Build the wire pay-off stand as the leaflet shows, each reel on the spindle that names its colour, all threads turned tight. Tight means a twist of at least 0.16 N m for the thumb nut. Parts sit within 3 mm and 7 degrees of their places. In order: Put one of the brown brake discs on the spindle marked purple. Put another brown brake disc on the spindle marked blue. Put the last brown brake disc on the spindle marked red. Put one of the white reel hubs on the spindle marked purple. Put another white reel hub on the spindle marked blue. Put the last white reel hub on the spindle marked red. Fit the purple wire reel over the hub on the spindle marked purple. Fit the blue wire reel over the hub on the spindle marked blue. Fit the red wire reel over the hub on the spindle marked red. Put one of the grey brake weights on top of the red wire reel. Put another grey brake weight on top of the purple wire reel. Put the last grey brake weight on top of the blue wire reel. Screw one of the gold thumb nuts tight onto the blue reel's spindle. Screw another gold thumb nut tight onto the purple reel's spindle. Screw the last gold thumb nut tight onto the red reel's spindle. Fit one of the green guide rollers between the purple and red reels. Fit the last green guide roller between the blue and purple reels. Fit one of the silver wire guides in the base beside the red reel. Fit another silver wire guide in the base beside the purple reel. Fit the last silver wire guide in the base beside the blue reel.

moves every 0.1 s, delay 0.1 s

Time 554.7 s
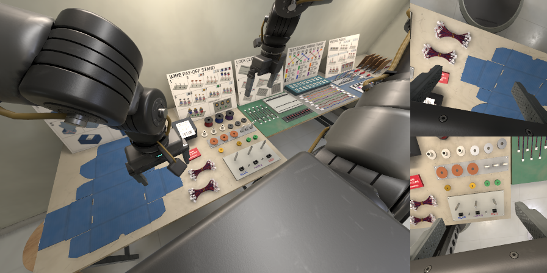C551 R552581373500600500585500552110e596498331 L473595293500600500415500448110e416504277 E469550

hold
B500500498
B500500492
B500500484
B500500475
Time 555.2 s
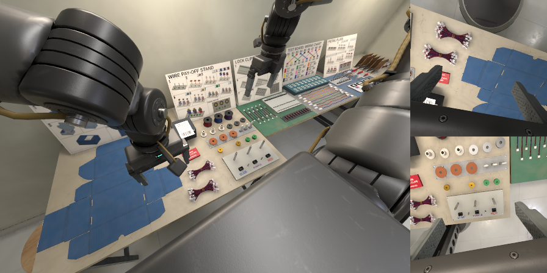C551 R552581373500600500585500552110e597498331 L473595293500600500415500448110e416504277 E469550

R502500500 B500500467
B500500459
B500500453
R501500499 B500500447
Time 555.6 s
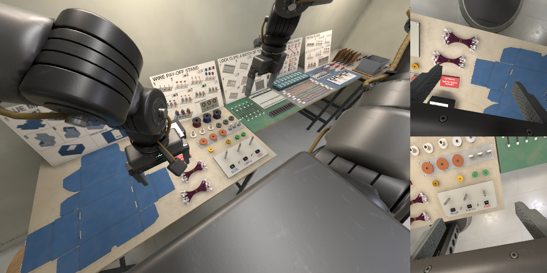C551 R552581373500600500585500552110e597498330 L473595293500600500415500448110e416504277 E469550

B500500441
L501500500 B500500435
B500500429
R501500499 B500500425
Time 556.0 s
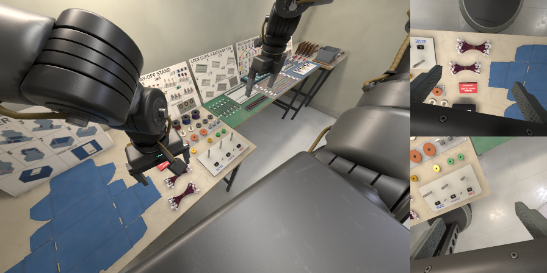C551 R552581373500600500585500552110e597498330 L473595293500600500415500448110e416505277 E469550

B500500422
B500500419
L500499499 B500500417
B500500417
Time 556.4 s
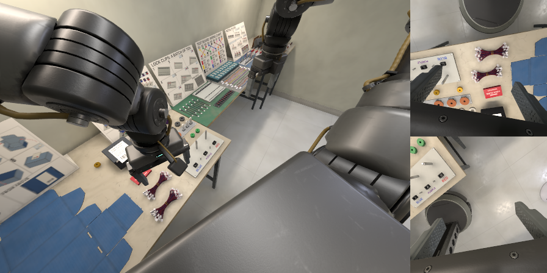C551 R552581372500600500585500552110e597498330 L473595293500600500415500448110e416505277 E469550

B500500417
B500500417
B500500416
B500500420
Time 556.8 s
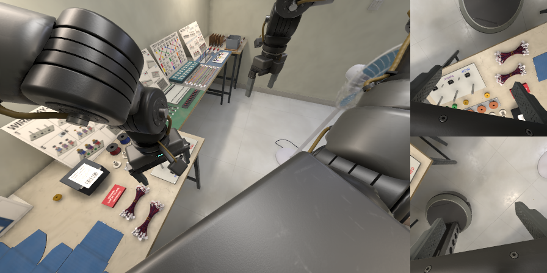C551 R552581372500600500585500552110e597498330 L473595293500600500415500448110e416504277 E469550

B500500422
B500500427
B500500431
B500500435
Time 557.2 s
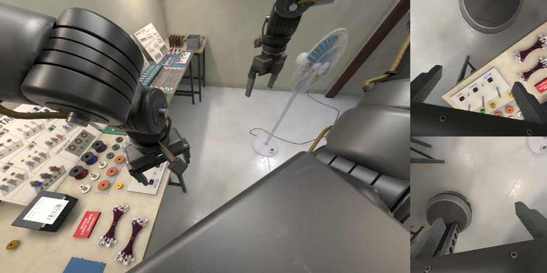C551 R552581372500600500585500552110e594498332 L473594293500600500415500448110e415504275 E469550

B500500442
B500500448
R499499500 B500500454
B500500462
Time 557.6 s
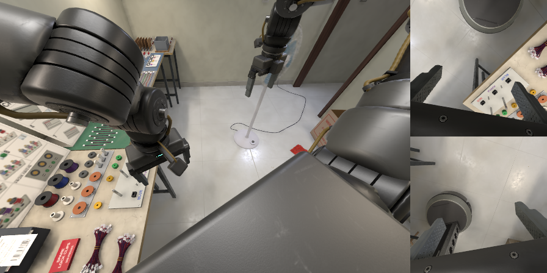C551 R552581372500600500585500552110e597498330 L473594293500600500415500448110e416504277 E469550

R498499500 B500500469
B500500477
B500500485
R498500500 L498500499
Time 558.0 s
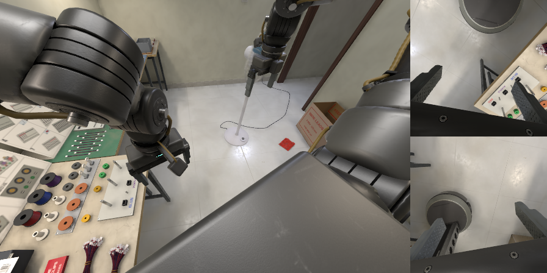C551 R552581373500600500585500552110e596498330 L473594293500600500415500448110e416504277 E469550

B506500499
B517500501
B531500500
B544500500
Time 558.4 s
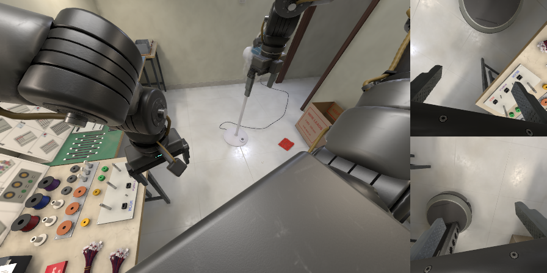C550 R551581373500600501585500552110e596498332 L472594293500600501415500448110e415505279 E469550

L498502505 B554500500
B559500500
B561500500
B559500500
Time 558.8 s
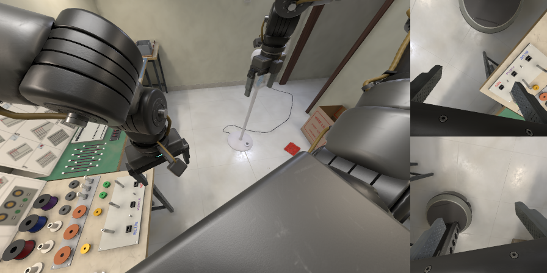C551 R552581373500600500585500552110e598498327 L473595293500600500415500448110e418504274 E469550

B553500500
B543500500
B531500501
B517500500
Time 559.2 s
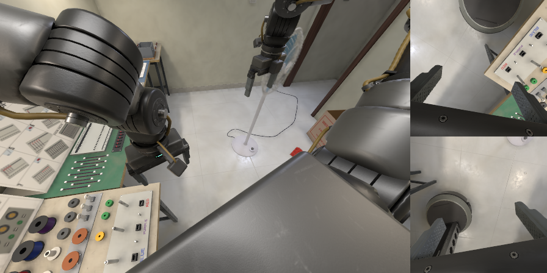C551 R552582372501600500585500552110e597498329 L473595293500600499415500448110e417504276 E469550

B506500503
B500500513
B499500528
R498500501 B500500542
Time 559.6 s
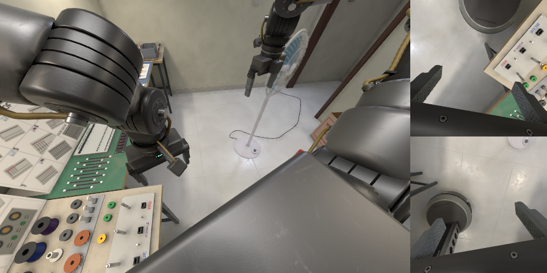C550 R551581373500600500585500552110e595498331 L472594293500600500415500448110e415505278 E469550

R496501502 L496501502 B500500554
R496500501 B500500563
R498499499 B500500569
L500499497 B500500574
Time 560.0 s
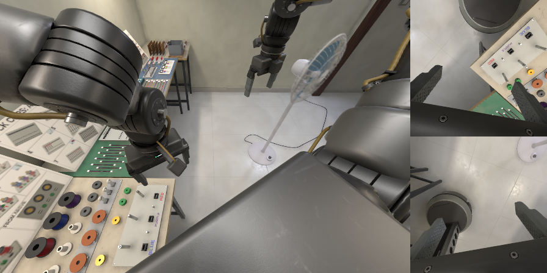C551 R551581373500600500585500552110e596498330 L472595293500600500415500448110e416504277 E469550

B499500575
R499500500 B500500573
B500500567
B500500559
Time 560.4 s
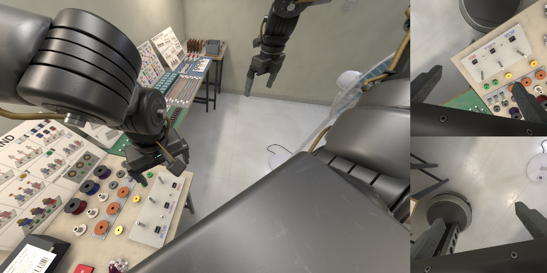C551 R551581373500600500585500552110e596498331 L472595293500600500415500448110e416504277 E469550

B500500550
R502499499 B500500537
B500500522
R502500500 L502500500 B500500509
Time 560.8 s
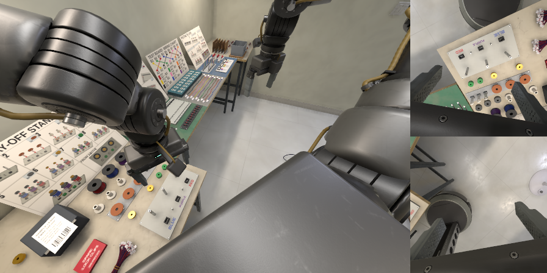C551 R551581373501600500585500552110e596498331 L472595293500600500415500448110e416504277 E469550

R503500500
hold
R501500499
L499500500
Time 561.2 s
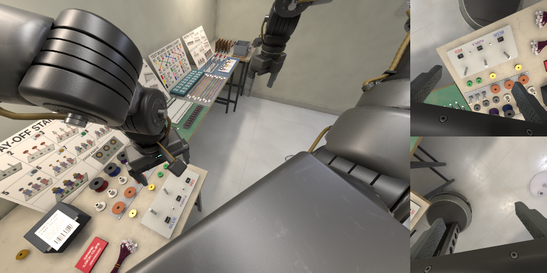C551 R552581373500600500585500552110e596498330 L473595293500600500415500448110e415504277 E469550

hold
hold
hold
hold
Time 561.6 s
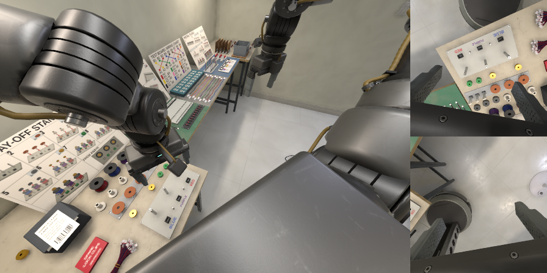C551 R552581373500600500585500552110e596498330 L473595293500600500415500448110e416505277 E469550

hold
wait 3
R500504500e500505500 L500504500e500505500
R500512500e500512500 L500512500e500512500
R500521500e500520500 L500521500e500520501
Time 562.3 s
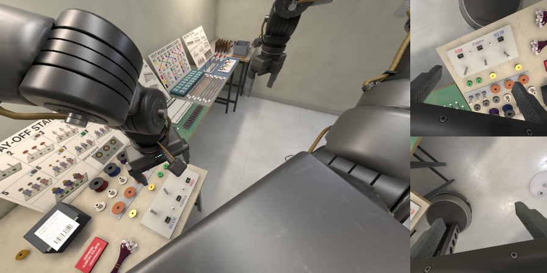C551 R552581373500600500585500552110e596499331 L473595293500600500415500448110e416506278 E469550

R500527500e501524501 L500527500e500525502
R500527500e501525502 L500527500e500526502
R500523500e501523501 L500523500e500523501
R500521500e500522500 L500522499e500522500
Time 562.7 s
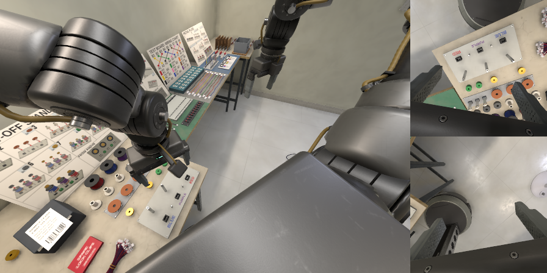C551 R552583373500600500585500552110e597500331 L473596293500600500415500448110e416507278 E469550

R500521499e500522500 L500522499e500522500
R499518499e499520498 L500518500e500519498
R499511500e499514497 L500511500e499513496
hold
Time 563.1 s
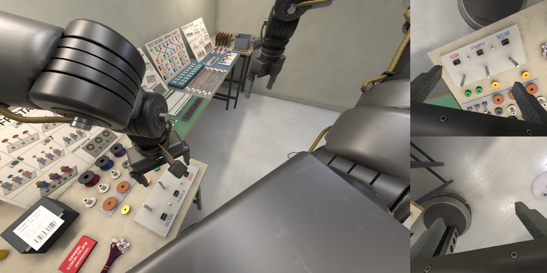C551 R552582373500600500585500552110e596498330 L473595293500600500415500448110e416505277 E469550

hold
hold
hold
hold
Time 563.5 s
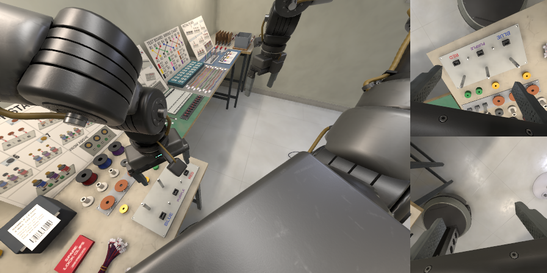C551 R552581373500600500585500552110e596498331 L473595293500600500415500448110e416504277 E469550

hold
hold
hold
E508500
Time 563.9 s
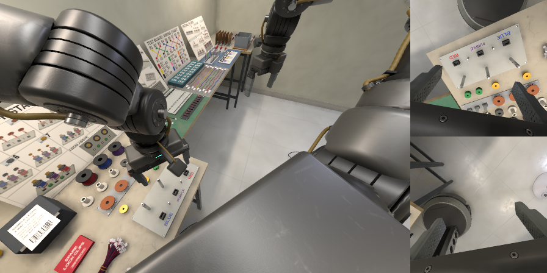C551 R552581373500600500585500552110e596498331 L473595293500600500415500448110e416504277 E469550

E531500
E564500
E597500
E620500
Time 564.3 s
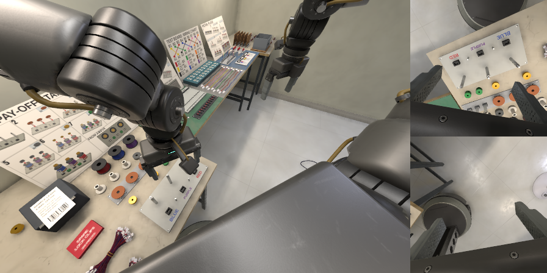C551 R581581358500600500595500533110e615498307 L486595297500600500405500467110e427504294 E481550

E626500
E616500
E590500
E555500
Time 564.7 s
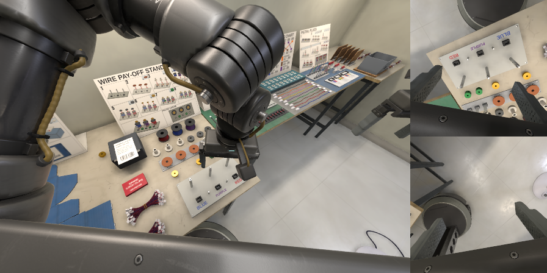C551 R634581299500600500598500479110e638498237 L522595295500600500402500520110e470504322 E512550

hold
hold
hold
hold
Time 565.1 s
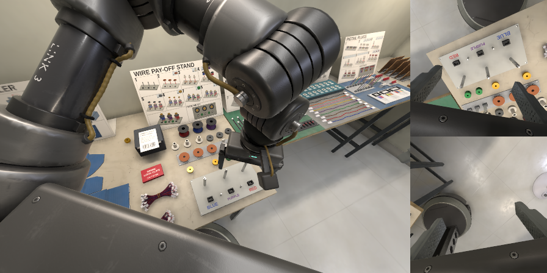C551 R638581291500600500597500474110e638498229 L525595293500600500403500526110e475504324 E515550

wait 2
L495501504500498500460
L489504510500495500460
L480508518500489500460
L471512526500483500466
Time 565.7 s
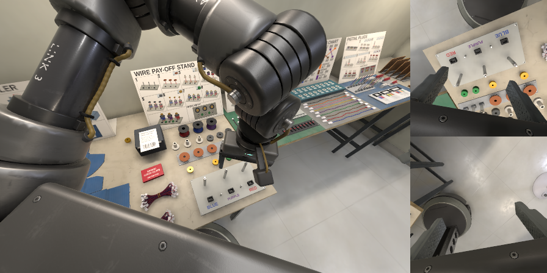C551 R638581291500600500597500474110e638498230 L520597298500600500401500516070e471506327 E515550

L464515532500476500500
L459517535500470500500
L458517536500466500500
L459517536500464500500
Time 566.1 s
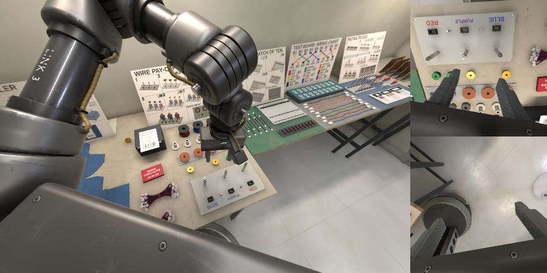C551 R638581291500600500597500474110e638498229 L504604312500600500404500473058e453512336 E515550

L459517536500463500500e453515513
L459518536500463501500
L460520535501464501500
L461524534501467500500
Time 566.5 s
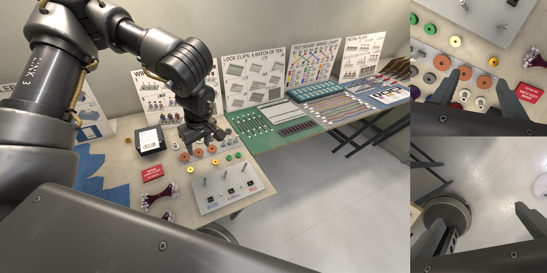C551 R638581291500600500597500474110e638498229 L489611325500600500426500433058e434520341 E515550

L469529528500472500500
L477533520500478500500
L488528510501486500500
L495519504501493500500
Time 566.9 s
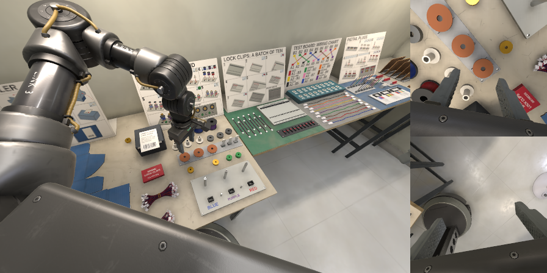C551 R638581291500600500597500474110e638498229 L479623334500600500451500413058e424531344 E515550

L499509501
L500503500500499500500
hold
hold
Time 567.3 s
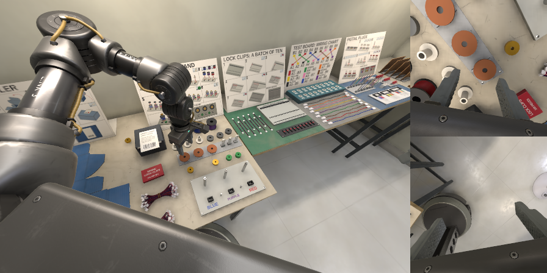C551 R638581291500600500597500474110e638498229 L479625334500600500453500412058e424533344 E515550

L498502497
L495505495
L493514494
L493522495e499515503
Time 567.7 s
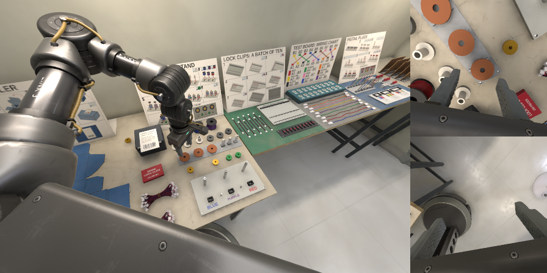C551 R638581291500600500597500474110e638498230 L477628333500600500453500412058e423535345 E515550

L494528496e501518504
L497527498
L499521499
L500512499
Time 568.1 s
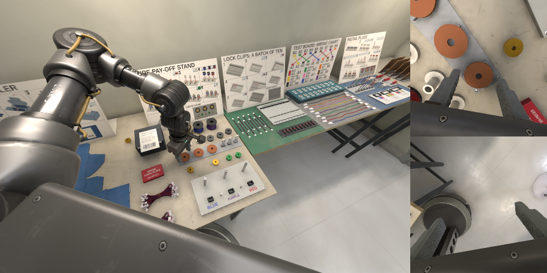C551 R638581291500600500597500474110e638498229 L476638331500600500453500412058e423542346 E515550

L500505500
hold
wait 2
L500500500500500500470
hold
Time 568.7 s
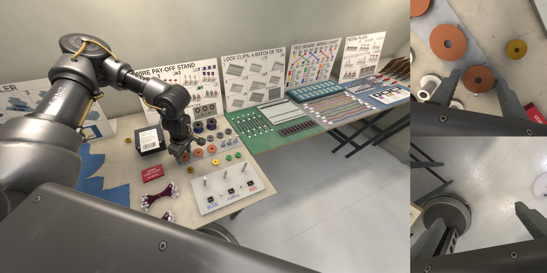C551 R638581291500600500597500474110e638498229 L476639331500600500453500412058e423543346 E515550

hold
hold
hold
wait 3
L500494500
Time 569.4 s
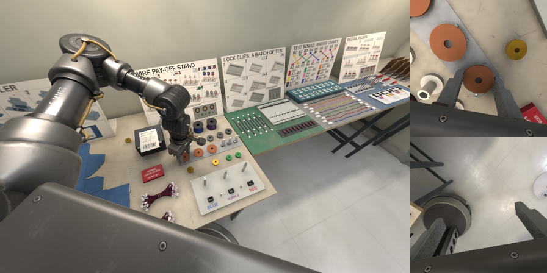C551 R638581291500600500597500474110e638498229 L476639331500600500453500412047e423543346 E515550

L500487500
L502475499500502500500
L506465497500504500500
L514458492500506501500
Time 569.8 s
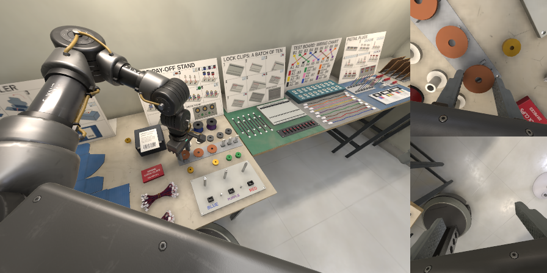C551 R638581291500600500597500474110e638498229 L477630331500600500451500413047e423536345 E515550

L524458487500507501500
L535467482500509500500e536470494
L542477478500510500500e545477494
L546488476500511500500e552486495
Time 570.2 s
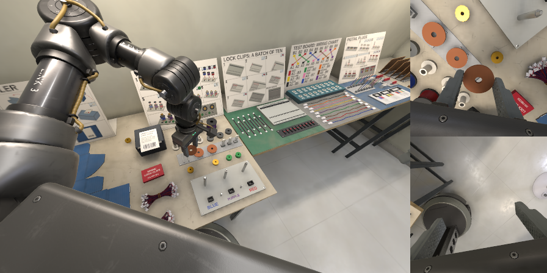C551 R638581291500600500597500474110e638498229 L492616323500600501439500421047e436524343 E515550

L548494475499511500500
L548498475499510500500
L548500475500509500500
L544502477500507499500
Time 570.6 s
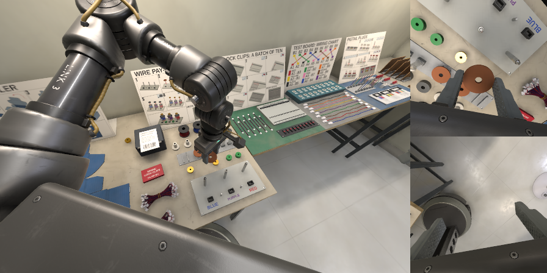C551 R638581291500600500597500474110e638498229 L509615314499600500430499429047e459523340 E515550

L538503479500506499500
L526504486500504499500
L515505492
L506504497
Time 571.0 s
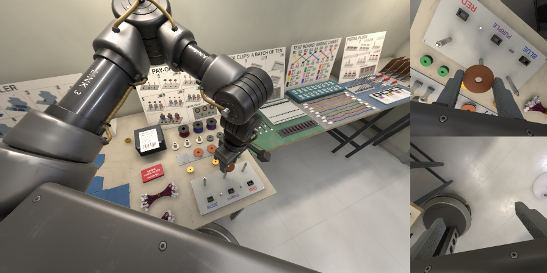C551 R638581291500600500597500474110e638498230 L521617308500600500426500433047e471524336 E515550

hold
hold
L500499500500501500500
hold
hold
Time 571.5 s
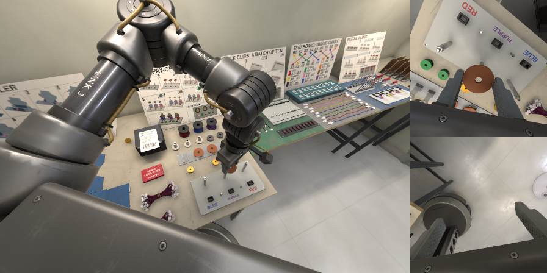C551 R638581291500600500597500474110e638498229 L521617308500600500425500434047e472525336 E515550

hold
L496502499
L493503498
L493507498
L495510499
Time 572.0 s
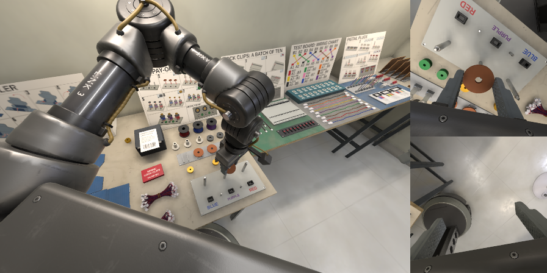C551 R638581291500600500597500474110e638498229 L520618308500600500425500434047e471526337 E515550

L498511500
L499510500
L500509500
L500508500
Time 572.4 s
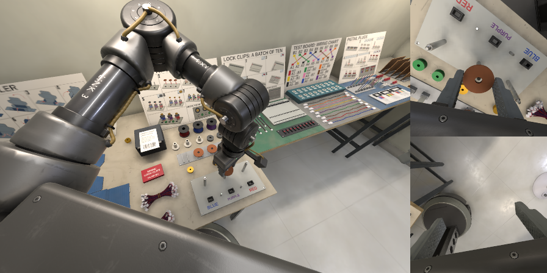C551 R638581291500600500597500474110e638498229 L519623307500600500425500434047e472529338 E515550

L500504500
hold
hold
L500504500e502500499
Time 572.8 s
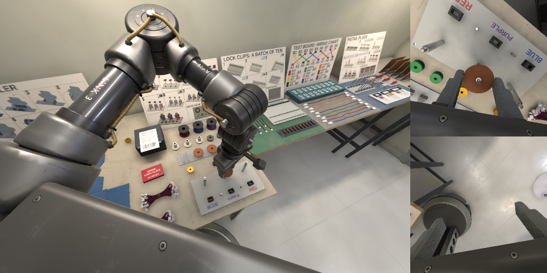C551 R638581291500600500597500474110e638498229 L519624307500600500425500434047e472530338 E515550

L500510500
L500519500
L500525500
R500500500 L500529500
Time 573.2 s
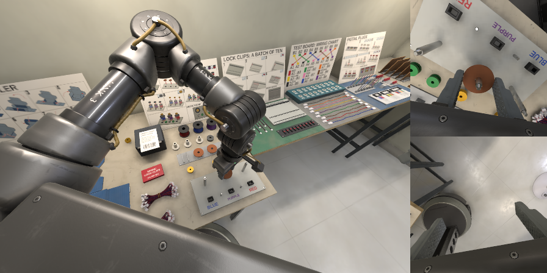C551 R638581291500600500597500474110e638498230 L519631307500600500425500434047e474535339 E515550

L499526500
L500520500
L500512500500500500510
L500506499500500500508
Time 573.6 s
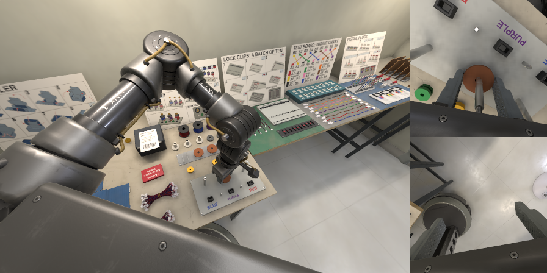C551 R638581291500600500597500474110e638498229 L519639307500600500425500434047e475542339 E515550

hold
hold
hold
hold
L499494501500499500503
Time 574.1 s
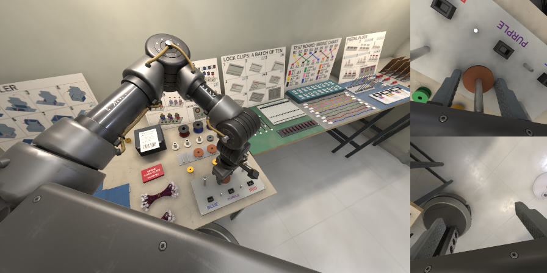C551 R638581291500600500597500474110e638498229 L519640307500600500425500433055e476542339 E515550

L499487501500498500500
L498475502500497500500
L495466504500496500500
L490459511500493500500
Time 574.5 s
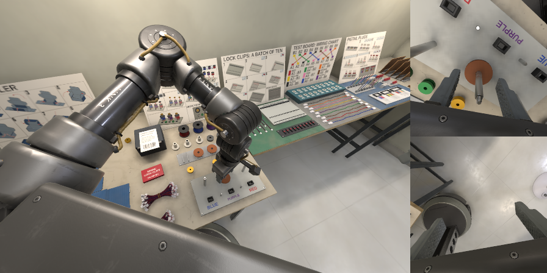C551 R638581291500600500597500474110e638498229 L518631308500600500428500431058e473535339 E515550

L484458519500491500500
L476465528500490500500e460471503
L470476534500490500500
L466488538500490500500
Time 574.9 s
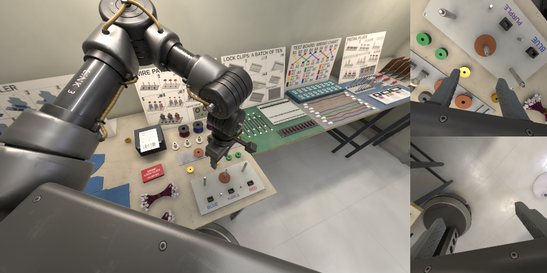C551 R638581291500600500597500474110e638498229 L509617318500600500438500422058e457524341 E515550

L465497540500489500500
L465507539500489501500
L469516535500491501500
L477526526500492500500
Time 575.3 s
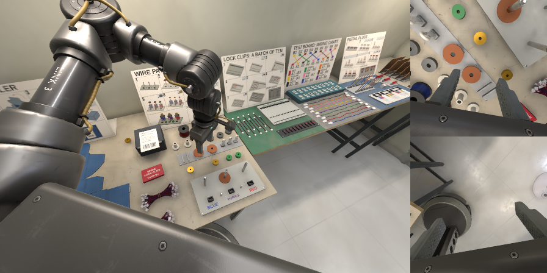C551 R638581291500600500597500474110e638498229 L496618334500600500450500414058e440527344 E515550

L485532517500494500500
L493527508501496500500
L497519503
L500509500
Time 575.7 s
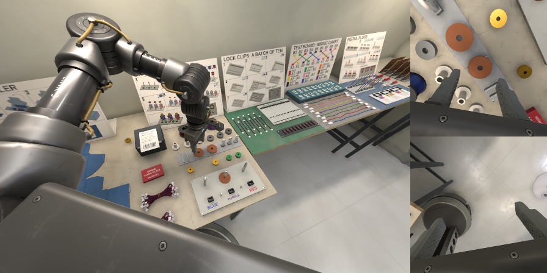C551 R638581291500600500597500474110e638498229 L491629338500600500455500411058e436535346 E515550

L500503499500500500500
hold
L500500500
hold
L500502499
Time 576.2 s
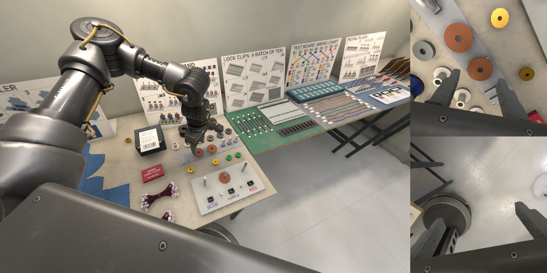C551 R638581291500600500597500474110e638498229 L491630338500600500455500410058e436536346 E515550

L500506498
L500512498e504506501
L499519499e504511502
L499521499
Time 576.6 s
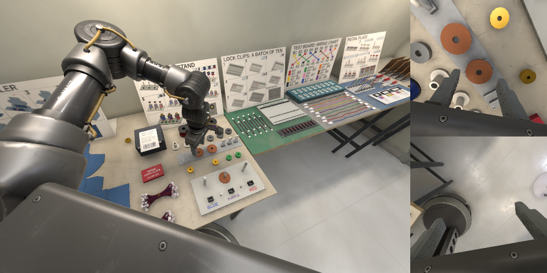C551 R638581291500600500597500474110e638498229 L491636338500600500455500410058e438538347 E515550

L500517499
L500510500
hold
hold
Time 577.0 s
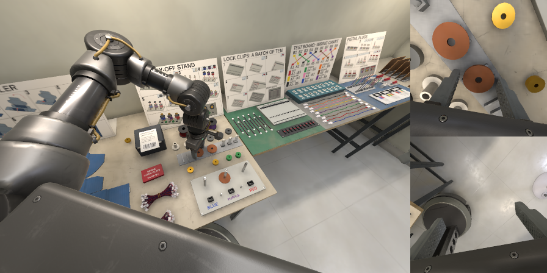C551 R638581291500600500597500474110e638498229 L491639338500600500455500411058e438542347 E515550

hold
L500500500500500500471
hold
hold
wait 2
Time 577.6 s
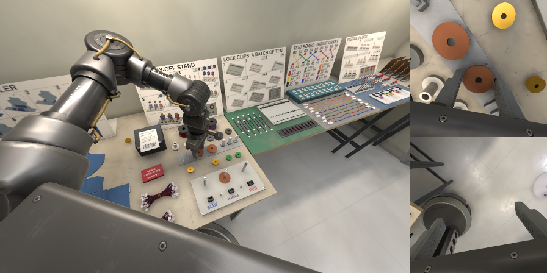C551 R638581291500600500597500474110e638498229 L491639338500600500455500411047e438542347 E515550

hold
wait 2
L500494500
L500487499
L500474498
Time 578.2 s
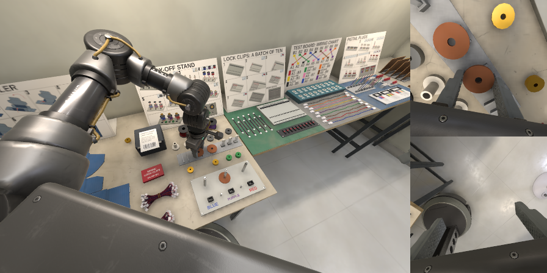C551 R638581291500600500597500474110e638498229 L492637337500600500455500411047e438540347 E515550

L500464495
L503457487
L505458476
L507466464e513470490
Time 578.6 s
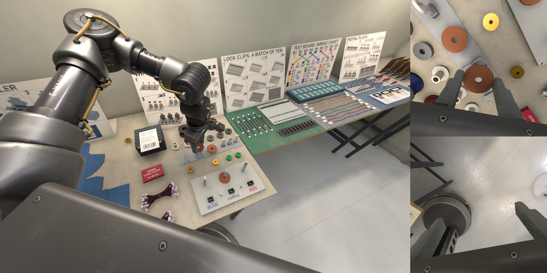C551 R638581291500600500597500474110e638498229 L493619331500600500455501411047e437529344 E515550

L509478455500501500500
L510489449
L510497447499501500500
L509502451
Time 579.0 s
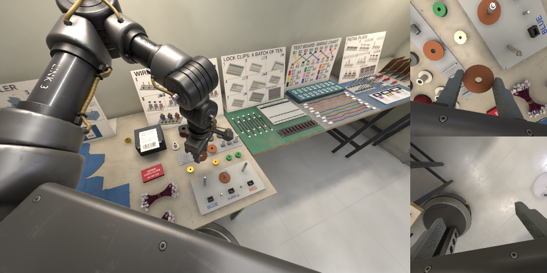C551 R638581291500600500597500474110e638498229 L496615313500600501454501411047e448522341 E515550

L508506458
L506508471
L503509483
L501506493
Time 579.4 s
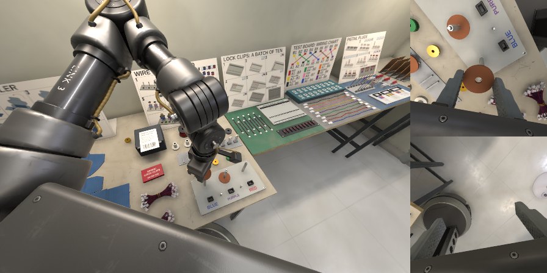C551 R638581291500600500597500474110e638498230 L499618301500600500454500411047e459523340 E515550

hold
hold
hold
L501503500e502498499
L501507500e505503499
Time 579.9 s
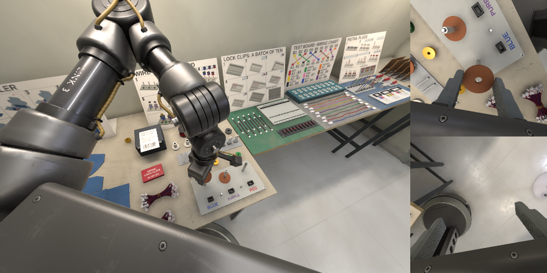C551 R638581291500600500597500474110e638498229 L499618300500600500454500411047e461524340 E515550

L500509500
L499509500
L499509500
L500508500
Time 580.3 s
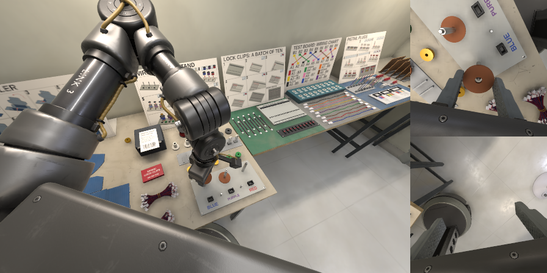C551 R638581291500600500597500474110e638498229 L499622300500600500454500411047e462527340 E515550

hold
hold
L500500500
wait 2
L500504500
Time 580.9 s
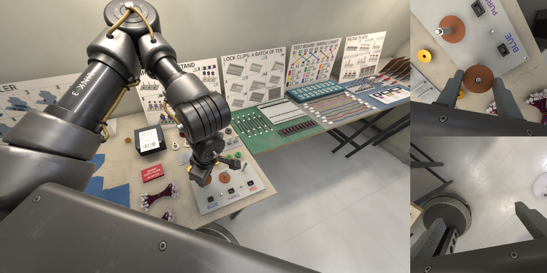C551 R638581291500600500597500474110e638498229 L499624300500600500454500411047e462528341 E515550

L500510500
L500519500
L500526500
L500528500
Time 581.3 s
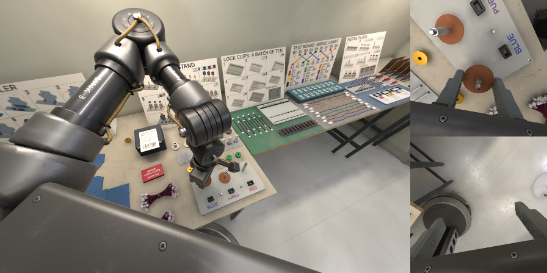C551 R638581291500600500597500474110e638498229 L499632300500600500454500411047e464535342 E515550

L500526500
L500519500
L500512500500501500510
L500506500500500500508
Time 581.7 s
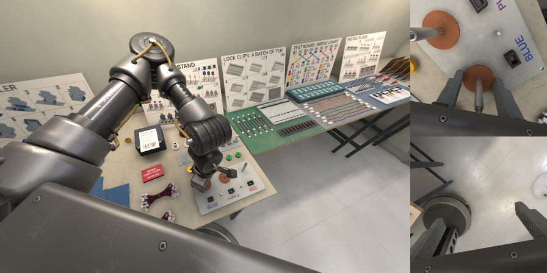C551 R638581291500600500597500474110e638498229 L499639300500600500454500411047e466543343 E515550

hold
L499500500
hold
hold
hold
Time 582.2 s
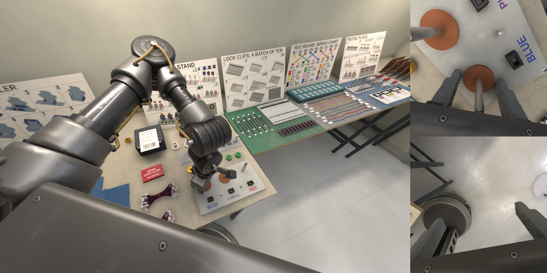C551 R638581291500600500597500474110e638498229 L499639300500600500454500411055e466544343 E515550

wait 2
L500494500
L500485500
L500471500
L500460501500501500503e492459492
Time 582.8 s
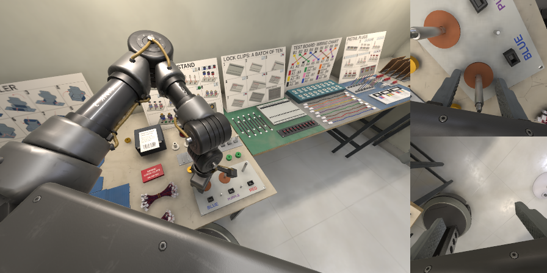C551 R638581291500600500597500474110e638498229 L499633300500600500454500411055e465538343 E515550

L502456508e484456492
L504459519500502500500e476462494
L507470535500503500500
L509481548500504500500
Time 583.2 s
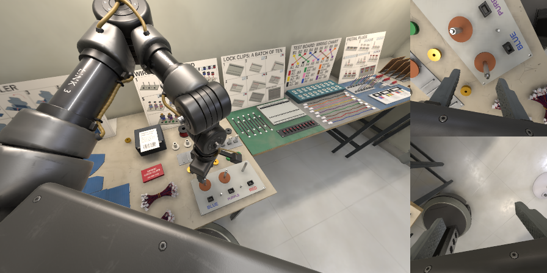C550 R638581291500600500597500474110e638498230 L501617310500600500451500413058e456523341 E515550

L510492555500504500500
L510498557500504500500
L510505556500504500500
L510513553501504500500e501510503
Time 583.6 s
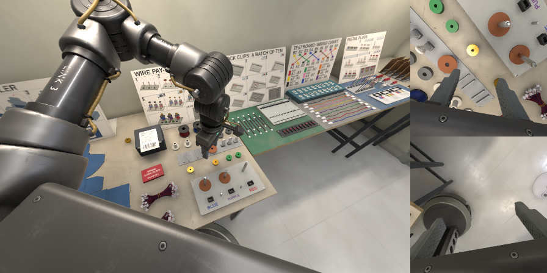C551 R638581291500600500597500474110e638498229 L505616333500600499446499416058e449525343 E515550

L508525542501504500500
L506534528501503500500
L503531514501502500500
L501522505
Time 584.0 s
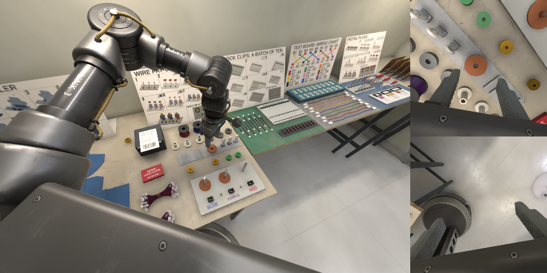C551 R638581291500600500597500474110e638498229 L507627343500600499443499418058e451532344 E515550

L500511500
L500504499
hold
hold
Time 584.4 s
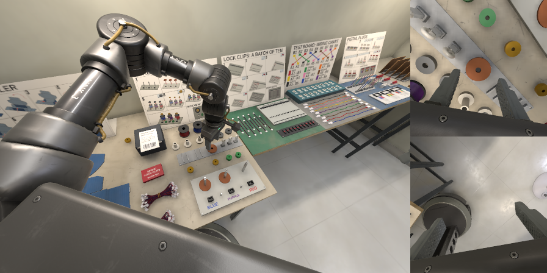C551 R638581291500600500597500474110e638498229 L507630343500600500443500418058e452535345 E515550

hold
L500504500
L500509500
L500517501
L500522501
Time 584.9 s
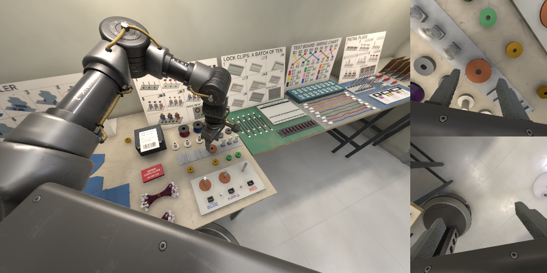C551 R638581291500600500597500474110e638498229 L507633343500600500443500418058e452537345 E515550

L500520500
L500513499
L500506500
hold
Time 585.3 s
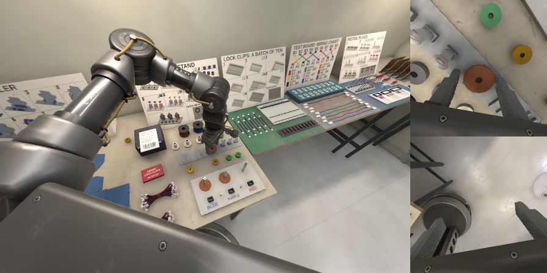C551 R638581291500600500597500474110e638498229 L507639343500600500443500418058e453542346 E515550

hold
hold
L500499500500500500470
hold
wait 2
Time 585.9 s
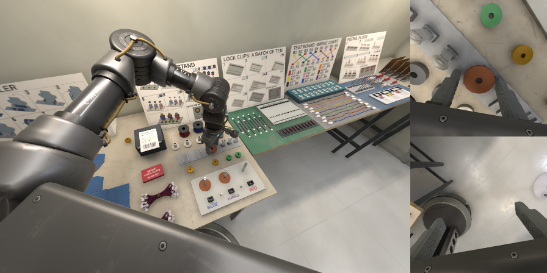C551 R638581291500600500597500474110e638498229 L507639343500600500443500418048e453541346 E515550

hold
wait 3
L499494500
L500485500
L501471499
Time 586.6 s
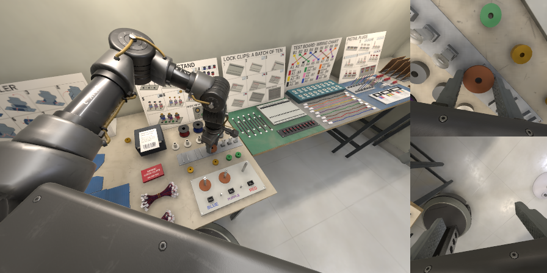C551 R638581291500600500597500474110e638498229 L507636343500600500443500418047e453540346 E515550

L504459496
L510453490500501500500
L519454483
L530468473
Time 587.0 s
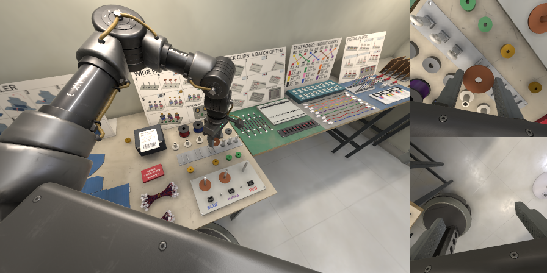C551 R638581291500600500597500474110e638498229 L513617338500600501442501418047e454528343 E515550

L538483465
L542495462499501501500e545495485
L543499461e547499483
L540503464500501500500e543502483
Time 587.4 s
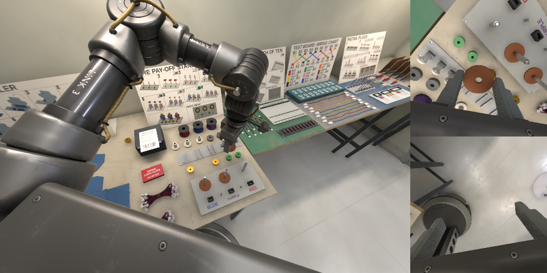C551 R638581291500600500597500474110e638498229 L528615325499600500442499419047e471525336 E515550

L535506468e538505484
L525508478e527506488
L514509487
L505506495
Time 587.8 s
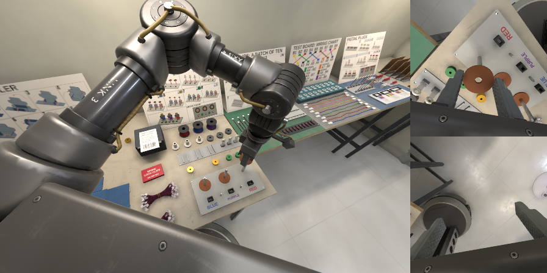C551 R638581291500600500597500474110e638498230 L538618315499600500441500419047e484527331 E515550

hold
hold
hold
hold
L500504500
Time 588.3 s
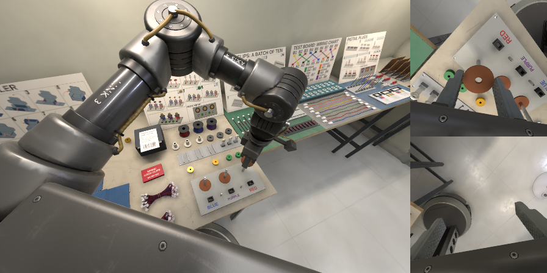C551 R638581291500600500597500474110e638498229 L539618315500600500441500419047e484527331 E515550

L500507500
L500509500
L500509500
L499509500
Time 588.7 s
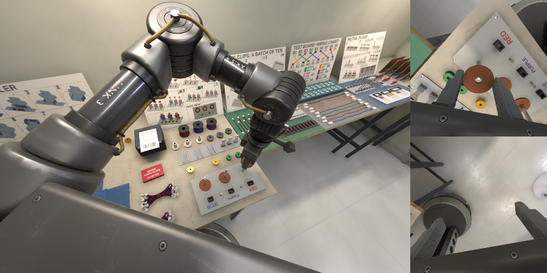C551 R638581291500600500597500474110e638498229 L539621315500600500441500419047e485530332 E515550

L499508500
hold
L500501500
hold
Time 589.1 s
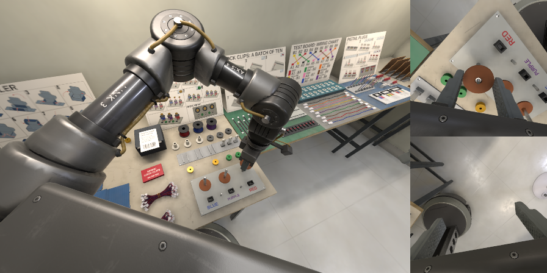C551 R638581291500600500597500474110e638498229 L539624315500600500441500419047e485531332 E515550

hold
L500504500
L500510500
L500519500
L500526500
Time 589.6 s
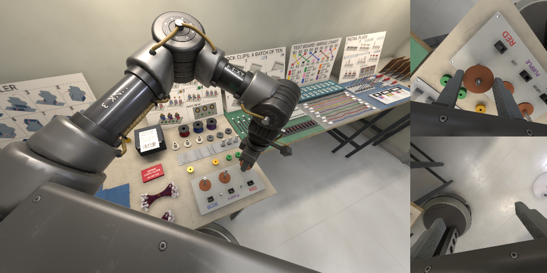C551 R638581291500600500597500474110e638498229 L539626315499600500441500419047e486534332 E515550

L500529500
L500527500500500499500
L499519500
L499512500500500500510
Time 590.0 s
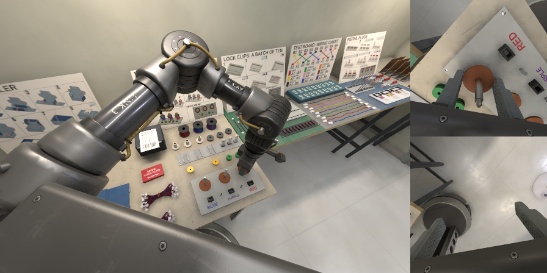C551 R638581291500600500597500474110e638498229 L539637315500600500441500419047e487542333 E515550

L500505500500500500508
hold
L500500500
hold
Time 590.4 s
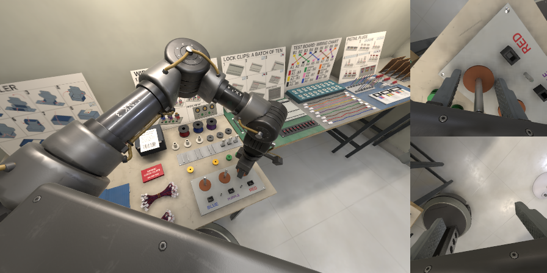C551 R638581291500600500597500474110e638498229 L539639315500600500441500419055e487543333 E515550

hold
L500493500500500500496
L499485500
L496472503
L492462507500501500500
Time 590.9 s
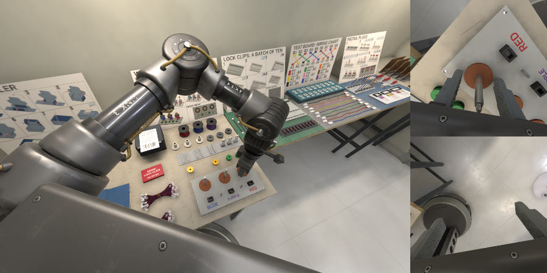C551 R638581291500600500597500474110e638498229 L538634315500600500441500419051e486539333 E515550

L484457515
L475460521500502500500
L466469529
L461479534500502500500
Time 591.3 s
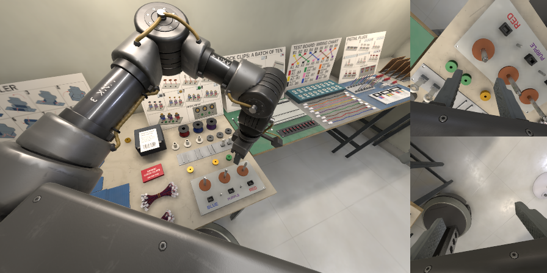C551 R638581291500600500597500474110e638498229 L529618323500600500439501421051e473527337 E515550

L459490537
L458496539500502501500
L457500538500502501500
L456500539500502500500e457497507
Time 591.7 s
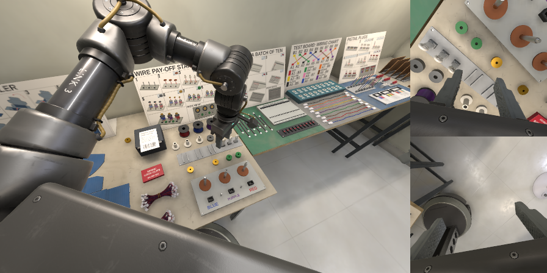C551 R638581291500600500597500474110e638498229 L510615340500600500437500422051e455525341 E515550

L456502538500502500500
L458506537
L465517531500501500500
L474525523500501500500
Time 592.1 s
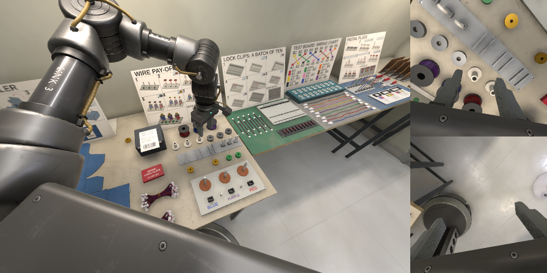C551 R638581291500600500597500474110e638498229 L495620354501600500435500424051e439526344 E515550

L485525514
L495518506
L499509501
L500503499
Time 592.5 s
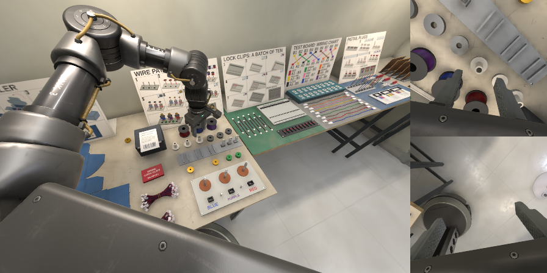C551 R638581291500600500597500474110e638498229 L492626357500600500435500424051e437532345 E515550

hold
hold
L500506500500500500480
L500513499
L500524499
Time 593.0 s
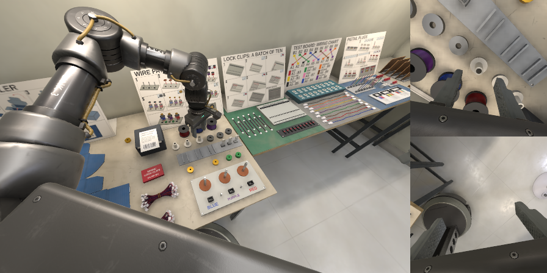C551 R638581291500600500597500474110e638498229 L492628357500600500435500424038e437534346 E515550

L500530500
L500527500
L500518500
L500509500
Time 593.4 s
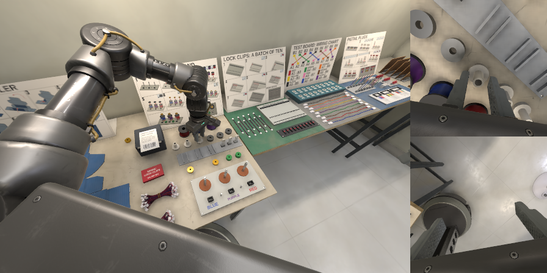C551 R638581291500600500597500474110e638498229 L492638356500600500435500424031e439541347 E515550

hold
hold
hold
L500499500500500500469
hold
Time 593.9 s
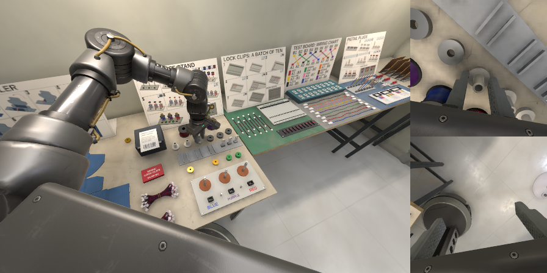C551 R638581291500600500597500474110e638498229 L492640357500600500435500424031e439541347 E515550

hold
hold
hold
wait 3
L500494500
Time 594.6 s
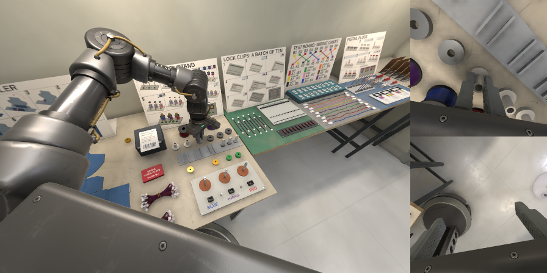C551 R638581291500600500597500474110e638498229 L492639357500600500435500424015e439541347 E515550

L500485499
L501470497
L503459493e499469493
L508453485
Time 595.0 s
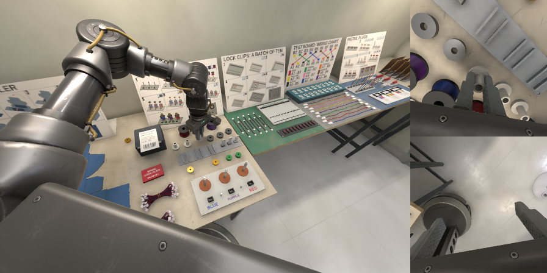C551 R638581291500600500597500474110e638498229 L492629355500600500435501424015e438534346 E515550

L514454474
L520464463499501501500
L524476455
L527487451
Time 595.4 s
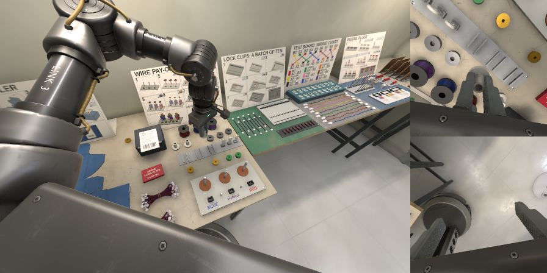C551 R638581291500600500597500474110e638498230 L500614342500600500435500424015e443523342 E515550

L529494449500501500500
L529499448
L528501447
L526503451e540498489
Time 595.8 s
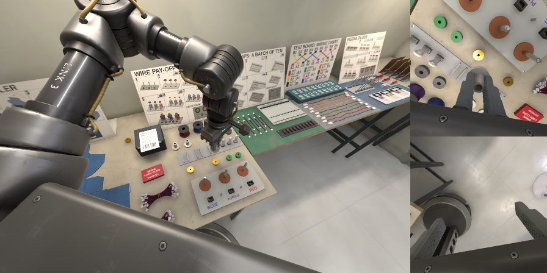C551 R638581291500600500597500474110e638498229 L511613321500600501434500425015e458521339 E515550

L523505457
L516507471
L509509483
L503506493
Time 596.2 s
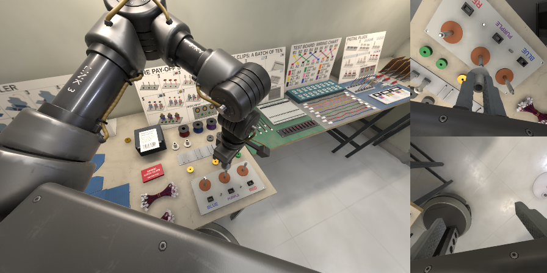C550 R638581291500600500597500474110e638498230 L518615308499600500434500425015e470522336 E515550

L500503498
hold
hold
L500500500500501500500
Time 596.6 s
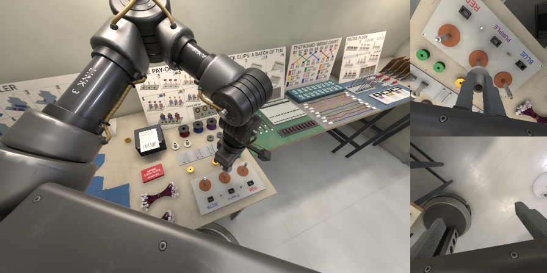C551 R638581291500600500597500474110e638498229 L519616307500600500434500425015e470522336 E515550

hold
hold
L500503500
L500507499
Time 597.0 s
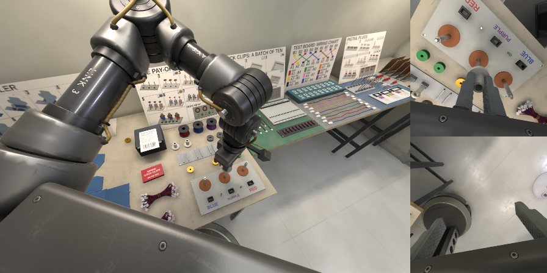C551 R638581291500600500597500474110e638498229 L519616308500600500433500426015e471523336 E515550

L500509499
L500509500
L500509501
L500508500
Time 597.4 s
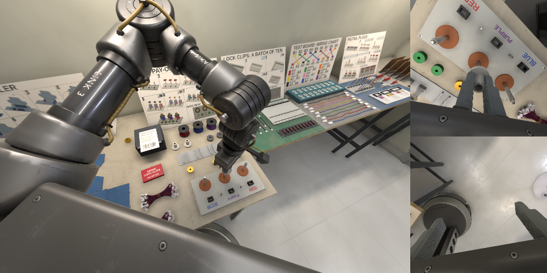C551 R638581291500600500597500474110e638498229 L519620307500600500433500426015e472526337 E515550

hold
L500501500
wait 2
L500507500
L500515500
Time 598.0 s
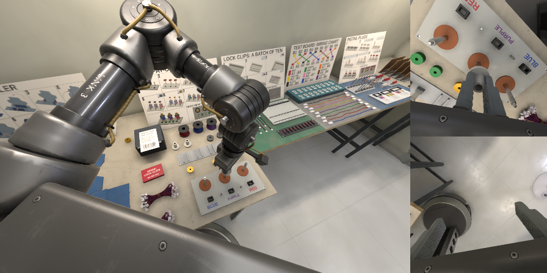C551 R638581291500600500597500474110e638498229 L519621307500600500433500426015e472527337 E515550

L500527500
L499533500
L500529500
L500519500500500499510
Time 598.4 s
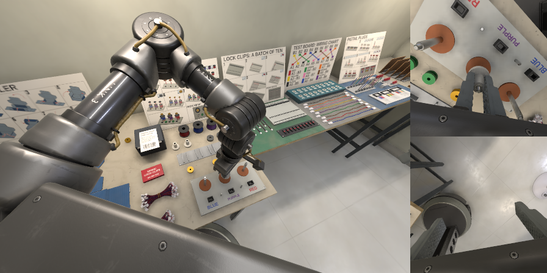C551 R638581291500600500597500474110e638498229 L519632307500600500433500425015e475537339 E515550

L499509500500500500509
hold
L500500500
hold
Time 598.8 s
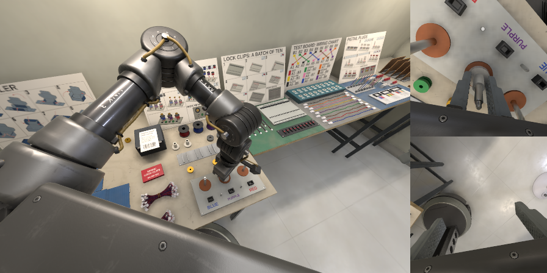C551 R638581291500600500597500474110e638498229 L519636307500600500433500426024e475539339 E515550

hold
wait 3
L500493500
L499485500500500500527
L496471503
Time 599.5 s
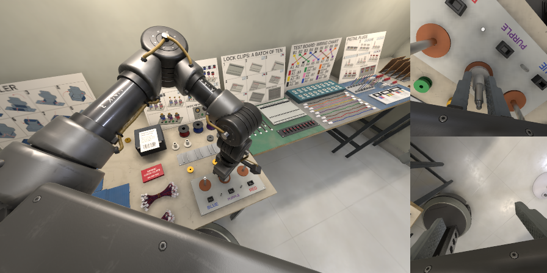C551 R638581291500600500597500474110e638498229 L519634307500600500433500425024e474537339 E515550

L490461507e481466498
L478459516500501500500e466464501
L466467524500502500500
L457478531500502500500
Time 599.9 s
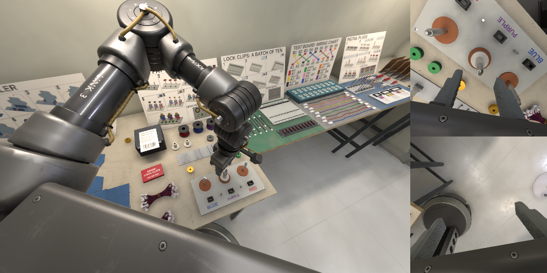C550 R638581291500600500597500474110e638498230 L511618313500600500432500426051e461524340 E515550

L454489534500502500500
L453496535
L452499536500502500500
L451500536500502501500e442501500
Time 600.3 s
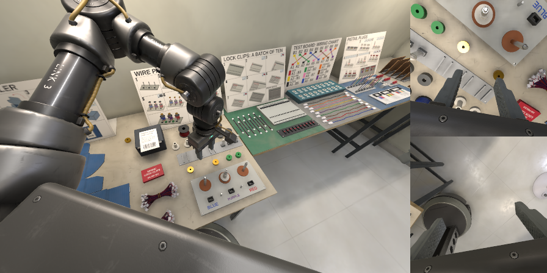C551 R638581291500600500597500474110e638498229 L494615325500600500431500428051e437523342 E515550

L452500535500502501500e446501496
L452501535500502500500e447505494
L454505534500502500500e452510494
L460516529e464514496
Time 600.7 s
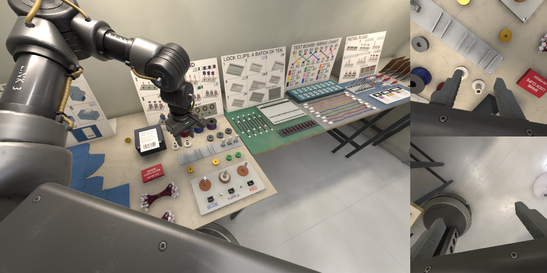C551 R638581291500600500597500474110e638498229 L475616340501600500428500430051e415525340 E515550

L469526523
L482526513500501501500
L493519506
L499510501
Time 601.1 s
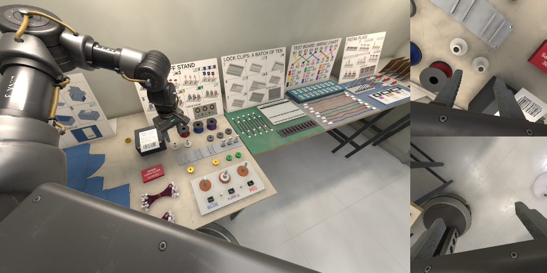C551 R638581291500600500597500474110e638498229 L464625348500600499427499431051e409532340 E515550

L500504500501500500500
hold
hold
L499505497500500500480
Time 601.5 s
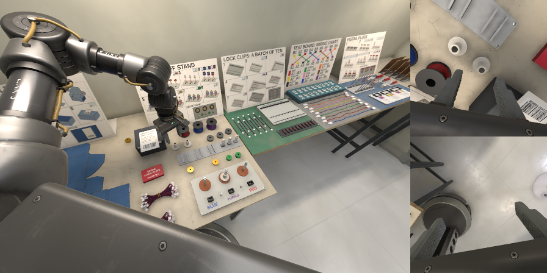C551 R638581291500600500597500474110e638498229 L464627348500600500427500431051e409533341 E515550

L499512495
L499523496
L500529498
L500527500
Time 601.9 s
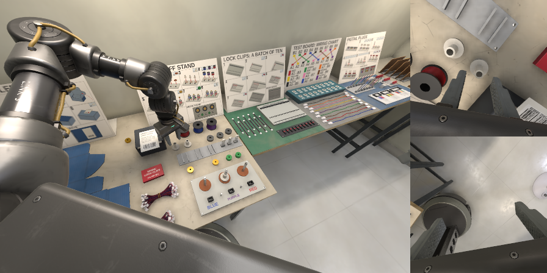C551 R638581291500600500597500474110e638498229 L463635347500600500427500431031e409538342 E515550

L500519500
L500509500
hold
hold
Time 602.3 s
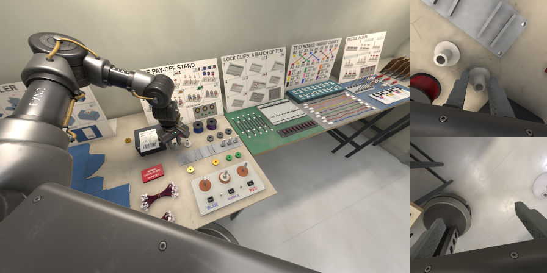C551 R638581291500600500597500474110e638498229 L463640347500600500427500431031e410542343 E515550

hold
hold
L500500500500500500469
hold
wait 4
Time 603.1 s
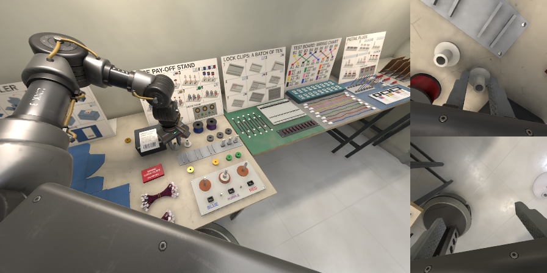C551 R638581291500600500597500474110e638498229 L464640347500600500427500431018e410542343 E515550

hold
hold
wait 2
L499495500
L500487499
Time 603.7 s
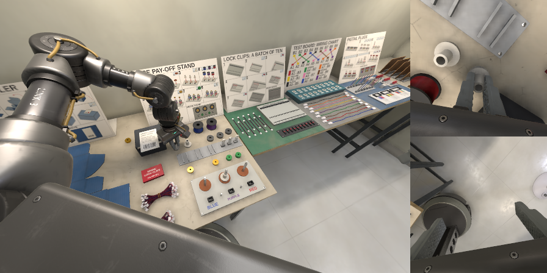C551 R638581291500600500597500474110e638498229 L463639347500600500427500431015e410542343 E515550

L501475498
L503464496e499474494
L508456490e502466492
L513456483e508467493
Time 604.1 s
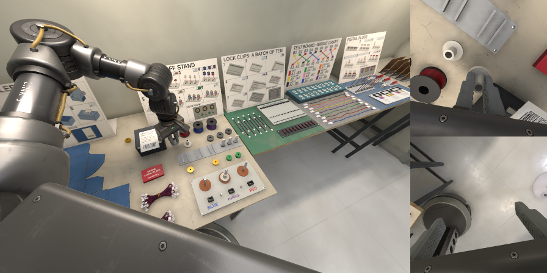C551 R638581291500600500597500474110e638498229 L465626345500600500427500431015e409532341 E515550

L520462474e516470495
L526470466
L530482461500501500500
L532490458
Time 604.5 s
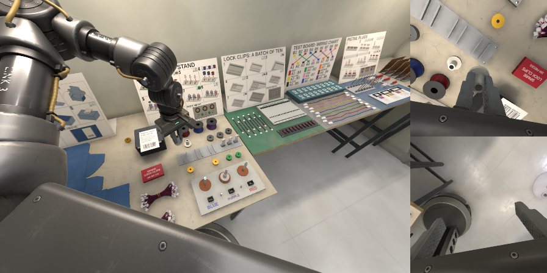C551 R638581291500600500597500474110e638498229 L475613332500600501427500432015e419521340 E515550

L532497457
L533499456
L533501457499501500500e554491498
L532501458e555491495
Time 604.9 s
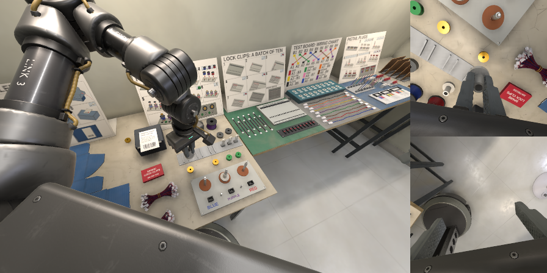C551 R638581291500600500597500474110e638498229 L488612315500600501427500432015e439517340 E515550

L530503461e553495493
L525505465
L517508477
L509508488
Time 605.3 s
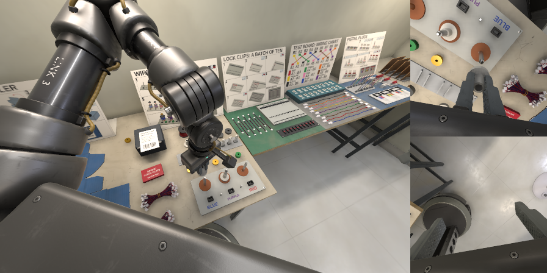C551 R638581291500600500597500474110e638498230 L498614301499600500426500433015e458517338 E515550

L503506495
hold
hold
hold
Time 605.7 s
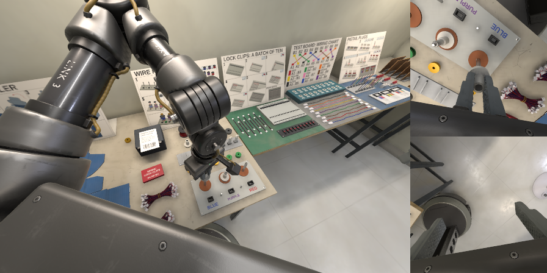C551 R638581291500600500597500474110e638498229 L499616300500600500426500433015e460518337 E515550

L500503500
L500507500
L500510500
L500510500
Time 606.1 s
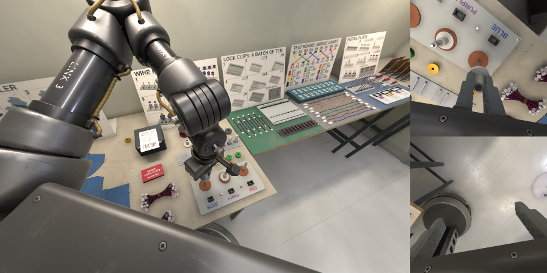C551 R638581291500600500597500474110e638498229 L499618300500600500426500432015e461520338 E515550

L500509500
L500507500
hold
hold
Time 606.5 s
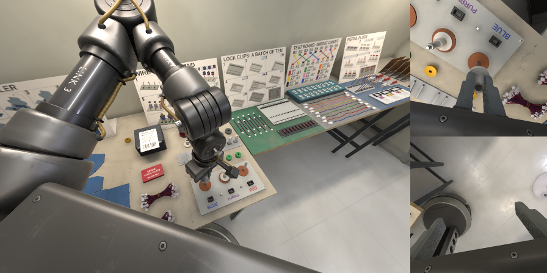C551 R638581291500600500597500474110e638498229 L499621300500600500426500432015e462523339 E515550

hold
L500507500
L500516500
L500527500
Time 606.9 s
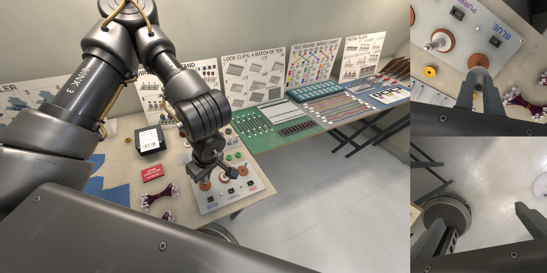C551 R638581291500600500597500474110e638498229 L499624300500600500426500433015e464526340 E515550

L500533500
L500529500
L499520500500500500510e506516502
L499509500500500500509e503505500
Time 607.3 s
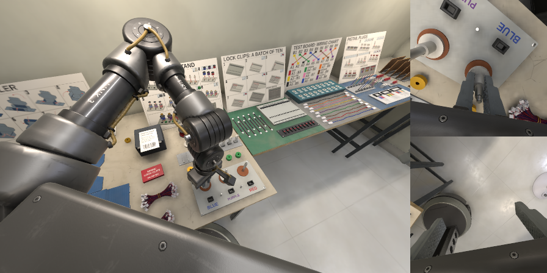C551 R638581291500600500597500474110e638498229 L499635300500600500426499433015e467537342 E515550

Le500501500
L500500500
hold
hold
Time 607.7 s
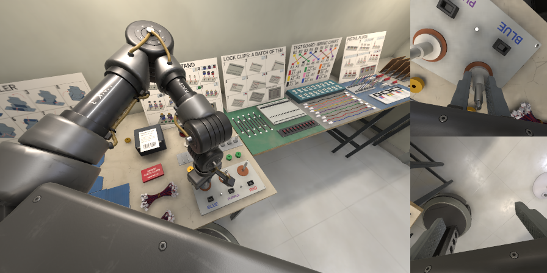C551 R638581291500600500597500474110e638498229 L499636300500600500426499432024e467537342 E515550

hold
L500493500
L500485501500500499527
L498471504
L495462510
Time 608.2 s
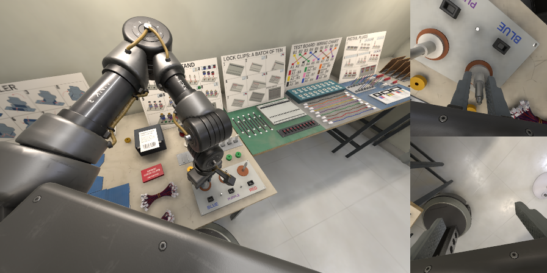C551 R638581291500600500597500474110e638498229 L499632300500600500426500432024e464531341 E515550

L490461524
L484466537500501501500
L480478547e446484502
L478488552e449494502
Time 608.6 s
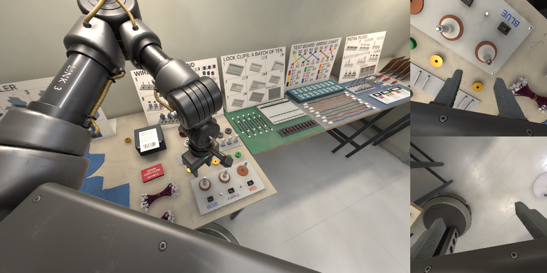C551 R638581291500600500597500474110e638498229 L494617311500600500426500433051e445520341 E515550

L477496554e453502502
L477499554e457506502
L478502554501501500500e464507501
L478506553e472509501
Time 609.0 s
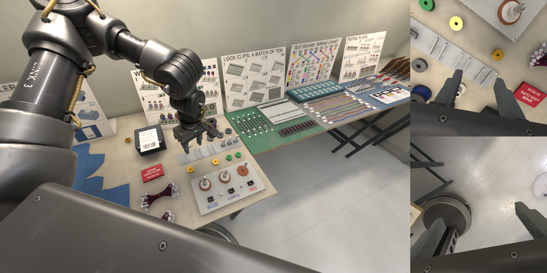C551 R638581291500600500597500474110e638498229 L485615333500600499426500433051e428523342 E515550

L481516544e482514503
L486525534
L492526520
L497520509
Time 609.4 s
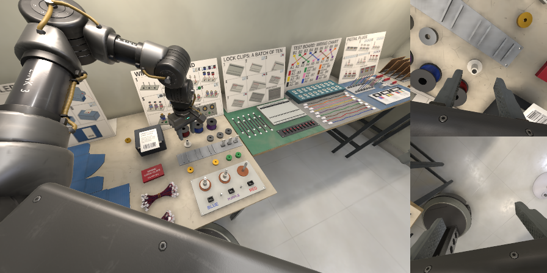C551 R638581291500600500597500474110e638498229 L478623350500600500425500434051e423530343 E515550

L500510501
hold
L500500499
hold
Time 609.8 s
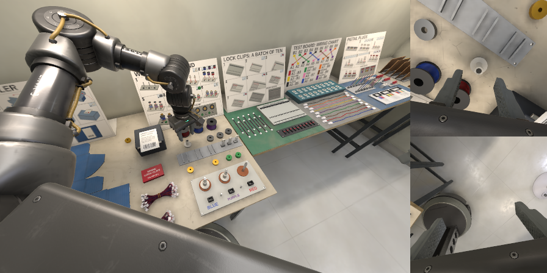C551 R638581291500600500597500474110e638498229 L478626351500600500425500434051e423531344 E515550

hold
L500506500500500500480
L500513500
L500524500
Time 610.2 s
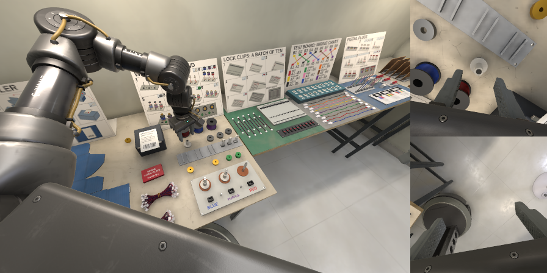C551 R638581291500600500597500474110e638498230 L478629351500600500425500434045e423533344 E515550

L500530500
L500527499
L500518500
L500508500
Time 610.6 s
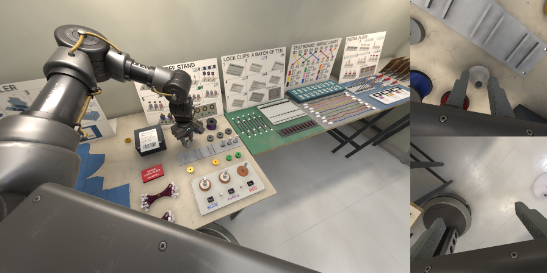C551 R638581291500600500597500474110e638498229 L478639351500600500425500434031e424540346 E515550

hold
hold
L500500500500500500470
hold
hold
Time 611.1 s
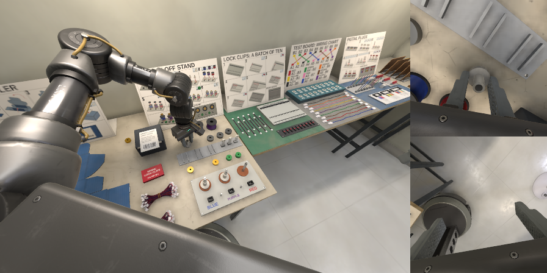C551 R638581291500600500597500474110e638498229 L478640351500600500425500434022e425541346 E515550

hold
hold
hold
L500494500
L500487499
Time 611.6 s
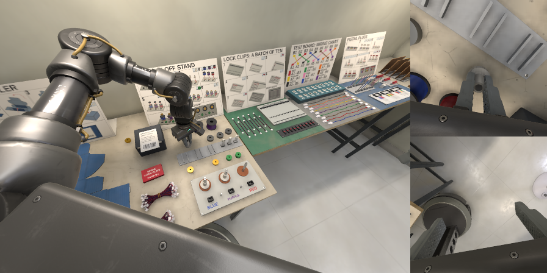C551 R638581291500600500597500474110e638498229 L478639351500600500425500434014e424540346 E515550

L502475499
L504464497
L511456494e505467492
L519455488499501500500e513466492
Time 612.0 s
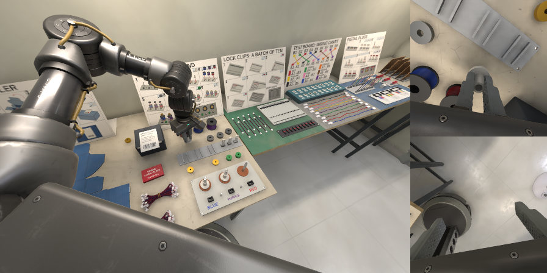C551 R638581291500600500597500474110e638498229 L480626350500600500425500434014e424531344 E515550

L530461483
L537471478
L543483474
L545491473
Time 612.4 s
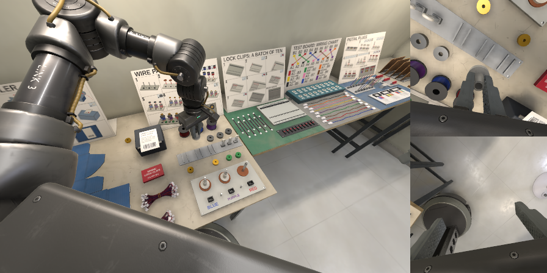C551 R638581291500600500597500474110e638498229 L496613340500600500424500434014e437522342 E515550

L547497473500501500500
L547500472
L547500472e549497490
L547500472
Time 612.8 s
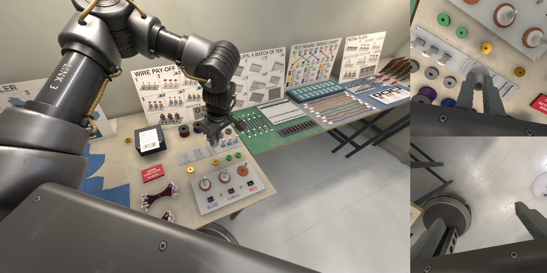C551 R638581291500600500597500474110e638498229 L515612329499600500424499435014e457521340 E515550

L547500472
L546501473
L542502475
L536505478
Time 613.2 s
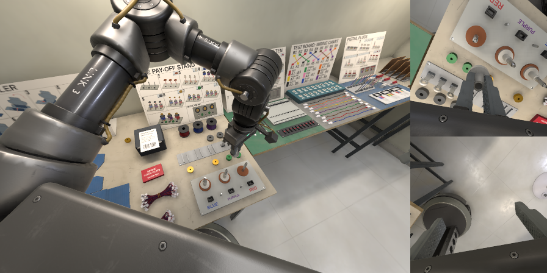C551 R638581291500600500597500474110e638498229 L531613319499600500424499435014e476522333 E515550

L525508485
L514509492
L505505497500501499500
hold
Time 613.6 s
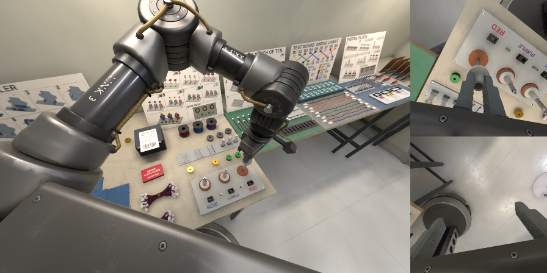C551 R638581291500600500597500474110e638498229 L539616315500600500423500436014e483525331 E515550

L499500500
hold
hold
L500502500
L500505500
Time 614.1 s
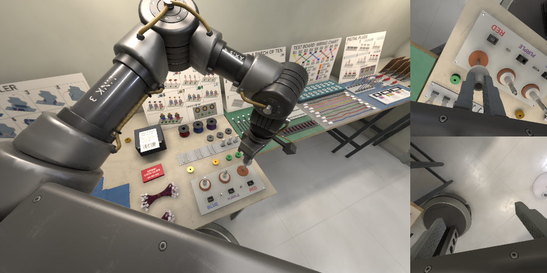C551 R638581291500600500597500474110e638498229 L539616315500600500423500436014e483525331 E515550

L500507500
L500508500
L500507500
L500506500
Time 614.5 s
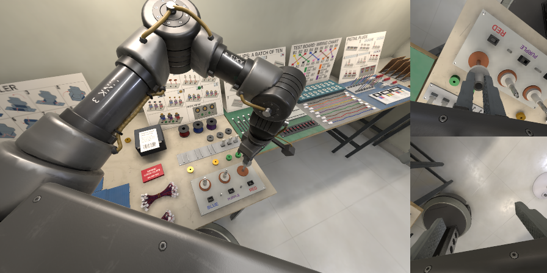C551 R638581291500600500597500474110e638498229 L539619315500600500423500436014e484527331 E515550

L500504499
hold
hold
L500499500
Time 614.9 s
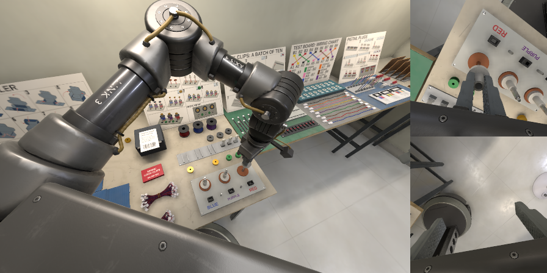C551 R638581291500600500597500474110e638498229 L539620315500600500423500436014e484528331 E515550

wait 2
L500507500
L500515500
L500527500
L500533500
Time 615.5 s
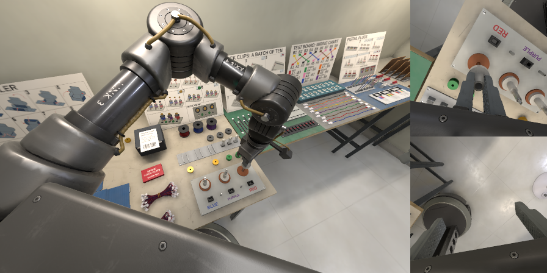C551 R638581291500600500597500474110e638498229 L539624315500600500423500436014e485532332 E515550

L500529500
L500520500500500500510
L500509500501500500509
hold
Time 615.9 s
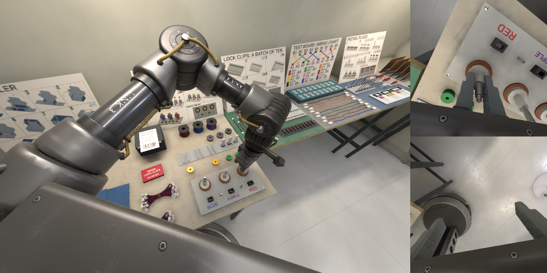C551 R638581291500600500597500474110e638498229 L539635315500600499423500436018e487538333 E515550

hold
L499500500
hold
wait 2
L500494500
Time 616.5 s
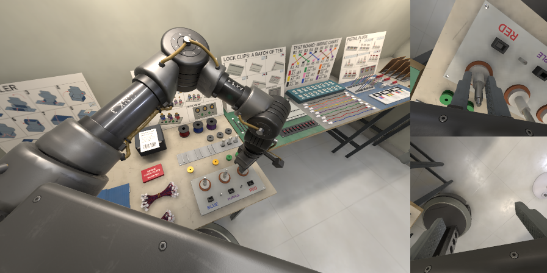C551 R638581291500600500597500474110e638498229 L539635315500600500423500436023e487538333 E515550

L500487500500499500540
L498474504500498500540
L495465509500497500540
L490463521500496500534
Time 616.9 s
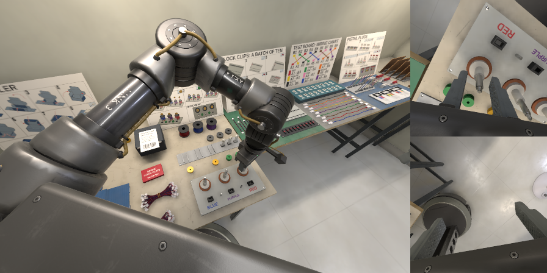C551 R638581291500600500597500474110e638498229 L538626317500600500425500434050e484532333 E515550

L484468533499495500500
L480477544499493500500
L478486549500492500500
L477495549500492500500
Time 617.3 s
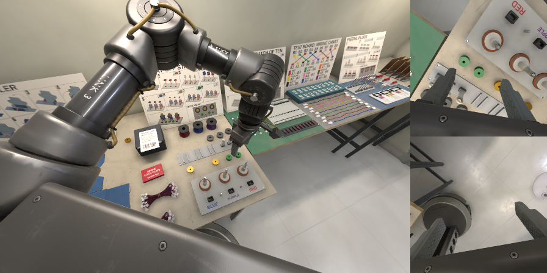C551 R638581291500600500597500474110e638498229 L531616333500600500431500427070e473525336 E515550

L477498550500492500500
L476500549500492500500
L476500550501492500500
L477500550501492500500
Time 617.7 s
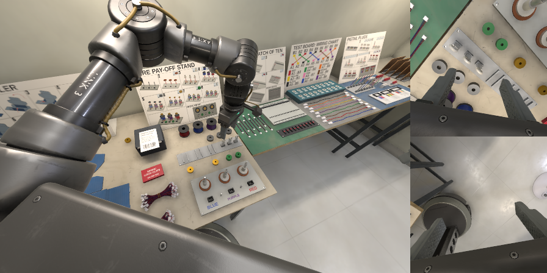C551 R638581291500600500597500474110e638498229 L521615353500600500440500420070e464526340 E515550

L477500551500492500500
L477502550500492500500
L477505548501493500500
L480514541501494501500
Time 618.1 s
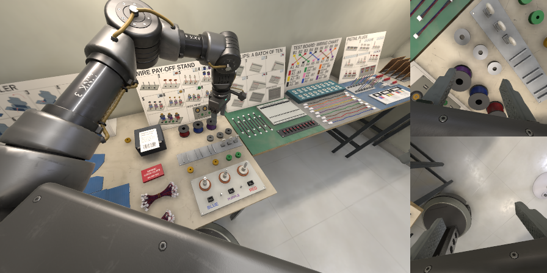C551 R638581291500600500597500474110e638498229 L512616373500600500449500414070e461529342 E515550

L485521532501496501500
L492522518500497500500
L497516508
L500509501
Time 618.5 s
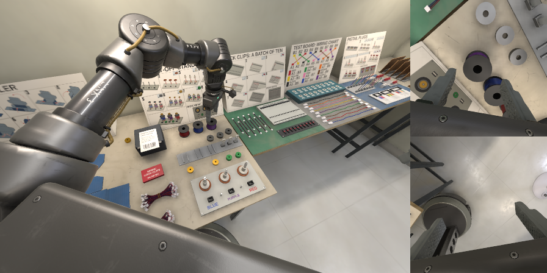C551 R638581291500600500597500474110e638498229 L507624382500600499453499412070e462536343 E515550

L500503500501500500500
hold
hold
L501504500
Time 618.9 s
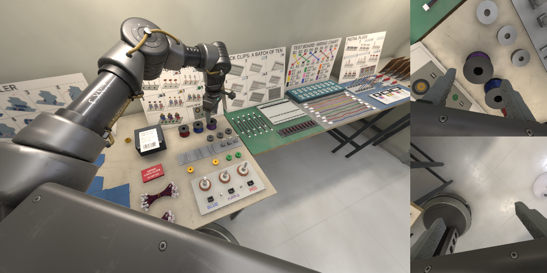C551 R638581291500600500597500474110e638498229 L507625382500600500453500412070e462536343 E515550

L501510500
L500520500
L500527500
L500531500
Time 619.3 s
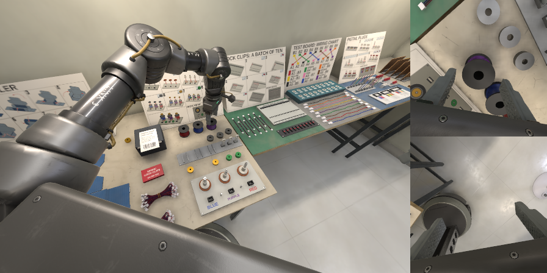C551 R638581291500600500597500474110e638498229 L508632382500600500453500412070e463541344 E515550

L500530500
L499523500
L499514500
L500506500
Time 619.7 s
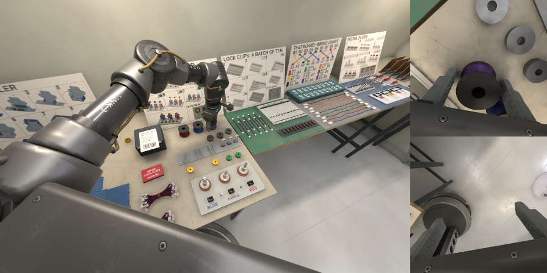C551 R638581291500600500597500474110e638498229 L507642382500600500453500412070e464547344 E515550

hold
hold
hold
L500500500500500500466
hold
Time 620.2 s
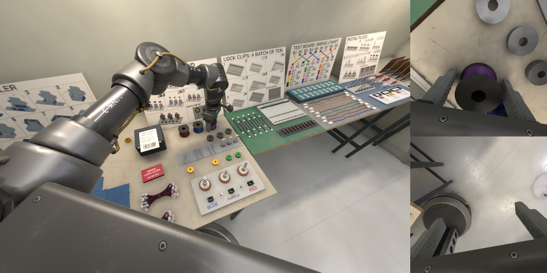C551 R638581291500600500597500474110e638498229 L508642382500600500453500412070e464548344 E515550

hold
hold
hold
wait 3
L499494500
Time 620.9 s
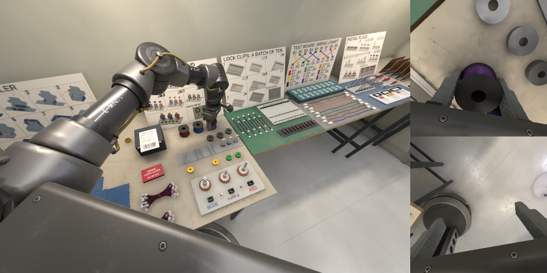C551 R638581291500600500597500474110e638498229 L508642382500600500453500412056e464548344 E515550

L499486499
L500471498
L501459494
L502453485
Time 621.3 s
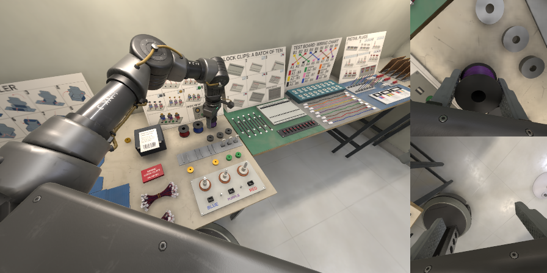C551 R638581291500600500597500474110e638498229 L508632381500600500453500412056e462541344 E515550

L504454474
L505462462
L507472452
L507485446
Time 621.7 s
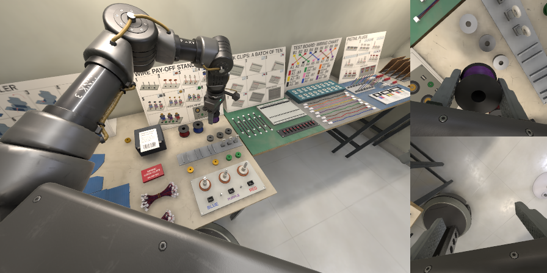C551 R638581291500600500597500474110e638498229 L510617367500600501453501412056e456529342 E515550

L508493444499501500500e495488497
L508498443
L509499442
L509500442
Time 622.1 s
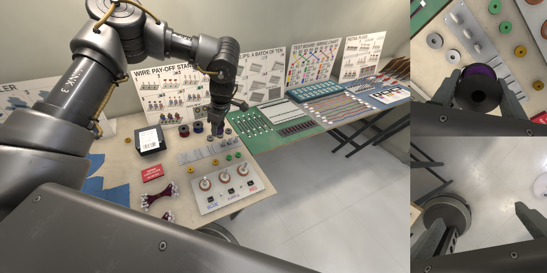C551 R638581291500600500597500474110e638498229 L513615345500600501452501412056e455525341 E515550

L508500443
L508501443
L508501443499501500500
L508503446
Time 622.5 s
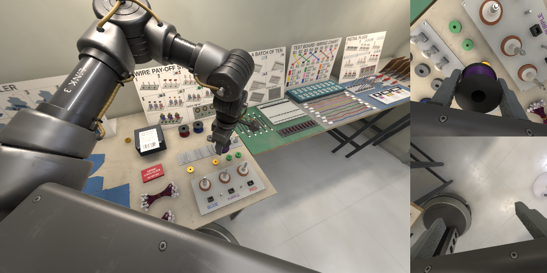C551 R638581291500600500597500474110e638498229 L517615322500600500452500412056e462525340 E515550

L507505453
L505508468
L502509482
L501506493500500500500
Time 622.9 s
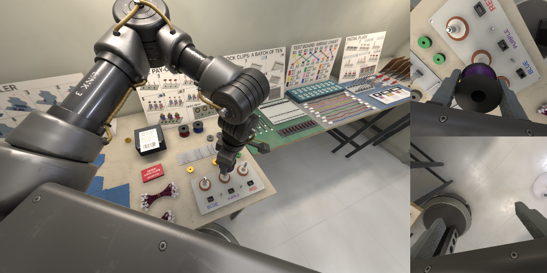C551 R638581291500600500597500474110e638498230 L519618308500600500451500413056e470527338 E515550

L500502498
hold
hold
L500503500
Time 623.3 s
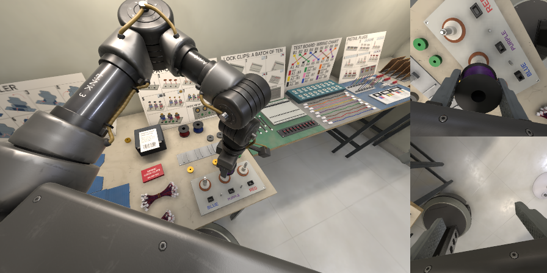C551 R638581291500600500597500474110e638498229 L519618307500600500452500413056e471527338 E515550

L500508500
L500516499
L500522499
L500522500e505513502
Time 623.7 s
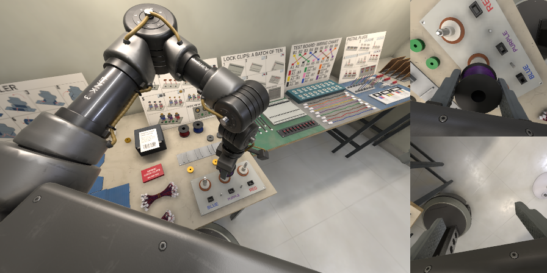C551 R638581291500600500597500474110e638498229 L519624307500600500451500413056e473532338 E515550

L500518500e505511501
L500512500
L499509500
hold
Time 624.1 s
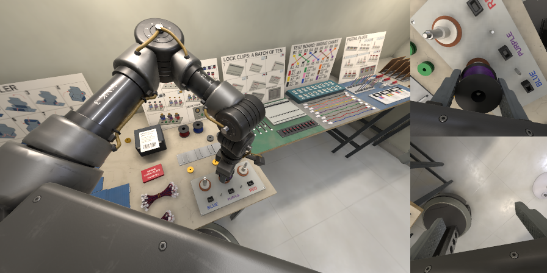C551 R638581291500600500597500474110e638498229 L519631307500600500451500413056e474536339 E515550

L500501500
hold
hold
L499506500
L499512500
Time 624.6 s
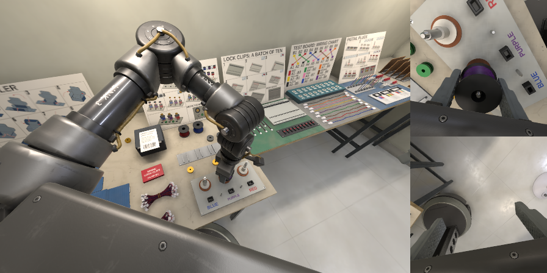C551 R638581291500600500597500474110e638498229 L519632307500600500451500413056e474537339 E515550

L500514500
L501512500500500500510
L500507499500500500507
hold
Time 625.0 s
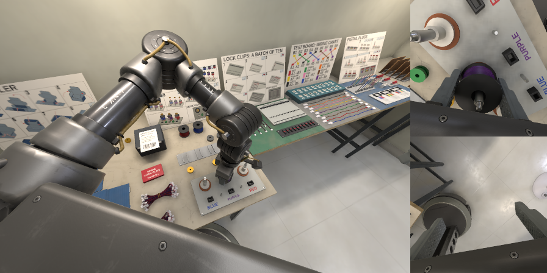C551 R638581291500600500597500474110e638498229 L519637307500600500451500413066e475541339 E515550

hold
hold
hold
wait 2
L500494500
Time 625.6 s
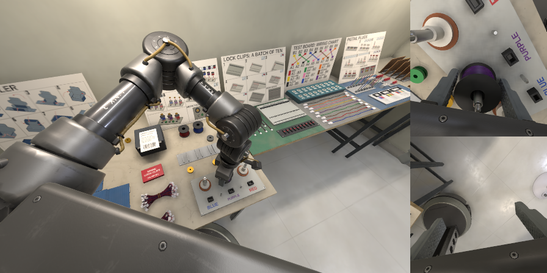C551 R638581291500600500597500474110e638498229 L519637307500600500451500413063e475541340 E515550

L500486501500500500507
L499472502
L498462504
L492460517
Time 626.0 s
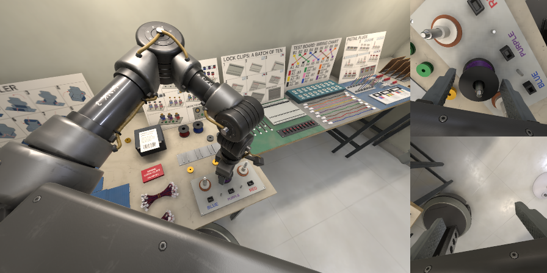C551 R638581291500600500597500474110e638498229 L519627308500600500451500413070e472533339 E515550

L486465531
L482475543
L479485549
L478494553
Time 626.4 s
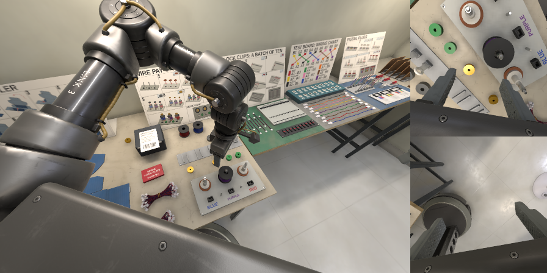C551 R638581291500600500597500474110e638498229 L512616323500600500451500413070e458526341 E515550

L478498553e467498505
L478500552e472498503
L477499552
L477499553
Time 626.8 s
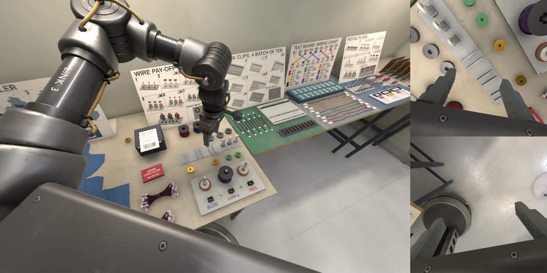C551 R638581291500600500597500474110e638498229 L502615348500600499451500413070e445525343 E515550

L477500553
L478502553
L478505551
L481513544
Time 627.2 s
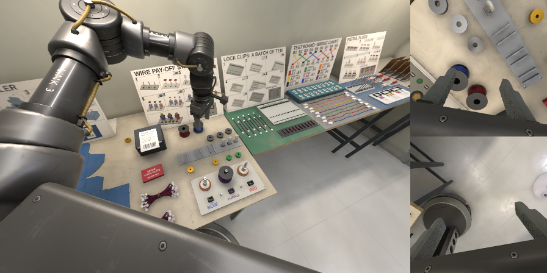C551 R638581291500600500597500474110e638498229 L493616369500600499451500413070e440527344 E515550

L485521535
L492523521
L497518509
L500510501
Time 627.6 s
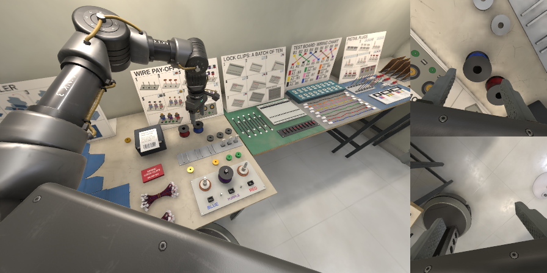C551 R638581291500600500597500474110e638498229 L490624376500600499451499413070e441533345 E515550

hold
hold
hold
hold
L500505500
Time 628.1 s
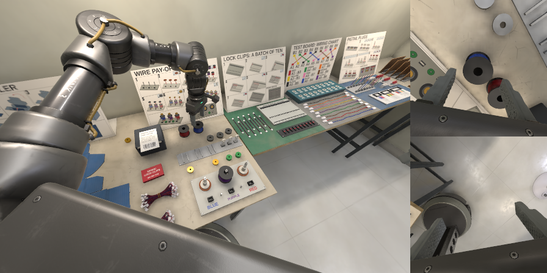C551 R638581291500600500597500474110e638498229 L490625376500600500451500413070e441533346 E515550

L499511501
L499520501
L500527501
L500531500
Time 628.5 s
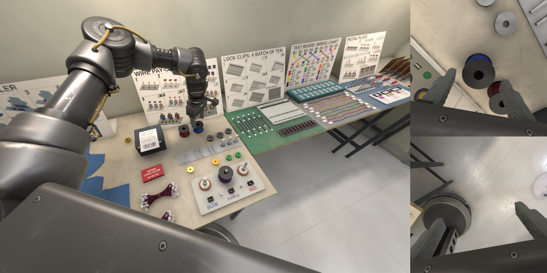C551 R638581291500600500597500474110e638498229 L490632376500600500451500413070e441538347 E515550

L500530500
L500522499
L500514499
L500506500
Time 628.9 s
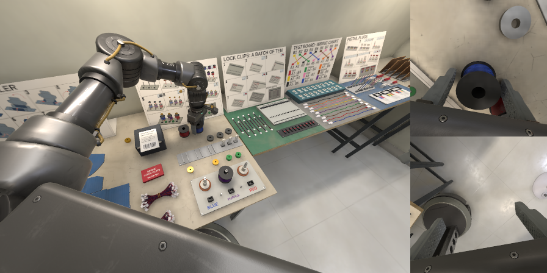C551 R638581291500600500597500474110e638498229 L490641376500600500451500413070e442545348 E515550

hold
L500500500
hold
hold
L500500500500500500466
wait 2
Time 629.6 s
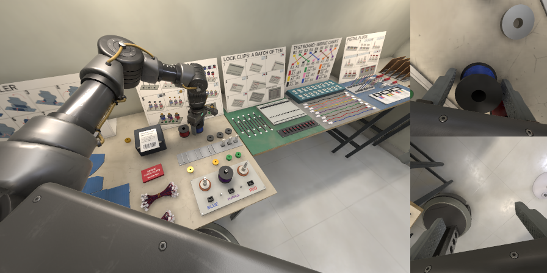C551 R638581291500600500597500474110e638498229 L490642376500600500451500413057e442545348 E515550

hold
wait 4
L500494500
L500486499
L500471497
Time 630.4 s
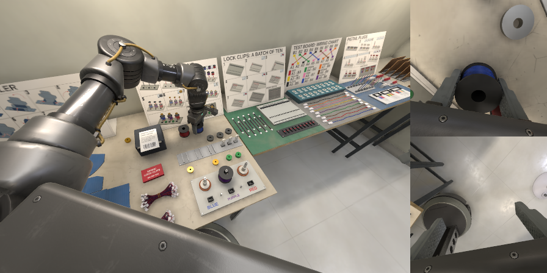C551 R638581291500600500597500474110e638498229 L490641376500600500451500413055e442543347 E515550

L500459493
L502452484
L503454473
L504463461
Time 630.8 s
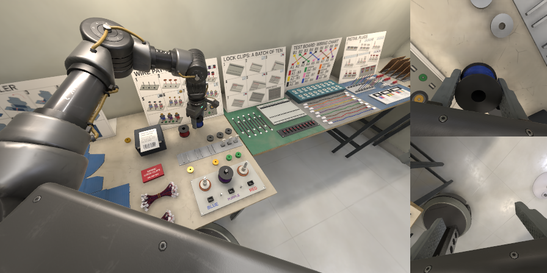C551 R638581291500600500597500474110e638498229 L491622370500600501451501413055e438532345 E515550

L505474452e492477493
L506485446499501500500
L507493443
L507498441
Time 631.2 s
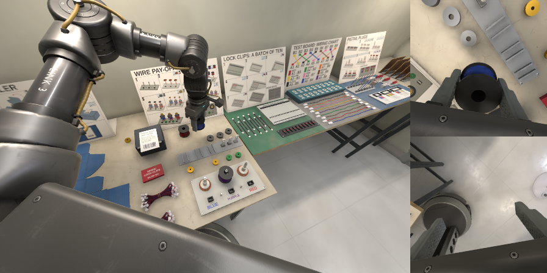C551 R638581291500600500597500474110e638498229 L493615353500600501451501413055e435525343 E515550

L507500441
L507501441
L507501442499501500500e523495497
L507501441e529493495
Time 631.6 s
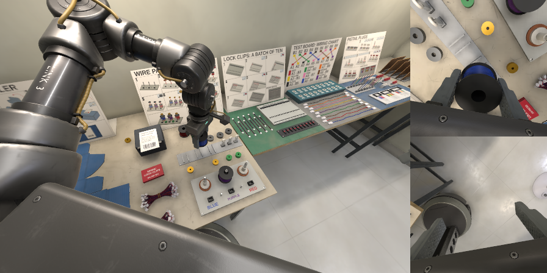C551 R638581291500600500597500474110e638498229 L496615329500600500451501413055e441523342 E515550

L507501443
L507503445
L506505452
L504508466
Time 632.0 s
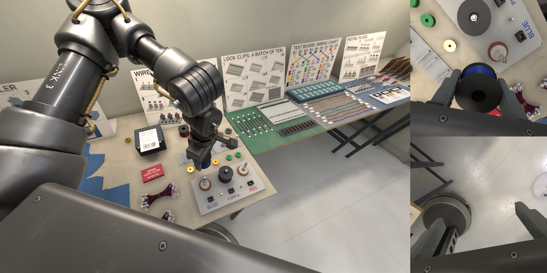C551 R638581291500600500597500474110e638498229 L498616307500600500450500413055e456522340 E515550

L502508481
L500506492
hold
hold
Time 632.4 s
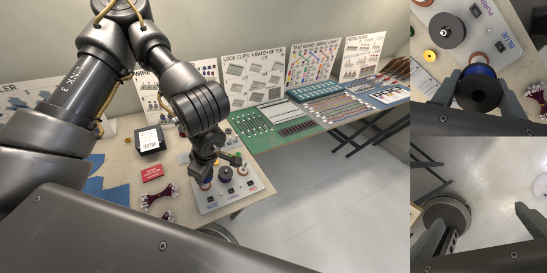C551 R638581291500600500597500474110e638498229 L499618300500600500450500413055e460523340 E515550

hold
L501503500
L500508500
L500516500
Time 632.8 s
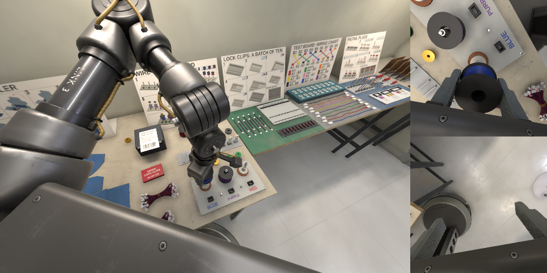C551 R638581291500600500597500474110e638498229 L499619300500600500450500413055e461525340 E515550

L500522500
L500522500
L500518500
L499513500
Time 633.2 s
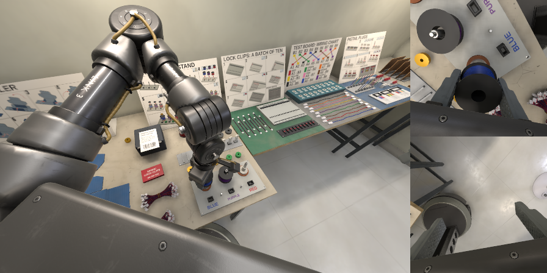C551 R638581291500600500597500474110e638498229 L499628300500600499450500413055e464533342 E515550

L499508500
L500504500
hold
hold
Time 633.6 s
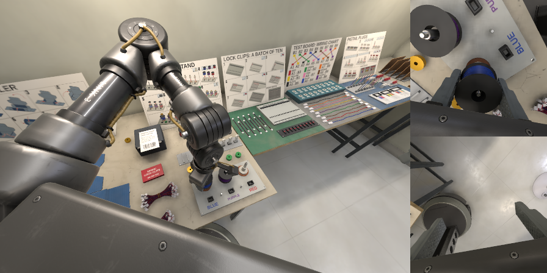C551 R638581291500600500597500474110e638498229 L499631300500600500450500413055e464536342 E515550

hold
L499506499e505502498
L499512500e505508499
L500514500
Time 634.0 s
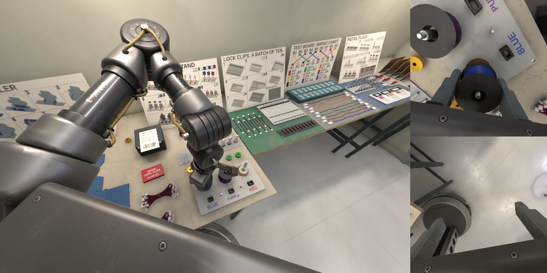C551 R638581291500600500597500474110e638498229 L499634300500600500450500413055e465537342 E515550

L500512500500500500510
L500507500500500500508
hold
hold
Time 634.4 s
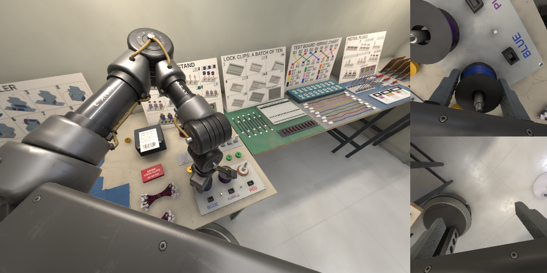C551 R638581291500600500597500474110e638498229 L499637300500600500450500413063e466540343 E515550

hold
hold
L500494500
L500486500500500500507
L500472501
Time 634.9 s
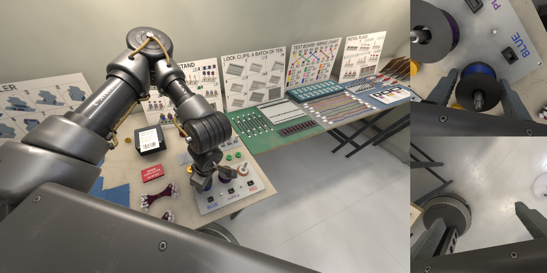C551 R638581291500600500597500474110e638498229 L499634300500600500450500413063e465538342 E515550

L498462504500501500500
L493460517500503500500
L487465531500504500500
L482475544500505500500
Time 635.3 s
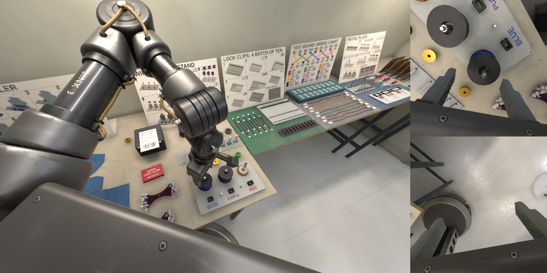C550 R638581291500600500597500474110e638498230 L496619306500600500447500415070e453525342 E515550

L480485551500505500500e447492503
L479494553500506500500e452499502
L480498552500506500500e460501500
L479500553500506501500e467495497
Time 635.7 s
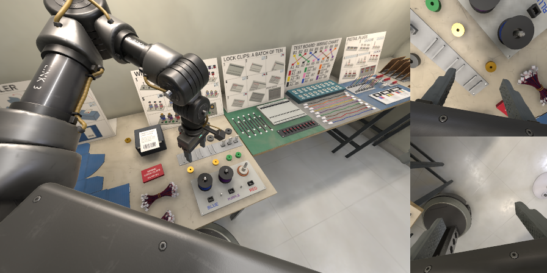C551 R638581291500600500597500474110e638498229 L488615327500600499440500420070e433524342 E515550

L479500553501506500500e473494495
L479499554501507500500e477497496
L479500553501507500500
L479501553501506500500
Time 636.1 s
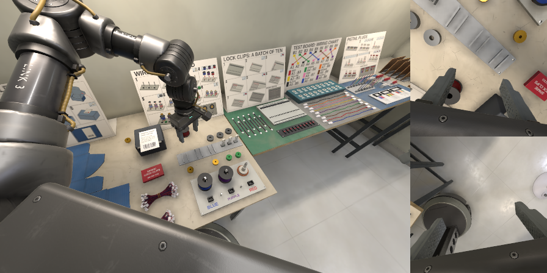C551 R638581291500600500597500474110e638498229 L480615349500600499433500425070e424522341 E515550

L480505551501505500500
L483513545501505500500
L487521535
L492523521500502500500
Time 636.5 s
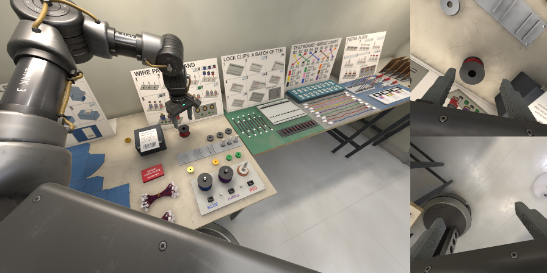C551 R638581291500600500597500474110e638498229 L472621368500600500429500430070e421527342 E515550

L497518509
L500510501501501500500
hold
hold
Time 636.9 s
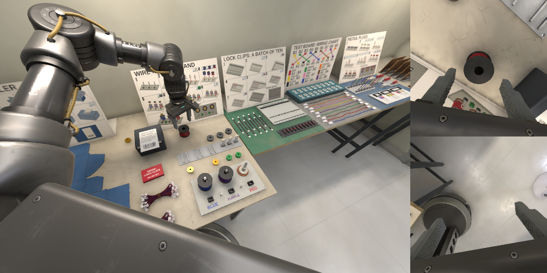C551 R638581291500600500597500474110e638498229 L472625369500600500428500431070e421530343 E515550

L500500500
hold
L500503500
L500507499
L500515499
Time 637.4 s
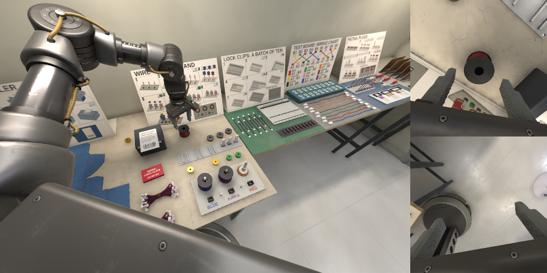C551 R638581291500600500597500474110e638498229 L472625369500600500428500431070e421531344 E515550

L500524500
L500530500
L500531500
L499526500
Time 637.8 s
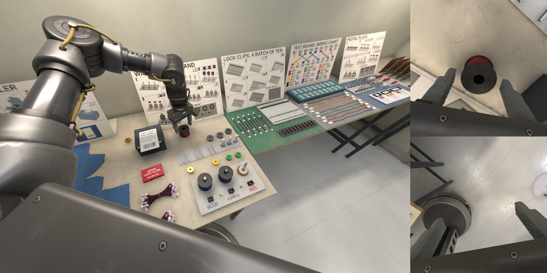C551 R638581291500600500597500474110e638498229 L472637369500600500428500431070e423538345 E515550

L499518500
L500510500
hold
hold
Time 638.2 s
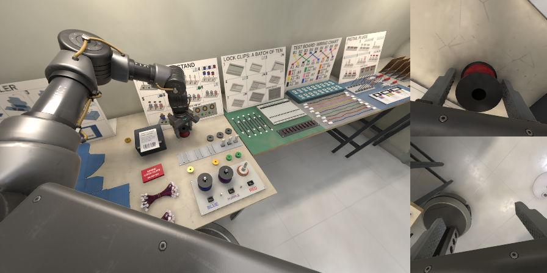C551 R638581291500600500597500474110e638498229 L472642369500600500428500431070e423542346 E515550

L500500500
hold
L500500500500500500466
hold
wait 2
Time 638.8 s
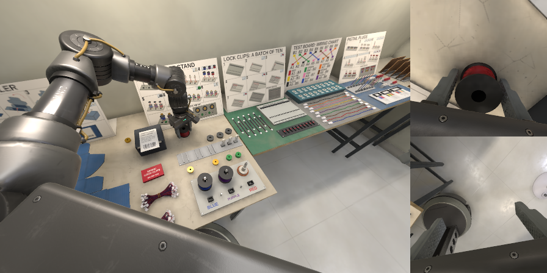C551 R638581291500600500597500474110e638498229 L472642369500600500428500431054e423542346 E515550

hold
hold
L500494500
L500486500
L502472498
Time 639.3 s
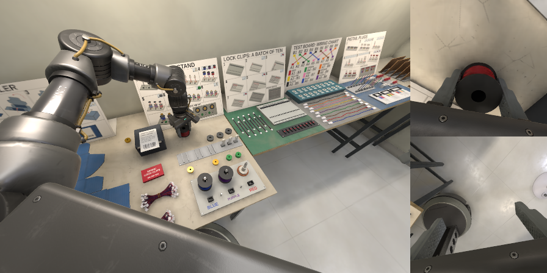C551 R638581291500600500597500474110e638498229 L472640369500600500428500431054e423541346 E515550

L504461496
L511454490
L520454484
L529462476499501501500
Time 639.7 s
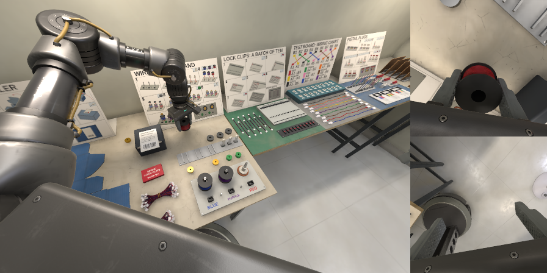C551 R638581291500600500597500474110e638498229 L478621364501600501428501431054e423530344 E515550

L537472470
L542484466
L543493465
L543498465
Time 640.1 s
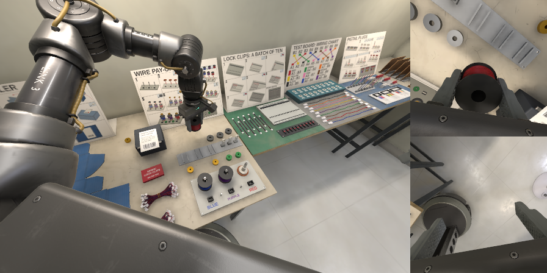C551 R638581291500600500597500474110e638498229 L492615353500600500427500431054e435525343 E515550

L543500464
L544500464500501500500
L544499464
L544499464
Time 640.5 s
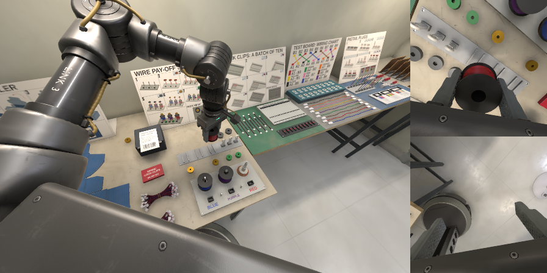C551 R638581291500600500597500474110e638498229 L510615338499600500427500432054e453525342 E515550

L543499464e545497488
L543500464
L543500465
L540502467
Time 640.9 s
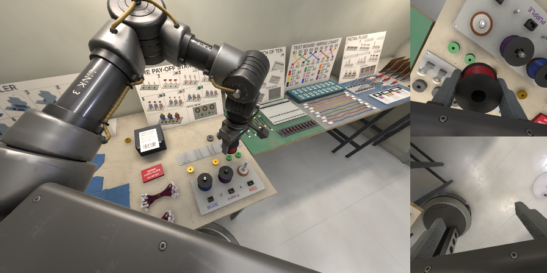C551 R638581291500600500597500474110e638498229 L530615322499600500427499432054e472525336 E515550

L535505472500501499500
L523508481
L513508489
L505505496
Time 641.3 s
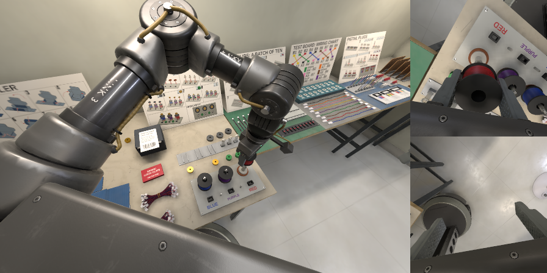C551 R638581291500600500597500474110e638498229 L538618315500600500426500432054e483527332 E515550

hold
hold
hold
L500503499
L500508500
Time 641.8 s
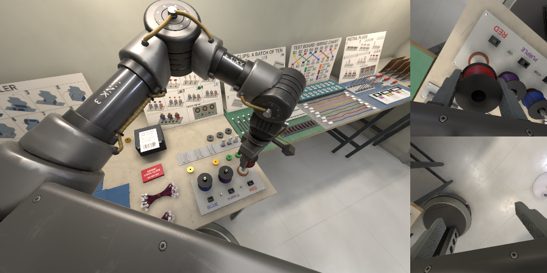C551 R638581291500600500597500474110e638498229 L539619315500600500426500432054e484528332 E515550

L500516500
L500522500
L500522500
L500518500
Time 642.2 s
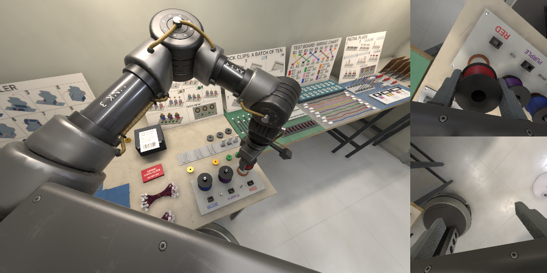C551 R638581291500600500597500474110e638498229 L539626315500600500426500432054e485534332 E515550

L499513500
L499509500
L500504500
hold
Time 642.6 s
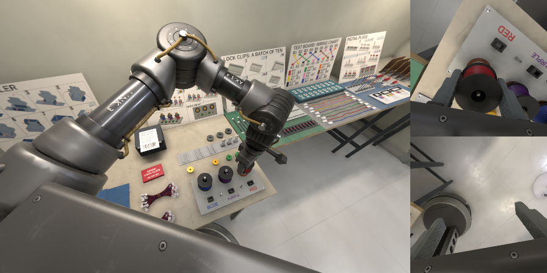C551 R638581291500600500597500474110e638498229 L539631315500600500426500432054e486537333 E515550

hold
hold
L499505500
L499511500
L500514500
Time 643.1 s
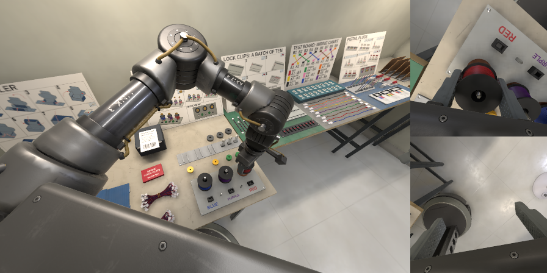C551 R638581291500600500597500474110e638498229 L539633315500600500426500432054e486538333 E515550

L500512500500500500510
L500508500500500500509
hold
hold
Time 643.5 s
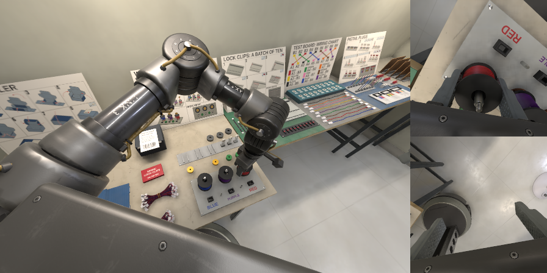C551 R638581291500600500597500474110e638498229 L539637315500600500426500432054e487541333 E515550

hold
hold
hold
hold
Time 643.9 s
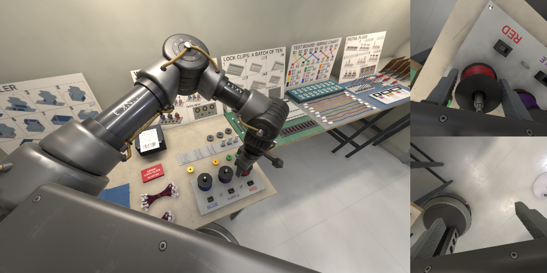C551 R638581291500600500597500474110e638498229 L539637315500600500426500432063e487541333 E515550

L500494499
L500486500
L500474500
L499465501500499500487
L498462507500497500500
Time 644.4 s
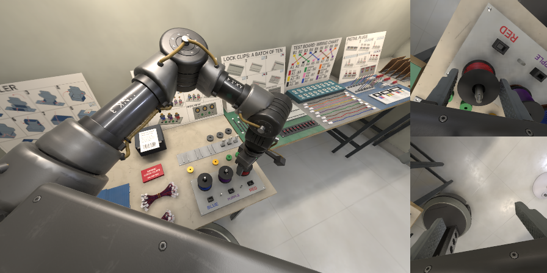C551 R638581291500600500597500474110e638498229 L539630315500600500426500432063e485534333 E515550

L497465516500495500500
L495474532500492500500
L493483545500488500500
L492491552500485500500
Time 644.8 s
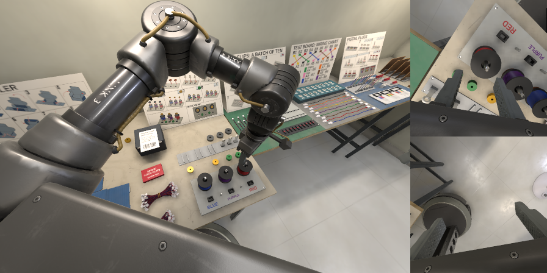C550 R638581291500600500597500474110e638498230 L537617324500600500433500426050e479527334 E515550

L492496554500483500500e490495503
L491499555500482500500e494494501
L492499555501482500500
L492499554501482500500
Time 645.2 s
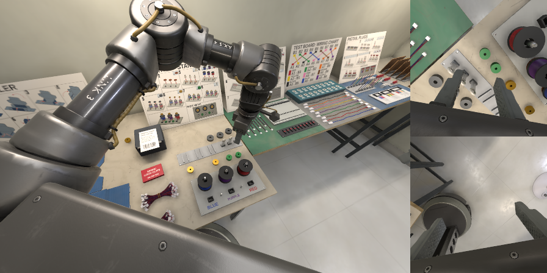C551 R638581291500600500597500474110e638498229 L534615349500600500455500411050e476526335 E515550

L492501553500483500500
L492507547500485500500
L494514539501487500500
L496526526501489500500
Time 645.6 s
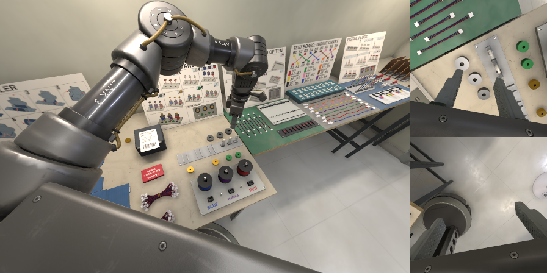C551 R638581291500600500597500474110e638498229 L530618368500600499476499403050e479532335 E515550

L498534515501491500500
L499531506501494500500
L499520503501497500500
L500509500
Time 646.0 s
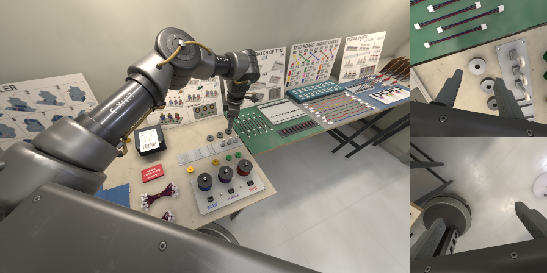C551 R638581291500600500597500474110e638498229 L530628372500600500485500401050e481541336 E515550

L500503499500499500500
hold
L500500500500500500500
hold
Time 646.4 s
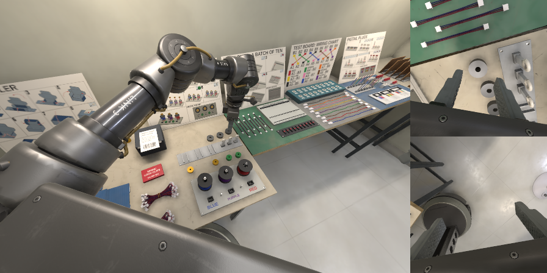C551 R638581291500600500597500474110e638498229 L530630372500600500486500401050e481542337 E515550

L500502500
L500507500
L500516500
L500526500
L500527500
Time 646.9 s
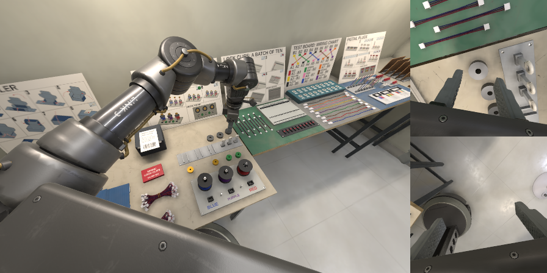C551 R638581291500600500597500474110e638498229 L530634372500600500485500401050e482546337 E515550

L499520500
L500511500
L500505500
hold
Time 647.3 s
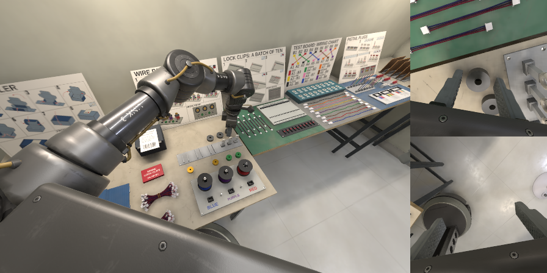C551 R638581291500600500597500474110e638498229 L530642372500600500485500401050e483550337 E515550

hold
L499500500500500500466
hold
L500499500
hold
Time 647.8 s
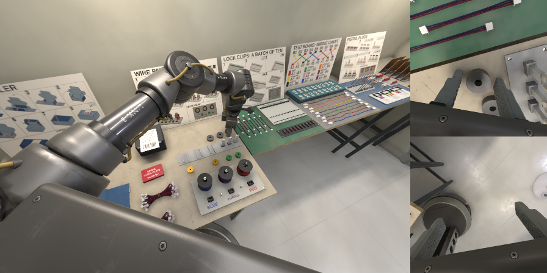C551 R638581291500600500597500474110e638498229 L530642372500600500485500401050e483550337 E515550

hold
hold
hold
hold
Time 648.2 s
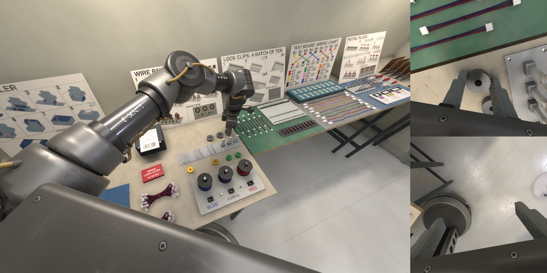C551 R638581291500600500597500474110e638498229 L530642372500600500485500401033e483550337 E515550

hold
hold
L499493500
L500484500
L500469497500501500500
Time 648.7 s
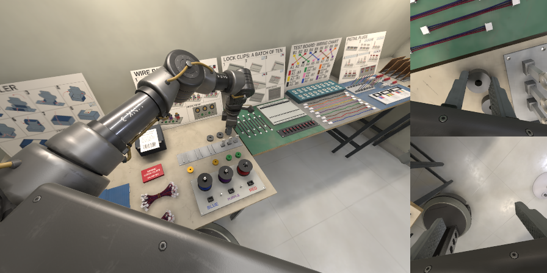C551 R638581291500600500597500474110e638498229 L530639372500600500486500401033e482548337 E515550

L501458491500502500500
L503451481500503500500
L505453469500503500500e487467499
L506463457500504500500e487469498
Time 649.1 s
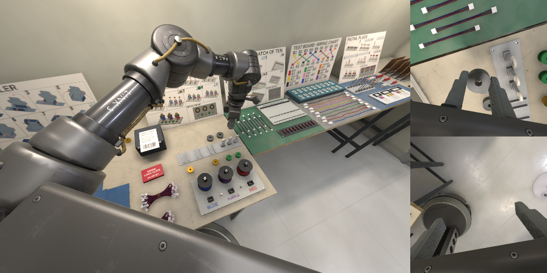C551 R638581291500600500597500474110e638498229 L531621365500600501482501402033e478535337 E515550

L507476448499505500500e492472495
L508488441499505501500e497479494
L509496439499504500500
L509500439499504500500
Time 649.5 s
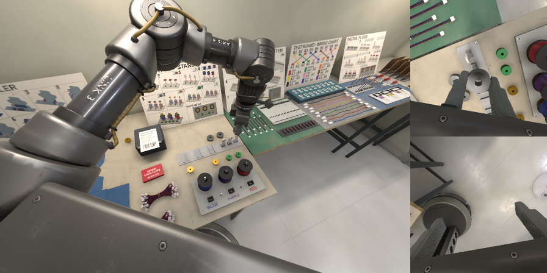C551 R638581291500600500597500474110e638498229 L534614343500600501476501403033e476526335 E515550

L509501440499504500500
L509502443499504500500
L508505448499503500500
L506508464
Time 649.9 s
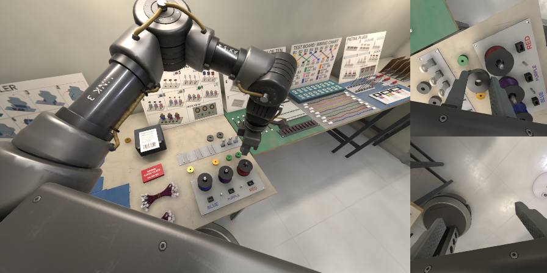C551 R638581291500600500597500474110e638498229 L538615320500600500471500404033e481526332 E515550

L503509480500501500500
L501506492
hold
hold
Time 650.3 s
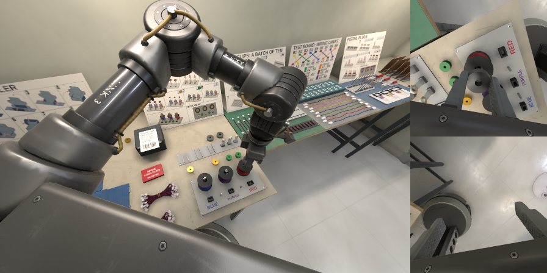C551 R638581291500600500597500474110e638498229 L539618315500600500470500405033e484528331 E515550

hold
L500504500
L500507500
L500509500
L500509500
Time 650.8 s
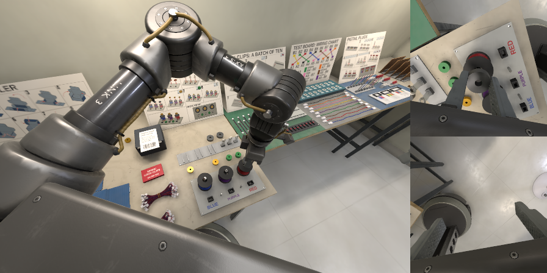C551 R638581291500600500597500474110e638498229 L539620315500600500470500405033e484529332 E515550

L499509499
L499507500
L500504500
hold
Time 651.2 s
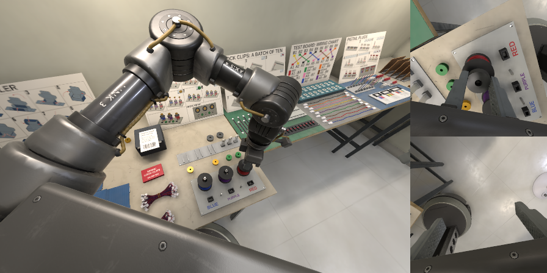C551 R638581291500600500597500474110e638498229 L539623315500600500470500405033e485532332 E515550

hold
hold
L500503500
L500505500
L500507500
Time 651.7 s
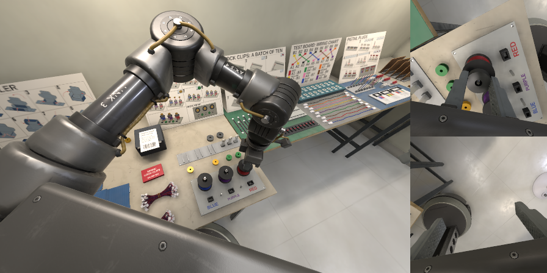C551 R638581291500600500597500474110e638498229 L539624315500600500470500405033e485533332 E515550

L500506500500500500510
hold
hold
L499500500
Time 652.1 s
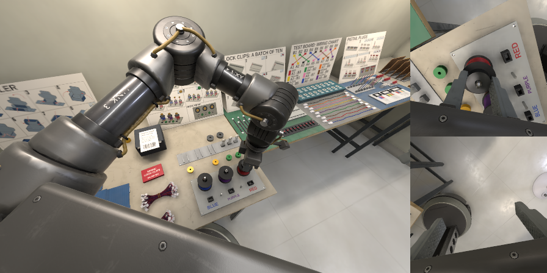C551 R638581291500600500597500474110e638498229 L539626315500600500470500405043e485534333 E515550

hold
hold
hold
L500494500500500500507
L499487502
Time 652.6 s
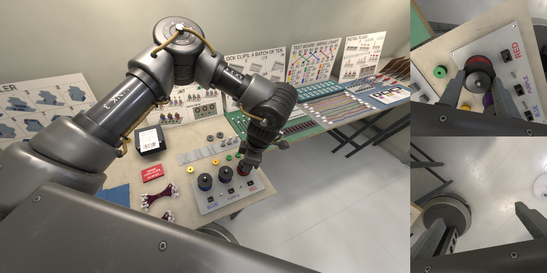C551 R638581291500600500597500474110e638498229 L539626315500600500470500405045e485533333 E515550

L496477509
L492472519
L486478534
L481488546
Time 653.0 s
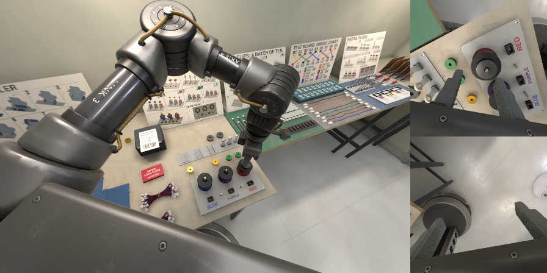C550 R638581291500600500597500474110e638498230 L536616323500600501470501405050e479527334 E515550

L479496552
L478499553
L478500553
L479501552
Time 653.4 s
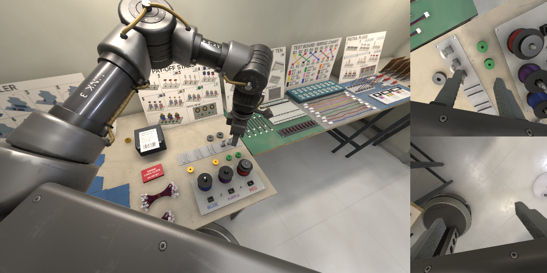C551 R638581291500600500597500474110e638498229 L527615344500600500470500405050e469526338 E515550

L480506550
L481514547
L485525537
L490533524
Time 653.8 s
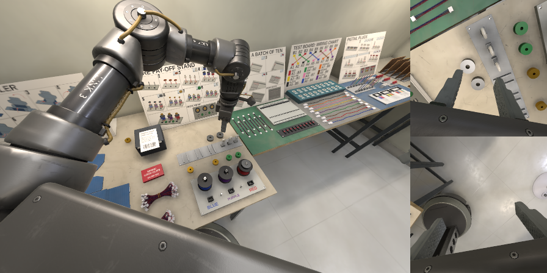C551 R638581291500600500597500474110e638498229 L520621362500600500470500405050e465531341 E515550

L495530511
L498520504
L500509500500500500500
hold
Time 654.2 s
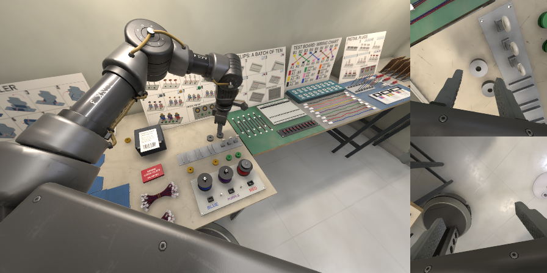C551 R638581291500600500597500474110e638498229 L518630365500600500470500405050e465537342 E515550

hold
L500505500
L500512500
L500521500
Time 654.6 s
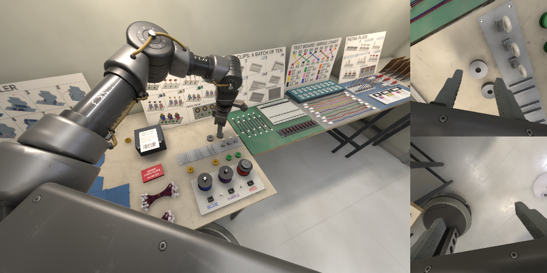C551 R638581291500600500597500474110e638498229 L518633365500600500470500405050e466539343 E515550

L500527500
L500524500
L500516500
L500507500
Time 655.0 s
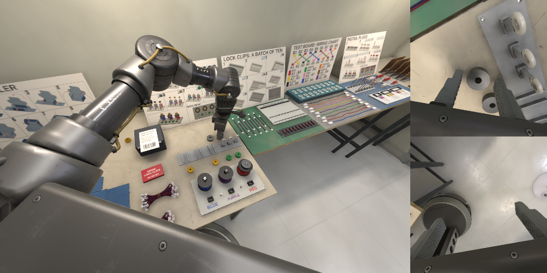C551 R638581291500600500597500474110e638498229 L518641365500600500470500405050e467545343 E515550

hold
hold
L500500500500500500466
hold
hold
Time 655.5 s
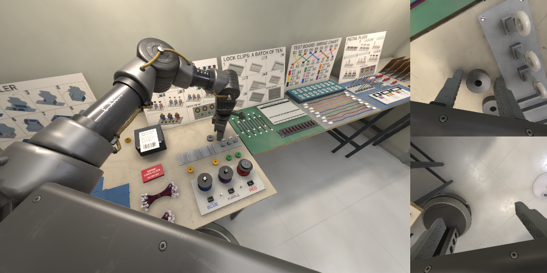C551 R638581291500600500597500474110e638498229 L518642365500600500470500405036e467545343 E515550

L499500500
hold
hold
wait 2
L500493500e500492499
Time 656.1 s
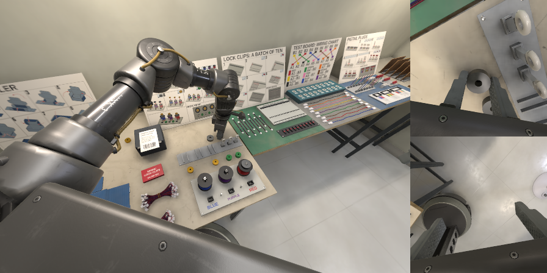C551 R638581291500600500597500474110e638498229 L518642365500600500470500405035e467545343 E515550

L500484500
L500469497
L500457491
L500451480
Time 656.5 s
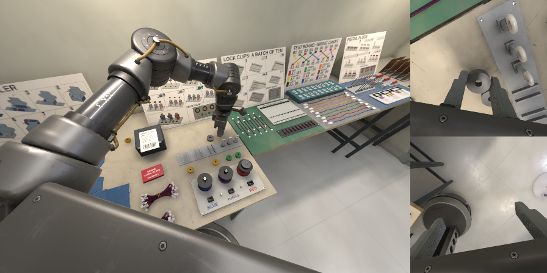C551 R638581291500600500597500474110e638498229 L518631364500600500470500405035e465537342 E515550

L501453468500501500500
L500465456
L500477448
L500488442
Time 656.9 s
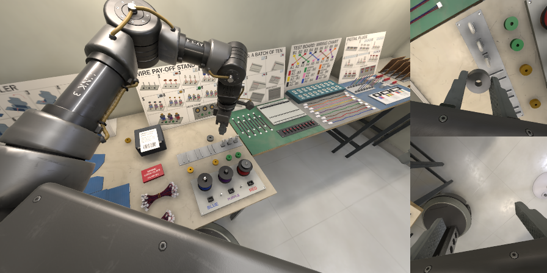C551 R638581291500600500597500474110e638498229 L519616348500600501469501405035e461526340 E515550

L500495440
L500499438499501501500e509494495
L500500440e515495493
L501503443e519498493
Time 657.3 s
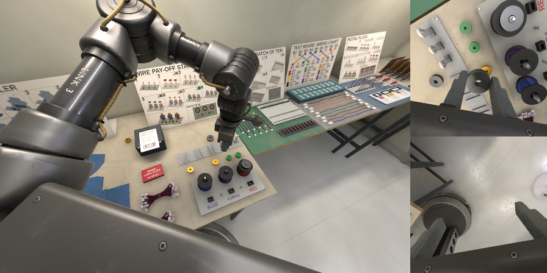C551 R638581291500600500597500474110e638498229 L519614321500600501468501405035e464523338 E515550

L501505449
L500508463
L500510478
L500507491
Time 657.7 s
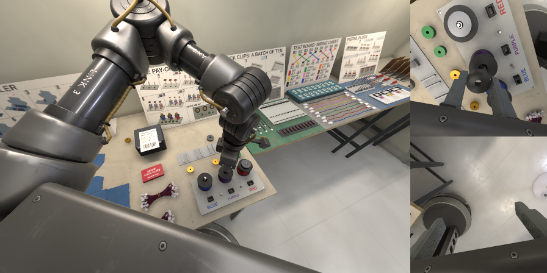C551 R638581291500600500597500474110e638498229 L519618308499600500468500405035e471524337 E515550

hold
hold
hold
L500503499
L501507499
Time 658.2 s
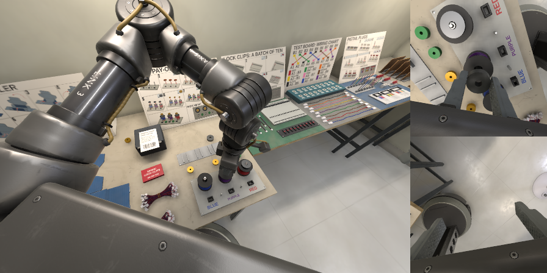C551 R638581291500600500597500474110e638498229 L519618307500600500468500405035e471525337 E515550

L501509500
L500509500
L499508500
L499508500
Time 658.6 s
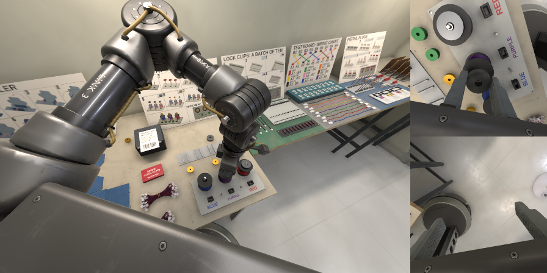C551 R638581291500600500597500474110e638498229 L519622307499600500468500405035e472528337 E515550

hold
hold
hold
L500502500
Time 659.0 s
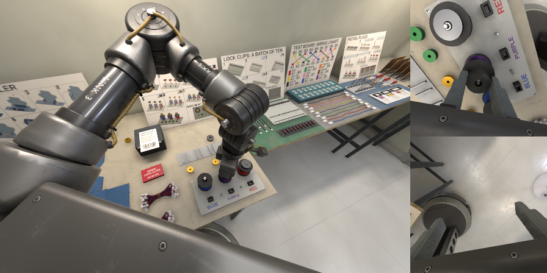C551 R638581291500600500597500474110e638498229 L519624307499600500468500405035e473529338 E515550

L500505500
L500507500
L500506500500500499510
L500504500500500499508
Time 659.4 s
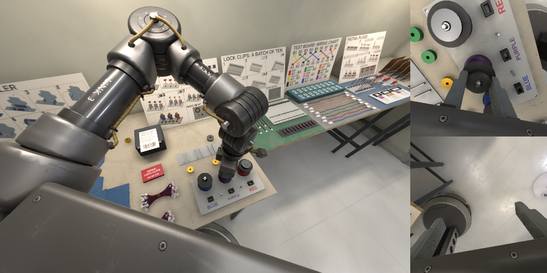C551 R638581291500600500597500474110e638498229 L519626307500600500468500405035e473531338 E515550

hold
hold
hold
hold
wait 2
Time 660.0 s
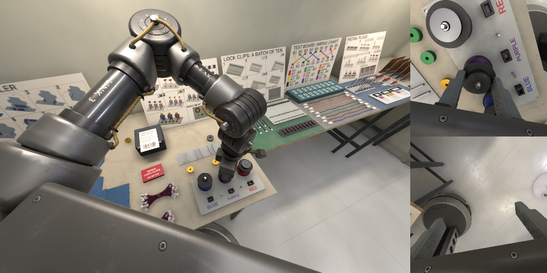C551 R638581291500600500597500474110e638498229 L519626307500600500468500405043e473532338 E515550

L499494500500501500507
L499487502
L497477510500503500500
L495472521500506500500
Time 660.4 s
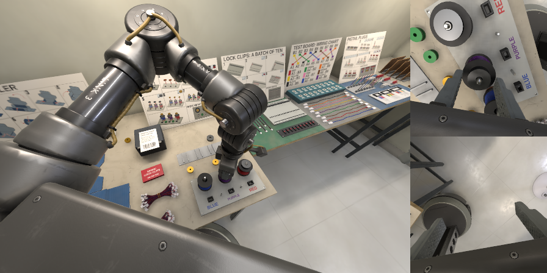C551 R638581291500600500597500474110e638498229 L519622309500600500466500406050e471528338 E515550

L491478536500509500500
L487489547500511501500
L485496554500512501500e472495506
L486498555500513500500e474496505
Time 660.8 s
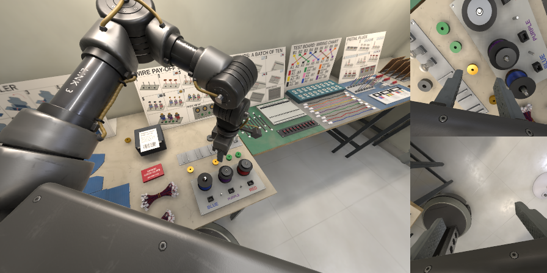C551 R638581291500600500597500474110e638498229 L514615329500600500451500413050e459524340 E515550

L486499555500514500500
L486501554500514500500
L486507553501513500500
L487514550501512500500
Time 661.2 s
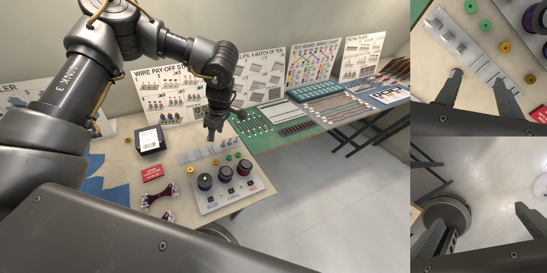C551 R638581291500600500597500474110e638498229 L509616348500600499437499422050e452524342 E515550

L491525538501510500500
L494533525501508500500
L497530512501506500500
L499520504
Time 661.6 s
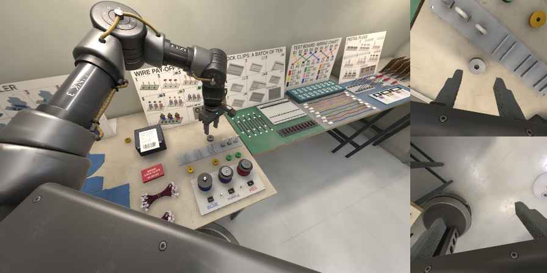C551 R638581291500600500597500474110e638498229 L505627360499600500429499430050e452532344 E515550

L500509500500501499500
L500504499
L500501500500500500500
L500500500
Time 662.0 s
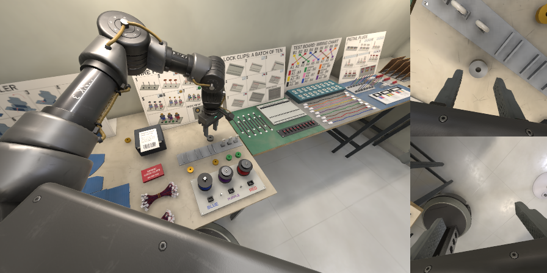C551 R638581291500600500597500474110e638498229 L506630360500600500428500431050e452534345 E515550

hold
L500502500
L500508500
L500516500
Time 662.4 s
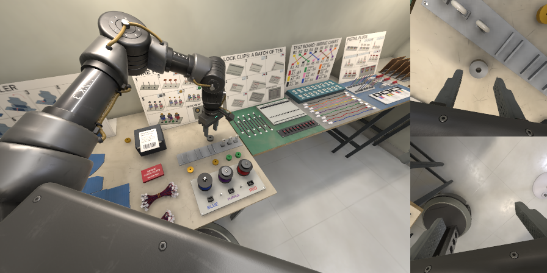C551 R638581291500600500597500474110e638498229 L506632360500600500428500431050e452535345 E515550

L500525501
L500526501
L500521500
L500512499
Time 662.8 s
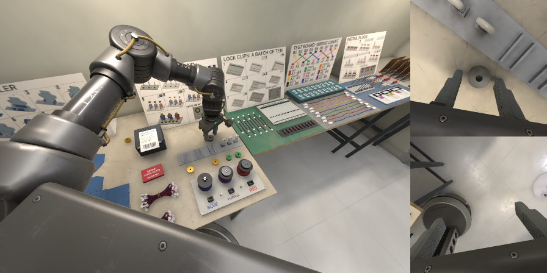C551 R638581291500600500597500474110e638498229 L506641360500600500428500431050e454541346 E515550

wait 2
L500500500
hold
L500500500500500500466
hold
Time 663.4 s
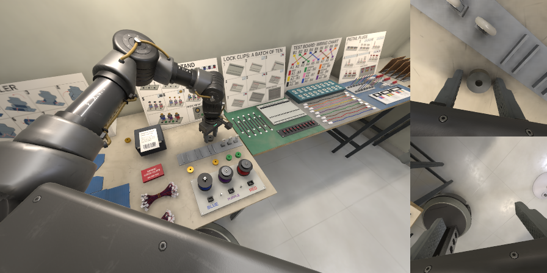C551 R638581291500600500597500474110e638498229 L506642360500600500428500431050e454542346 E515550

hold
hold
hold
hold
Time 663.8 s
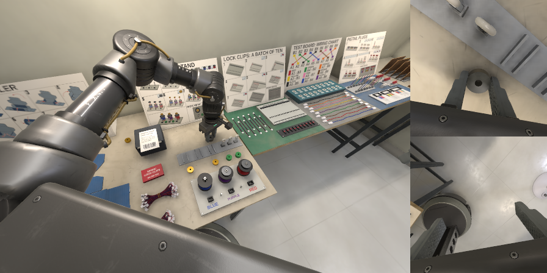C551 R638581291500600500597500474110e638498229 L506642360500600500428500431033e454542346 E515550

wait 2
L500494500
L499486500
L499473498
L499463495
L499455486
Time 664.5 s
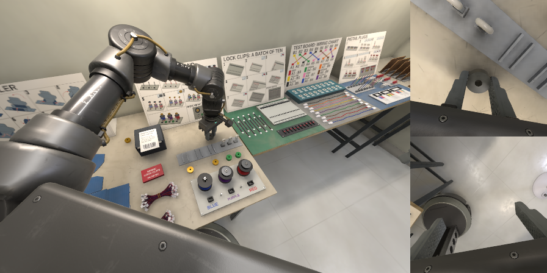C551 R638581291500600500597500474110e638498229 L506632359500600500428500431033e452535345 E515550

L497455476e489465492
L496461465500501500500e488469492
L494471455e489476493
L494483449e493484495
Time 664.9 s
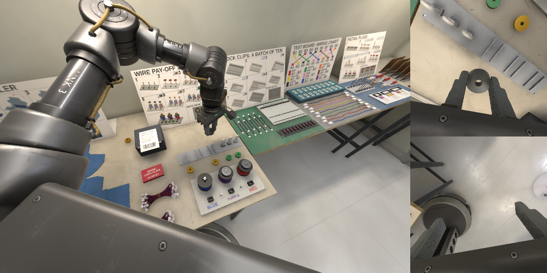C551 R638581291500600500597500474110e638498229 L504618349500600501427501431033e447523342 E515550

L494492446e499489496
L494497445e504493497
L494500444499501500500e509494496
L494501443
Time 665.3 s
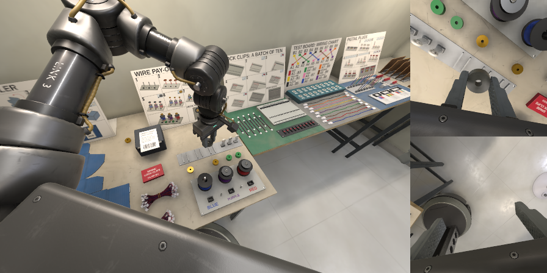C551 R638581291500600500597500474110e638498229 L502615327500600501427501431033e448520340 E515550

L494501444
L494503449
L495506456
L497508470
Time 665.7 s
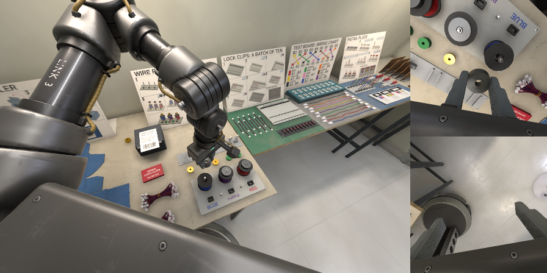C551 R638581291500600500597500474110e638498229 L500616304500600501427501432033e457518338 E515550

L498508482
L499505492
hold
L500500500
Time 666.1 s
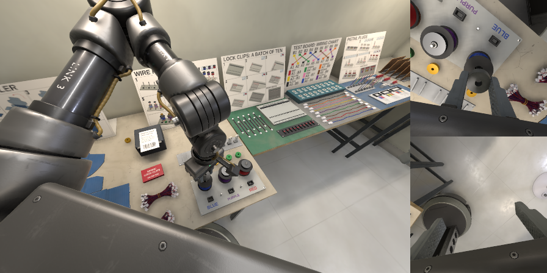C551 R638581291500600500597500474110e638498229 L499618300500600500427500432033e461520338 E515550

hold
hold
L500504500
L500508500
L500509500
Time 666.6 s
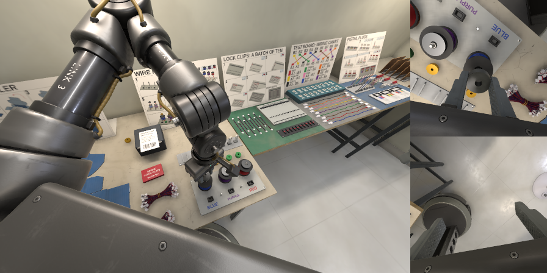C551 R638581291500600500597500474110e638498229 L499619300500600500427500432033e462522339 E515550

L500509500
L500509500
L500507500
L500504500
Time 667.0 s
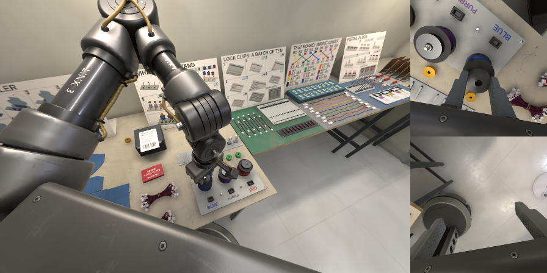C551 R638581291500600500597500474110e638498229 L499623300500600500427500432033e463525339 E515550

hold
hold
hold
L500502500
L500505500
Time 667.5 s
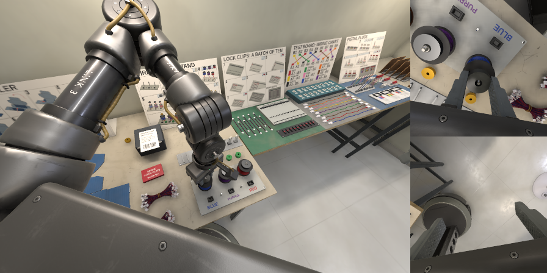C551 R638581291500600500597500474110e638498229 L499624300500600500427500432033e463526340 E515550

L500507500
L500506500500500500510
L500503500
L500501500
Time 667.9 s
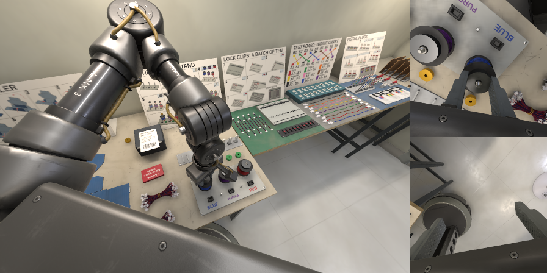C551 R638581291500600500597500474110e638498229 L499626300500600500427500432041e464528340 E515550

hold
hold
hold
L499494500e499491497
L497487502500498500500
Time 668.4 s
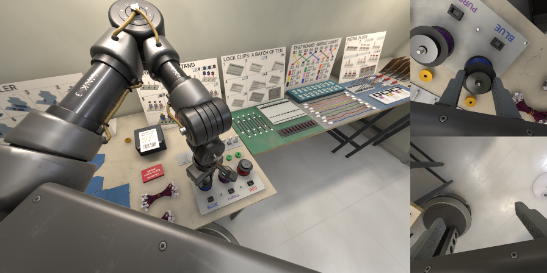C551 R638581291500600500597500474110e638498229 L499626300500600500427500432043e464527340 E515550

L489479509500493500500
L479476517500488500500
L468479527500483500500
L461486533500480500500
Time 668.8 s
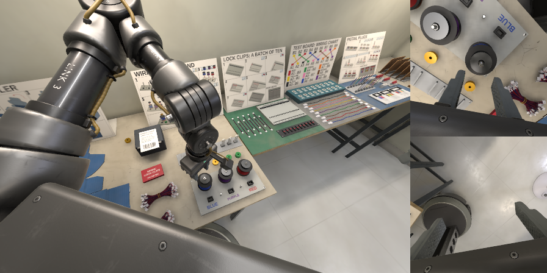C551 R638581291500600500597500474110e638498230 L492617306500600500438500422043e449519340 E515550

L457494535500477500500
L456497536500474500500e433501498
L455499535500472500500e435503493
L455499533500471501500
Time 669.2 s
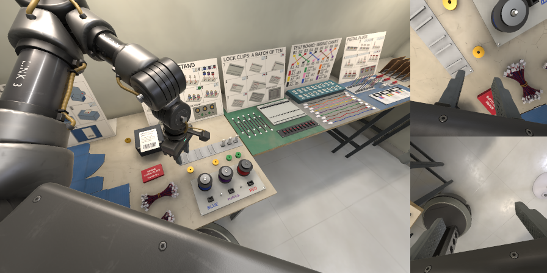C551 R638581291500600500597500474110e638498229 L474615320501600500469500405043e422520340 E515550

L452500531500470501500
L451500529500469500500
L450501526500468500500
L449500524501468501500e447509477
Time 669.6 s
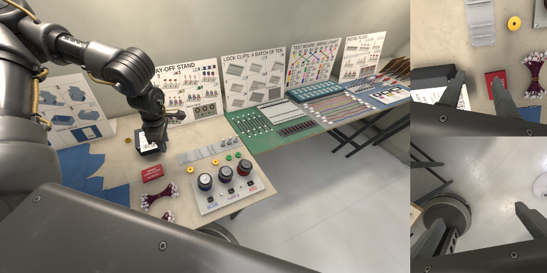C551 R638581291500600500597500474110e638498229 L454615332501600499513499401043e397525333 E515550

L448500521501468501500e452508474
L447499519501468501500
L446499517500468501500
L445500515500470500500
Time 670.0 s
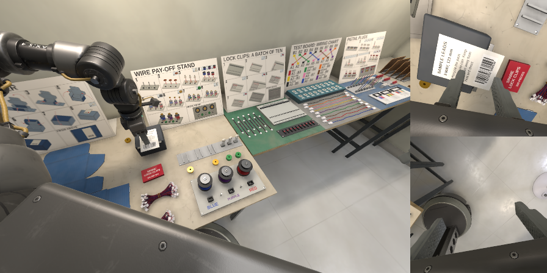C551 R638581291500600500597500474110e638498229 L433615340500600500555500416043e377529322 E515550

L445501513500472500500e465509468
L445504513500473501500e471509471
L450510518501475501500e479512479
L457519522501477501500
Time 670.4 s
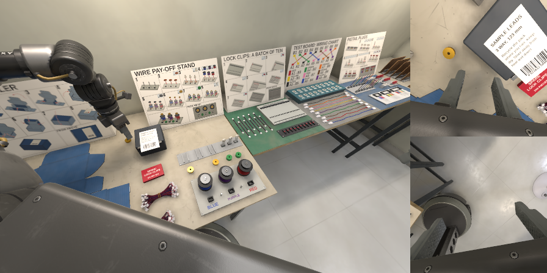C550 R638581291500600500597500474110e638498230 L411617346501600500582499443043e365535310 E515550

L466527526500481501500
L475530526500485501500
L486524521501490501500
L494515513501494501500
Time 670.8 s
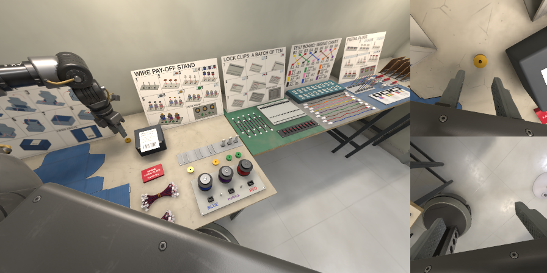C551 R638581291500600500597500474110e638498229 L400628355500600499593499463043e364540310 E515550

L499506507
hold
L500500501
hold
hold
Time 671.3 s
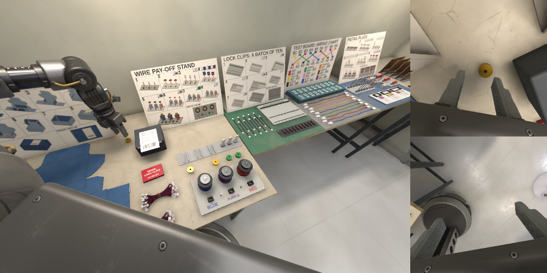C551 R638581291500600500597500474110e638498229 L399630357500600500594500465043e365541312 E515550

L505503498
L509509497
L509520497
L506528498
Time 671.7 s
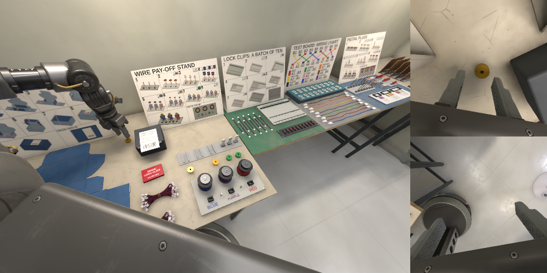C551 R638581291500600500597500474110e638498229 L402634356500600500594500465043e366542313 E515550

L502527499e500517504
L500518500
L500509499
hold
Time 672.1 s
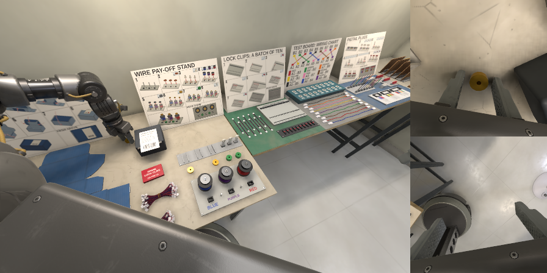C551 R638581291500600500597500474110e638498229 L402642356500600500594500465043e366547315 E515550

hold
hold
hold
L499500500500500500466
hold
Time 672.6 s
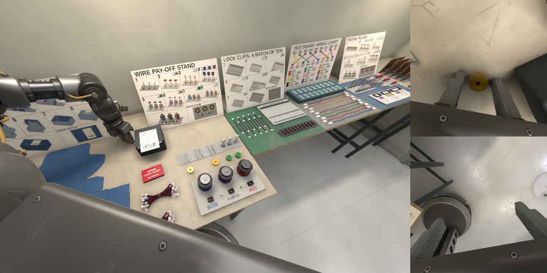C551 R638581291500600500597500474110e638498229 L402642356500600500594500465043e366547315 E515550

hold
hold
hold
hold
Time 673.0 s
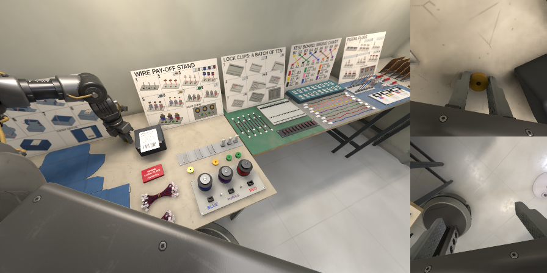C551 R638582291500600500597500474110e638498229 L402642356500600500594500465027e366547315 E515550

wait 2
L500494500
L501487500
L502480497500497500500
L504473493500493500500
L509462488500488500500
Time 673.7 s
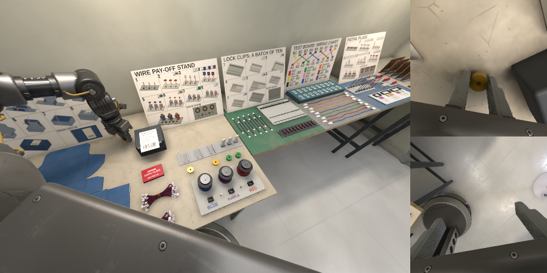C551 R638582291500600500597500474110e638498229 L403637355500600500595500468027e365545313 E515550

L515454484500483500500
L526454482500478500500e506473499
L537462482499475500500e515469508
L548476484499472500500e523473518
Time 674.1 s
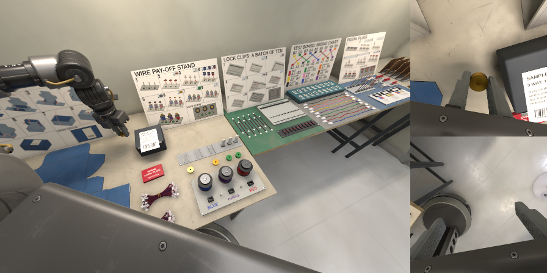C551 R638581291500600500597500474110e638498230 L413617348500600501600500497027e366535312 E515550

L555490485499470500500e531480527
L558499484499469500500e537483531
L559501481499468499500e542485531
L558500478500466499500e544486529
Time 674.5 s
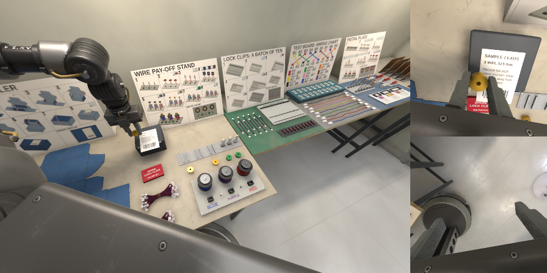C551 R638581291500600500597500474110e638498229 L432615343499600501594501534027e380528323 E515550

L557500476500466499500e548486528
L556500473499465499500e553487526
L555501472499466499500e556488524
L553501470499467499500e559488520
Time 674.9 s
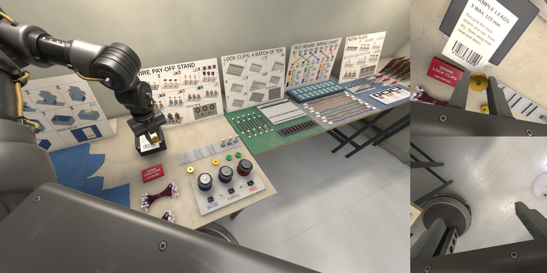C551 R638581291500600500597500474110e638498229 L455615333500600501567500574027e401522334 E515550

L552501467499467499500
L550500465500469500500
L550500463500470500500
L548500461499472499500
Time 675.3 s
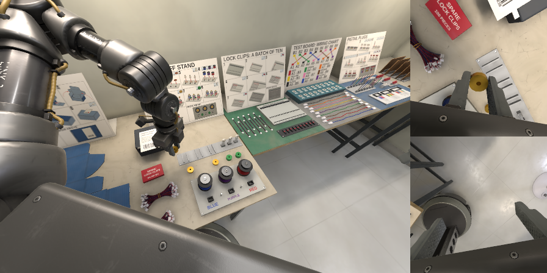C551 R638581291500600500597500474110e638498229 L475615320499600501529499596027e429518340 E515550

L546501461499474499500e568491496
L542502463499479499500e565493491
L538504466500483500500
L526508476500488500500
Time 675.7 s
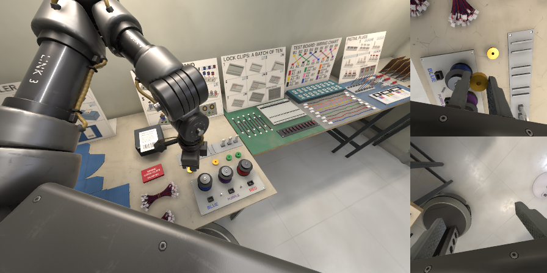C551 R638581291500600500597500474110e638498229 L495616303499600501493499600027e455515337 E515550

L515509486500493499500
L505507495499497499500
hold
hold
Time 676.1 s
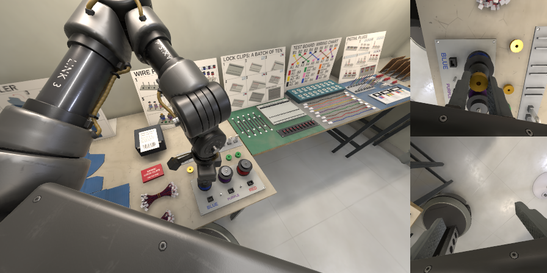C551 R638581291500600500597500474110e638498229 L499619300500600500487500599027e462517337 E515550

hold
hold
L500503500500492500500
L500507500500485500500
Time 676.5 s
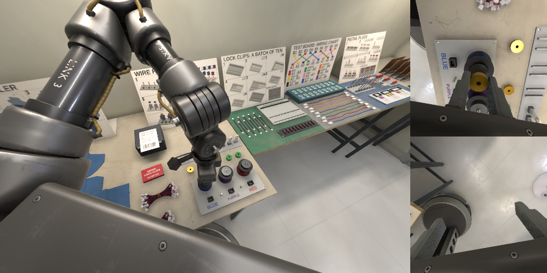C551 R638581291500600500597500474110e638498229 L499619300500600500486500599027e462517337 E515550

L500508500500487500500
L500507500
L500504500
hold
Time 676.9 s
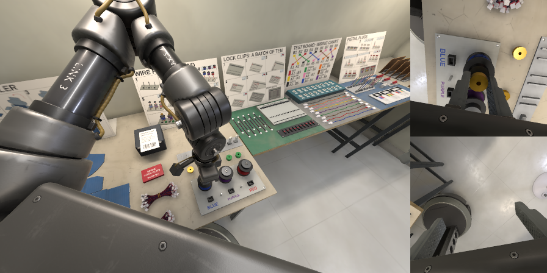C551 R638581291500600500597500474110e638498229 L499622300500600500472500596027e463520337 E515550

hold
L500500500500525500500
L500500500500549500500e500502501
L500500500500562500500
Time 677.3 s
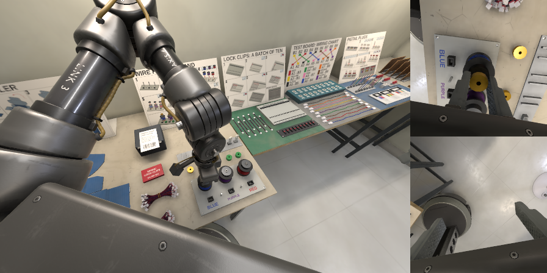C551 R638581291500600500597500474110e638498229 L499622300500600500494500600027e463520338 E515550

L500500500500562500500
L500500500500563500500e499503501
L500500500500563500500
L500500500500563500500
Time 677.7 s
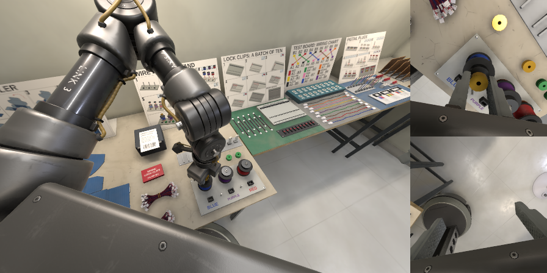C551 R638581291500600500597500474110e638498229 L499622300500600500580500560027e463522338 E515550

L500500500500563500500
L500500500500563500500e500503501
L500500500500563500500
L500500500500562500500
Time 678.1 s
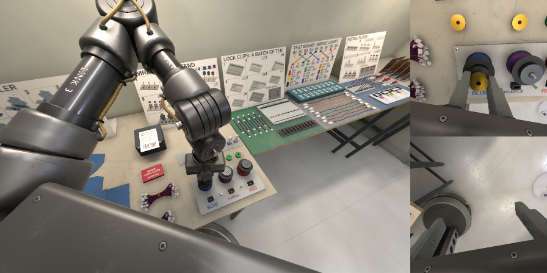C551 R638581291500600500597500474110e638498229 L499622300500600500597500477027e462523339 E515550

L500500500500563500500
L500500500500563500500e500503501
L500500500500563500500
L500500500500563500500
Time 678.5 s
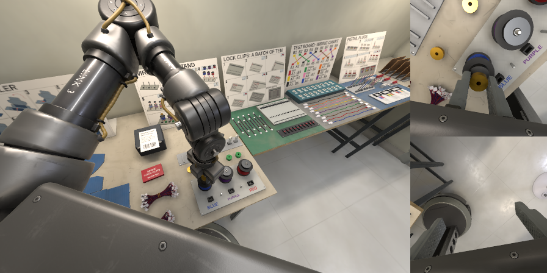C551 R638581291500600500597500474110e638498229 L499622300500600500553500415027e462525340 E515550

L500500500500563500500e500504501
L500500500500563500500
L500500500500563500500
L500500499500563500500e500502501
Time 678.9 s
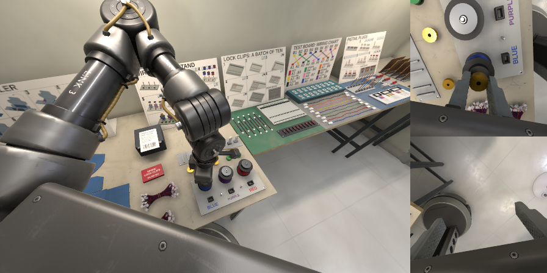C551 R638581291500600500597500474110e638498229 L499622300500600500469500405027e462527341 E515550

L500500499500563500500
L500500499500563500500
L500500499500563500500e501499500
L500500499500563500500e502489496
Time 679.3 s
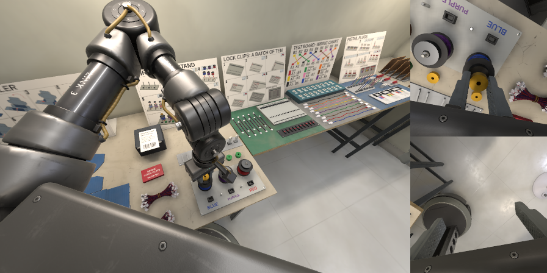C551 R638581291500600500597500474110e638498229 L499622300500600500407500464027e462528341 E515550

L500500499500563500500
L500500499500563500500e500498499
L500500499500555500510
L500500499500515500508
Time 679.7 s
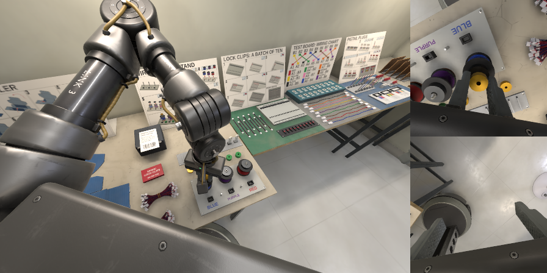C551 R638581291500600500597500474110e638498229 L499622300500600500413500549027e462526340 E515550

L500500500500469500500
L500500500500443500500e500494499
L500500500500437500500
L500500500500437500500
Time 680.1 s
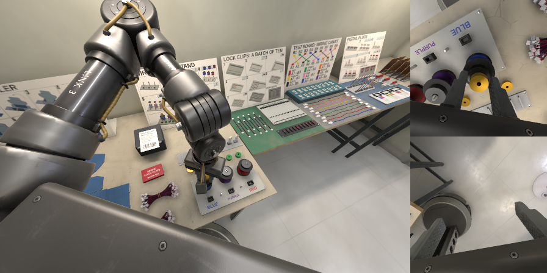C551 R638581291500600500597500474110e638498229 L499622300500600500401500511035e463525340 E515550

L500500500500437500500
L500500500500437500500e500495499
L500500500500437500500
L499500500500436499500
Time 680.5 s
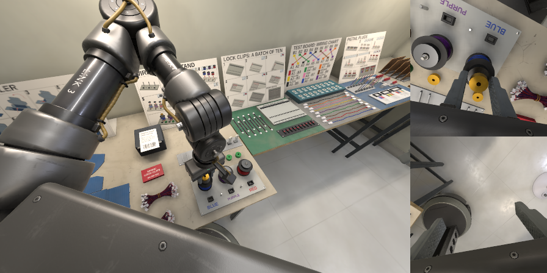C551 R638581291500600500597500474110e638498229 L499622300500600500437500422035e463524339 E515550

L499500500500437499500e499495498
L499500500500437500500
L500499500500438500500
L500499500500437500500
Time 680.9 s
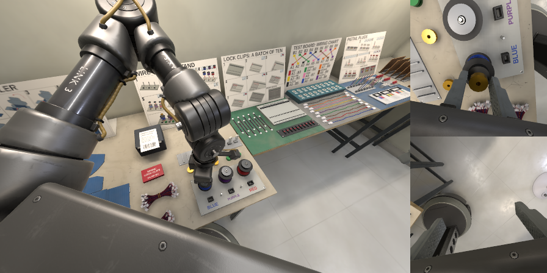C551 R638581291500600500597500474110e638498229 L499622300500600500509500400035e463522338 E515550

L500500500500437500500e501494497
L500500500500437500500
L500500500500438500500
L500500500500436500500
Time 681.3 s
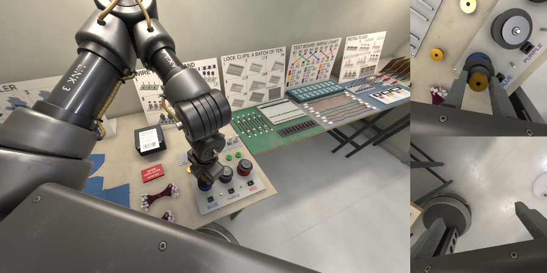C551 R638581291500600500597500474110e638498229 L499622300500600500583500444035e463520338 E515550

L500500500500436500500e502495497
L500500500500437500500
L500500500500437500500
L500500500500438500500e501495498
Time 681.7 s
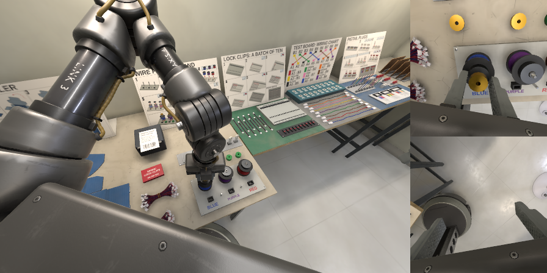C551 R638581291500600500597500474110e638498229 L499622300500600500592500539035e464519337 E515550

L499500500500437500500
L499499500500437500500
L500500499500437500500e501494498
L500500500500437500500
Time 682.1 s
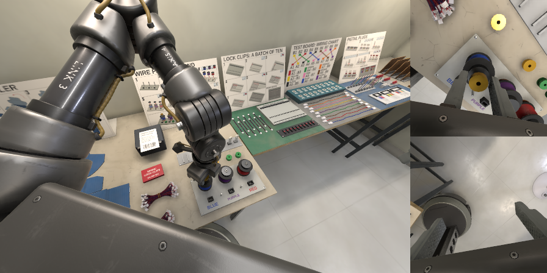C551 R638581291500600500597500474110e638498229 L499622300500600500538500592035e464517336 E515550

L500500500500446500475
L500500500500486500500
L500500500500531500500
L500500500500557500500e499502502
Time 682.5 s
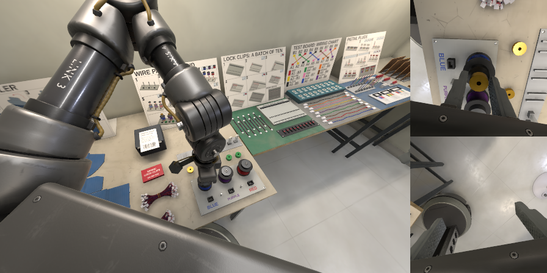C551 R638581291500600500597500474110e638498229 L499622300500600500504500600027e464517336 E515550

L500500500500563500500
L500500500500564500500
L500500500500564500500e498504502
L500500500500563500500
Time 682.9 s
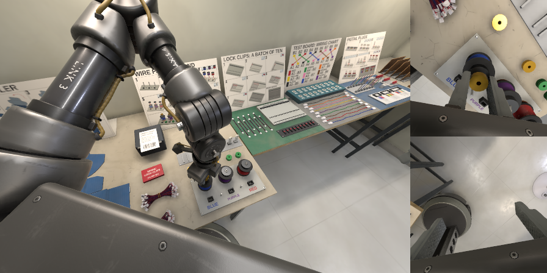C551 R638581291500600500597500474110e638498229 L499622300500600500572500569027e464518337 E515550

L500500500500563500500
L500500500500562500500e499503502
L500500500500563500500
L500500500500563500500
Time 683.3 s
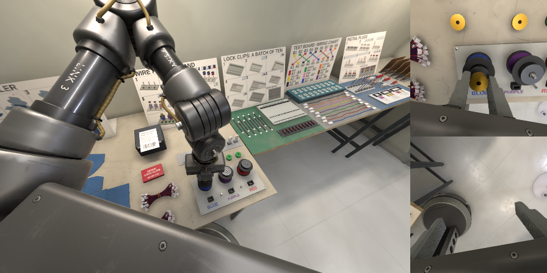C551 R638581291500600500597500474110e638498229 L499622300500600500599500487027e463520337 E515550

L500500500500563500500
L500500500500562500500e500502500
L500500500500563500500
L500500500500563500500
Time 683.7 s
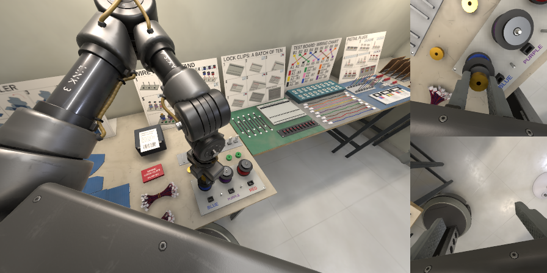C551 R638581291500600500597500474110e638498229 L499622300500600500553500416027e463521338 E515550

L501500500500563500500
L501500500500563500500e502502500
L501500500501564500500
L501500500500563500500
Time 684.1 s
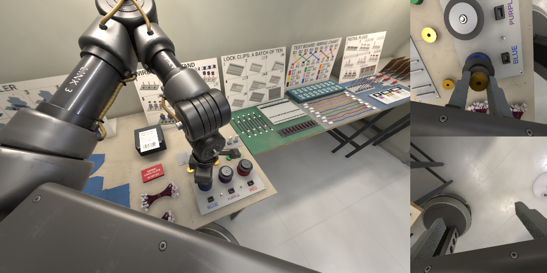C551 R638581291500600500597500474110e638498229 L499622300500600500468500405027e463523339 E515550

L501500499500563500500
L501500499500563500500e500503502
L500500499500563500500
L500500499500563500500
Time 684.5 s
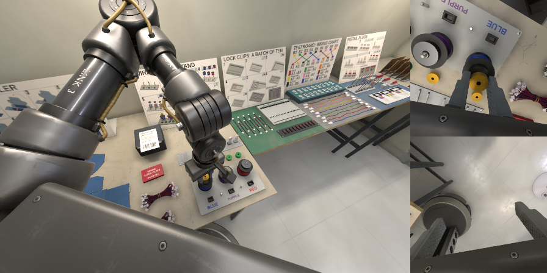C551 R638581291500600500597500474110e638498229 L499622300500600500407500465027e463525339 E515550

L500500499499563500500e498504502
L500500499499563500500
L500500499500559500500
L500500499500538500500
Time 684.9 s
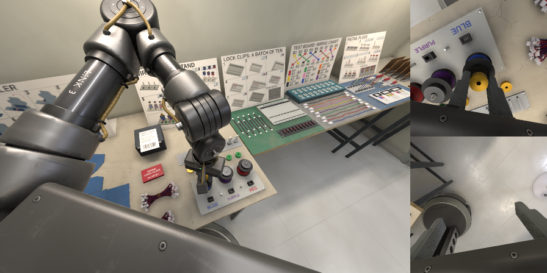C551 R638581291500600500597500474110e638498229 L499622300500600500413500549027e462527340 E515550

L500500499500516500500
hold
hold
L500500499500475500510e500496499
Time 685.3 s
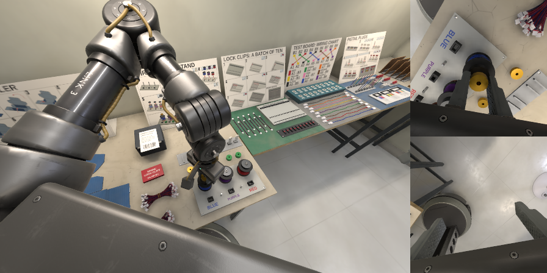C551 R638581291500600500597500474110e638498229 L499622300500600500427500569027e462527340 E515550

L500500499500451500507
L500500499500438500500
L500500499500436500500e500496500
L500500499500436500500
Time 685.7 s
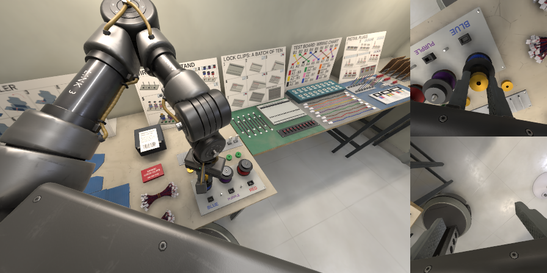C551 R638581291500600500597500474110e638498229 L499622300500600500401500511027e463525340 E515550

L500500500500436500500e501494498
L500500500500437499500
L500500500500437499500
L499500500500437500500e500495498
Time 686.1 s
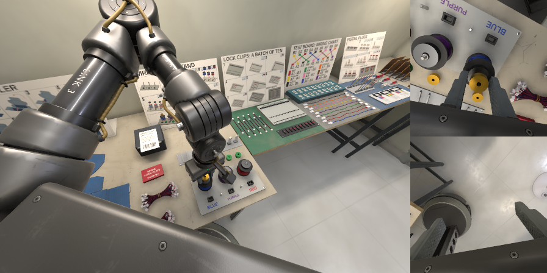C551 R638581291500600500597500474110e638498229 L499622300500600500429500430034e463524339 E515550

L499499500500437500500
L500499500500438500500
L500500500500437500500
L500500500500437500500e502494497
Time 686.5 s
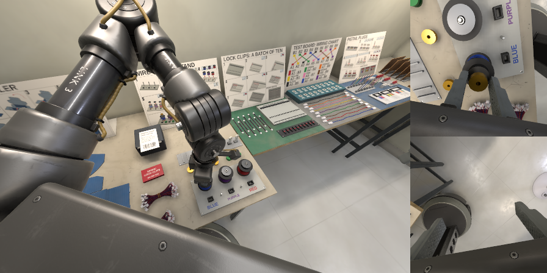C551 R638581291500600500597500474110e638498229 L499622300500600500509500400034e463523339 E515550

L500500500500436500500
L500500500500437500500
L500500500500437500500
L499500500500437500500e501494497
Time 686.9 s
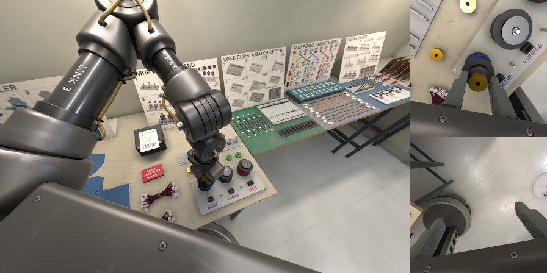C551 R638581291500600500597500474110e638498229 L499622300500600500583500444034e463521338 E515550

L499500500500437500500
L500500500500436500500
L500500500500437500500
L500500500500437500500e502494497
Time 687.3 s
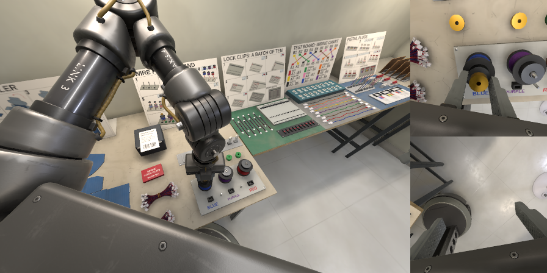C551 R638581291500600500597500474110e638498229 L499622300500600500596500529034e464519337 E515550

L500500500500437500500
L500499500500437500500
L500500499500438500500
L500500500500437500500e502495497
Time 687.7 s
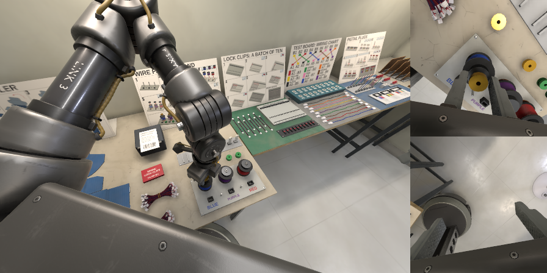C551 R638581291500600500597500474110e638498229 L499622300500600500528500596034e464518336 E515550

L500500500500445500475
L500499500500485500500
L499500500500531500500
L499500499499557500500e498503502
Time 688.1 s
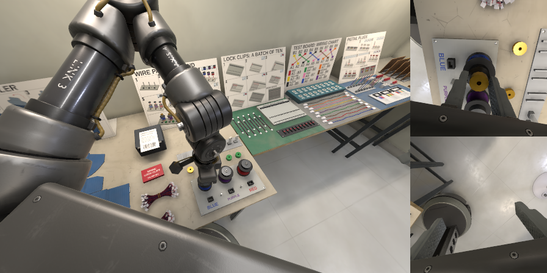C551 R638581291500600500597500474110e638498229 L499622300500600500494500600026e464517336 E515550

L499500500500563500500
L499500500500564500500
L500500500500563500500
L500500500500563500500e500503501
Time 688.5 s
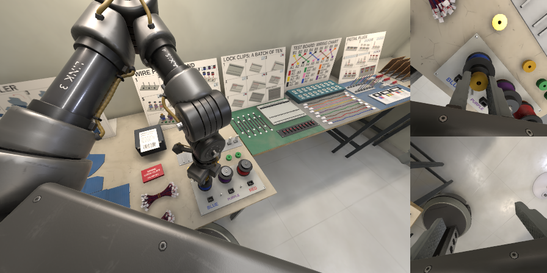C551 R638581291500600500597500474110e638498229 L499622300500600500573500569025e464519337 E515550

L500500500500563500500
L500500500500563500500
L500500500500563500500e499503501
L500500500500563500500
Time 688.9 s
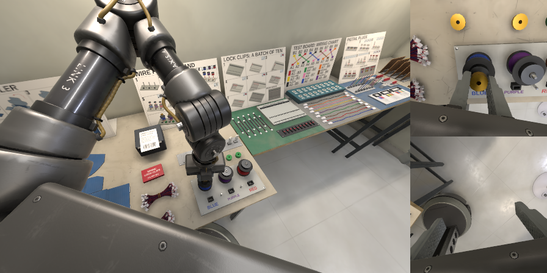C551 R638581291500600500597500474110e638498229 L499622300500600500599500487025e463520338 E515550

L500500500500562500500
L500500500500563500500
L501500500500564500500e500503501
L501500500500563500500
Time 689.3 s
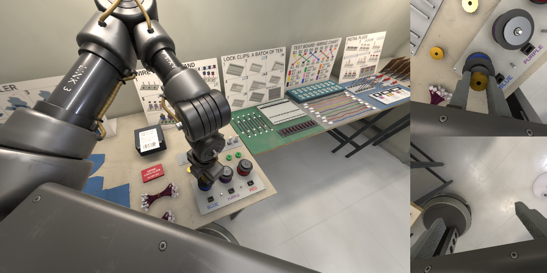C551 R638581291500600500597500474110e638498229 L499622300500600500553500415025e463522338 E515550

L501500500500562500500
L501500500500563500500
L501500500500563500500e501503501
L501500499500563500500
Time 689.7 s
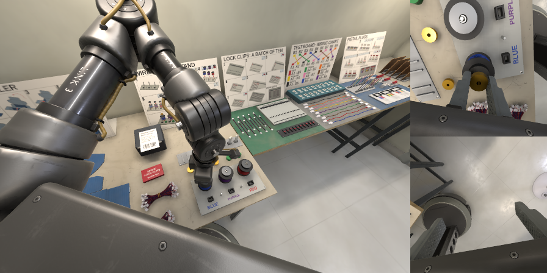C551 R638581291500600500597500474110e638498229 L499622300500600500468500405025e463524339 E515550

L501500499500562500500
L501500499500563500500e500503501
L501500499500563500500
L500500499500564500500
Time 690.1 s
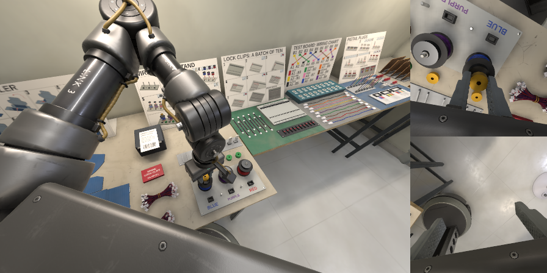C551 R638581291500600500597500474110e638498229 L499622300500600500406500465025e463525340 E515550

L500500499500563500500e500503501
L500500499500563500500
L500500499500555500510
L500500499500514500509
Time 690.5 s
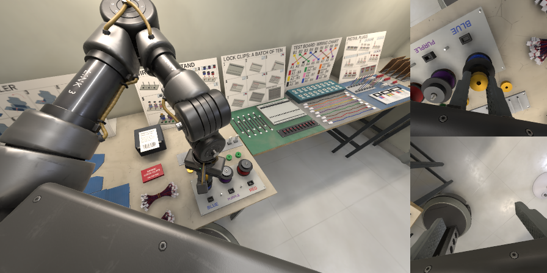C551 R638581291500600500597500474110e638498229 L499622300500600500413500549025e462527340 E515550

L500500499500469500500e501497499
L500500500500443500500
L500500500500438500500
L500500500500437500500e501495498
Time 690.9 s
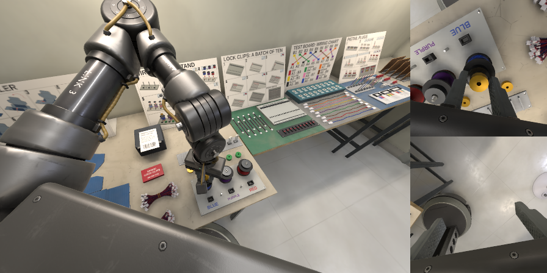C551 R638581291500600500597500474110e638498229 L499622300500600500400500500034e462526340 E515550

L499500500500437500500
L500500500500437500500
L500500500500436500500e501495498
L500500500500437500500
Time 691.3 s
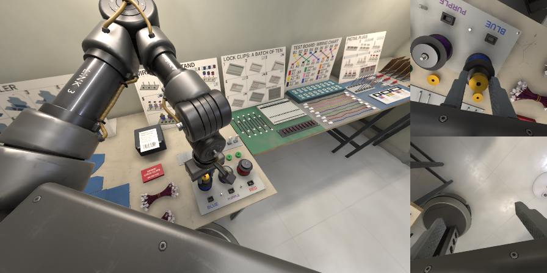C551 R638581291500600500597500474110e638498229 L499622300500600500429500430034e463524339 E515550

L499500500500437500500
L499500499500438500500e500496498
L500500500501437500500
L500499500501437500500
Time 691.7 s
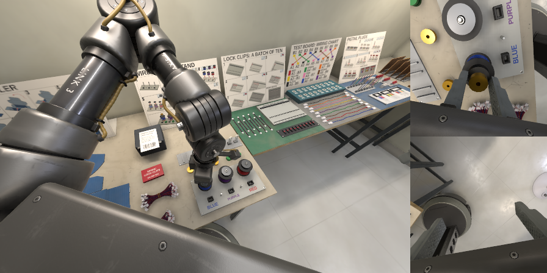C551 R638581291500600500597500474110e638498229 L499622300500600500509500400034e463522338 E515550

L500499500500437500500e500495498
L500500500500438500500
L500500500500437500500
L500500500500436500500e501495498
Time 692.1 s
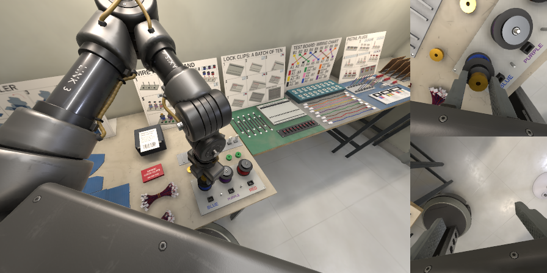C551 R638581291500600500597500474110e638498229 L499622300500600500583500444034e464521338 E515550

L499500500500437500500
L500500500500437500500
L500500500500437500500e501496497
L500500500500437500500
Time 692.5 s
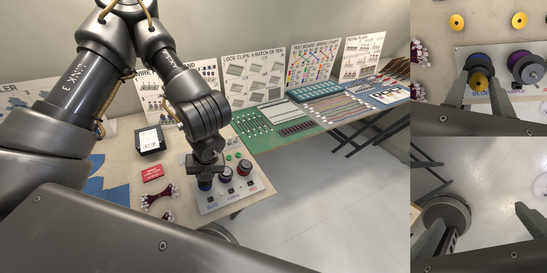C551 R638581291500600500597500474110e638498229 L499622300500600500592500540034e464519337 E515550

L499500500500437500500
L500500500500437500500e502495497
L500500500500437500500
L500499500500437500500
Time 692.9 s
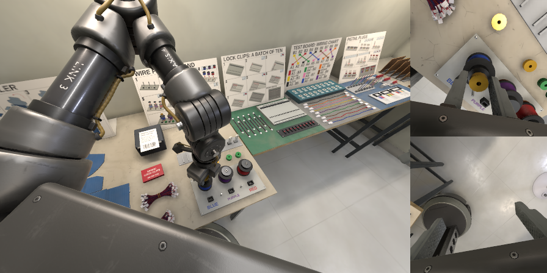C551 R638581291500600500597500474110e638498229 L499622300500600500528500596034e464517336 E515550

L500500499500441500500
L500500500500461500500
L500500500500484500500
hold
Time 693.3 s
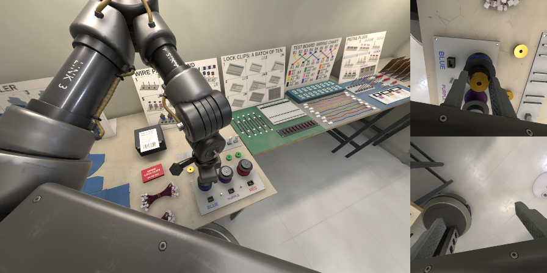C551 R638581291500600500597500474110e638498229 L499622300500600500473500596034e465517336 E515550

hold
L499500500500525500475e500499499
L499500500500549500500
L500500500500563500500
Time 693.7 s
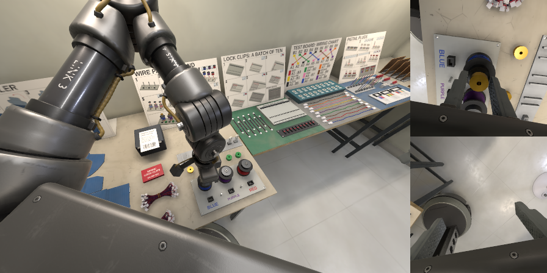C551 R638581291500600500597500474110e638498229 L499622300500600500493500600032e464517336 E515550

L500500500500563500500
L500500500500563500500e500502501
L500500500500563500500
L500500500500563500500
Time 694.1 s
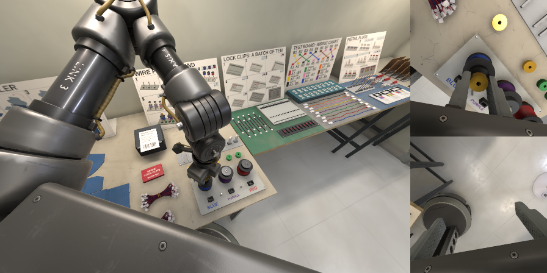C551 R638581291500600500597500474110e638498229 L499622300500600500573500568026e464519337 E515550

L500500500500562500500
L500500500500563500500e501503500
L500500500500563500500
L500500500500563500500
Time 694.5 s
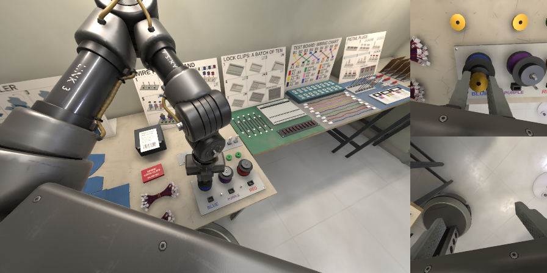C551 R638581291500600500597500474110e638498229 L499622300500600500599500487026e464520337 E515550

L500500500500563500500
L500500500500563500500e501502500
L500500500500563500500
L500500500500563500500
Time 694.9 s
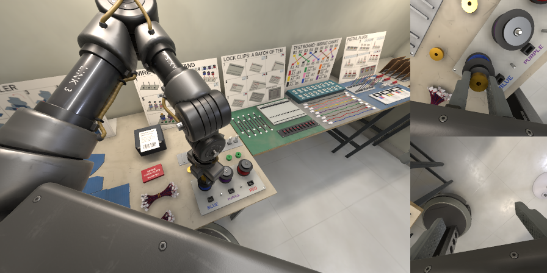C551 R638581291500600500597500474110e638498229 L499623300500600500553500415026e463522338 E515550

L500500500500563500500
L500500500500562500500e500503501
L500500500500563500500
L500500500500564500500
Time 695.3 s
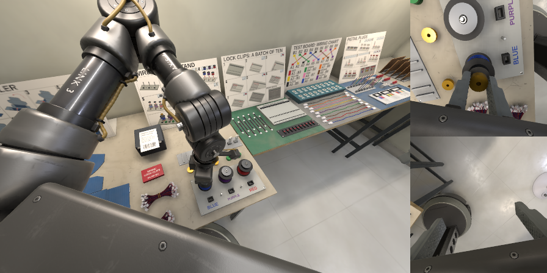C551 R638581291500600500597500474110e638498229 L499622300500600500469500405026e463524339 E515550

L500500500500564500500e500503501
L500500500500563500500
L500500500500563500500
L500500500500563500500
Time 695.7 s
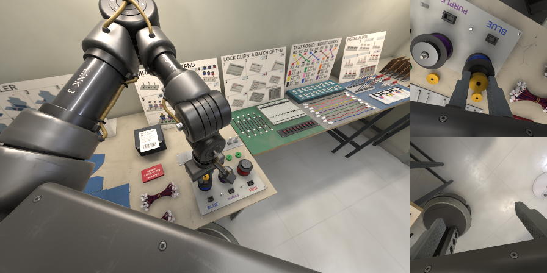C551 R638581291500600500597500474110e638498229 L499622300500600500406500465026e463526340 E515550

L500500500500563500500e500502501
L500500500500563500500
L500500500500554500510
L500500500500514500508
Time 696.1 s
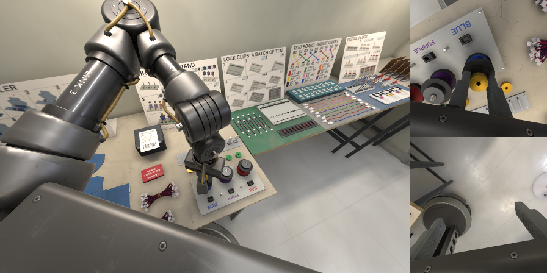C551 R638581291500600500597500474110e638498229 L499623300500600500417500556026e462527341 E515550

L500500500500469500500e501496498
L500500500500443500500
L500500499500437500500
L500500499500437500500
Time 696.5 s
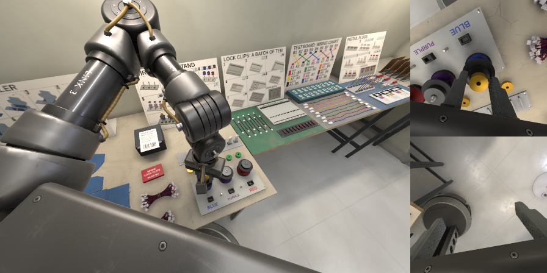C551 R638581291500600500597500474110e638498229 L499623300500600500401500510034e463526340 E515550

L500500500500437500500e501494498
L500500500500437500500
L500499500500437500500
L500499500500437500500e500496498
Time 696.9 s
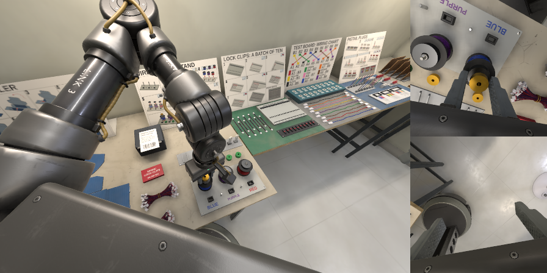C551 R638581291500600500597500474110e638498229 L499623300500600500437500422034e463524339 E515550

L499500500500437499500
L499500500500437499500
L499500500500437500500e502496497
L500500500500437500500
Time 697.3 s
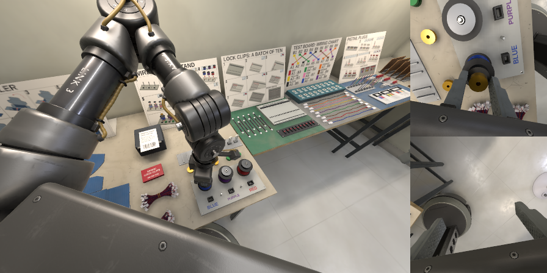C551 R638581291500600500597500474110e638498229 L499622300500600500510500400034e463523339 E515550

L500500500500437500500
L500500500500438500500e502495497
L500500500500437500500
L500500500500437500500
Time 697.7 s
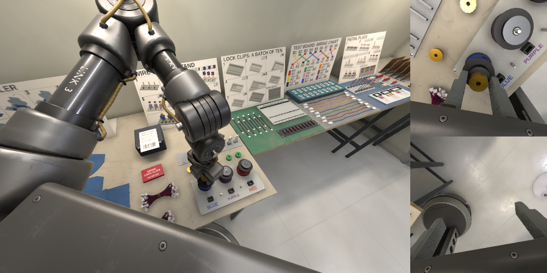C551 R638581291500600500597500474110e638498229 L499623300500600500583500444034e464521338 E515550

L500500500500437500500e501495497
L500499500500437500500
L500499499500437500500
L500500500500437500500
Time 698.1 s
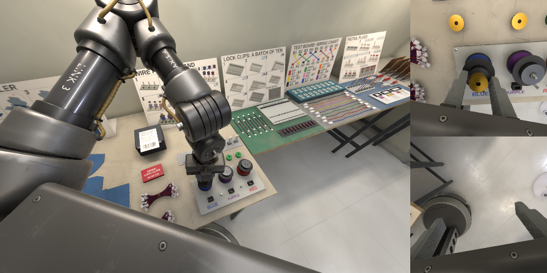C551 R638581291500600500597500474110e638498229 L499622300500600500596500529034e464519337 E515550

L500500500500437500500e502495498
L500500500500438500500
L500500500500437500500
L500500500500437500500e501495497
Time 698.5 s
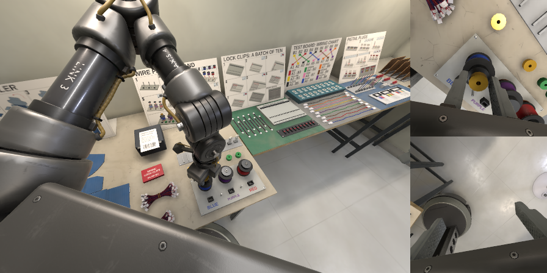C551 R638581291500600500597500474110e638498229 L499623300500600500538500592034e465518336 E515550

L499500500500445500475
L499500500500486500500
L500500500500531500500
L500500500499557500500e498503502
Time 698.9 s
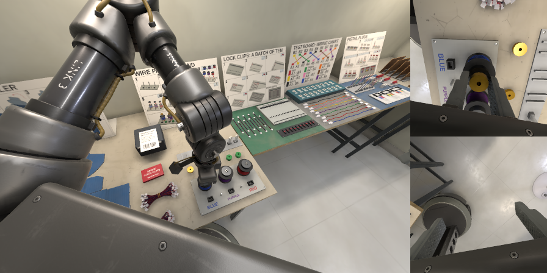C551 R638581291500600500597500474110e638498229 L499622300500600501494499600027e465517336 E515550

L500500500499562500500
L500500500500563500500
L500500500500564500500
L500500500500564500500e500503501
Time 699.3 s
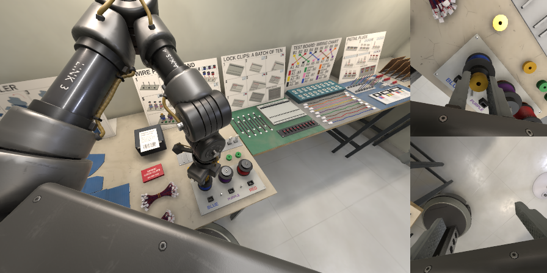C551 R638581291500600500597500474110e638498229 L499623300500600500572500569026e464519337 E515550

L500500500500563500500
L500500500500563500500
L500500500500562500500
L500500500500564500500e500502501
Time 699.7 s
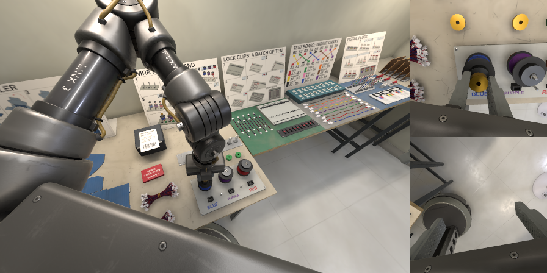C551 R638581291500600500597500474110e638498229 L499623300500600500599500488026e463521338 E515550

L500500500500563500500
L500500500500563500500
L500500500500563500500
L500500500500563500500e500502501
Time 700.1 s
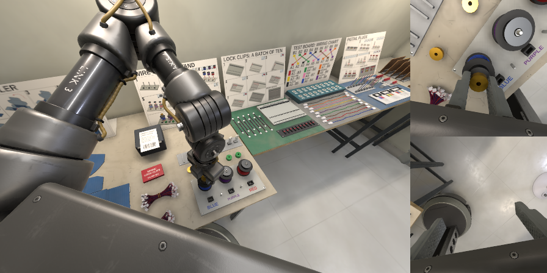C551 R638581291500600500597500474110e638498229 L499623300500600500553500415026e463523339 E515550

L500500500500563500500
L500500500500563500500
L500500500500563500500
L500500500500563500500e499501501
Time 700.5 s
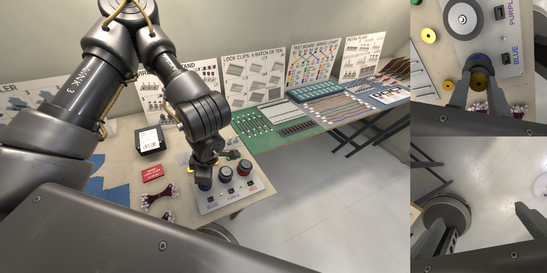C551 R638581291500600500597500474110e638498229 L499623300500600500468500405026e463525339 E515550

L500500500500563500500
L500500500500562500500
L500500500500563500500
L500500500500564500500e500503501
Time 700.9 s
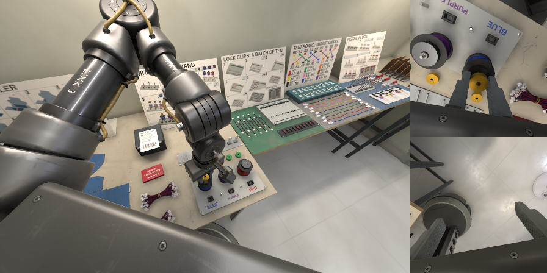C551 R638581291500600500597500474110e638498229 L499623300500600500407500464026e463526340 E515550

L500500500500563500500
L500500500500563500500
L500500500500559500500
L500500500500538500500
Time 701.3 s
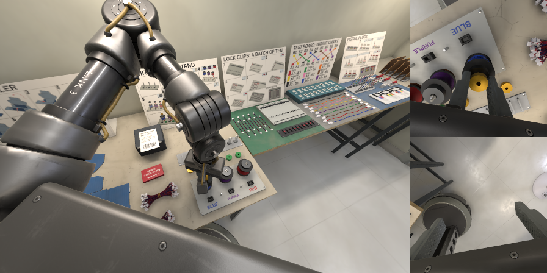C551 R638581291500600500597500474110e638498229 L499623300500600500413500550026e462528341 E515550

L500500500500515500500
L500500500500503500500
hold
hold
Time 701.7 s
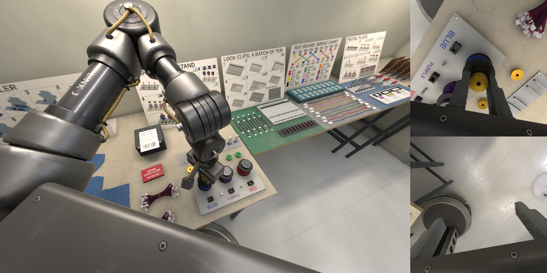C551 R638581291500600500597500474110e638498229 L499623300500600500427500569026e462528341 E515550

L500500500500476500510e501495498
L500500500500451500508
L500500500500438500500
L500499499500437500500e501495498
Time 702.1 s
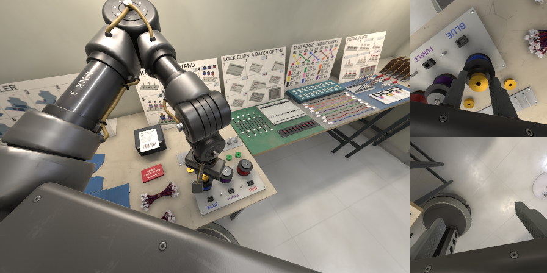C551 R638581291500600500597500474110e638498229 L499623300500600500402500522034e462527340 E515550

L500499500500437500500
L500500500500437500500
L500500500500437500500e501496498
L500500500500437500500
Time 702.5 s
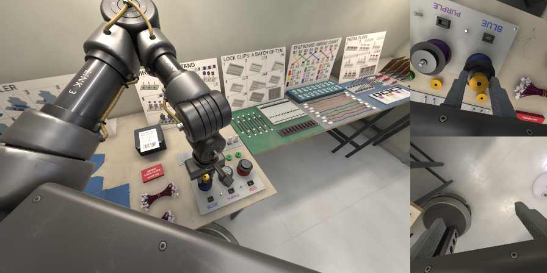C551 R638581291500600500597500474110e638498229 L499623300500600500422500438034e463525340 E515550

L500500500500437500500
L500500500500437500500e501494497
L499500500501437500500
L499499500501437500500
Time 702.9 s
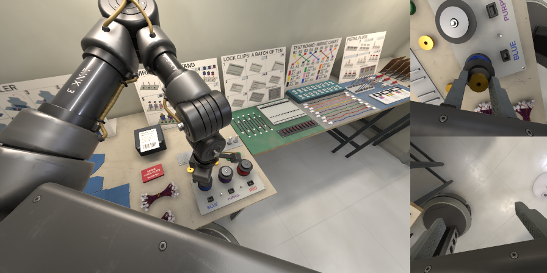C551 R638581291500600500597500474110e638498229 L499623300500600500498500400034e463523339 E515550

L500500499500437500500
L500500500500437499500e500496498
L500500500500437500500
L500500500500437500500
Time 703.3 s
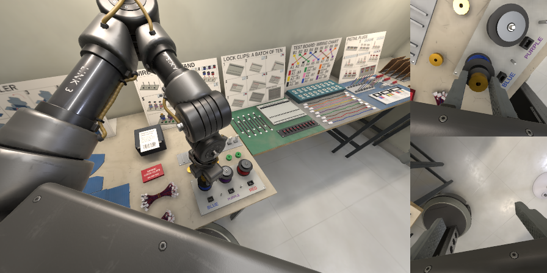C551 R638581291500600500597500474110e638498229 L499623300500600500576500436034e464521338 E515550

L500500500500437500500e501495498
L499500500500437500500
L500499500500438500500
L500500500500438500500
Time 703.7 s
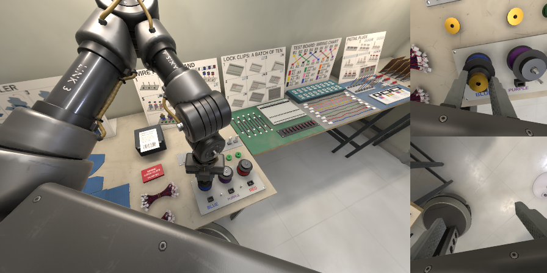C551 R638581291500600500597500474110e638498229 L499623300500600500598500518034e464520337 E515550

L500500500500437500500e502495497
L500500500500436500500
L500500500500437500500
L500500499500437500500e502495497
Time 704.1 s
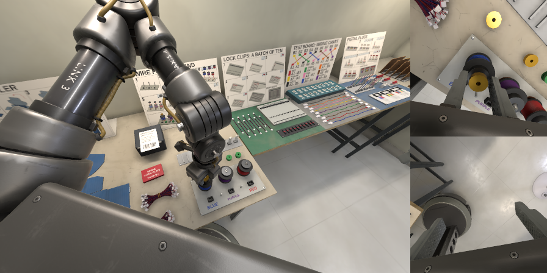C551 R638581291500600500597500474110e638498229 L499623300500600500538500592034e464519337 E515550

L500500500500437500500
L500499500500445500475
L500500500500484500500
L499500500500528500500e499501501
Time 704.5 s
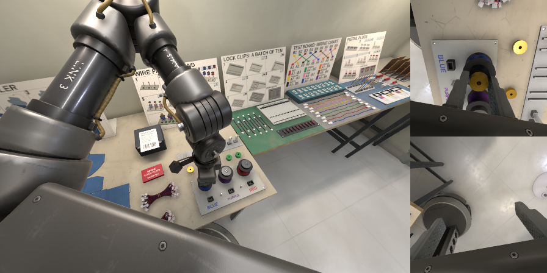C551 R638581291500600500597500474110e638498229 L499623300500600500485500599027e465517336 E515550

L499500499500554500500
L499500500500559500500
L499500500500559500500e498503502
L499500500500559500500
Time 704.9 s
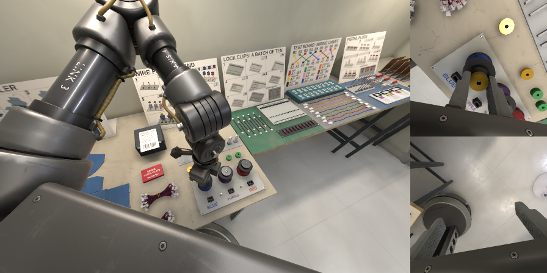C551 R638581291500600500597500474110e638498229 L499623300500600500559500581026e464519337 E515550

L499500500500558501500
L499500500500558501500
L500500500500558500500e500502501
L500500501500559500500
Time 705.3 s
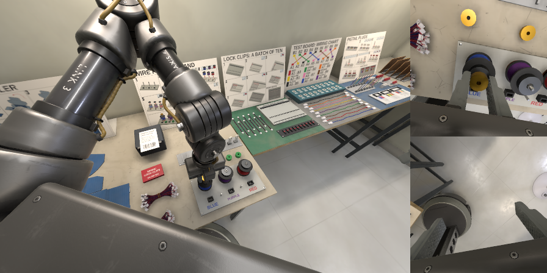C551 R638581291500600500597500474110e638498229 L499623300500600500599500512026e464520337 E515550

L500500501500559500500
L500500501500558500500
L500500501500558500500e499501501
L501500500500558500500
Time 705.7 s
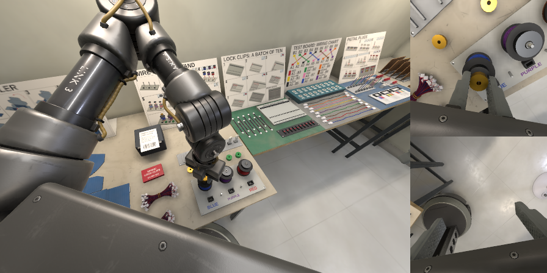C551 R638581291500600500597500474110e638498229 L499623300500600500576500435026e464522338 E515550

L501500500500559500500
L501500500500559499500
L501500500500559499500e499502501
L501500500500557500500
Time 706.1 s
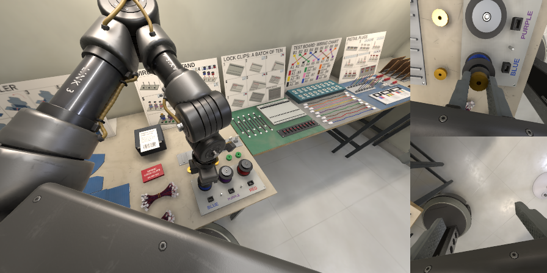C551 R638581291500600500597500474110e638498229 L499623300500600500504500400026e463523339 E515550

L501500500500552500500
L501500499500547500500
L501500499499544500500
L501500499499540500500
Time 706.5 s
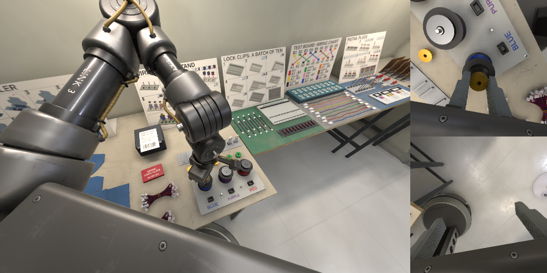C551 R638581291500600500597500474110e638498229 L499623300500600500440500420026e463525339 E515550

L501500499500525500500
L501500499500511500500
hold
hold
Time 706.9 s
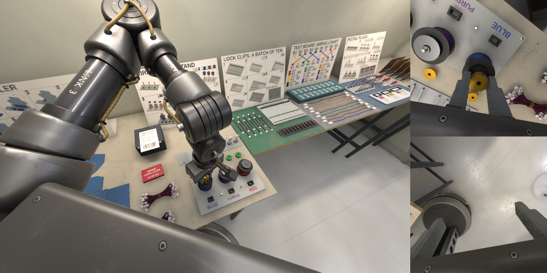C551 R638581291500600500597500474110e638498229 L499623300500600500423500436026e463525340 E515550

L500500499500517499500e499498500
L500500499499531500500
L500500499499525500500
hold
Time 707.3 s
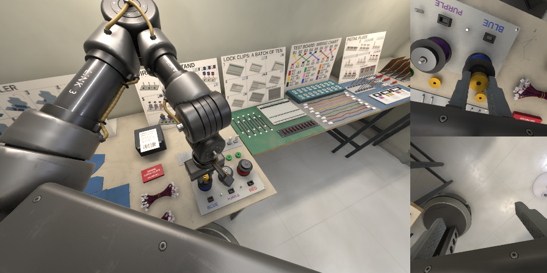C551 R638581291500600500597500474110e638498229 L499623300500600500408500460026e463526340 E515550

L500500499500503500500
hold
hold
L500500499500517500500
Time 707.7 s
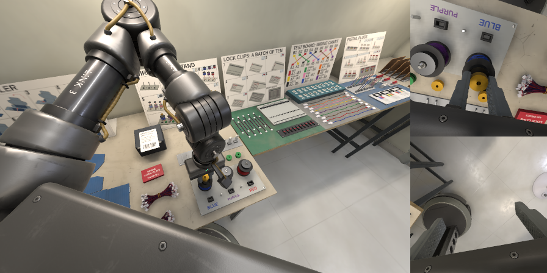C551 R638581291500600500597500474110e638498229 L499623300500600500408500461026e463526340 E515550

L500500499500531500500
L500500500500526500500
L500500500500512500500
hold
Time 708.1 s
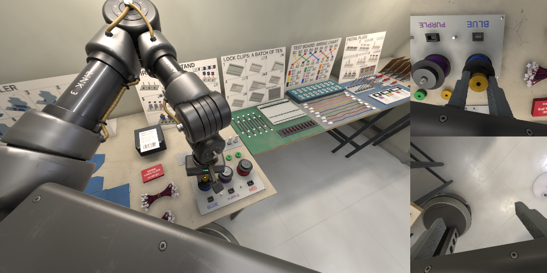C551 R638581291500600500597500474110e638498229 L499623300500600500401500490027e463527340 E515550

hold
hold
L500500500500500500510
L500500500500500500509
hold
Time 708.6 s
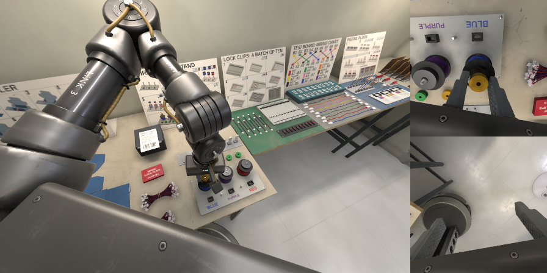C551 R638581291500600500597500474110e638498229 L499623300500600500401500490037e463527340 E515550

hold
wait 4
L500494500500496500506
L499488502500489500500
L495484506500474500500e485481497
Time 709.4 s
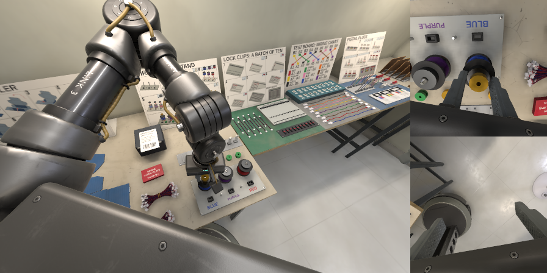C551 R638581291500600500597500474110e638498229 L499622300500600500401500486040e462525340 E515550

L490484509500459500500e478481498
L488488512500451500500e477486499
L487493513500449500500e477491501
L488497514500449500500
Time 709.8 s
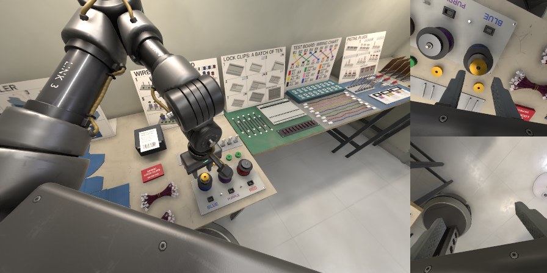C551 R638581291500600500597500474110e638498229 L495616304500600500424500435042e453518339 E515550

L488498513500448500500
L488500512500448500500
L489501511500448500500e483498501
L489503511500449500500e486499500
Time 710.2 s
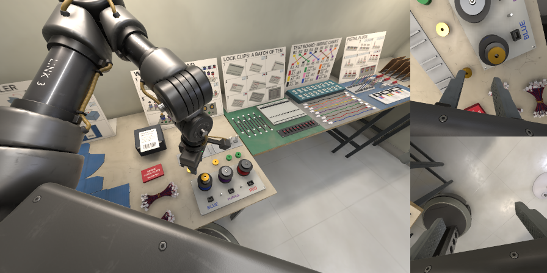C551 R638581291500600500597500474110e638498229 L490616309500600500495500400042e445518340 E515550

L490505511501449500500
L491508510501449500500
L491510509500448500500
L492512508500449500500e492508504
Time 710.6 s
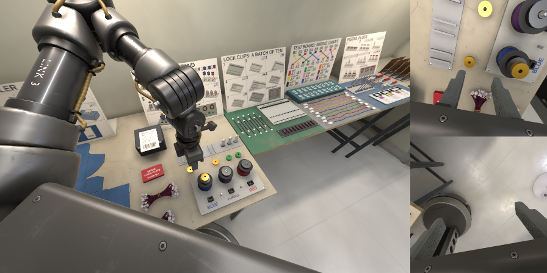C551 R638581291500600500597500474110e638498229 L486619313500600500563500422042e440520341 E515550

L493515507500449500500e496508503
L496518505500450500500
L497520503500451500500
L498519502500459500500
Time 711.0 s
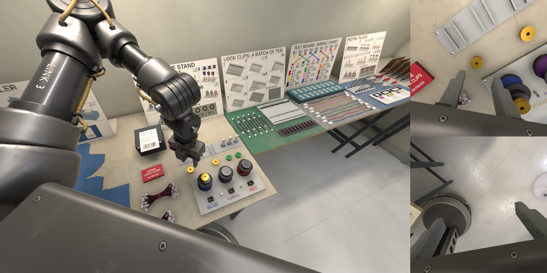C551 R638581291500600500597500474110e638498229 L484624316500600500596500473042e439525343 E515550

L498516501500470500500
L499509501501483500500
hold
hold
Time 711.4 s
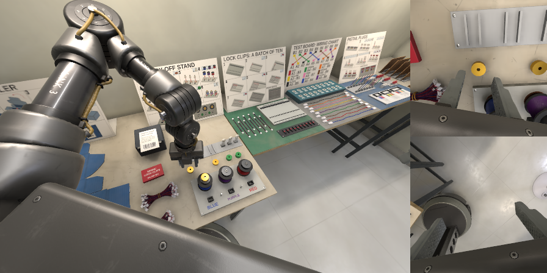C551 R638581291500600500597500474110e638498229 L484630316500600500599500510042e440529344 E515550

hold
hold
L500505500
L500512499
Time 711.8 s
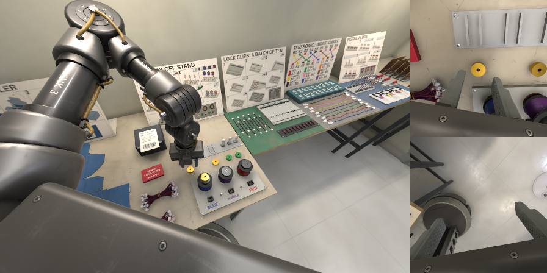C551 R638581291500600500597500474110e638498229 L484630316500600501599500510042e440530345 E515550

L500522499
L500527500
L499524500e506520504
L499516500
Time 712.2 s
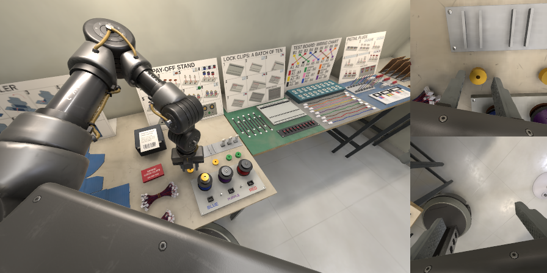C551 R638581291500600500597500474110e638498229 L484640316500600500599500510042e442539346 E515550

L500508500500500500500
hold
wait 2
L500499500500500500467
hold
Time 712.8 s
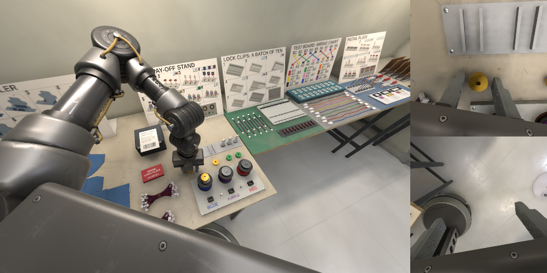C551 R638581291500600500597500474110e638498229 L484642316500600500599500510042e443540347 E515550

hold
hold
hold
hold
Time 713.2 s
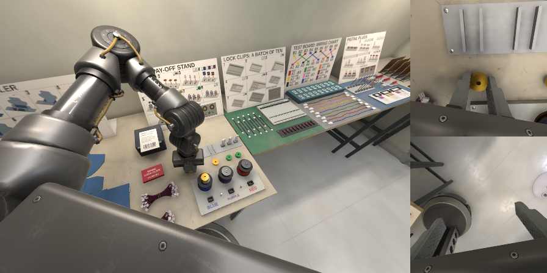C551 R638581291500600500597500474110e638498229 L484642316500600500599500510025e443540347 E515550

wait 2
L500494500
L500485500500497500500
L502469499500485500500
L505457498500471500500
L512453496500458500500e502454486
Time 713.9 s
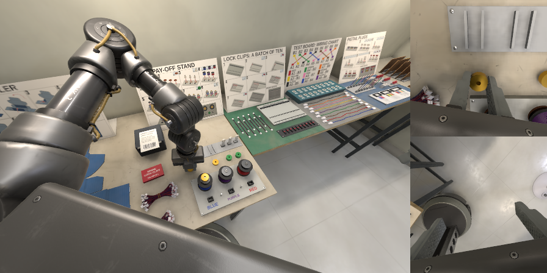C551 R638581291500600500597500474110e638498229 L484633316500600500597500524025e441530344 E515550

L520456495500450500500e509457484
L529465493499447500500e521466484
L536475491499446500500
L542487489500446500500
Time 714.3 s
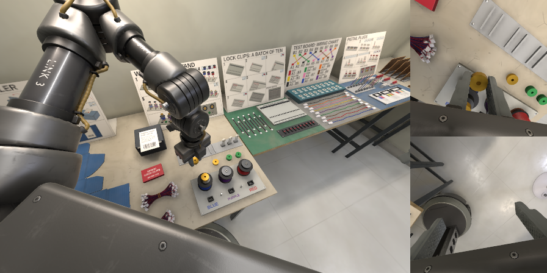C551 R638581291500600500597500474110e638498230 L493617314500600500560500580025e449516339 E515550

L546495488500446500500
L547501488500451500500
L545505489500457499500e542507490
L533508492500470499500
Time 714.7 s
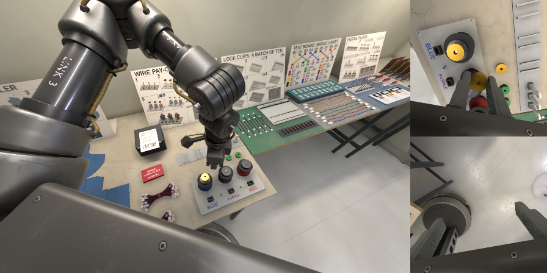C551 R638581291500600500597500474110e638498229 L512616309499600500493500600025e467517335 E515550

L519509495500483499500
L508506498500493499500
hold
hold
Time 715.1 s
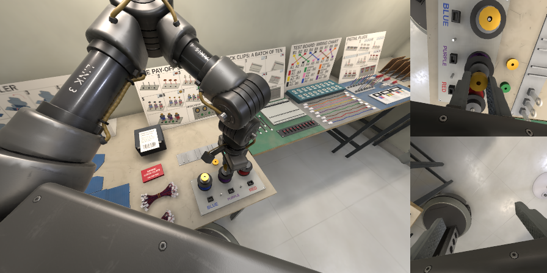C551 R638581291500600500597500474110e638498229 L519618307500600500471500596025e472519334 E515550

L499500500500500500500
hold
L499502500500495500500
L499505500500487500500
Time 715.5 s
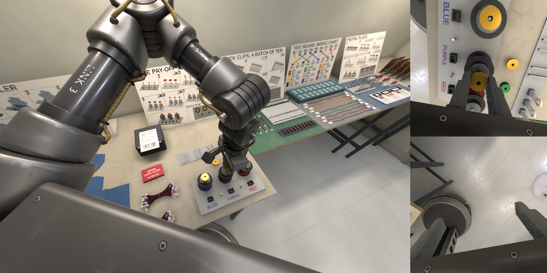C551 R638581291500600500597500474110e638498229 L519619307500600500468500595025e472519334 E515550

L500507500500485500500
L500508500500491500500
L500506500500497500500
hold
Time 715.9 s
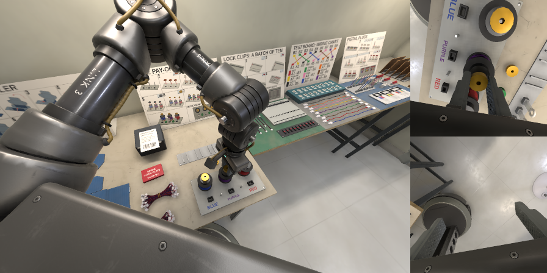C551 R638581291500600500597500474110e638498229 L519621307500600500456500590025e473522335 E515550

hold
L500500500500524500500
L500500500500549500500e502494496
L500500500500562500500
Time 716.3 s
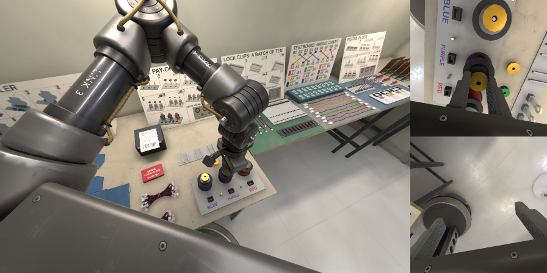C551 R638581291500600500597500474110e638498229 L519621307500600500486500599025e473521334 E515550

L500500500500563500500
L500500500500563500500e502493496
L500500500500563500500
L500500500500563500500
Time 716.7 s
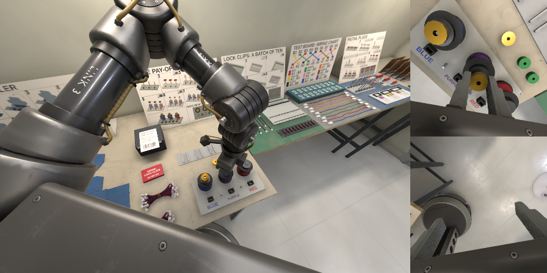C551 R638581291500600500597500474110e638498229 L519621307500600500568500573025e474519333 E515550

L500500500500562500500e502493496
L500500500500563500500
L500500500500562500500
L500500500500562500500e502494495
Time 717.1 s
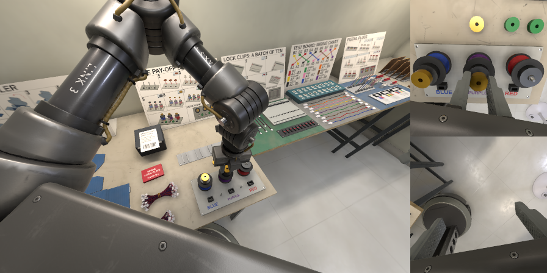C551 R638581291500600500597500474110e638498229 L519622308500600500600500494025e474516332 E515550

L500500499500563500500
L500500499500563500500
L500500499500562500500e503493495
L500500499500563500500
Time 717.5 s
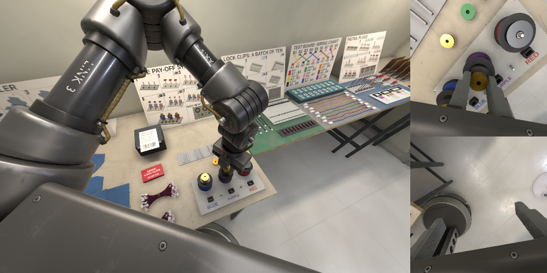C551 R638581291500600500597500474110e638498229 L519621307500600500559500420025e475514329 E515550

L500500499500564500500
L500500500500563500500e502494495
L500500500500562500500
L500500499500562500500
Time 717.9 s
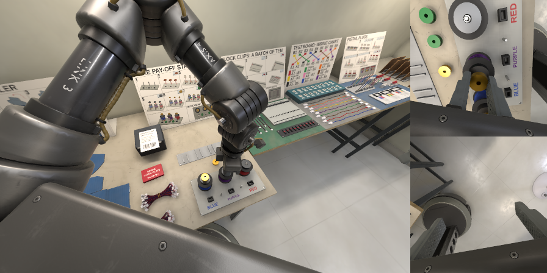C551 R638581291500600500597500474110e638498229 L519622307500600500475500403025e476511328 E515550

L500500499500563500500e504494494
L500500499500563500500
L500500499500564500500
L500500499500563500500e503495494
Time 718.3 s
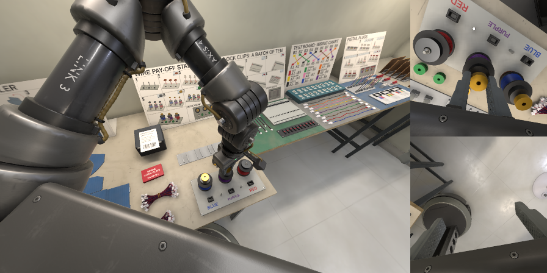C551 R638581291500600500597500474110e638498229 L519622307500600500405500468025e477509326 E515550

L500500499500563500500
L500500500500563500500
L500500500500555500510e504495495
L500500499500514500509
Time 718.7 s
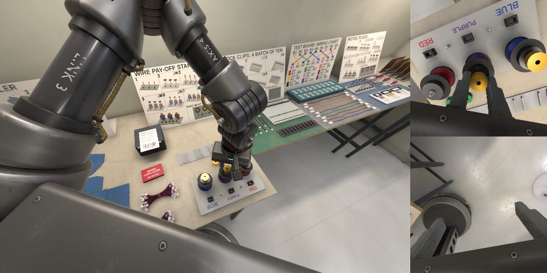C551 R638581291500600500597500474110e638498229 L519622307500600500411500545025e478507324 E515550

L500500499500468500500
L500500500500443500500
L500500501500437500500e498505504
L500500500500437500500
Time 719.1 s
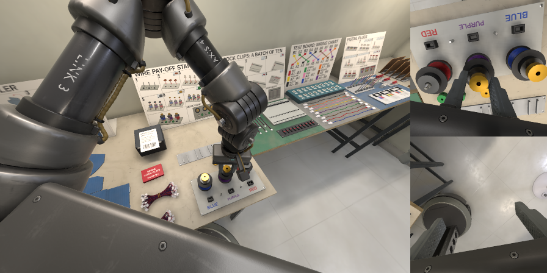C551 R638581291500600500597500474110e638498229 L519622307500600500404500471034e478508325 E515550

L500500500500436500500
L500500500500437500500
L500500500500437500500e498505504
L499500500500437500500
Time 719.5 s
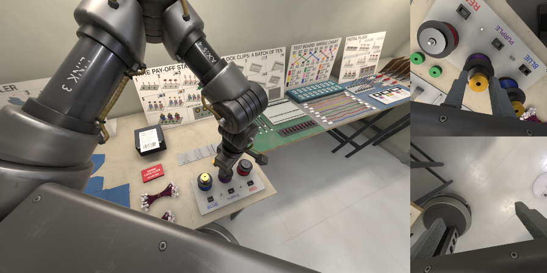C551 R638581291500600500597500474110e638498229 L519622307500600500452500412034e476511327 E515550

L499500500500437500500
L500500500500437500500e499505503
L500500500500437500500
L500500500500437500500
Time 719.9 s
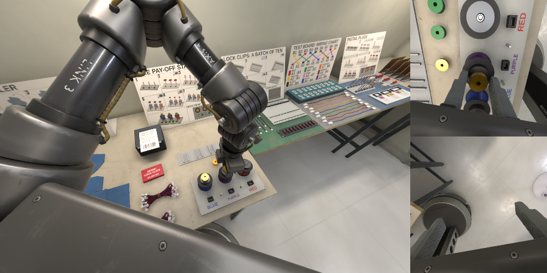C551 R638581291500600500597500474110e638498229 L519622307500600500548500412034e475513329 E515550

L500500500500437500500
L500500500500437501500e500505503
L500500500500437501500
L500500499500437500500
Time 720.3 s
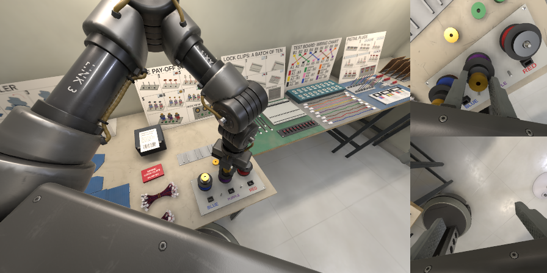C551 R638581291500600500597500474110e638498229 L519622307500600500596500470034e475516331 E515550

L500500499500437500500e498505503
L499500500500437500500
L499499500500437500500
L499500500500437500500
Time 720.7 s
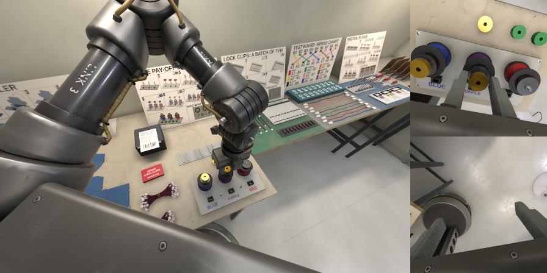C551 R638581291500600500597500474110e638498229 L519621307500600500583500555034e474518333 E515550

L500500500500437501500e500505503
L500500500500438500500
L500500500500438500500e500504502
L500500500500437500500
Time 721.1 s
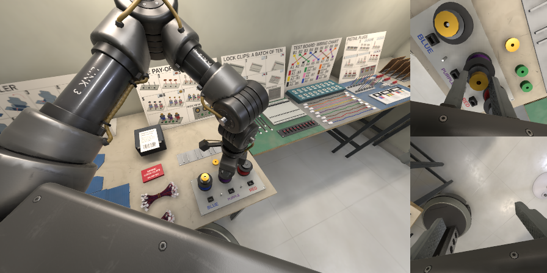C551 R638581291500600500597500474110e638498229 L519622307500600500510500600034e473521334 E515550

L500500500500445500475
L500500500500486500500
L499500500500532500500e501495497
L500500500500557500500
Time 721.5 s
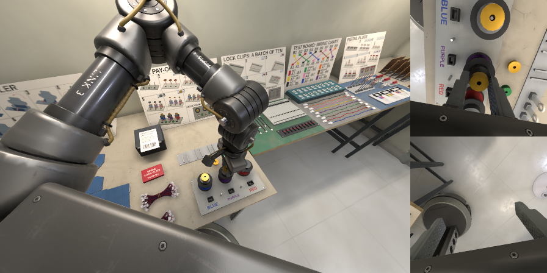C551 R638581291500600500597500474110e638498229 L519622307500600500497500600025e473521334 E515550

L500500499500562500500
L500500500500563500500e502493496
L500500500500564500500
L500500500500563500500
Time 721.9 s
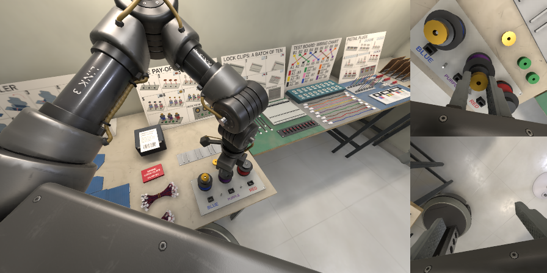C551 R638581291500600500597500474110e638498229 L519622307500600500568500573025e474519333 E515550

L500500500500563500500e502494496
L500500500500563500500
L500500500500563500500
L500500500500562500500e502493495
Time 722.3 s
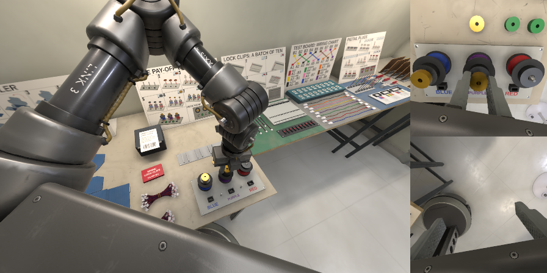C551 R638581291500600500597500474110e638498229 L519622307500600500600500494025e474517332 E515550

L500500500500563500500
L500500500500564500500
L500500500500563500500e503494495
L500500500500562500500
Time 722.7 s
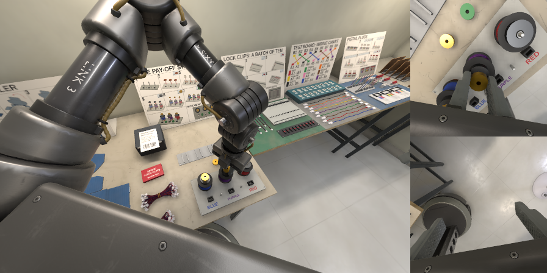C551 R638581291500600500597500474110e638498229 L519622307500600500559500419025e475514330 E515550

L500500500500562500500
L501500500500563500500e503494495
L501500500500564500500
L501500499500564500500
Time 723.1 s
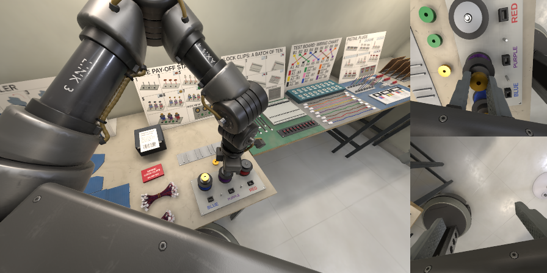C551 R638581291500600500597500474110e638498229 L519622307500600500474500403025e476511328 E515550

L501500499500562500500e503493494
L500500499500563500500
L500500499500564500500
L500500499500563500500e503494495
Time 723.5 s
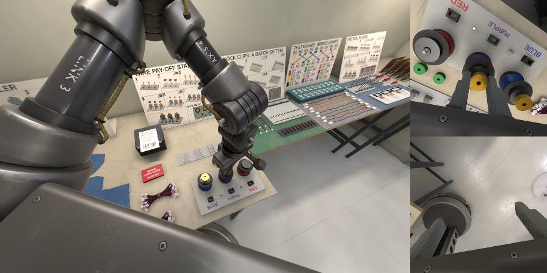C551 R638581291500600500597500474110e638498229 L519622307500600500409500458025e477509326 E515550

L500500499500563500500
L500500499500563500500
L500500499500559500500e503494494
L500500499500539500500
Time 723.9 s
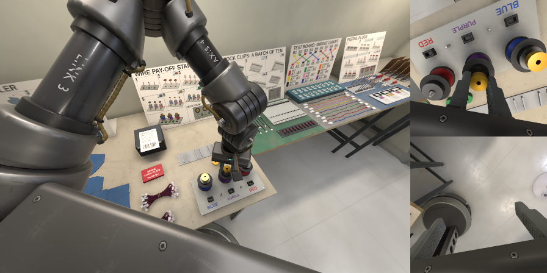C551 R638581291500600500597500474110e638498229 L519622307500600500409500542025e478507324 E515550

hold
hold
hold
L500500499500475500510
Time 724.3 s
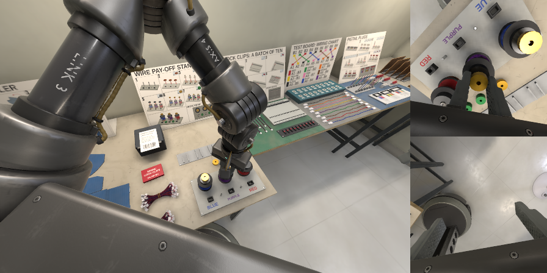C551 R638581291500600500597500474110e638498229 L519622307500600500416500555025e479506323 E515550

L500500499500451500509
L500500499500438500500e498506505
L500500500500437500500
L500500500500437500500
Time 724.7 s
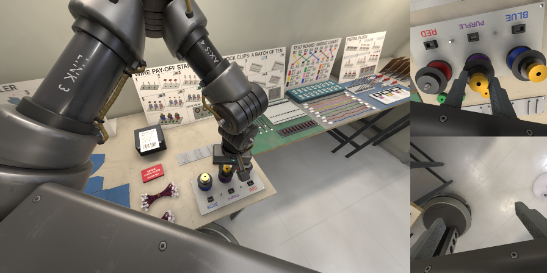C551 R638581291500600500597500474110e638498229 L519622307500600500402500482034e478509325 E515550

L499500501500436500500e497505505
L500500500500436500500
L500500500500438500500
L500500500500438500500e497505505
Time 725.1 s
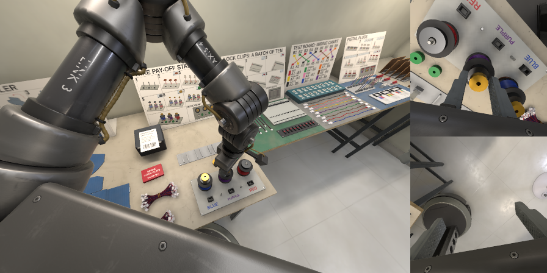C551 R638581291500600500597500474110e638498229 L519622307500600500452500412034e477511328 E515550

L499500500500437500500
L500500500501436500500
L500500500501437500500e498505504
L500500500500437500500
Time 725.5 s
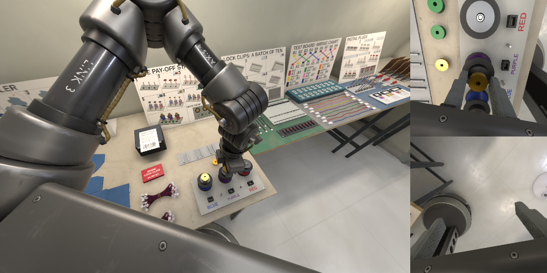C551 R638581291500600500597500474110e638498229 L519622307500600500537500407034e476513329 E515550

L499500500500437500500
L499500500500437500500e498505504
L500500500500437500500
L500500499500437500500
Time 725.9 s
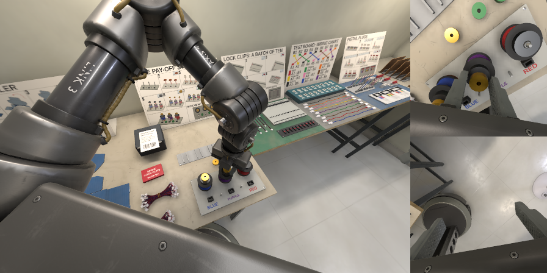C551 R638581291500600500597500474110e638498229 L519622307500600500596500471034e475516331 E515550

L500500499500437500500e499505503
L499500500500437500500
L500499500500438500500
L500500500500438500500e499506503
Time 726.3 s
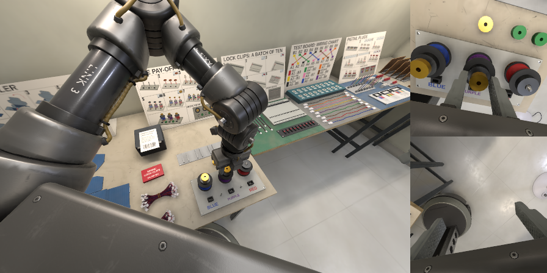C551 R638581291500600500597500474110e638498229 L519622307500600500583500555034e474518333 E515550

L500500500500437500500
L500500500500437500500
L500500500500437500500e499505503
L500500500500437500500
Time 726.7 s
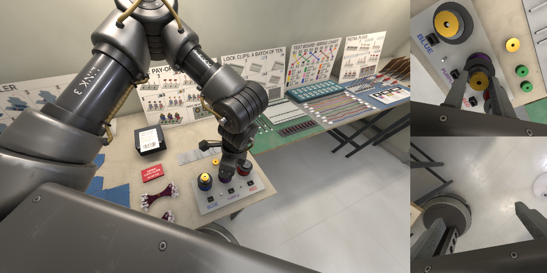C551 R638581291500600500597500474110e638498229 L519622307500600500499500600034e473521334 E515550

L500500500500445500475
L500500500500486500500
L499500500500531500500e500495498
L499500500500558500500
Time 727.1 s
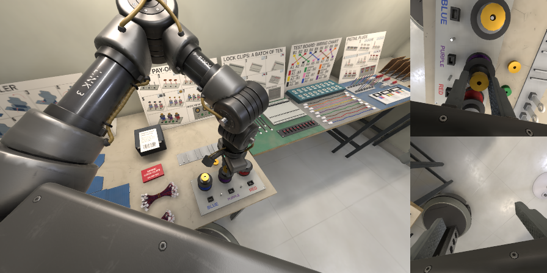C551 R638581291500600500597500474110e638498229 L519622307500600500486500599026e473522334 E515550

L500500499500563500500
L500500500500564501500e503493496
L500500500500563500500
L500500500500563500500
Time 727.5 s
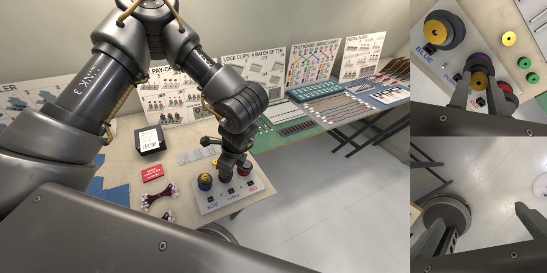C551 R638581291500600500597500474110e638498229 L519622307500600500568500573025e474519333 E515550

L500500500500563500500e502493495
L500500500500563500500
L500500500500562500500
L500500500500563500500e503493495
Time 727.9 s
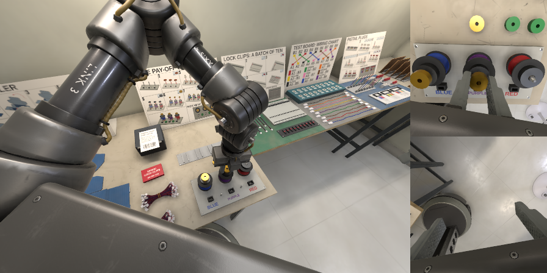C551 R638581291500600500597500474110e638498229 L519622307500600500600500495025e474517332 E515550

L500500500500564500500
L500500500500563500500
L500500500500562500500e503494495
L500500500500563500500
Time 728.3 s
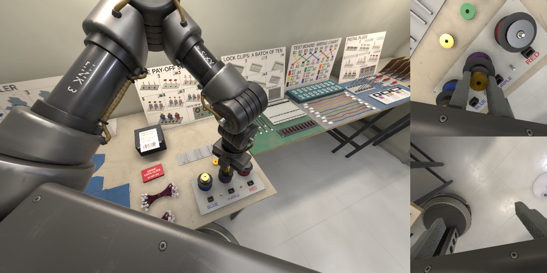C551 R638581291500600500597500474110e638498229 L519622307500600500559500419025e475514330 E515550

L501500500500563500500
L501500500500563500500e503494495
L501500500500563500500
L501500499500563500500
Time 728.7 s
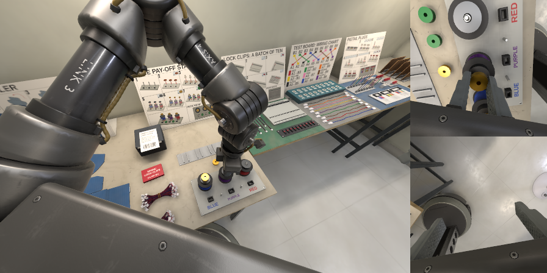C551 R638581291500600500597500474110e638498229 L519622307500600500475500403025e477512328 E515550

L501500499500563500500e503494494
L501500499500563500500
L501500499500563500500
L500500499500563500500e503493494
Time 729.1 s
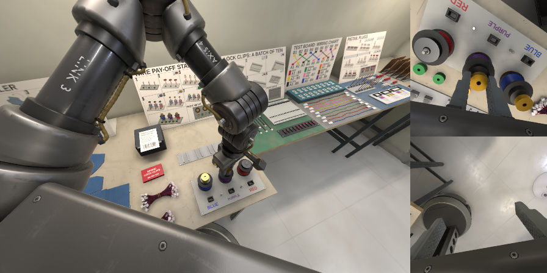C551 R638581291500600500597500474110e638498229 L519622307500600500409500458025e477509326 E515550

L500500499500564500500
L500500499500563500500
L500500499500555500510e503495495
L500500499500514500509
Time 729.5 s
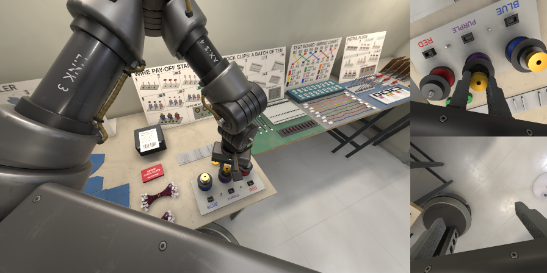C551 R638581291500600500597500474110e638498229 L519622307500600500408500540025e478507324 E515550

L500500499500469500500
L500500500500443500500
L500500501500437500500e498505505
L500500501500437500500
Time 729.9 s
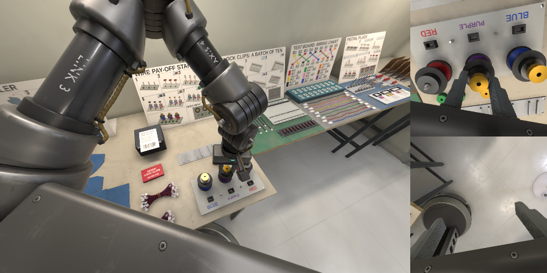C551 R638581291500600500597500474110e638498229 L519622307500600500402500482034e478509325 E515550

L499500500500437500500
L500500499500437500500e498505504
L500499500500437500500
L500500500500436500500
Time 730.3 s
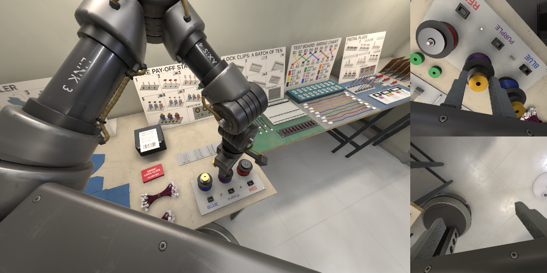C551 R638581291500600500597500474110e638498229 L519622307500600500452500412034e477511327 E515550

L499500500500437500500e497506505
L500500500500438500500
L500500500501437500500
L500500500501437500500e499505503
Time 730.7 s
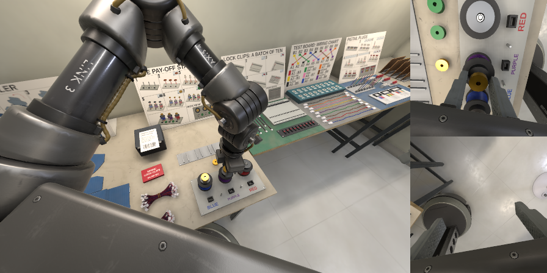C551 R638581291500600500597500474110e638498229 L519622307500600500538500408034e476514330 E515550

L499500500500437500500
L499500500500437500500
L500500500500437500500e499505504
L500500499500438500500
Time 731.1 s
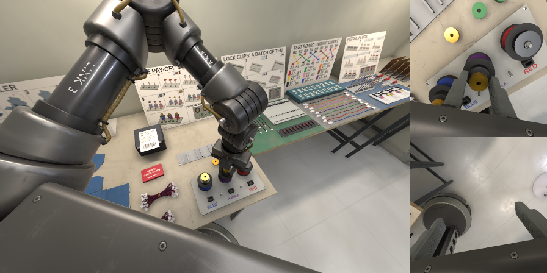C551 R638581291500600500597500474110e638498229 L519622307500600500598500481034e475516331 E515550

L500500499500437500500
L500500500500437500500e498507504
L500500500500437500500
L499500500500437500500e499504502
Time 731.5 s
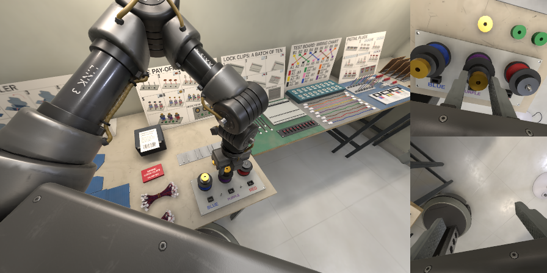C551 R638581291500600500597500474110e638498229 L519622307500600500583500555034e474519333 E515550

L500500500500437500500
L500500500500437500500
L500500500500437500500e499506503
L499500500500437500500
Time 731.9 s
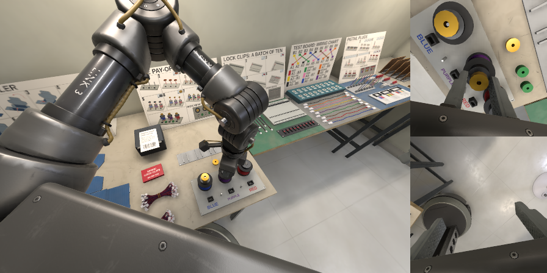C551 R638581291500600500597500474110e638498229 L519622307500600500510500599034e473521334 E515550

L500500500500441500500
L500500499500462500500
L500500500500484500500
hold
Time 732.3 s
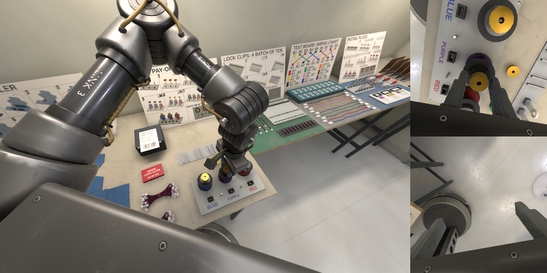C551 R638581291500600500597500474110e638498229 L519622307500600500455500589034e473523335 E515550

hold
L500500500500525500475e501494497
L500500500500550500500
L499500500500562500500
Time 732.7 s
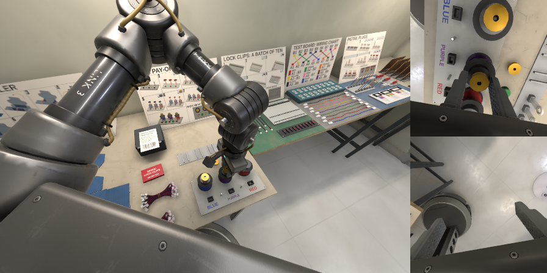C551 R638581291500600500597500474110e638498229 L519622307500600500486500599034e473521334 E515550

L500499500500562500500e501493497
L500500500500563500500
L500500500500563500500
L500500500500563500500e502493496
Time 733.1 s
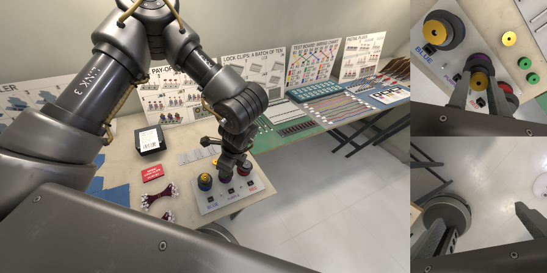C551 R638581291500600500597500474110e638498229 L519622307500600500568500574027e474520334 E515550

L500500500500563500500
L500500500500563500500
L500500500500563500500e502493495
L500500500500563500500
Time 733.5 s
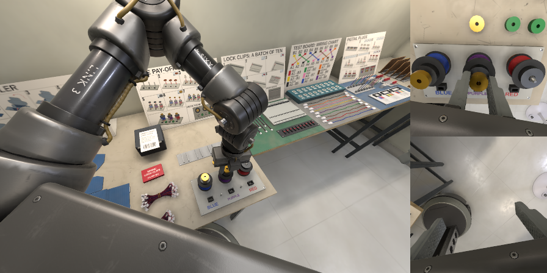C551 R638581291500600500597500474110e638498229 L519622307500600500600500494027e475517332 E515550

L500500500500563500500
L500500500500563500500e502493495
L500500500500563500500
L500500500500563500500
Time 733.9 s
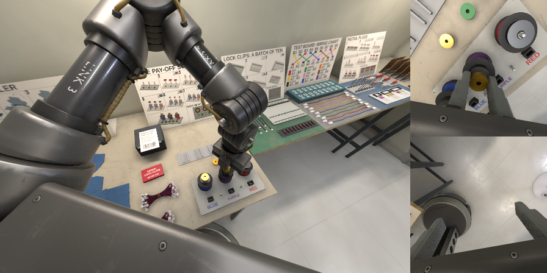C551 R638581291500600500597500474110e638498229 L519622307500600500550500413027e476514330 E515550

L501500500500563500500e504494495
L501500500500563500500
L501500500500563500500
L501500500500563500500e502494495
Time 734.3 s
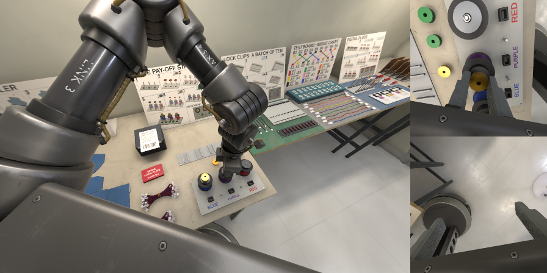C551 R638581291500600500597500474110e638498229 L519623307500600500475500403027e477512328 E515550

L501500499500564500500
L501500499500563500500
L500500499500563500500e503493494
L500500499500564500500
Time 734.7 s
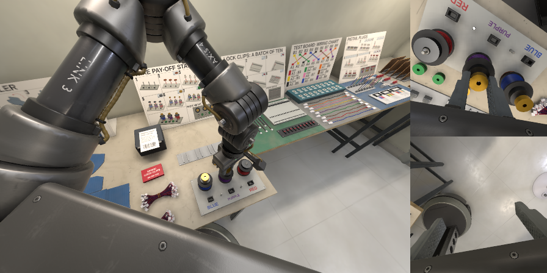C551 R638581291500600500597500474110e638498229 L519622307500600500405500469027e478509326 E515550

L500500499500564500500
L500500499499562500500e503494495
L500500499499555500510
L500500499500514500507
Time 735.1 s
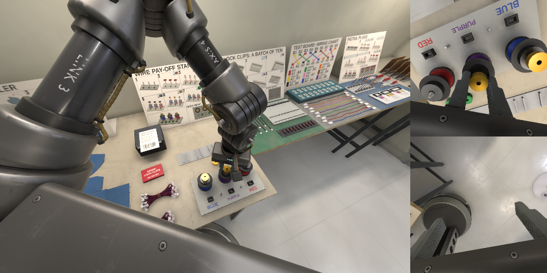C551 R638581291500600500597500474110e638498229 L519623307500600500409500541027e479507324 E515550

L500499499500468500500
L500499500500443500500
L500500501500438500500e498505504
L500500501500437500500
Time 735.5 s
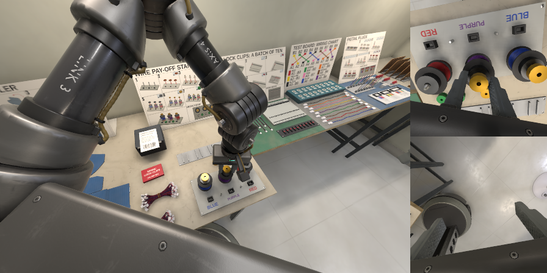C551 R638581291500600500597500474110e638498229 L519622307500600500402500482034e478509325 E515550

L499500500500436500500
L499500500500436500500e497505505
L500500500500437500500
L500500500500438500500
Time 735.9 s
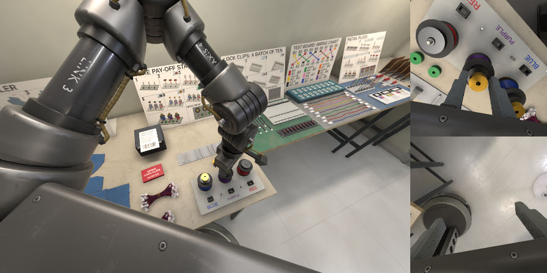C551 R638581291500600500597500474110e638498229 L519622307500600500453500412034e477511327 E515550

L500500499500438500500e498506504
L500500500500437500500
L500500500501437500500
L499500500500437500500e499505503
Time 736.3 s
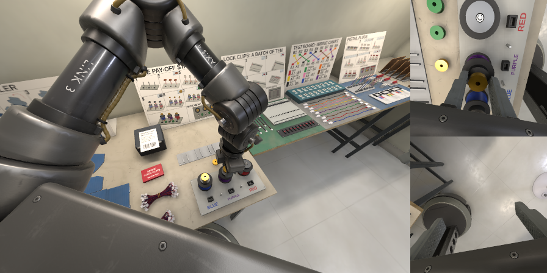C551 R638581291500600500597500474110e638498229 L519622307500600500537500407034e476514330 E515550

L499500500500436500500
L500500500500437500500
L500500500500438500500
L500500500500437500500e499505503
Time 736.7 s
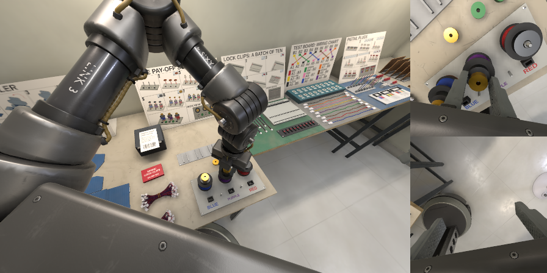C551 R638581291500600500597500474110e638498229 L519622307500600500596500470034e475517331 E515550

L500500500500437500500
L500500500500437500500
L500500500500437500500e499506503
L499500500500437500500
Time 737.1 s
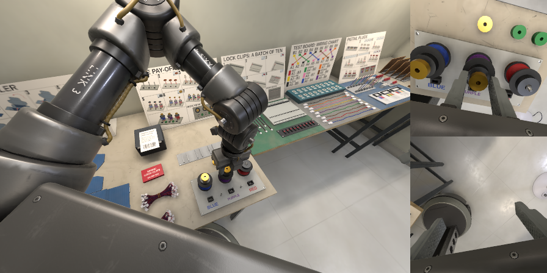C551 R638581291500600500597500474110e638498229 L519622307500600500577500564034e474519333 E515550

L499500500500437500500
L500500499500437500500e500507503
L500500500500437500500
L500500500500437500500e500505502
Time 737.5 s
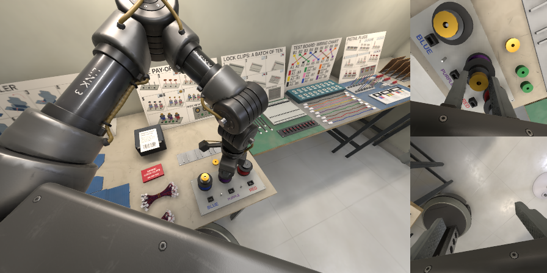C551 R638581291500600500597500474110e638498229 L519622307500600500499500600034e474521334 E515550

L500500500500445500475
L500500500500486500500
L500500500500531500500e501496498
L500500499500557500500
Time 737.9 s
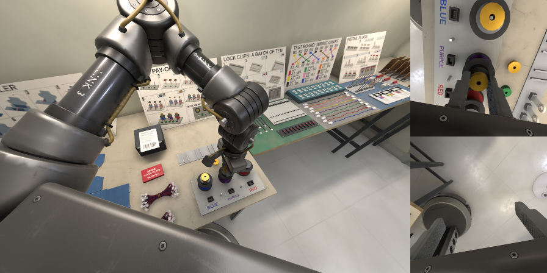C551 R638581291500600500597500474110e638498229 L519622307500600500486500599027e473522334 E515550

L500500499500563500500
L500500500499563500500e501493496
L500500500500564500500
L500500500500563500500
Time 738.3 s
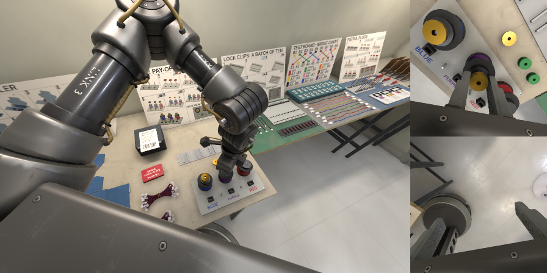C551 R638581291500600500597500474110e638498229 L519622307500600500568500574027e474519333 E515550

L500500500500563500500
L500500500500563500500e503493495
L500500500500563500500
L500500500500562500500
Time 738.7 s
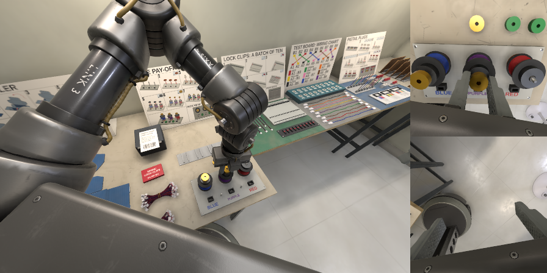C551 R638581291500600500597500474110e638498229 L519623307500600500600500494027e475517332 E515550

L500500500500563500500e503493495
L500500500500563500500
L500500500500564500500
L501500500500563500500e503494495
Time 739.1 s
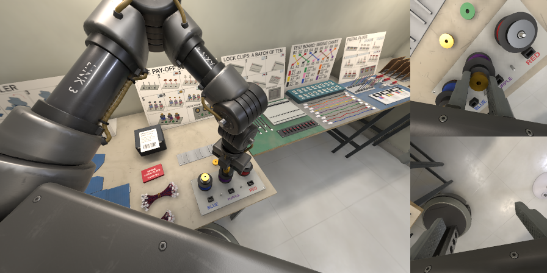C551 R638581291500600500597500474110e638498229 L519623307500600500559500419027e475515330 E515550

L501500500500563500500
L501500500500563500500
L501500500500563500500e503493494
L501500500500563500500
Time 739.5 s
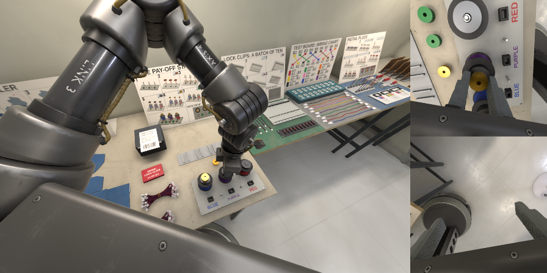C551 R638581291500600500597500474110e638498229 L519623307500600500474500403027e477512328 E515550

L501500499500562500500
L501500499500563500500e503494495
L501500499500563500500
L501500499500563500500e503493494
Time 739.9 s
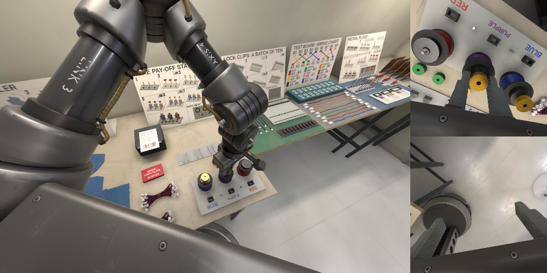C551 R638581291500600500597500474110e638498229 L519623307500600501409500458027e478510326 E515550

L500500499499564500500
L500500499499563500500
L500500499500559500500e503494495
L500500499500538500500
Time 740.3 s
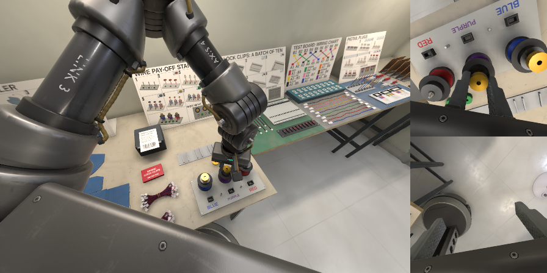C551 R638581291500600500597500474110e638498229 L519623307500600500409500542027e479507324 E515550

L500500499500516500500
hold
hold
L500500499500475500510
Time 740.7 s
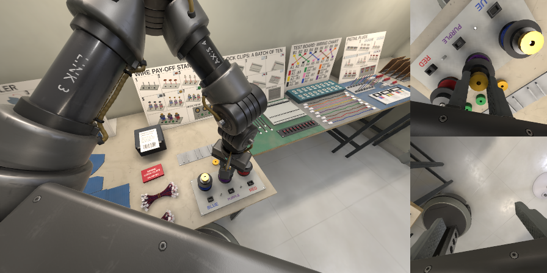C551 R638581291500600500597500474110e638498229 L519623307500600500416500554027e479507323 E515550

L500500499500451500507
L500500499499437500500e497505505
L500500500500436500500
L500500500500437500500
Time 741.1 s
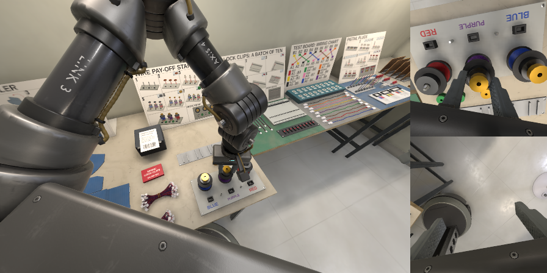C551 R638581291500600500597500474110e638498229 L519623307500600500402500481037e478509325 E515550

L500500500500437500500
L499500501500437500500e497505505
L499499501500437500500
L500500500500437500500
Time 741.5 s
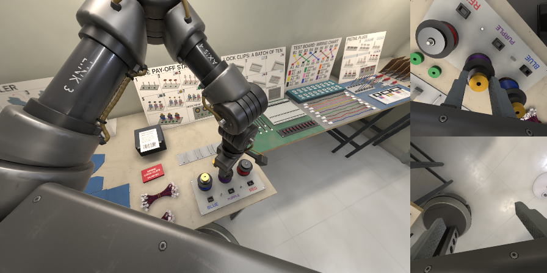C551 R638581291500600500597500474110e638498229 L519623307500600500453500412034e477512328 E515550

L500500499501438500500e498506504
L500500500501438500500
L499500500500437500500e498504503
L500500500500437500500
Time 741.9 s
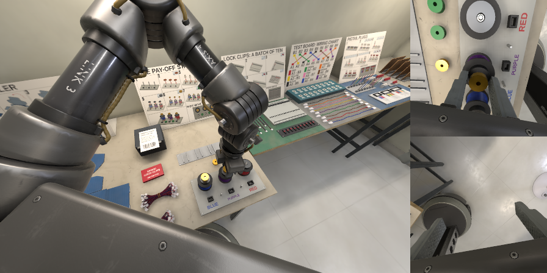C551 R638581291500600500597500474110e638498229 L519622307500600500537500407034e476514330 E515550

L500500500500437500500
L500500500500437500500e498506504
L499500500500438500500
L499500499500437500500
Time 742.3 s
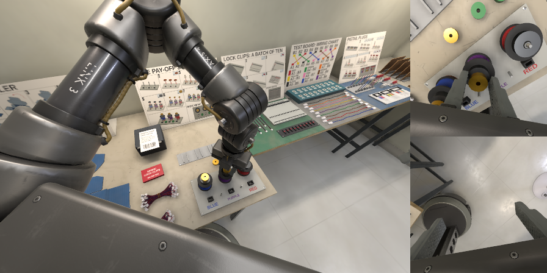C551 R638581291500600500597500474110e638498229 L519622307500600500598500481034e475516331 E515550

L500500499500437500500e499506504
L500500500500437500500
L500500500500437500500
L500500500500437500500e499504502
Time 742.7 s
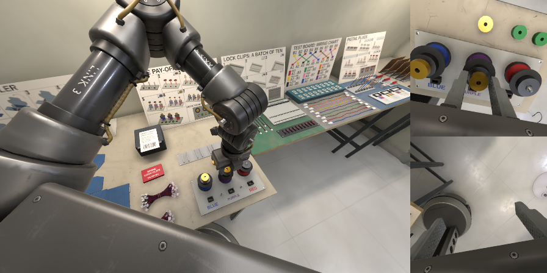C551 R638581291500600500597500474110e638498229 L519623307500600500584500555034e474519333 E515550

L500500500500436500500
L500500500500437500500
L500500500500437500500
L500500500500437500500e499506503
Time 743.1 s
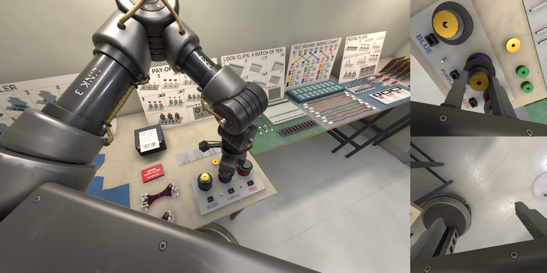C551 R638581291500600500597500474110e638498229 L519623307500600500499500600034e473522335 E515550

L500500500500444500475
L500500500500484500500
L499500500500528500500e501496498
L499500500500554500500
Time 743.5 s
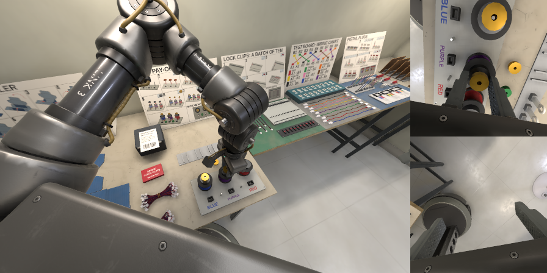C551 R638581291500600500597500474110e638498229 L519623307500600500484500599027e473522335 E515550

L500500499500558500500
L500500500500559501500e502495497
L500500500500558501500
L500500500500558500500e501492496
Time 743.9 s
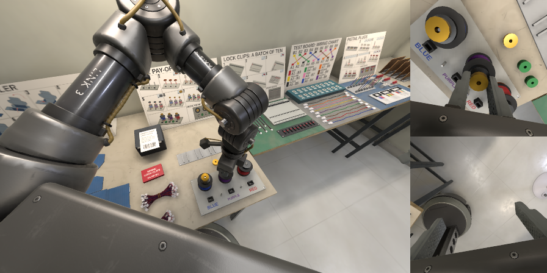C551 R638581291500600500597500474110e638498229 L519623307500600500561500579027e474520334 E515550

L500500500500558500500
L500500500500558500500
L500500500500558500500e502494496
L500500500500558500500
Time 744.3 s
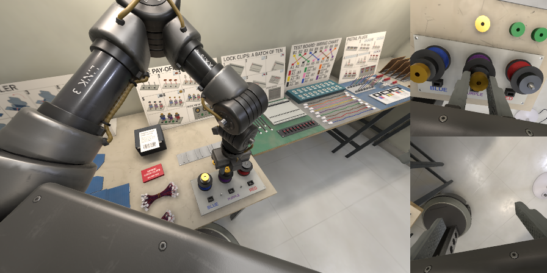C551 R638581291500600500597500474110e638498229 L519623307500600500600500509027e475518332 E515550

L500500500500559500500
L500500500500559500500e502494496
L500500500500558500500
L500500500500559500500
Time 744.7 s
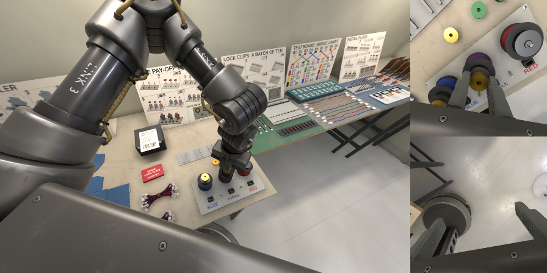C551 R638581291500600500597500474110e638498229 L519623307500600500574500433027e475515331 E515550

L501500500500559500500e503494495
L501500500500559500500
L501500500500557500500
L501500500500553500500
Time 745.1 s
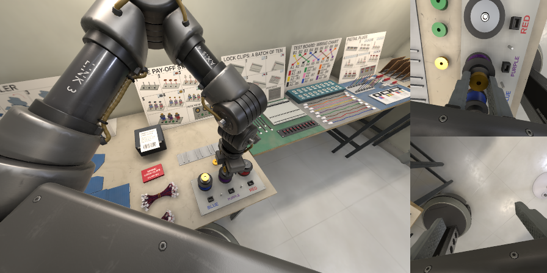C551 R638581291500600500597500474110e638498229 L519623307500600500502500400027e476513329 E515550

L501500500500547500500e504494494
L501500499500543500500
L501500499500539500500
L501500499500527500500
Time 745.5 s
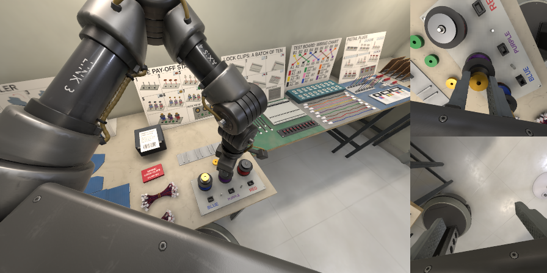C551 R638581291500600500597500474110e638498229 L519623307500600500444500417027e477511327 E515550

hold
hold
hold
hold
L499500500500517500500
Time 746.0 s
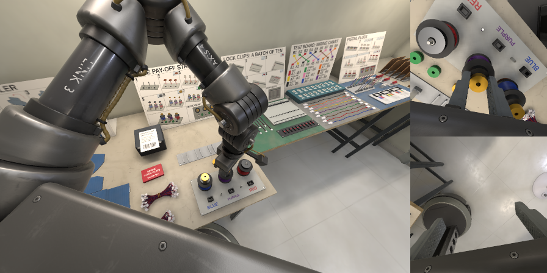C551 R638581291500600500597500474110e638498229 L519623307500600500436500423027e477511327 E515550

L499500500500531500500
L500500500500525500500
hold
hold
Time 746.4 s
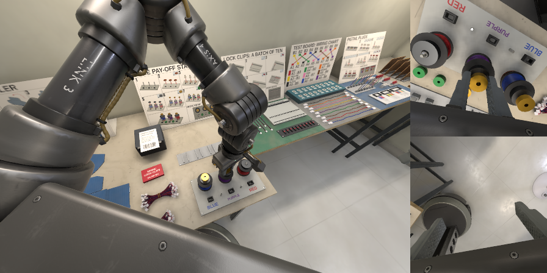C551 R638581291500600500597500474110e638498229 L519623307500600500417500445025e478511327 E515550

L500500500500501500500
hold
L500500500500510500500
L500500500500526500500e502495496
L500500500500529500500
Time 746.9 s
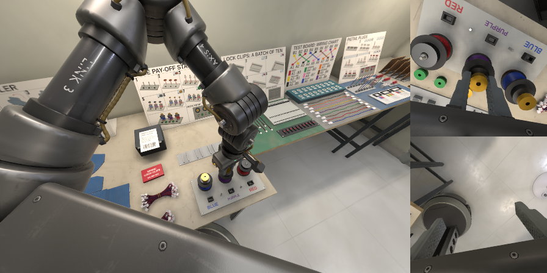C551 R638581291500600500597500474110e638498229 L519623307500600500412500452025e478510326 E515550

L500500500500518500500
L500500500500507500500
hold
hold
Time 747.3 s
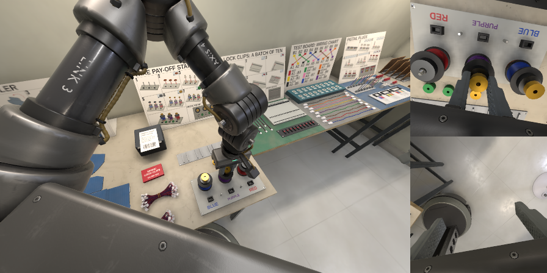C551 R638581291500600500597500474110e638498229 L519623307500600500404500472026e478510326 E515550

L500500501500501500510
hold
hold
hold
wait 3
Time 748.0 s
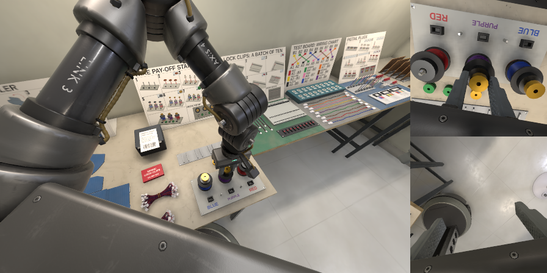C551 R638581291500600500597500474110e638498229 L519623307500600500404500473036e478510326 E515550

hold
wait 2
L499493500500495500506
L499487501500488500500
L497483507500472500500
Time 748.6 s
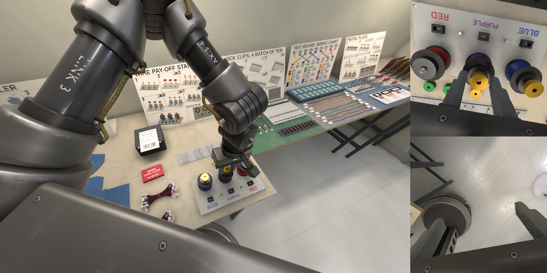C551 R638581291500600500597500474110e638498229 L519620308500600500406500465040e477508325 E515550

L494484512500458500500
L492489516500449500500e481495506
L492494517500448500500e484499506
L492498517500448500500e485503508
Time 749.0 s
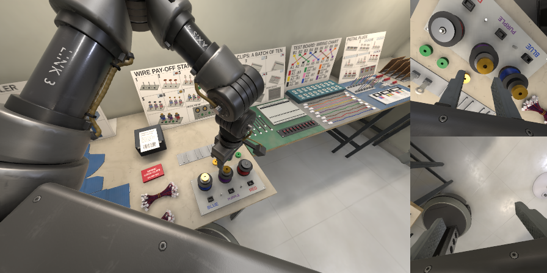C551 R638581291500600500597500474110e638498229 L516615314500600500454500411042e470506327 E515550

L493499516500448500500e486505509
L493502515500448500500e488507509
L493504514500447500500e490509510
L493507513501447500500e492511510
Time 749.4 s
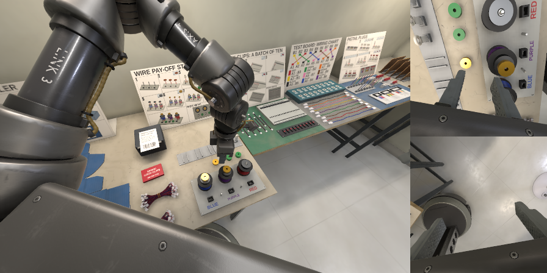C551 R638581291500600500597500474110e638498229 L513616320500600500517500401042e464509331 E515550

L494510512501448500500e493513510
L496513510500448500500e495516510
L497516508500448500500e497518510
L497518506500448500500e499520510
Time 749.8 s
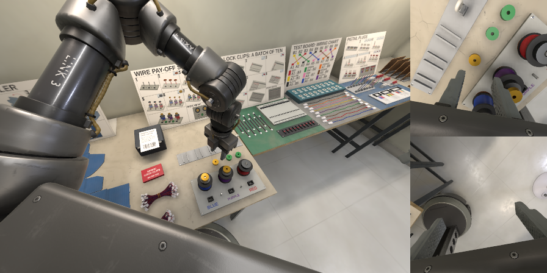C551 R638581291500600500597500474110e638498229 L511621324500600500579500439042e462515335 E515550

L497520505500450500500e500521510
L499519503500459500500
L500517501500470500500
L500510500501483500500
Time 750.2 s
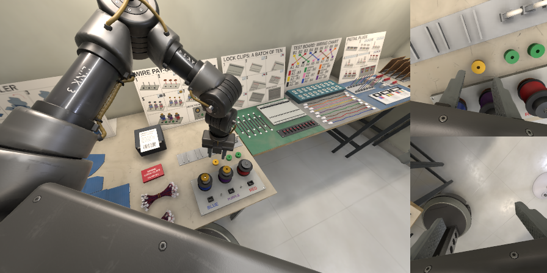C551 R638581291500600500597500474110e638498229 L511629325500600500600500493042e462523339 E515550

hold
hold
hold
hold
L499505500
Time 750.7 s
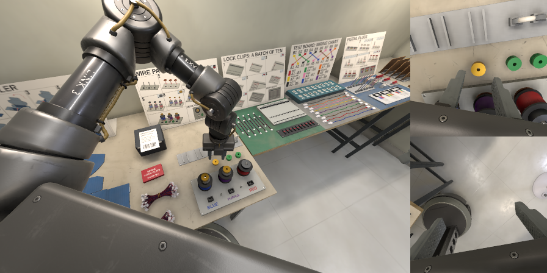C551 R638581291500600500597500474110e638498229 L511630325500600501600500499042e463524339 E515550

L499512500
L500521500
L500527500
L500525500
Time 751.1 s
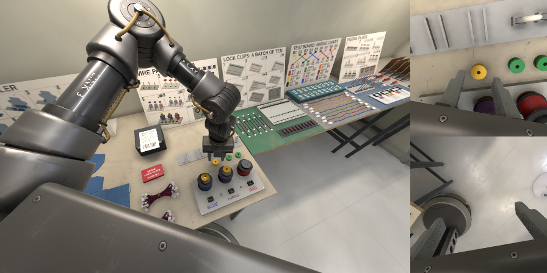C551 R638581291500600500597500474110e638498229 L511636325500600500600500499042e464531341 E515550

L500516500
L499507500500500500500
hold
L500500500
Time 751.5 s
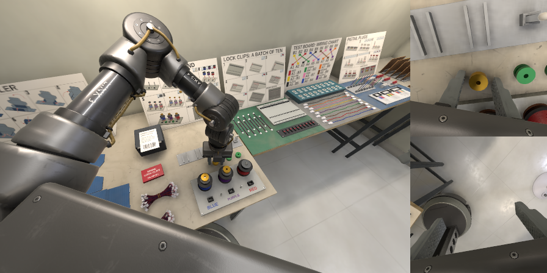C551 R638581291500600500597500474110e638498229 L510642325500600500600500499042e465534342 E515550

hold
hold
L500500500500500500467
hold
hold
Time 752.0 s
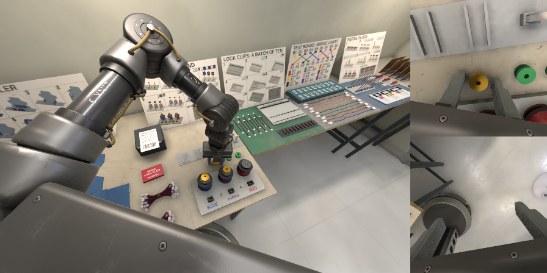C551 R638581291500600500597500474110e638498229 L511642325500600500600500499028e465534342 E515550

hold
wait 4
L500494500
L500486500500497500500
L501474499500485500500e494479496
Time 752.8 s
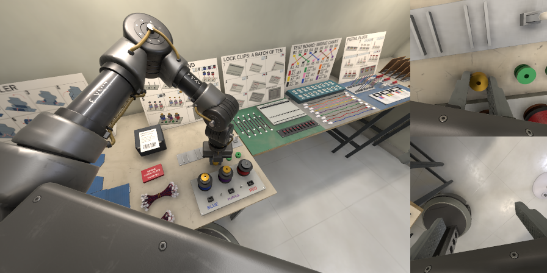C551 R638581291500600500597500474110e638498229 L511640325500600500600500499027e465532341 E515550

L502465498500471500500e493474494
L505461498500459500500e494474493
L508463497499453500500e496478493
L513467495499450500500
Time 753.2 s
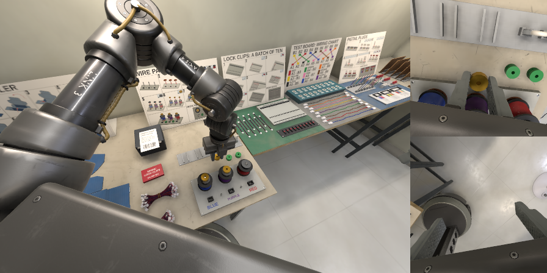C551 R638581291500600500597500474110e638498229 L513625325500600500587500550027e462522339 E515550

L517472494500450500500
L523479491500450500500
L527486490500450500500
L530493489500450500500e527503491
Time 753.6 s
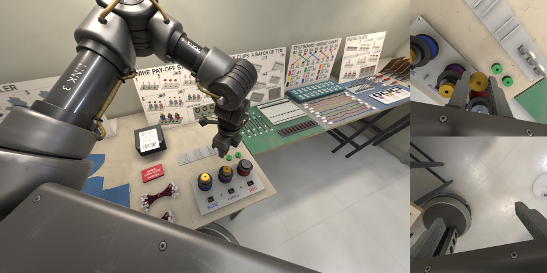C551 R638581291500600500597500474110e638498229 L520616322500600500542500591027e467520336 E515550

L532497488500450500500e530506490
L534502487500452500500e532511490
L534505487500457500500e532514490
L526508490500469500500e525513492
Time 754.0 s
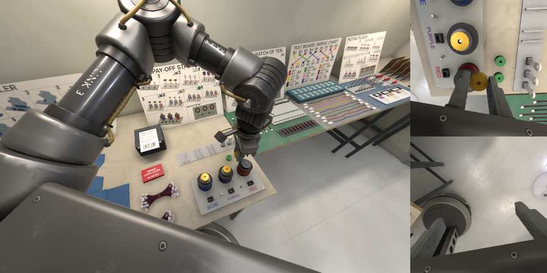C551 R638581291500600500597500474110e638498229 L535616317499600500468500595027e480524332 E515550

L515509494500482499500
L506506498500492499500
hold
hold
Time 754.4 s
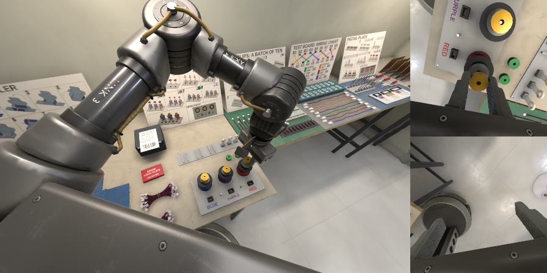C551 R638581291500600500597500474110e638498229 L539618315500600500453500588027e484526331 E515550

L500500499
hold
hold
L499503500500489500500
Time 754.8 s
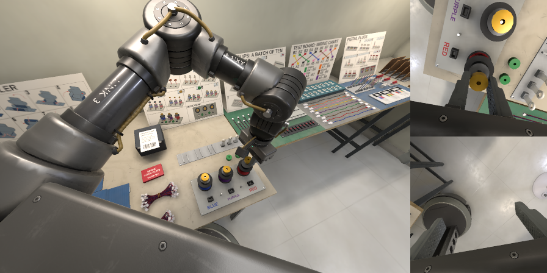C551 R638581291500600500597500474110e638498229 L539618315500600500453500588027e484527331 E515550

L499507500500480500500
L500509500500484500500
L500507500
L500504500500499500500
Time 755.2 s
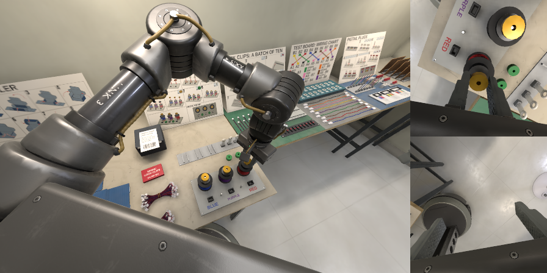C551 R638581291500600500597500474110e638498229 L539621315500600500437500578027e485530332 E515550

hold
hold
L501500499500525500500
L501500499500549500500e501488495
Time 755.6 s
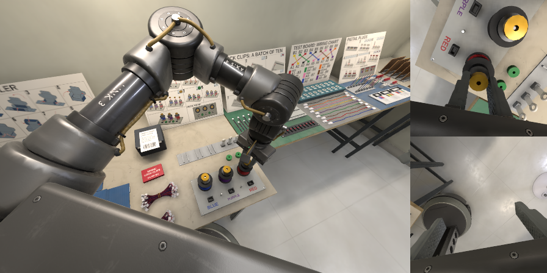C551 R638581291500600500597500474110e638498229 L539622315500600500439500579027e485530332 E515550

L501500499500561500500
L501500499500563500500
L500500499499564500500e502486493
L500500499500563500500
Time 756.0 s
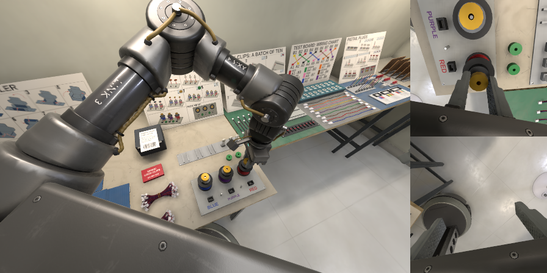C551 R638581291500600500597500474110e638498229 L539621315500600500519500598027e486524329 E515550

L500500499500563500500
L500500499500563500500e504487491
L500500499500563500500
L500500499500563500500e505486489
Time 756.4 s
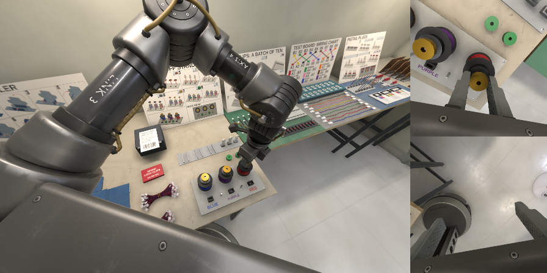C551 R638581291500600500597500474110e638498229 L539622315500600500593500537027e487519326 E515550

L500500499500563500500
L500500499500563500500e502494495
L500500499500564500500
L500500499500563500500e500500500
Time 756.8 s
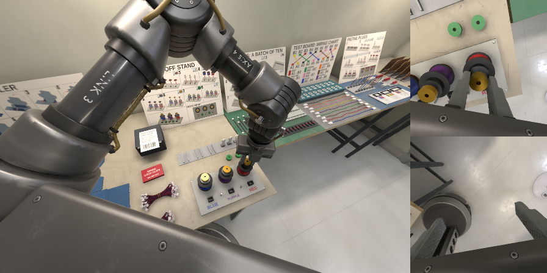C551 R638581291500600500597500474110e638498229 L539622315500600500592500462027e488515323 E515550

L500500499500563500500
L500500499500563500500e500502501
L500500499500562500500
L500500499500563500500e501503501
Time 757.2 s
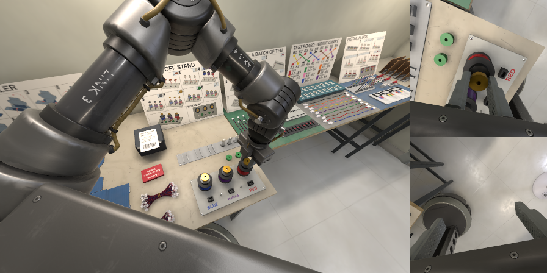C551 R638581291500600500597500474110e638498229 L539622315500600500529500404027e488515323 E515550

L500500499500564500500e501501500
L501500499500563500500e500504502
L501500499500562500500
L501500499500562500500e500502501
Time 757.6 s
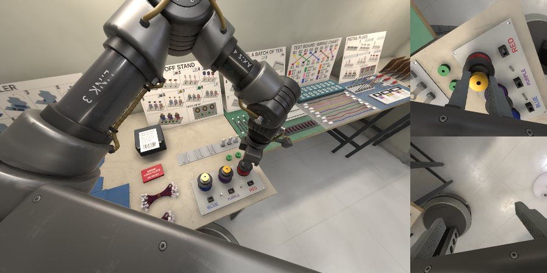C551 R638581291500600500597500474110e638498229 L539622315500600500444500417027e488515322 E515550

L501500499500564500500
L501500499500564500500e500502502
L501500499500563500500
L501500499499554500510
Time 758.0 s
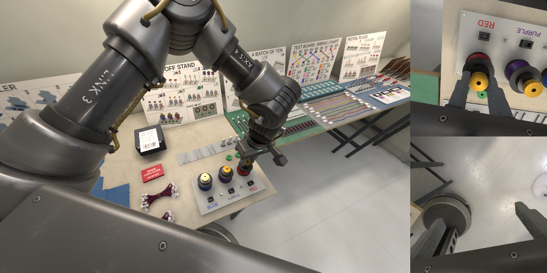C551 R638581291500600500597500474110e638498229 L539622315500600500400500502027e488515322 E515550

L501500499500513500507
L500500499500468500500
L500500499500443500500
L500500501500438500500
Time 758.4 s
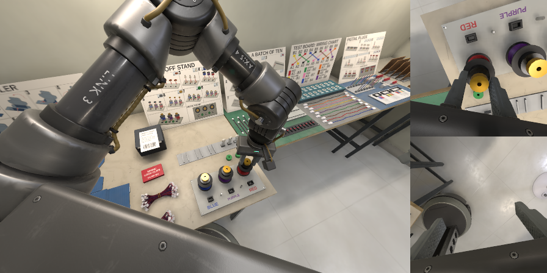C550 R638581291500600500597500474110e638498230 L539622315500600500400500493034e488516324 E515550

L499500500500437500500
L499500500500436500500
L500500500500437500500
L500500500500436500500e497512507
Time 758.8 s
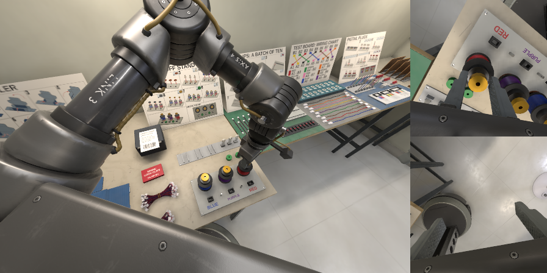C551 R638581291500600500597500474110e638498229 L539622315500600500442500418034e486522328 E515550

L500500500500437500500
L500500500500437500500
L500500500500437500500
L499500500500436500500
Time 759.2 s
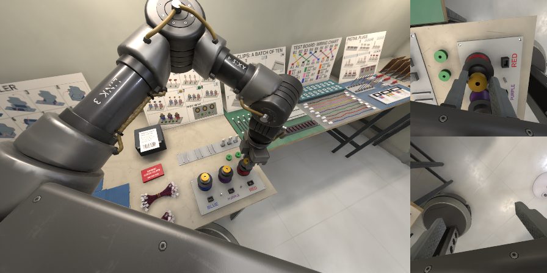C551 R638581291500600500597500474110e638498229 L539622315500600500527500404034e485527331 E515550

L499500500500438500500
L500500500501438500500e501504501
L500500500500437501500e502498498
L500500499500437501500e501498499
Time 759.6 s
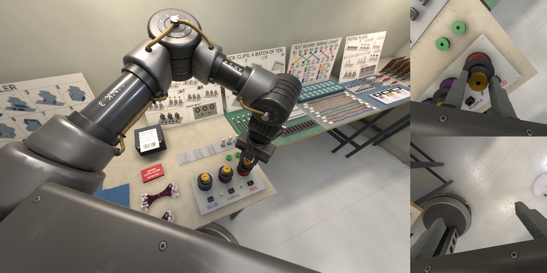C551 R638581291500600500597500474110e638498229 L539622315500600500591500459034e484530332 E515550

L500500500500436500500e501499499
L500500500500437500500
L499500500500437500500e500498499
L499500500500438500500
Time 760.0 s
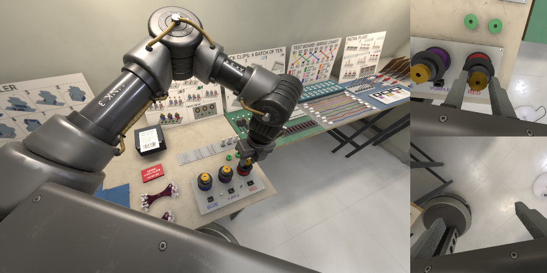C551 R638581291500600500597500474110e638498229 L539622315500600500589500546034e484531332 E515550

L500499500500437500500e501499499
L500500499500438500500e500499500
L500500500500437500500e500499500
L500500500500437500500e500497499
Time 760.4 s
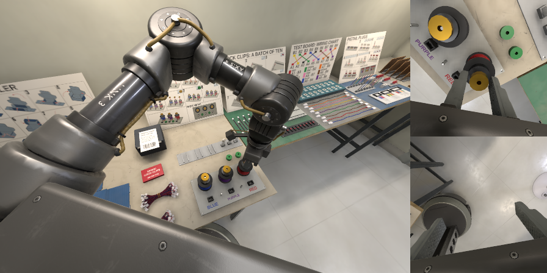C551 R638581291500600500597500474110e638498229 L539622315500600500521500598034e484531332 E515550

L500500500500437500500
L499500500500445500475
L499500500500486500500e499501501
L500500500500531500500
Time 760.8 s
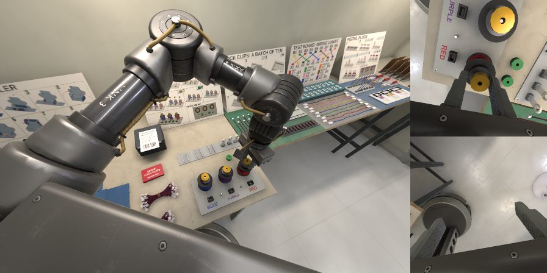C551 R638581291500600500597500474110e638498229 L539622315500600500446500584034e484532333 E515550

L500500500500557500500
L501500499500563500500e502486494
L501500499500563500500
L501500499500564500500
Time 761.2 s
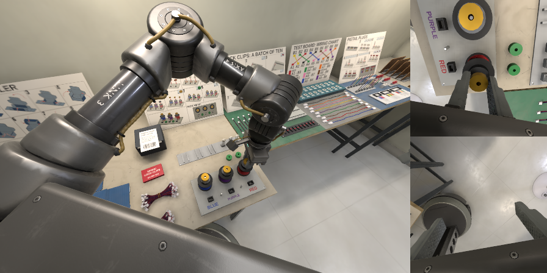C551 R638581291500600500597500474110e638498229 L539622315500600500518500598027e485526330 E515550

L501500499500564500500e503486492
L501500499500563500500
L501500499500563500500
L500500499500563500500e504486490
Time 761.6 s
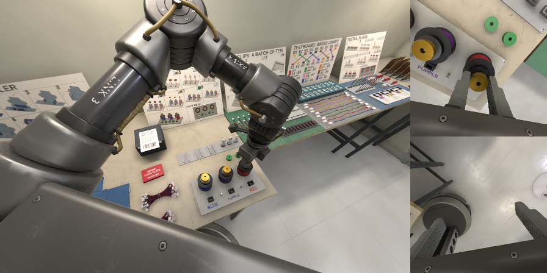C551 R638581291500600500597500474110e638498229 L539622315500600500588500547027e486521327 E515550

L500500499500563500500
L500500499500563500500
L500500499500563500500
L500500499500562500500e503494495
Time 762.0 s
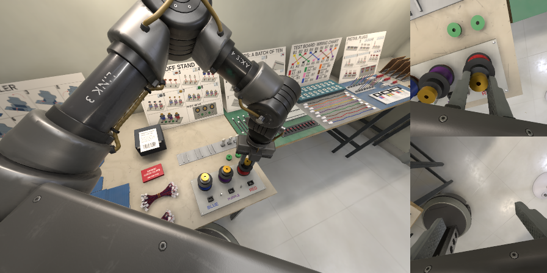C551 R638581291500600500597500474110e638498229 L539622315500600500592500462027e487516324 E515550

L500500499500563500500
L500500499500562500500e501500499
L500500499500563500500e501500499
L500500499500563500500e500502501
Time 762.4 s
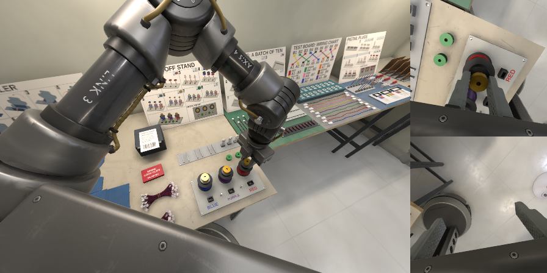C551 R638581291500600500597500474110e638498229 L539622315500600500530500405027e488515323 E515550

L500500499500564500500e501502501
L500500499500563500500e500502502
L500500499500562500500e501501500
L500500499500563500500e500500500
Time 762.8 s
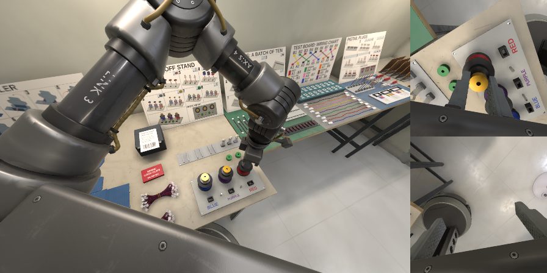C551 R638581291500600500597500474110e638498229 L539622315500600500445500417027e488516323 E515550

L500500499500563500500e500500500
L500500499500564500500e500500500
L500500499500563500500
L500500499500559500500
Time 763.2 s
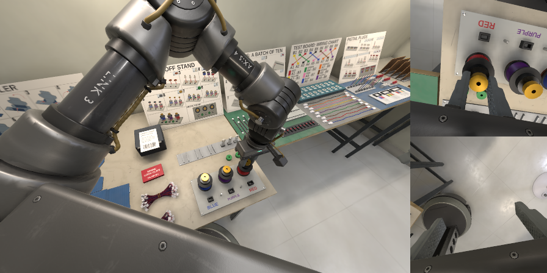C551 R638581291500600500597500474110e638498229 L539622315500600500401500490027e488515322 E515550

L500500499500539500500
hold
L500500499500503500500
hold
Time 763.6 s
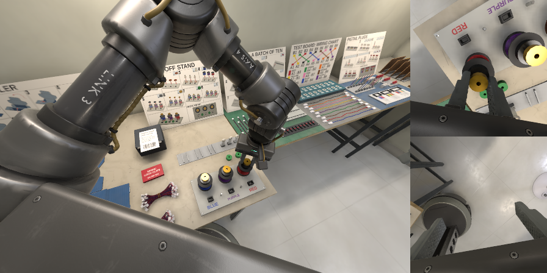C551 R638581291500600500597500474110e638498229 L539622315500600500406500535027e489513321 E515550

hold
L501500499500475500510
L501500499500450500507
L501500499500437499500
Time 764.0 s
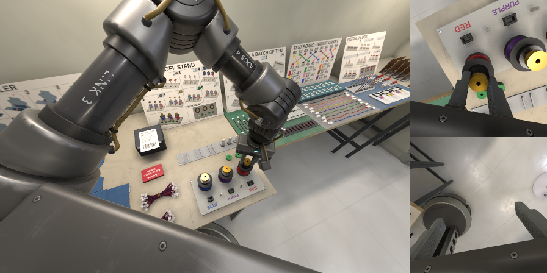C551 R638581291500600500597500474110e638498229 L539622315500600500400500505034e489515322 E515550

L499500501500436500500
L499500501500437500500
L499500500500437500500
L500500500500437500500e497511507
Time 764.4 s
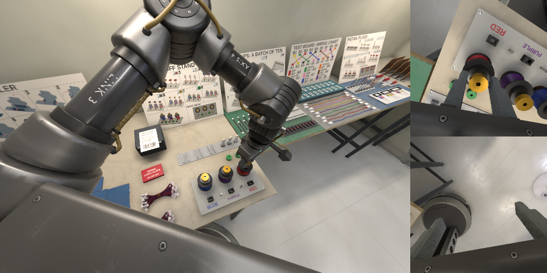C551 R638581291500600500597500474110e638498229 L539622315500600500442500418034e486521327 E515550

L500500500500436500500
L500500500500437500500
L500500500500437500500
L500500500500437500500
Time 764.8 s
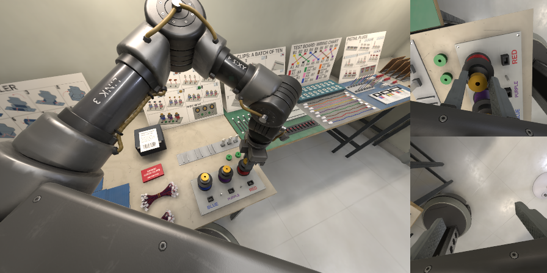C551 R638581291500600500597500474110e638498229 L539622315500600500516500401034e485526330 E515550

L500500500500437500500
L500500500500437500500
L500500500501437501500e501506502
L499500500500437501500e501498499
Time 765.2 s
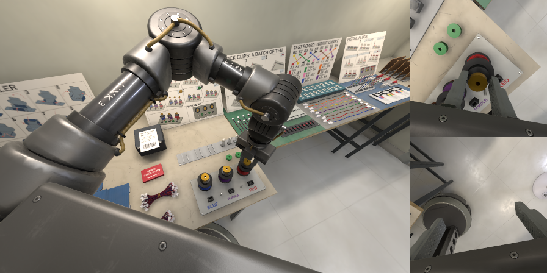C551 R638581291500600500597500474110e638498229 L539622315500600500587500450034e484531332 E515550

L500500499500437500500
L500500499500438500500e500498499
L500500500500438500500
L499499500500437500500e501496498
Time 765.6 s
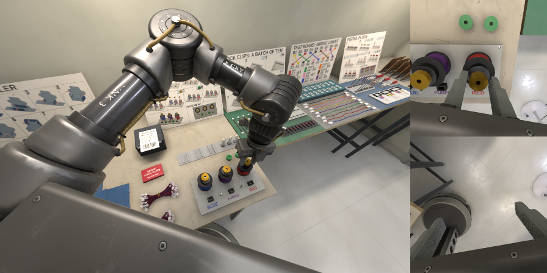C551 R638581291500600500597500474110e638498229 L539622315500600500594500535034e484531332 E515550

L499500500500437500500e500497499
L500500500500437500500e501498499
L500500500500437500500e500500500
L500500500500437500500e500502501
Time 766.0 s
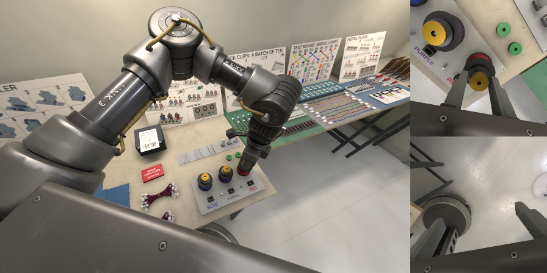C551 R638581291500600500597500474110e638498229 L539622315500600500521500598034e484530332 E515550

L499500500500438500500e501499499
L500500500500438500500
L500499500500445500475e499505502
L500500500499485500500
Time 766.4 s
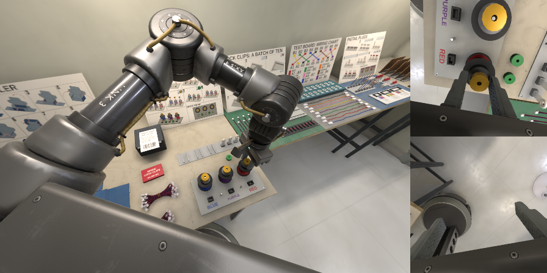C551 R638581291500600500597500474110e638498229 L539622315500600500446500584031e484532332 E515550

L500500500500531500500
L500500499500558500500e501487495
L500500499500564500500
L500500499500563500500
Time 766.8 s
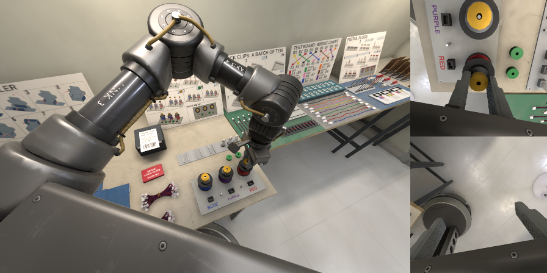C551 R638581291500600500597500474110e638498229 L539622315500600500508500600027e485528331 E515550

L500500499500563500500e504486492
L500500499500563500500
L500500499500563500500
L500500499500563500500e504486491
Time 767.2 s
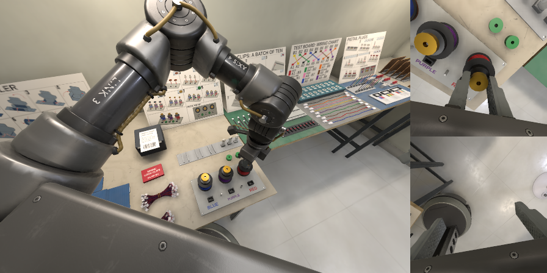C551 R638581291500600500597500474110e638498229 L539622315500600500582500557027e486523328 E515550

L500500499500563500500
L500500499500563500500
L500500499500563500500e505487489
L500500499500563500500e504490491
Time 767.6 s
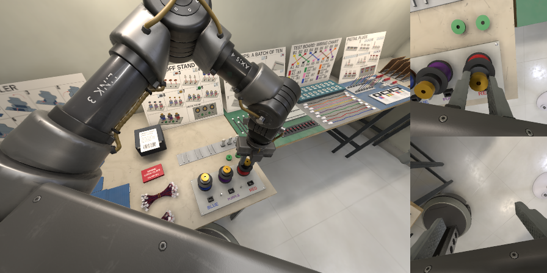C551 R638581291500600500597500474110e638498229 L539622315500600500592500462027e487517324 E515550

L500500499500562500500e502496496
L501500499500563500500e501500499
L501500499500563500500e501500499
L501500499500563500500e501500499
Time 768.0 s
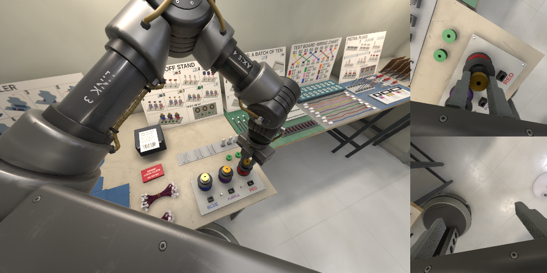C551 R638581291500600500597500474110e638498229 L539622315500600500540500408027e488515323 E515550

L501500499500563500500e501500500
L501500499500563500500e501500500
L501500499500564500500e501500500
L501500499500563500500e500502501
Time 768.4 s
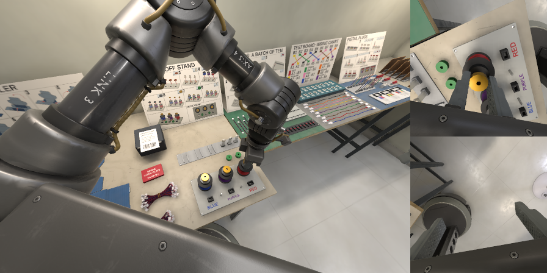C551 R638581291500600500597500474110e638498229 L539622315500600500444500417027e488516323 E515550

L501500499500562500500
L501500499500563500500e499501501
L501500499500563500500
L501500499499563500500
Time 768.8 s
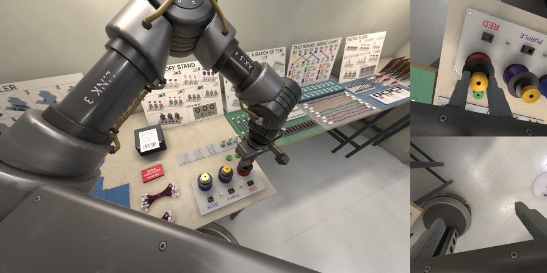C551 R638581291500600500597500474110e638498229 L539622315500600500400500490027e488515322 E515550

L501500499499555500510
L500500499500514500507
L500500499500469500500
L500500501500443500500
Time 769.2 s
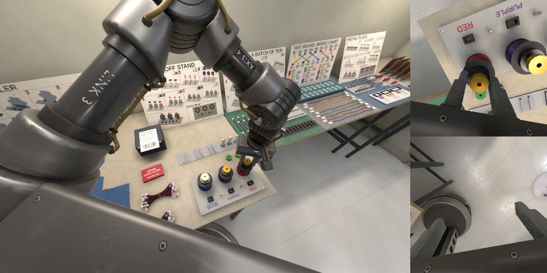C550 R638581291500600500597500474110e638498230 L539622315500600500400500493034e489514322 E515550

L500500501500437500500
L500500501500437500500
L500500499500437500500
L499500500500437500500
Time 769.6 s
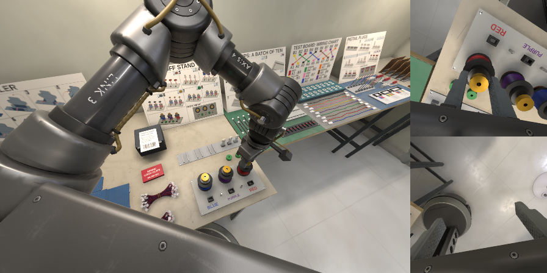C551 R638581291500600500597500474110e638498229 L539622315500600500434500425034e487520327 E515550

L499500500501437500500
L500500500501437500500
L500500500500436500500
L500500500500437500500e498511506
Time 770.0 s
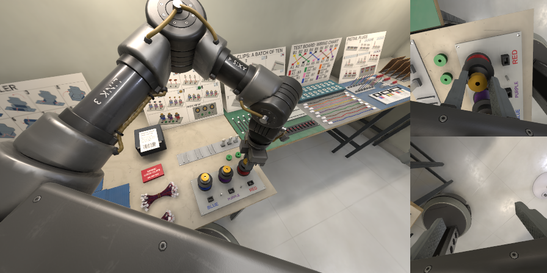C551 R638581291500600500597500474110e638498229 L539622315500600500517500401034e485526330 E515550

L500500500500438500500
L500500500500437500500
L500500500500437500500e499510504
L499500499500437500500e500501500
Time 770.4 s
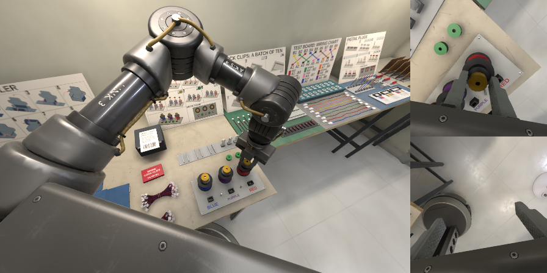C551 R638581291500600500597500474110e638498229 L539622315500600500587500451034e484531332 E515550

L499500500500438500500
L500500500500438500500e501497498
L500500500500437500500
L500500500500437501500e502500499
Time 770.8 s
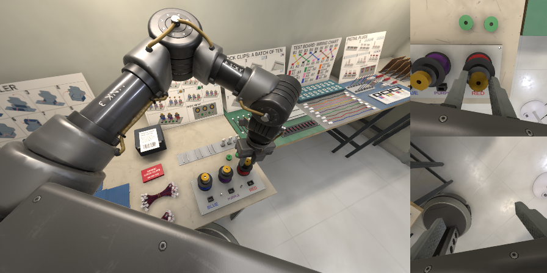C551 R638581291500600500597500474110e638498229 L539622315500600500594500535034e484531332 E515550

L500500500500437500500e501501500
L500500500500437500500e500500500
L499500499500437500500e500498499
L499500500500437500500
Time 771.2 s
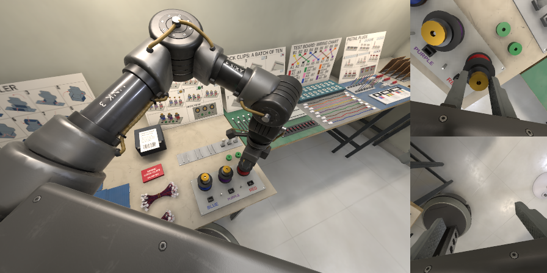C551 R638581291500600500597500474110e638498229 L539622315500600500521500598034e484531332 E515550

L500499500500437500500e500497499
L500500500500437500500e500499500
L500500500500440500500
L500500499500461500500
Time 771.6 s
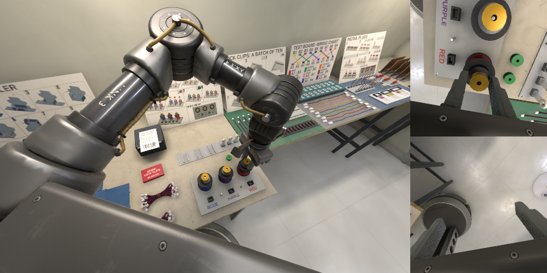C551 R638581291500600500597500474110e638498229 L539622315500600500448500586034e485532333 E515550

L500500500500484500500
hold
hold
L499500500500525500475e499492498
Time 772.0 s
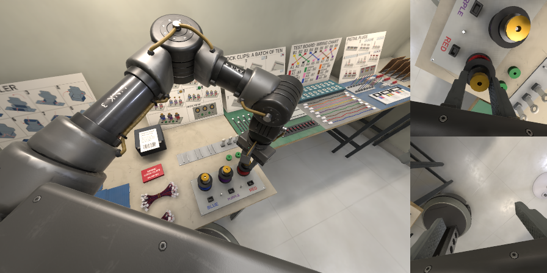C551 R638581291500600500597500474110e638498229 L539622315500600500437500577034e485533333 E515550

L499500500500549500500
L500499500500562500500
L501499499499563500500e502486494
L501499499499564500500
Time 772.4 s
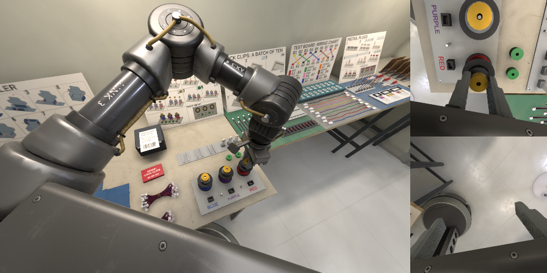C551 R638581291500600500597500474110e638498229 L539622315500600500508500600026e485528331 E515550

L500499499500563500500
L500499499500563500500e503485492
L500499499500563500500
L500499499500563500500
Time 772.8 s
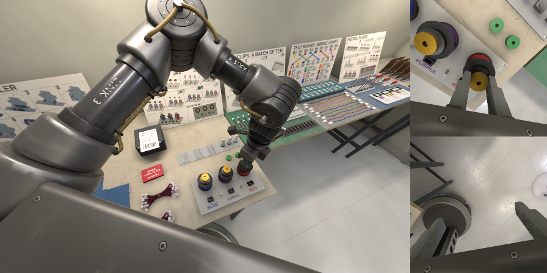C551 R638581291500600500597500474110e638498229 L539623315500600500588500547025e486522328 E515550

L500499500500562500500e503486491
L500499500500562500500
L500499500500563500500
L501499500500564500500
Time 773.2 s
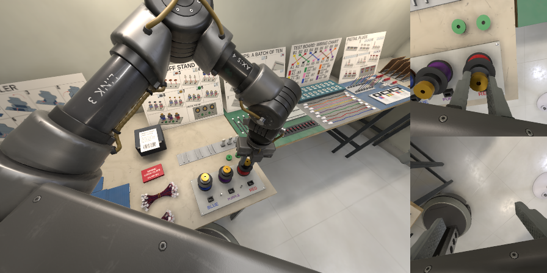C551 R638581291500600500597500474110e638498229 L539623315500600500596500472025e488517324 E515550

L501499500500563500500e502494495
L501499500500563500500e499500501
L501499499499562500500
L501499499499562500500e499500501
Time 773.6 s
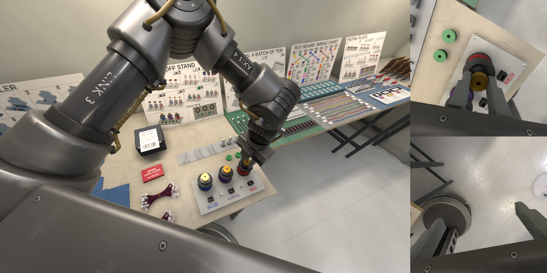C551 R638581291500600500597500474110e638498229 L539623315500600500530500404025e488516323 E515550

L501499499500563500500
L501499499500564500500e499502501
L501499499499562500500
L501499499499562500500e499502502
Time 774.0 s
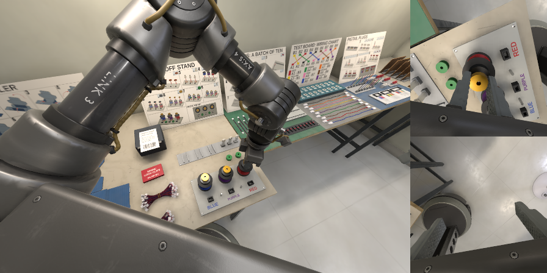C551 R638581291500600500597500474110e638498229 L539622315500600500454500411025e488515323 E515550

L501499499500563500500
L501499499499563500500e499503503
L501499498499563500500
L501499498500563500500
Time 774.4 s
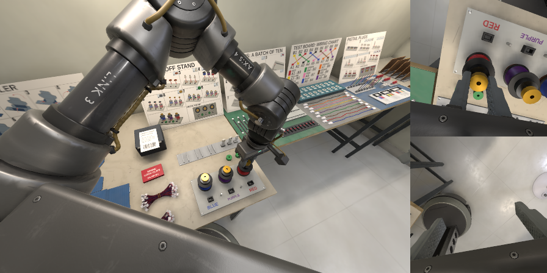C551 R638581291500600500597500474110e638498229 L539623315500600500401500490025e488516323 E515550

L501499498500555500510
L500499498499514500509
L500499498499469500500
L499500501500443500500
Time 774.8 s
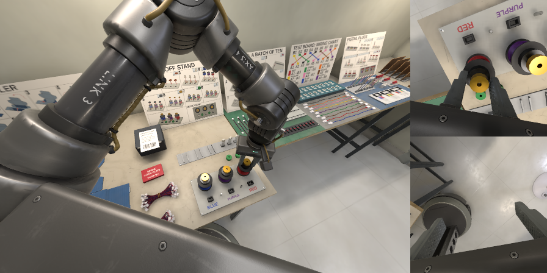C550 R638581291500600500597500474110e638498230 L539622315500600500400500503034e488515322 E515550

L500501502500437500500
L500500501500437500500
L500500499500437500500
L500500499500437500500
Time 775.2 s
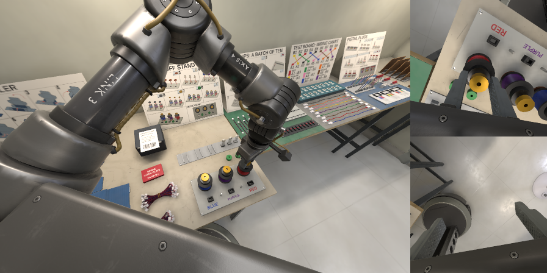C551 R638581291500600500597500474110e638498229 L539623315500600500442500418034e486521327 E515550

L499500500500437500500
L499500500500437501500e498511506
L500500500500437500500
L501500500500436500500
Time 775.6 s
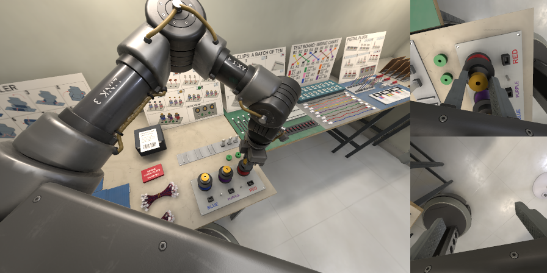C551 R638581291500600500597500474110e638498229 L539622315500600500516500401034e485526330 E515550

L500500500500436500500
L499500500500437500500
L500500500500438500500e500510503
L500500500500437501500e502500499
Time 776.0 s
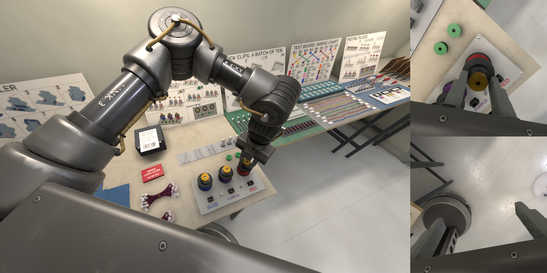C551 R638581291500600500597500474110e638498229 L539622315500600500587499450034e484531332 E515550

L500500500500437501500
L500500499500437500500e500497499
L500500499500437500500e500498499
L499499500500437500500e501499499
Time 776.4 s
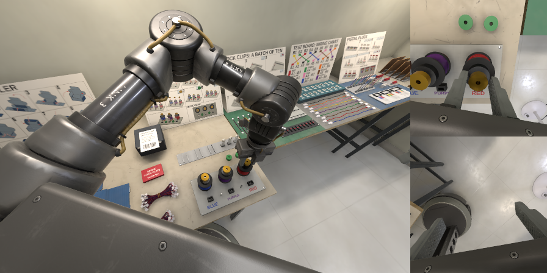C551 R638581291500600500597500474110e638498229 L539622315500600500594500535034e484530332 E515550

L499499500500437500500e500500500
L499500500500437500500e500501500
L500500500500437500500e501498499
L500500500500437500500
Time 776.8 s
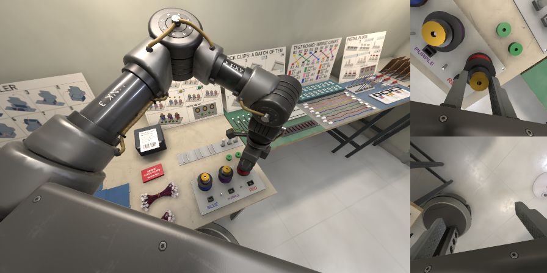C551 R638581291500600500597500474110e638498229 L539622315500600500532500595034e484531332 E515550

L500500500500437500500e500500500
L500501500500436500500e501500499
L500500500500445500475
L500499500500486500500
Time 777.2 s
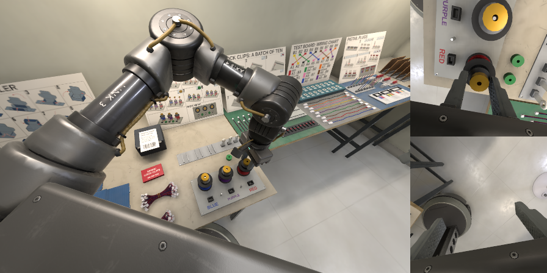C551 R638581291500600500597500474110e638498229 L539623315500600500450500586034e485532332 E515550

L499500500500532500500e500491497
L499500500500557500500
L500500499500563500500
L500500499500563500500
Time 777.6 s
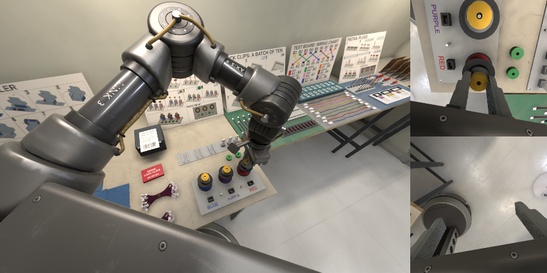C551 R638581291500600500597500474110e638498229 L539622315500600500508500600025e485528331 E515550

L500500499500563500500e504486492
L500500499500563500500
L500500499500563500500
L500500499500563500500e505486490
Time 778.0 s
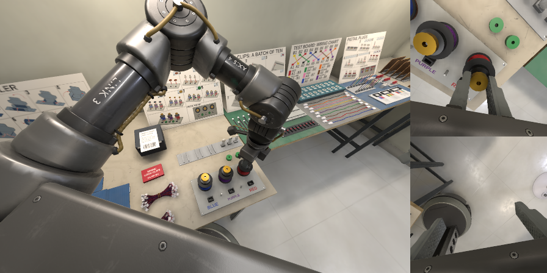C551 R638581291500600500597500474110e638498229 L539623315500600500588500548025e486523328 E515550

L500500500500563500500
L500500500500563500500
L500500500500563500500e505487489
L500500500500563500500e504492493
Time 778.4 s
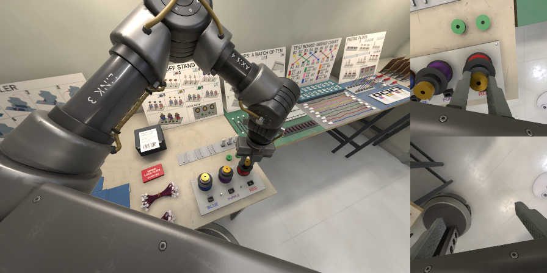C551 R638581291500600500597500474110e638498229 L539623315500600500596500472025e488517324 E515550

L501500500500562500500
L501500500500563500500e501501500
L501500499500563500500
L501500499500563500500e499504503
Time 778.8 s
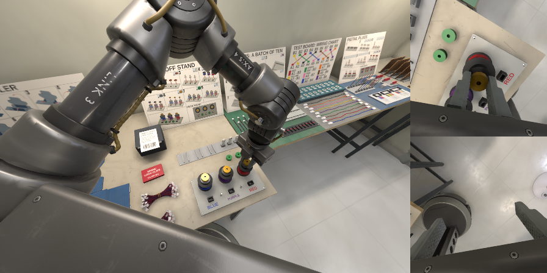C551 R638581291500600500597500474110e638498229 L539623315500600500539500408025e488516323 E515550

L501500499500563500500
L501500499500563500500e499503502
L501500499500562499500
L501500499500563500500e499502502
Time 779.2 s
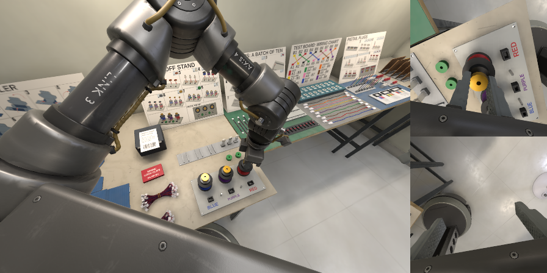C551 R638581291500600500597500474110e638498229 L539622315500600500445500417025e488516323 E515550

L501500499500564500500
L501500499499563500500e499502502
L501500498499562500500
L501500498499563500500
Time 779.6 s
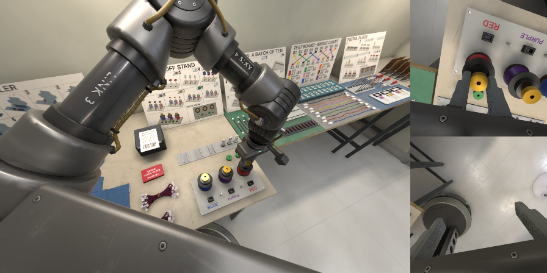C551 R638581291500600500597500474110e638498229 L539623315500600501402500479025e488515323 E515550

L501500498499559500500
L500500498499538500500
L500500498500516500500
hold
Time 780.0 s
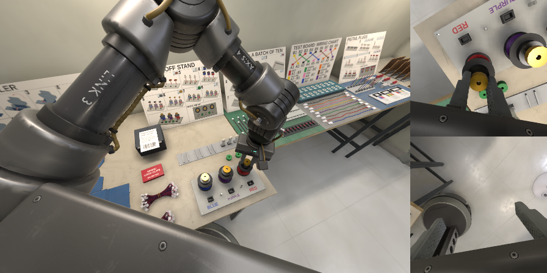C551 R638581291500600500597500474110e638498229 L539623315500600501406500535025e489513320 E515550

hold
hold
L500500498499475500510
L500500498499450500509
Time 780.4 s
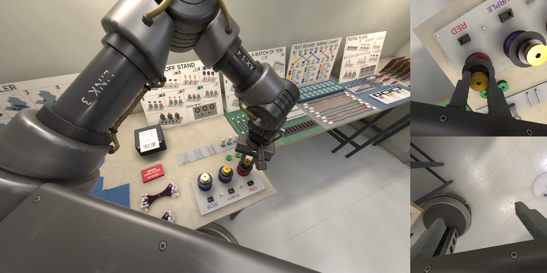C551 R638581291500600500597500474110e638498229 L539623315500600500403500525029e489513321 E515550

L500500500500437500500
L500500501500437500500
L500500501500438500500
L500500500500437500500
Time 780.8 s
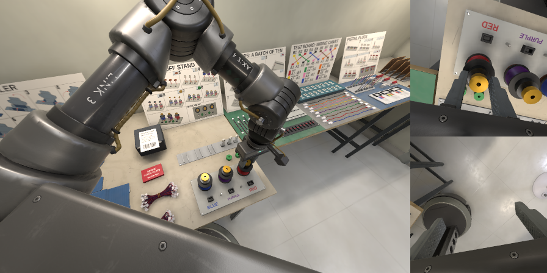C551 R638581291500600500597500474110e638498229 L539623315500600500419500441034e487519326 E515550

L499500500500437500500e497510507
L499500500500437500500
L500500500500437500500
L500500499500437500500
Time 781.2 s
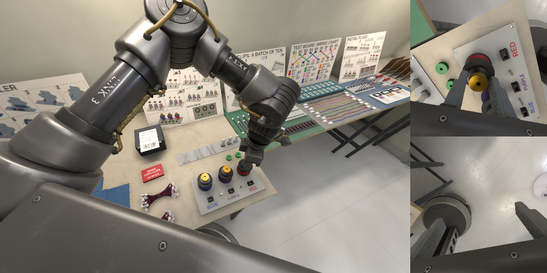C551 R638581291500600500597500474110e638498229 L539623315500600500495500400034e486524329 E515550

L500500500500437500500
L500500500500437500500
L500500500500437501500
L500500500500437501500e500511504
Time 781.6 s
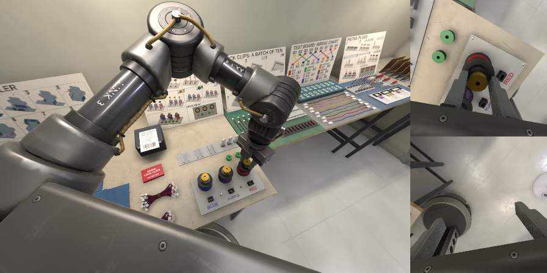C551 R638581291500600500597500474110e638498229 L539623315500600500574500432034e485530332 E515550

L499500500500437500500e501502500
L499500500501438500500
L499500500500438500500e501500499
L500500500500437500500e501499499
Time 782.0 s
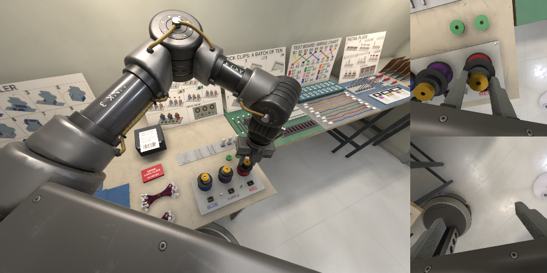C551 R638581291500600500597500474110e638498229 L539623315500600500599500513034e484532333 E515550

L500500500500436500500e500500500
L500500499500437500500e501499499
L500500500500437500500
L500499500500437500500e500497499
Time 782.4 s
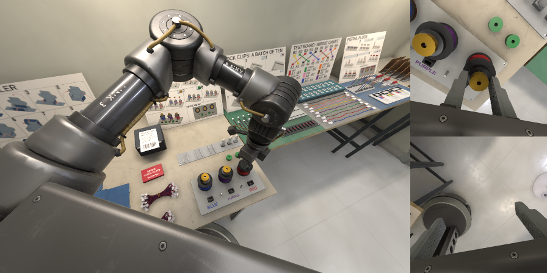C551 R638581291500600500597500474110e638498229 L539623315500600500552500585034e485532332 E515550

L500500500500437500500e500499500
L500500500500437500500e500500500
L500500499500436500500e500500500
L499500500500444500475
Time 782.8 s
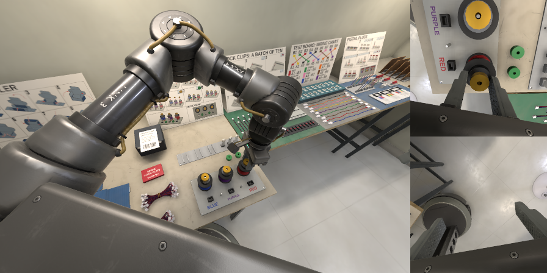C551 R638581291500600500597500474110e638498229 L539623315500600500457500590034e485531332 E515550

L499500500500485500500
L500500500500529500500e501493497
L501500499499554500500
L501500499500559500500
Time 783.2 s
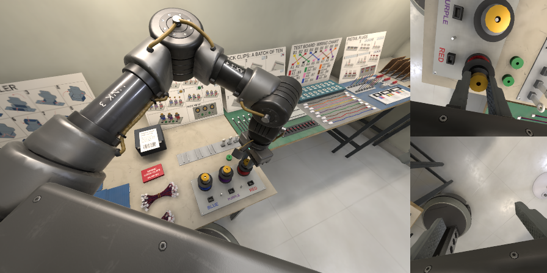C551 R638581291500600500597500474110e638498229 L539623315500600500482500598025e485529331 E515550

L501500499500559500500e502486494
L501500499500559500500
L501500499500559500500
L501500499499558500500e503487492
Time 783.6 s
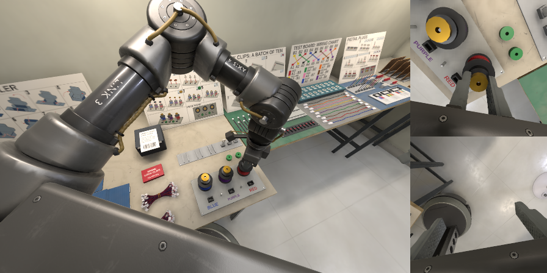C551 R638581291500600500597500474110e638498229 L539623315500600500560500580025e486525329 E515550

L501500499499559500500
L501500499500558500500
L501500499500559500500
L501500499500559500500e504486490
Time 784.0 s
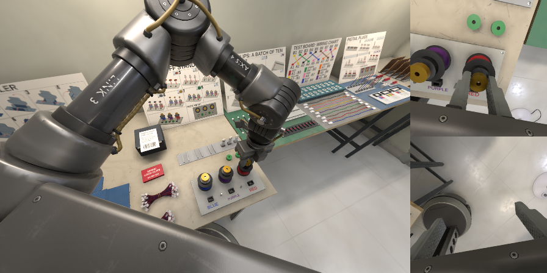C551 R638581291500600500597500474110e638498229 L539623315500600500599500511025e487520326 E515550

L500500499500559500500
L500500499500558500500e502494495
L500500499500559500500
L500500499500559500500e500502501
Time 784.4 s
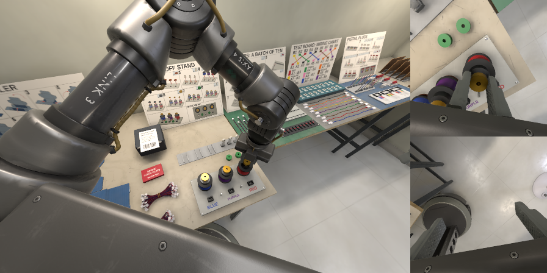C551 R638581291500600500597500474110e638498229 L539623315500600500575500434025e488516323 E515550

L500500499500559500500
L500500499500557500500e500503502
L500500499500552500500
L500500499500546500500e501500499
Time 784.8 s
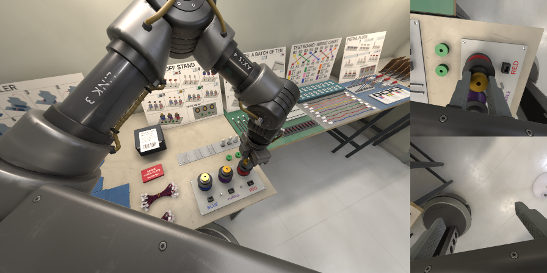C551 R638581291500600500597500474110e638498229 L539623315500600500506500400025e488516323 E515550

L500500499500543500500e500503501
L500500499500540500500
L500500499500527500500
hold
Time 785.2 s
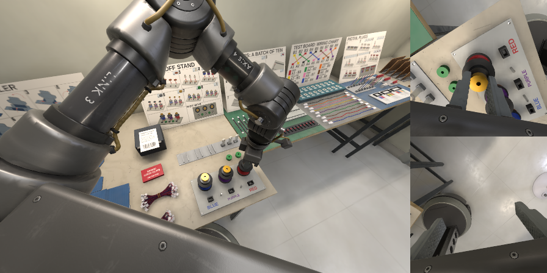C551 R638581291500600500597500474110e638498229 L539623315500600500456500410025e488516323 E515550

hold
hold
L500500499500517500500e500501501
L500500499500531500500e499503503
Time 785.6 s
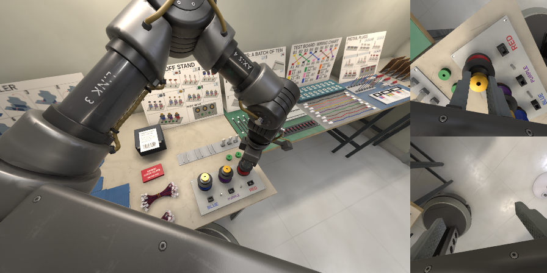C551 R638581291500600500597500474110e638498229 L539623315500600500443500418026e488516323 E515550

L500500499500526500500
hold
L499500500500504500500
hold
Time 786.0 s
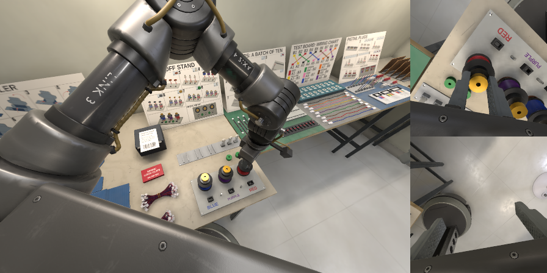C551 R638581291500600500597500474110e638498229 L539623315500600500431500428027e488517324 E515550

hold
hold
L499500500500500500510
L500500500500500501509
hold
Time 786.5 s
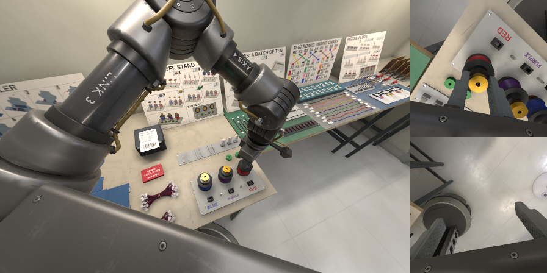C551 R638581291500600500597500474110e638498229 L539623315500600500430500428037e488517324 E515550

L500499500500501500500
hold
hold
hold
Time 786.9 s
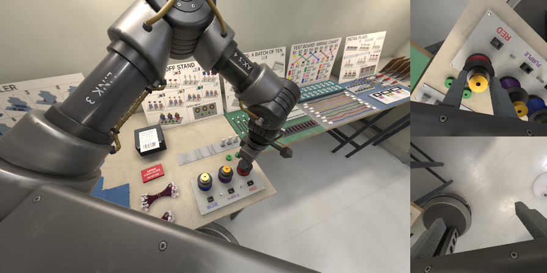C551 R638581291500600500597500474110e638498229 L539623315500600500430500429037e488516323 E515550

hold
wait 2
L500494500500500500504
L499488502500499500500
L499482513500496500500
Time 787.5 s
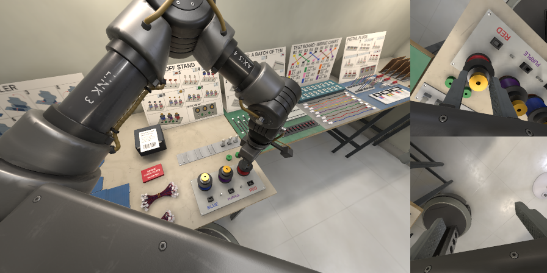C551 R638581291500600500597500474110e638498229 L539620315500600500430500428040e487515323 E515550

L498483526500493500500
L497492540500489500500
L497507545500486500500
L497524537500486500500
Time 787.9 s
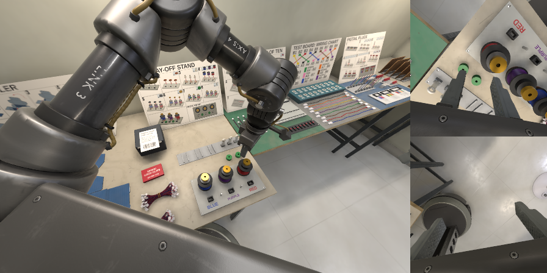C551 R638581291500600500597500474110e638498229 L538619331500600500443500418040e483515326 E515550

L498534523500488500500
L499531510500492500500e502529512
L500521503e500524510
L500510501501499500500e499516507
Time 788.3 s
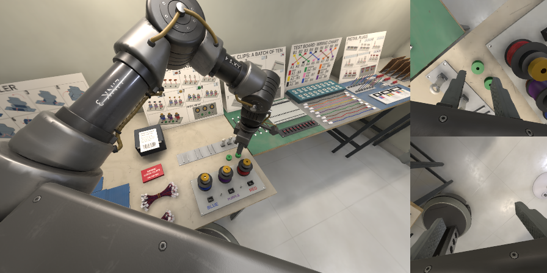C551 R638581291500600500597500474110e638498229 L537629335500600499451499413040e484526331 E515550

L500503500e500505502
hold
hold
hold
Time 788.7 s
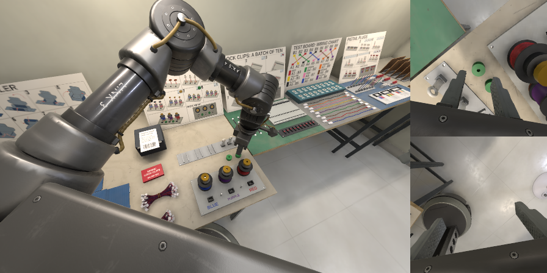C551 R638581291500600500597500474110e638498229 L537630335500600500451500413040e484528332 E515550

L499505500
L499512500
L499522500
L500527500e502524506
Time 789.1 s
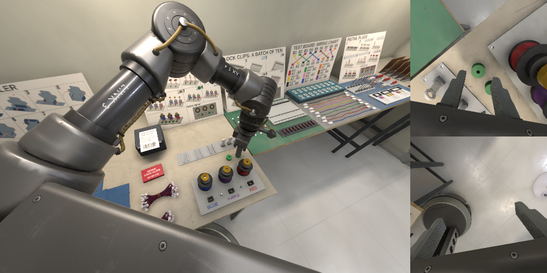C551 R638581291500600500597500474110e638498229 L537634335500600500451500413040e485531332 E515550

L500524500e500525507
L500516500e499518505
L499508500
hold
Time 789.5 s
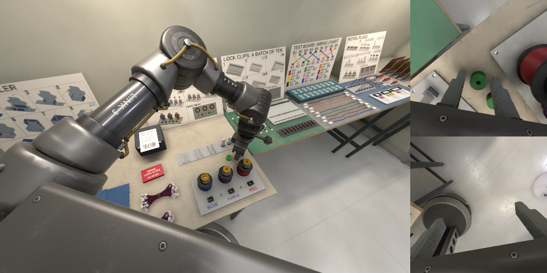C551 R638581291500600500597500474110e638498229 L537642335500600500451500413040e485539334 E515550

hold
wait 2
L500500500500500500468
hold
hold
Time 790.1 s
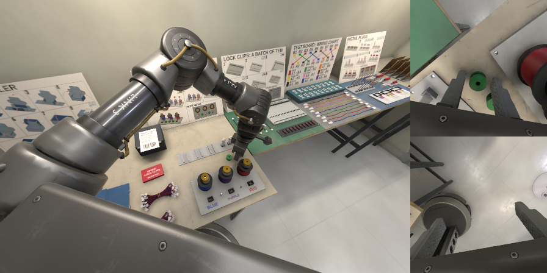C551 R638581291500600500597500474110e638498229 L537642335500600500451500413038e485539334 E515550

hold
hold
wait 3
L500494500
L500487500
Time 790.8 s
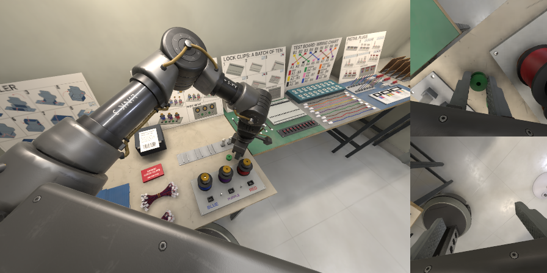C551 R638581291500600500597500474110e638498229 L537642335500600500451500413025e485538334 E515550

L500474499
L499464496
L499455489
L498453480
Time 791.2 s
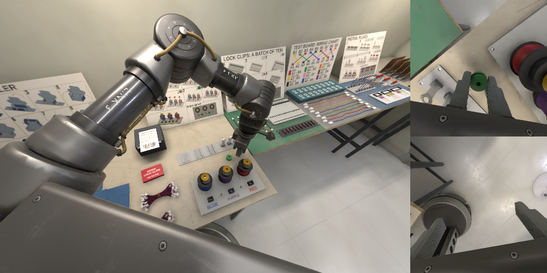C551 R638581291500600500597500474110e638498229 L537630334500600500451500413025e482528333 E515550

L497460469
L496471458
L495484450499501500500
L496496447
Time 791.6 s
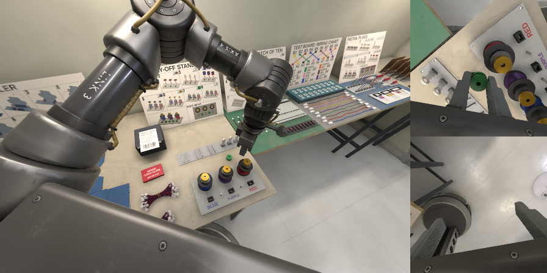C551 R638581291500600500597500474110e638498229 L536616320500600501451501413025e481519329 E515550

L496510449
L496522454
L497531467500501500500
L498536480e518523498
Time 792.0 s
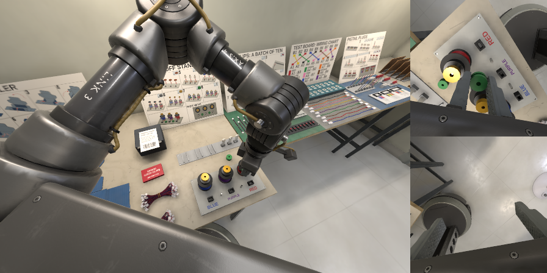C551 R638581291500600500597500474110e638498229 L535621301500600500450500413025e488524327 E515550

L499530492
L499519497
L499508500
L499503500
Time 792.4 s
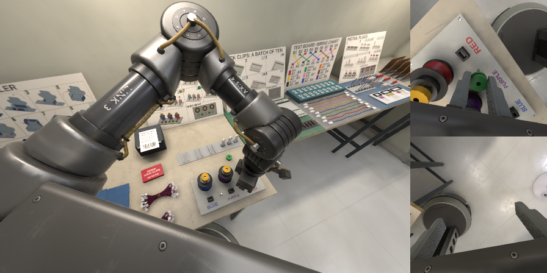C551 R638581291500600500597500474110e638498229 L534631297500600500450500414025e491529327 E515550

hold
hold
L500503500
L500507501
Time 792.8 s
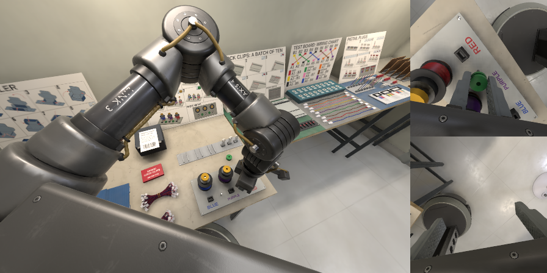C551 R638581291500600500597500474110e638498229 L534632297500600500450500414025e491530327 E515550

L500508501
L500507500
L500505499
hold
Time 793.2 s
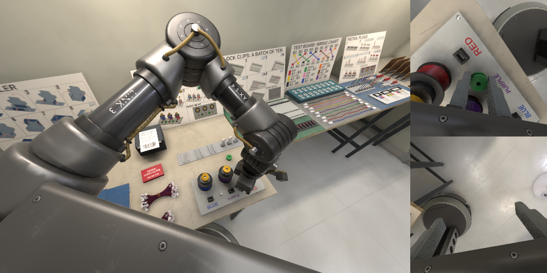C551 R638581291500600500597500474110e638498229 L534635297500600500450500414025e492532328 E515550

L500500500
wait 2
L500504500
L500509500
L500511500
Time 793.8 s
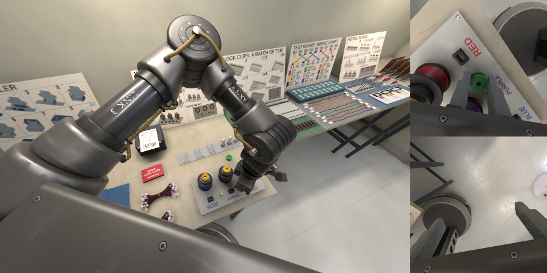C551 R638581291500600500597500474110e638498229 L534637298500600500450500414025e492534328 E515550

L500510500500500500510
L500506499500500500508
hold
hold
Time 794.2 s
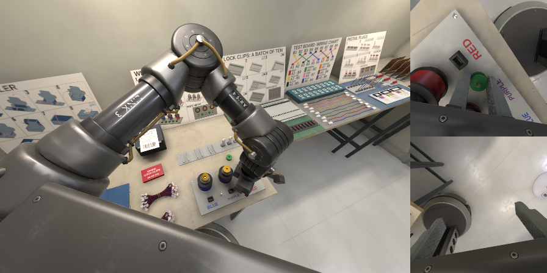C551 R638581291500600500597500474110e638498229 L534639297500600500449500414033e493536328 E515550

hold
hold
L499493501
L499484501500500500507
L500470501
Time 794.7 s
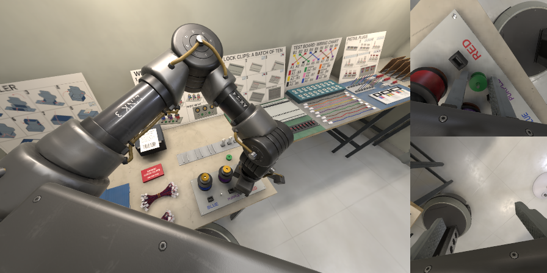C551 R638581291500600500597500474110e638498229 L534638298500600500450500414033e492534328 E515550

L499458502500502500500
L497452512500504500500
L494456524500507500500
L491469540500509500500
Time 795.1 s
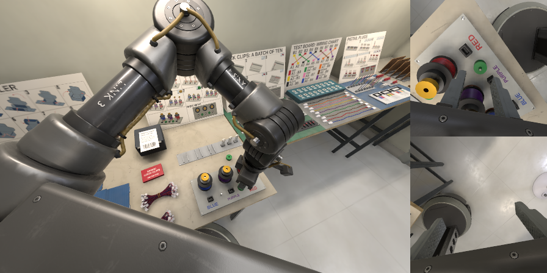C550 R638581291500600500597500474110e638498230 L533621301500600500446500416040e484520328 E515550

L488486551500510501500e471487511
L487501556499510501500e475498513
L489511554500510500500e480506513
L491524543500509500500e488517513
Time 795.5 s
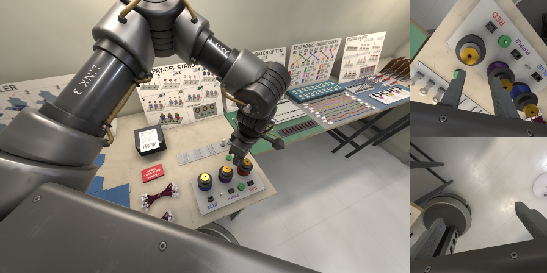C551 R638581291500600500597500474110e638498229 L529617321500600500435500424040e474519333 E515550

L493533529500508500500e497523511
L496531515500505500500
L499521505
L501511500501501499500
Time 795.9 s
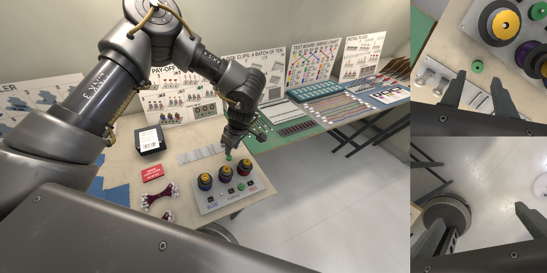C551 R638581291500600500597500474110e638498229 L526629331500600499428499430040e474527336 E515550

hold
hold
hold
L499505500
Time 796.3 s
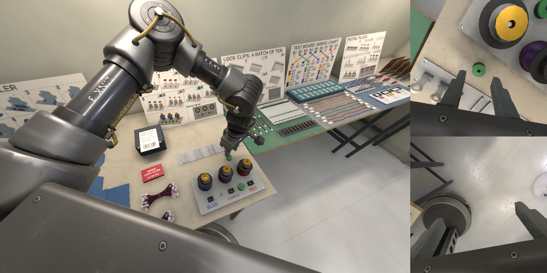C551 R638581291500600500597500474110e638498229 L527630331500600500428500431040e474527337 E515550

L499512500
L499521500
L500527501
L500524500
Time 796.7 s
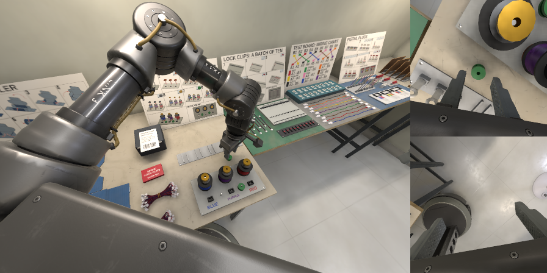C551 R638581291500600500597500474110e638498229 L526636332500600500428500431040e475533338 E515550

L500516500
L500507500
hold
hold
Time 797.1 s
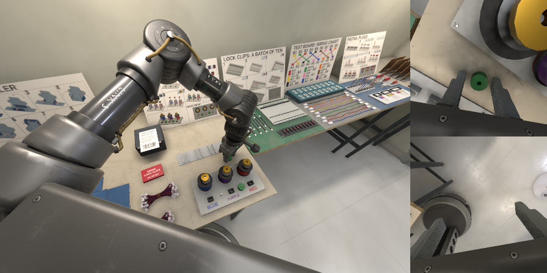C551 R638581291500600500597500474110e638498229 L526642332500600500428500431040e476536338 E515550

L499500500500500500468
hold
hold
L500500499
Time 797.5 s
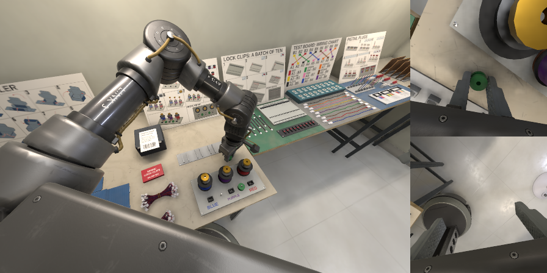C551 R638581291500600500597500474110e638498229 L526642332500600500428500431025e476536338 E515550

hold
hold
hold
L500495500
L500487500
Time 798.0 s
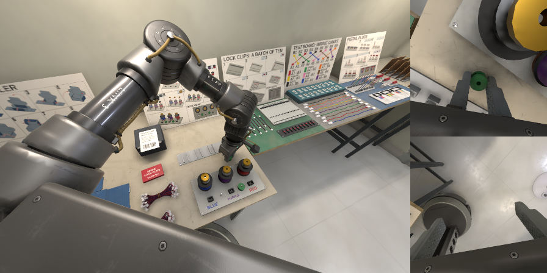C551 R638581291500600500597500474110e638498229 L526641331500600500428500431025e476536338 E515550

L500475499
L499464496
L496457489
L494454481
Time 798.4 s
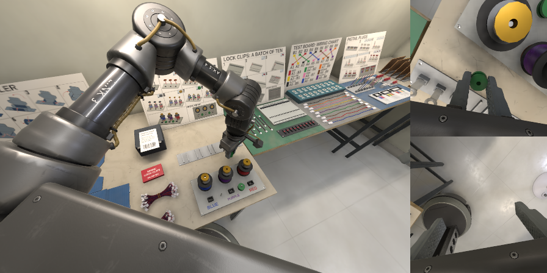C551 R638581291500600500597500474110e638498229 L525626329501600500428501431025e473526336 E515550

L491461470500501501500
L488470461e495472489
L486482453e500480490
L485491450e504487492
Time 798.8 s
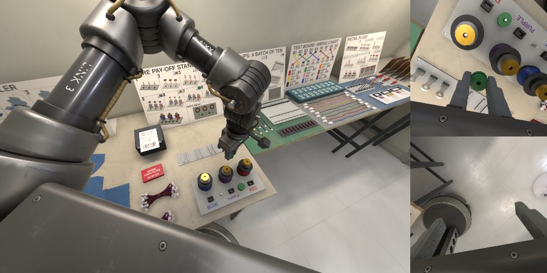C551 R638581291500600500597500474110e638498229 L521615315500600501427501431025e470515332 E515550

L485498449e510492492
L486502452499501500500
L488512459
L490522468
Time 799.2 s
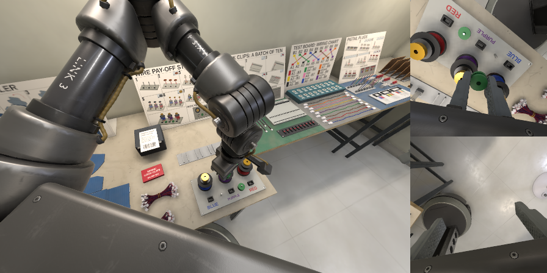C551 R638581291500600500597500474110e638498230 L516616296500600501427501432025e476514329 E515550

L494532479
L497536489
L498530496
L499519499
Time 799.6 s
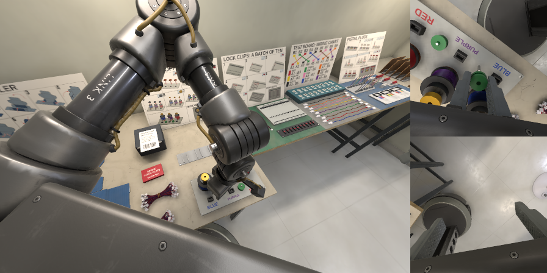C551 R638581291500600500597500474110e638498229 L514630290500600500427500432025e484525330 E515550

L499508500
L500503500
L500500500
hold
hold
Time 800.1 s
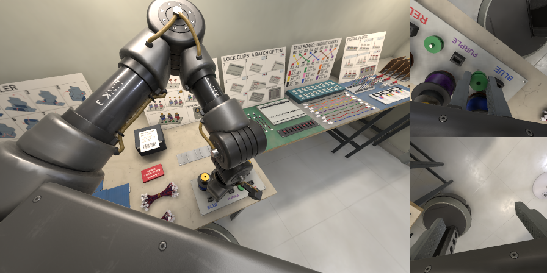C551 R638581291500600500597500474110e638498229 L514632290500600500427500432025e485527331 E515550

L500503500
L500507500
L500509500
L500508500
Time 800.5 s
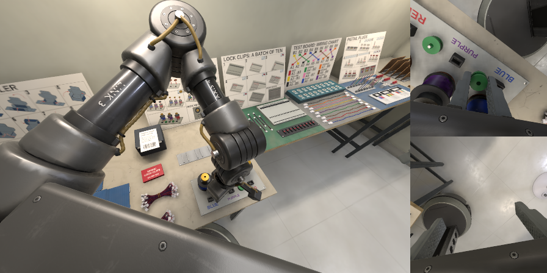C551 R638581291500600500597500474110e638498229 L514634290500600500427500432025e485529331 E515550

hold
hold
hold
L500505500
L500509500
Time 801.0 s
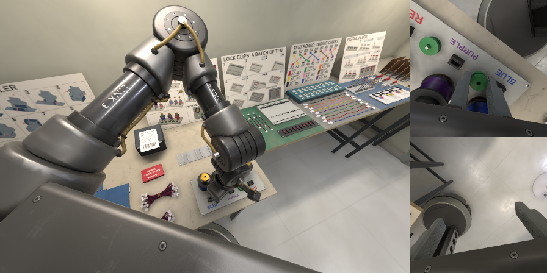C551 R638581291500600500597500474110e638498229 L514635290500600500427500432025e486531331 E515550

L500511500
L500509500500500500510e504505499
L500506500500500500508
hold
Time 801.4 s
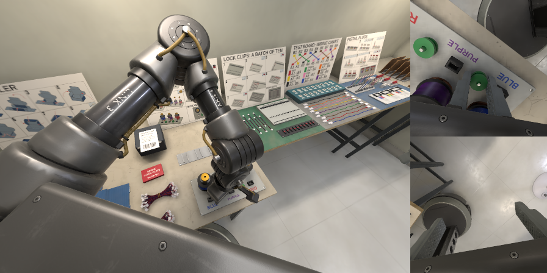C551 R638581291500600500597500474110e638498229 L514639290500600500427500432035e487533331 E515550

hold
hold
hold
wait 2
L499494500
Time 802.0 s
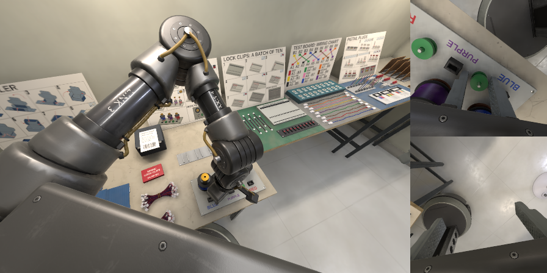C551 R638581291500600500597500474110e638498229 L514639290500600500427500432033e487534331 E515550

L499486500
L500473500
L501463501500500500507
L502459505500497500500
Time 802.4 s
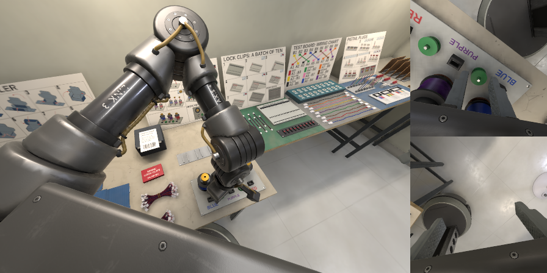C551 R638581291500600500597500474110e638498229 L514632290500600500427500432033e484525330 E515550

L504461512500493500500
L509469528500486500500
L515479542500480500500e476486505
L518489550500475500500e482496506
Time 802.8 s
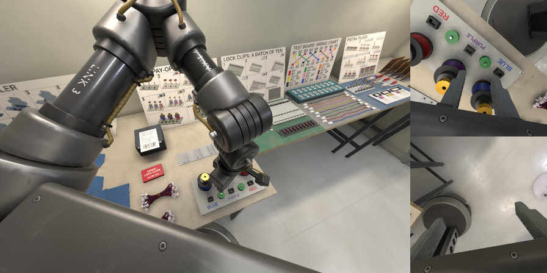C550 R638581291500600500597500474110e638498230 L517617298500600500437500423040e475515331 E515550

L519495552500473500500e488503507
L519498552500471500500e494508507
L519500553500469500500e499510506
L519500553501469500500
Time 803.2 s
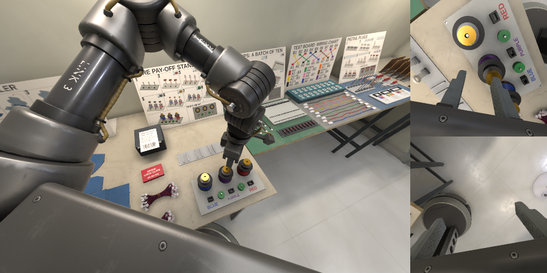C551 R638581291500600500597500474110e638498229 L524615319500600499471499404040e471517333 E515550

L519500553501469500500
L519501553501470500500
L519502552501473500500
L517505547501478500500
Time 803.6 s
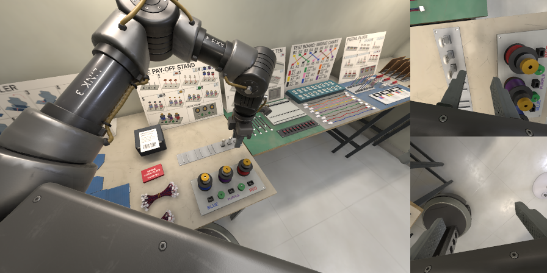C551 R638581291500600500597500474110e638498229 L532615340500600499513499401040e476523334 E515550

L515509541501483500500
L510512527501489500500
L505512514501494500500
L502508504
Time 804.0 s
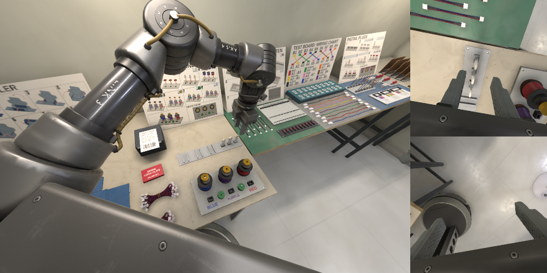C551 R638581291500600500597500474110e638498229 L537619355499600499535499406040e482530333 E515550

L501503501501499499500
hold
hold
hold
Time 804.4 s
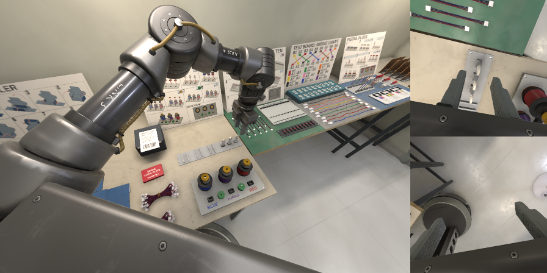C551 R638581291500600500597500474110e638498229 L538620356500600500536500407040e482530333 E515550

L499504499500500500480
L498509499
L498518499
L499526499
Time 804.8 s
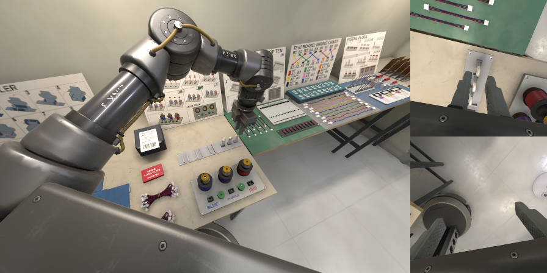C551 R638581291500600500597500474110e638498229 L537624355500600500536500407020e482533334 E515550

L499530499
L500528500
L500521500
L500513500
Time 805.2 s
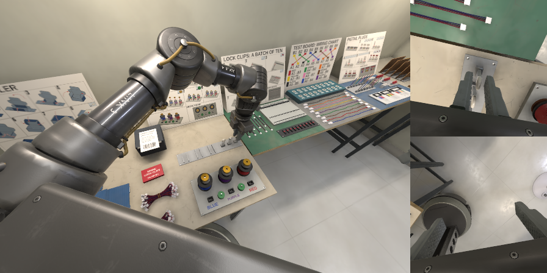C551 R638581291500600500597500474110e638498229 L537635355500600500536500407020e483540335 E515550

L499506500
hold
hold
L500499500500500500480
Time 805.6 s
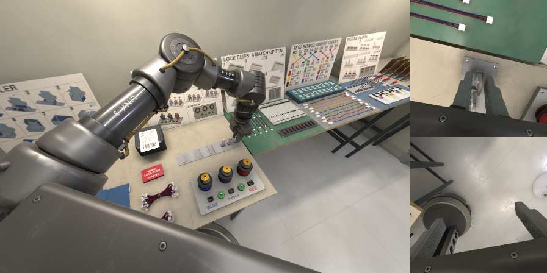C551 R638581291500600500597500474110e638498229 L537637355500600500536500407020e483541336 E515550

hold
hold
hold
hold
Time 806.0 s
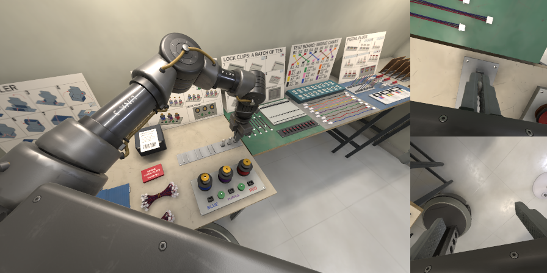C551 R638581291500600500597500474110e638498229 L537636355500600500536500407005e483541336 E515550

hold
L500493500
L500484499
L500469497
L500458492
L502453481
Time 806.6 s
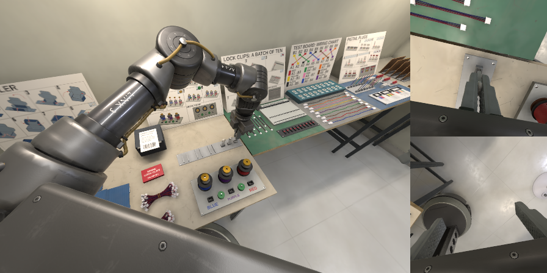C551 R638581291500600500597500474110e638498229 L537628354500600500536500407005e481533335 E515550

L504456468
L506466455
L506479447e502479490
L507490442e507487490
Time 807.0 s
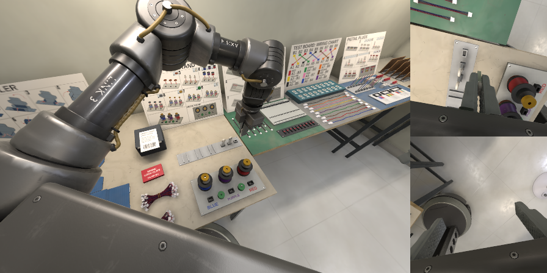C551 R638581291500600500597500474110e638498229 L539612340501600501536500407005e480522331 E515550

L508496440
L508500440
L507502441
L506510450
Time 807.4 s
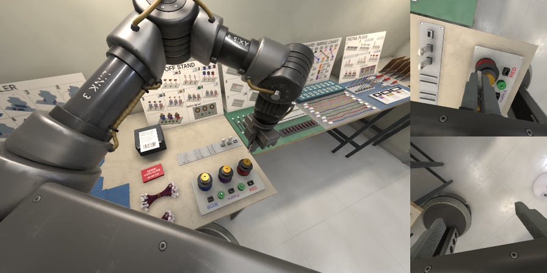C551 R638581291500600500597500474110e638498229 L542610316500600500536500407005e486520327 E515550

L504521462
L503535475
L502542487
L501537494
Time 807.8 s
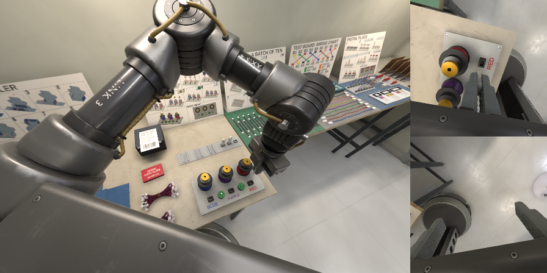C551 R638581291500600500597500474110e638498230 L544620303500600500536500407005e493529326 E515550

L500524498
L499511500
hold
hold
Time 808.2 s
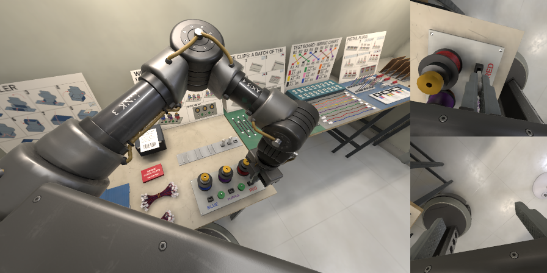C551 R638581291500600500597500474110e638498229 L544629301500600500536500407005e494534327 E515550

hold
L500503500
L500507500
L500509500
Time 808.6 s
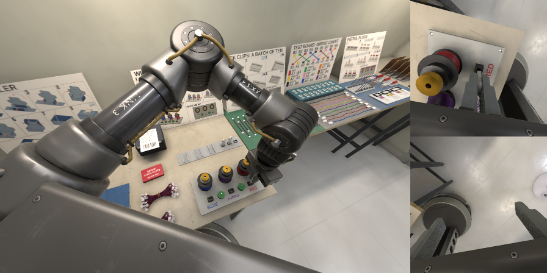C551 R638581291500600500597500474110e638498229 L544630301500600500536500407005e494535327 E515550

L500507500
L500504500
hold
hold
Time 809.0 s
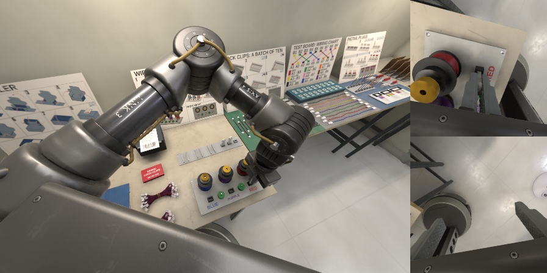C551 R638581291500600500597500474110e638498229 L544632302500600500536500407005e495537327 E515550

L500500500
hold
L500501500
L500504500
L500506500
L500506500
L500504500500500500510
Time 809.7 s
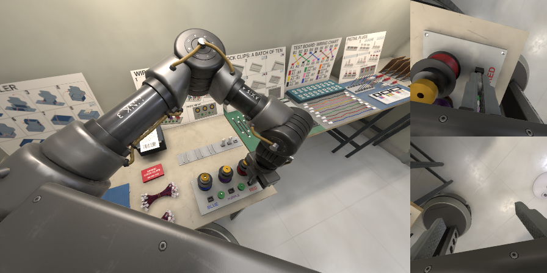C551 R638581291500600500597500474110e638498229 L544634302500600500536500407005e495538327 E515550

hold
hold
hold
hold
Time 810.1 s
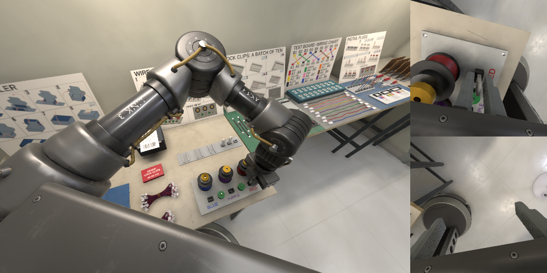C551 R638581291500600500597500474110e638498229 L544635302500600500536500407015e495538327 E515550

hold
L500494500
L500486500
L500473500
L500464500500500500525
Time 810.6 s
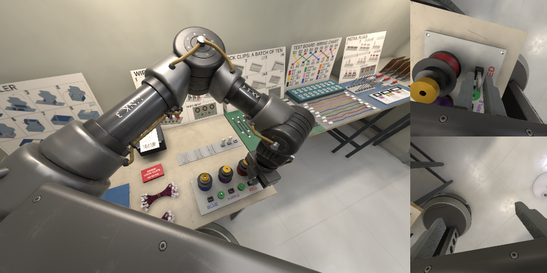C551 R638581291500600500597500474110e638498229 L544629301500600500536500407015e494534327 E515550

L499463501
L498470503
L496480513e489482501
L492488526
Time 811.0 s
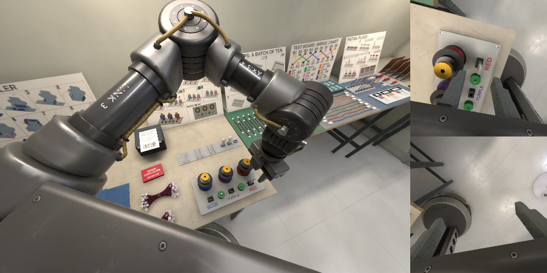C551 R638581291500600500597500474110e638498230 L544617304500600500536500407040e491525326 E515550

L488494541
L485498549
L483500554
L483500555
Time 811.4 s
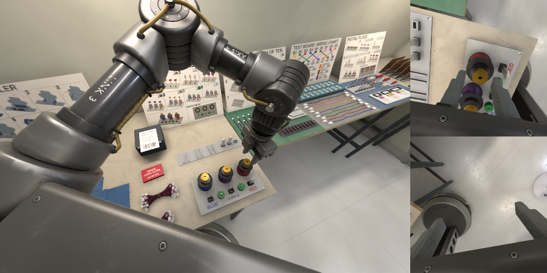C551 R638581291500600500597500474110e638498229 L537615325500600499536500407040e481524332 E515550

L483500555
L484501554
L485504550
L487508543
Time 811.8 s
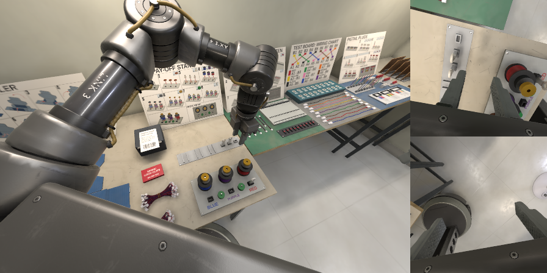C551 R638581291500600500597500474110e638498229 L531616346500600499536499407040e474525336 E515550

L491511528
L495512515
L498508505
hold
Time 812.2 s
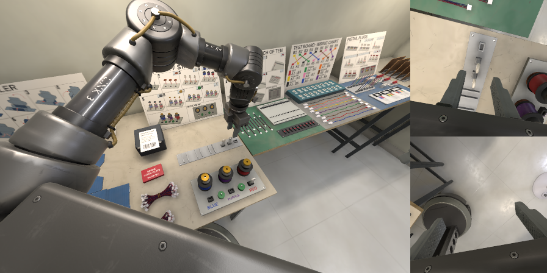C551 R638581291500600500597500474110e638498229 L529620352500600499536500407040e472529337 E515550

hold
hold
hold
L500504500500500500480
L500509500
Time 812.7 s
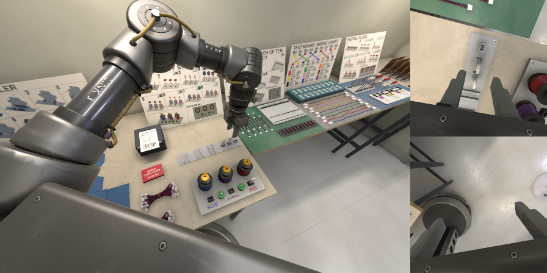C551 R638581291500600500597500474110e638498229 L529621352500600500536500407040e472529338 E515550

L500518500500501500500
L500525500
L500529500
L500528500
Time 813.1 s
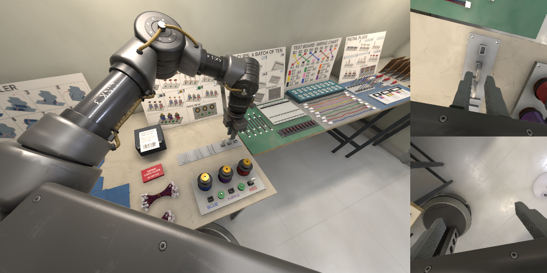C551 R638581291500600500597500474110e638498229 L529630352500600500535500406020e474535339 E515550

L500521500
L500513500
L500506500
hold
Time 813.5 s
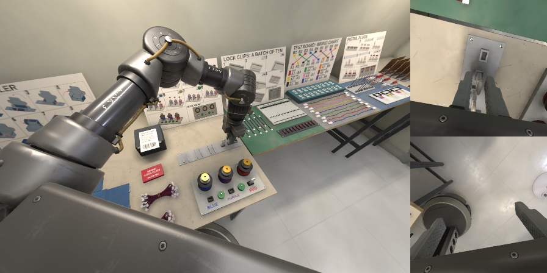C551 R638581291500600500597500474110e638498229 L529636352500600500535500406020e474540340 E515550

hold
L499499500500500500480
hold
hold
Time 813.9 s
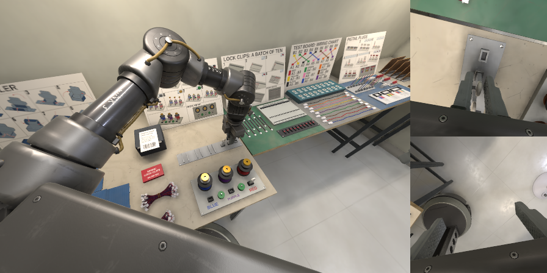C551 R638581291500600500597500474110e638498229 L529636352500600500535500406006e474540340 E515550

hold
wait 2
L500494500
L500485499
L500470497
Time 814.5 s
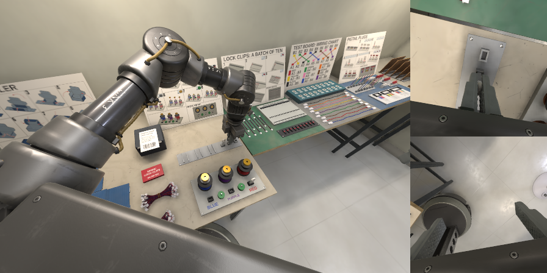C551 R638581291500600500597500474110e638498229 L529635352500600500535500406005e474538339 E515550

L499458493e494468494
L498452482
L497455469
L496466455
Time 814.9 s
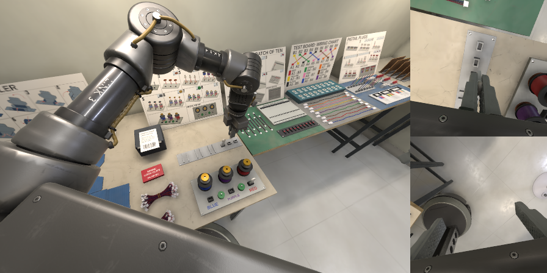C551 R638581291500600500597500474110e638498229 L528618347500600500535500406005e470525337 E515550

L495478447
L495490442
L495496441
L495500439e511495493
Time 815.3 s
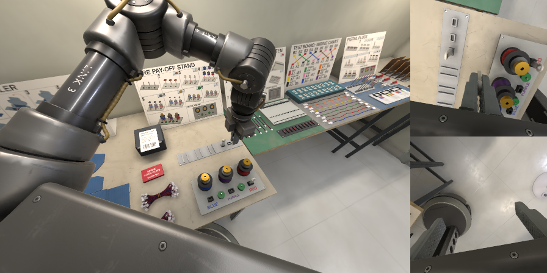C551 R638581291500600500597500474110e638498229 L527610326500600500535500406005e470520335 E515550

L495502440e516496491
L495512442e523504491
L495523448
L496535463
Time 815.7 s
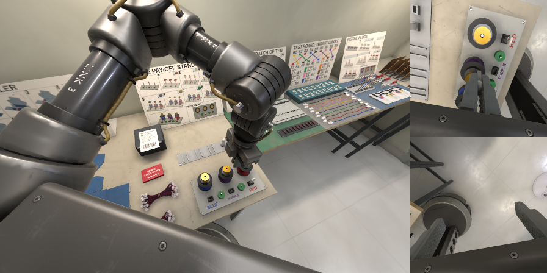C550 R638581291500600500597500474110e638498230 L525613302500600500535500406005e478520332 E515550

L498541478
L499535490500499500500
L500523496
L500511499
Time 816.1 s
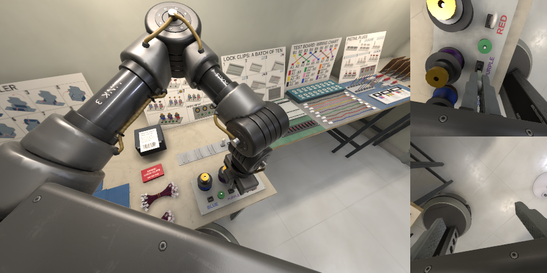C551 R638581291500600500597500474110e638498229 L524627294500600500536500407005e485531332 E515550

hold
L499500500
hold
hold
L500503500
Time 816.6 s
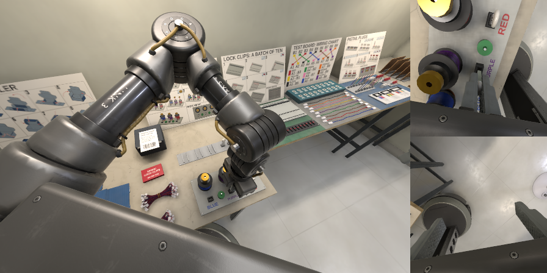C551 R638581291500600500597500474110e638498229 L524629294500600500536500407005e485532332 E515550

L500507500
L500509500
L500507500
L500504500
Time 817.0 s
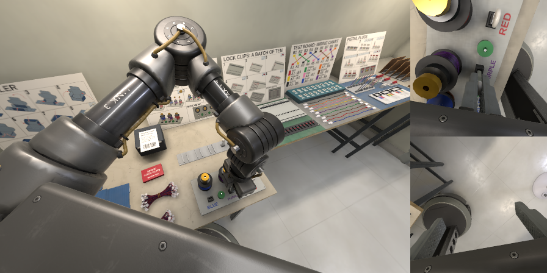C551 R638581291500600500597500474110e638498229 L524632294500600500536500407005e486535332 E515550

hold
hold
hold
L500502500
L500505500
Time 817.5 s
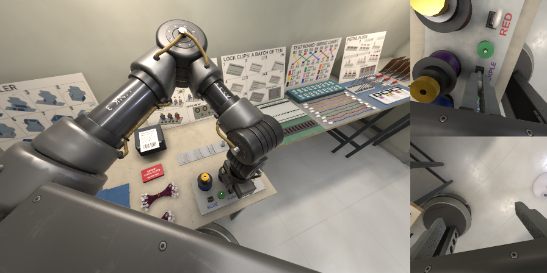C551 R638581291500600500597500474110e638498229 L524632294500600500536500407005e486535332 E515550

L500506500
L500506500500500500510
hold
hold
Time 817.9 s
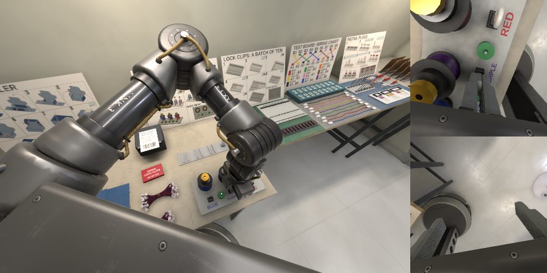C551 R638581291500600500597500474110e638498229 L524635294500600500536500407013e487537333 E515550

hold
hold
hold
L499493500
L499485500
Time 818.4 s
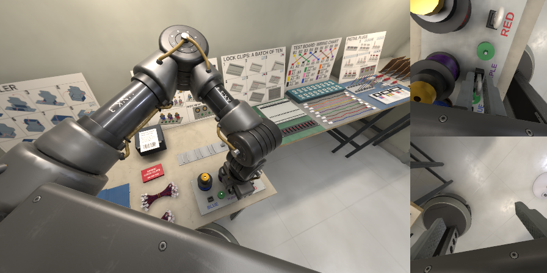C551 R638581291500600500597500474110e638498229 L524634294500600500536500407015e487536332 E515550

L500472500
L500463500500500500525
L500464500
L499473503e491477496
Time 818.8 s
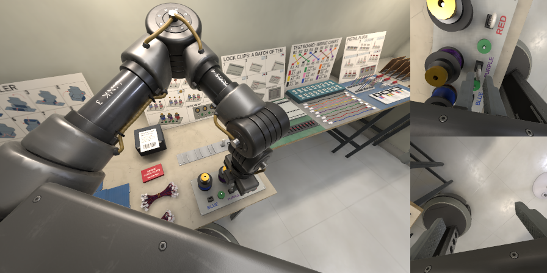C551 R638581291500600500597500474110e638498230 L524620294500600500536500407028e483526331 E515550

L499482514e487485501
L498489528e480491507
L497495543e474497512
L496497553
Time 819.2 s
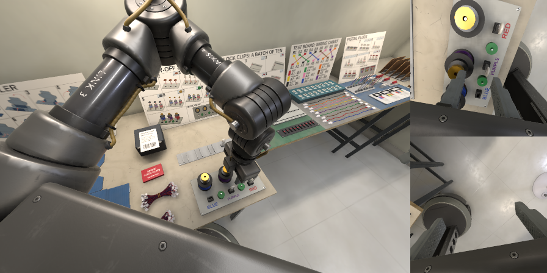C551 R638581291500600500597500474110e638498229 L523616304500600500536500407040e475522334 E515550

L496498558
L496499560500501500500
L497500559
L497501559
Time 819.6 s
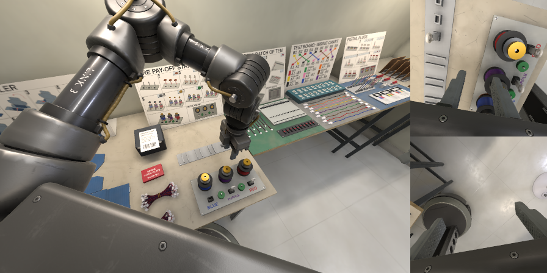C551 R638581291500600500597500474110e638498229 L522615328500600499535500406040e466523338 E515550

L497505555
L497508549
L498511533
L499512517
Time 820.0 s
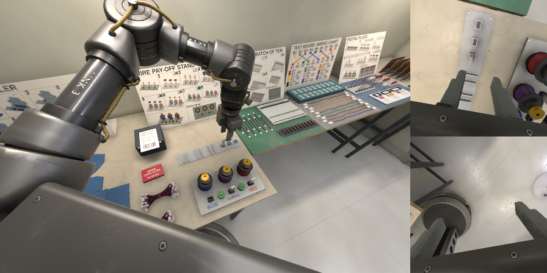C551 R638581291500600500597500474110e638498229 L521618347500600499535499406040e464526340 E515550

L500508505
L500503501
hold
hold
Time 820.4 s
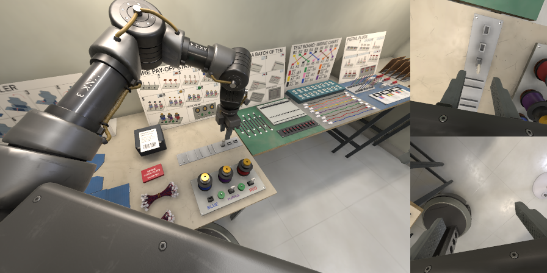C551 R638581291500600500597500474110e638498229 L521620349500600500535500406040e464528340 E515550

L500504500500500500480
L500509500
L500518500e503509502
L500525500
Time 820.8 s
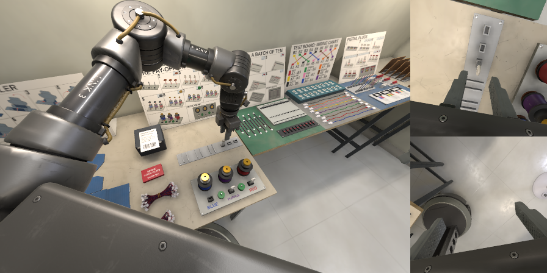C551 R638581291500600500597500474110e638498229 L521624349500600500535500406021e464530341 E515550

L501529500
L500528500
L500521500
L500513500
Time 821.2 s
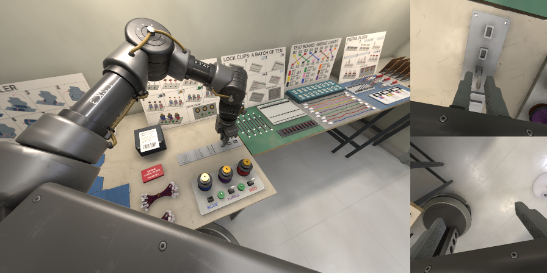C551 R638581291500600500597500474110e638498229 L521635349500600500535500406020e466538342 E515550

L500506500
hold
hold
L500500500500500500480
hold
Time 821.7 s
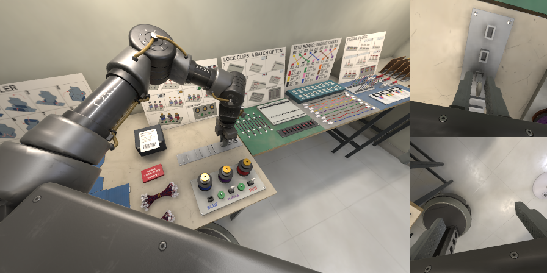C551 R638581291500600500597500474110e638498229 L521637349500600500535500406020e466539342 E515550

hold
hold
hold
hold
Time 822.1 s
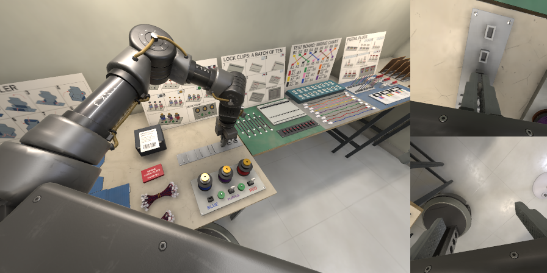C551 R638581291500600500597500474110e638498229 L521637349500600500535500406005e467539342 E515550

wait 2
L500493500
L500485500
L499472498
L498461495
L496455485
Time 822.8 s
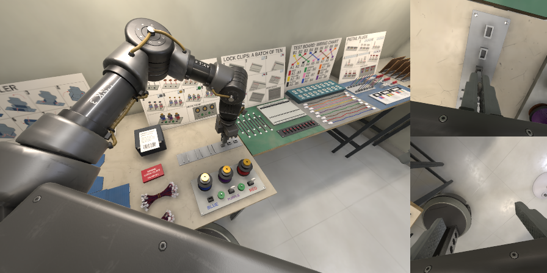C551 R638581291500600500597500474110e638498229 L521629348500600500535500406005e464532341 E515550

L492456473500500500500
L489465461e486471493
L487476453e489478494
L486487448e494485495
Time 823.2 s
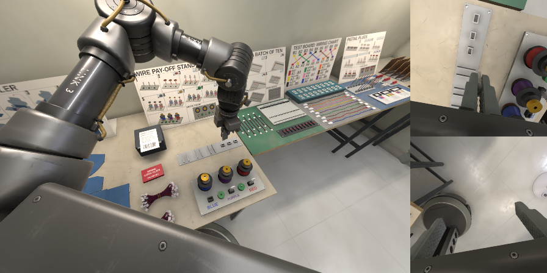C551 R638581291500600500597500474110e638498229 L517613337500600501535501406005e459520339 E515550

L485495445
L485499444
L485500444
L485501444
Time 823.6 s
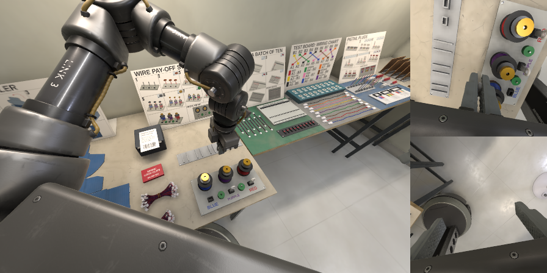C551 R638581291500600500597500474110e638498229 L511610312500600501535501406005e460517337 E515550

L485504444
L486514448e530502491
L488526455
L492536468499499500500
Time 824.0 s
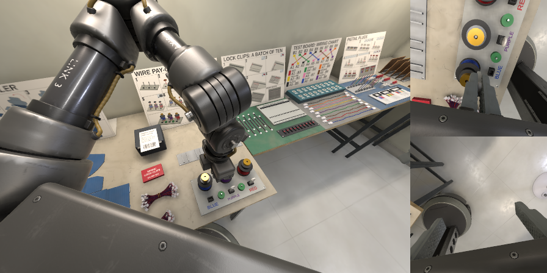C551 R638581291500600500597500474110e638498230 L506614294500600501535501406005e472518334 E515550

L495539481
L497533491
L498521497
L499510499
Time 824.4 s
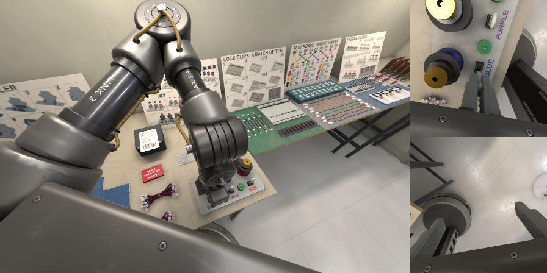C551 R638581291500600500597500474110e638498229 L504628286500600500536500407005e480531334 E515550

L500503500
hold
hold
hold
L501503500
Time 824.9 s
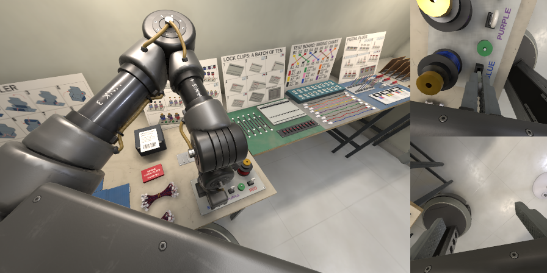C551 R638581291500600500597500474110e638498229 L504629286500600500536500407005e481532335 E515550

L501507500
L501508500
L501507501
L500505500
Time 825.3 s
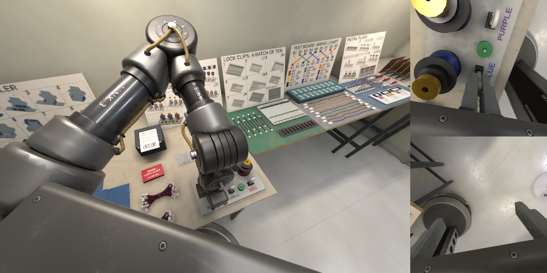C551 R638581291500600500597500474110e638498229 L505632286500600500536500407005e481534335 E515550

L500503500
hold
hold
hold
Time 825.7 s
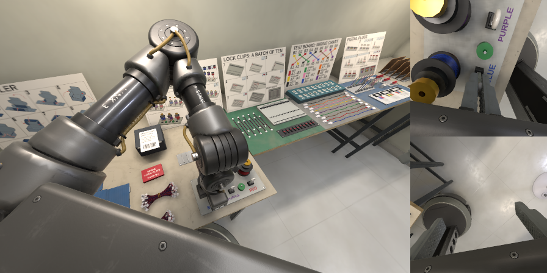C551 R638581291500600500597500474110e638498229 L504633286500600500536500407005e482535335 E515550

L500502500
L500505500
L500506500
L500505500500500500510
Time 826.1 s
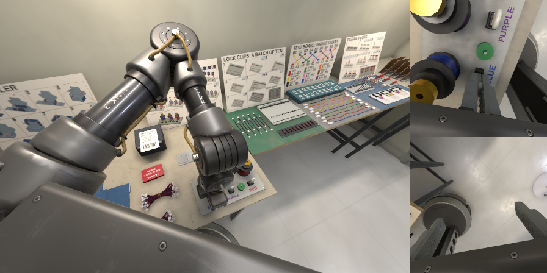C551 R638581291500600500597500474110e638498229 L505634286500600500536500407005e482537335 E515550

L500503500
hold
hold
hold
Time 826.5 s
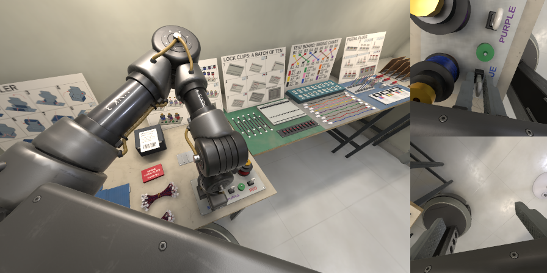C551 R638581291500600500597500474110e638498229 L505635286500600500536500407015e482538335 E515550

hold
L500493500
L500484500
L500469500
L500457500500500500540e485455492
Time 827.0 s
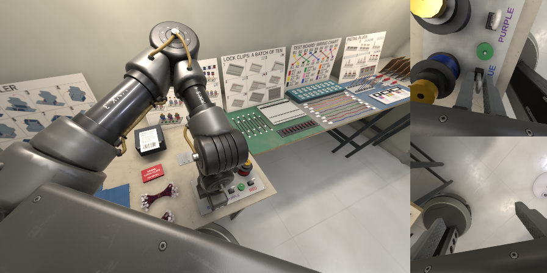C551 R638581291500600500597500474110e638498229 L505631286500600500536500407015e481532334 E515550

L501447501500500500540e478446489
L504444501500500500540
L514445505500500501540
L526452510499500501540
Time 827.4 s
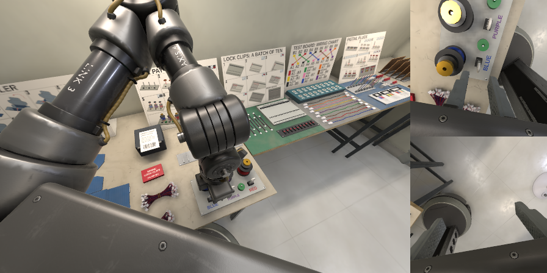C551 R638581291500600500597500474110e638498230 L506610287501600501536500407045e471511330 E515550

L540467515499500500540
L550482518500500500540
L552493519500500500529
L548498518e526502487
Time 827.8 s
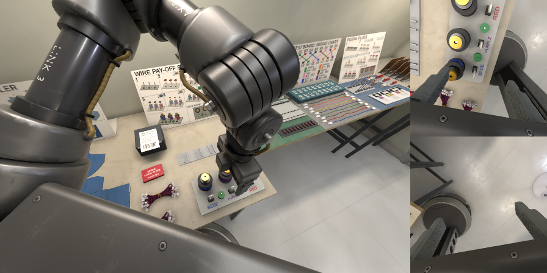C551 R638581291500600500597500474110e638498229 L522598293500600500536500407103e476507325 E515550

L536501514
L523501509
L511501504
hold
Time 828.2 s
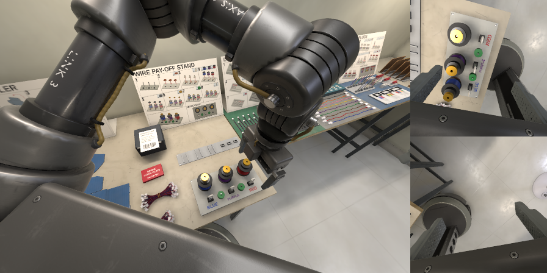C551 R638581291500600500597500474110e638498229 L535597298500600500536500407110e482507322 E515550

L500500501
hold
hold
hold
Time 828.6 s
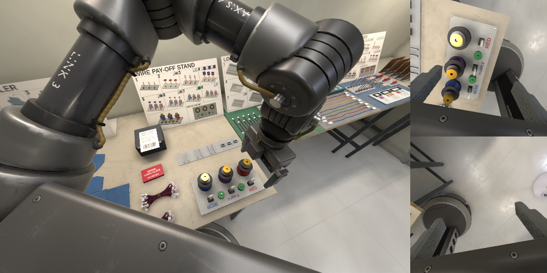C551 R638581291500600500597500474110e638498229 L536597298500600500536500407110e482508322 E515550

hold
hold
hold
hold
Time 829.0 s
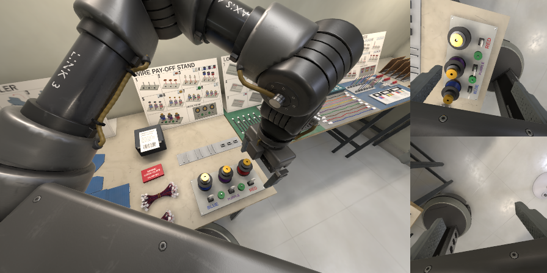C551 R638581291500600500597500474110e638498229 L536597298500600500536500407110e482507322 E515550

done
